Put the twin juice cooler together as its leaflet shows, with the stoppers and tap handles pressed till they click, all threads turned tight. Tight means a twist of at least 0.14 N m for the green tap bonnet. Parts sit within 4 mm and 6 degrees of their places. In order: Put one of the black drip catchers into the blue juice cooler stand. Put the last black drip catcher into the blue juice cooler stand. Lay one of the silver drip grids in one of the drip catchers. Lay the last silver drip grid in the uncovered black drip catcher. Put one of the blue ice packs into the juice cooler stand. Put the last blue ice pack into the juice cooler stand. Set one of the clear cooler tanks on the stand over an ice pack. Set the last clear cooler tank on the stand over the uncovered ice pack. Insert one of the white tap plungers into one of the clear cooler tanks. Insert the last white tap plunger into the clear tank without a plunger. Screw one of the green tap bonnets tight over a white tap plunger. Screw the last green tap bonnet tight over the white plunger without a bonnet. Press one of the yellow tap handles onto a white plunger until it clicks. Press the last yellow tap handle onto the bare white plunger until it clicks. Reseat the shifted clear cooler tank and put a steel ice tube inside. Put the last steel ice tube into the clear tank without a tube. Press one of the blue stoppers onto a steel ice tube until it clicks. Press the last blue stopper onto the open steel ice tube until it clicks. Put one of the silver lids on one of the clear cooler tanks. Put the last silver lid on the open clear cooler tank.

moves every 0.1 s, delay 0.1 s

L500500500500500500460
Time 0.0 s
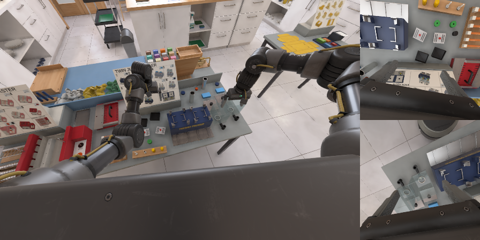C560 R579647362500600500400500492110e616553322 L455647373500600500400500492110e447615300

L495507498500500500460
L488518496500500500460
L478532492500501500460
L470542490500503500460
L468545489500510500460
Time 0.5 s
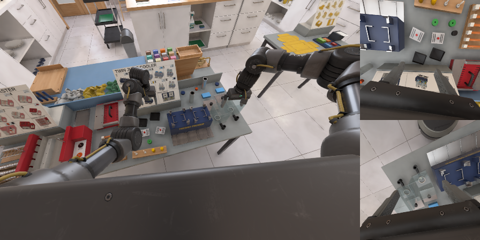C560 R579647362500600500400500492110e616553322 L448658370500600500400500494061e442619296

L471542490500520500460
L476535492501529500469
L480529494500534500500
L484524495500537500500
L484523495500539500500
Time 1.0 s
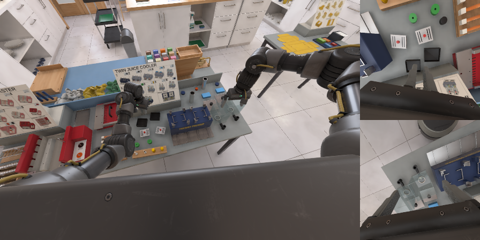C560 R579647362500600500400500492110e616553322 L436675367500600500409500541016e434623292

L484523494500539500500
L484523494500538500500
L484523494500539500500
L484523495500539500500
L484522495500539500500
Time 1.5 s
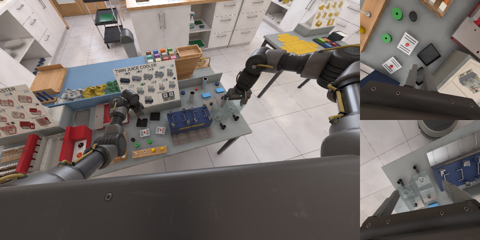C560 R579647362500600500400500492110e616553322 L428686364500600500454500589016e424622292

L485522495500537500500
L487519495500532499500
L489514497500525499500
L493508498500515500500
L497504499500506500500
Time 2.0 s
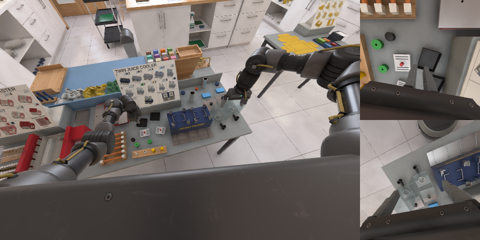C560 R579647362500600500400500492110e617553322 L422695362500600500501500600016e415619294

hold
hold
hold
hold
L501500500e494493506
Le489486511
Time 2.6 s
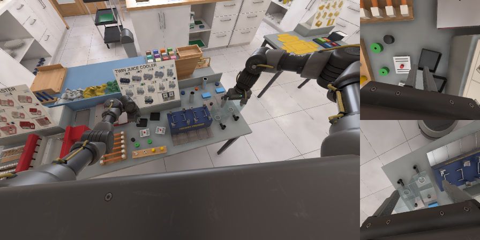C560 R579647362500600500400500492110e617553322 L423695362500600500502500600016e414618295

Le487482515
L499500500500500500500e489482514
L500499500e490482514
Le492482513
Le494483513
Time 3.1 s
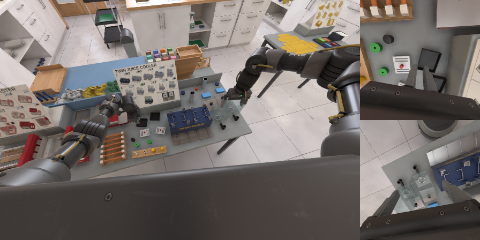C560 R579647362500600500400500492110e617553322 L423695362500600500502500600016e409609302

Le496483512
Le497484512
Le498484511
Le498486510
Le499486510
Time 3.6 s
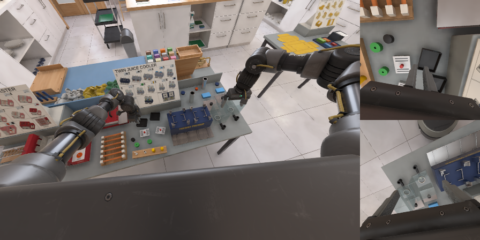C560 R579647362500600500400500492110e616553322 L422695362500600500502500600016e408602307

Le499487509
Le500486509
Le500487508
Le500487508
Le500487508
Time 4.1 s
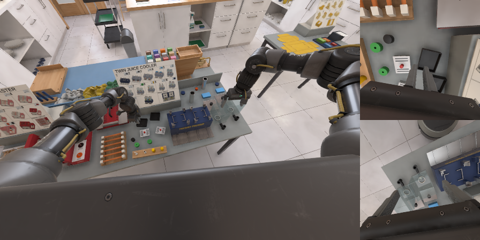C560 R579647362500600500400500492110e616553322 L422695362500600500502500600016e407596312

Le500486508
Le500486508
Le500486508
Le501486508
Le502485508
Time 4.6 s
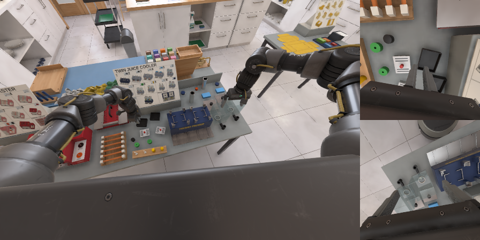C560 R579647362500600500400500492110e616553322 L422695362500600500502500600016e407589315

Le503485508
hold
hold
hold
hold
hold
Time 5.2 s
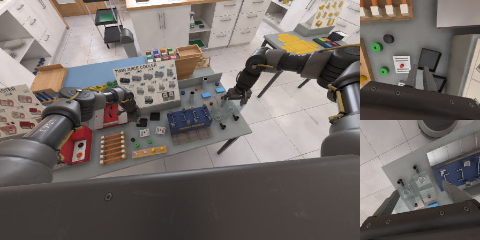C560 R579647362500600500400500492110e617553322 L423695362500600500502500600016e408585317

R500499500
Re501501500 Le497498502
hold
Re502504499 Le493500502
Re502504499 Le492501501
Re502507499 Le490503501
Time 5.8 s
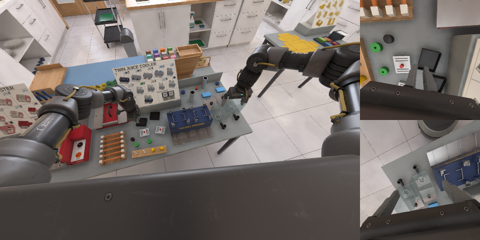C560 R579644362500600500400500492110e617551321 L422691362500600500502500600016e406581318

Re502506499 L500498500e491502501
R500499499e502507499 Le490504501
Re502507498 Le490504501
Re502509498 Le490505501
Re502509498 Le490505501
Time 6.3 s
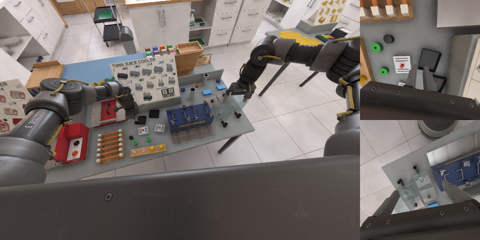C560 R579635362500600500400500492110e618546321 L422683362500600500502500600016e401575319

Re501510498 Le490506501
Re501510498 Le491507501
Re501510498 Le491506500
Re501510498 L500499500e492506500
Re500510498 Le493507500
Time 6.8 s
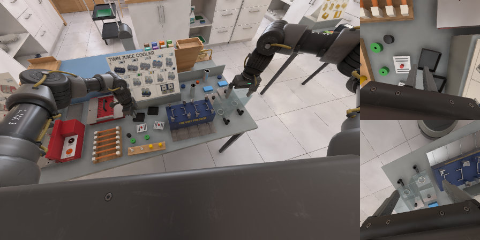C560 R579624362500600500400500492110e619540320 L422672362500600500502500600016e397567319

Re500510498 Le493507500
Re500510498 Le493508500
Re499509498 Le493508499
R500500500e499506498 Le494508499
Re498503498 Le495507499
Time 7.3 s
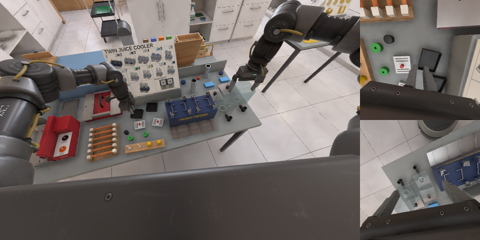C560 R579612362500600500400500492110e619533318 L422660362500600500502500600016e393559319

Re498502497 Le496507499
Re497503497 Le496507499
Re497504496 Le496508499
Re497505496 L500500500e496508499
R500500500e497504496 Le497508499
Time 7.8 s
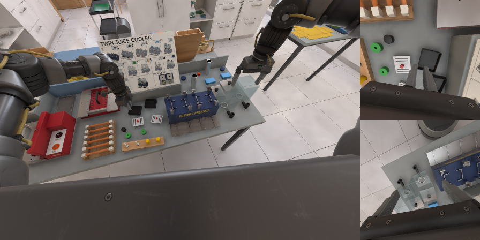C560 R578601362500600500400500492110e618523317 L422649362500600500502500600016e391552318

Re497503497 L500500500e498506499
Re498502498 Le498505499
Re498502498 Le499504499
hold
Re499502499 Le499503500
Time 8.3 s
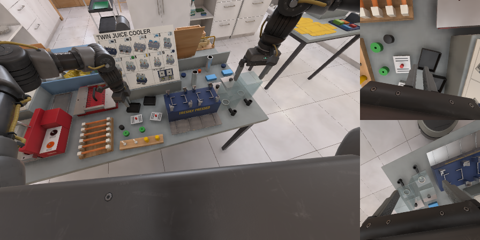C560 R579595362500600500400500492110e617518316 L422643362500600500502500600016e390548318

R500500500 L500501500
hold
hold
L500489500
L500481499
L500492500
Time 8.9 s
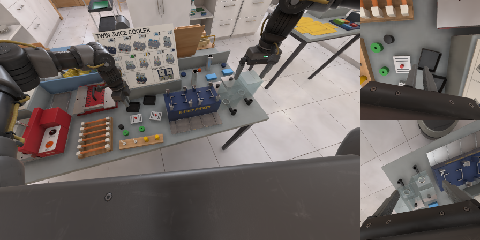C560 R579594362500600500400500492110e617518315 L422640362500600500502500600016e389545317

L500513499
L500518500
hold
hold
hold
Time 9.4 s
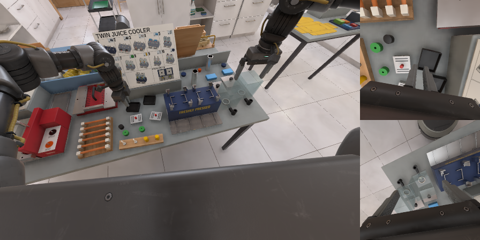C560 R579595362500600500400500492110e617518315 L422642362500600500502500600016e390548317

hold
hold
hold
L500513500
L501525499
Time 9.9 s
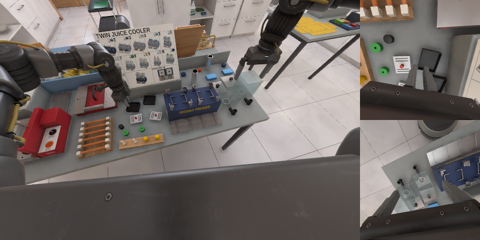C560 R579594362500600500400500492110e617518315 L422642362500600500502500600016e390548318

L501536499
L501537501
L500534500
L500526500
L500515500
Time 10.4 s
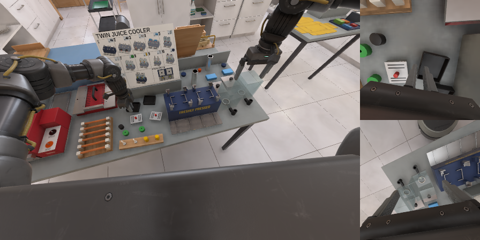C560 R579594362500600500400500492110e617518315 L423659362500600500502500600016e393560318

hold
hold
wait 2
L500499500500500500484
hold
hold
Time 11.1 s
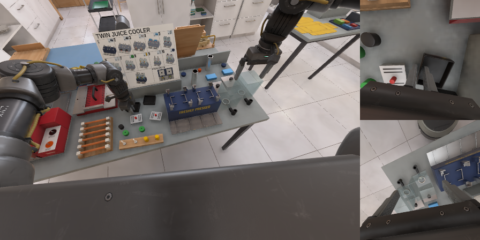C560 R579594362500600500400500492110e617518315 L423661362500600500502500600016e393561319

hold
hold
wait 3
L501487499
L502473498
L509455495e493468500
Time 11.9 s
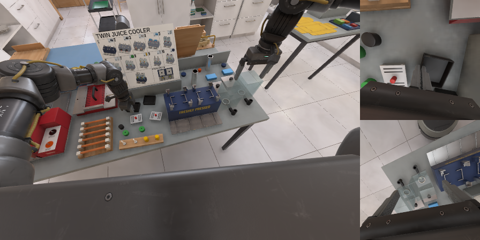C560 R579595362500600500400500492110e617518315 L423658362500600500502500600002e392558318

L518446490499499500500
L526440486499498500500e499457500
L531440483499497500500e507454501
L537443480500497500500e513450501
L542449477499497500500e519454502
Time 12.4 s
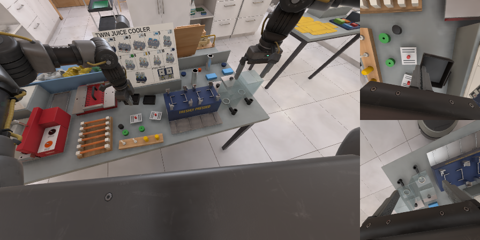C560 R579594362500600500400500492110e617517315 L434631356500600500499500600002e393536318

L548458473499496500500e526458503
L553467470499495500500e532466505
L559479468499495500500e537478508
L561488467499495500500e541490510
L563493466500495500500e545496511
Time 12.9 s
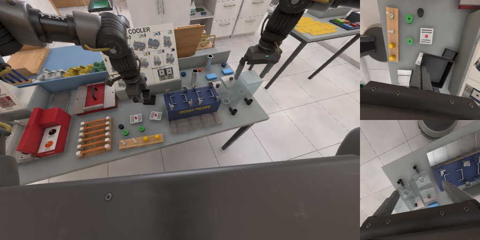C560 R579594362500600500400500492110e617518316 L459614343500600500492500600002e409522321

L562495466500495499500e548496509
L561496466500495499500
L561496466499495499500e558489502
L560498467499495500500e560490499
L557501470500495500500e558496497
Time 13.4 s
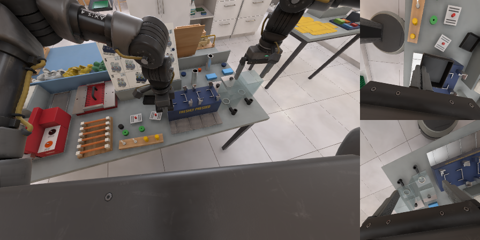C560 R579594362500600500400500492110e617517315 L489612326500600500483500599002e436518323

L548508474500496500500e548507498
L539514478500497499500e541511498
L526518485500498499500e529515500
L516518491
L507514497
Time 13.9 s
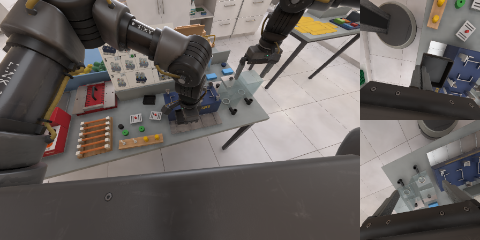C560 R578594362500600500400500492110e616517315 L508617315500600500478500598002e454523323

L502509499
hold
hold
hold
L500500500
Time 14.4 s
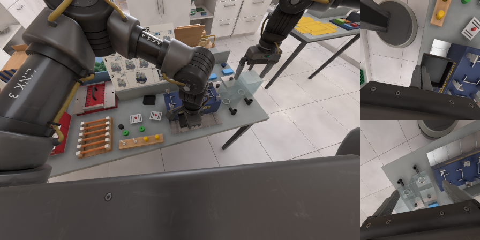C560 R579594362500600500400500492110e617518315 L510621314500600500478500598002e455525323

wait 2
L498511505
L497523511
L496536516
L495542520
L494546521
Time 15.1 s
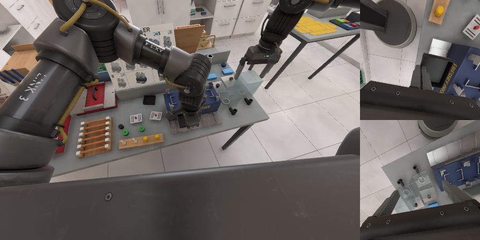C560 R579594362500600500400500492110e617518315 L509631319500600499478501598002e455535325

L495547521e502532503
L496545518
L497540514
L498531508
L499523503
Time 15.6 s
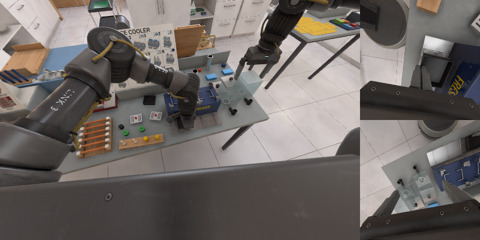C560 R579595362500600500400500492110e617518315 L507653327500600499478501598002e456550326

L500515500
L500511499
L500506500
hold
hold
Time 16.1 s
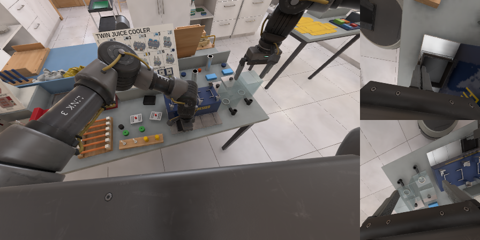C560 R579594362500600500400500492110e617518316 L507659328500600500478500598002e456554326

hold
L499503500500499500514
hold
hold
hold
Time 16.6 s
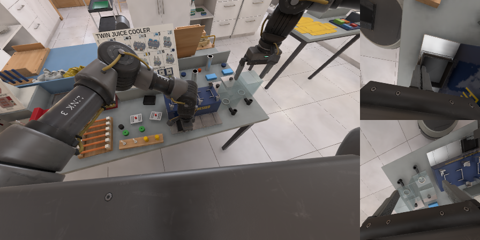C560 R579594362500600500400500492110e617518316 L506659328500600500477500597010e456554325

L500500500500500500500
hold
hold
hold
hold
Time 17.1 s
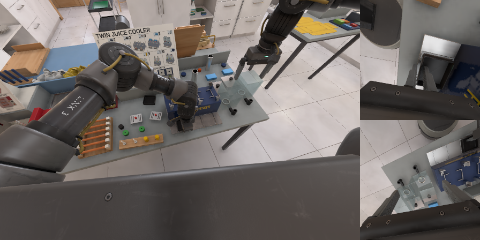C560 R579594362500600500400500492110e617518316 L507659328500600500477500597016e456555325

R496498495500492500500e499493497 L500485500
R492496490500484500500e497485494 L498470499500501500500
R489493486500478500500e496478492 L491456498500503500500
R488492484500476500500e495476491 L482454496500505500500
R488492484500474500500e494476491 L475458496500507500500
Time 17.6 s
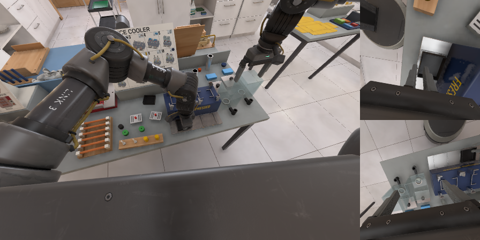C560 R575592357500600500406500467110e615510313 L503644327500600500481500598016e451543326

R488493485500475500500e496483493 L472467495499508500500
R488493485500475500500e498489495 L471471495499509500500
R488493485500475500500e499492496 L470472495500509500500
R488493485500474500500e498492496 L470473495500509501500
R488492485500475500500e498492496 L470472495500509501500
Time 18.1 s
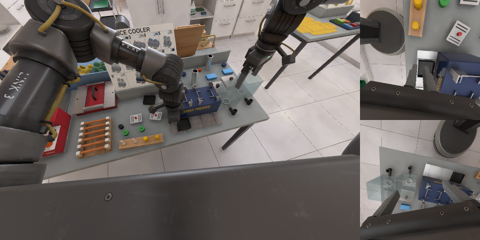C560 R569589350500600501429501430110e614504310 L489629325500600500495500600016e436529326

R488492485499475500500e498492496 L471472495499509500500e468479494
R488493485499475500500e497492496 L471472494499509500500
R488493485499474500500e497492496 L470472495500509500500
R488493485500475500500e498492496 L470472495500509500500
R488493484500475500500e498492497 L471472495500509500500
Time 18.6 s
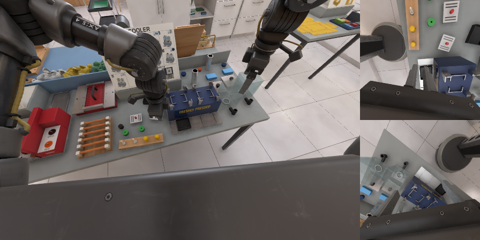C560 R563585343500600500465500406110e612499308 L475615323500600500511500599016e420517322

R488493484500474500500e497492497 L471472494499509501500
R488493485500475500500e496492497 L471472495500509501500
R489493485500475500500e496492496 L471472495500509500500
R489493485499475500500e496492496 L470472495500509500500
R488492485499475500500e495492497 L470472494499508500500
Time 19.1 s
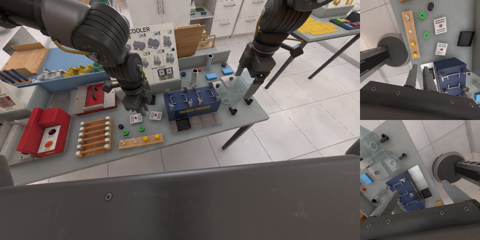C560 R557581335500600500508500400110e610496306 L460601320500600500526500596016e404506313

R487492485500475500500e495492497 L470472495500508500500
R488493484500474500500e495492497 L471472495500509500500
R488494484500474500500e495492497 L471472495500509501500
R489493485500475500500e495492497 L471472494499509501500
R490494487500478500500e495493498 L471472495500509500500
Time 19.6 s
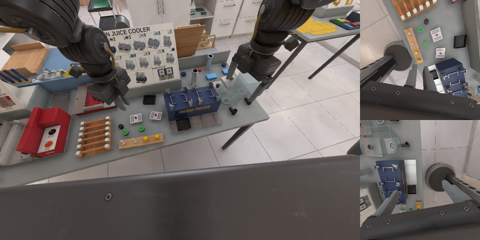C560 R551578328500600501550500413110e607492305 L446587318500600500540500592016e390498301

R492495489499482500500e496494498 L471472495500509500500
R495497493499490500500 L474476496500507500500e481486472
L479480496499506501500e488484474
R500500500 L488488498e495488483
L496495499500502500500e499494492
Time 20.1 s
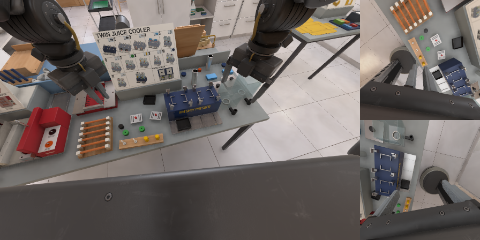C560 R549576325500600500563500423110e606490305 L435576316500600500551500586016e381491288

Le500498499
L500501500500500500500
hold
L500500500 B500500498
B500500492
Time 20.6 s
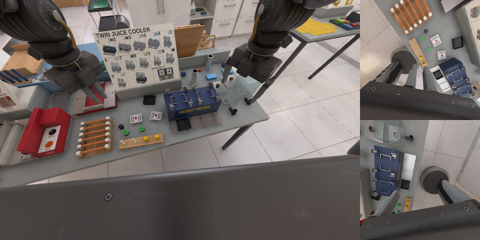C560 R549577325500600500563500422110e606490305 L434577316500600500551500586016e381491288

B500500483
B500500473
R502500500 B500500465
B500500457
L501500500 B500500448
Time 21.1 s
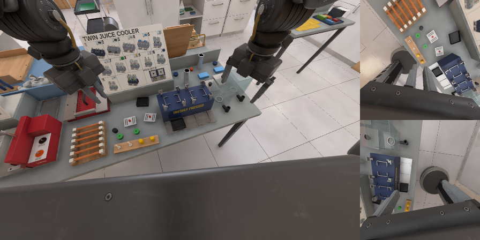C560 R549577325500600500563500422110e606490305 L434577316500600500551500586016e381491288

B500500440
B500500434
L502499500 B500500430
R501500499 B500500425
B500500420
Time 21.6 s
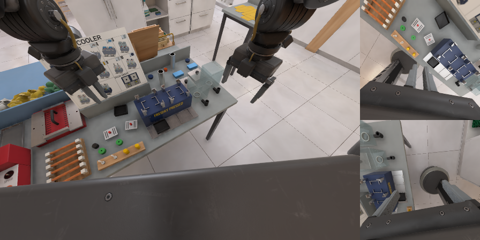C560 R549577325500600500563500422110e606490304 L435577316500600500551500586016e381491288

L500500500 B500500415
B500500415
B500500414
B500500413
B500500413
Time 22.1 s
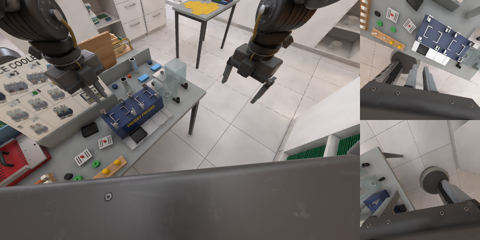C560 R549577325500600500563500422110e606490304 L435577316500600500551500586016e381491288

B500500415
B500500417
B500500421
B500500427
B500500432
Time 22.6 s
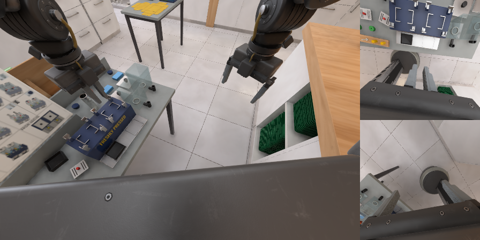C560 R549577325500600500563500422110e606490304 L435577316500600500551500586016e381491288

B500500438
L499500499 B500500445
B500500453
B500500461
R499499500 B500500470
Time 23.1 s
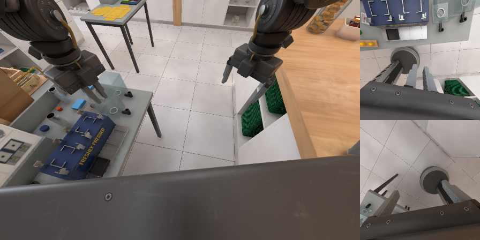C560 R549577325500600500563500422110e606490304 L435577316500600500551500586016e381491288

B500500478
R498500501 B500500487
L498500499 B502500495
B508500500
B518500501
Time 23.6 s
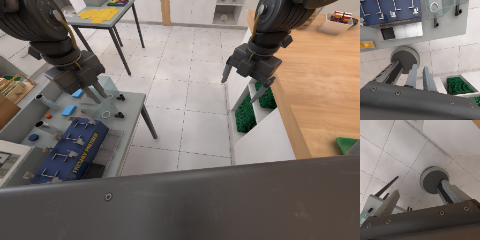C560 R549577325500600500563500422110e606490306 L434577316500600500551500586016e380491289

R499500502500499500500 B530500500
B542500500
B551500500
B559500500
B564500500
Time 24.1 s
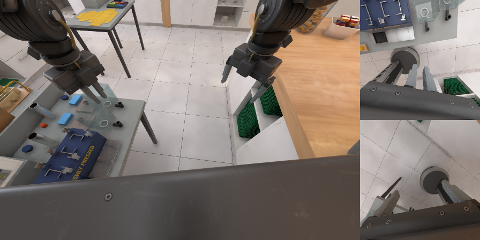C560 R549577325500600500564500423110e606490305 L434577316500600500551500586016e380491288

R500500500 B568500500
B569500500
B571500500
B570500500
B565500500
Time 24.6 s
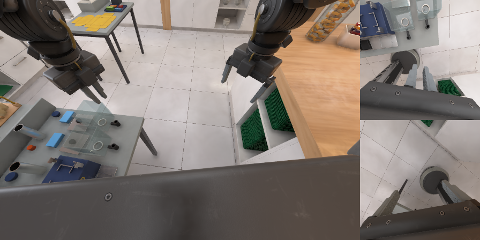C560 R549577325500600500564500423110e606490305 L434577316500600500551500586016e380491288

B558500500
B552500500
B542500500
B532500500
B521500500
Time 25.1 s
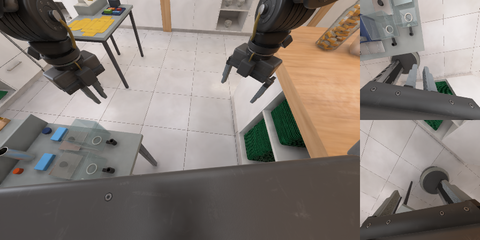C560 R549577325500600500564500423110e606490304 L434577316500600499551500586016e381491287

hold
B502500503
B499500510
B500500519
B500500527
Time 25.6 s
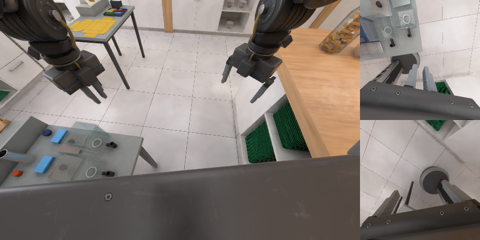C560 R549577325500600500564500423110e606490305 L434577316500600500551500586016e380491289

B500500535
R498500501 B500500542
L499499498 B500500550
B500500555
B500500562
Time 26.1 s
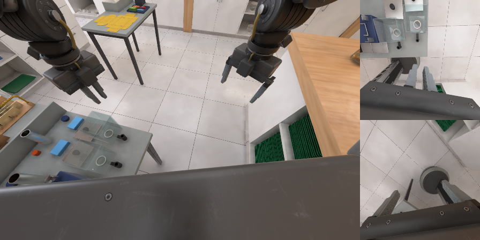C560 R549577325500600500564500423110e606490305 L434577316500600500551500586016e380491288

B500500567
R500501501 B500500574
R499500500 L499500500 B500500577
B500500580
L499500499 B500500583
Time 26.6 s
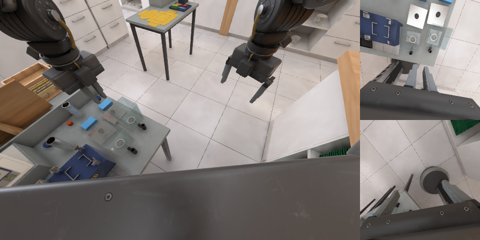C560 R549577325500600500564500423110e606490305 L434577316500600500551500586016e380491287

R500500500 B500500587
B500500588
B500500588
B500500587
B500500589
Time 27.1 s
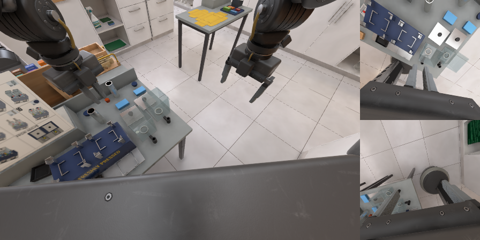C560 R549577325500600500564500423110e606490305 L434577316500600500551500586016e380491287

B500500587
B500500584
B500500580
B500500576
B500500573
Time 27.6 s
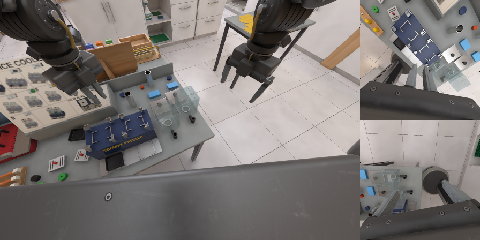C560 R549577325500600500564500423110e606490305 L434577316500600500551500586016e380491287

B500500565
R501500499 B500500561
B500500554
B500500547
L501500500 B500500540
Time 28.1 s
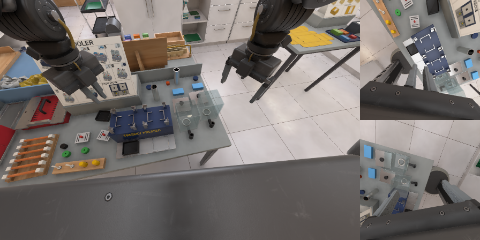C560 R549577325500600500564500423110e606490305 L434577316500600500551500586016e380491287

B500500532
R501500500 B500500524
B500500516
R502500499 L502499501
hold
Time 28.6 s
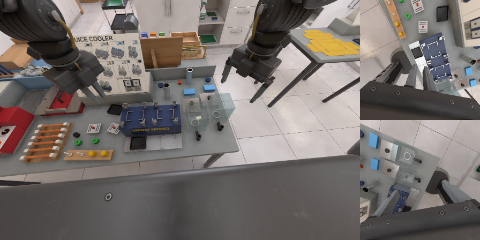C560 R549577325500600500564500423110e606490305 L434577316500600500551500586016e381491288

hold
hold
hold
hold
L493508507501498501500
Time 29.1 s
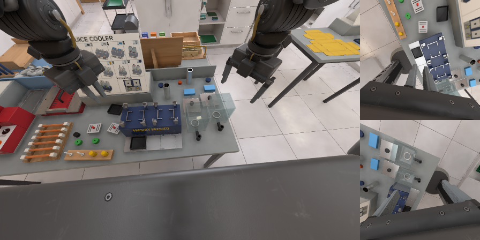C560 R549577325500600500564500423110e606490305 L434577316500600500551500586016e381491288

L486518514502496503500
L476531524502494505500
L470539531503493506500
L465545536503492507500
L463547537504491508500e501528522
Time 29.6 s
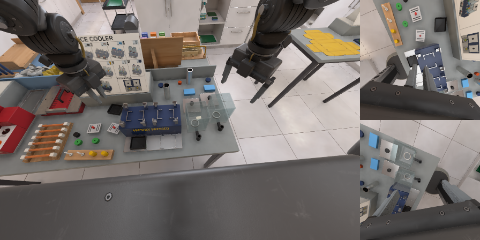C560 R549577325500600500564500423110e606490305 L423591328492600503542501591016e380501295

L463547537504491508500e503528522
L464546536504491508500e505529522
L464546536504491508500
L464547536503491508500
L465547535503492508500
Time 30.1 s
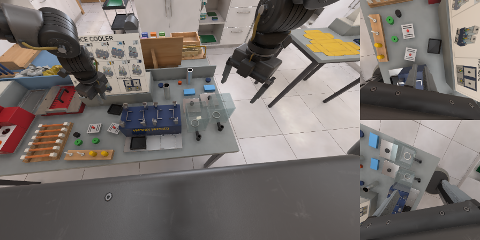C560 R549577325500600500564500423110e606490305 L405615346479598505528501596016e382516306

L468547532503493508500
L474545526503494506500e507541517
L480543520502495505500e506541514
L487536513501496503500e504536510
L493528508501498502500e502529506
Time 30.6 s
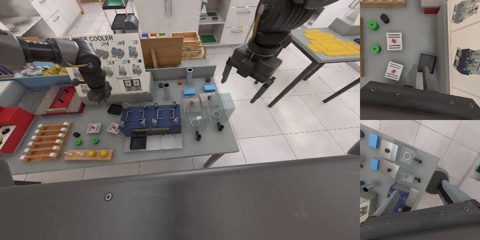C560 R549577325500600500564500423110e606490305 L393636358469595505518501598016e386535314

L497518504e499519502
L499511501e499513501
Le499505500
L501501500
hold
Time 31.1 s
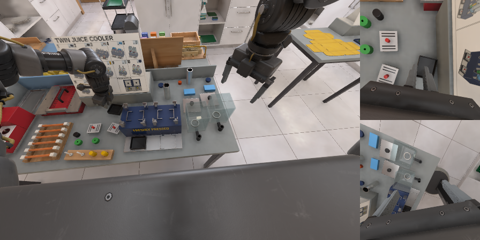C560 R549577325500600500564500423110e606490305 L393641359468595506517500598016e386541315

hold
L500512498
L501525497500501500500
Re501500500 L501536496500502500500e500531501
L501537499
L500534499
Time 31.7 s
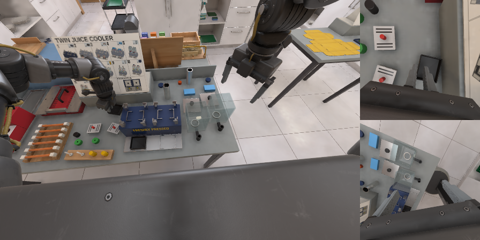C560 R549577325500600500564500423110e606490305 L393653358468595506519500598016e386550316

L500526500
L500514499e500514499
L500505499
hold
hold
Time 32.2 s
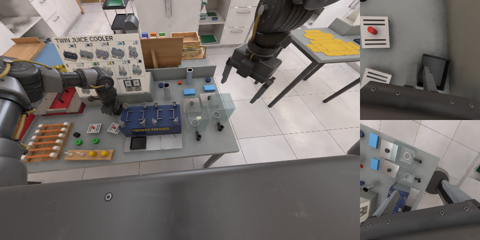C560 R549577325500600500564500423110e606490305 L393660358468595506519500598016e387557316

hold
hold
L500499500500500500484
hold
hold
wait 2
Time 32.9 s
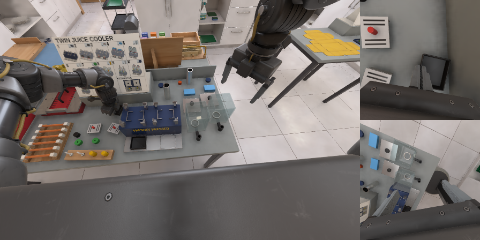C560 R549577325500600500564500423110e606490305 L393660358468595506519500598002e387556316

hold
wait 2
L501486499
L502470496
L505452486
L509443472500499500500e482459488
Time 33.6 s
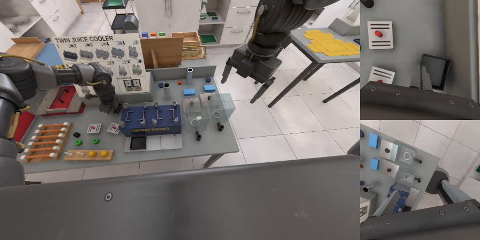C560 R549577325500600500564500423110e606490305 L394650355468595507519499598002e383550314

L512440461e486449487
L516441456499498500500e494442488
L524444456e508437492
L536450459499497500500e520443498
L550461468499497500500e540451508
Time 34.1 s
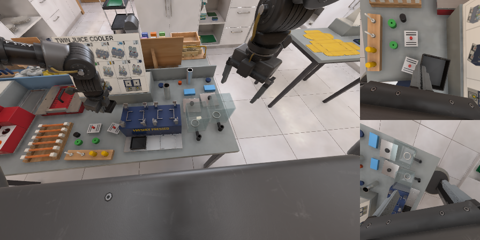C560 R549577325500600500564500423110e606490305 L404622336468595507517499599002e382522309

L563472478499496500500e555462517
L572484489498496500500e566476523
L575494496499496500500e569490524
L576499495499495500500e575491519
L576501490500495500500e575493514
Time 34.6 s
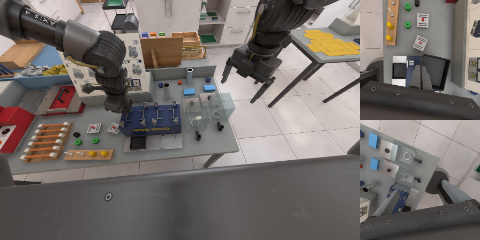C560 R549577325500600500564500423110e606490305 L437615329467594503510500600002e414511318

L572501480500495499500e568497508
L570501471500495499500
L566501463500495499500
L562502459500495500500
L557504456500495500500
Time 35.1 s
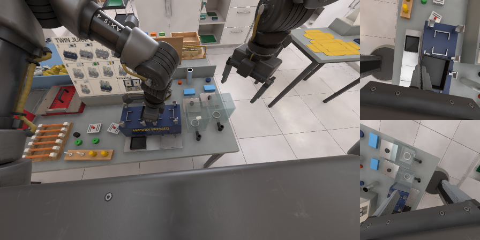C560 R549577325500600500564500423110e606490305 L471615315467595501501499600002e445511320

L554507455499495500500
L546512459499496499500e549514492
L538517466500497499500
L525520477500498499500
L515521485e518525501
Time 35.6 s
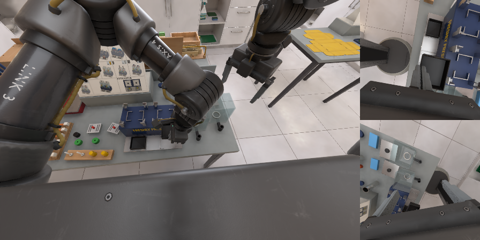C560 R549577325500600500564500423110e606490305 L492622297467595499495500600002e468519317

L506516494500499500500
L502511498
hold
L500502499
hold
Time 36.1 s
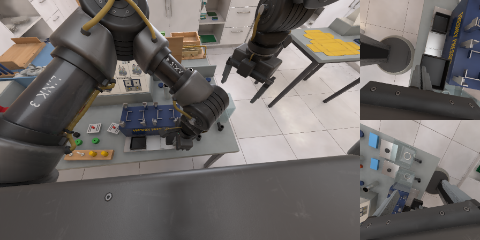C560 R549577325500600500564500423110e606490305 L493626295467595499494500600002e471525317

hold
hold
L494511504
L488524507
L481538510
L479545512
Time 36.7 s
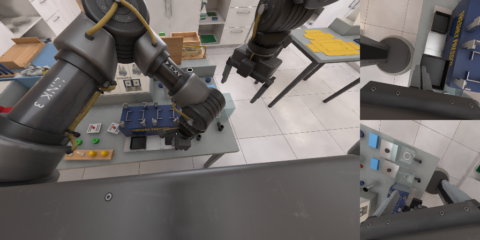C560 R549577325500600500564500423110e606490305 L490633297467594498494500600002e469531320

L479547512
L482545511e483545511
L488537507e488539506
Re501500500 L495527502e495527502
L499518500e502515499
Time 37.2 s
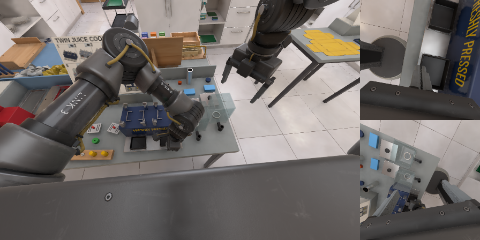C560 R549577325500600500564500423110e606490305 L482654301467594498494500600002e464549323

L501512499e501510499
L501507500e502505499
hold
hold
hold
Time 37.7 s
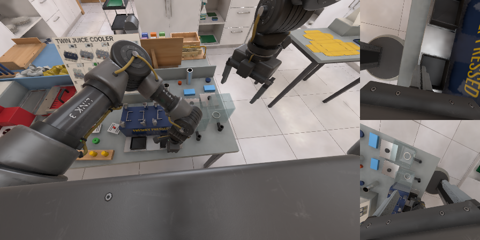C560 R549578325500600500564500423110e606491305 L482658302467594499494499600002e465553323

hold
L500502500500500499532
hold
hold
hold
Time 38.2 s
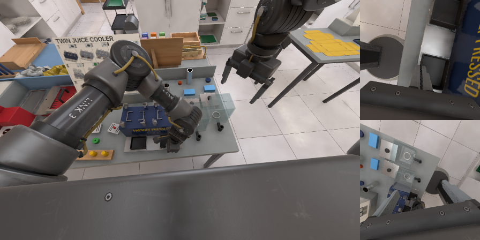C560 R549578325500600500564500423110e606491305 L482659301468595499494499600017e464553323

hold
hold
hold
hold
L500486500
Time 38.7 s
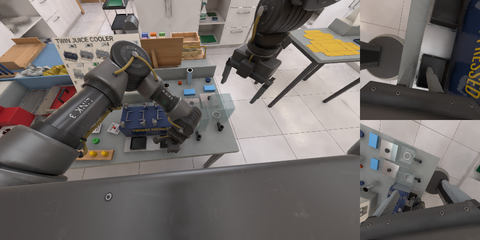C560 R549578325500600500564500423110e606491305 L482659301468595499494499600034e464553323

L498471500
L490453502
L479445505500500499500
L467441509500500497500e453445504
L458443511500500496500e440444501
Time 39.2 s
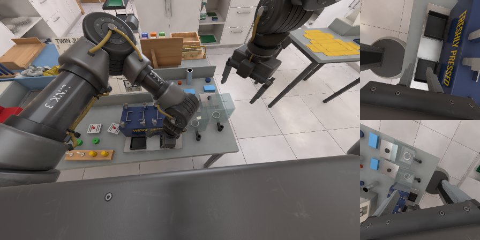C560 R549577325500600500564500423110e606491305 L475637303470595499495499600034e453534325

L450449513499500496500e432449495
L445455514500500496500
L440465515500500495500
L436476516500500495500
L433488517500499495500
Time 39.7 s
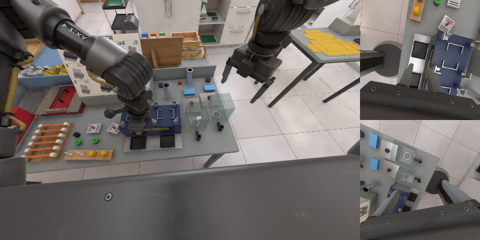C560 R549577325500600500564500423110e606490305 L448616311478598499495500600034e414514320

L431495518500499495500
L431499518500500495500e417505461
L431501519500500494500e424508455
L431503518501500494500
L431506518501500495500
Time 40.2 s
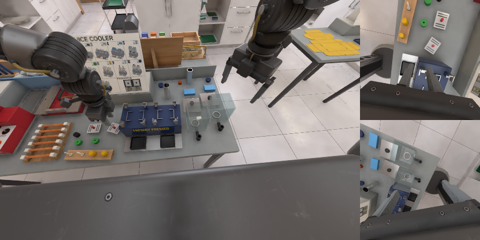C560 R549577325500600500564500423110e606490305 L415616320488599499494500600034e374517300

L432512517501500495500
L435518518501500495500e462522463
L438527517501500495500
L445532516501500496500e478531479
L455537512500500497500e485534488
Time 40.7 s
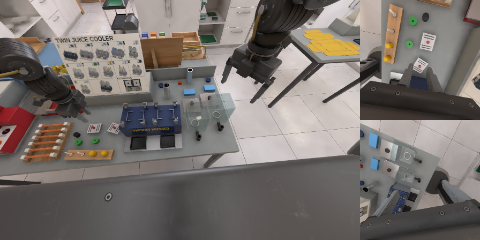C560 R549577325500600500564500423110e606490305 L384626328498600500494500600034e355530283

L465538510501500498500e490534493
L477535508501500499500e496528500
L487529505
L496519503
L500512501
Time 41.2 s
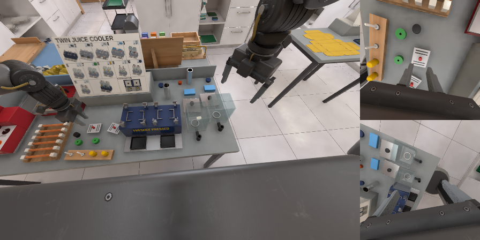C560 R549577325500600500564500423110e606490305 L372641331500600500494500600034e353542282

L501504501
hold
hold
L500510500
L500520500
L500529500
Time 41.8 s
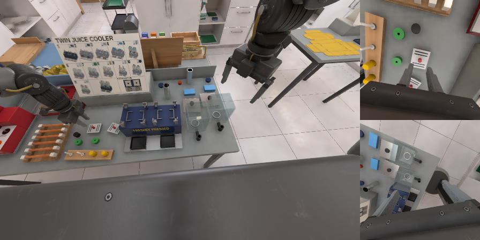C560 R549577325500600500564500423110e606490305 L372645332500600500494500600034e353544284

L500531500e502523505
L500528500
L500522500
L500511500
L500505499
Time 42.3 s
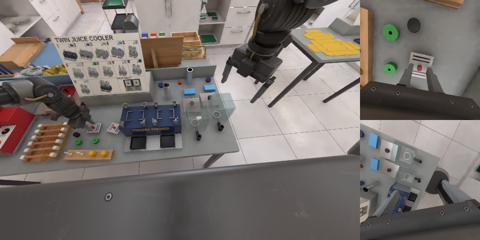C560 R549577325500600500564500423110e606490305 L372657332500600500494500600034e354552286

hold
hold
hold
L500499500500500499466
hold
hold
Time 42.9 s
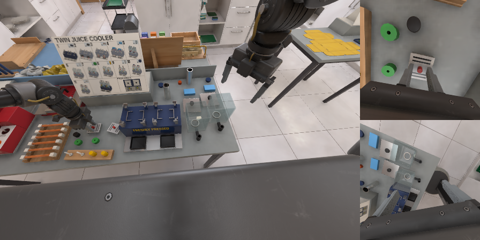C560 R549577325500600500564500423110e606490305 L372658332500600500494500600033e354552285

hold
hold
hold
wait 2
L501486500
L504470499
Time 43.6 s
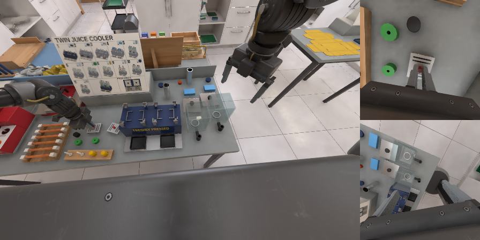C560 R549577325500600500564500423110e606490305 L372657332501600500494500600011e354551285

L515452497
L528442493
L539438491e502468500
L545441489e506467505
L552447488e514462513
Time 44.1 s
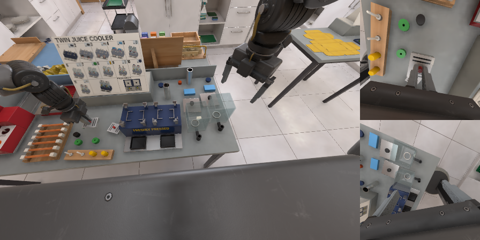C560 R549577325500600500564500423110e606490305 L384633329500600501494499600011e353539283

L558456486e520464519
L565467484e527468527
L571478483499501500500e536469535
L574489482e544475542
L574496482e551482545
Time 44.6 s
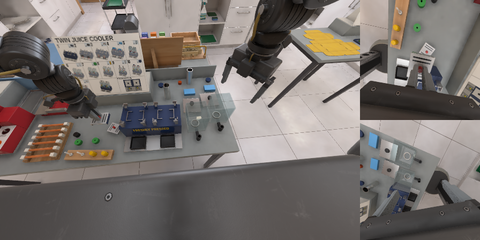C560 R549577325500600500564500423110e606490305 L414615322500600501494499600011e367522296

L575500482e558490546
L575501482e565493545
L576502482e573495542
L575503482e577496536
L573507482
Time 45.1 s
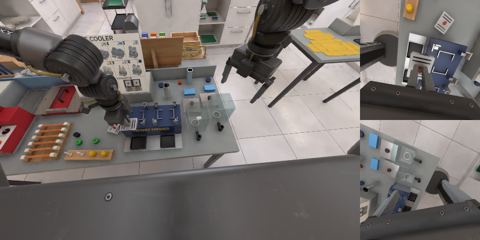C560 R549577325500600500564500423110e606490305 L450616313500600500494500600011e400518317

L569510483
L559517485500500500500
L548522488
L533524492
L520522495
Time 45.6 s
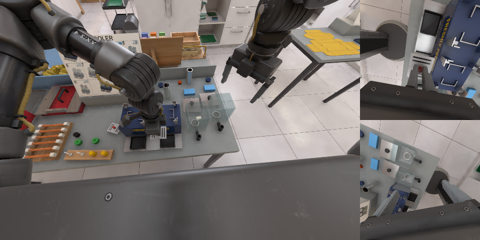C560 R549577325500600500564500423110e606490305 L479623305499600500495500600011e431526326

L508517498
L502511499
hold
hold
hold
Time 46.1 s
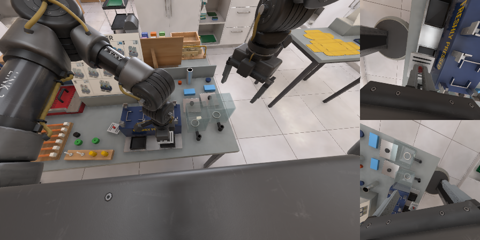C560 R549577325500600500564500423110e606490305 L483629304500600500494500600011e435531327

hold
hold
L499513505
L499527510e498522504
L499541514e498533505
L499543515e498535504
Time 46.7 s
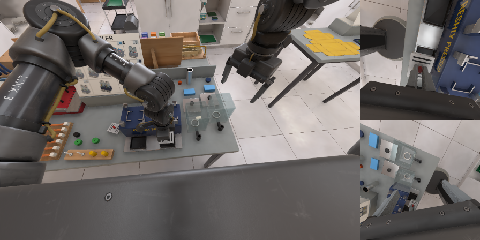C560 R549577325500600500564500423110e606490305 L482638308499600500495500600011e434538328

L499540509e501534502
L499530504e502525501
L500523500
L500518500
L500513499
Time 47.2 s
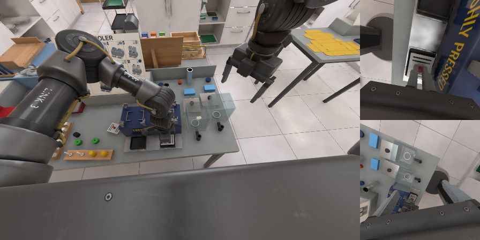C560 R549577325500600500564500423110e606490305 L482653310500600500494500600011e435551328

hold
hold
L500501500500500500519
hold
hold
hold
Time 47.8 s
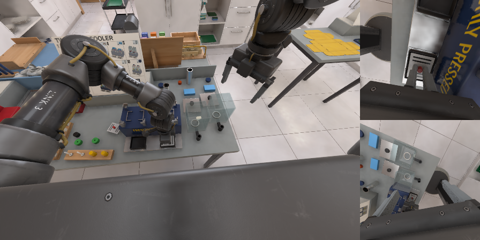C560 R549577325500600500564500423110e606490305 L482655310500600500494500600029e435552328

hold
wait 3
L500489500
L500476500
L500461500
L500455499
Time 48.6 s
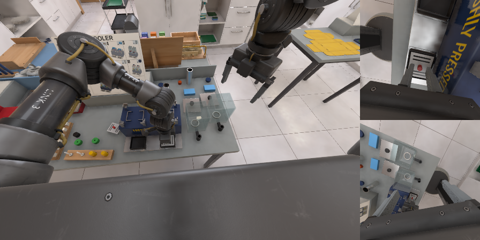C560 R549577325500600500564500423110e606490305 L482649310500600500494500600030e434545328

L500455500e495459497
L500459500e497461495
L500462500
L500463499
L500462500
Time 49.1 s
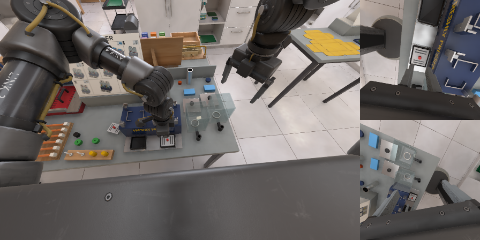C560 R549577325500600500564500423110e606490305 L482628310500600500494500600030e432527326

L500464500
L500469500
L500475500
L500486500
L500494500
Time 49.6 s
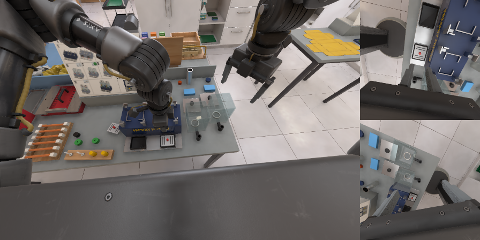C560 R549577325500600500564500423110e606490305 L482613310500600500494500600030e429516323

hold
hold
hold
B500500505
B500500518
L499500500 B500500537
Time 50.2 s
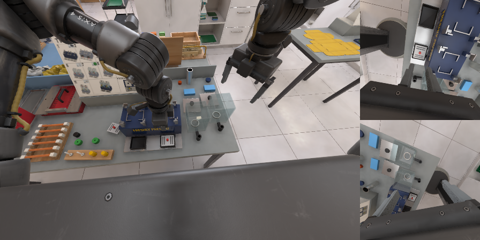C560 R549577325500600500564500423110e605490306 L482612310499600500494500600030e428516322

B500500554
R496500501 L496500500 B500500564
B500500565
B500500560
R501499499 B500500546
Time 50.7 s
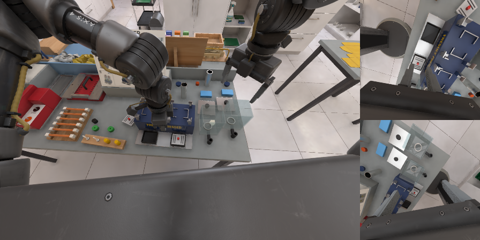C560 R549577325500600500564500423110e605490307 L482612310500600500494500600030e427516321

L502500499 B500500529
R502500499
R503500499 L503500500
hold
L501500500
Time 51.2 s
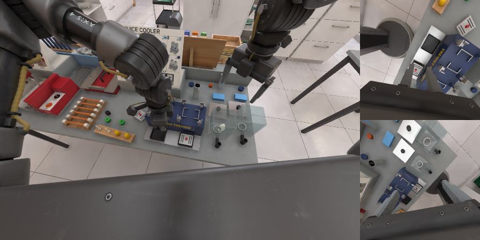C560 R549577325500600500564500423110e606490305 L482612310500600500494500600030e429516323

R499500500
hold
hold
hold
hold
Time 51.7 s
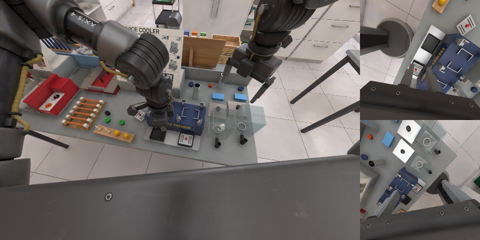C560 R549577325500600500564500423110e606490305 L482612310500600500494500600030e429516323

L491501509500504500504
L479502519500508500500
L465503532500513500500
L456503541500517500500
L451504546500519500500
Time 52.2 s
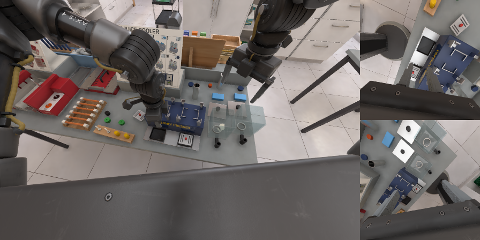C560 R549577325500600500564500423110e606490305 L473613319500600500507500600034e416518322

L450505547500519500500e456502489
L450507546500520500500
L452511545501520500500
L456525542501518500500
L463539535501515500500
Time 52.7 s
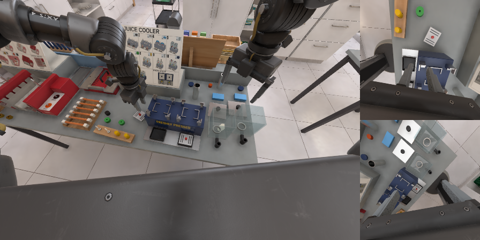C560 R549577325500600500564500423110e606490305 L449617342500600500539500592034e399522318

L471547527501511500500
L479547521501509501500e500529507
L487540513501506501500
L494531507
L498521503
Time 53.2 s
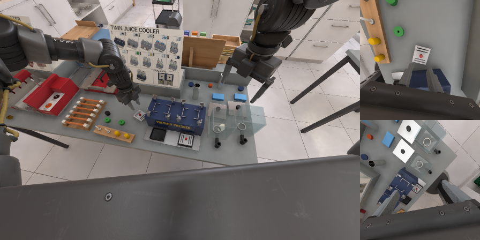C560 R549577325500600500564500423110e606490305 L437638353500600500553501585034e398536320

L500512501500501500500
hold
hold
hold
L500500500
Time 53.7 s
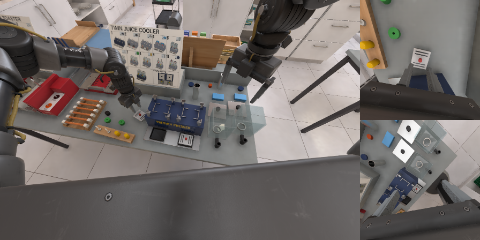C560 R549577325500600500564500423110e606490305 L437642353500600500554500584034e398538321

hold
L500505500
L501514500
L501524500
L501531500501500499500
L500531500
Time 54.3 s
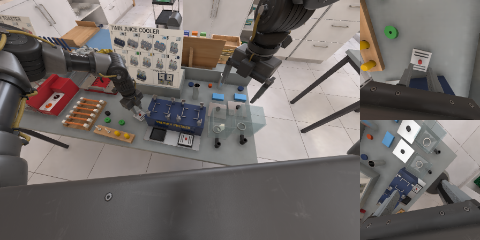C560 R549577325500600500564500423110e606490305 L437650353500600500554500584034e399544322

L500525499
L500516500
L500508500
hold
hold
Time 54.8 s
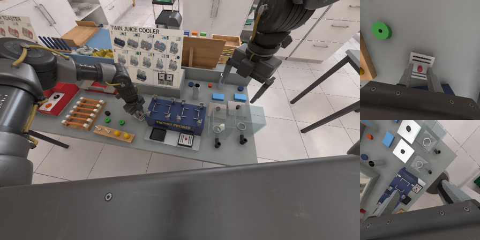C560 R549577325500600500564500423110e606490305 L437658353500600500554499584034e400550322

hold
hold
L500499500500500500466
hold
hold
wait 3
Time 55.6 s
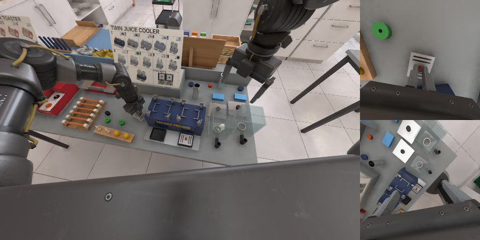C560 R549577325500600500564500423110e606490305 L437658353500600500554499584011e400550322

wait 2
Re500501500 L500487499e500487500
L500471496
L500453488500499500500
L500443478
L499437469500498500500
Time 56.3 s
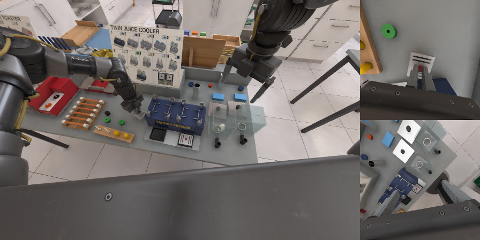C560 R549577325500600500564500423110e606490305 L437645350500600501553499584011e395538320

L500437464499498500500e480453481
L508442463499496500500e491456484
L520448465499494500500
L540466473499490501500
L555485478499487501500
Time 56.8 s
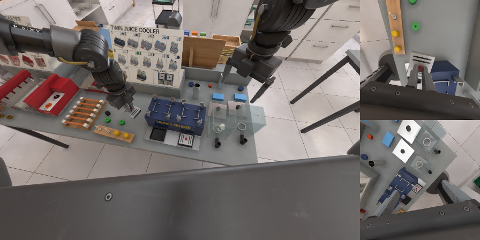C560 R549577325500600500564500423110e606490305 L442617334501600501548499588011e393519314

L557502474499485500500
L547511466500485499500e540505516
L533519464500488499500
L523524467500490499500
L514525478500494500500
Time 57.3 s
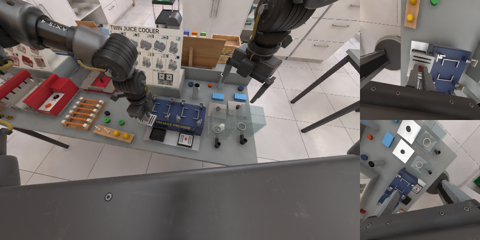C560 R549577325500600500564500423110e606490305 L464620319500600501527499596011e412522322

L508523487500496500500
L503517495
L501511498
hold
hold
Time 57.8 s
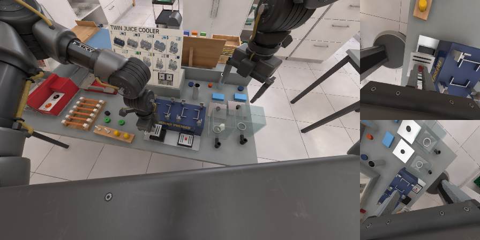C560 R549577325500600500564500423110e606490305 L467629314500600501522499598011e416529325

hold
hold
hold
L501513505
L502527510500501500500
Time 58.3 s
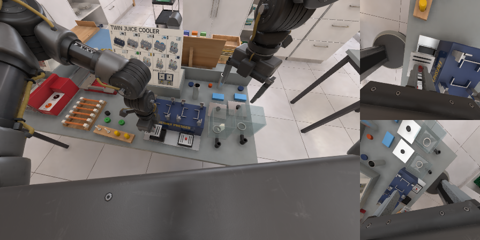C560 R549577325500600500564500423110e606490305 L467629314500600501522499598011e416530325

L503541514
L503544515e507536505
L502540509e505530504
L501530503
L500522500
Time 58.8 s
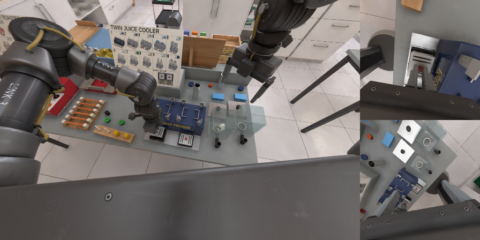C560 R549578325500600500564500423110e606490305 L469649320500600500523500597011e419546327

L500520499
L500512500
hold
hold
L500501500500500500519
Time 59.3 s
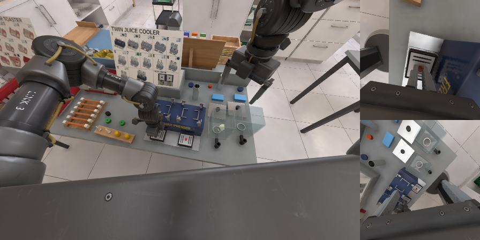C560 R549578325500600500564500423110e606491306 L469656320500600501523499597011e419551327

hold
hold
L500501500
hold
hold
R506506507500503500460 L499485500
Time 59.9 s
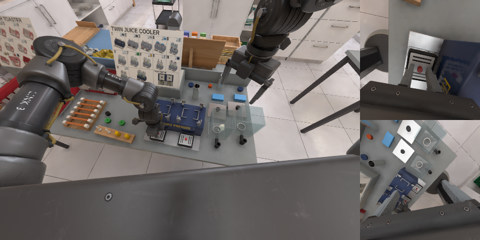C560 R549578325500600500564500423110e606491306 L469656320500600501523499597030e419552327

R514514516500506500460 L498470500
R524523527500511500460 L492457500500501500500
R530529535500514500500 L485454499499503500500
R534533540500516500462 L477457498499504500500e474460490
R535535542501516500500 L473462498500504500500
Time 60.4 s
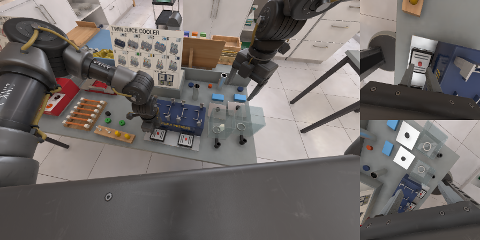C560 R559588336500600499551499414075e612501310 L464639320500600501525499597030e411536325

R535534542501516500500 L472467498500504500500
R535534542501517500500e507525509 L473468498500504500500
R536535543501517500500e502524511 L472468498499504500500
R536536544501517499500e501527513 L472468498499504500500
R536535543501517499500e501535515 L472468498499505501500
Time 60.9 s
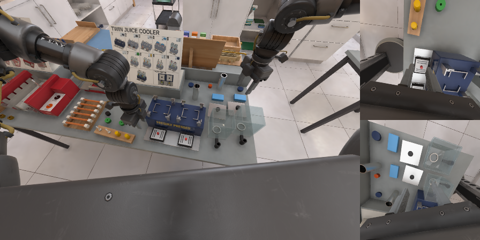C560 R576605356500600499525499403058e615515315 L451623319501600501532499595030e396522317

R535535542501517500500 L473469498500505501500
R535535543501517500500 L473469498500504500500
R536535544501516500500e488535518 L472467498500504500500
R533535541501515499500e483536519 L472468498499504500500
R530537538501515500500e480539519 L472468498499504500500
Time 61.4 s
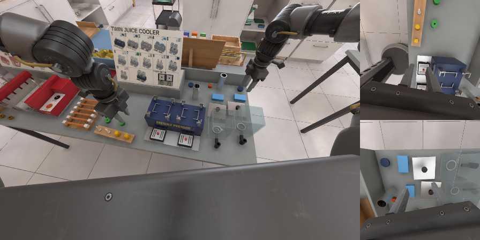C560 R594622377500600499498499400058e611532324 L437607318500600501539499592030e382511304

R525537532501512500500e478539518 L472469498500504500500
R520536525501510500500e475540516 L473468498500504501500
R513532516501506499500 L473468498500504501500
R507526510501504499500 L472467498500504500500e485480468
R502518505 L472469498499504500500e487479466
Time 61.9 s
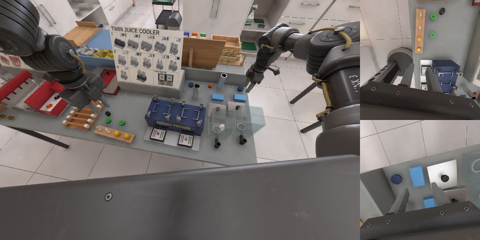C560 R605640389500600499480499402058e600549331 L424591318500600500545500589030e370503288

R500510502 L473468498500504500500e490481468
L476472498500504501500e491487474
R500501501 L481477498500503501500e494488478
L488487499e499492488
L495494500500501500500e501496495
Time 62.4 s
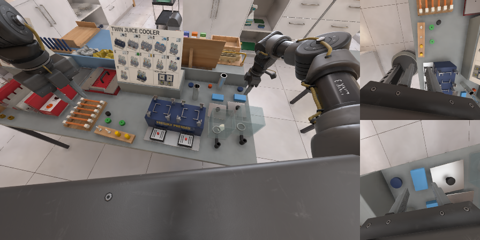C560 R605643390500600500480500402058e599552331 L412578317500600500550500586030e367496276

hold
hold
hold
R499511500
R498523500
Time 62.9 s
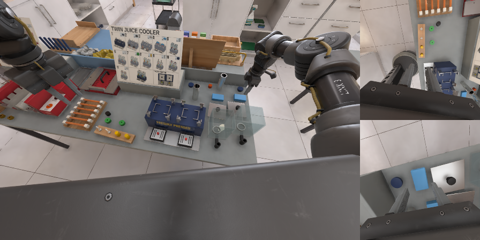C560 R605644390500600500480500402058e599552331 L412577317500600500551500586030e367496276

R498534500500501500500
R499535500
R500532500
R500524500e492522499
R500514500e497512500
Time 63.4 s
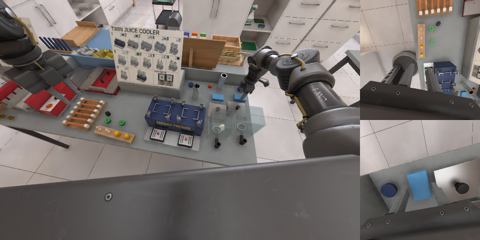C560 R605659390500600500479500402058e593565332 L412577317500600500551500586030e367496275

Re500505500 L500500500
hold
hold
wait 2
R500500500500500500487
hold
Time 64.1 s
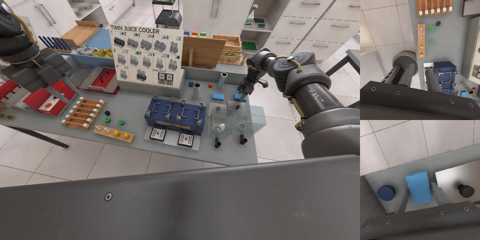C560 R605659390500600500479500402058e593565332 L412576317500600500551500586030e367495275

hold
hold
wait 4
R499486500
R496471499
R486454495
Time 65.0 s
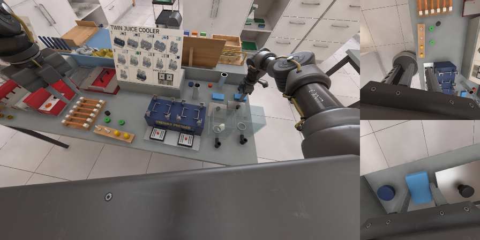C560 R605657390500600500479500402050e595560332 L412576317500600500551500586030e367495275

R474447489
R463442487
R457443485
R452447484e503463496
R448451483e494460498
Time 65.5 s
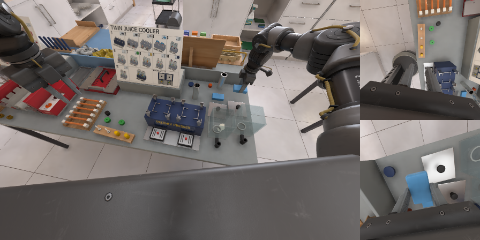C560 R589631385500600501479501402050e605540328 L412576317500600500551500586030e367495275

R442461480e486465501
R437470478e479468503
R433482476e474478506
R432490477e470487508
R430496477e466495510
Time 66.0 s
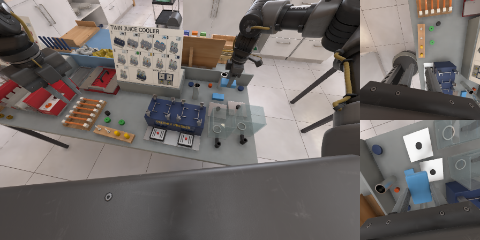C560 R560615375500600501479501402050e595526330 L412576317500600500551500586030e367495275

R431495478e459489509
R430492476e454487508
R431489476e453489506
R432488476e452492504
R433487477e448491501
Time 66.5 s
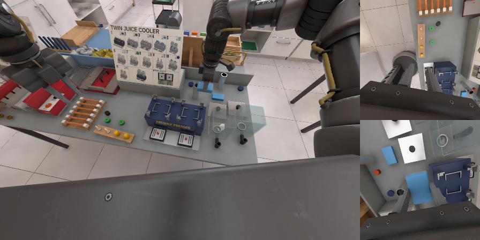C560 R526612364500600500479500402050e573522334 L412576317500600500551500586030e367495275

R433486478e444485496
R433486478e441485493
R434488478e443490491
R436491478500501500500 L500500499
R445499481
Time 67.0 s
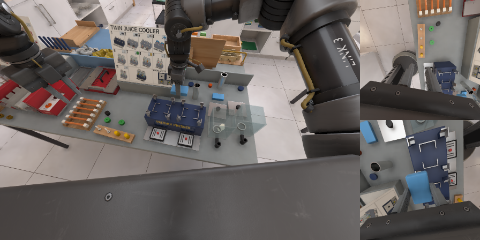C560 R493606354500600500478500402050e544517331 L412576317500600500551500586030e367495275

R456506485
R468513490
R481515494
R491514497
R497509499
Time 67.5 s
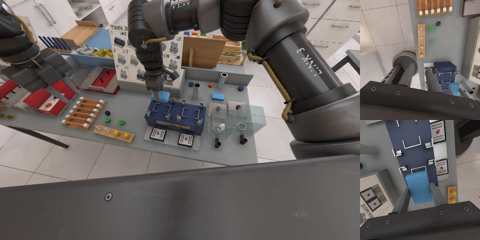C560 R475610348500600500478500403050e531522329 L412576317500600500551500586030e367495275

R500504500
hold
hold
hold
hold
R501512500
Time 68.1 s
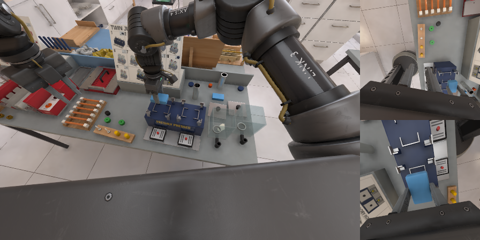C560 R475612348500600500478500403050e530523329 L412576317500600500551500586030e367495275

R501525501
R500538501
R500539502e495523503
R500531501e496519502
R500520500e497513501
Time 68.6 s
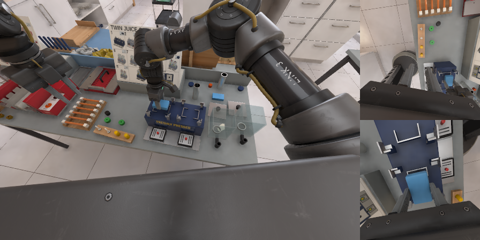C560 R475627348500600500478500403050e529533330 L412576317500600500551500586030e367495275

R500513499
R500512499
R500508500
hold
hold
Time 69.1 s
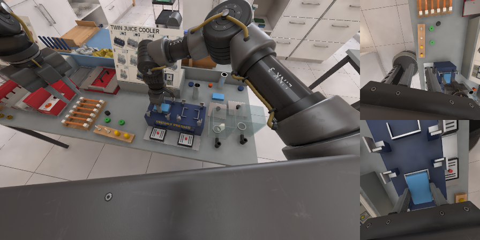C560 R475632348500600500478500403050e528536331 L412575317500600500551500586030e367495275

hold
R501500499500500500513
hold
hold
hold
hold
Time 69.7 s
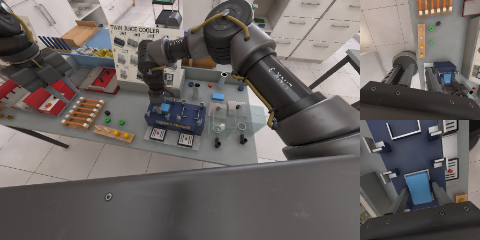C560 R475632348500600500478500403063e528536331 L412575317500600500551500586030e367495275

hold
R500486500
R503472502
R518461509
R537463517
R555471526500499500500e549474509
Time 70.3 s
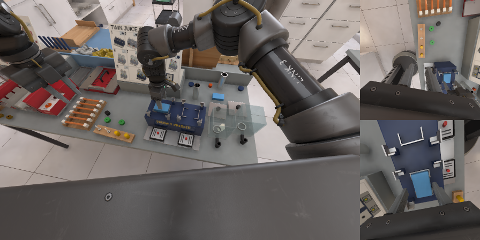C560 R482619352500600501478501403063e536528332 L412576317500600500551500586030e367495275

R564484530e553481508
R567493532
R567497532
R567498531500499500500
R568500531
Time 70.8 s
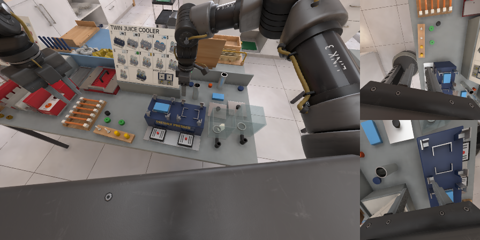C560 R514615366500600500479500402063e562522335 L412576317500600500551500586030e367495275

R567503531500499500500e541499498
R567506532e535502498
R565511532e532510499
R562518530500499500500e529521501
R558528527e523530503
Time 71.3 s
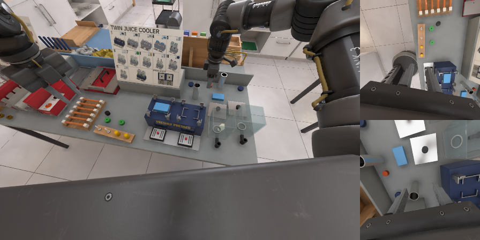C560 R546619381500600500481500402063e580526334 L412576317500600500551500586030e367495275

R552535525e518535503
R542540520e509537504
R533543516e503538504
R520538510e500534504
R511530506
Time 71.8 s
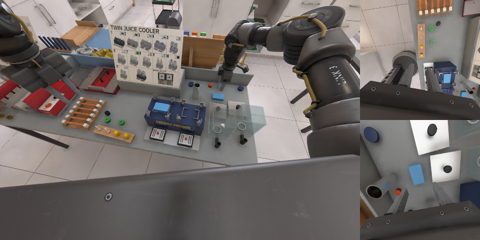C560 R566638390500600499481499402063e584544336 L412576317500600500551500586030e367495275

R504519503
R501511501
R500505500
hold
hold
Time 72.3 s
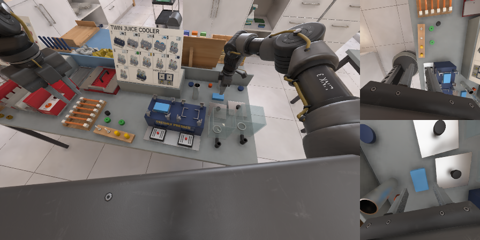C560 R567644391500600500481500402063e583549336 L412576317500600500551500586030e367495275

hold
R499511500500500500496
R499523500
R498534499
R499534501
R499531500
R500524500
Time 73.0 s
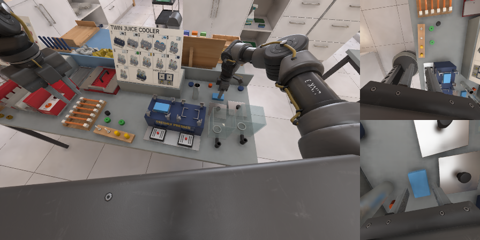C560 R567656391500600500481500402059e578559336 L412576317500600500551500586030e367495275

R500514500
hold
hold
R500500500
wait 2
R500500500500500500486
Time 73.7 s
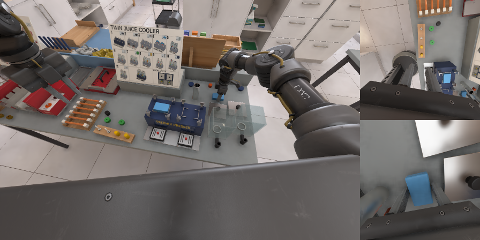C560 R567661391500600500481500402059e577563336 L412576317500600500551500586030e367495275

hold
hold
hold
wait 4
R499486499
R497472498
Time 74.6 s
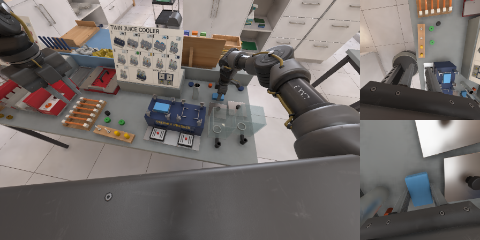C560 R566660391500600500481500402050e577562336 L412576317500600500551500586030e367495275

R489454494
R481447487
R472441482
R465443477
R457453470499501500500
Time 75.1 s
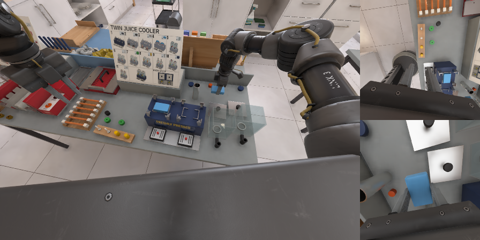C560 R556635385500600501481501402050e585543336 L412576317500600500551500586030e367495275

R452465463e496471498
R450478457499501500500e492478499
R450483453e486479500
R454480451499501500500e485477499
R458471449e485470497
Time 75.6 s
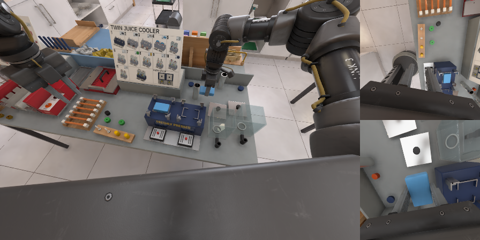C560 R533622365500600501480501402050e581531335 L412576317500600500551500586030e367495275

R463467450e483464494
R466470452499501500500e482468494
R470479457e481479496
R475488463499501500500e483490499
R483500475e486499501
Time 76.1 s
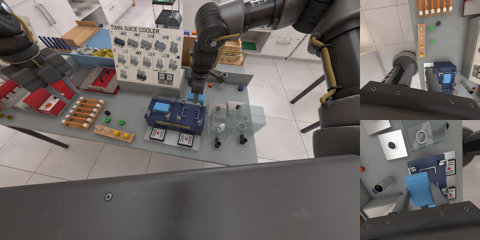C560 R517610344500600501478501402050e573519333 L412575317500600500551500586030e367495275

R488507484
R495510492
R498508497
hold
hold
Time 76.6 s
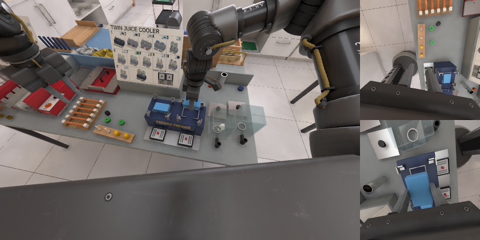C560 R514613339500600500478500402050e570521334 L412575317500600500551500586030e367495275

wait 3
R500512500
R500525500
R500538499
R500539500
R500532500500499500500
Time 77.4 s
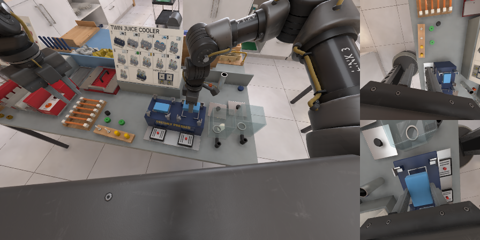C560 R514624339500600500478500402050e569530336 L412575317500600500551500586030e367495275

R501520500
R500513499
R500512499
R500508500e499504501
Re499499500
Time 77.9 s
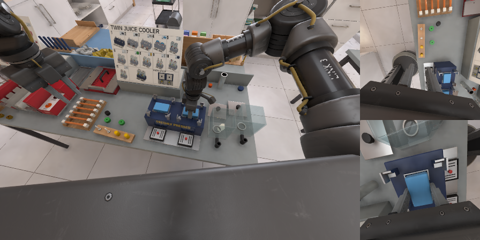C560 R514633339500600500479500402050e568536338 L412575317500600500551500586030e367495275

hold
hold
hold
R500500500500500500513
hold
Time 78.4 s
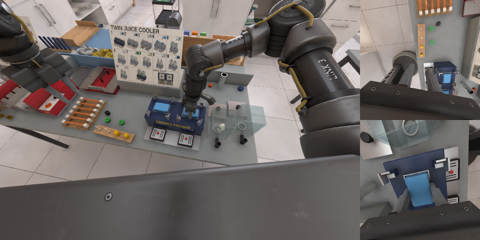C560 R514634339500600500479500402050e567536337 L412576317500600500551500586030e367495275

hold
hold
hold
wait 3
R500487500
R502474499500499500500
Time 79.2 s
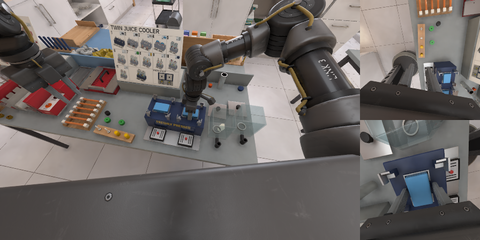C560 R514633339500600500479500402063e568535337 L412576317500600500551500586030e367495275

R514464498500494500500
R528464496500487500500
R542473495500479500500e542475489
R552484494500474500500e549481486
R556491494500472500500e553487484
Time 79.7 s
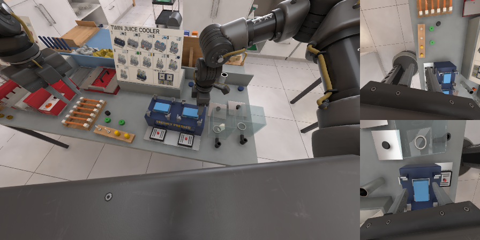C560 R528618337500600500504500400063e584523333 L412576317500600500551500586030e367495275

R555491494500473500500
R555490494500472500500
R556491493500472500500
R556491493500472500500
R556491493500473499500e549496468
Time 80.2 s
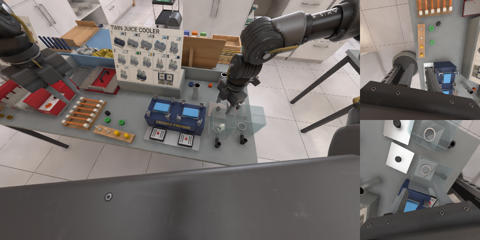C560 R556614334499600500549501413063e611520321 L412576317500600500551500586030e367495275

R555491494500473499500e546497466
R555491494500472499500e547499462
R555491494500472500500e544504460
R555492494500472500500
R554493494500473500500
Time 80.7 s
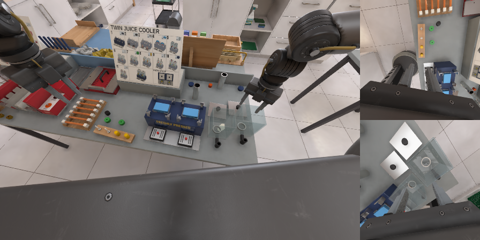C560 R583609331499600500583501445063e633521301 L412576317500600500551500586030e367495275

R550498494500474499500
R544505495500477499500
R536511496500481499500
R524515498500488499500
R514516499500493500500
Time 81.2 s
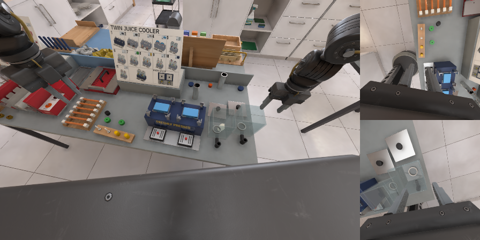C560 R603612328500600500597500477063e645529287 L412576317500600500551500586030e367495275

R506513500500497500500
R502509500e500501500
hold
hold
hold
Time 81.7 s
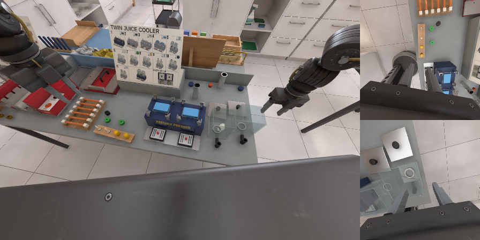C560 R605616328500600500598500480063e645530287 L412575317500600500551500586030e367495275

hold
R500500500500500500468
hold
hold
hold
hold
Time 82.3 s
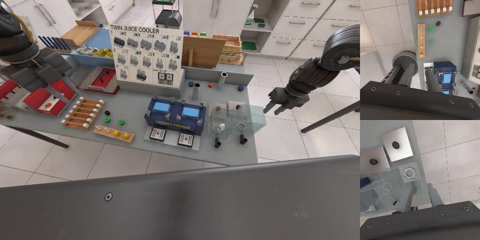C560 R605616328500600500598500480031e645530287 L412575317500600500551500586030e367495275

hold
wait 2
R499512500
R499524500
R499532500
R500532500
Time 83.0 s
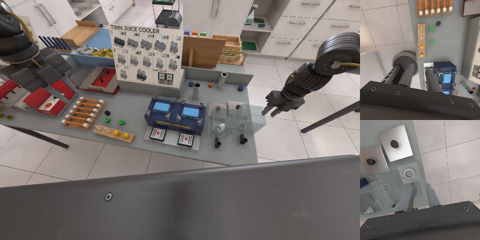C560 R604624328500600500598500480031e645533289 L412575317500600500551500586030e367495275

R500530500
R500525499e500516504
R500515500
R500506500
hold
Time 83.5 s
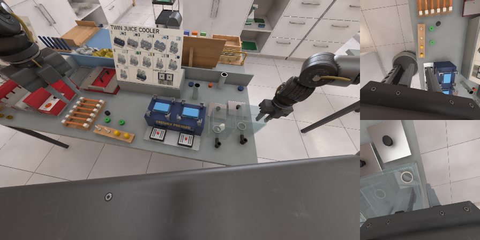C560 R604634328500600500598500480031e644539291 L412575317500600500551500586030e367495275

hold
hold
R500500499500500500470
hold
hold
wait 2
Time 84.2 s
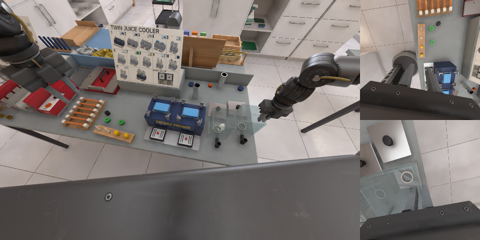C560 R604634328500600500598500480004e644539291 L412575317500600500551500586030e367495275

hold
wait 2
R500486500
R500470500
R499453501
R499442500
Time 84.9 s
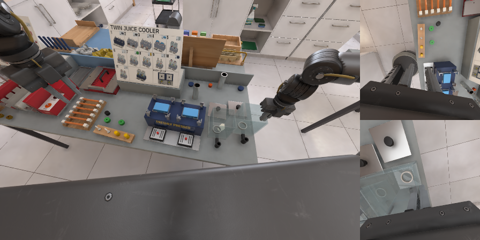C560 R604627328500600500598500480004e645535289 L412575317500600500551500586030e367495275

R499436500e501472488
R498436500e496461489
R493438501e490452491
R486441502e485451495
R472449504e479455504
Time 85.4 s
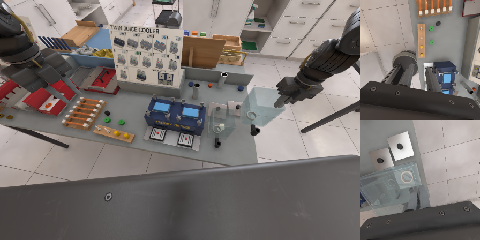C560 R603597328500600500598500480004e642516284 L412575317500600500551500586030e367495275

R458460505e471455512
R447475506e464460521
R441487507e461470528
R438496508e458478533
R438499508500500501500e458487535
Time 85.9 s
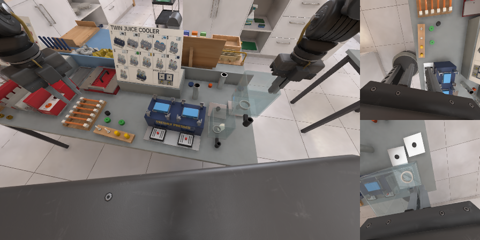C560 R580584331501600500598499479004e625499296 L412576317500600500551500586030e367495275

R438498507
R438497507
R437497507
R438496507
R438495507e448492521
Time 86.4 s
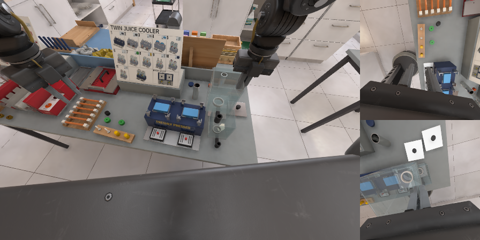C560 R550583335501600500598499479004e601495311 L412576317500600500551500586030e367495275

R439494507e446492517
R439494507500501501500e445494514
R439493507e446496512
R439493507e445497509
R440493507e445499506
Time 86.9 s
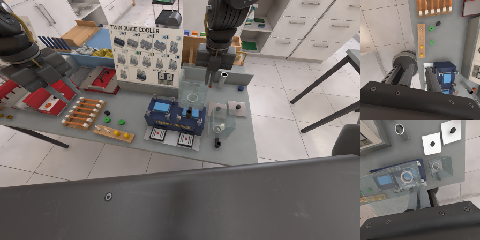C560 R520581339501600499598499478004e574492319 L412576317500600500551500586030e367495275

R441495507e445502503
R444498507501500501500e448504501
R451504505e453508501
R459510504e461511502
R472515503e473513504
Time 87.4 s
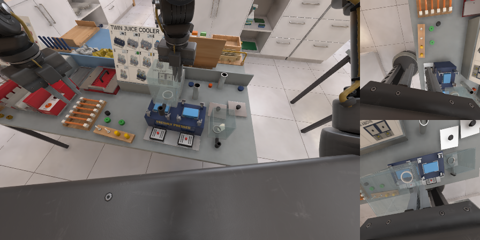C560 R493581342501600500598499478004e548495320 L412576317500600500551500586030e367495275

R484516503e485512505
R494514501e494510505
R499508500e499506503
R500503499e501503502
R500500500e502500501
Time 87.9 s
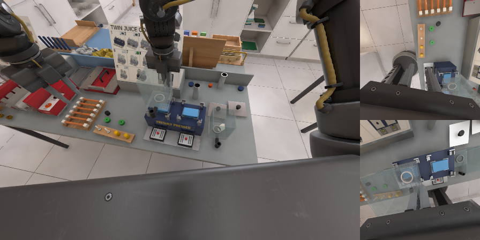C560 R487587343500600500598500478004e543499322 L412575317500600500551500586030e367495275

Re502499500
hold
hold
hold
hold
hold
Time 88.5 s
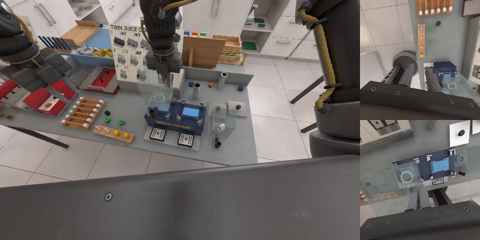C560 R487588343500600500598500478004e543499322 L412575317500600500551500586030e367495275

R500509500
R500519500
R501524500500500501500
R500521500
R500518499
R500515499
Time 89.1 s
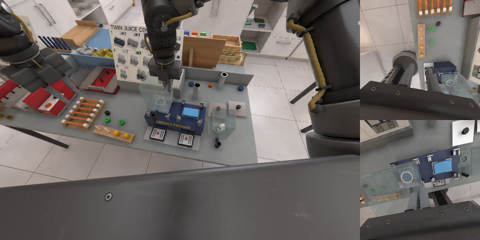C560 R487597343500600500598500478004e543505325 L412576317500600500551500586030e367495275

R500508499
hold
hold
hold
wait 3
R500498499
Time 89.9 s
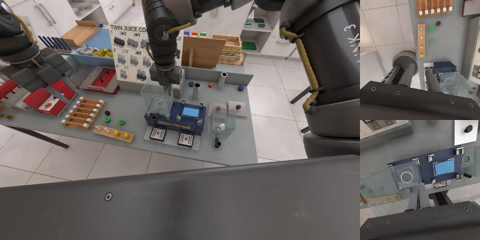C560 R487600343500600500598500478004e543507326 L412576317500600500551500586030e367495275

hold
hold
hold
R500499500500500500526
hold
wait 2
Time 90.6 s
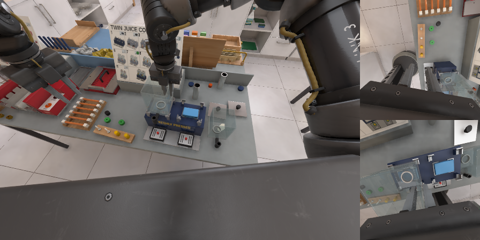C560 R487600343500600500598500478030e543507326 L412576317500600500551500586030e367495275

hold
hold
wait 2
R500487500
R502473499
R511460497
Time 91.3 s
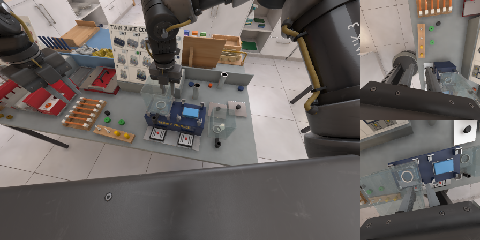C560 R487595343500600500598500478030e544504325 L412576317500600500551500586030e367495275

R525459494e527470488
R544478490500499500500e545478494
R559502487e557492501
R567518485500498500500e564503504
R568520486e564506501
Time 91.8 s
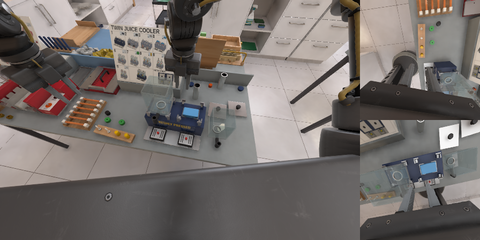C560 R508588338500600501598500480030e566496323 L412576317500600500551500586030e367495275

R567519485499498500500e563508498
R568519484499498499500e562510494
R567519484e561511490
R568521485500498499500
R565521486
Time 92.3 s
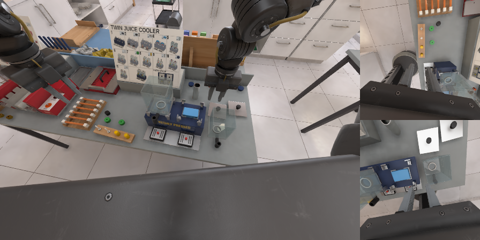C560 R542598331500600500598500483030e597502319 L412575317500600500551500586030e367495275

R560523486500498500500
R552526488
R541528490
R527527494
R516524496e514526501
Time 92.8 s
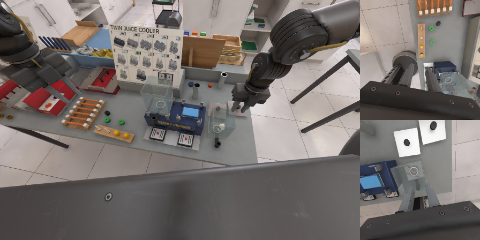C560 R565611325499600500599501484030e618514312 L412575317500600500551500586030e367495275

R506517499e507519504
R502510500e503512503
R500504500
hold
hold
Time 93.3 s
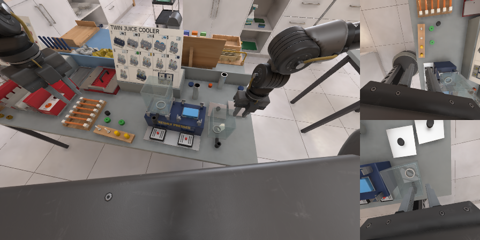C560 R567616325500600500599500484030e620520313 L412576317500600500551500586030e367495275

hold
hold
R500512500
R499524499
R499533499
R500533500
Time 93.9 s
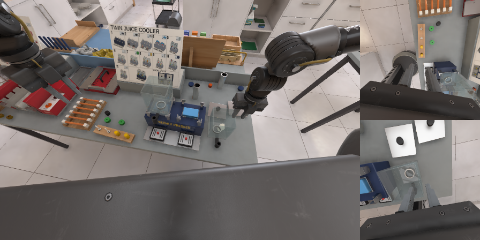C560 R567622324500600500599500484030e619525316 L412575317500600500551500586030e367495275

R501530500
R500525499e502527505
R500515500
hold
hold
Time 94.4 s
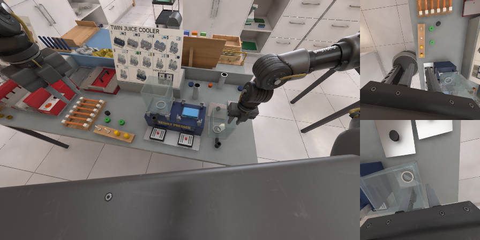C560 R567634324500600500599500484030e620535318 L412575317500600500551500586030e367495275

hold
hold
R500500499500499500470
hold
hold
R500500500
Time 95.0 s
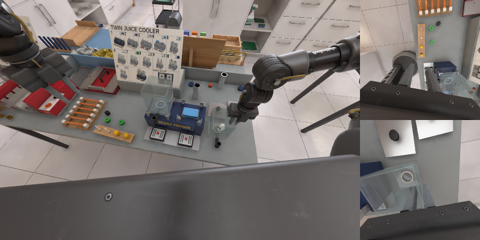C560 R567634324500600500599500485004e620535318 L412576317500600500551500586030e367495275

hold
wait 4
R499487500
R499473500
R496456502
R494446502
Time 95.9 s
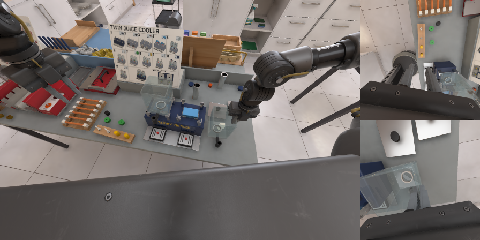C560 R566627324500600500599500485004e620529317 L412576317500600500551500586030e367495275

R490441504500501501500
R489441505e495457486
R488442506500501500500
R487442506501501500500e490454484
R483444507e485455484
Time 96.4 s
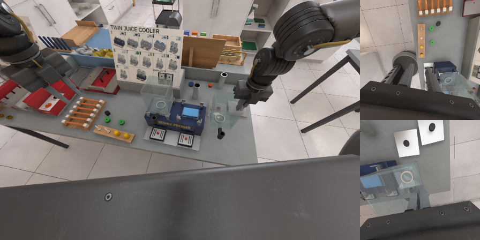C560 R562600326501600499599499484004e617508310 L412576317500600500551500586030e367495275

R476450509501502501500e479460489
R464466511e467473503
R452481512500503501500e457482514
R446491511
R447494510501502501500
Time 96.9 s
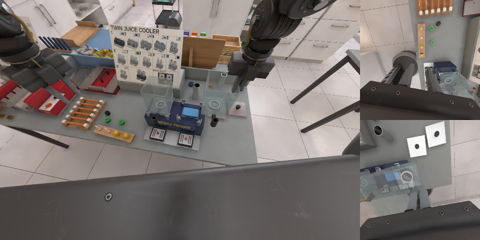C560 R545582331500600500598500481004e599495313 L412576317500600500551500586030e367495275

R455499506501502501500
R463504504501502501500
R475511502
R485513502500501501500
R493512501
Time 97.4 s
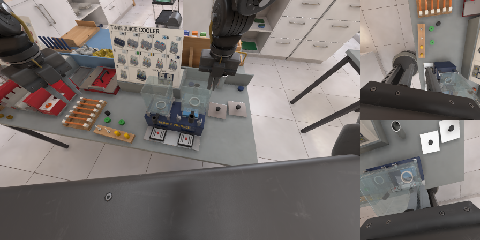C560 R527584334500600501598500478004e584496320 L412576317500600500551500586030e367495275

R498507500
R500503499
hold
hold
hold
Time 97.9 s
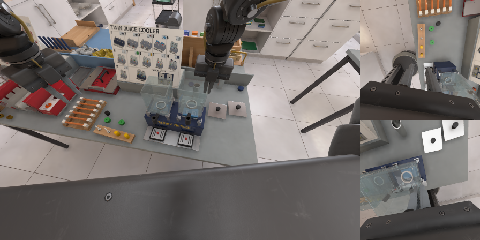C560 R526588334500600500598500478004e583498321 L412576317500600500551500586030e367495275

hold
R501509501499500501500
R501520501498500502500e501512507
R501525500
R500523500
R500519499
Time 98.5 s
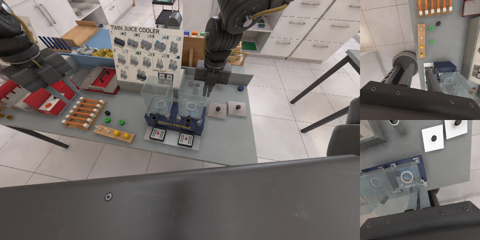C560 R526595335499600498597501478004e583503324 L412576317500600500551500586030e367495275

R500515499
R500508500
hold
R500501500
hold
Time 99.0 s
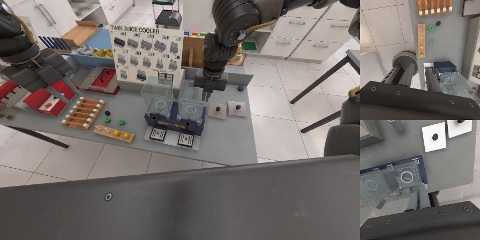C560 R526600335499600499597501478004e583506326 L412576317500600500551500586030e367495275

hold
R500502500499499500522
hold
hold
hold
hold
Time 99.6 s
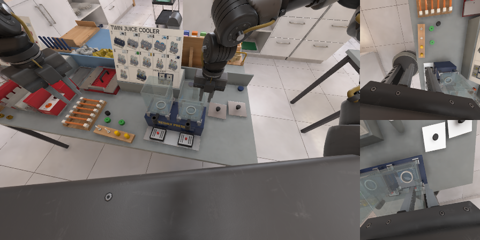C560 R526601335499600498598500479026e582506326 L412576317500600500551500586030e367495275

hold
hold
hold
R500488500 L494510503500504500496
R501474500 L488521505500508500500
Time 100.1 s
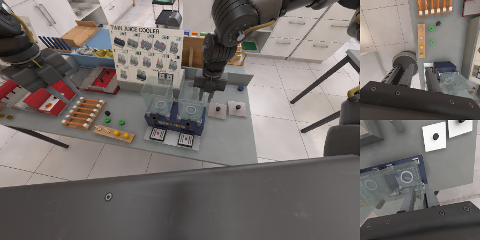C560 R526600335499600498598500479026e583506326 L411577317500600500552500585030e366496275

R505458500 L479536508500514500500
R511453498 L474546509500518500500
R522462497e525477477 L470553511500520500500e486532508
R532479496500500500500e531486479 L470553512500521500500
R539490496 L470553513500521501500
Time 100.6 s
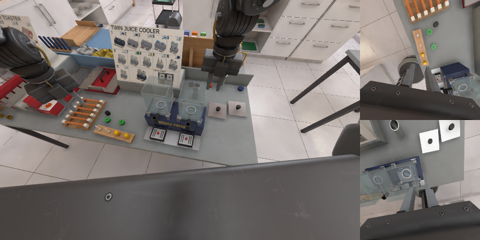C560 R534582334499600498598501479026e593495316 L399599322501600499575500567026e360509280

R540494496 L471553513501521501500e486540507
R539495496501500499500 L471554512501520500500e486543505
R538495495 L472554511501519500500e487545504
R537495495 L476551508501515500500e491542504
R537495495e530499478 L483546507501512500500e493538504
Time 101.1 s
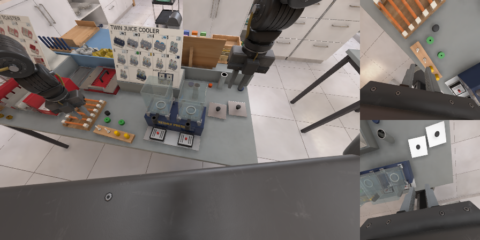C560 R553579331499600500598501479026e609495307 L386625328500600499592500539026e355529283

R539496496e527496474 L490539505501508500500e496529505
R538495496e526497475 L495529503e498522503
R533496496 L498519501501502500500e498516500
R526497496 L499510500e499512500
R515498498501500499500 L500504500500500500500e499507500
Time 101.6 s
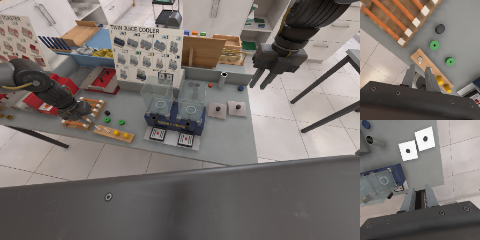C560 R570577329499600499598501479026e621495296 L382638329500600500595500532026e353540284

hold
hold
L499501500
R500500500
hold
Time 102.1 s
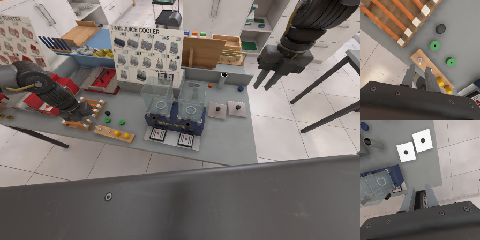C560 R571577329500600500598500479026e622496295 L382639329500600500595500532026e353541284

hold
hold
L501509499
L502518498
L501525498
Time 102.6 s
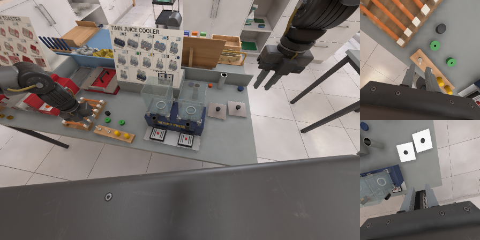C560 R571577329500600500598500479026e622496296 L382642329500600500595500532026e353543285

L500526499
L500524500
L500519500
L500511500
hold
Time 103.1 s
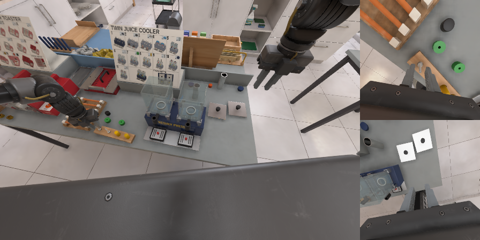C560 R571577329500600500598500479026e622496295 L383653329500600500595500532026e355549286

hold
hold
hold
L500500500500500500474
hold
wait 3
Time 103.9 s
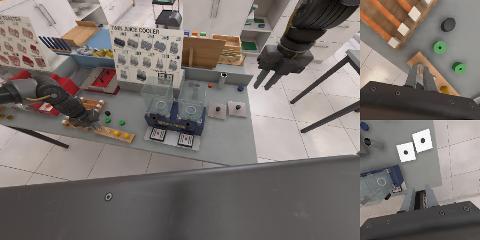C560 R571577329500600500598500479026e622496296 L383653329500600500595500532005e355549286

hold
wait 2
L500486500
L503471500
L513455500500502500500e499474497
L526448498500505500500e504469502
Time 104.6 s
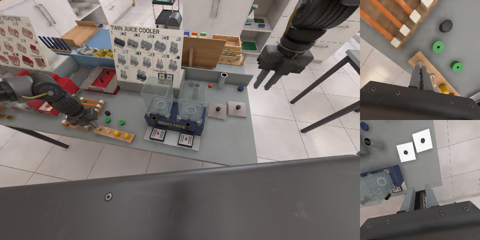C560 R571577329500600500598500479026e622496295 L383646329500600500595500532004e354544285

L541447498500508500500
L551451497499509500500
L556454498499510500500
L557455498499511500500e530460526
L557456497499511500500e534456525
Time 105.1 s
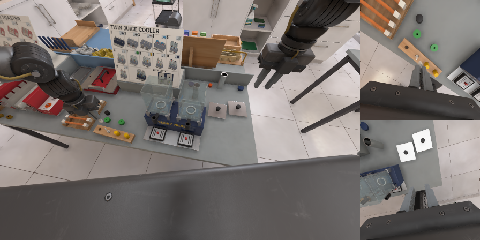C560 R571577329500600500598500479026e622495295 L405621328500600500598500519004e363528293

L557458497499510500500e538459524
L560460496500510500500e540465523
L561461497500511499500e543467521
L562464497500512499500
L562467498499512499500
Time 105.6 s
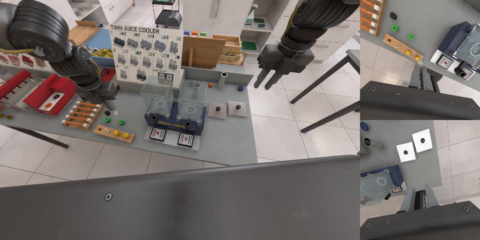C560 R571577329500600500598500479026e622495295 L433601326500600500600500500004e383510304

L562470497499511500500
L561474497500511500500
L554485497500510500500e547484513
L544495498500508499500e540492511
L531504499500505499500
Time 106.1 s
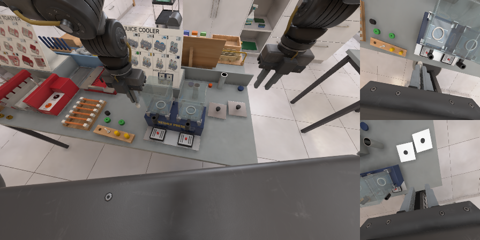C560 R571577329500600500598500479026e622495295 L462589324499600500598501482004e406501311

L519510499500503499500
L508511500500502500500
L502509500
hold
hold
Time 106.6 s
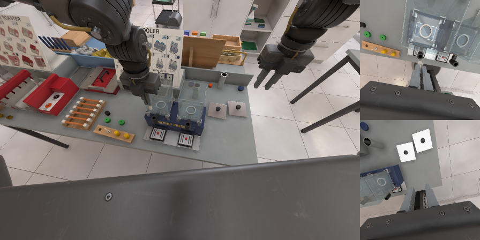C560 R571577329500600500598500479026e622495295 L469593324500600500597500478004e412503314

L500500500
hold
hold
L500514499
L500528499
L500538499
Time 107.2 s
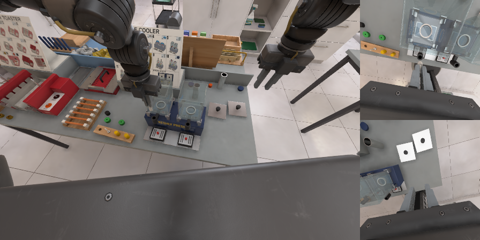C560 R571577329500600500598500479026e622495296 L469598324499600500597500478004e412507316

L500537500
L500529499
L500519499
L500508499
hold
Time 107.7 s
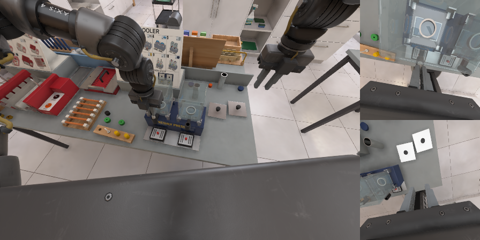C560 R571577329500600500598500479026e622495295 L469611324500600500597500478004e414516320

L500500500
L500500500
hold
L500503500
L500510500
L500515500e502510504
L500516500e502510504
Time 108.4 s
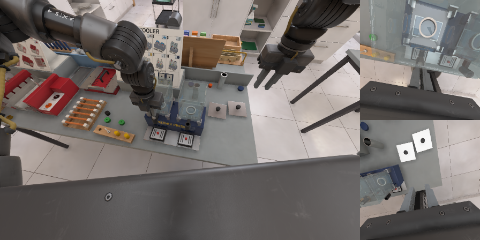C560 R571577329500600500598500479026e622495295 L469614324500600500597500478004e414518321

L500512500e501507503
Le500505502
L500501500
hold
hold
L500500500500500500522
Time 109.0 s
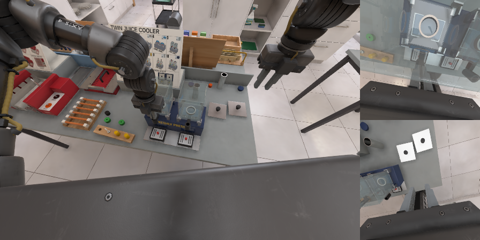C560 R571577329500600500598500479026e622495295 L469617324500600500597500478004e415521322

hold
hold
hold
hold
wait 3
L500487500
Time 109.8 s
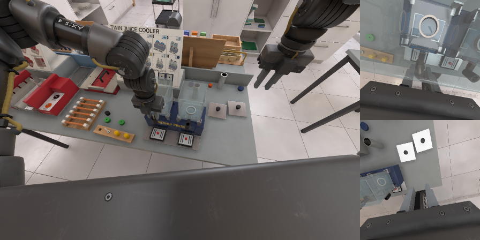C560 R571577329500600500598500479026e622495295 L469617324500600500597500478026e415521322

L498475500500499500500
L485468500500495500500
L469474499500489500500e467480483
L454491500500484500500e456494483
L445509500500481500500e449506483
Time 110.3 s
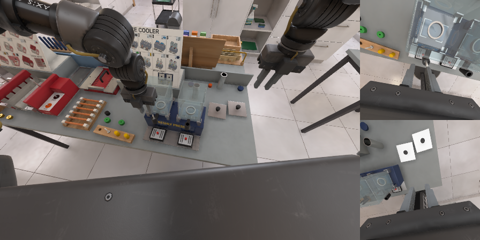C560 R571577329500600500598500479026e622495296 L459606324500600500600500490026e403513316

L441520500499479500500e447518483
L440521501500479500500e447519479
L441521500500479500500e449519476
L441520500500479500500e453518473
L441521500500479500500
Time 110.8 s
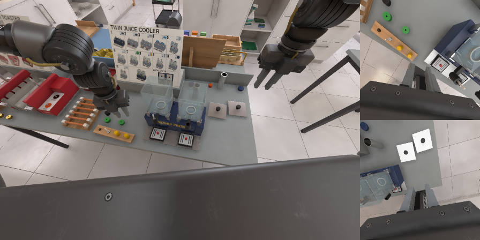C560 R571577329500600500598500479026e622495295 L430616324500600500597500526026e378522306

L441521500500479501500
L444522500500480501500
L448524501500482501500
L456527500500484500500
L464529500501487500500e482518482
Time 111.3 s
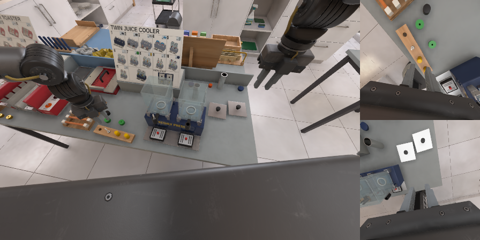C560 R571577329500600500598500479026e622495295 L404628325500600499583500556026e360533292

L476527500501492500500
L486524501501495501500
L495516501
L499510500
hold
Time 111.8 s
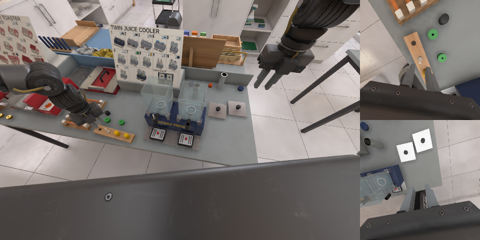C560 R571577329500600500598500479026e622495295 L397638325500600500578500563026e357538289

hold
hold
L500509500e501509502
L501519500e500520502
L500526499
L500526500
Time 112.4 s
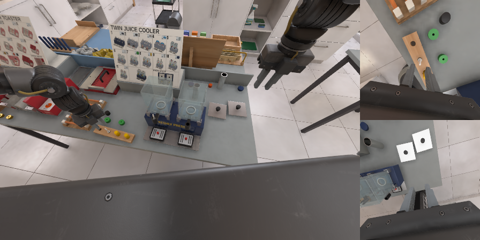C560 R571577329500600500598500479026e622495295 L397643325500600500578500563026e357544290

L500523500
L500520499
L500511500
L500504500
hold
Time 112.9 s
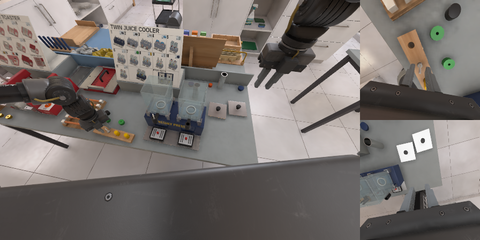C560 R571576329500600500598500479026e622495295 L397652325500600500578500562026e358548292

hold
hold
L500500500500500500474
hold
hold
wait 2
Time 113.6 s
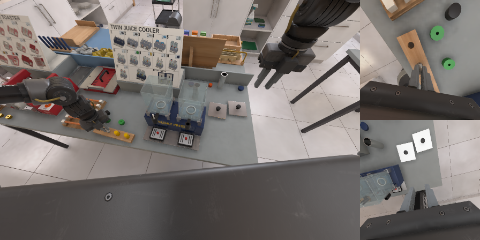C560 R571576329500600500598500479026e622495295 L397652325500600500578500562005e358548292

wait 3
L500489500
L500476500
L500461500
L500454499
L500454500e498472493
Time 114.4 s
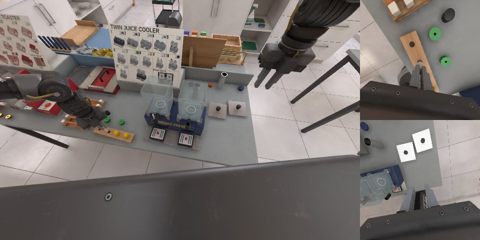C560 R571576329500600500598500479026e622495295 L397641325500600501578500562004e357542289

L500458500499500500500
L500462500
L500463500
L500463500e500477493
L500464500e503471494
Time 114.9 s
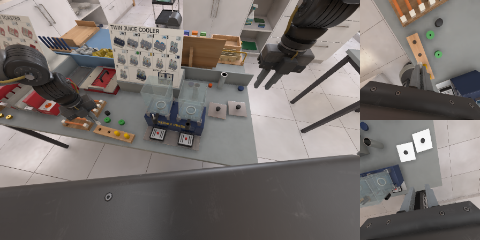C560 R571577329500600500598500479026e622495295 L397621325500600500578500562004e356531285

L500469500e503474494
L501475500e502482495
L500486500e501491497
hold
hold
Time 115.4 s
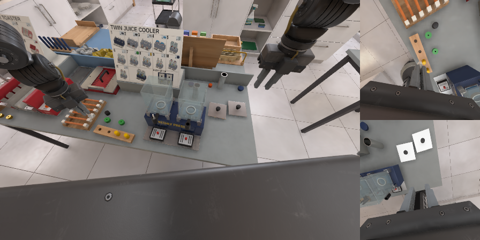C560 R571577329500600500598500479026e622495295 L397609325500600500578500562004e357522283

hold
hold
B496500504
B485500514
B469499529
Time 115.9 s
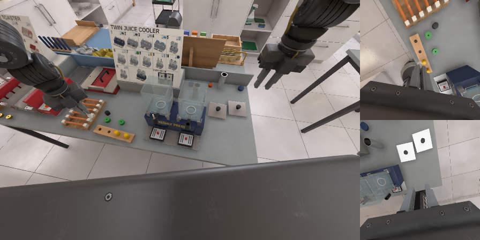C560 R571577329500600500598500479026e622495294 L397610325500600500578500562004e356522280

L499498495 B454498543
R498496493 L498497492 B446498550
R498497495 B443497551
B448498548
B459499537
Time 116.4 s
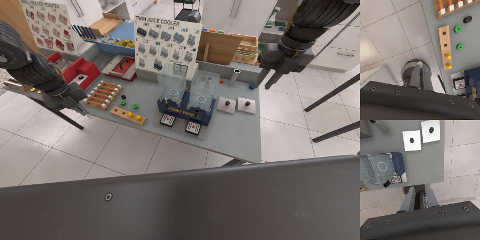C560 R571576330500600501598500479026e622495296 L397609325500600500578500563004e356523279

B474499522
R502502504 B490500507
L501502504 B499500490
L501502504 B502500472
R502501501 L502501503 B501500457
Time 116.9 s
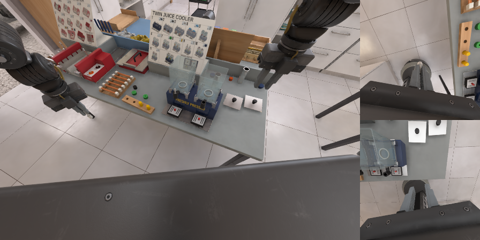C560 R571576329500600500598500479026e624495294 L397610325500600500578500562004e358523285

R504500497500501501500 L503498500 B500500444
B499500434
B500500427
B500500424
L500501501 B500500425
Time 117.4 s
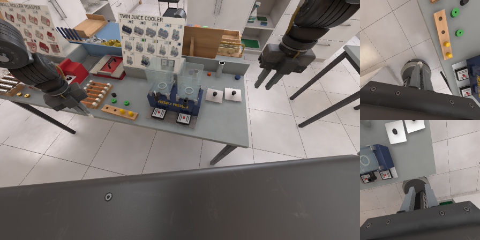C560 R572577329500600500597501478026e625496292 L397609325500600500578500562004e359522288

B500500430
B500500437
L500499499 B500500449
B500500464
L498500499 B500500479
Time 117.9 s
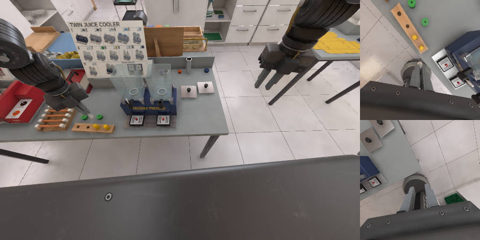C560 R572577329499600500597501478026e623496294 L397609325500600500578500562004e357522285

R497499501
L497500498
L498500499
hold
hold
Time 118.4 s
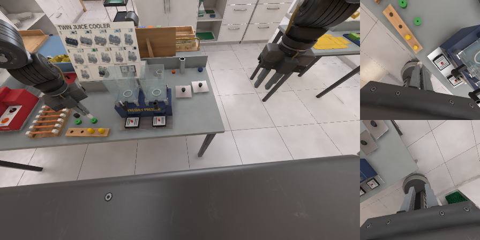C560 R571576329500600500598500478026e623495295 L397609325500600500578500563004e357523283

L511496503500503500500
L523491506500506500500
L539485511500510500500e527477525
L549481515500512500500e537470530
L557478517500514500500e544470533
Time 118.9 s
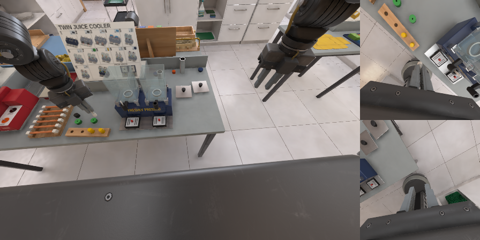C560 R571576329500600500598500478026e623495295 L407606328500600500584500555004e366515292

L559478517500515500500
L559477518500515500500
L558477517500515499500
L559477517500515499500
L559478517500515499500e552482520
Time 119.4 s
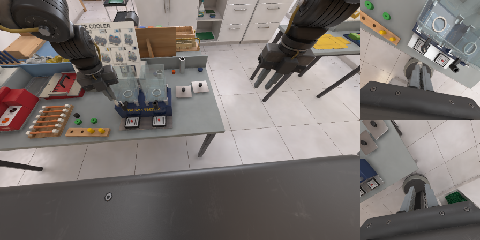C560 R571577329500600500598500478026e623495295 L436595336500600500595500532004e389505305

L558481517501515500500
L555485516501514500500
L548494513500512500500
L538502511500510499500
L526510508500507499500
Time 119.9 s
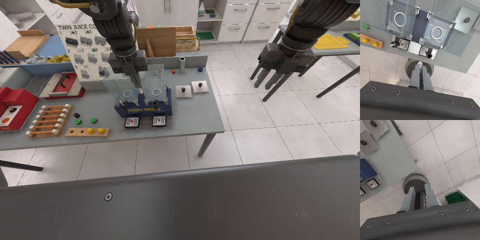C560 R571577329500600500598500478026e622495295 L462588343499600500600501510004e412501313

L515513505501504500500
L507512502
L502508501500501500500
L500504500
hold
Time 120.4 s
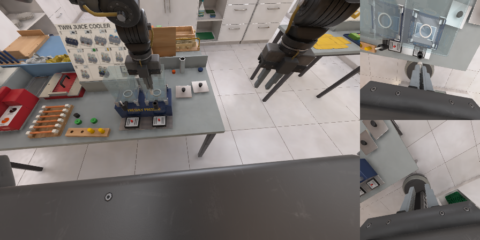C560 R571576329500600500598500478026e622495295 L468593345500600500600500504004e417504316

hold
hold
hold
L500514500
L500528500
L500538499e501522511
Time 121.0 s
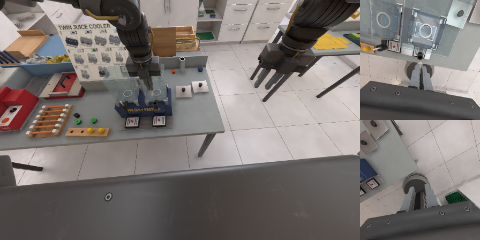C560 R571576329500600500597500478026e622495295 L468598345500600500600500504004e417508318

L500537500e501521510
L500529500e500516507
L500518500
L500508500
hold
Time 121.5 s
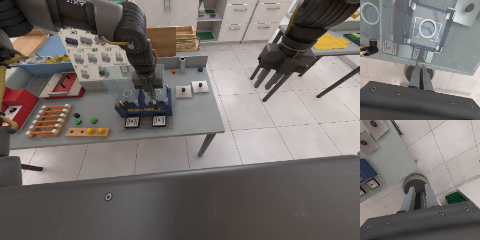C560 R571577329500600500597500478026e623495295 L468610345500600500600500504004e418515321

hold
hold
L500506500
L500513499
L500517499
L500515500
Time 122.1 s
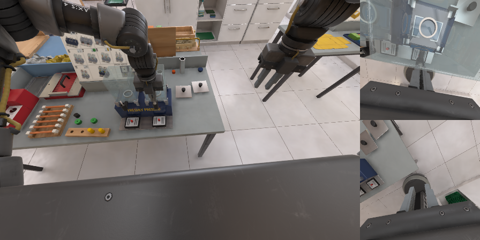C560 R571577329500600500597500478026e623496295 L468614345500600500600500504004e418518322

L500509500
hold
hold
hold
hold
L499500500500500500540
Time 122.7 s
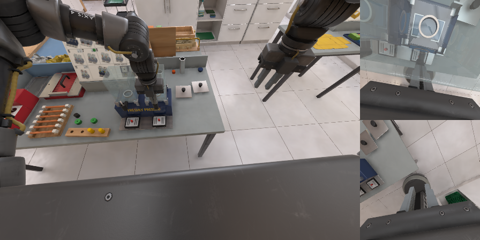C560 R571577329500600500598500478026e623496295 L468617345500600500600500504004e418520323

L500500500500500500540
L500500500500500500540
L500500500500500500531
hold
hold
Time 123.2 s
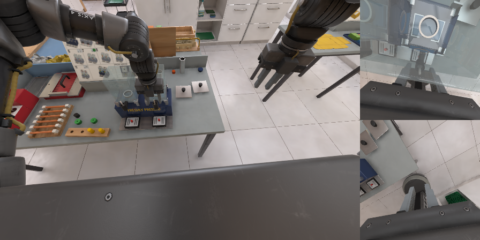C560 R571577329500600500598500478026e623496295 L468617345500600500600500504048e418520323

hold
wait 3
L500487500
L498474499501499500500
L487463493503496500500
L473464485504493500500
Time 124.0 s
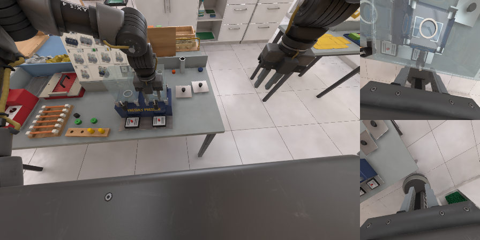C560 R571577329500600500598500478026e622495295 L467609344500600502600500506048e415514320

L456477479506489501500e455479478
L445492476507486501500e450489477
L439501479508484502500e448496476
L438502485509483502500e451499474
L437501492510481504500
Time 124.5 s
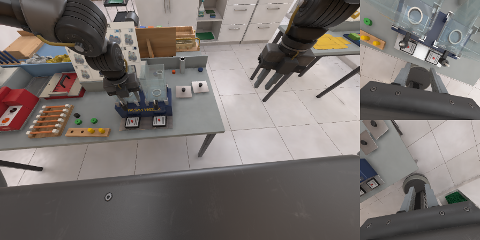C560 R571577329500600500598500478026e623496295 L441603335496599514596500529048e392508309

L436500495510480505500
L436499496509480505500
L436500494509480506500e466503474
L436505495509481506500e471508477
L439512498508483507500e474513482
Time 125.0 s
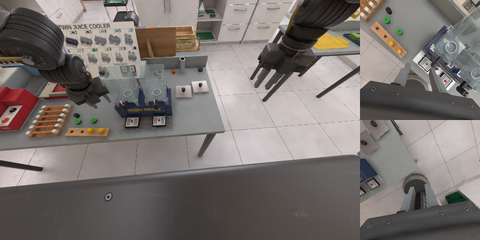C560 R571576329500600500598500478026e623495295 L409604333481594527581499559048e373510296

L441521503506484506500e476521487
L444529509505486506500e479526491
L446536515505488505500e483531495
L451542519504490505500
L454545521504491505500
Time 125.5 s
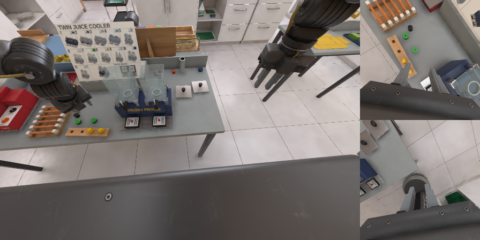C560 R571576329500600500597500478026e623496295 L382618338467590529565500576048e362524291

L459546520503492504500e490543502
L467545518503494503500e492544502
L474543514502496502500e494541501
L483537509502498502500e497534502
L491529506501499501500e498528501
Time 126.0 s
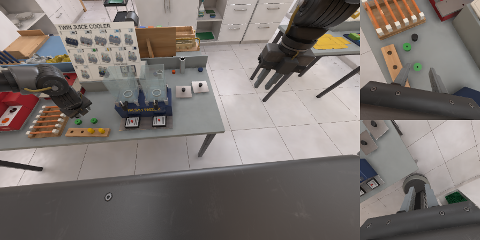C560 R571577329500600500597500478026e623496295 L367640345459587528557500582048e359543292

L498519503e499521498
L500511502e498515498
Le498507499
hold
L501499500
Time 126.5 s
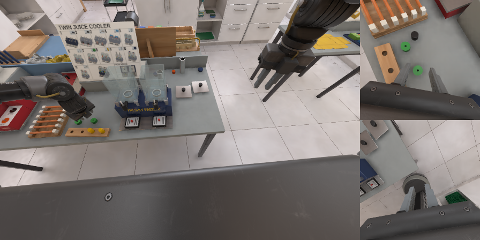C560 R571576329500600500598500478026e623495295 L366645346459587528557500582048e359549292

hold
hold
hold
L500507499500492500500
L500514499500485500500
L501524499500485500500
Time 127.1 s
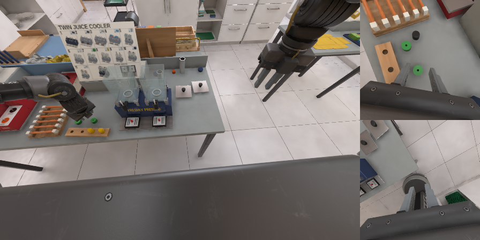C560 R571576329500600500598500478026e623495295 L366647346456587524549500587048e361551295

L500531500500490500500
L500532499500495500500
L500526499
L500516499
hold
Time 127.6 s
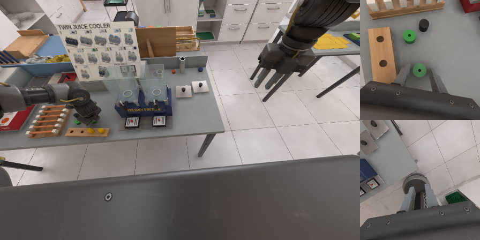C560 R571576329500600500598500478026e623495295 L366660345454587520540500592048e365559299

hold
hold
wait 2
L500500500500500500477
hold
hold
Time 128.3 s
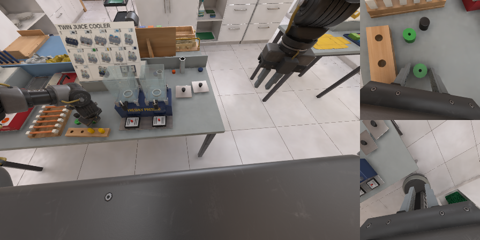C560 R571576329500600500597500478026e623495295 L366661345454587520540500591047e365560299

hold
hold
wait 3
L501486500
L503471500e497481499
L513453500500501500500e497470501
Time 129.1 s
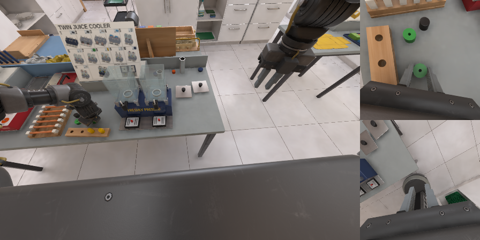C560 R571576329500600500598500478026e623495295 L366658345454587520541500591033e365556298

L524445498500502500500e504464505
L534440498500502500500e514452514
L539440497500503500500e524438518
L541440497499503501500e533433519
L542439496499503501500e536433514
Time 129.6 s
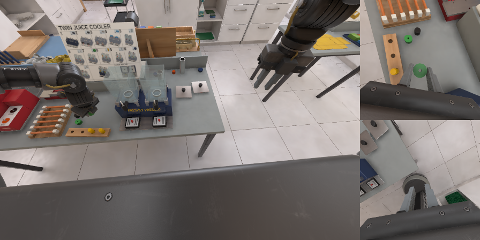C560 R571577329500600500597500478026e623496295 L380631344456587523544499590033e372532304

L544441496499503500500e541436510
L547445496499504500500e543439506
L552451496499504500500e552442505
L558458495499504500500e554451505
L562465495499505500500e555461505
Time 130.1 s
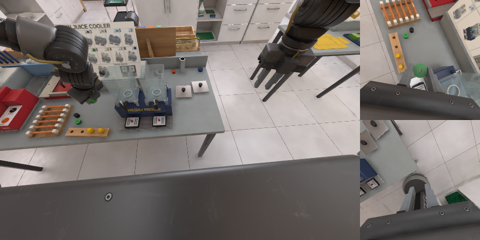C560 R571576329500600500598500478026e623495295 L403604342457586525550500587033e394503307

L562473495500505500500e558466503
L556484496500505500500e555475503
L547495496500504500500e546487505
L533506498499503499500e530501508
L520512499
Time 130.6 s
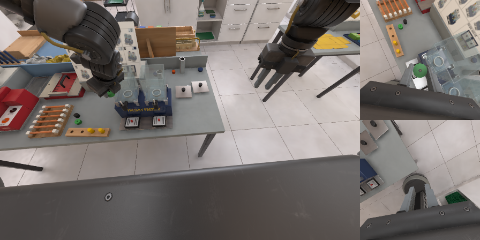C560 R571576329500600500598500478026e622495295 L429595340458586529557500582033e417493309

L509512500
L503509500
L500504500
hold
hold
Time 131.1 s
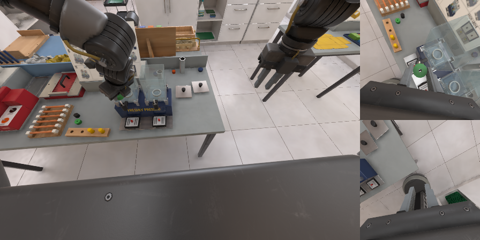C560 R571576329500600500598500478026e623495295 L433599340459587528557500582033e420496311

hold
hold
L493506504
L487513508
L485522510
L488526509
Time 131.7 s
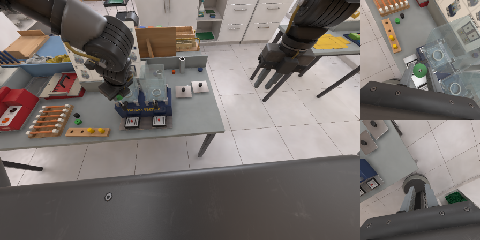C560 R571576329499600500597501478026e622495295 L430602342459587528557500582033e417500313

L493526505
L497521502
L500515499
L500511499
L500507499
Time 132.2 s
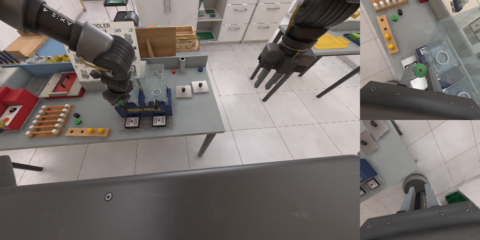C560 R571576329500600500597500478026e622495295 L428613344459587528557500582033e416508318

hold
hold
hold
hold
hold
L500504500
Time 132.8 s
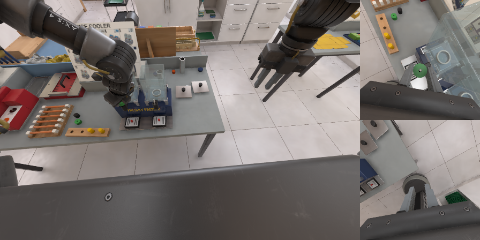C560 R571576329500600500598500478026e622495295 L428614344459587528557500582033e417509318

L500508500
L500509500
L500506500500504500500
L500503501500521500500e489499497
L501501501500539500500e462505492
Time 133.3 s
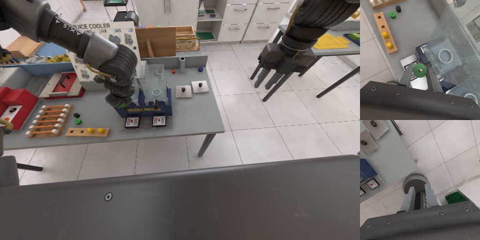C560 R571577329500600500598500478026e622495295 L428617344462587532565500576033e415511319

L502501500500550500500e433517486
L501501500500551500500e417529478
L501501500500550500500
L501501500500547500500
L502501500500545500500
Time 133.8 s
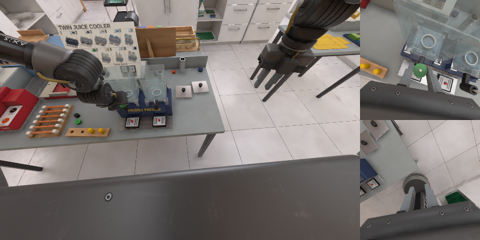C560 R571577329500600500597500478026e623496295 L429618344498587550600500503033e379522307

L502501500500545500500
L502501500500547500500e451525455
L502501499500549500500
L502501499500547500500
L501501499501532500500
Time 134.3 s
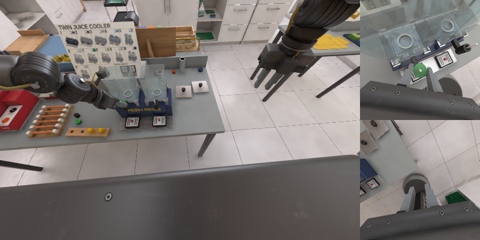C560 R571576329500600500598500478026e623496295 L429617344534587537573500432033e357533288

L501500500
L501500500500503500500
hold
hold
L500500500500500500512
hold
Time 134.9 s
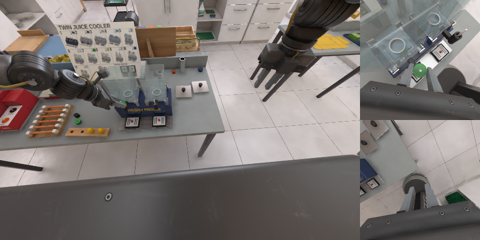C560 R571577329500600500597500478026e623496295 L429617344539586532564500423033e356534287

hold
hold
hold
L500500501500487500500e505496505
L500500501500467500500
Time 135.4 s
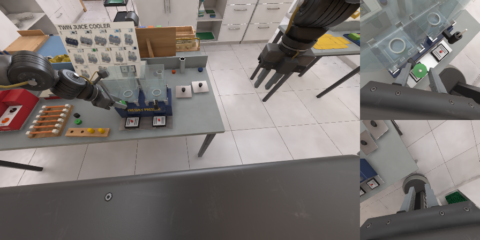C560 R571577329500600500598500478026e623495295 L429618344537587534568500426045e357534287

L499500501500454500500
L499499500500452500500e534481535
L499499501500454500500
L499500501500455501500
L498500501500455501500
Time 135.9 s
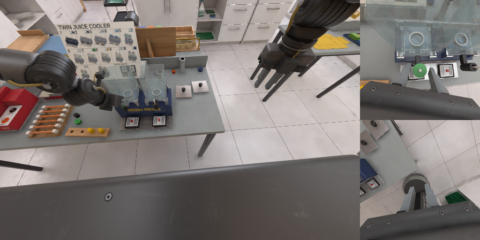C560 R571576329500600500598500478026e623495295 L429617344503587550600500494045e374524304

L498500500500453501500
L498499499500450500500
L497500499500447501500e574486528
L497500498499446501500e570482518
L498500499500460501500
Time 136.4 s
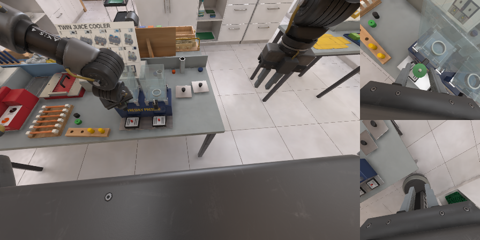C560 R571576329500600500597500478026e622495295 L428618344465587536571500570045e409515319

L500499499500479500500e525492503
hold
hold
hold
L500500500500500500480
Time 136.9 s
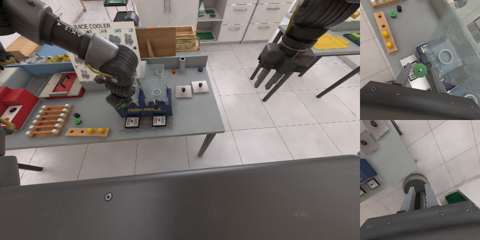C560 R571576329500600500598500478026e623495295 L428617344459587529557500582045e416513320

hold
hold
hold
L500500500500507500500
L500500501500525500500
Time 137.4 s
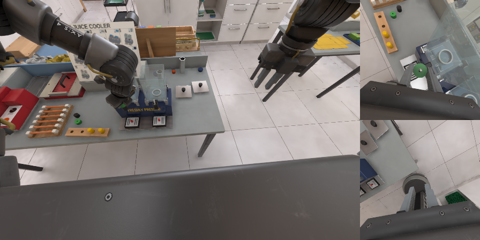C560 R571576329500600500597500478026e623495295 L428617344460587530559500581033e415513320

L501500501500542500500
L502500501500551500500e438511483
L502500500500551500500
L501500500500549500500
L501500500500546501500
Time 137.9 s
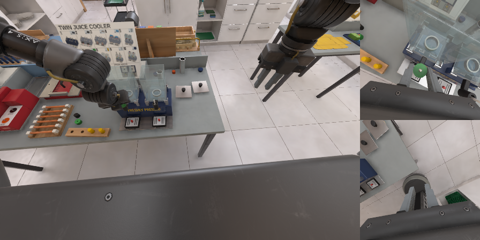C560 R571577329500600500598500478026e623496295 L429618344492587549599500516033e386519310

L502500500500545501500
L502500500500545500500
L502500499500547500500
L502500499500550500500
L502500499500545500500e482510479
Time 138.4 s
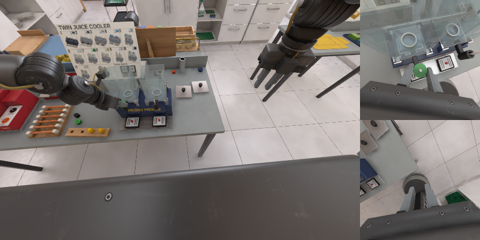C560 R571577329500600500598500478026e623496295 L429618344529587540581500442033e359533290

L501500499501528500500
L501500500501511500500
hold
hold
hold
L500500500500500500512
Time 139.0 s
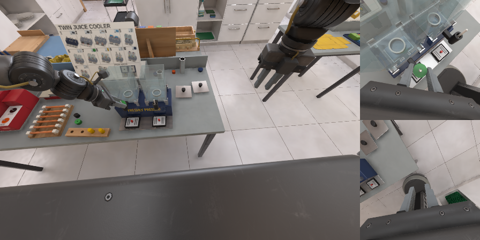C560 R571577329500600500597500478026e623496295 L429618344539586532564500423033e357534287

hold
hold
hold
hold
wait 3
L500500500500499500500
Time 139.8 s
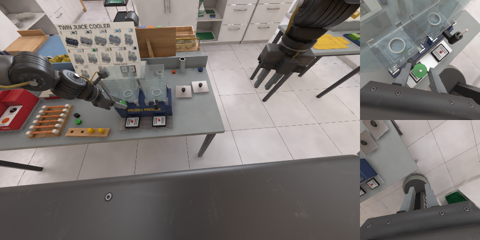C560 R571577329500600500598500478026e623496295 L429618344539586532564500423045e356534287

L500500500500484501500
L499500500500464501500
L499499501500453500500e525485527
L499499501500452500500
L499500501500454500500
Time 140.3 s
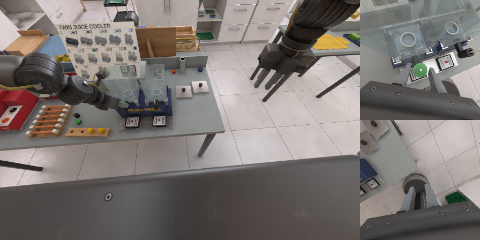C560 R571576329500600500598500478026e623495295 L429618344516587547595500467045e365529296

L499500501500455500500
L498500500500455500500
L498500500500452501500
L498500499500449501500
L498500499500447501500e575484526
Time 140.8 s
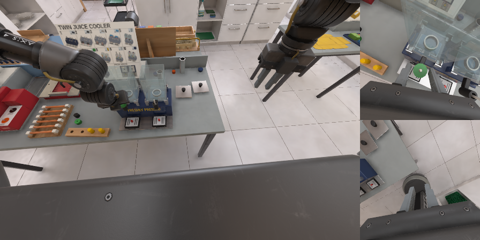C560 R571576329500600500598500478026e623495295 L428618344478587545590499544045e398518316

L498500498500448501500e566483516
L498499499500464501500
L499499499500483500500e519494502
hold
L499500499
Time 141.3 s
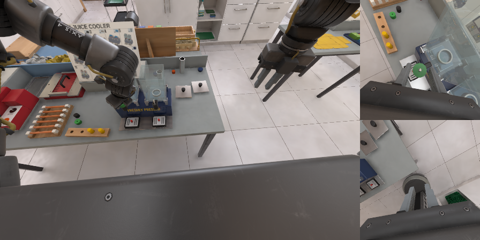C560 R571576329500600500598500478026e622495295 L427617344459586529557500582045e416513320

hold
L501500500499500500480
hold
L500500500500500500500
hold
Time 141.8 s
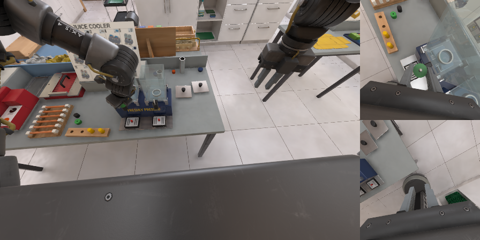C560 R571576329500600500598500478026e622495295 L428617344459587528557500582032e416513320

L500501500500510500500
L500501501500529500500
L501501501500545500504
L502501501500551500500e434514482
L502501501500550500500
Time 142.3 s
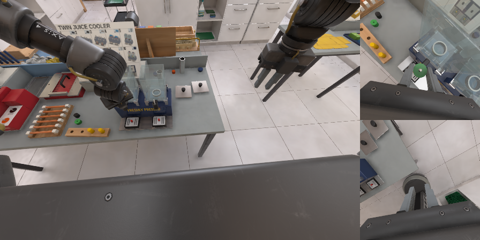C560 R571576329499600500598501478026e622495295 L428618344477587545590500544032e401515316

L501501501500548500500
L501501500500546500500
L502501500500545500500
L502501500500545500500
L502501500500547500500e457523459
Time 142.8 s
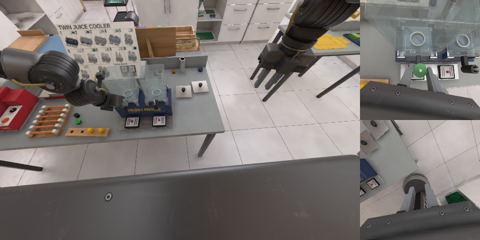C560 R571576329500600500597500478026e623496295 L429618344516587547595500468032e365529296

L502501499500550500500
L502501499500543500500
L501500500500525500500
hold
hold
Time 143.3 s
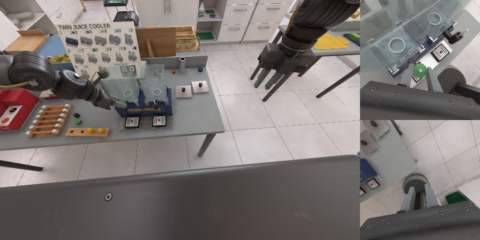C560 R571577329500600500597500478026e623496295 L429618344538587532564500423032e357534287

hold
hold
L500500500500500500513
hold
hold
hold
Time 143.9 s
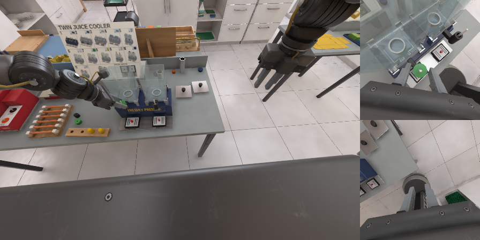C560 R571577329500600500598500478026e623495295 L429618344538587532564500423045e357534287

L500500499500496500500
L500501500500479500500
L499501501500461500500e515490517
L499500501500452500500e525491529
L499499501500454500500
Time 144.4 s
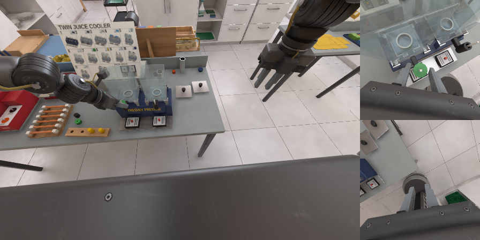C560 R571576329500600500598500478026e623495295 L429618344522587545590500456045e362531293

L499500501500454500500
L498500501500455500500
L499500500500454501500
L498500499500451501500e583472543
L498499499500449501500e581475533
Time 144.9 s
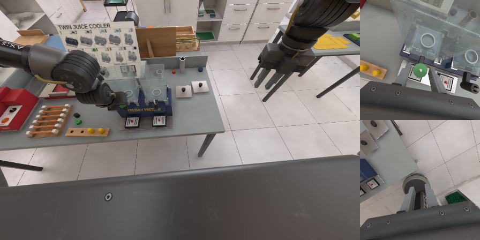C560 R571576329500600500598500478026e623495295 L429618344485587547595499531045e391521314

L497499499500447501500e574480523
L498500498499451501500e564482514
L498500499500467501500
L499500499500486500500
hold
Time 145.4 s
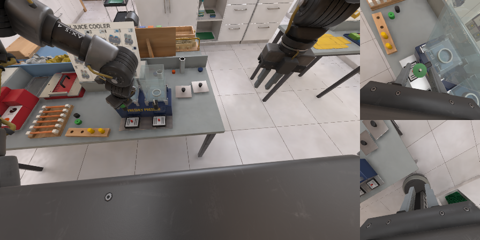C560 R571577329500600500597500478026e622495295 L427618344459586529557500582045e415514320

hold
L500500500500500500480
hold
hold
hold
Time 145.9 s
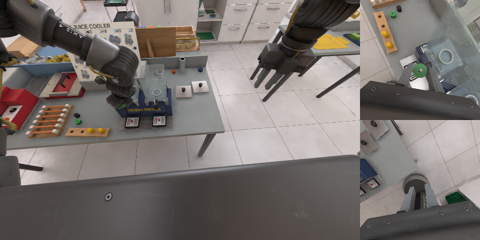C560 R571577329500600500598500478026e622496295 L428618344459586529557500582033e415514320

hold
L500500500500513500500
L500500501500533500500e475494491
L501500501500548500500e451503486
L502500501499552500500e429516479
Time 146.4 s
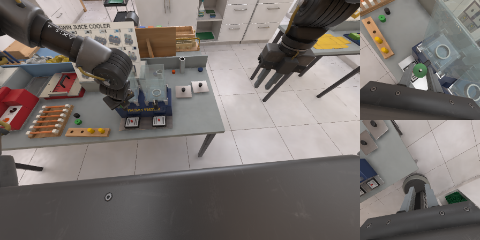C560 R571577329499600500597501478026e622495295 L428618344472586542583500556033e406513317

L502500500500550500500
L501500500500547500500
L502500500500546500500
L502500500500546500500
L502500500500546500500e446526454
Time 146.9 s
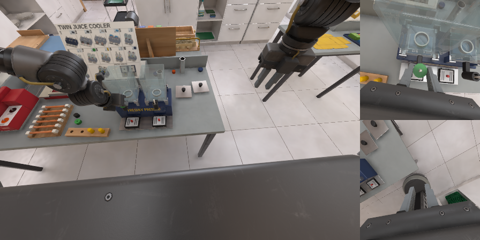C560 R571576329499600500597501478026e623495295 L429618344511587549598500479033e368527299

L502500499500548501500
L502500499500550501500
L502500499501540500500
L501500500501520500500
hold
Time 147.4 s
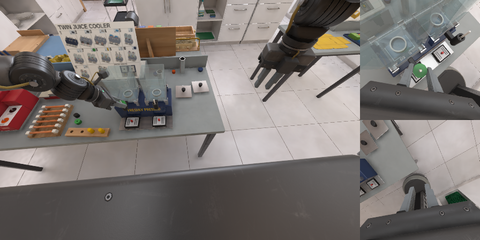C560 R571576329500600500597500478026e623495295 L430618344538586533565500424033e357534287

hold
hold
hold
L500500500500501500512
hold
hold
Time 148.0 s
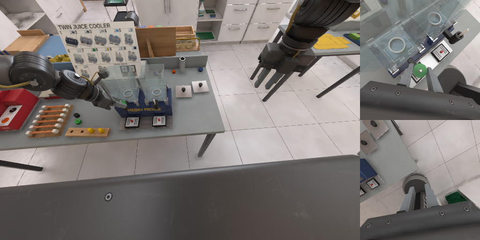C560 R571576329500600500597500478026e623495295 L430618344539586532564500423033e357534287

hold
L500500500500494501500e503496503
L499500500500475501500
L499500500500458500500
L499500500500452500500e524493529
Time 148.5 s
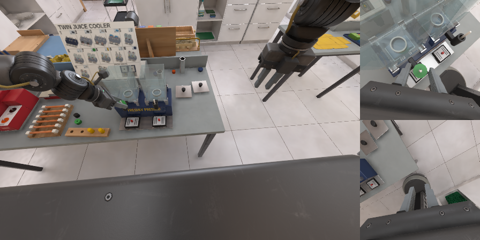C560 R571576329500600500598500478026e623495295 L429618344531587539578500438045e359532290

L499500501500453500500
L499500502500456500500
L499500501501456500500
L499500500500455501500e577471547
L498499500500452501500e582469540
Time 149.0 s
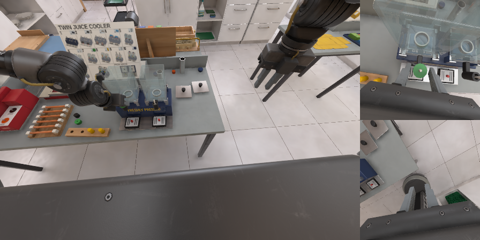C560 R571577329500600500597500478026e623495295 L429619344496586550600499510045e384523310

L497499500500449501500
L497500499500446501500e573483523
L498500498499452501500e562482513
L498499499500470501500
L499499498500488500500
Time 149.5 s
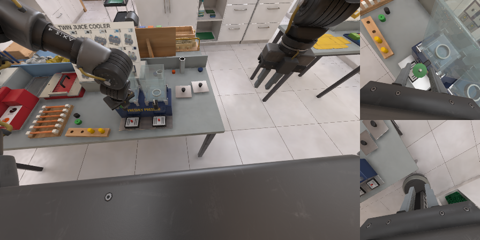C560 R571577329500600500598500478026e622495295 L428618344460586531561500579045e415514320

hold
hold
L500500500500500500480
hold
hold
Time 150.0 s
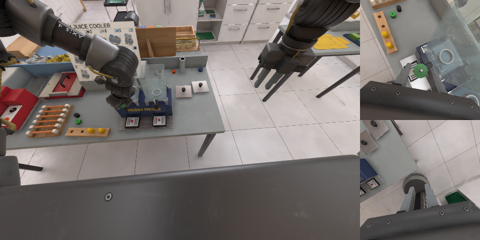C560 R571576329500600500597500478026e623495295 L428618344459586529557500582044e416514320

L500500500
hold
L500500501500515500500e492496497
L500501501500535500500
L501501501500548500504e446505486
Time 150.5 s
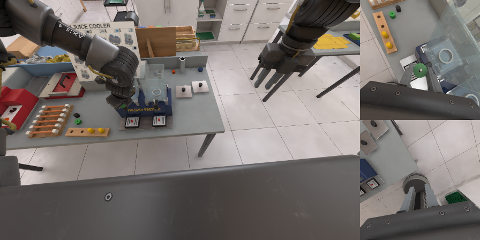C560 R571577329500600500597500478026e622495295 L428618344463586534567500574032e411513319

L501501501499552500500e425518478
L502501501499549500500e414531470
L502501501500546500500
L502501500500544500500
L502501500500544500500
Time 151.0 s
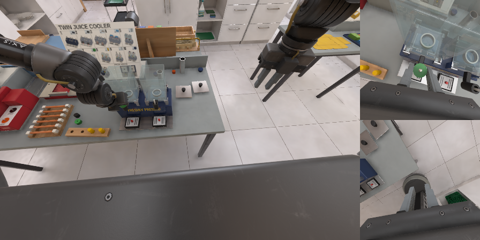C560 R571576329500600500598500478026e623496295 L429618344499586550600500501032e375526304

L502501500500545500500
L502501500500547500500
L502501499500550500500
L501500499500539500500
L501500500500520500500
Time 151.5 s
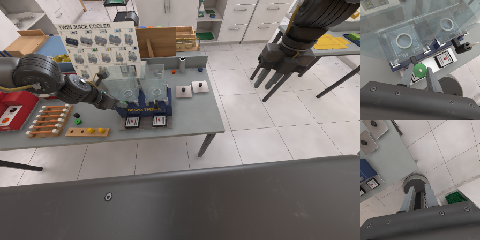C560 R571576329500600500597500478026e623496295 L429618344535586536572500430032e356536287

hold
hold
hold
hold
hold
L501500500
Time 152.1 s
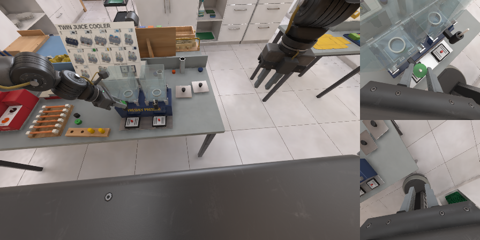C560 R571576329500600500598500478026e623495295 L430618344538587532565500424032e356536287

hold
hold
L501500500500501500513
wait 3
L500500500500493500500
L499501500500475500500e507494508
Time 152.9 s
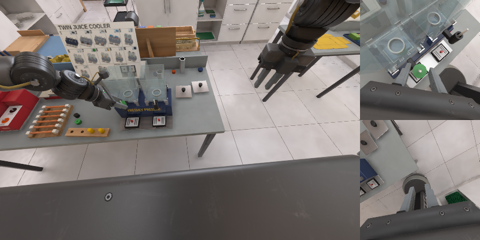C560 R571577329500600500598500478026e623495295 L430618344538587533566500425045e356536287

L499501500500459500500
L499499501500453501500
L499499501500453501500
L499499502500454500500e556473548
L498500501501456500500
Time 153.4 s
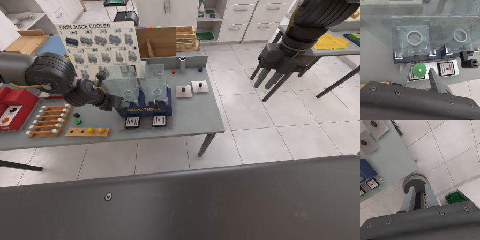C560 R571576329500600500597500478026e623495295 L429619344506587549599500488045e371528302

L498500500500456501500
L498500499500452501500
L498499500500449501500e582476532
L497499499500446501500e575478522
L497499499500452501500e559483513
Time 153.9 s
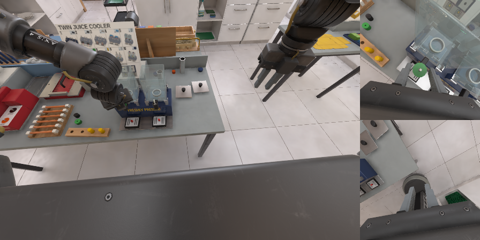C560 R571577329500600500598500478026e622495295 L428619344468587539577500563045e407517319

L499500498500469500500
hold
hold
hold
L500500500500500500480
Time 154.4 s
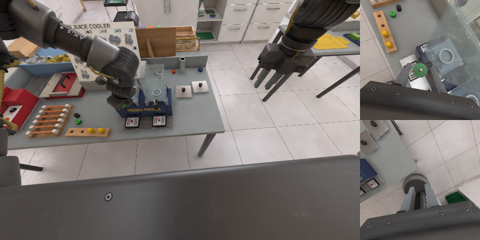C560 R571577329500600500598500478026e623496295 L428619344459587529557500582045e415516321

hold
hold
hold
L500500500500501500500
L500500501500515500500
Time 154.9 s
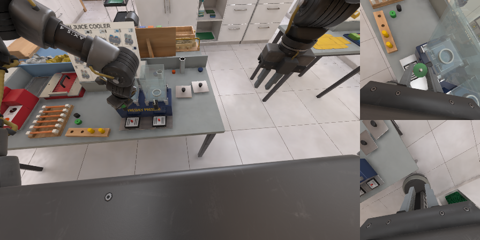C560 R571577329500600500598500478026e623496295 L428619344459586529557500582033e415516321

L501500501500535500500
L501500502500548500500e453499485
L502500501499551500500e432513478
L502500501500549500500
L502500501500547500500
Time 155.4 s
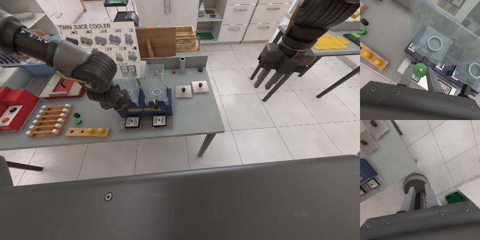C560 R571576329500600500598501478026e623495295 L428619344488587549597500524033e390520313

L502500501500545501500
L503500501500545500500
L503500500500545500500
L503500500500548500500
L503500500501551500500e475512471
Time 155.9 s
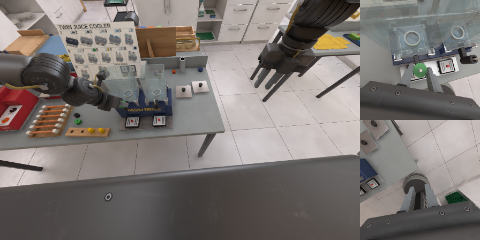C560 R571576329500600500598500478026e623495295 L430619344525587543587500451033e361533292

L502500500501540500500
L502500500501521500500
hold
hold
L501500501501500500512
hold
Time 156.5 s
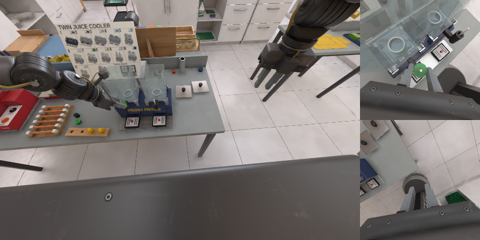C560 R571576329500600500597500478026e623495295 L430619344538587532564500423033e357534288

hold
hold
hold
L500500499499485501500
L499500500499465500500
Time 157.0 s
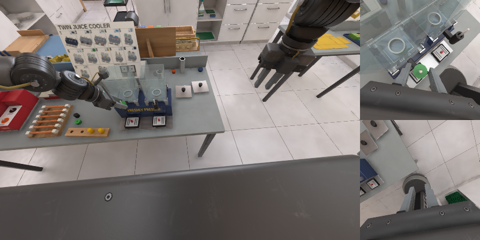C560 R571576329500600500598500478026e623495295 L430619344538586533565500424045e357534288

L499500501500452500500
L499500501501452500500
L499499501500454501500e551473546
L499499501500455501500
L498500500500456501500
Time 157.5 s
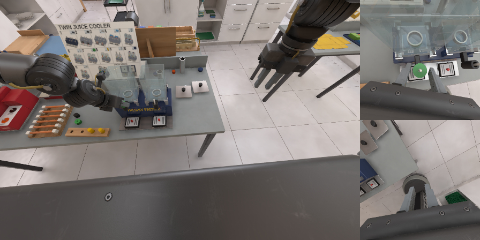C560 R571576329500600500598500478026e623495295 L429619344506587550599500489045e375525305

L498500500500462501500
L498499500500477501500
hold
hold
L498501499500500500500
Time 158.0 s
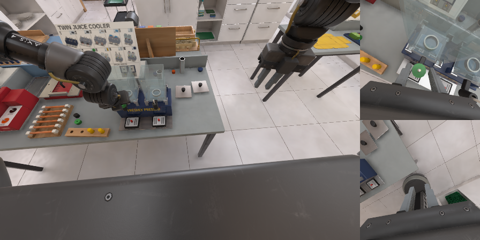C560 R571576329500600500598500478026e622495295 L428618344484586548595500531045e392520314

hold
L501500500
hold
hold
L500500500500500500480
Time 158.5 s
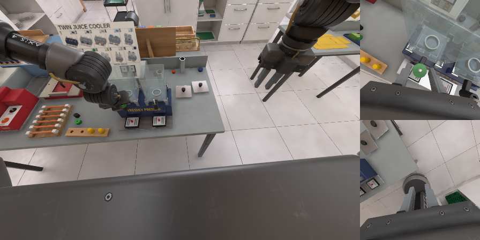C560 R571576329500600500598500478026e622495295 L428619344484586548595500531045e392520314

hold
L500500500
hold
hold
hold
L501500500500506500500
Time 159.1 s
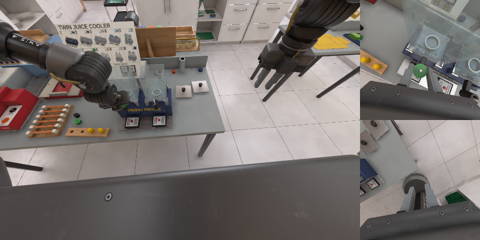C560 R571576329500600500598500478026e623495295 L428619344484586548595500531033e392520314

L502500500500521500500
L502500500500535500500
L502501500500543499500
L502501499500544500500
L502500499500544500500
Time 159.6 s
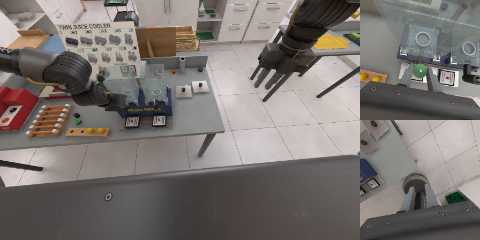C560 R571576329500600500598500478026e623495295 L429619344508586550599500485033e368530299

L503501499500547500500e464519462
L503501499500551500500
L502500499500538500500
L501500500500519500500
hold
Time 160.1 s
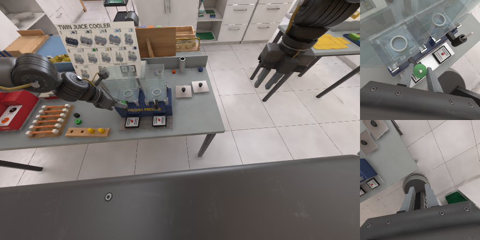C560 R571576329500600500598500478026e623495295 L430619344538586533565500424033e357536287

hold
hold
L501500500500500500512
hold
hold
hold
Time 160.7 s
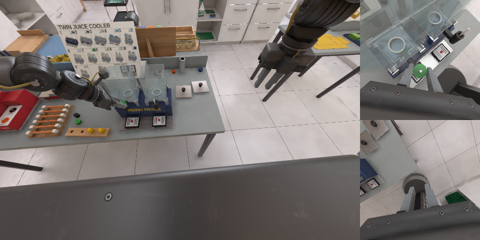C560 R571576329500600500598500478026e623495295 L430619344538586532564500423044e356536288

L500500500500493500500
L499501500500473500500
L498500500500456500500
L499499501500451500500e529484533
L499499502500454500500
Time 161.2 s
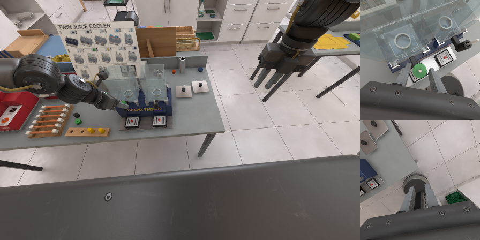C560 R571576329500600500598500478026e623495295 L429619344523587544589500454045e362534294

L499499502501466501500
L499500501501482501500
hold
L498500499
hold
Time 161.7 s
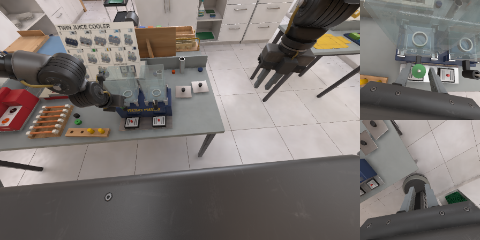C560 R571577329500600500598500478026e622496295 L429619344504586550600500491045e372529303

L500500500500500500480
hold
hold
hold
L501500500500504500500e496498496
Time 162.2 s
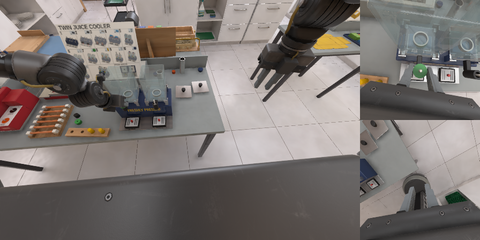C560 R571577329500600500598500478026e623496295 L429619344504586551600500491033e372529303

L502500500499516500500
L502500499499529500500
L502500499500537499500
L502500499500536499500
L502499500500524500500
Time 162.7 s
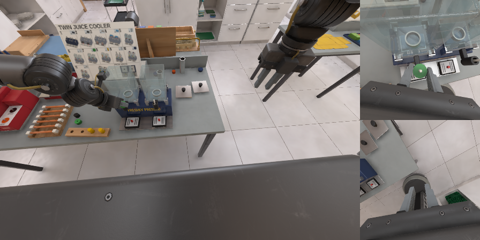C560 R571576329500600500598500478026e623495295 L429619344522587545589500455033e360535292

hold
hold
L502500501
L502500501501502499515
hold
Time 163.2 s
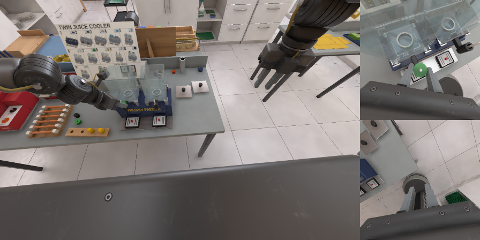C560 R571576329500600500597500478026e623495295 L429619344528587541583500444033e358536290

hold
hold
hold
hold
hold
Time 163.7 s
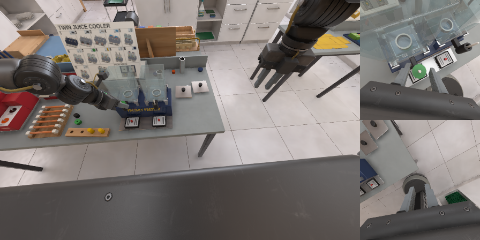C560 R571577329500600500598500478026e622495295 L430619344529586542582500442048e358536289

hold
L500487499
L499472499500499501500e501479496
L490459500500496501500e498471488
L479459500499493500500e493474480
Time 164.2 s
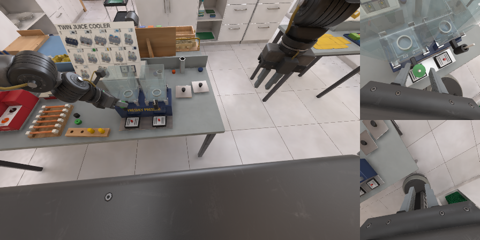C560 R571577329500600500598500478026e623496295 L429612344528586542582501443048e358530287

L461480500499487500500e484492472
L446505501500482500500e480509470
L437524501500478500500e479521470
L436526501500478500500e480521469
L437526500500478500500e484520472
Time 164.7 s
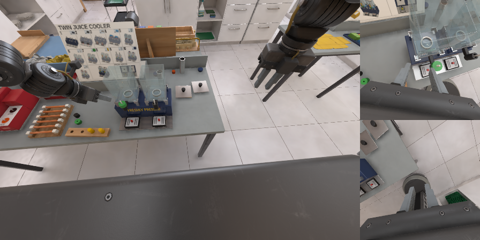C560 R571576329500600500597500478026e623496295 L407610345517586547594500467048e349533273

L438525499500478500500e486519473
L438525499500478500500e489517476
L438525499500479501500e492513481
L437524500500479501500
L438524500500478500500
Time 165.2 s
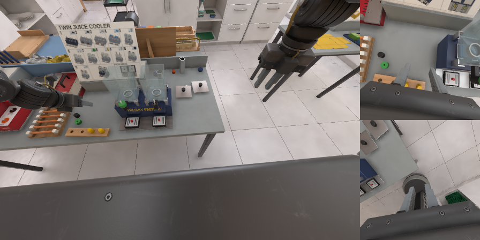C560 R571576329500600500598500478026e623495295 L376622345499587550600500503048e343540262

L439526499500478500500e496517488
L445528499500481500500
L452531498500484501500
L463530499501487501500
L476529499501491501500
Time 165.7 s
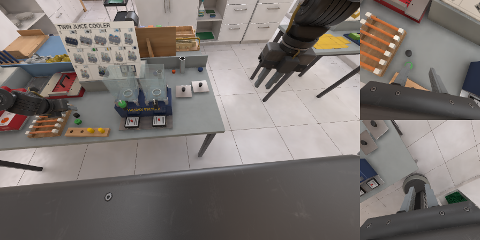C560 R571576329500600500598500478026e623495295 L349635345483587547594500535048e342547260

L486524500500495500500
L494517500500498500500
L498510501
hold
L501501500
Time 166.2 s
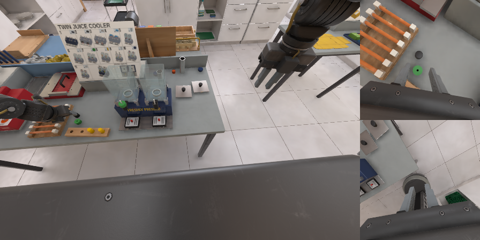C560 R571576329500600500598500478026e623495295 L343645345480587546591500541048e343550262

hold
hold
hold
L500510499500499500500
L500520499
L500528499
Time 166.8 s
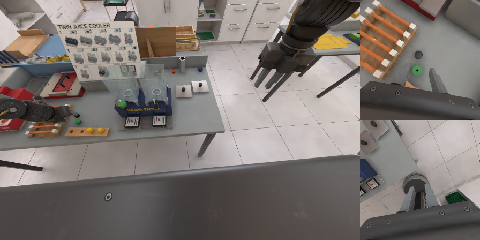C560 R571576329500600500598500478026e622495295 L343647344479587546591500542048e343552264

L500530499
L500527499
L500521499
L500511500
hold
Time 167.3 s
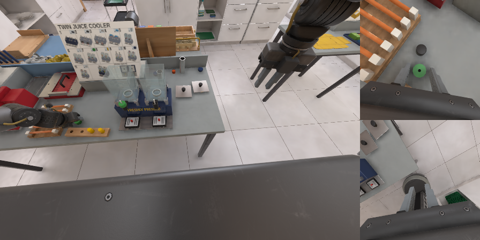C560 R571576329500600500598500478026e623495295 L343660344479587545591500542048e345557267

hold
hold
L500500500
hold
hold
L500500500500500500477
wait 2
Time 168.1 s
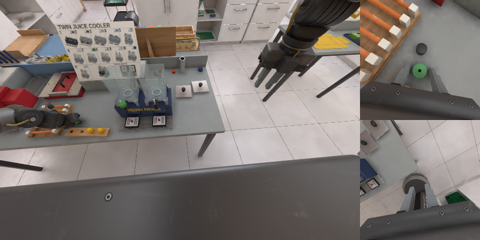C560 R571576329500600500597500478026e623495295 L343660344479587546591500542038e345557268

hold
hold
hold
hold
L500500499500500500504
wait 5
L501485500
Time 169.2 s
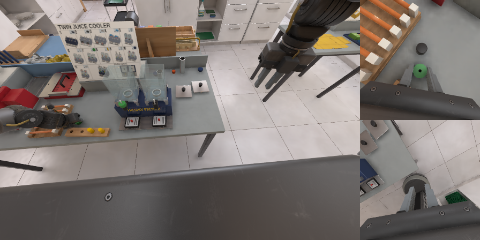C560 R571576329500600500598500478026e623495295 L343660344479587546591500542032e345557267

L505470499500499500500
L517453495500498500500
L531447488500497500500
L542443484500497500500
L547446482499497500500
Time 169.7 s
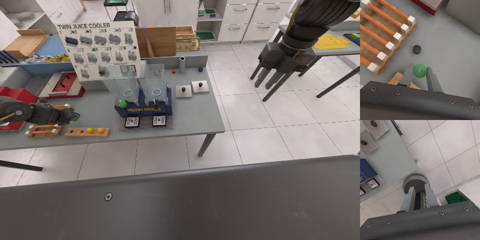C560 R571576329500600500598500478026e623495295 L351642341478586545590500544032e342549260

L549447482499497500500
L551448483499496500500
L551447483500496500500e514466533
L552449483499496500500e522450542
L556454488499495500500e539429555
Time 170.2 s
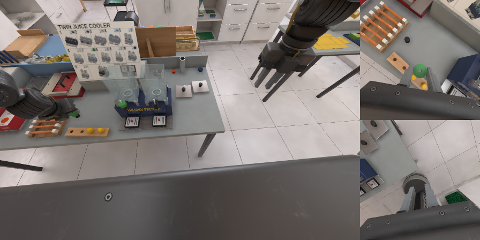C560 R571576329500600500597500478026e623495295 L375616332476586545587499549032e347535270

L560462494499493501500e560419567
L564474504499491501500e579428573
L569486512499490500500e593442570
L570492516499490500500e598457560
L571492515499490500500e600463545
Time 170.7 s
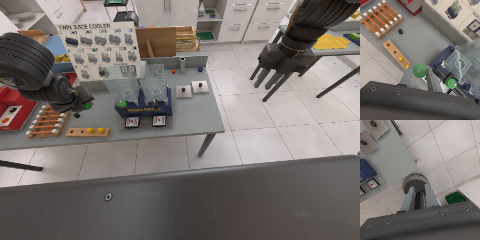C560 R571576329500600500597500478026e622495295 L406602332470586541580500560032e385504302

L571489512500490499500e594470529
L571487511500490499500e588476518
L571485510500491500500e578485510
L570485510500491500500e572489503
L570486509500491499500e575487495
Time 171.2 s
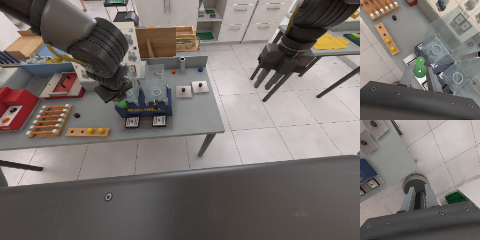C560 R571577329500600500597500478026e622496295 L440597338463586535569500573032e427494311

L566489508500492499500e570492492
L558497506500493500500e559503496
L549505505500494500500e546513501
L534512505500496499500e533515504
L520515504500497499500
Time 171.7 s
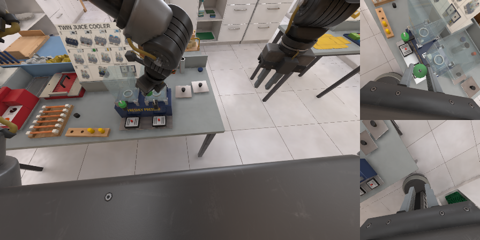C560 R571577329500600500597500478026e622495295 L470595341459586529559500581032e455495309

L508513502
L503509500
L500504499
hold
hold
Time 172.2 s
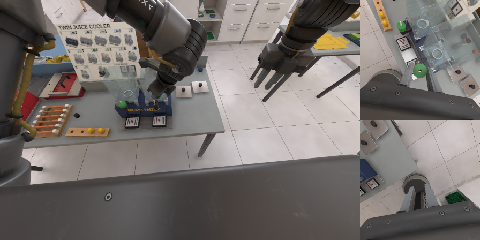C560 R571577329500600500598500478026e623496295 L473600342459587529557500582032e458499310

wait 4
L499500500
hold
hold
hold
L493505504
L486512508
L483521510
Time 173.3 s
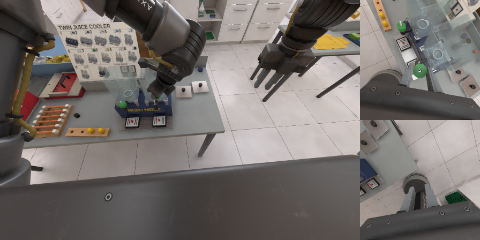C560 R571577329500600500597501478026e622496295 L471601343459587528557500582032e456500312

L486525509
L492525505501500500500
L498521502
L500516499
L500512499
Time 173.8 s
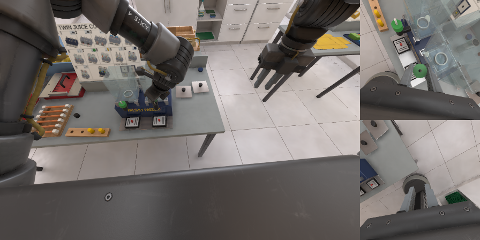C560 R571577329500600500597500478026e623496295 L467612346459586529557500582032e455508317

L500506500
hold
L500500500
hold
hold
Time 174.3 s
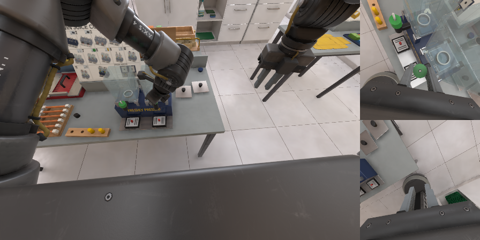C560 R571577329500600500597500478026e623496295 L467614346459586529557499582032e455510317

hold
L499504500
L499507500
L500509500
L500507500500504500500
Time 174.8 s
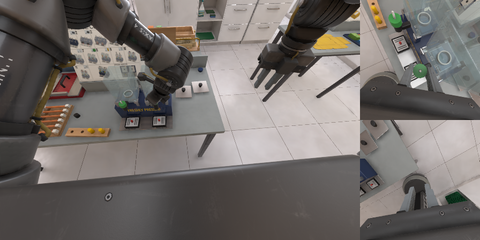C560 R571577329500600500597500478026e623496295 L467617346459586529557500582032e456511318

L500504501500521500500e485503504
L500501501500540500500e472497504
L501501501500551500500e453501508
L501501501499553500500
L502501501499553500500
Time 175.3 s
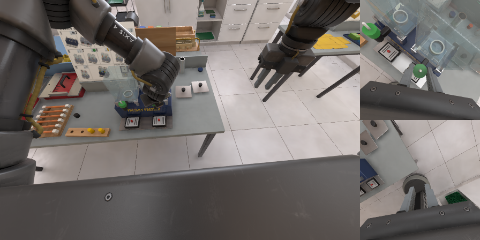C560 R571576329500600500598501478026e623496295 L468617346483586547594500534032e440512321

L502501500500553500500
L502501500500550500500
L501501499500549500500
L501501500499548500500
L501501499500548500500e434523482
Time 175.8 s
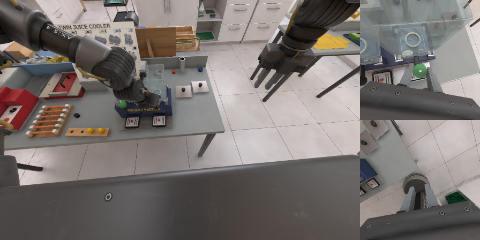C560 R571576329500600500598501478026e623496295 L469617346524587544588500452032e402519318

L501501500500541500500
L501501500500524500500
L501501500500509500500
hold
hold
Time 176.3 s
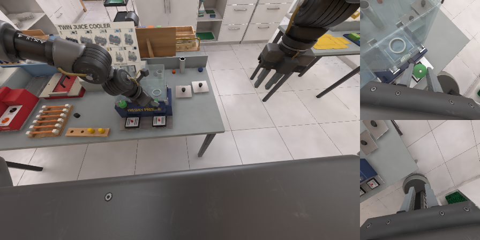C560 R571576329500600500597500478026e623495295 L469617346538587532564500423032e390524314

L501501500500500500513
hold
hold
L500500501
L500499501500497500500
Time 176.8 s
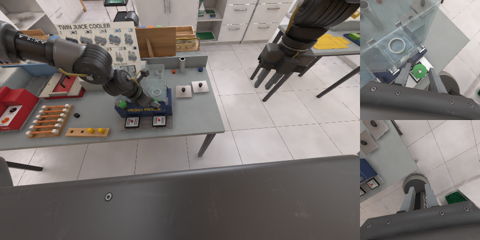C560 R571577329500600500598500478026e622495295 L469618346538587532564500423045e390524314

L499499501500482500500
L498499500500464500500e530499514
L499499500500453500500e546500520
L500500501500452500500
L499500501500452500500
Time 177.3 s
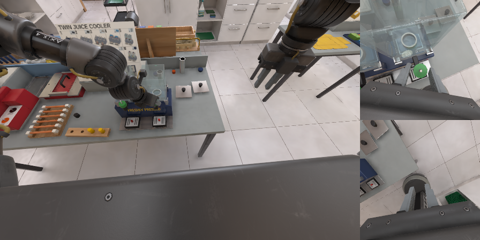C560 R571576329500600500598500478026e623495295 L469617346516587547595499468045e406522321

L498500501500450501500e585479510
L497499500501448501500e584482504
L497499499501447501500e578483497
L497499499500445501500e566490494
L497500499500446501500e552499494
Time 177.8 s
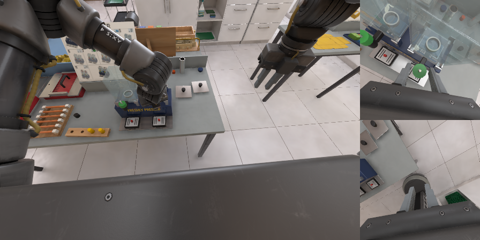C560 R571577329500600500597500478026e622496295 L467618346475587543586500551045e443515322

L499500498500454500500e537504496
L499500498500474500500
L499499499500491500500
hold
hold
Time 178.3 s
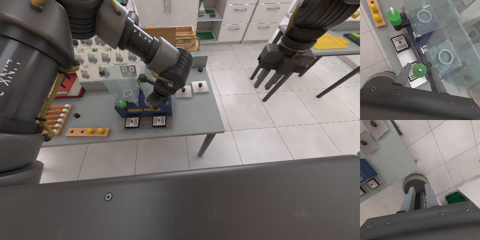C560 R571577329500600500597500478026e623496295 L467618346459587529557500582045e452516321

L500500500500501500480
hold
hold
hold
hold
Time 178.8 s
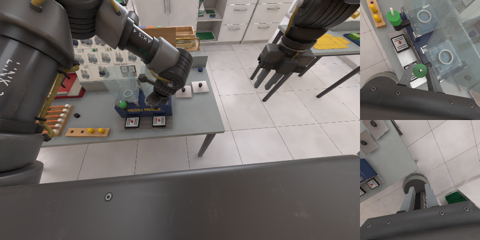C560 R571577329500600500598500478026e622496295 L467618346459587529558500582033e452516321

hold
L500500500500502500500
L500500501500518500500
L501500502500538500500
L501500502500550500500
L501500501500553500500e456490500
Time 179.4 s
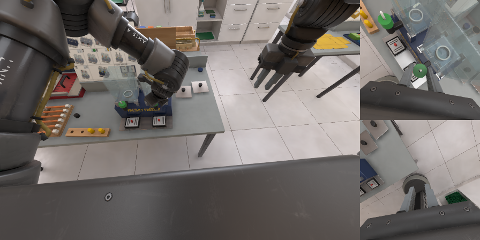C560 R571577329499600500597501478026e622496295 L467618346471586541581500559033e445513321

L501501501500552500500
L502501500500552500500
L502501500500550500500
L501501500500549500500e417518491
L501501500499548500500
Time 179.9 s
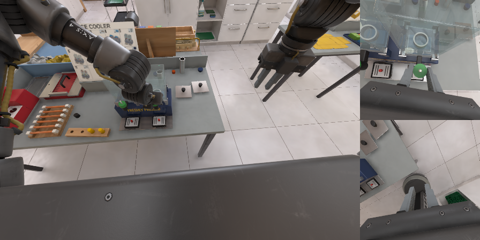C560 R571577329499600500597501478026e623496295 L469618346512586549597500476033e411516320

L501501499499548500500
L502500499500542500500
L501500500501525500500
hold
L501500500500502500500
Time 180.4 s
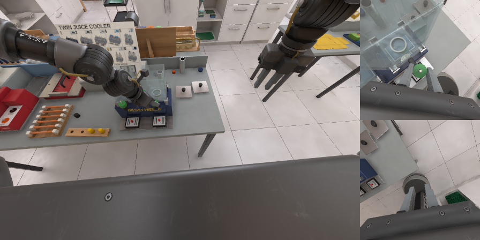C560 R571577329500600500598500478026e623496295 L469618346538587532564500424033e391523314

hold
hold
hold
L500500500500500500512
hold
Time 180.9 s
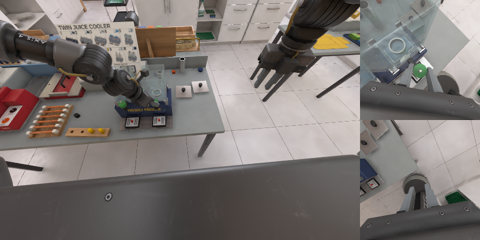C560 R571577329500600500597500478026e623496295 L469618346539587532564500423033e391523314

hold
hold
L499500500500498500500
L499500500500484500500
L498500501500466500500e529498513
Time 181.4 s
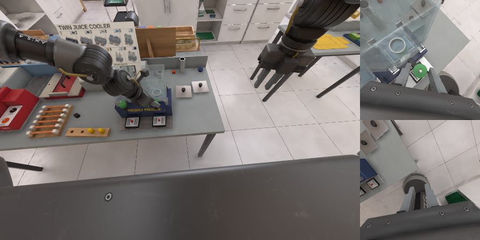C560 R571577329500600500598500478026e623496295 L469618346536587534569500428045e392523315

L499500501500454500500e547500520
L500500501500452500500
L500499501500451501500e575491519
L498499501501450501500
L498499500501448501500e582485505
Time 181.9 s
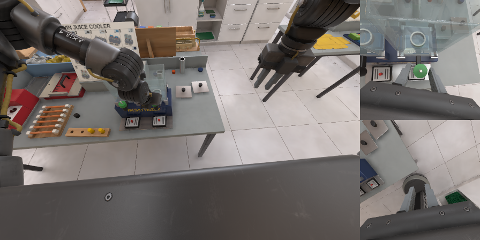C560 R571577329500600500598500478026e622496295 L468618346501587549600499499045e421520323

L497500499501447501500e579482497
L497499499500445501500e572484492
L497499498500445501500e555495493
L498499499500453500500
L499501498500472500500
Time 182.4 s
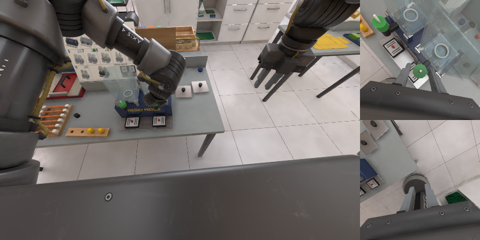C560 R571577329500600500597500478026e622495295 L467618346462586532564500577045e450516321

L499500499500490500500
hold
hold
L500500500500501500480
hold
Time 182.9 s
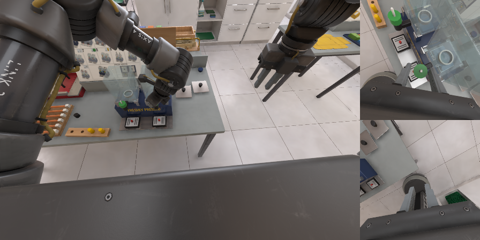C560 R571577329500600500598500478026e622496295 L467618345459587529557500582045e452517321

L500500501500500500500
hold
L500500500500501500500
L500500501500517500500
L500500501500536500500e482487498
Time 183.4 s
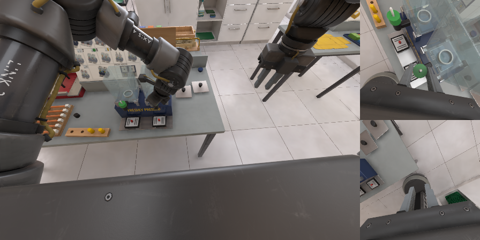C560 R571577329500600500597500478026e622495295 L467618346461587532563500578033e451516321

L501500501500550500500
L501500501500553500500
L502500501500553500500
L502500500500552500500
L502500500500550500500e420511496
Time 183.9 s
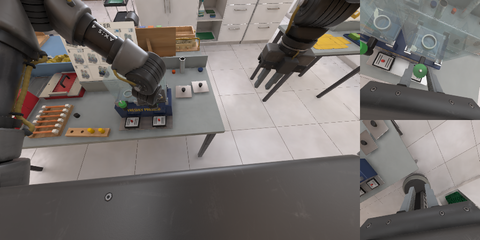C560 R571576329499600500597501478026e622495295 L468618346499586550600500502033e427513321

L501500499500548500500
L501500499500548500500
L501500499500548500500e432524483
L501500499500543500500
L501500500500527500500
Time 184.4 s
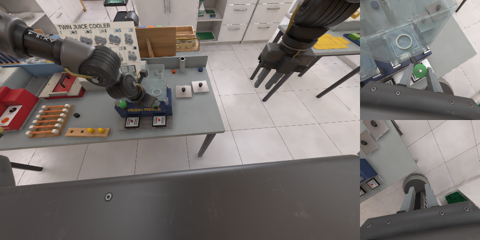C560 R571576329500600500597500478026e623496295 L469618346535587536571500430033e393523315

L501500500500511500500
hold
hold
hold
L500500500500500500512
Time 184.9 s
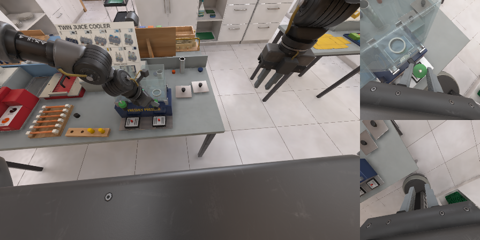C560 R571577329500600500597500478026e623496295 L469618346539586532564500423033e390524314

hold
hold
hold
hold
L499500500500486500500
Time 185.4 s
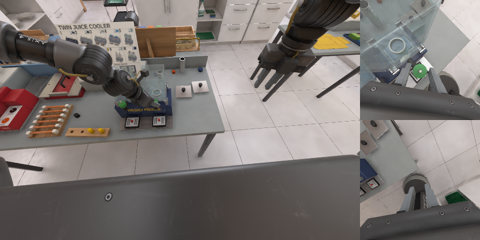C560 R571577329500600500598500478026e623496295 L469618346539586532564500423045e390524314

L498500501500467500500e529498513
L499500501500455500500e545501520
L500499501500452500500
L500500500500451500500
L499499501500450501500
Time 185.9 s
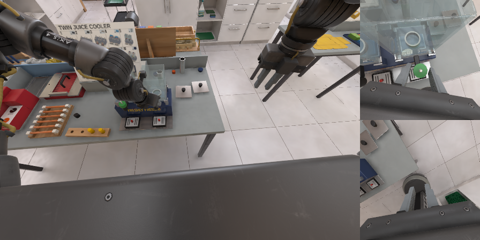C560 R571577329500600500597500478026e623496295 L468618346511587549598499480045e412521322

L498500500500448501500e585481504
L497499499501447501500e578485498
L496499499501446501500e569488493
L497499498500446501500e554497494
L498499499500452500500e540502495
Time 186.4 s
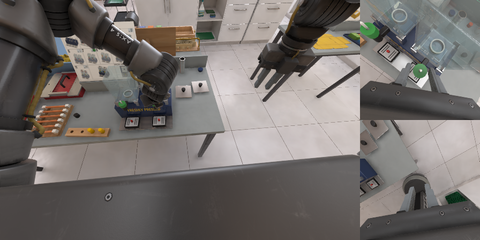C560 R571576329500600500598500478026e622495295 L467618346468587539577500564045e447515321

L499500498500470500500
L499500499500488500500
hold
hold
L500500500500500500480
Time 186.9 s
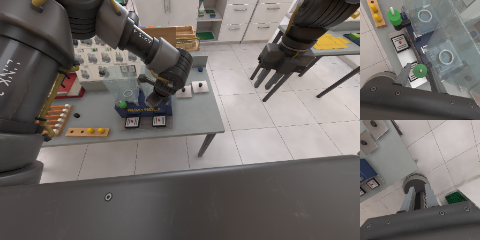C560 R571577329500600500598500478026e623496295 L467618345459587529557500582045e452516321

hold
hold
hold
L500500500500501500500
L500500501500515500500
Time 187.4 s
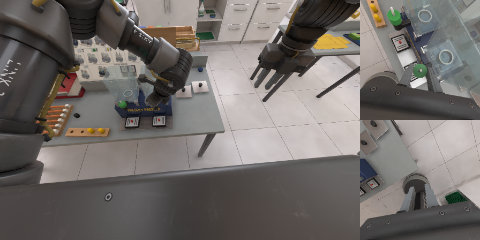C560 R571577329500600500597500478026e623496295 L467618345459587529557500582033e452516321

L501500502500535500500
L501501501500549500500
L501501501500553500500e459489500
L501501500499552500500
L501501500499552500500
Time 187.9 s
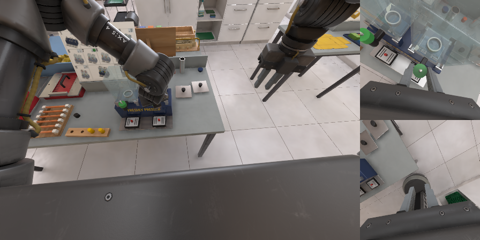C560 R571576329500600500598501478026e623495295 L468618346490586549598500521033e436512321

L502501500500550500500
L501501500500548500500e418518493
L501501499500548500500
L501501499500548500500
L501501499500545500500e445520483
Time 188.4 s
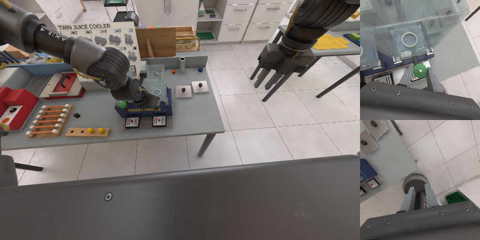C560 R571577329500600500597500478026e623496295 L469618346529587541582500442033e399520317

L501500500500529500500
hold
hold
L501500500500500500500
hold
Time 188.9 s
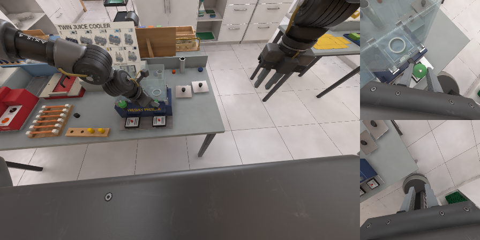C560 R571576329500600500598500478026e622495295 L469618346538586532564500423033e391523314

L499500500500500500512
hold
hold
hold
hold
L500500501500488500500
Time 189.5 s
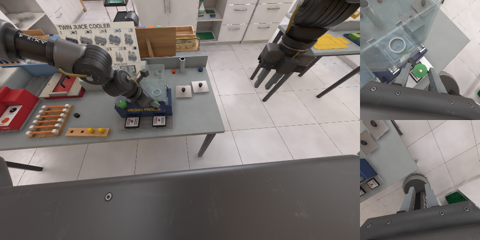C560 R571576329500600500598500478026e622495295 L469618346538587532564500423045e391523314

L499501501500469500500e525499512
L499500500500456500500e541503519
L500500500500452500500e556503522
L500499501500452500500
L499500501500451501500
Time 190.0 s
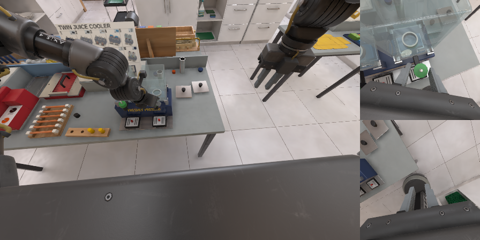C560 R571577329500600500597500478026e623495295 L468618346515587547596499471045e411522322

L497499500500449501500e583483506
L497499499501447501500e580483499
L497499499501446501500e574483492
L497499499500445501500e560492492
L498499498500450500500
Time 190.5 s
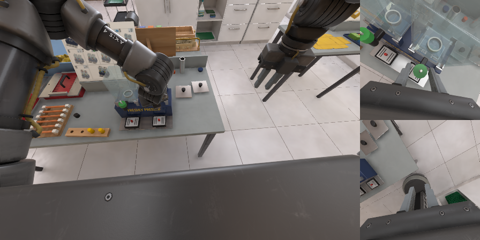C560 R571576329500600500598500478026e622495295 L467618346473586542584500555045e447515321

L499500498500468500500
L499501499500488500500
L499500500500498500500
hold
L500500500500500500480
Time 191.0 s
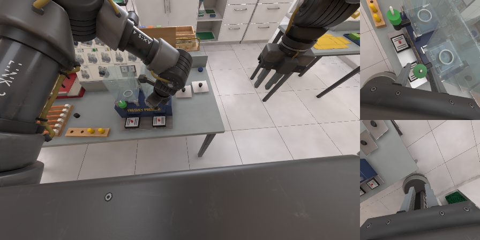C560 R571577329500600500598500478026e623495295 L467618345459587529557500582045e452517321

L500500500
hold
hold
hold
L500500501500513500500
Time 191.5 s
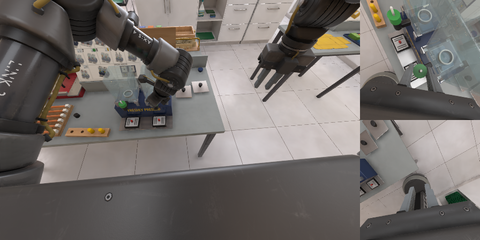C560 R571577329500600500597500478026e623496295 L467618345459587529557500582032e452517321

L501500501500533500504e485488498
L501500501500548500500
L501500501500553500500
L501500501500553500500
L502500500500552500500e434501500
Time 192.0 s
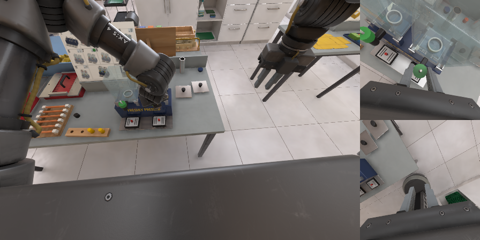C560 R571576329499600500598501478026e622495295 L468618346489586549597500523032e436513321

L502500500500551500500
L502500499500549500500
L501500499500548500500
L501500499500548500500e428523483
L501500499500546500500
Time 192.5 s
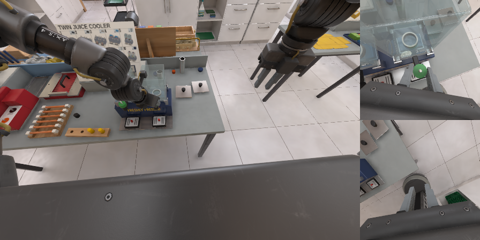C560 R571576329500600500597500478026e623495295 L469618346528587541583500444032e399521317

L501500499500532500500
hold
hold
hold
hold
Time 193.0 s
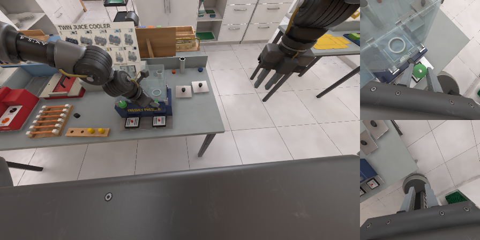C560 R571577329500600500597500478026e622496295 L469619345539586532564500423032e390524314

hold
L500500500500500500513
hold
hold
hold
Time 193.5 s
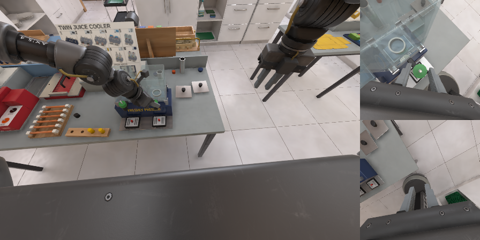C560 R571577329500600500597500478026e623496295 L469619346539586532564500423045e390524315

L499500500500490500500
L498500501500471501500e525496511
L499500501500456501500e542500519
L500499501500451500500
L500500501500451500500e570492520
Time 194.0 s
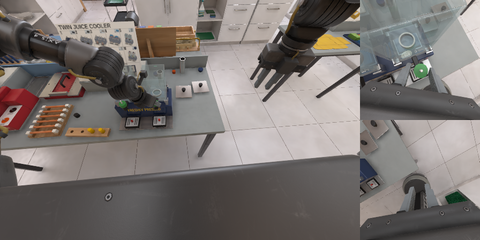C560 R571576329500600500598500478026e623495295 L469619346519587546592499462045e404523320

L499499501501451500500
L498500500501450501500e583484507
L497499499500448501500e580482499
L497499499500445501500e575482493
L498499499500445501500
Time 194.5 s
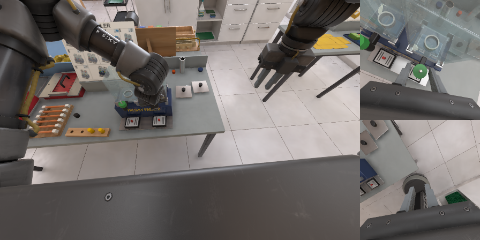C560 R571577329500600500597500478026e622495295 L467619346478587545589500545045e440516322

L498500498500448501500e546501494
L499500498500466500500
hold
hold
hold
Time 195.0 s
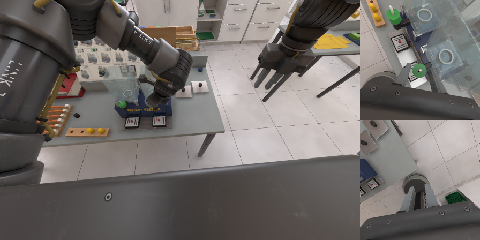C560 R571577329500600500598500478026e622495295 L467619345459587529557500582045e452517321

L499500499500500500500
L500500500
L500500500500500500480
hold
hold
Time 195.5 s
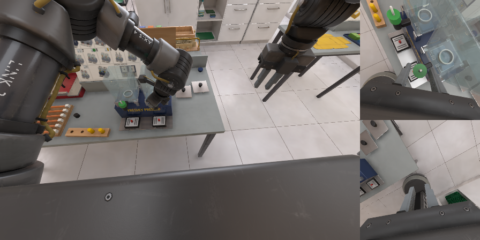C560 R571577329500600500598500478026e622495295 L467619345459587529558500582036e452517321

hold
hold
hold
L500500501500511500500
L501500502500530500500e487489498
L501500502500547500500
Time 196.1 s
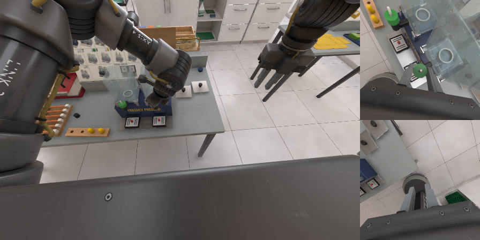C560 R571577329499600500598501478026e622495295 L467619346465587535571500571033e450515321

L501500501500553500500
L501500500500553500500
L502500500500552500500e436500501
L502500500500551500500
L502500499500549500500
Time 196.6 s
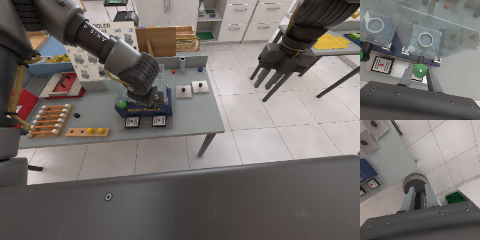C560 R571577329499600500597501478026e623496295 L468619346505587550600500490033e424513321

L501500499500548500500
L501500499500548500500e426522483
L501500499500547500500
L501500499500533500500
hold
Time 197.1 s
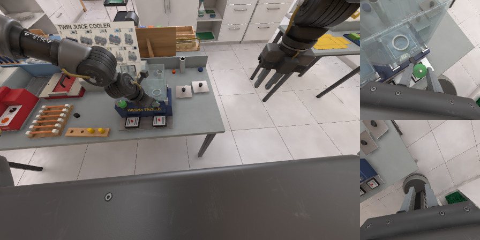C560 R571576329500600500598500478026e623495295 L469619345538586533566500425033e392523315

hold
hold
hold
hold
L500499500500500500512
hold
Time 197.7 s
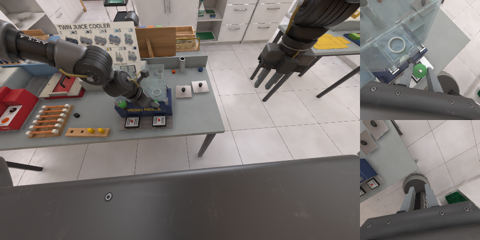C560 R571576329500600500597500478026e623495295 L469619345538587532564500423033e391523315

hold
L500500500
L499501500500492500500
L499501501500474500500e517506510
L499500501500458500500e531511518
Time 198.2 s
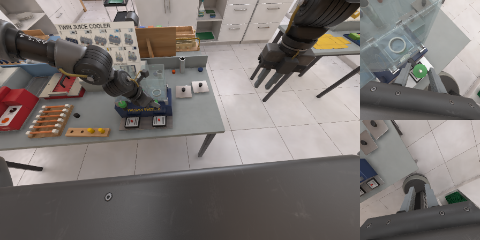C560 R571576329500600500598500478026e623495295 L469619346536587535569500428045e394523316

L500499501500452500500e552505522
L499499501500452500500
L499500500500450501500
L498499500501447501500e590478508
L498499500501456501500e575480501
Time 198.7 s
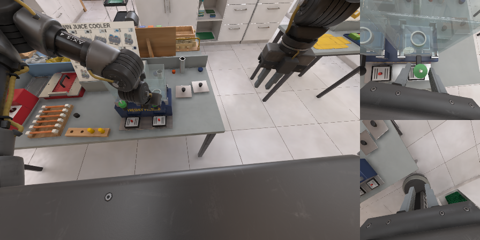C560 R571576329500600500598500478026e622495295 L468619346501587549600499500045e425520324

L498499500501475501500
hold
hold
hold
L500500500500500500480
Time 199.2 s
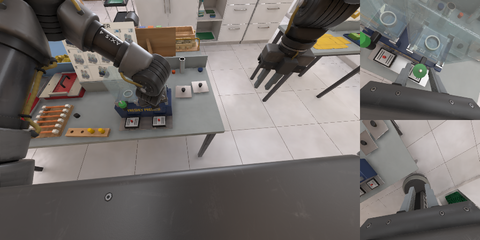C560 R571577329500600500597500478026e623496295 L468619346485586548595500531045e436517323

hold
hold
hold
L500500500500503500500
L500500500500521500500
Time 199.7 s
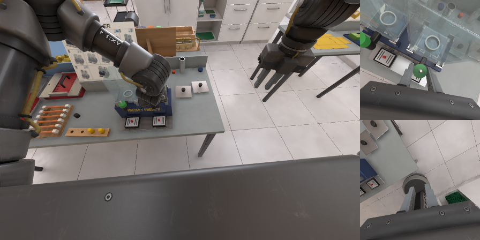C560 R571577329500600500598500478026e623496295 L468619346485586548595500531032e435517323

L502500500500540500500
L501500500500550500500e423512494
L500500500500549500500
L501500499500548500500
L502500499500548500500
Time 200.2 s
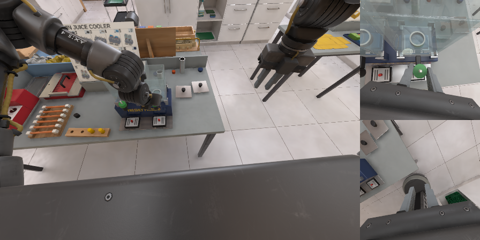C560 R571577329500600500598500478026e623496295 L469619346518587547594500465032e403524320

L502500498500546500500e446519480
L501499499500531500500
L500499500501514500500
L500499500
hold
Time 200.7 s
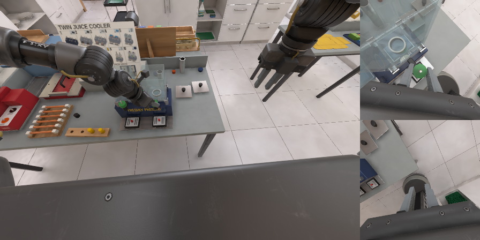C560 R571577329500600500598500478026e623495295 L469619346538587532564500423032e388529314

hold
L500499500500500500513
hold
hold
hold
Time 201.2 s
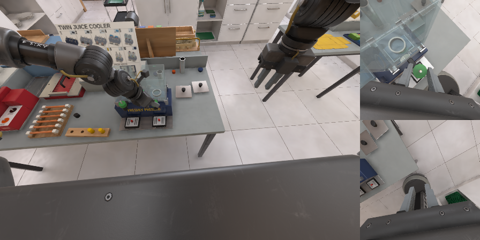C560 R571577329500600500597500478026e623495295 L469619346538587532564500423045e388529315

hold
hold
L500501500500490500500
L499501500500473500500e520501511
L499500500500459500500
L499499501500453500500
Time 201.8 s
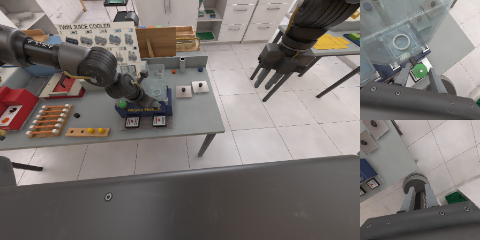C560 R571577329500600500597500478026e623496295 L469619346527587542584499446045e396528318

L499499502501454500500
L499499501501464501500
L499500500501481501500
hold
L498501500500499500500
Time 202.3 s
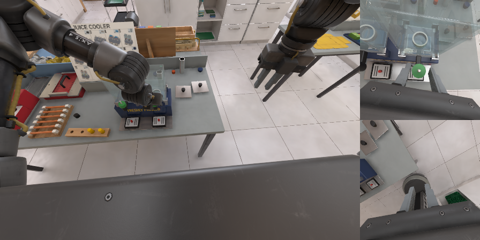C560 R571577329499600500598501478026e622496295 L468619346505586550600500491045e417522323

L499500500
hold
hold
hold
hold
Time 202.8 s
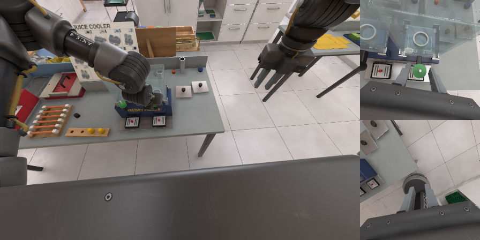C560 R571577329500600500598501478026e622496295 L468619346504586550600500491045e417522323

L500501500
hold
hold
hold
hold
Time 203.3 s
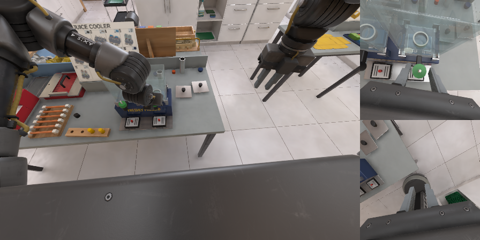C560 R571577329500600500597500478026e622496295 L468619346504586550600500491045e418522323

L500499499500500500480
hold
hold
L500500500
hold
hold
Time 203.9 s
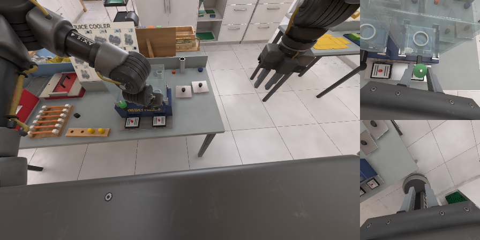C560 R571577329500600500597500478026e623496295 L468619346504586550600500491033e418522323

L500500500500503500500
L500500500500516500500
L501500500500530500500
L501500500500537500500
L501500500500536500500e446518484
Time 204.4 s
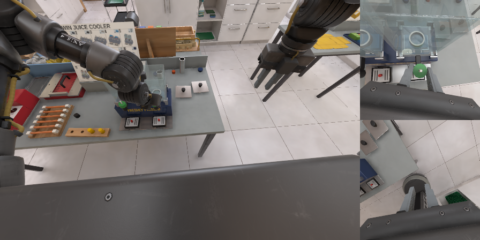C560 R571577329499600500597501478026e622496295 L469619346517586547594500467033e402527321

L501500500500524500500
L502500500500511499504
hold
hold
hold
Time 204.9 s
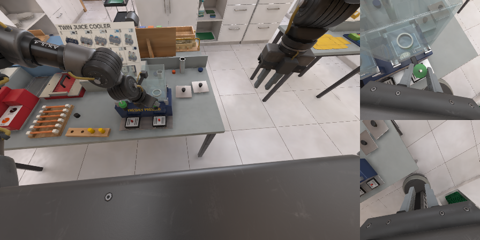C560 R571577329500600500597500478026e623496295 L469619346528587541582500443032e394530318

hold
L501500500500501500513
hold
hold
hold
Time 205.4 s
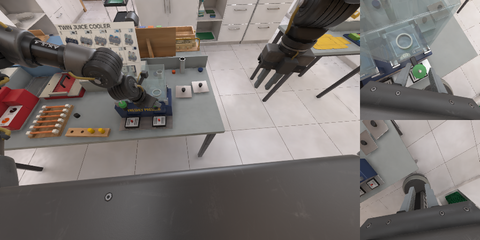C560 R571577329500600500597500478026e622496295 L469619346529587541582500442045e394530318

hold
hold
hold
hold
hold
hold
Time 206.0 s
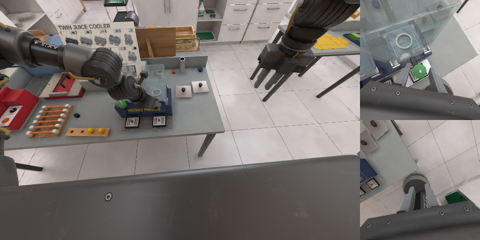C560 R571577329500600500598500478026e623496295 L469619346529586541582500442045e394530318

L499500499
hold
L499500500
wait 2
L500486500
L500471500
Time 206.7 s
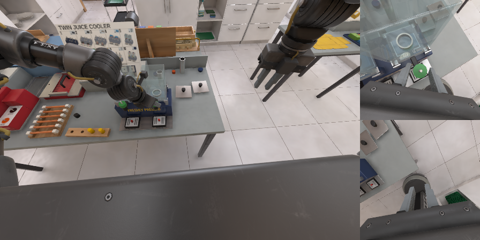C560 R571577329500600500598500478026e623496295 L469618346529587541582500442045e393529317

L501452500
L501444498e500453483
L500443499
L500449500
L500455500
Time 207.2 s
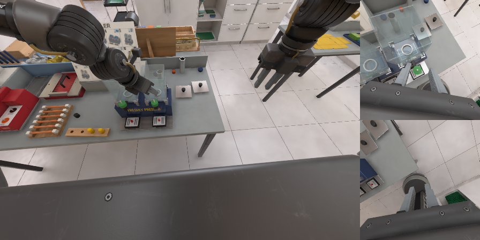C560 R571576329500600500598500478026e622495295 L469593346529586541582500442045e392509310

L500459500
L500463500
L500470500
L500483500
L500493500
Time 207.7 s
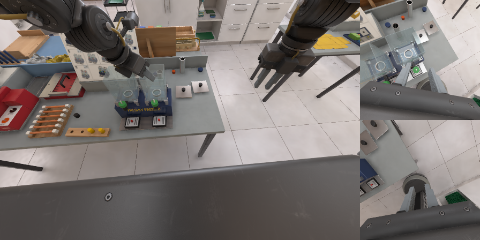C560 R571576329500600500598500478026e622495295 L469576346529586541582500442045e391500303

hold
hold
hold
B502500504
B507500515
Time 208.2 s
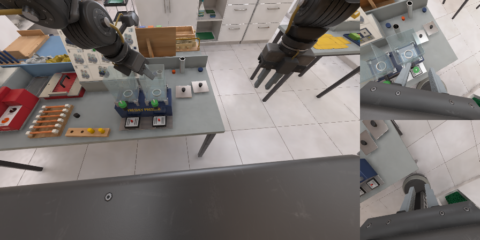C560 R571576329500600500597500478026e622495295 L469576346529586541582500442045e391500303

B514500532
R498500503 B521501549
R496501504 L496502503 B527502563
B530502570
R497500501 B532502572
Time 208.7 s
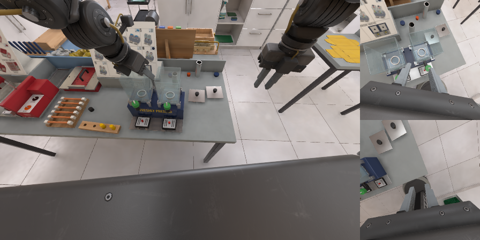C560 R571577329500600500598500478026e622495295 L469576346529587541582500442045e391500303

L499500498500499500500 B531502570
L500499499 B527502563
B523501553
L501499499 B516501537
R501499498 B509500519
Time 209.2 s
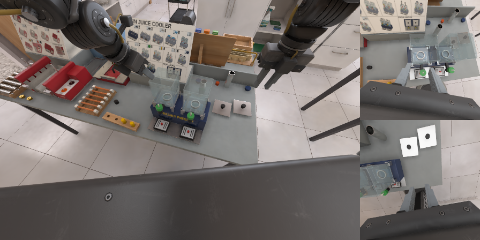C560 R571577329500600500598500478026e623495295 L469577346529587541582500443045e392500302

R503499497
R504499496 L503498497500501500500
hold
hold
hold
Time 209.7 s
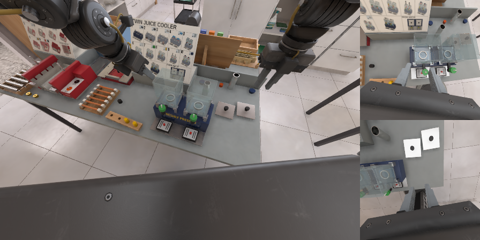C560 R571576329499600500597501478026e622496295 L469576346529587541582500442045e391500304

L499501501
hold
hold
L494510497498499502495
L485522496495499503500
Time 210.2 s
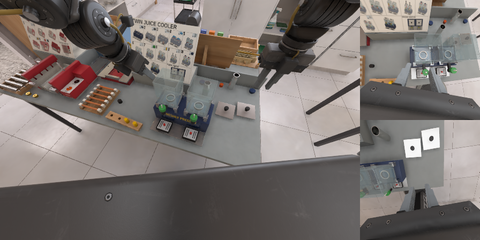C560 R571576329500600500597501478026e622496295 L468577346528587540582500443045e391500304

L475538493491498506500
L469548491489497507500
L465554489488497508500e494524510
L464555489487497508500
L464556488486497509500
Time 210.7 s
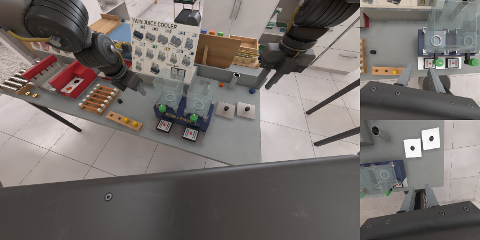C560 R571576329500600500597500478026e623496295 L454600341516596525584500446040e388511308

L464556488487496509500
L466555489488497508500
L469554490488497507500e498531510
L475551491490497506500e501530510
L481546493493498504500e503528509
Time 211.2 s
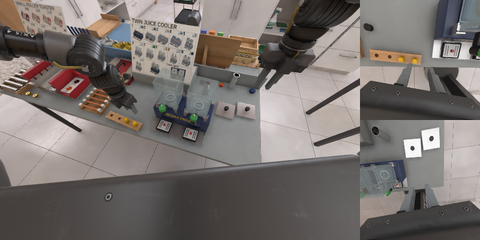C560 R571576329500600500597500478026e623496295 L438627336503600504587500451040e387527313

L488537496496499503500
L493528498
L497518499499500501500
L499511499
hold
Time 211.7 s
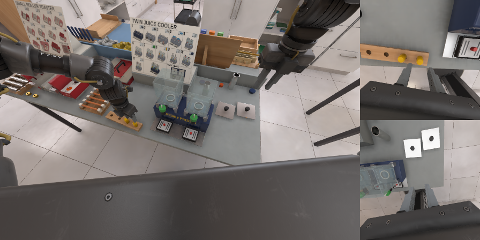C560 R571577329500600500598500478026e623496295 L434641335500600500587500451040e388536316

hold
hold
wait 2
L500510500
L500521500
L500529500e501527503
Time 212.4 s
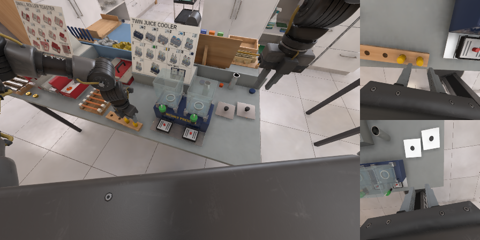C560 R571577329500600500597500478026e623496295 L434645335500600500588500452040e388539317

L500529500e497530501
Re500500500 L500527500e498528500
L499522500
L500513499
L500505500
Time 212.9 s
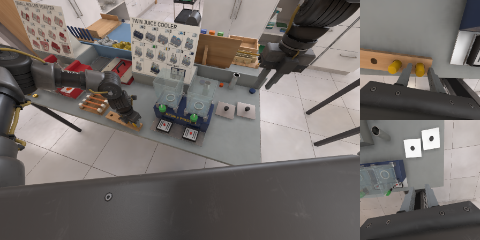C560 R571576329500600500598500478026e623496295 L434656335500600500587500452040e389550317

hold
hold
hold
L500500499500500500460
hold
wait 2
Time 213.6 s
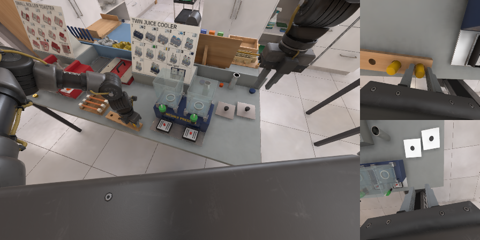C560 R571576329500600500597500478026e623496295 L434656335500600500587500452022e389551317

hold
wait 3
R487500507500498502474 L500486500
R473500515501497504500 L501471501
R455499525501495506500 L507453502501498500500
R444499530501493508500 L513445502500497500500
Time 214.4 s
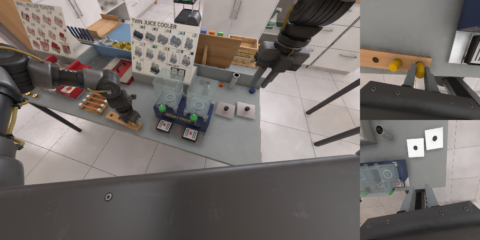C560 R565577333496600501598504480012e617495300 L434649335500600500588500452021e387544316

R437499534501492509500e460499531 L523438504500496500500e513455502
R434499536502491510500e458501530 L530436505499495500500e521453503
R435499536502492510500e457504529 L533438505499494500500e525455502
R434499536501492510500e456508528 L534438505499493500500
R433499536501492510500e453510527 L538440503500492500500
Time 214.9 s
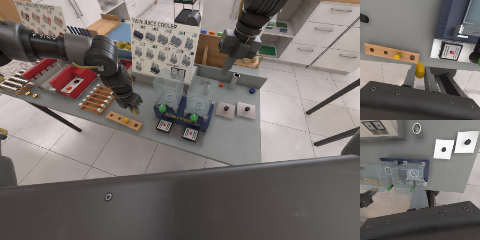C560 R534576350481598501598519494000e596496316 L447619337500600500591500459021e396522317

R433500535501491510500e452512525 L542444502500492500500e536457498
R437506533500492510500e454516523 L545450500500492500500e542457496
R446513529500493509500 L547456500499492500500e542464496
R467521519500496506500 L543469499499492500500e538478499
R485526509501498503500 L537482499500493500500
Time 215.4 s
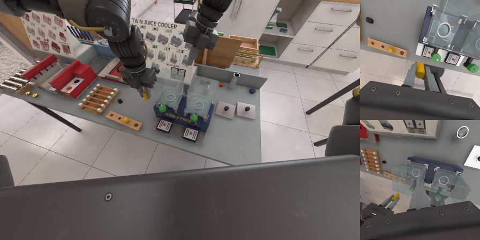C560 R505579366467594497594533507000e575504326 L468594337500600500596500472021e416504315

R497526503 L527495498500495500500
R500523500 L517504498500497500500
R500517500 L508508499
R499514500 L502508500
R499510500
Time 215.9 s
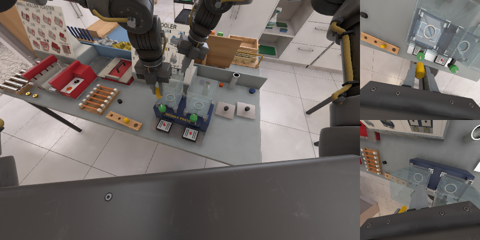C560 R503590367466594497594534507000e575511330 L478593337499600500598501479021e423505317

R500510499
hold
hold
L500501502
hold
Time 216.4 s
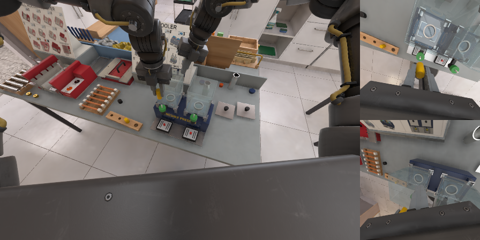C560 R503591368465594499593535508000e576511330 L478594337499600500598501479021e423505318

hold
hold
hold
L499500503
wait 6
L500510501
L500520501499500499500
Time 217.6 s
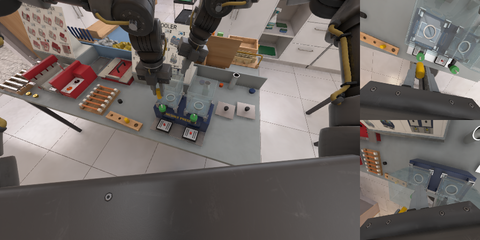C560 R503591368465594499593535508000e576511330 L478594337499600500598501479021e423506318

L500529501
L500529502499500499500
L501524501
L501516502500500499500
L500513502
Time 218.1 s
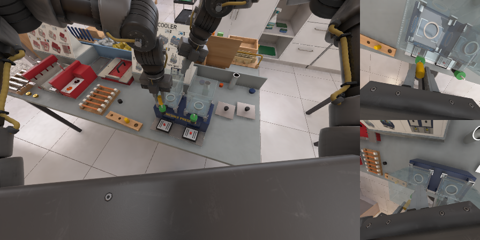C560 R503591368465594499593535508000e576511330 L478606337501600499598499478021e423515322

L499513501
L499510501
hold
L500502501
hold
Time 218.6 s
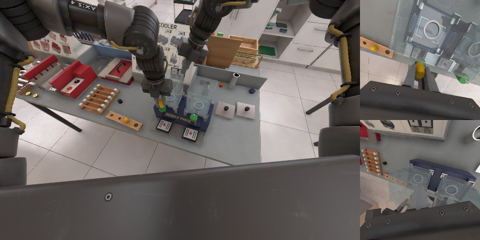C560 R503591368465594499593535508000e576511330 L478610337501600499598499479021e423517323

hold
L500506502
L500509502
L500513501
L500515501
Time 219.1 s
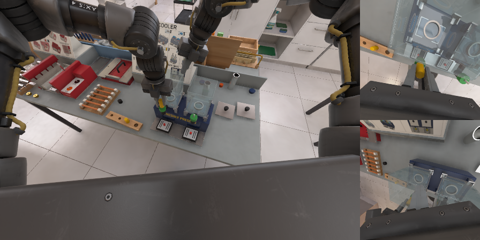C560 R503591368465594499593535508000e576511331 L478610338501600499598499479021e423517323

L499516501
R500511500 L499515501
L500509502
L500504502
hold
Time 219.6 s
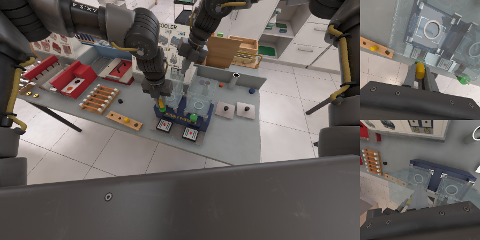C560 R503591368465594499593535508000e576511331 L478610338501600500598499479021e423517323

L500503501
hold
hold
L500503501499500500519
hold
hold
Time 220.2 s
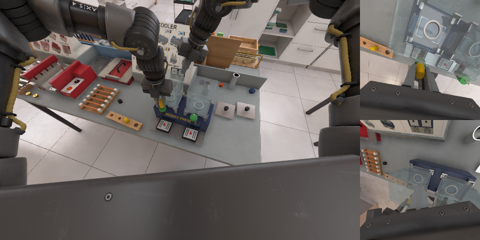C560 R503591368465594499593535508000e576511330 L478610337501600499598499479028e423518323

L500502502
hold
hold
hold
R500497499 L500487501e500487495
R503483498 L498473501
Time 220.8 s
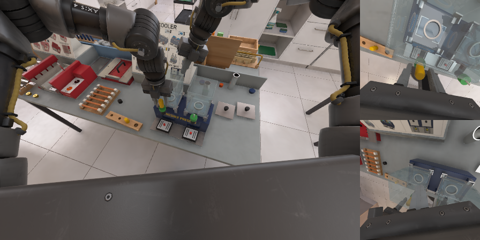C560 R503591368466594498594534508000e576511330 L478610337501600499598499479040e423517322

R512471493499500498500 L489462495
R524467485500500496500 L477464487500499500500
R532478480501500495500 L461487480
R536490479501500495500 L448514480500498500500
R537499481500500494500 L441536489500498500500
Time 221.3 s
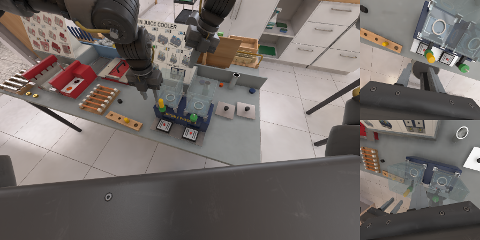C560 R514579361471596499595529508000e584502324 L464600332501600499598499480040e408509317

R537500482499500494500 L439542500e450526492
R537499481500500494500 L440543506500498501500
R537498479500500495500 L442541509
R537498478500500495500e523491483 L446540513501498501500
R537499479500500494500 L448541517
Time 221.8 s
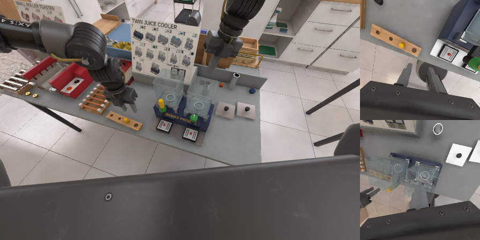C560 R532579351479598499598521507000e598498316 L436620334500600499599499483040e386524312

R537499480500499494500 L457541518
R536499480500499494500 L466539516501499500500
R537498480500500495500 L479534512
R538498479500500494500 L488527507501499501500
R537498480500500494500 L496518503e504508504
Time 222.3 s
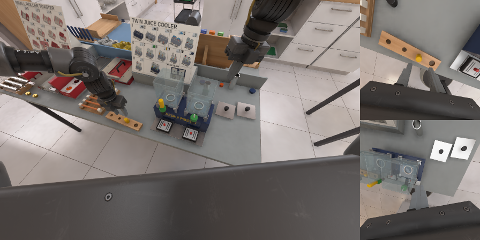C560 R550578340489599499599511508000e610495307 L421638341500600500599500484040e379537310

R536498480500500494500 L499510501e503505503
R536499480500500495500 L500504501e501502501
R536498480500500495500 L500502500e499503500
R532499482500500495500 Le500500500
R526498485500500496500
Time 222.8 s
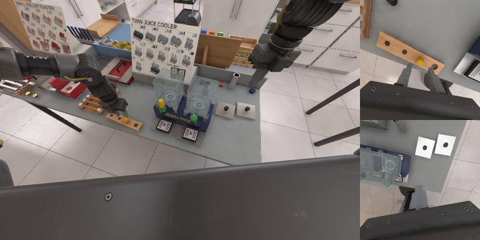C560 R568577331497600500600503508000e620495297 L420641341500600500599500485040e379538311

R515500491500500497500
hold
hold
hold
R500500500
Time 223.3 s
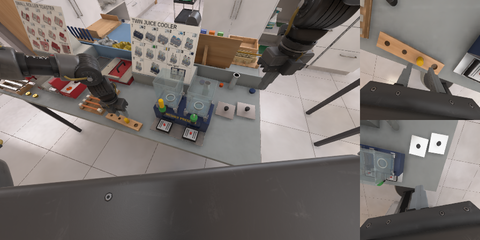C560 R572577328500600500600500508000e623495295 L420641341500600500599500485040e379538311

hold
R501500500 L501499498
hold
hold
hold
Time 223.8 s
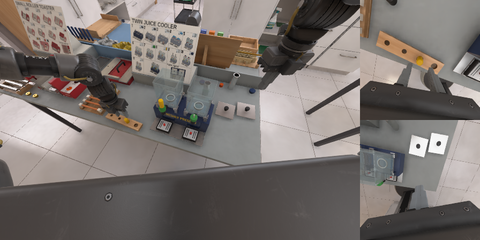C560 R572577329500600500600500508000e622495295 L421641341500600500599500485040e379538311

L500510499
L501521498
L501529498
L500529499
L500527500e500527501
L500522500
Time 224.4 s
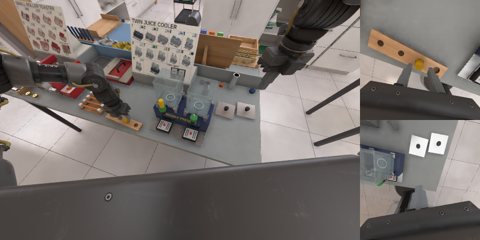C560 R572577329500600500600500508000e622495295 L421652340500600500599500485040e380547312

R500500499 L500513500
hold
hold
L500500499
hold
R500500500
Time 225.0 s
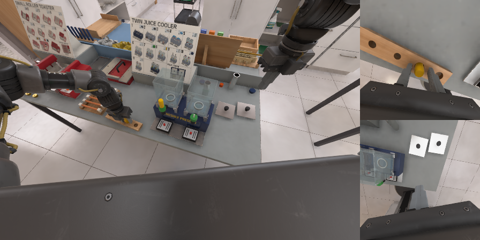C560 R572577329500600500600500508000e622495295 L421656340500600500599500485040e380551312

hold
hold
L500500500500500500460
hold
hold
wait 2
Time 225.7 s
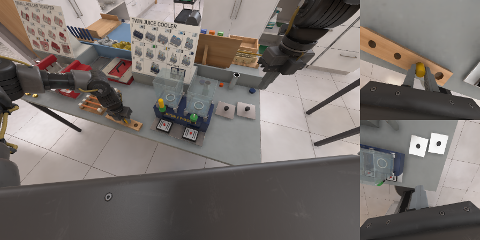C560 R572577329500600500600500508000e623495295 L421656340500600500599500485021e380551312

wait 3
R491500507500500503500e496498503 L500486500
R480499515500500506500 L502471500
R467499526499500510500 L510454498
R458498533499500514500 L521446494499502500500
R452498539499500516500 L534442492499503500500
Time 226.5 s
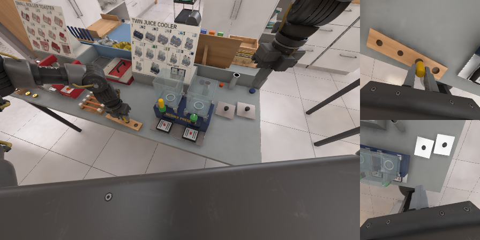C560 R563577336491600499599509508000e618496301 L423644340500600501599500485021e380541311

R450499540499500517500 L543443490499503500500
R454507536499500515500 L547445487499503500500e528461510
R462516530499500513500 L548446487499503500500e532460509
R476522518500500508500 L549447487500503500500e537456507
R490523508 L550449488500503500500e541451503
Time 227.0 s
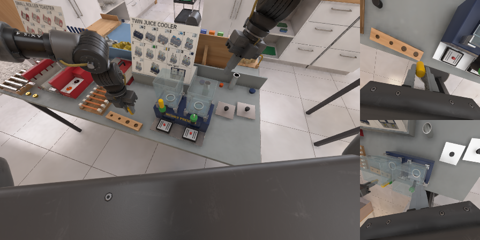C560 R542580353468595497594533508000e611505313 L444617334500600500598500479021e393522315

R498522501 L553452488500504500500e546455502
R501521499 L557457488499504500500e548464502
R501518499 L561464489499504500500e551473503
R500514501 L562469491500503500500e554477502
R499511500 L565474491500504500500e557482501
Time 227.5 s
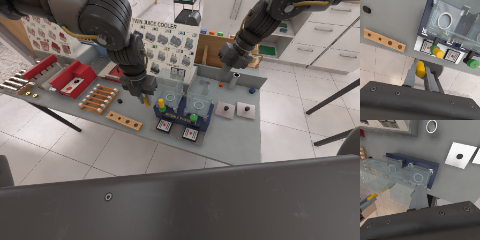C560 R540590354466594497594534508000e611510316 L471596328499600500596501473021e417504316

R500511500 L567478491500504499500e560486499
L566485492500504499500
L564492494500503499500
L557501496500503500500
L547508498500503500500
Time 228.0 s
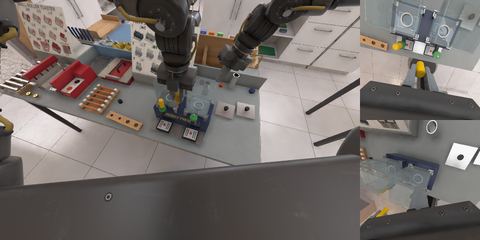C560 R540591355466594499594534508000e612511316 L503587324500600501595500468021e447501315

L533513499
L520516500
L508514501
L502510502
L500505502
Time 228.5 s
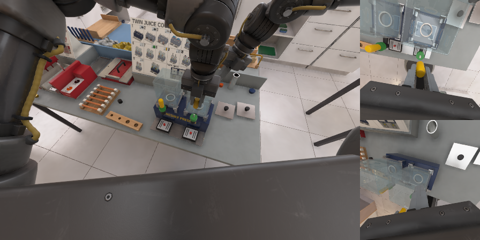C560 R540591354465594499593535508000e612511316 L515593323500600501594501465021e457505315

hold
hold
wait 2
L500500503
L499501504
L499501505
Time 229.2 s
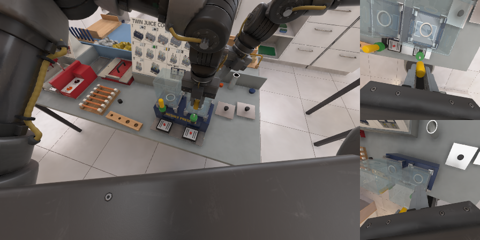C560 R540591354465594499593535508000e612511316 L515594323500600501594500465021e457506316

hold
hold
hold
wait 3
L500510501
L500520501499500500500
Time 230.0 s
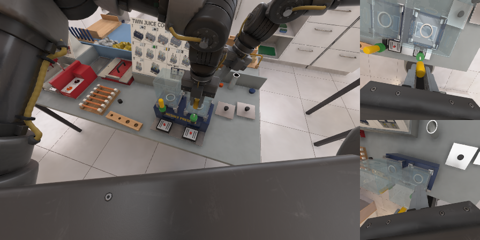C560 R540591354465594499593535508000e612511316 L515595323500600501594501466021e457506316

L500529500
L500529501499500499500
L500524501
L500517502
L500513502
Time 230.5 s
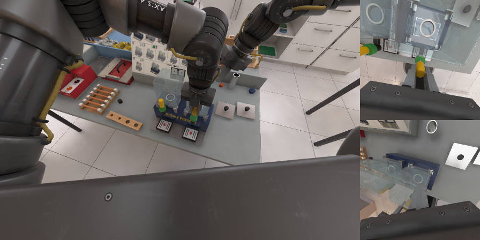C560 R541591354466594498594534508000e612511316 L515607323501600500594499465021e457515319

L500513502
L500509502
hold
hold
hold
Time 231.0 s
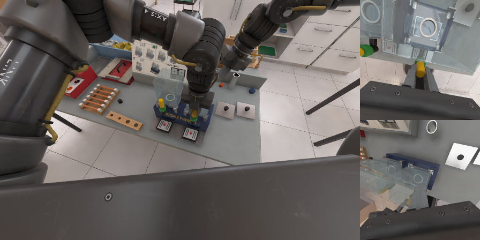C560 R540591355465594499594534508000e612511316 L515610323501600500594499465021e458517320

L500506502
L500510502e503503500
L500513501
L500516502
L500516502
hold
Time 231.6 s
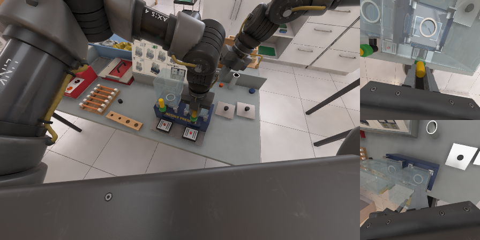C560 R541591355466594499594534508000e612511317 L515610324501600501594499466021e458516321

L500510502
L500505501
L500504501
hold
hold
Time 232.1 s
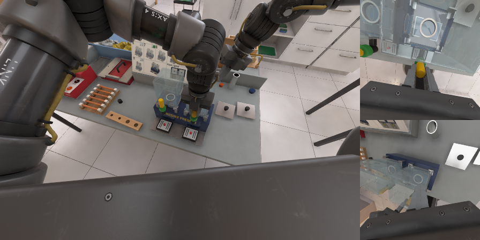C560 R541591354466594499594534508000e612511316 L515610323501600501594500466021e458516320

R500511500498500500540 L500504501499501500519
R500511500498500500540
R500511500499500499540
R502513500499500498540
R502515500498500499538
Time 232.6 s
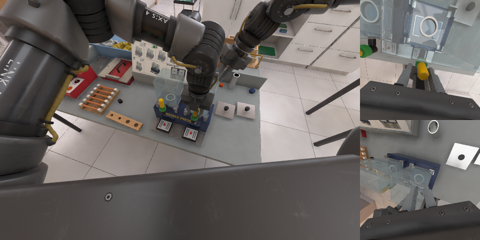C560 R540589355466594499594534509035e612510316 L515611323501600500594499465040e459517320

hold
hold
hold
R499518502
hold
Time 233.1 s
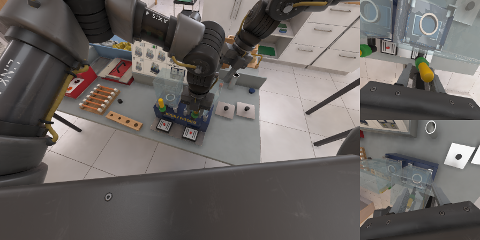C560 R541589355468595499594532508057e611509317 L515611323501600500594499465040e458517320

hold
hold
R499506501 L500488504
R499496504499500502500e501496497 L499474504
R499491517499502499500 L493458503
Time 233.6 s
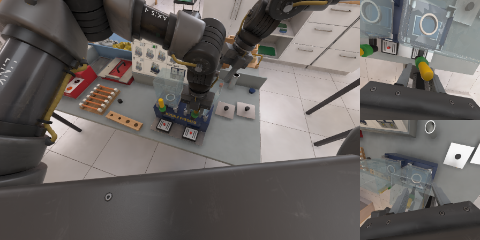C560 R541589354468595498594532507058e610508315 L515606323501600500594499465040e457513318

R501492530500504495500 L486452499
R501508541501506491500 L473461496
R501525548501508489500 L464478496
R503537552500509488500 L459492498
R504540554500509488500 L459495500
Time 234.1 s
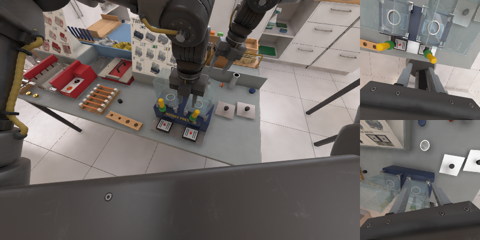C560 R542595374481598500598519497058e593509325 L502591322501600500594499465040e443503316

R505539550500508488500e447535529 L460495499e462492497
R504539544500507489500e445542526 L460494496
R503539534500506491500e450542520 L460494495
R501537527500504493500e457538513 L460495496
R501533518500503495500e470535509 L460494498
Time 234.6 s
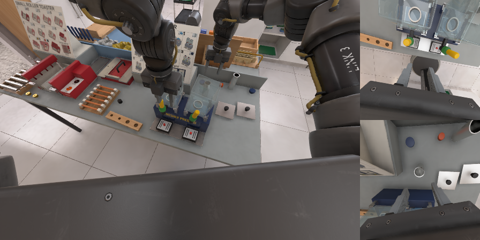C560 R544613393497600500599503486058e568527336 L482588321501600500594499465040e423499314

R501526510e483529506 L460494498
R501517504e494517503 L461494497
R501510501501500499500 L461494496500500501500
L460494496
R499502500 L459494497
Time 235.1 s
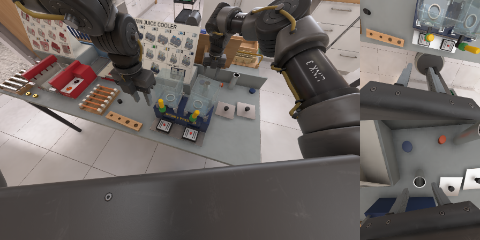C560 R544622396500600500599500485058e563536338 L463585320500600500594500465040e404498308

L460495497e465496480
L460494498e468490475
L461494497e469491474
L461493497e468496475
L460494497e468501476
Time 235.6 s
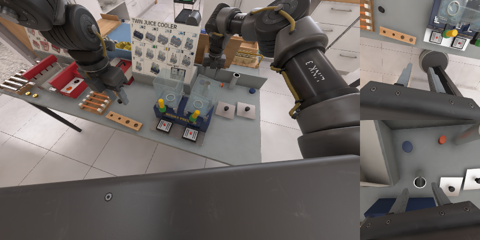C560 R544622396500600500599500485058e563536338 L443582319500600500594500465040e387496297

L459494498e471498473
R500500500 L460495497e475495471
L461494497e476497472
L461493497
L462494497
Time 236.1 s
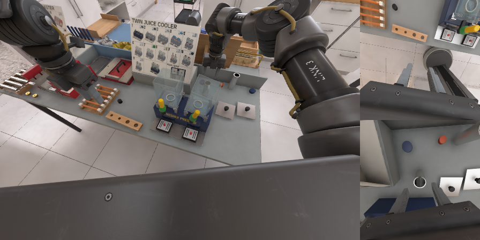C560 R544622396500600500599500485058e563536338 L423579318501600500594499465040e373495284

L465495498e482501477
L472496498e490495479
L484497499e496494486
L495499499
hold
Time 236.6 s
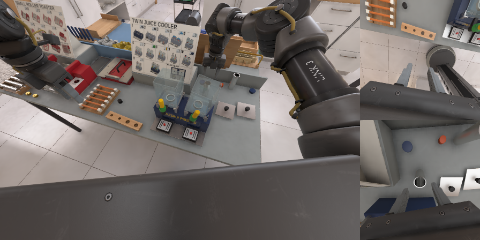C560 R544621396500600500599500485058e563536338 L412577317501600500594499465040e367495275

hold
hold
hold
L500500499
L500499498
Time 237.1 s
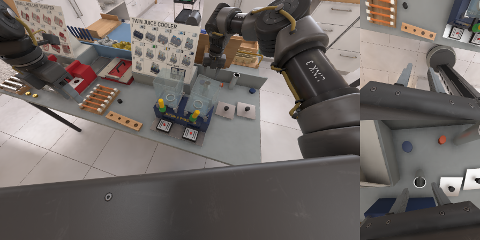C560 R544622396500600500599500485058e563536338 L412577317500600500594500465040e367495275

L500499498
hold
L500500499
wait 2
R500512499
R499524499
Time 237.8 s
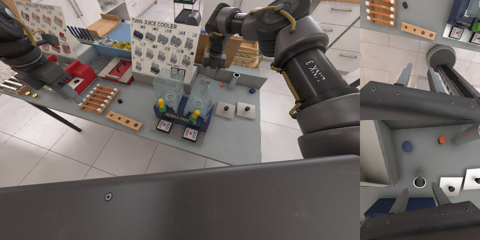C560 R544622396500600500599500485058e563536338 L412577316500600500594500465040e367495275

R499533499
R500533500e497526502
R500530500e496526501
R500524500
R499514500
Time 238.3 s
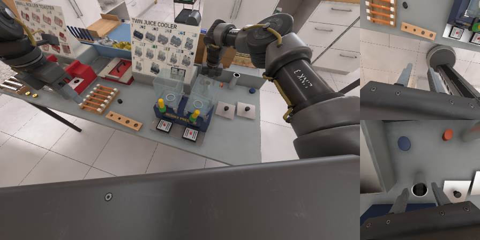C560 R544637396500600500599500485058e561548338 L412577316500600500594500465040e367495275

hold
hold
hold
R501500500
hold
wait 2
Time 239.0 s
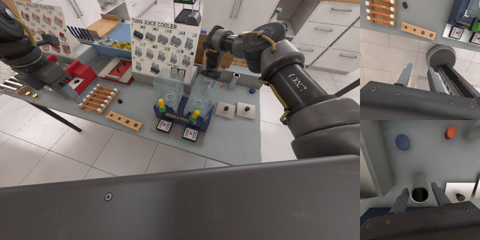C560 R544639396500600500599500485058e561549338 L412577316500600500594500465040e367495275

R500500499500500500460
R500500499500500500460
R500500500500500500460
R500500500500500500460
R500500500500500500490
R500500500500500500490
R500500500500500501490
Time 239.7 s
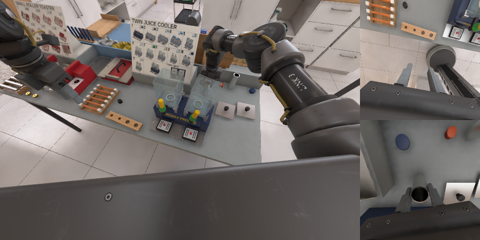C560 R544639396500600500599500485039e561549338 L412577316500600500594500465040e367495275

hold
hold
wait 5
R499500500
hold
hold
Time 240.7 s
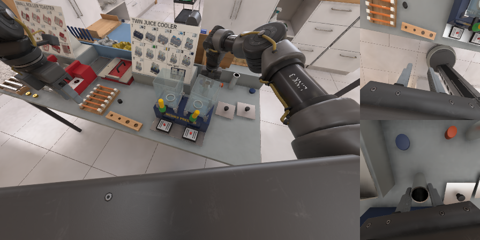C560 R544639396500600500599500485039e561549338 L412577316500600500594500465040e367495275

hold
R500487500
R499473499500500500500
R497454494500499500500
R494443486500498500500
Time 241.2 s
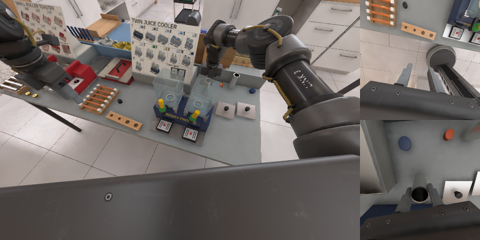C560 R543631395500600500599500485039e563543338 L412577316500600500594500465040e367495275

R492434481500497500500
R490434478500496500500
R488434476499495500500e509445486
R488435476499495500500e503442482
R488434476499496500500e499443479
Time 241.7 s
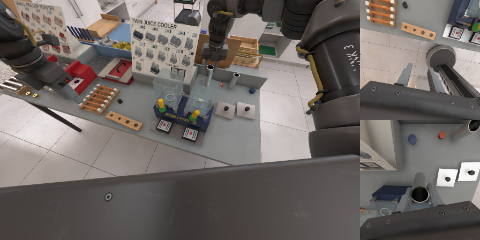C560 R538599385500600501600500492039e570517332 L412577316500600500594500465040e367495275

R488434475500496500500e498446476
R488434474500496500500e494448474
R488438472499495500500e493453473
R486445464499494500500e498455470
R484456454500492500500e507461470
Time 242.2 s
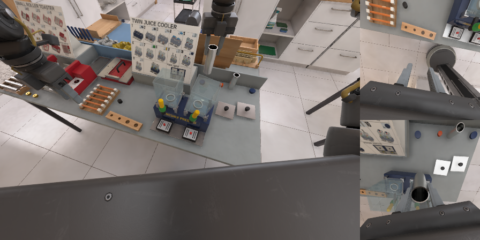C560 R532569372500600500600500500039e569492320 L412577316500600500594500465040e367495275

R483475444500491500500e517473476
R483493440500491500500e522485484
R487521450499492500500e520502500
R492544467499493500500e514518513
R495556485499495501500e508528521
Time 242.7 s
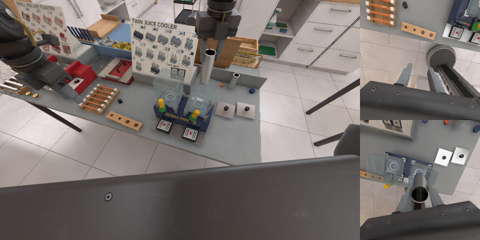C560 R525570348500600501599500514039e577488316 L412577316500600500594500465040e367495276

R497556495499497501500e505533524
R500543500e503529520
R500532499
R500515499
hold
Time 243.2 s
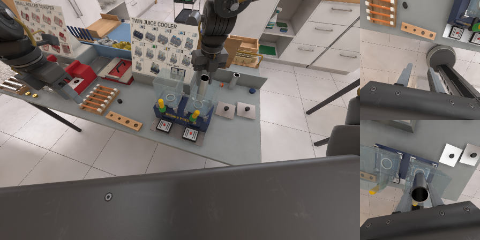C560 R524590346499600500599501516039e579500323 L412577316500600500594500465040e367495275

hold
hold
hold
hold
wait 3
R500485500 L512499501500504500490
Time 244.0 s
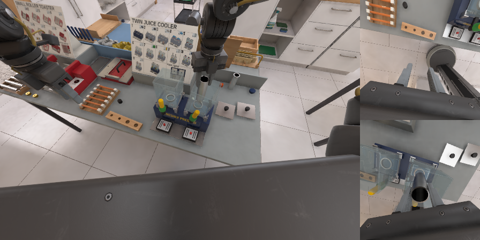C560 R524590346499600500599501516039e579500323 L412577316500600500594500465040e367495275

R500469500 L525499503500510500500
R501447500 L541498505501517501500
R503435499e497462472 L552497507501521501500
R509430496e499454462 L558496508501524500500
R520437492e507459460 L560496509501525500500
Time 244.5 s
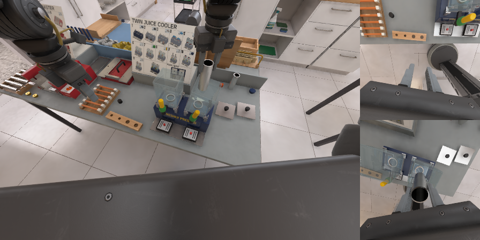C560 R525565346499600500599501516039e579485312 L431576319499600501580501440030e381489286

R541460485e531476466 L560496509501526499500
R560486479e553494472 L561496509501525499500
R572502476e565504473 L563496509501525499500
R574507476e564509472 L564497509501525500500
R566515478e558515475 L562497509501525500500
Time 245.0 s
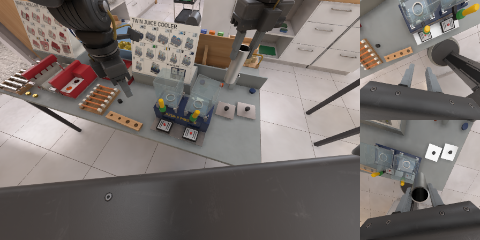C560 R552556336499600500599501516039e603480296 L462574323500600502547502412030e406484298

R555524480 L559497508501525499500
R539535485 L558496508501525498500e552496509
R526542490 L559497509501525499500e553497506
R513541496 L560497510501525499500e555499503
R505534499 L561498509501526499500
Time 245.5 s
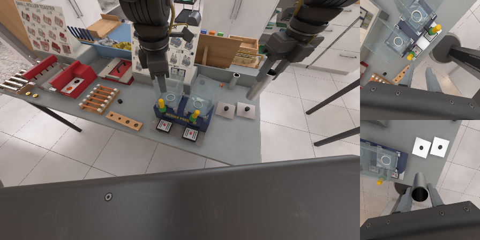C560 R571573329499600500599500516039e621492293 L492573327502600503506503400030e433483302

R500518500 L559499509501525498500
L555502507501523498500
R498499499 L548508506501520499500
L539514505501516499500
L527518504501511499500
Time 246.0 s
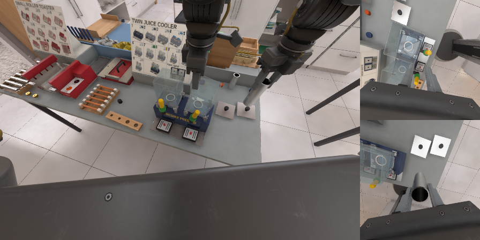C560 R571577329500600500599500516039e622494295 L517576330504600503469504405030e457487302

L516519503501507499500
L506515501
L501509500
L500504499500500500500
hold
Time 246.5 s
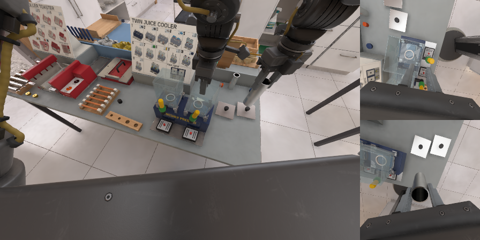C560 R571577329499600500599500516039e622494295 L522582331505600503463505407030e461491304

L500500500
hold
hold
hold
hold
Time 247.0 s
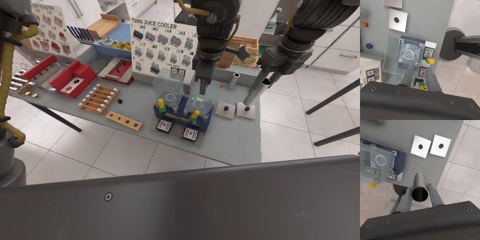C560 R571577329499600500599501516039e622494295 L522582331505600503463505407030e461491304

L500511500
L501523501499500499500
R500500500 L501533501
L501532502
L501529501
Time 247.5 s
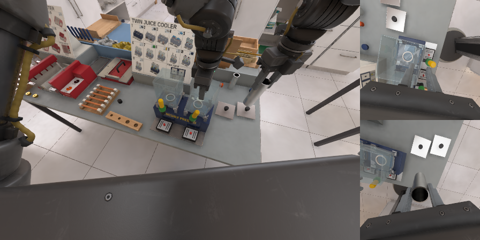C560 R571577329499600500599501516039e622494294 L522593331506600502463504407030e462498308

L501523500
L501514499
hold
hold
hold
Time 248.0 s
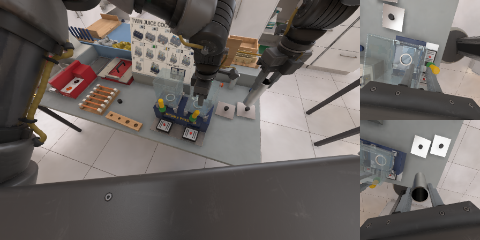C560 R571577329499600500599501516039e622494295 L522599331506600502463504407030e463502310

hold
L499500500500500500470
hold
L500500500
hold
hold
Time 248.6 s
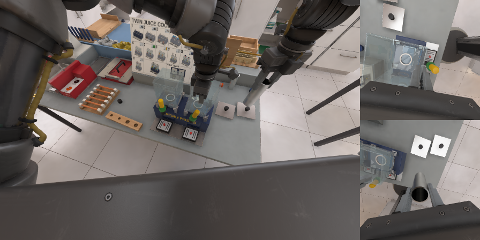C560 R571577329499600500599500516039e622494295 L522599332506600502463504407004e463502310

hold
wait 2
L499493500499500499500
L499487501498499497500
L497485503496499494500
L495488504495499492500
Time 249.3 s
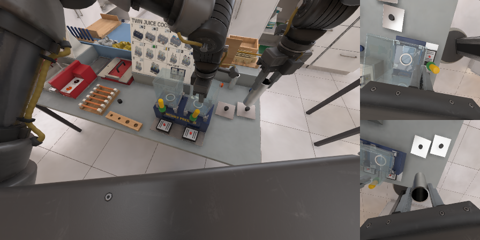C560 R571577329499600500599501516039e622494294 L522596332508600500464503407004e460501311

L494491504495499491500
L496492504496499492500
L497495502497499495500
hold
L500498500501500499500
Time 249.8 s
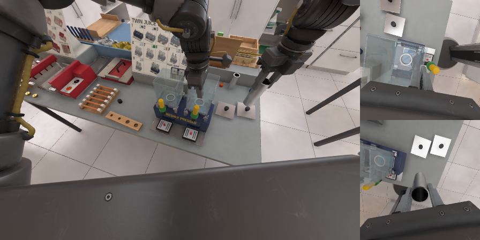C560 R571577329499600500599500516039e622494294 L520593333520598492465499406004e451503314

hold
L500498500
hold
hold
hold
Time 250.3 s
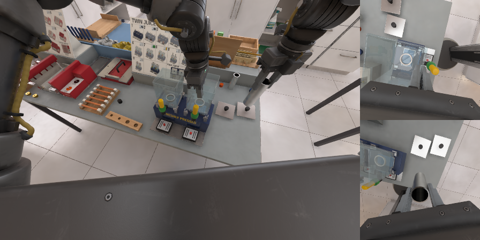C560 R571577329499600500599501516039e622494294 L520593333520598492465500406004e450502315

L499506499
L499512499
L498516499
L499514500
L499509499
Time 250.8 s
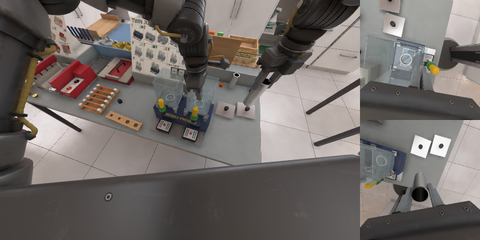C560 R571577329499600500599501516039e622494294 L520598333520598493465500406004e450506316

hold
hold
hold
hold
L500501500500500500522
hold
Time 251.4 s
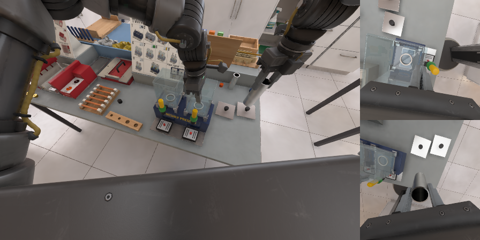C560 R571577329499600500599501516039e622494294 L520600333521598493465500406004e450507317

hold
hold
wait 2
L500499499
hold
hold
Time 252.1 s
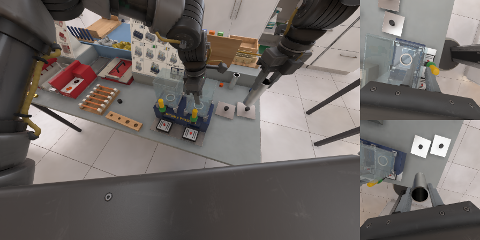C560 R571577329499600500599501516039e622494295 L520600333521598493465500406026e450507317

hold
L500486500
L499471500
L494454499500498501500
R498498500 L486450497500496501500e486466482
R489492503 L475461496500493501500
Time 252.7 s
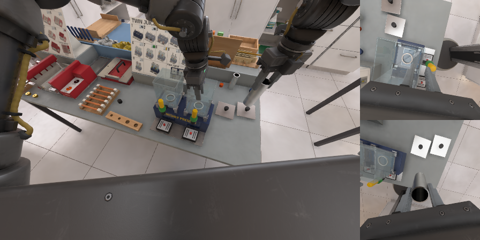C560 R571577329499600500599501516039e622494295 L519588333520598493467500406026e447497312

R477485507 L465481495500491502500
R462475513 L460495494500490502500
R450469518e454474513 L459498495500489502500
R441469521 L460499495500489502500
R438475521 L460499494500489503500
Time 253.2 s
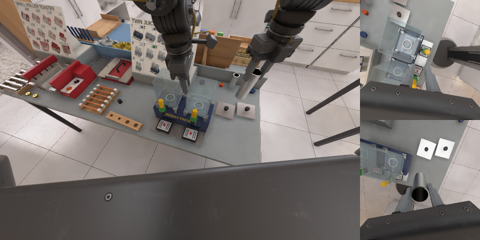C560 R556567335500600500599500516039e604485300 L502580331518598497483500402026e430491309

R436485521 L461499493500490503500
R437496522 L462499494500490503500
R450521517e453508525 L461499494500489503500
R468542511 L461499494500489502500
R484552506501500500500 L462499494500489502500e470495487
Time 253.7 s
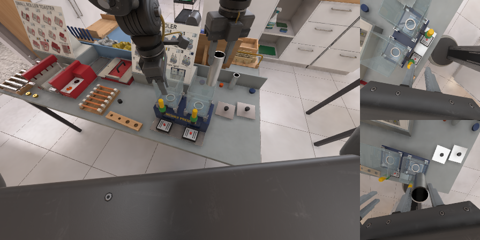C560 R528567345500600500599500517039e580486313 L483580328514599500501500400026e415489305

R493550503 L463498494500490503500
R498541501 L463498493499490503500
R500532499 L462498493499489503500
R500519499 L460499493499489502500
R500511499 L460499493500489503500
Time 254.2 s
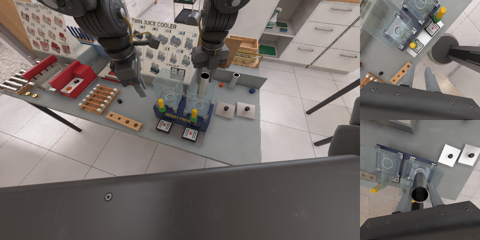C560 R524588346500600501599500516039e578496321 L464579325510599502519500402026e400488299

L461499493499490503500e474498483
L462498493499489503500
L462498493499489502500
L461499493499489502500
L461499493499490502500
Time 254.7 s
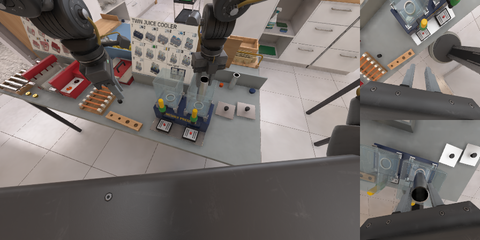C560 R524590346500600501599500517039e578497322 L444578322506600502537500407026e386489290

L461499493499489503500
L462498493499489503500e478501480
L462498493499489503500e479502479
L461498493499490502500e479504479
R500500500 L462499493499490502500e480506480
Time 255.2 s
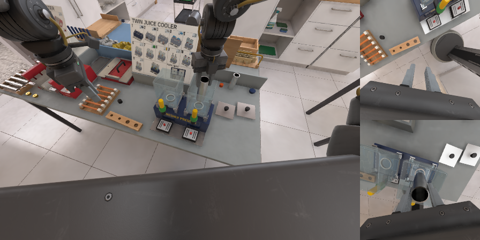C560 R524590346500600501599500517039e578497322 L425578319502600501553500415026e374491280

L466499494499491502500
L472499495499492502500
L484499497499495501500
hold
hold
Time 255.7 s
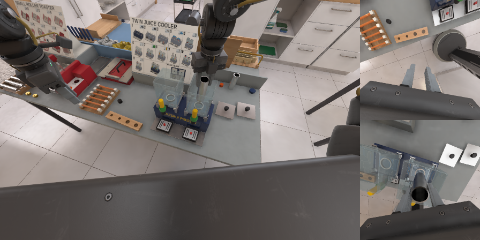C560 R524590346500600501599500517039e578497322 L412577317500600500564500423026e368493274

hold
hold
R500512500 L500500500
R500524500499500500500
R501531500
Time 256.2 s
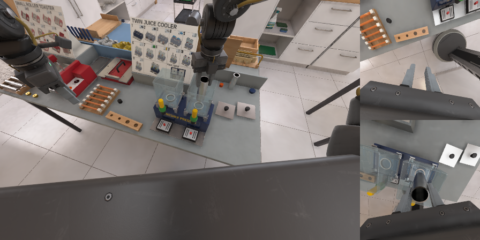C560 R524593346500600501599500517039e578500324 L412577317500600500564500423026e368493275

R500528501
R500523500e496512507
R499518499
R500510499
hold
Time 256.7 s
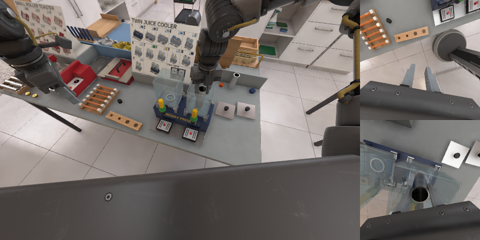C560 R524605346500600500599500517039e576506327 L412577317500600500564500423026e368493275

hold
R500501500500500500515
hold
hold
hold
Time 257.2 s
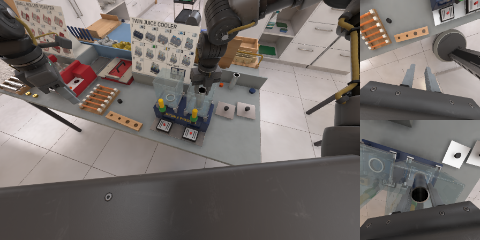C560 R524605346500600500599500517046e576506328 L412577317500600500564500423026e368493275

hold
hold
hold
hold
R500486500
R500470500
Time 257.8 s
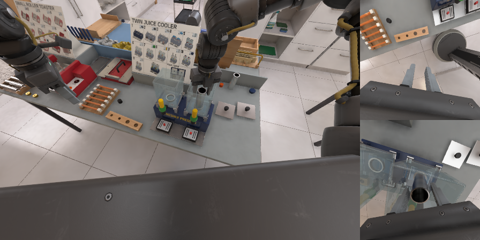C560 R524604346500600500599500517054e576506327 L412577317500600500564500423026e368493274

R500451500
R501444499
R500450499
R500463500e499477484
R500481501
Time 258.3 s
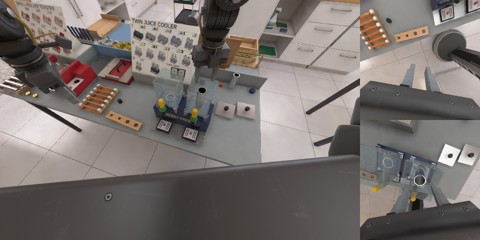C560 R524581346500600500599500517054e578492319 L412577317500600500564500423026e368493275

R500493501
hold
hold
hold
B504500503
B517500513
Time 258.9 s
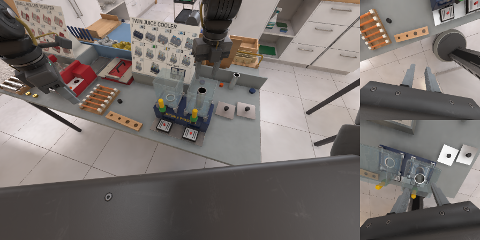C560 R524579346500600500599500517054e578491318 L412577317500600500564500423026e368493275

B533501526
B545502536
B546502537
L497502502 B538501529
L499499497 B521501516
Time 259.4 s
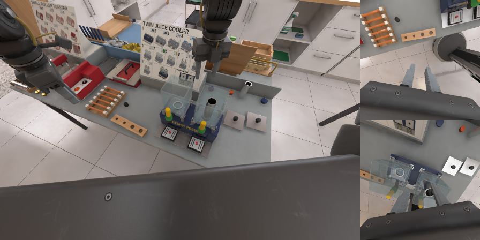C560 R524580346500600499599500517054e577491318 L412578316500600499564500423026e368493273

L503496492
hold
hold
hold
hold
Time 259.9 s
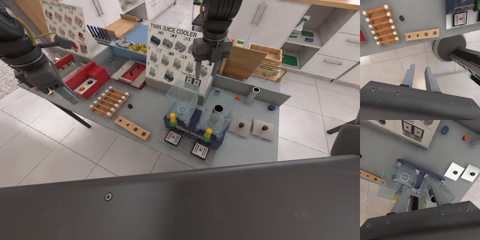C560 R524579347500600501599500517054e577491320 L412576317500600501564501423026e368493277

hold
hold
hold
hold
hold
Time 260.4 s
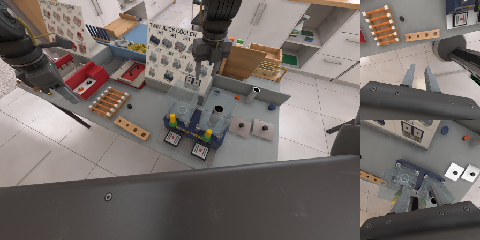C560 R524579346500600500599500517054e577491318 L412577317500600500564500423026e368493275

R510505506500497500504
R522509511500493500500
R539513515500489500500
R549516518500486500500
R556519521500483500500
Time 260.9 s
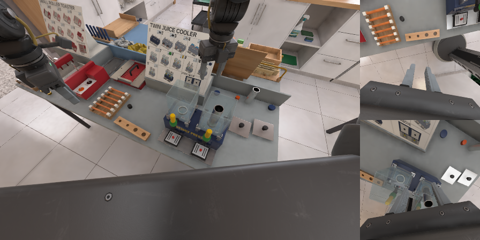C560 R535583350500600500596500527058e587494318 L412577317500600500564500423026e369493275

R557521523500482500500e537520500
R558521524500482500500e536522500
R557521523500483500500e535526500
R557520522500483500500e530523499
R558520522501482500500e527522498
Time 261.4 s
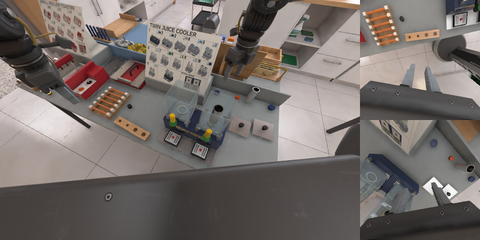C560 R563593361500600499584501554058e604505317 L412577317500600500564500423026e368493274

R557519523501482500500e524522499
R556520523501482500500
R556520523500482500500e516523501
R557521523500482499500e512524502
R555522522501483499500e509527505
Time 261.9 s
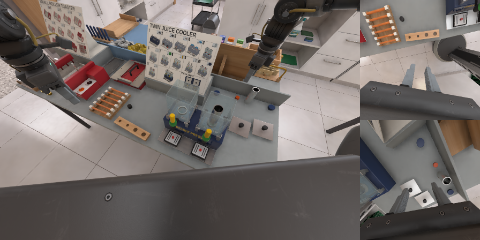C560 R591603372499600499564501577058e613516317 L412577317500600500564500423026e368493275

R552524521501484499500e505527507
R542526517501487500500e501528510
R533529514500489500500e498526509
R521527510501493500500e499526508
R513524506501496499500e500524506
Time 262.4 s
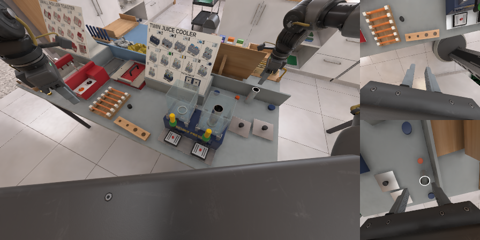C560 R613616380500600499545501589058e614530321 L412577317500600500564500423026e368493275

R505516503e500514503
R502510500500499500500e500507501
R499503500
hold
hold
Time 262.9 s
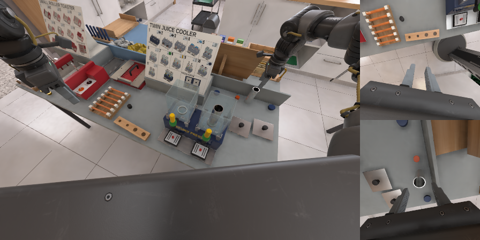C560 R615622381500600500543500590058e614534322 L412577317500600500564500423026e368493275

hold
R500512499
R500524499
R500532498e502523502
R500532500e503524502
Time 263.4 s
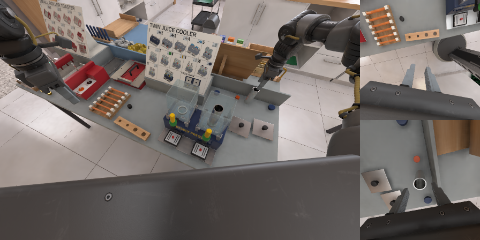C560 R615628381500600500543500590058e614538323 L412577317500600500564500423026e368493275

R500530500e500524503
R500524500e498517503
R500514500
hold
hold
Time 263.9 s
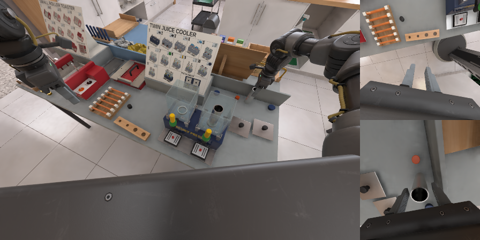C560 R615639381500600500543500590058e613546324 L412577317500600500564500423026e368493275

hold
hold
R500500500500500500460
R499500500500500500460
R499500500500500500460
R500500500500500500460
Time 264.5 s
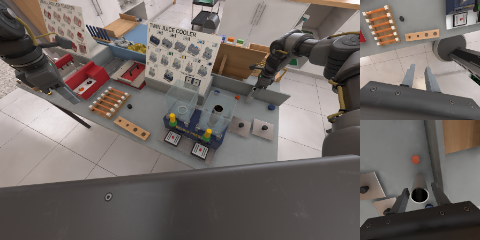C560 R615639381500600500543500590043e613546324 L412577317500600500564500423026e368493275

R500500500500500500461
hold
hold
hold
R499486499
R496471499
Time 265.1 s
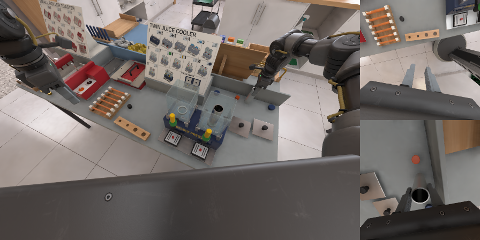C560 R615638381500600499543500591039e614545323 L412577317500600500564500423026e368493274

R484455497501499500500
R470447493500497500500
R458443491500495500500
R452445489499494500500e492462497
R450447489499494500500e486459498
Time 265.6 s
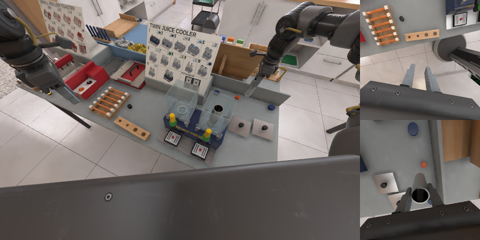C560 R600614378500600500538500593039e615529321 L412577317500600500564500423026e368493275

R449447489499494500500e480455498
R449447489500495500500e476454497
R449447489500495500500e472454496
R449446489500494500500e468455495
R450448489499494500500e465457493
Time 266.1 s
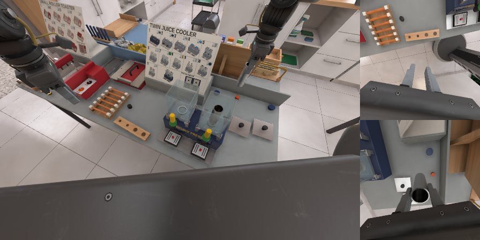C560 R576588373500600500529499596039e603507319 L412577317500600500564500423026e368493275

R448450487499494500500e464461492
R446454485500494500500e462461490
R442460480500494500500e464466489
R441466477500494500500e465473490
R438474472500493501500e468480493
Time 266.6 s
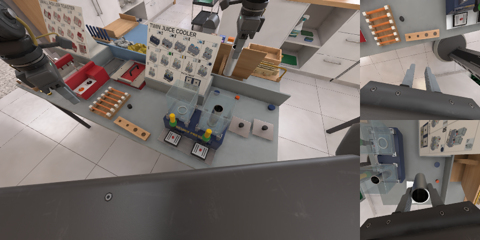C560 R548567365501600500519500598039e585489314 L412577317500600500564500423026e368493275

R438482470500492501500e467480491
R438490466499492500500e466483492
R439495464499493500500e466489495
R438499463500493500500e467495498
R439504464500492501500e466498500
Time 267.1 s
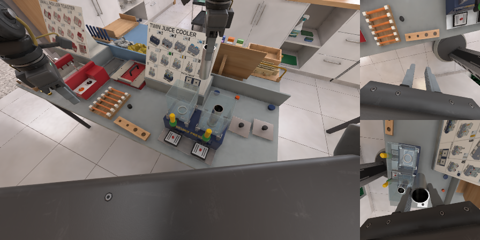C560 R518562349501600500506500600039e569482311 L412577317500600500564500423026e368493275

R451522471500492501500
R465541479500492500500
R482555489499494500500
R494556497e496535527
R501546500500499501500
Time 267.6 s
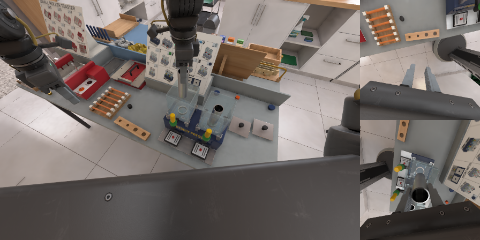C560 R502581340501600499495501600039e559492320 L412577317500600500564500423026e369493275

R502533500
R501517500
hold
hold
hold
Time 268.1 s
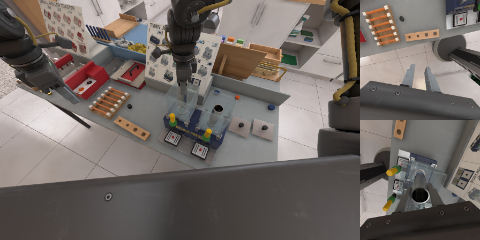C560 R502590340500600500495500600039e559498324 L412577317500600500564500423026e368493275

hold
hold
hold
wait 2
R500512499
R501525499500499500500
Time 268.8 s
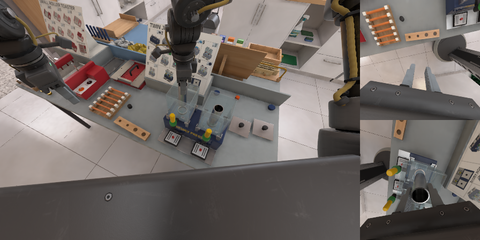C560 R502591340500600500495500600039e559499324 L412577317500600500564500423026e368493275

R501531499
R501528500
R500523500
R500518499
R500510499
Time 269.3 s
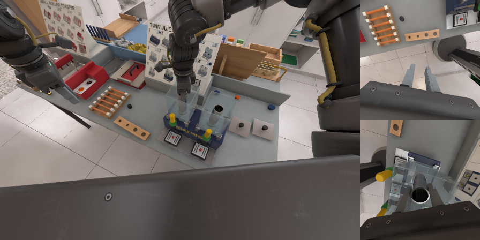C560 R502604340501600500494500600039e557507329 L412577317500600500564500423026e368493275

hold
hold
R500501501500500500515
hold
hold
hold
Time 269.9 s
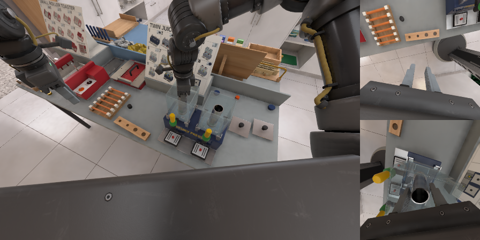C560 R502605340500600500494500600054e557508329 L412577317500600500564500423026e368493275

hold
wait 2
R501485499
R501470500
R504451502500502501500
R511445504500505501500
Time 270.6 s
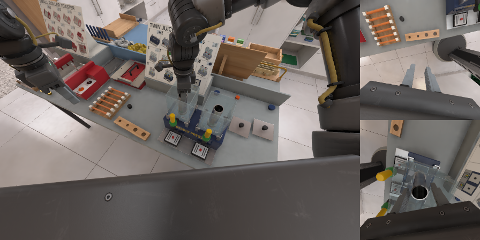C560 R502598340500600500494500600054e559502326 L412577317500600500564500423026e368493274

R528459513500512503500
R545485521500519505500e551495495
R556505527500524506500
R559509529500526506500
R559510528501525505500
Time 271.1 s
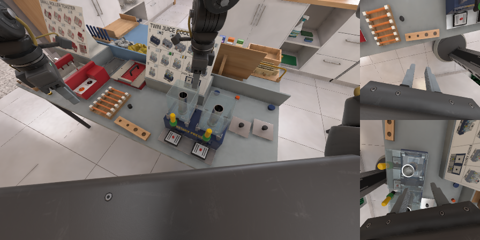C560 R520586348493600502522500598054e583500322 L412577317500600500564500423026e368493275

R557509527502525505500
R556509526503525505500
R558509527504525505500
R560509525504525504500e545514483
R561508522504525504500e543513480
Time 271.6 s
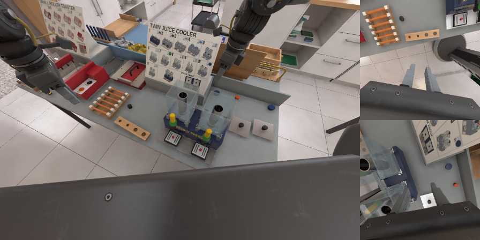C560 R549591361487599510560500580054e608508317 L412577317500600500564500423026e368493275

R561505516505525504500e544513476
R563504510505525504500e545516473
R564503503505525503500e544515469
R565504498505525502500e542516466
R565506495506524502500e540518464
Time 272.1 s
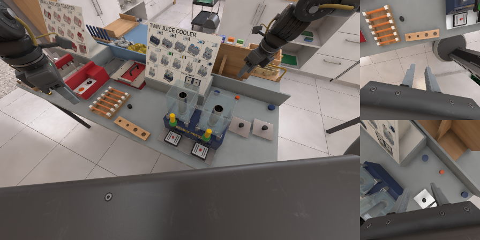C560 R580593367487596523588500547054e630516302 L412577317500600500564500423026e368493275

R564510495506523502500
R563517496505522501500
R563524498505521501500e528533472
R560532500504519500500e524534475
R558538502504517500500e519537480
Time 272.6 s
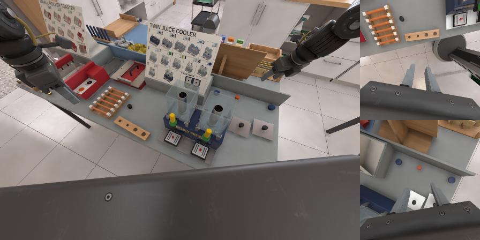C560 R611601365495593535599501511054e645529287 L412577317500600500564500423026e368493275

R556542504504516499500
R555545505504516499500
R551548506504514499500
R547549506504513499500
R539547505503510499500
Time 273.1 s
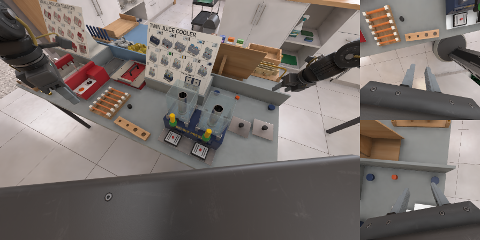C560 R638623366506591540599500485054e650543282 L412577317500600500564500423026e368493275

R531545504502509499500
R520538503502506500500
R511531503
R503520502501501500500
R500511501
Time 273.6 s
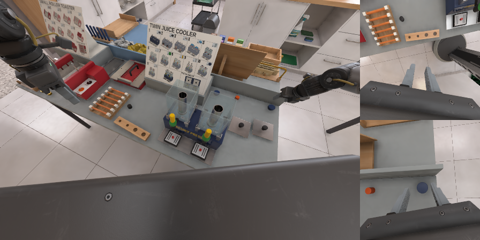C560 R651642368511590542597500474054e648549285 L412577317500600500564500423026e368493275

R499504500
hold
hold
R499488501500500500497
R499481501
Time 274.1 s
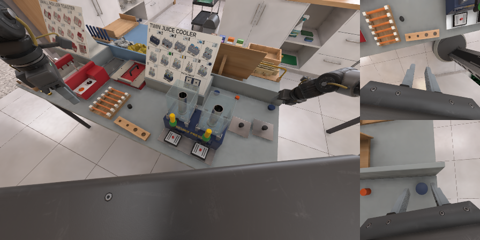C560 R650644368512590542596500473054e648549285 L412577317500600500564500423026e368493275

R499492501
R500513499
R500517500
R500509501
R500501501501500500500
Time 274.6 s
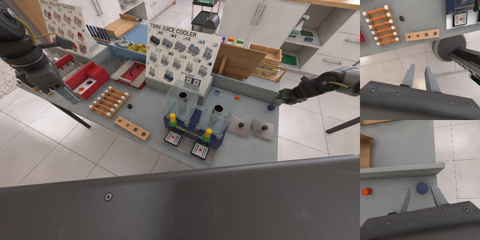C560 R650644368512590542596500473051e648550285 L412577317500600500564500423026e368493275

hold
hold
hold
hold
R500510499
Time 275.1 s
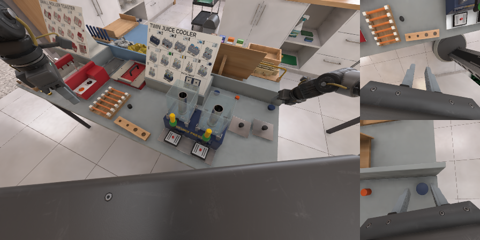C560 R650644368512590542596500473051e648550285 L412577317500600500564500423026e368493275

R500520498
R500529498
R500530499e495516508
R500528499e496518505
R500521499e497514503
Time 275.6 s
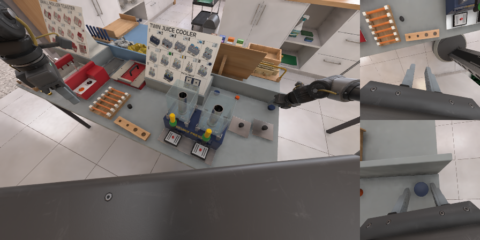C560 R650655367512590542596500473051e646556288 L412577317500600500564500423026e368493275

R500511500e497506505
Re499501501
hold
hold
R500500500
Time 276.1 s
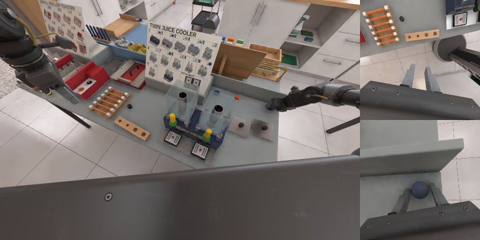C560 R650660367512590542596500473051e646558289 L412577317500600500564500423026e368493275

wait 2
R500500500500500500460
R500500500500500500460
R500500500500500500460
hold
R500499500500500500490
R500499500500500500490
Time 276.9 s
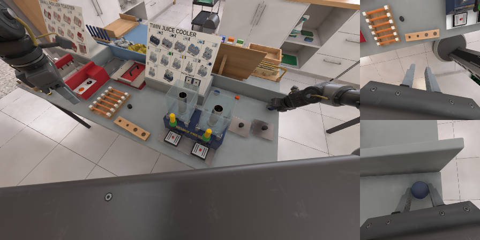C560 R650660367512590542596500473040e646558289 L412577317500600500564500423026e368493275

R500499500500500500490
hold
R500500500
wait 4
R498486500
R495470499
R483454496
R468447492500501500500
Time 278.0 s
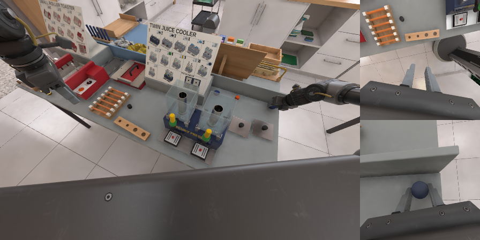C560 R649652367512590543596500473040e648554285 L412577317500600500564500423026e368493274

R456444490
R451446488499502500500
R449448487499502500500e497479506
R448448488499502500500
R448448488499502500500
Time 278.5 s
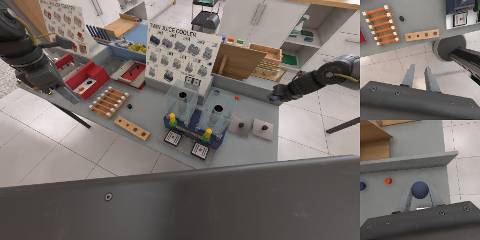C560 R627626362513589543596500471040e649544283 L412577317500600500564500423026e368493275

R447447488499502500500
R448448488499502500500e479460527
R447448488499502500500e472443527
R446447487499502500500e463429525
R446448486499503500500e457426520
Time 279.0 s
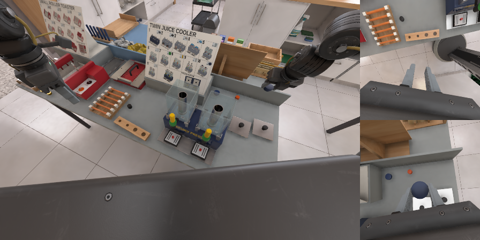C560 R602600357514590542595500468040e638522295 L412577317500600500564500423026e368493275

R445451486e452431516
R443455485499502500500e445432511
R438462484499502500500e438439511
R434469484499503500500e434449512
R430477483499503500500e431460514
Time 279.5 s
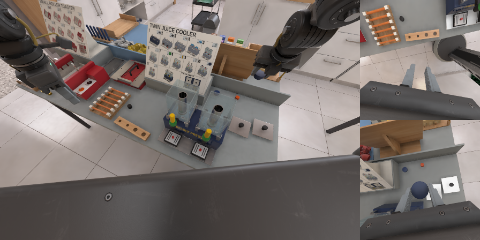C560 R574578350516590542593500464040e611491302 L412577317500600500564500423026e368493275

R429482483499503500500e430467512
R428488483500503500500e424467505
R429492483500503500500e421471499
R427494482e422478496
R427496482499502501500e427488497
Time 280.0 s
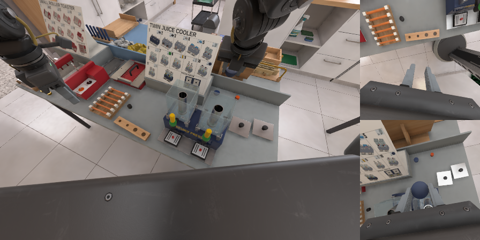C560 R539571342519589541591499460040e574476304 L412577317500600500564500423026e368493275

R429499483500503501500
R433502484500503501500
R442509486
R453514488500501500500
R468518492500501500500
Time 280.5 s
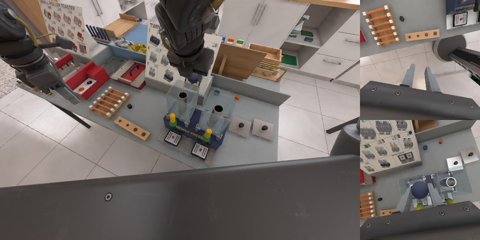C560 R507573334520590540590500456040e543478304 L412577317500600500564500423026e369493275

R480518495
R491515498e487508502
R497510499
hold
R501501500
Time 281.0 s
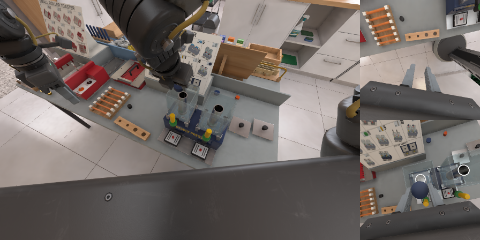C560 R499579332520590539589500455040e535481304 L412577317500600500564500423026e368493274

hold
hold
hold
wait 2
R501499499
hold
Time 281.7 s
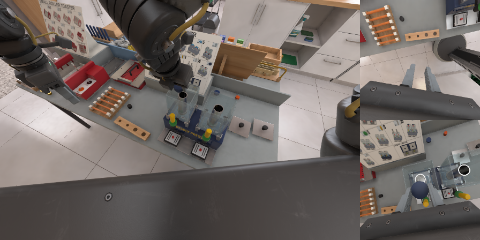C560 R499579333520590539589500455040e536481305 L412577317500600500564500423026e368493275

hold
hold
R504508507
R508518514
R510528520
R510531520
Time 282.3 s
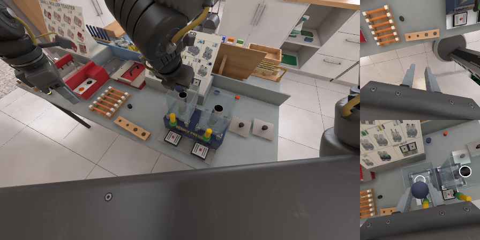C560 R501584336520590539589500455040e536485310 L412577317500600500564500423026e368493275

R506529513
R503523504
R500517499
R500513498
R500508500
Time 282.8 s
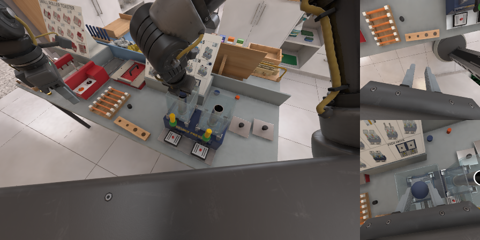C560 R503596340520590540589500455040e535493315 L412577317500600500564500423026e368493275

hold
R501502500
hold
hold
R501505500
R501509500e496504502
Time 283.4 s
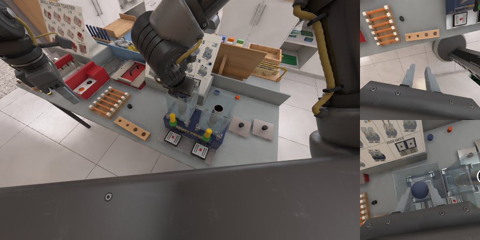C560 R503597340520589540589500455040e535494316 L412577317500600500564500423026e368493275

R501512500e495506503
R501514501e496508504
R501515501498500500500
R501514501
R501510501
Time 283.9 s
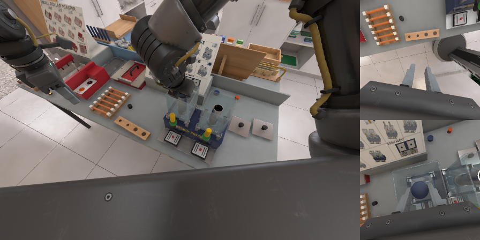C560 R503597341520589542589501455040e533494316 L412577317500600500564500423026e368493276

R501505501
R501504500
R501504500
hold
hold
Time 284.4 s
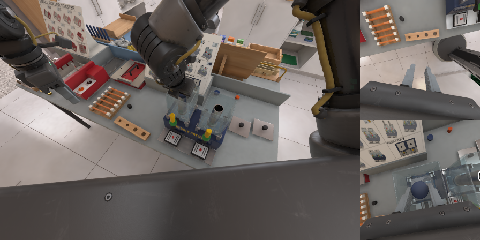C560 R503597341520589541589501455040e534493315 L412577317500600500564500423026e368493275

hold
R501504500498500500514
hold
hold
hold
hold
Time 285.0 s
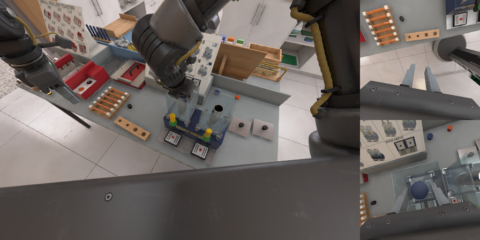C560 R503598340520590539589500455054e534494315 L412577317500600500564500423026e368493274

hold
hold
R500489500
R500476500
R500461500
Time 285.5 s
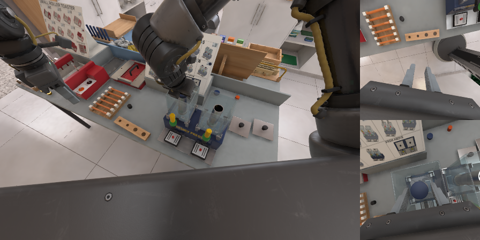C560 R503596340520590539589500455054e536491314 L412577317500600500564500423026e368493274

R501455499e514471480
R501459499
R500471500
R499486501
R500495501
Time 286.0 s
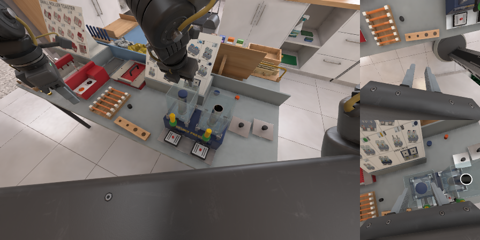C560 R503578340520590539589500455054e541481307 L412577317500600500564500423026e368493275

hold
hold
hold
B500500504
B500500518
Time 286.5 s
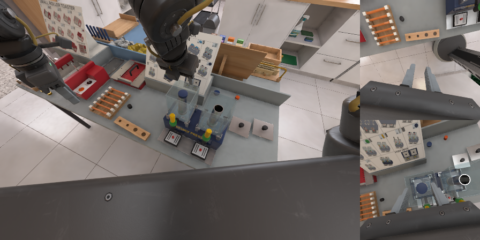C560 R503577340520590539589500455054e541481307 L412577317500600500564500423026e368493274

R499500500 B500500537
L498500499 B500500554
L497500498 B500500562
R498500499 L498500498 B500500566
B500500560
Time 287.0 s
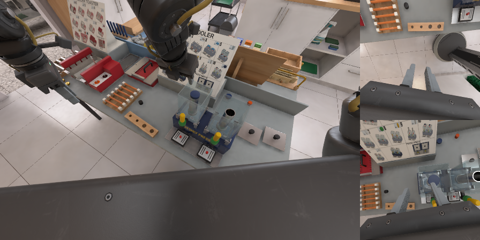C560 R503577340520590539589500455054e539481308 L412577317500600500564500423026e367493271

R501500500 B500500547
B499500530
hold
R503500500 L502500501
hold
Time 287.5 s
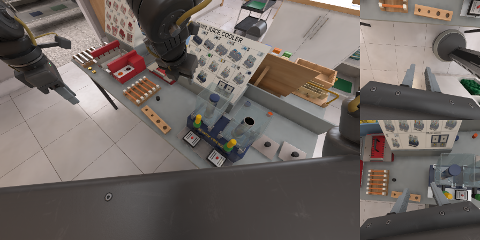C560 R503577340520590539589500455054e541481307 L412577317500600500564500423026e368493275

hold
hold
hold
R510502499498506501497
R522505498496513502500
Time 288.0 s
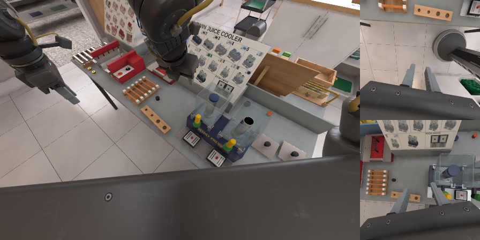C560 R503577340520590539589500455054e542481307 L412577317500600500564500423026e368493275

R537508497494522504500
R545510497493528506500
R550510497492532507500
R550508499493533508500e553509513
R548506501494534509500e558509509
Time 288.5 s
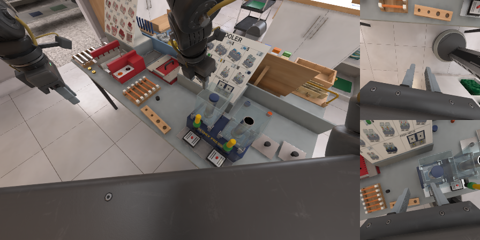C560 R522582339524595519563500422051e562485314 L412577317500600500564500423026e368493275

R546505503494535510500e561511505
R545503505495535511500
R544502507497536511500
R543500507499536512500
R543500506500536512500
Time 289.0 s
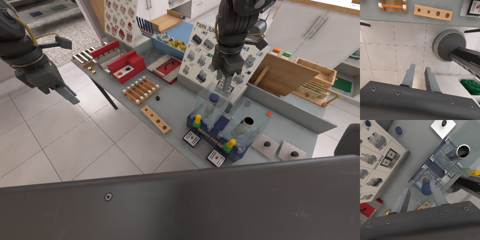C560 R545583341511599501507500400051e593492314 L412577317500600500564500423026e368493275

R543500505502536512500e563517479
R543500504503536511500e560517474
R544501504505536510500e559520470
R545505505506535510500e555525469
R545515511506532509500
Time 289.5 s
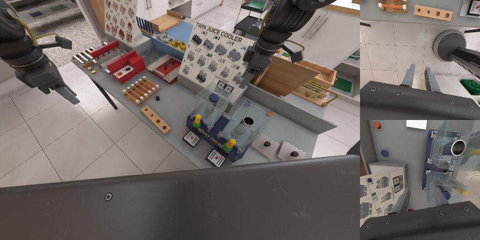C560 R566584343492600505448500415051e623502301 L412577317500600500564500423026e368493275

R543525518506529507500
R541534524506526505500
R539539527506523504500e526542492
R537544529506520503500e521543496
R536548531506518503500e517546499
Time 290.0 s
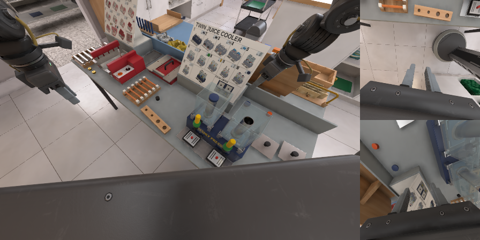C560 R587598353487597520415499447051e638521295 L412577317500600500564500423026e368493274

R534549532506517502500e510537502
R535551532506516502500e505532504
R533551532506515501500e502532506
R530550530505514501500e500535508
R525549525505512501500e498530508
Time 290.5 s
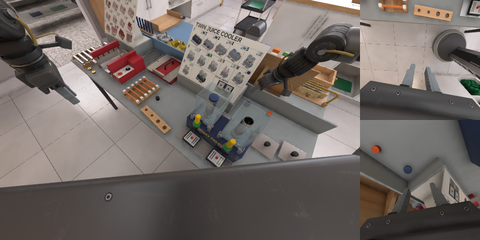C560 R604623368491594532404500473051e641539297 L412577317500600500564500423026e368493275

R519545519504509500500
R512539513503505500500
R505529508502502500500
R501519504501501500500
R499511502
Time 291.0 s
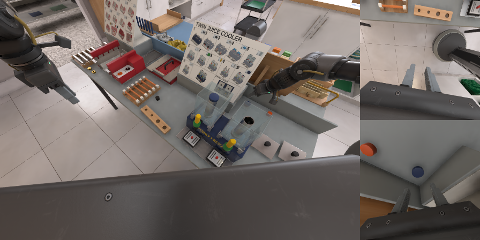C560 R612642375494593537401500485051e639547300 L412577317500600500564500423026e368493274

R499504501
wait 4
R499500500
hold
R499500500
hold
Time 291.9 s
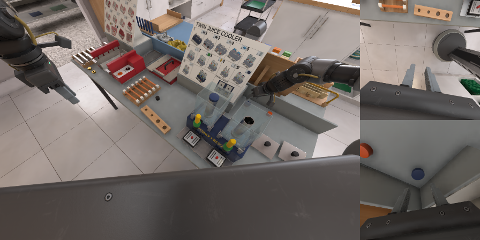C560 R612644375495593537401500485051e639548301 L412577317500600500564500423026e368493275

hold
R500510501
R500520501
R500530501
R500531501
R500528501
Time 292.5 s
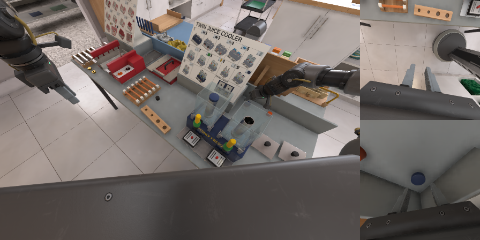C560 R612654375495593537401500485051e637553303 L412577317500600500564500423026e368493274

R500521500e494510506
R500512500
hold
R500500500
hold
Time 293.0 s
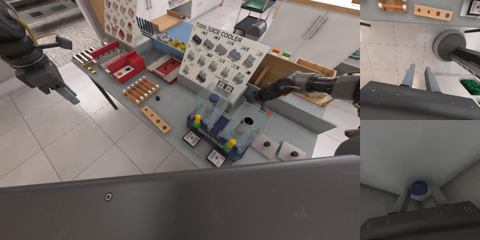C560 R612660376494593537401500485051e635557305 L412577317500600500564500423026e368493275

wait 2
R500500500500500500460
R500500500500500500460
R500500500500500500460
hold
R500500500500500500490
R500500500500500500490
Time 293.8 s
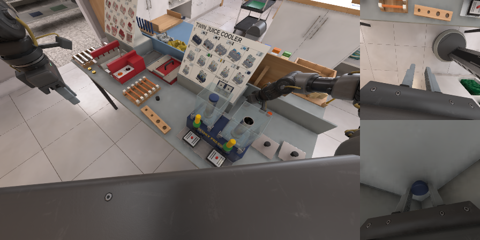C560 R612660376494593537401500485040e635557305 L412577317500600500564500423026e368493275

R500500500500500500490
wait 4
R500488500
R500475500
R500461500
R500456499
R499455499e507476491 Le501500500
R500460500500500500500e505478493
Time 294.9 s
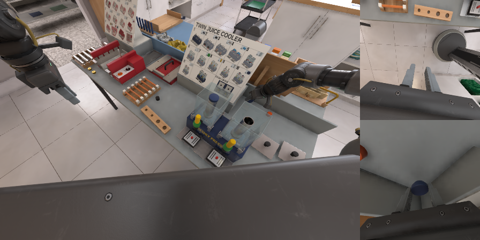C560 R612645376494593537401500485040e639548301 L412577317500600500564500423026e368493275

R500462501
R500463500
R499462500
R500464500
R500468500
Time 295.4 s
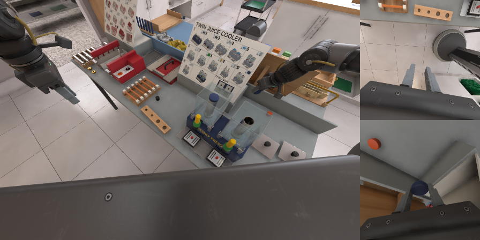C560 R612626376494593537401500485040e641540297 L412577317500600500564500423026e368493275

R500475499
R500485500
hold
hold
hold
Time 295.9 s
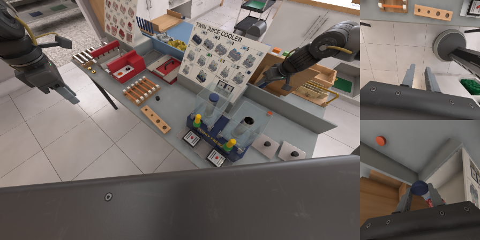C560 R612617376494593537401500485040e641537296 L412577317500600500564500423026e368493275

hold
B500500499
B496500491
B489500476
R502499498 L501499499 B480501458
L503498497 B473501444
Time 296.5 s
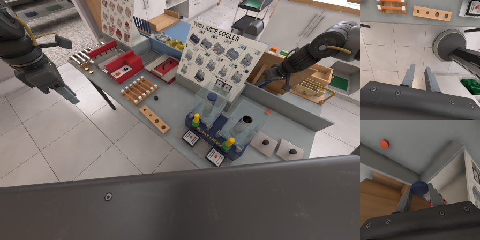C560 R612617375495593537401500485040e643537291 L412578317500600500564499423026e370493275

R504499496 B468502435
R502499497 L502498498 B466502432
B466502431
B470502438
B474501445
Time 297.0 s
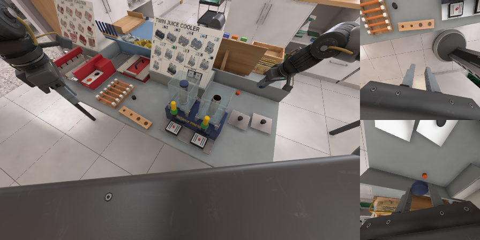C560 R612617375494593537401500485040e643537291 L412577317500600500564500423026e370493277

L499501501 B481501459
R498500502 B489500477
hold
R496501503 L497502501
R497501502
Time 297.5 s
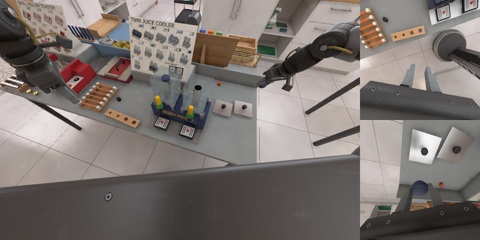C560 R612617376494593538401500485040e641537297 L412577317500600500564500423026e368493275

hold
hold
R490493495500496500500 B500500500
R476486492500491500500
R459477488500486500500
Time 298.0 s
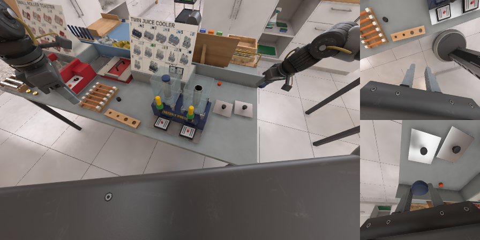C560 R609616375493593537402500482040e640536296 L412577317500600500564500423026e368493275

R449471484500482500500
R442467481500480500500e490480508
R441466479500479500500e487477510
R441466479499479500500
R441466480499479500500
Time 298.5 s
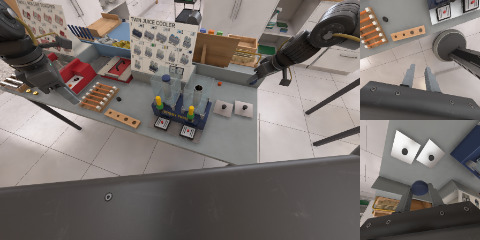C560 R584601367483592534412501453040e636527300 L412577317500600500564500423026e368493275

R440466480499478500500
R440466480499478501500e477475515
R440466479499478501500e474473515
R442467479500479501500e471473515
R443469479500479500500e469475516
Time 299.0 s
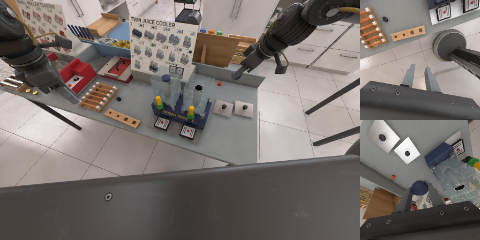C560 R555584357472593525434500425040e625515307 L412577317500600500564500423026e368493275

R444473480500480500500e467477516
R450482482500482500500e469483515
R457491485500485501500e473489513
R470501490499489501500
R482509493499493500500
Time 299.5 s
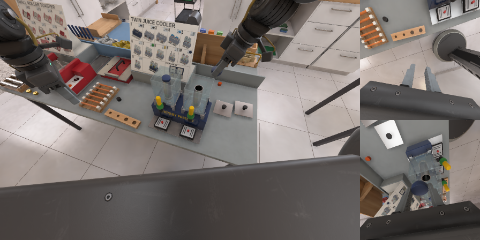C560 R530575348466593516460501408040e611507315 L412577317500600500564500423026e369493275

R492511497
R498509499
hold
hold
hold
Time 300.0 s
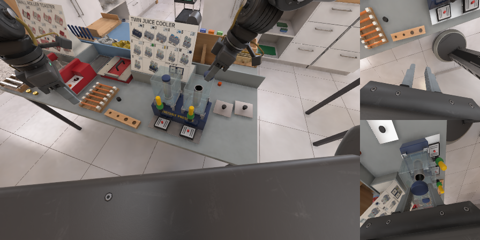C560 R527579347465593513464500407040e609509316 L412577317500600500564500423026e368493275

R500500500
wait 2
R494509502
R487519505
R482529507
R482532508
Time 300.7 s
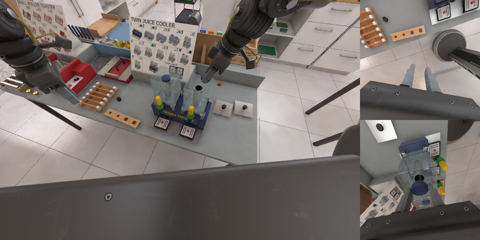C560 R523585349466593513464500407040e605512321 L412577317500600500564500423026e368493275

R489529505
R496523501
R500516499
R501513499
R501508500
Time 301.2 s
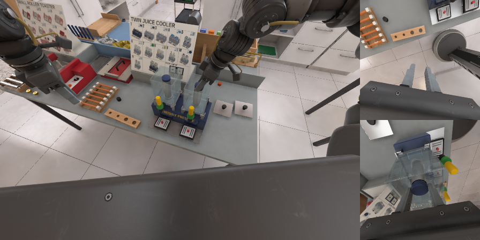C560 R520596350465593514464500407040e602519325 L412577317500600500564500423026e368493275

hold
hold
hold
R501506500e499498500
R501509500e499502501
R501513499e499507503
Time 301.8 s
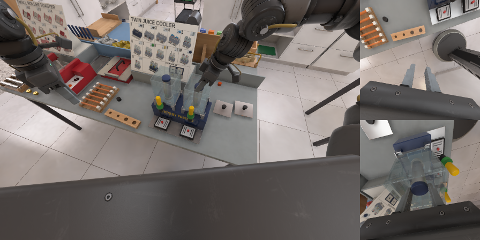C560 R520597351465593514464500407040e602519325 L412577317500600500564500423026e368493275

R501516500e499509504
hold
hold
R502510500
R502506500
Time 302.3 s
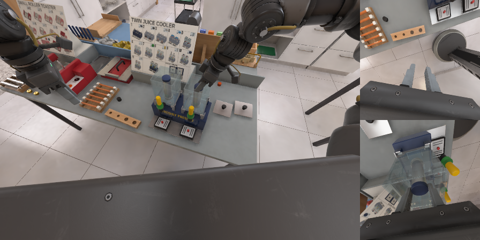C560 R520597351464592515464501407040e603520326 L412577317500600500564500423026e368493276

R501505500
hold
hold
hold
hold
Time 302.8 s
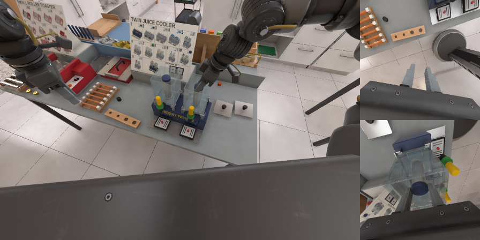C560 R520597350464592514464500407040e603520325 L412577317500600500564500423026e368493275

R502504500499499499514
hold
R502504500500500499500
hold
hold
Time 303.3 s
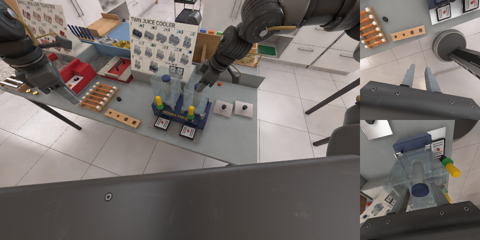C560 R520598350465593514464500407054e603520325 L412577317500600500564500423026e368493274

hold
hold
hold
R500501500
hold
hold
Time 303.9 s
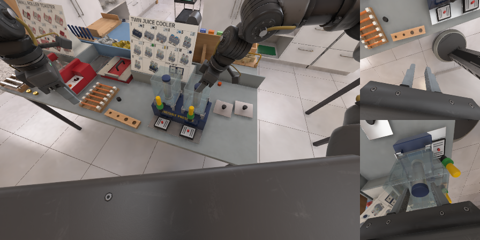C560 R520598350465593514464501407054e602520325 L412577317500600500564500423026e368493275

R500486500
R502471500
R511457505499504498500
R525457509497508495500
R542472516496513491500e507475484
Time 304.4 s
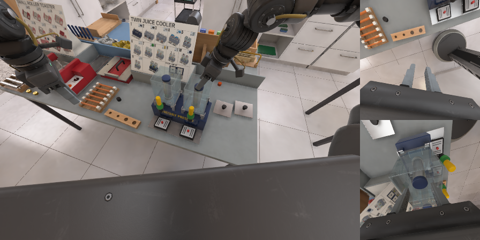C560 R523587351467593514461500408054e604512321 L412577317500600500564500423026e368493275

R555492521494517489500e508485488
R562507525493520488500e507494493
R562515524492520489500e503494495
R558527521492518490500e501501500
R552539517493516491500e501513506
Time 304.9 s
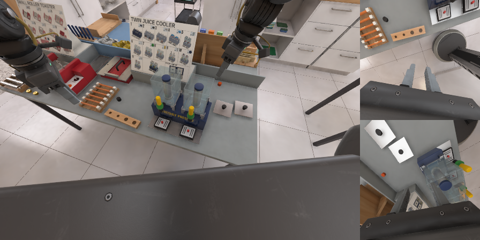C560 R550585361487599510436499423054e607507317 L412577317500600500564500423026e368493274

R541554512494513493500e503527512
R532565508496509495500e503537515
R524569505497507496500e504543515
R520567503498506497500
R515562502498505498500
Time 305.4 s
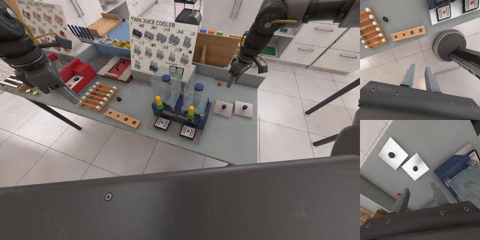C560 R567613366498600502423500436054e608525323 L412577317500600500564500423026e368493274

R511556501498503498500
R506545501
R504534501500501499500
R502521500
R501511500
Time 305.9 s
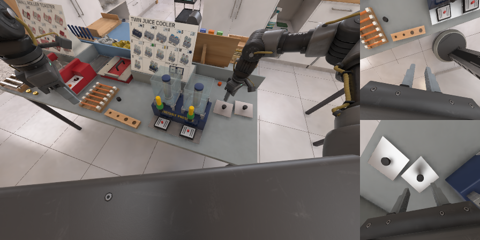C560 R572637367500600500420500439054e607538327 L412577317500600500564500423026e368493274

hold
R499501500
hold
hold
hold
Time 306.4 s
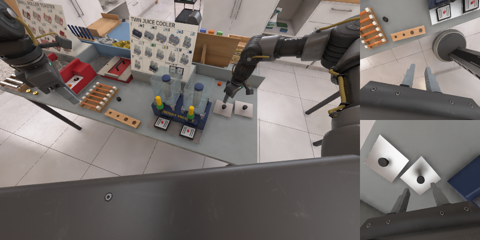C560 R572639367500600500420500439054e607539327 L412577317500600500564500423026e368493275

R499513500500500500492e495505503
R498526501
R498538500
R499538501
R500535500
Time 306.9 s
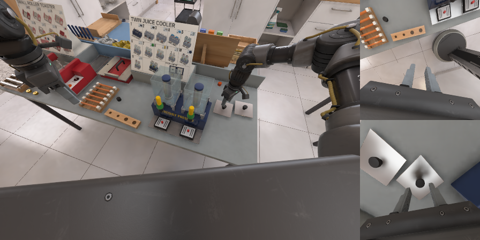C560 R571651367500600500421500439046e605546329 L412577317500600500564500423026e368493274

R500527500
R500515499
R500506499
hold
hold
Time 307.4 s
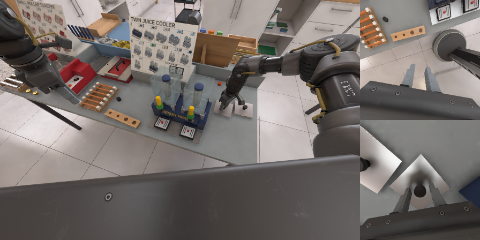C560 R571658367500600500420500439046e603552329 L412577317500600500564500423026e368493275

hold
R500499500500500500460
R500499500500500500460
R500500500500500500460
R500500500500500500462
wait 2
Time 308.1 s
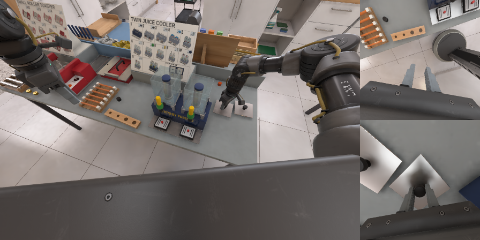C560 R571658367500600500421500439027e603552329 L412577317500600500564500423026e368493275

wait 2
R499486500
R498470500e505477499
R495449502e505464497
R492437502e503458496
R487430505e498456496
R485427506e494456496
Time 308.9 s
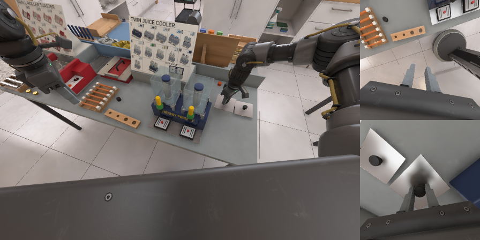C560 R569638368500600500420500439027e605536328 L412577317500600500564500423026e368493275

R484427506e490455495
R484427506e488456494
R484426506500499500500e484455493
R483429506e478452491
R475433508e468453492
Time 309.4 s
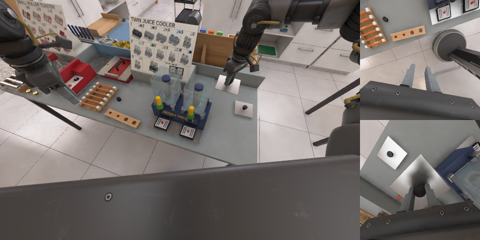C560 R561603370500600500421500439027e598514324 L412577317500600500564500423026e368493275

R465443509e456456494
R449460511e445470500
R437474512500499500500e437484505
R431480509e434493506
R430478507e432493501
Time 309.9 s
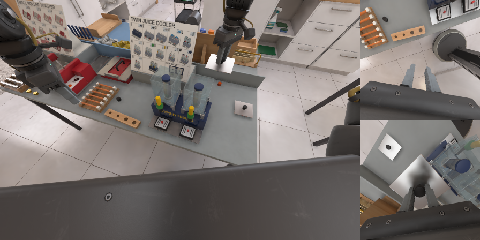C560 R539581376500600500421500438027e571500325 L412577317500600500564500423026e368493275

R434475503e431490493
R437476501501499500500e431493489
R444481500
R452491500
R467502501
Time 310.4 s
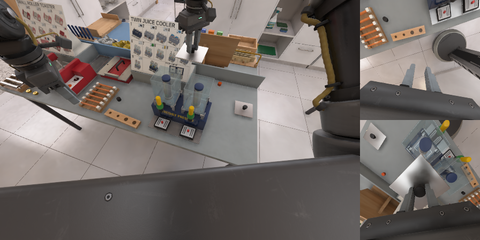C560 R508570377500600501422501437027e540499322 L412577317500600500564500423026e369493275

R480509501
R492511501
R498508500
hold
hold
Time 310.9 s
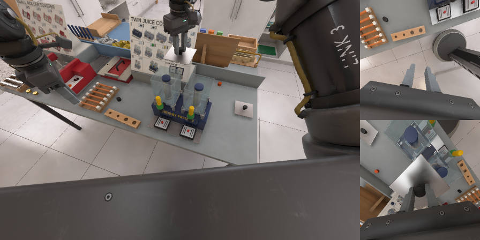C560 R500574377500600501422500437027e534503322 L412577317500600500564500423026e368493275

hold
R501500500
R501500500
hold
hold
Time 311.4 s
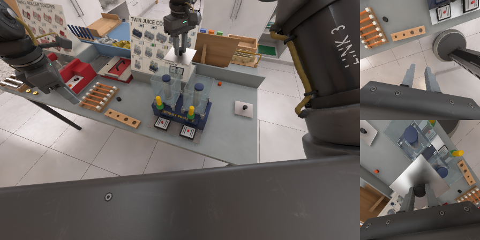C560 R500574377500600501422500437027e535503322 L412577317500600500564500423026e368493275

hold
R489504491
R478508481
R466513471499499500500
R462515468
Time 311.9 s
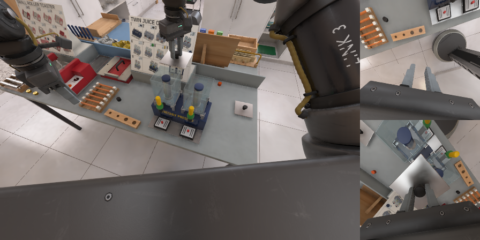C560 R493577372500600500422500437027e533504322 L412577317500600500564500423026e368493274

R469521474
R480526484
R492525494e502511506
R499519498
R501510499
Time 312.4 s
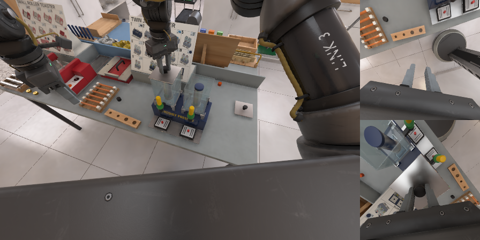C560 R483588364500600500423500437027e531509323 L412577317500600500564500423026e368493274

hold
hold
R500500500
hold
hold
R501500500500500500519
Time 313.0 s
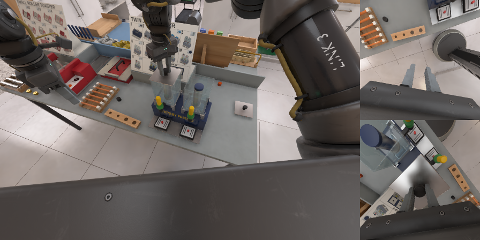C560 R484589364500600500423500437027e532509324 L412577317500600500564500423026e368493275

hold
R500500500
hold
hold
hold
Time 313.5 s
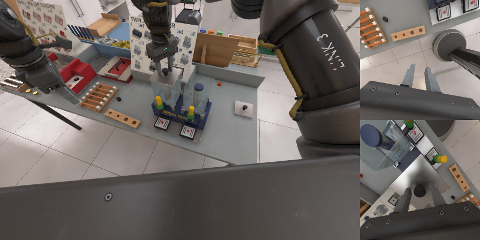C560 R484589364500600500422500437046e532509324 L412577317500600500564500423026e368493275

R500487500
R504474500
R520467500
R539473500e537471496
R558486501500499500500e556474501
R568499501e566483504
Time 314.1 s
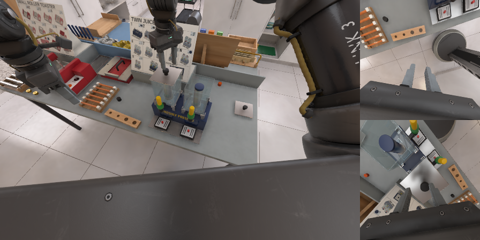C560 R493578364500600500423500437046e544498322 L412577317500600500564500423026e369493275

R572508501500499500500e569494506
R571509501500499500500e566497502
R571509501
R571507501500499500500
R571507501
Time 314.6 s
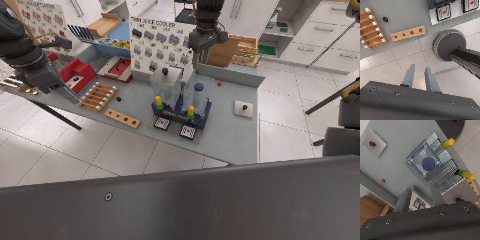C560 R528581365500600500424500435046e577497322 L412577317500600500564500423026e368493274

R573505501500499500500
R572504501500498499500
R570504501
R567512501
R564523501500499500500e540515488
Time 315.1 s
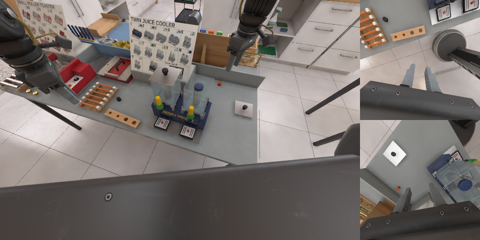C560 R563584365500600501425500433046e602501315 L412577317500600500564500423026e368493275

R557536501e535522493
R552544501e533531497
R546552501e533542500
R541556501e528544501
R537559500500499500500e524546501
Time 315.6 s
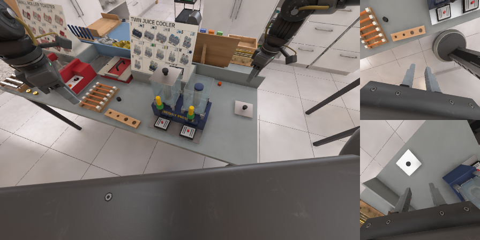C560 R589604365500600500426500433046e619517313 L412577317500600500564500423026e368493275

R532558500e520547501
R526555500e515544501
R520550501e510539501
R513541500e505533502
R507531500e502524502
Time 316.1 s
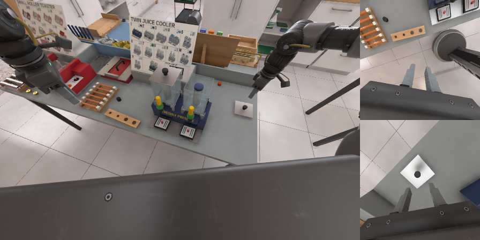C560 R603631365500600500427500432046e625537314 L412577317500600500564500423026e368493274

R502519500e501514501
R501510500
R499504500
R500501500
hold
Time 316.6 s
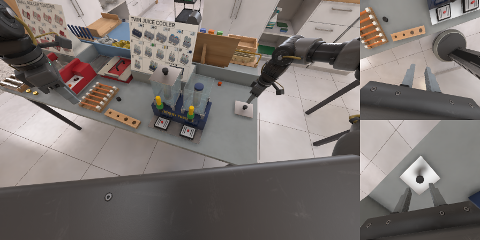C560 R604638365500600500427500432046e625541315 L412577317500600500564500423026e368493275

hold
R500512500
R500526500
R500537500
R500538501
R500534501
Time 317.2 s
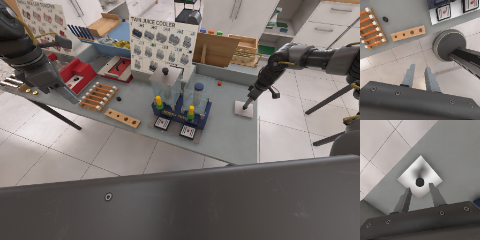C560 R604649365500600500427500432046e624548317 L412577317500600500564500423026e368493275

R500527500
R500515500
hold
hold
hold
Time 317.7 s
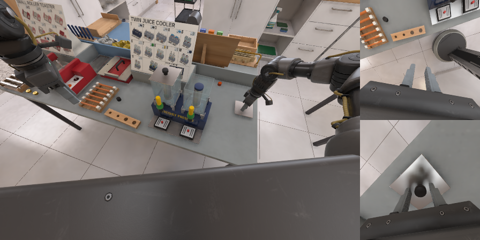C560 R604658365500600500427500432046e622553318 L412577317500600500564500423026e368493275

hold
R500500500500501500460
R500500500500501500460
R500500500500500500460
R500500500500500500463
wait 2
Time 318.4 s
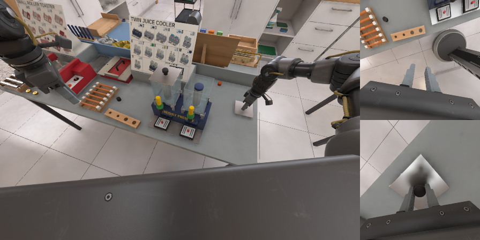C560 R604658365500600500426500433027e622553318 L412577317500600500564500423026e368493275

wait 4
R499486499
R497471499e505479497
R489453500
R479444499
R469437499
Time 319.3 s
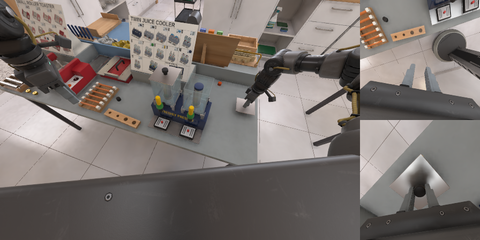C560 R602645365500600501426500433027e624543316 L412576317500600500564500423026e368493274

R464437499
R462438498499501500500e486463505
R461438498e482458505
R460438498500501500500e477452504
R459439498500501500500e473450502
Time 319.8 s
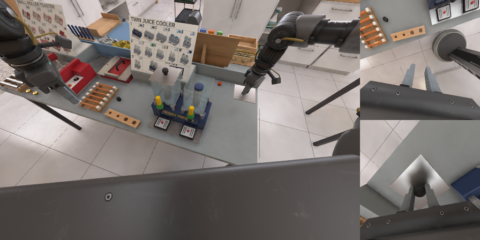C560 R584615365500600500425500434027e617525317 L412577317500600500564500423026e368493275

R458441498e469453502
R455441498500501500500e464452500
R453446498e462458500
R451449498500501500500e458459498
R449452498e455462498
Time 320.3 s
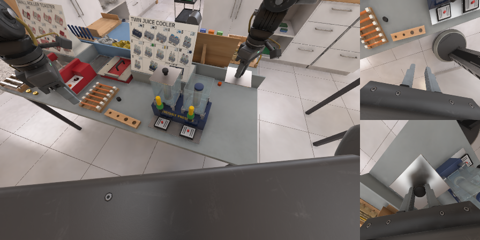C560 R563587364500600501424500435027e600502318 L412577317500600500564500423026e368493275

R450458498500501500500e456469498
R453468498e461480500
R460480498500501501500e466486500
R472495499e476491500
R483503500500501500500e485496501
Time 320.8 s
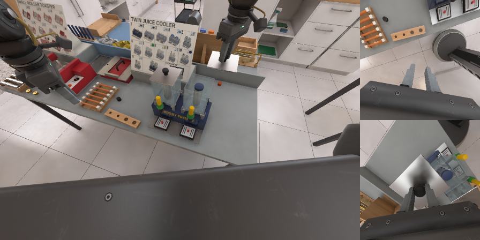C560 R540571363500600501423500436027e582492317 L412577317500600500564500423026e369493275

R492508500e494502503
R497507500e499503502
R500504500e501502501
Re501500500
hold
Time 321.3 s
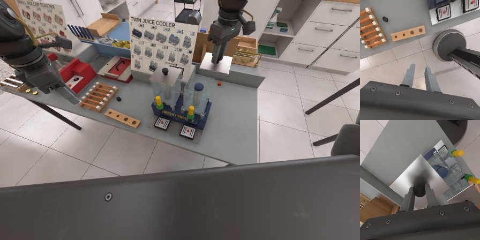C560 R537574363500600501423500437027e580492318 L412577317500600500564500423026e368493274

hold
hold
R489504491
R478509481
R465513470
R462515467
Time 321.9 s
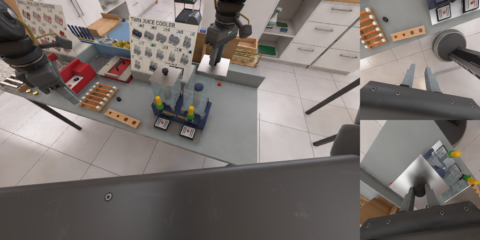C560 R532577359500600501423501437027e578494319 L412577317500600500564500423026e368493275

R469521473e487508507
R481526484e491512509
R492525493499501501500e496513509
R498519498e499510507
R501510500e501506504
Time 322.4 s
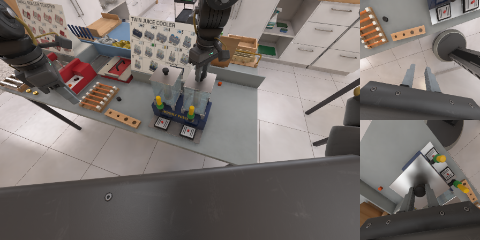C560 R521587350500600500422500437027e574498323 L412577317500600500564500423026e368493274

hold
R500501499
hold
hold
R500501500500500500519
hold
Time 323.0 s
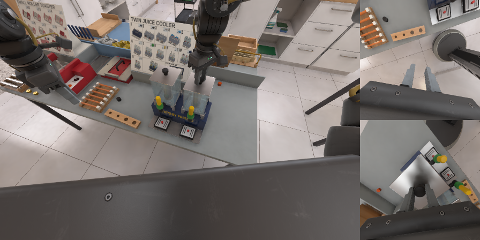C560 R521589350500600500422500437027e575499324 L412577317500600500564500423026e368493275

hold
hold
hold
hold
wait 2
R500486500
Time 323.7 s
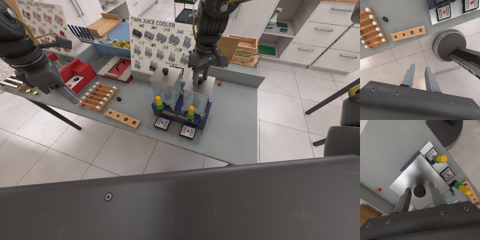C560 R521589350500600500422500437046e575499324 L412577317500600500564500423026e368493275

R502473500500498500500
R508465496500492500500
R516468492500486500500
R522480491500481500500e519483484
R525493491500479500500
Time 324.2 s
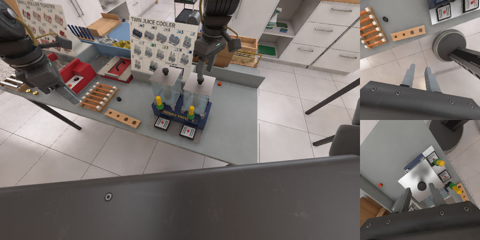C560 R526576348499600500434500425046e580491317 L412577317500600500564500423026e368493275

R525501491500479500500
R525501490500478500500
R524501490500478499500
R524500490500478499500
R524500490500479500500
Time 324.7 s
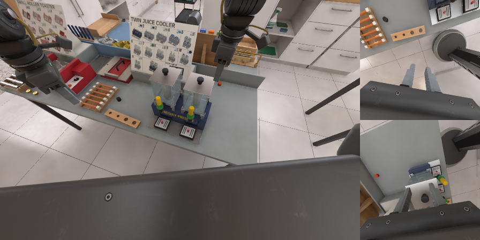C560 R538576343500600500466500406046e591490313 L412577317500600500564500423026e368493275

R525500491500479500500e522497488
R525501490500478500500e521497487
R525501490500478500500e520498487
R524501490500479500500
R524500490500479500500
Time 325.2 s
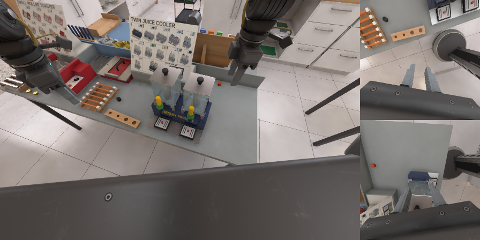C560 R550577338499600501502501400046e602489306 L412577317500600500564500423026e368493275

R525500490500478499500
R525500490500478499500
R524501491500478500500
R524501491500478500500
R525501490500478500500
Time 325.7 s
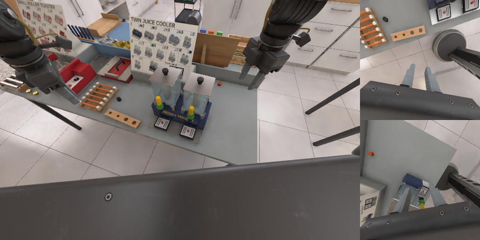C560 R562577333500600501538501408046e613491300 L412577317500600500564500423026e368493275

R524500490500479499500e518502484
R521500491500481500500e515501485
R517500493500484500500
R510500496500491500500
hold
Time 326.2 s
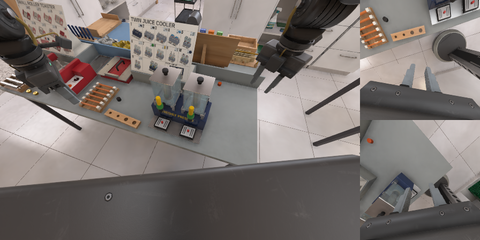C560 R571577329499600501563501423046e621492293 L412577317500600500564500423026e368493275

hold
hold
hold
hold
hold
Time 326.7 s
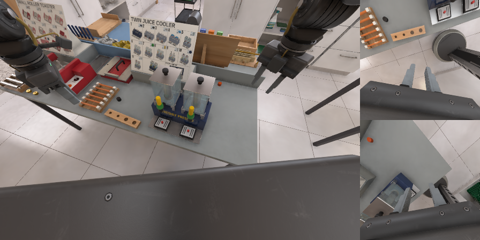C560 R571577329500600501563500423046e621492293 L412577317500600500564500423026e368493275

hold
hold
hold
hold
hold
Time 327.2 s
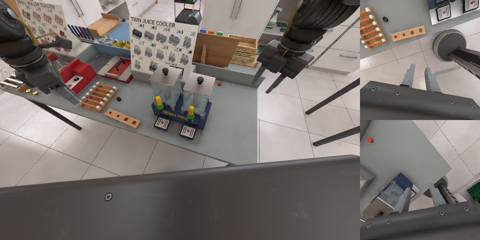C560 R571577329500600501563500423046e621492293 L412577317500600500564500423026e368493275

done
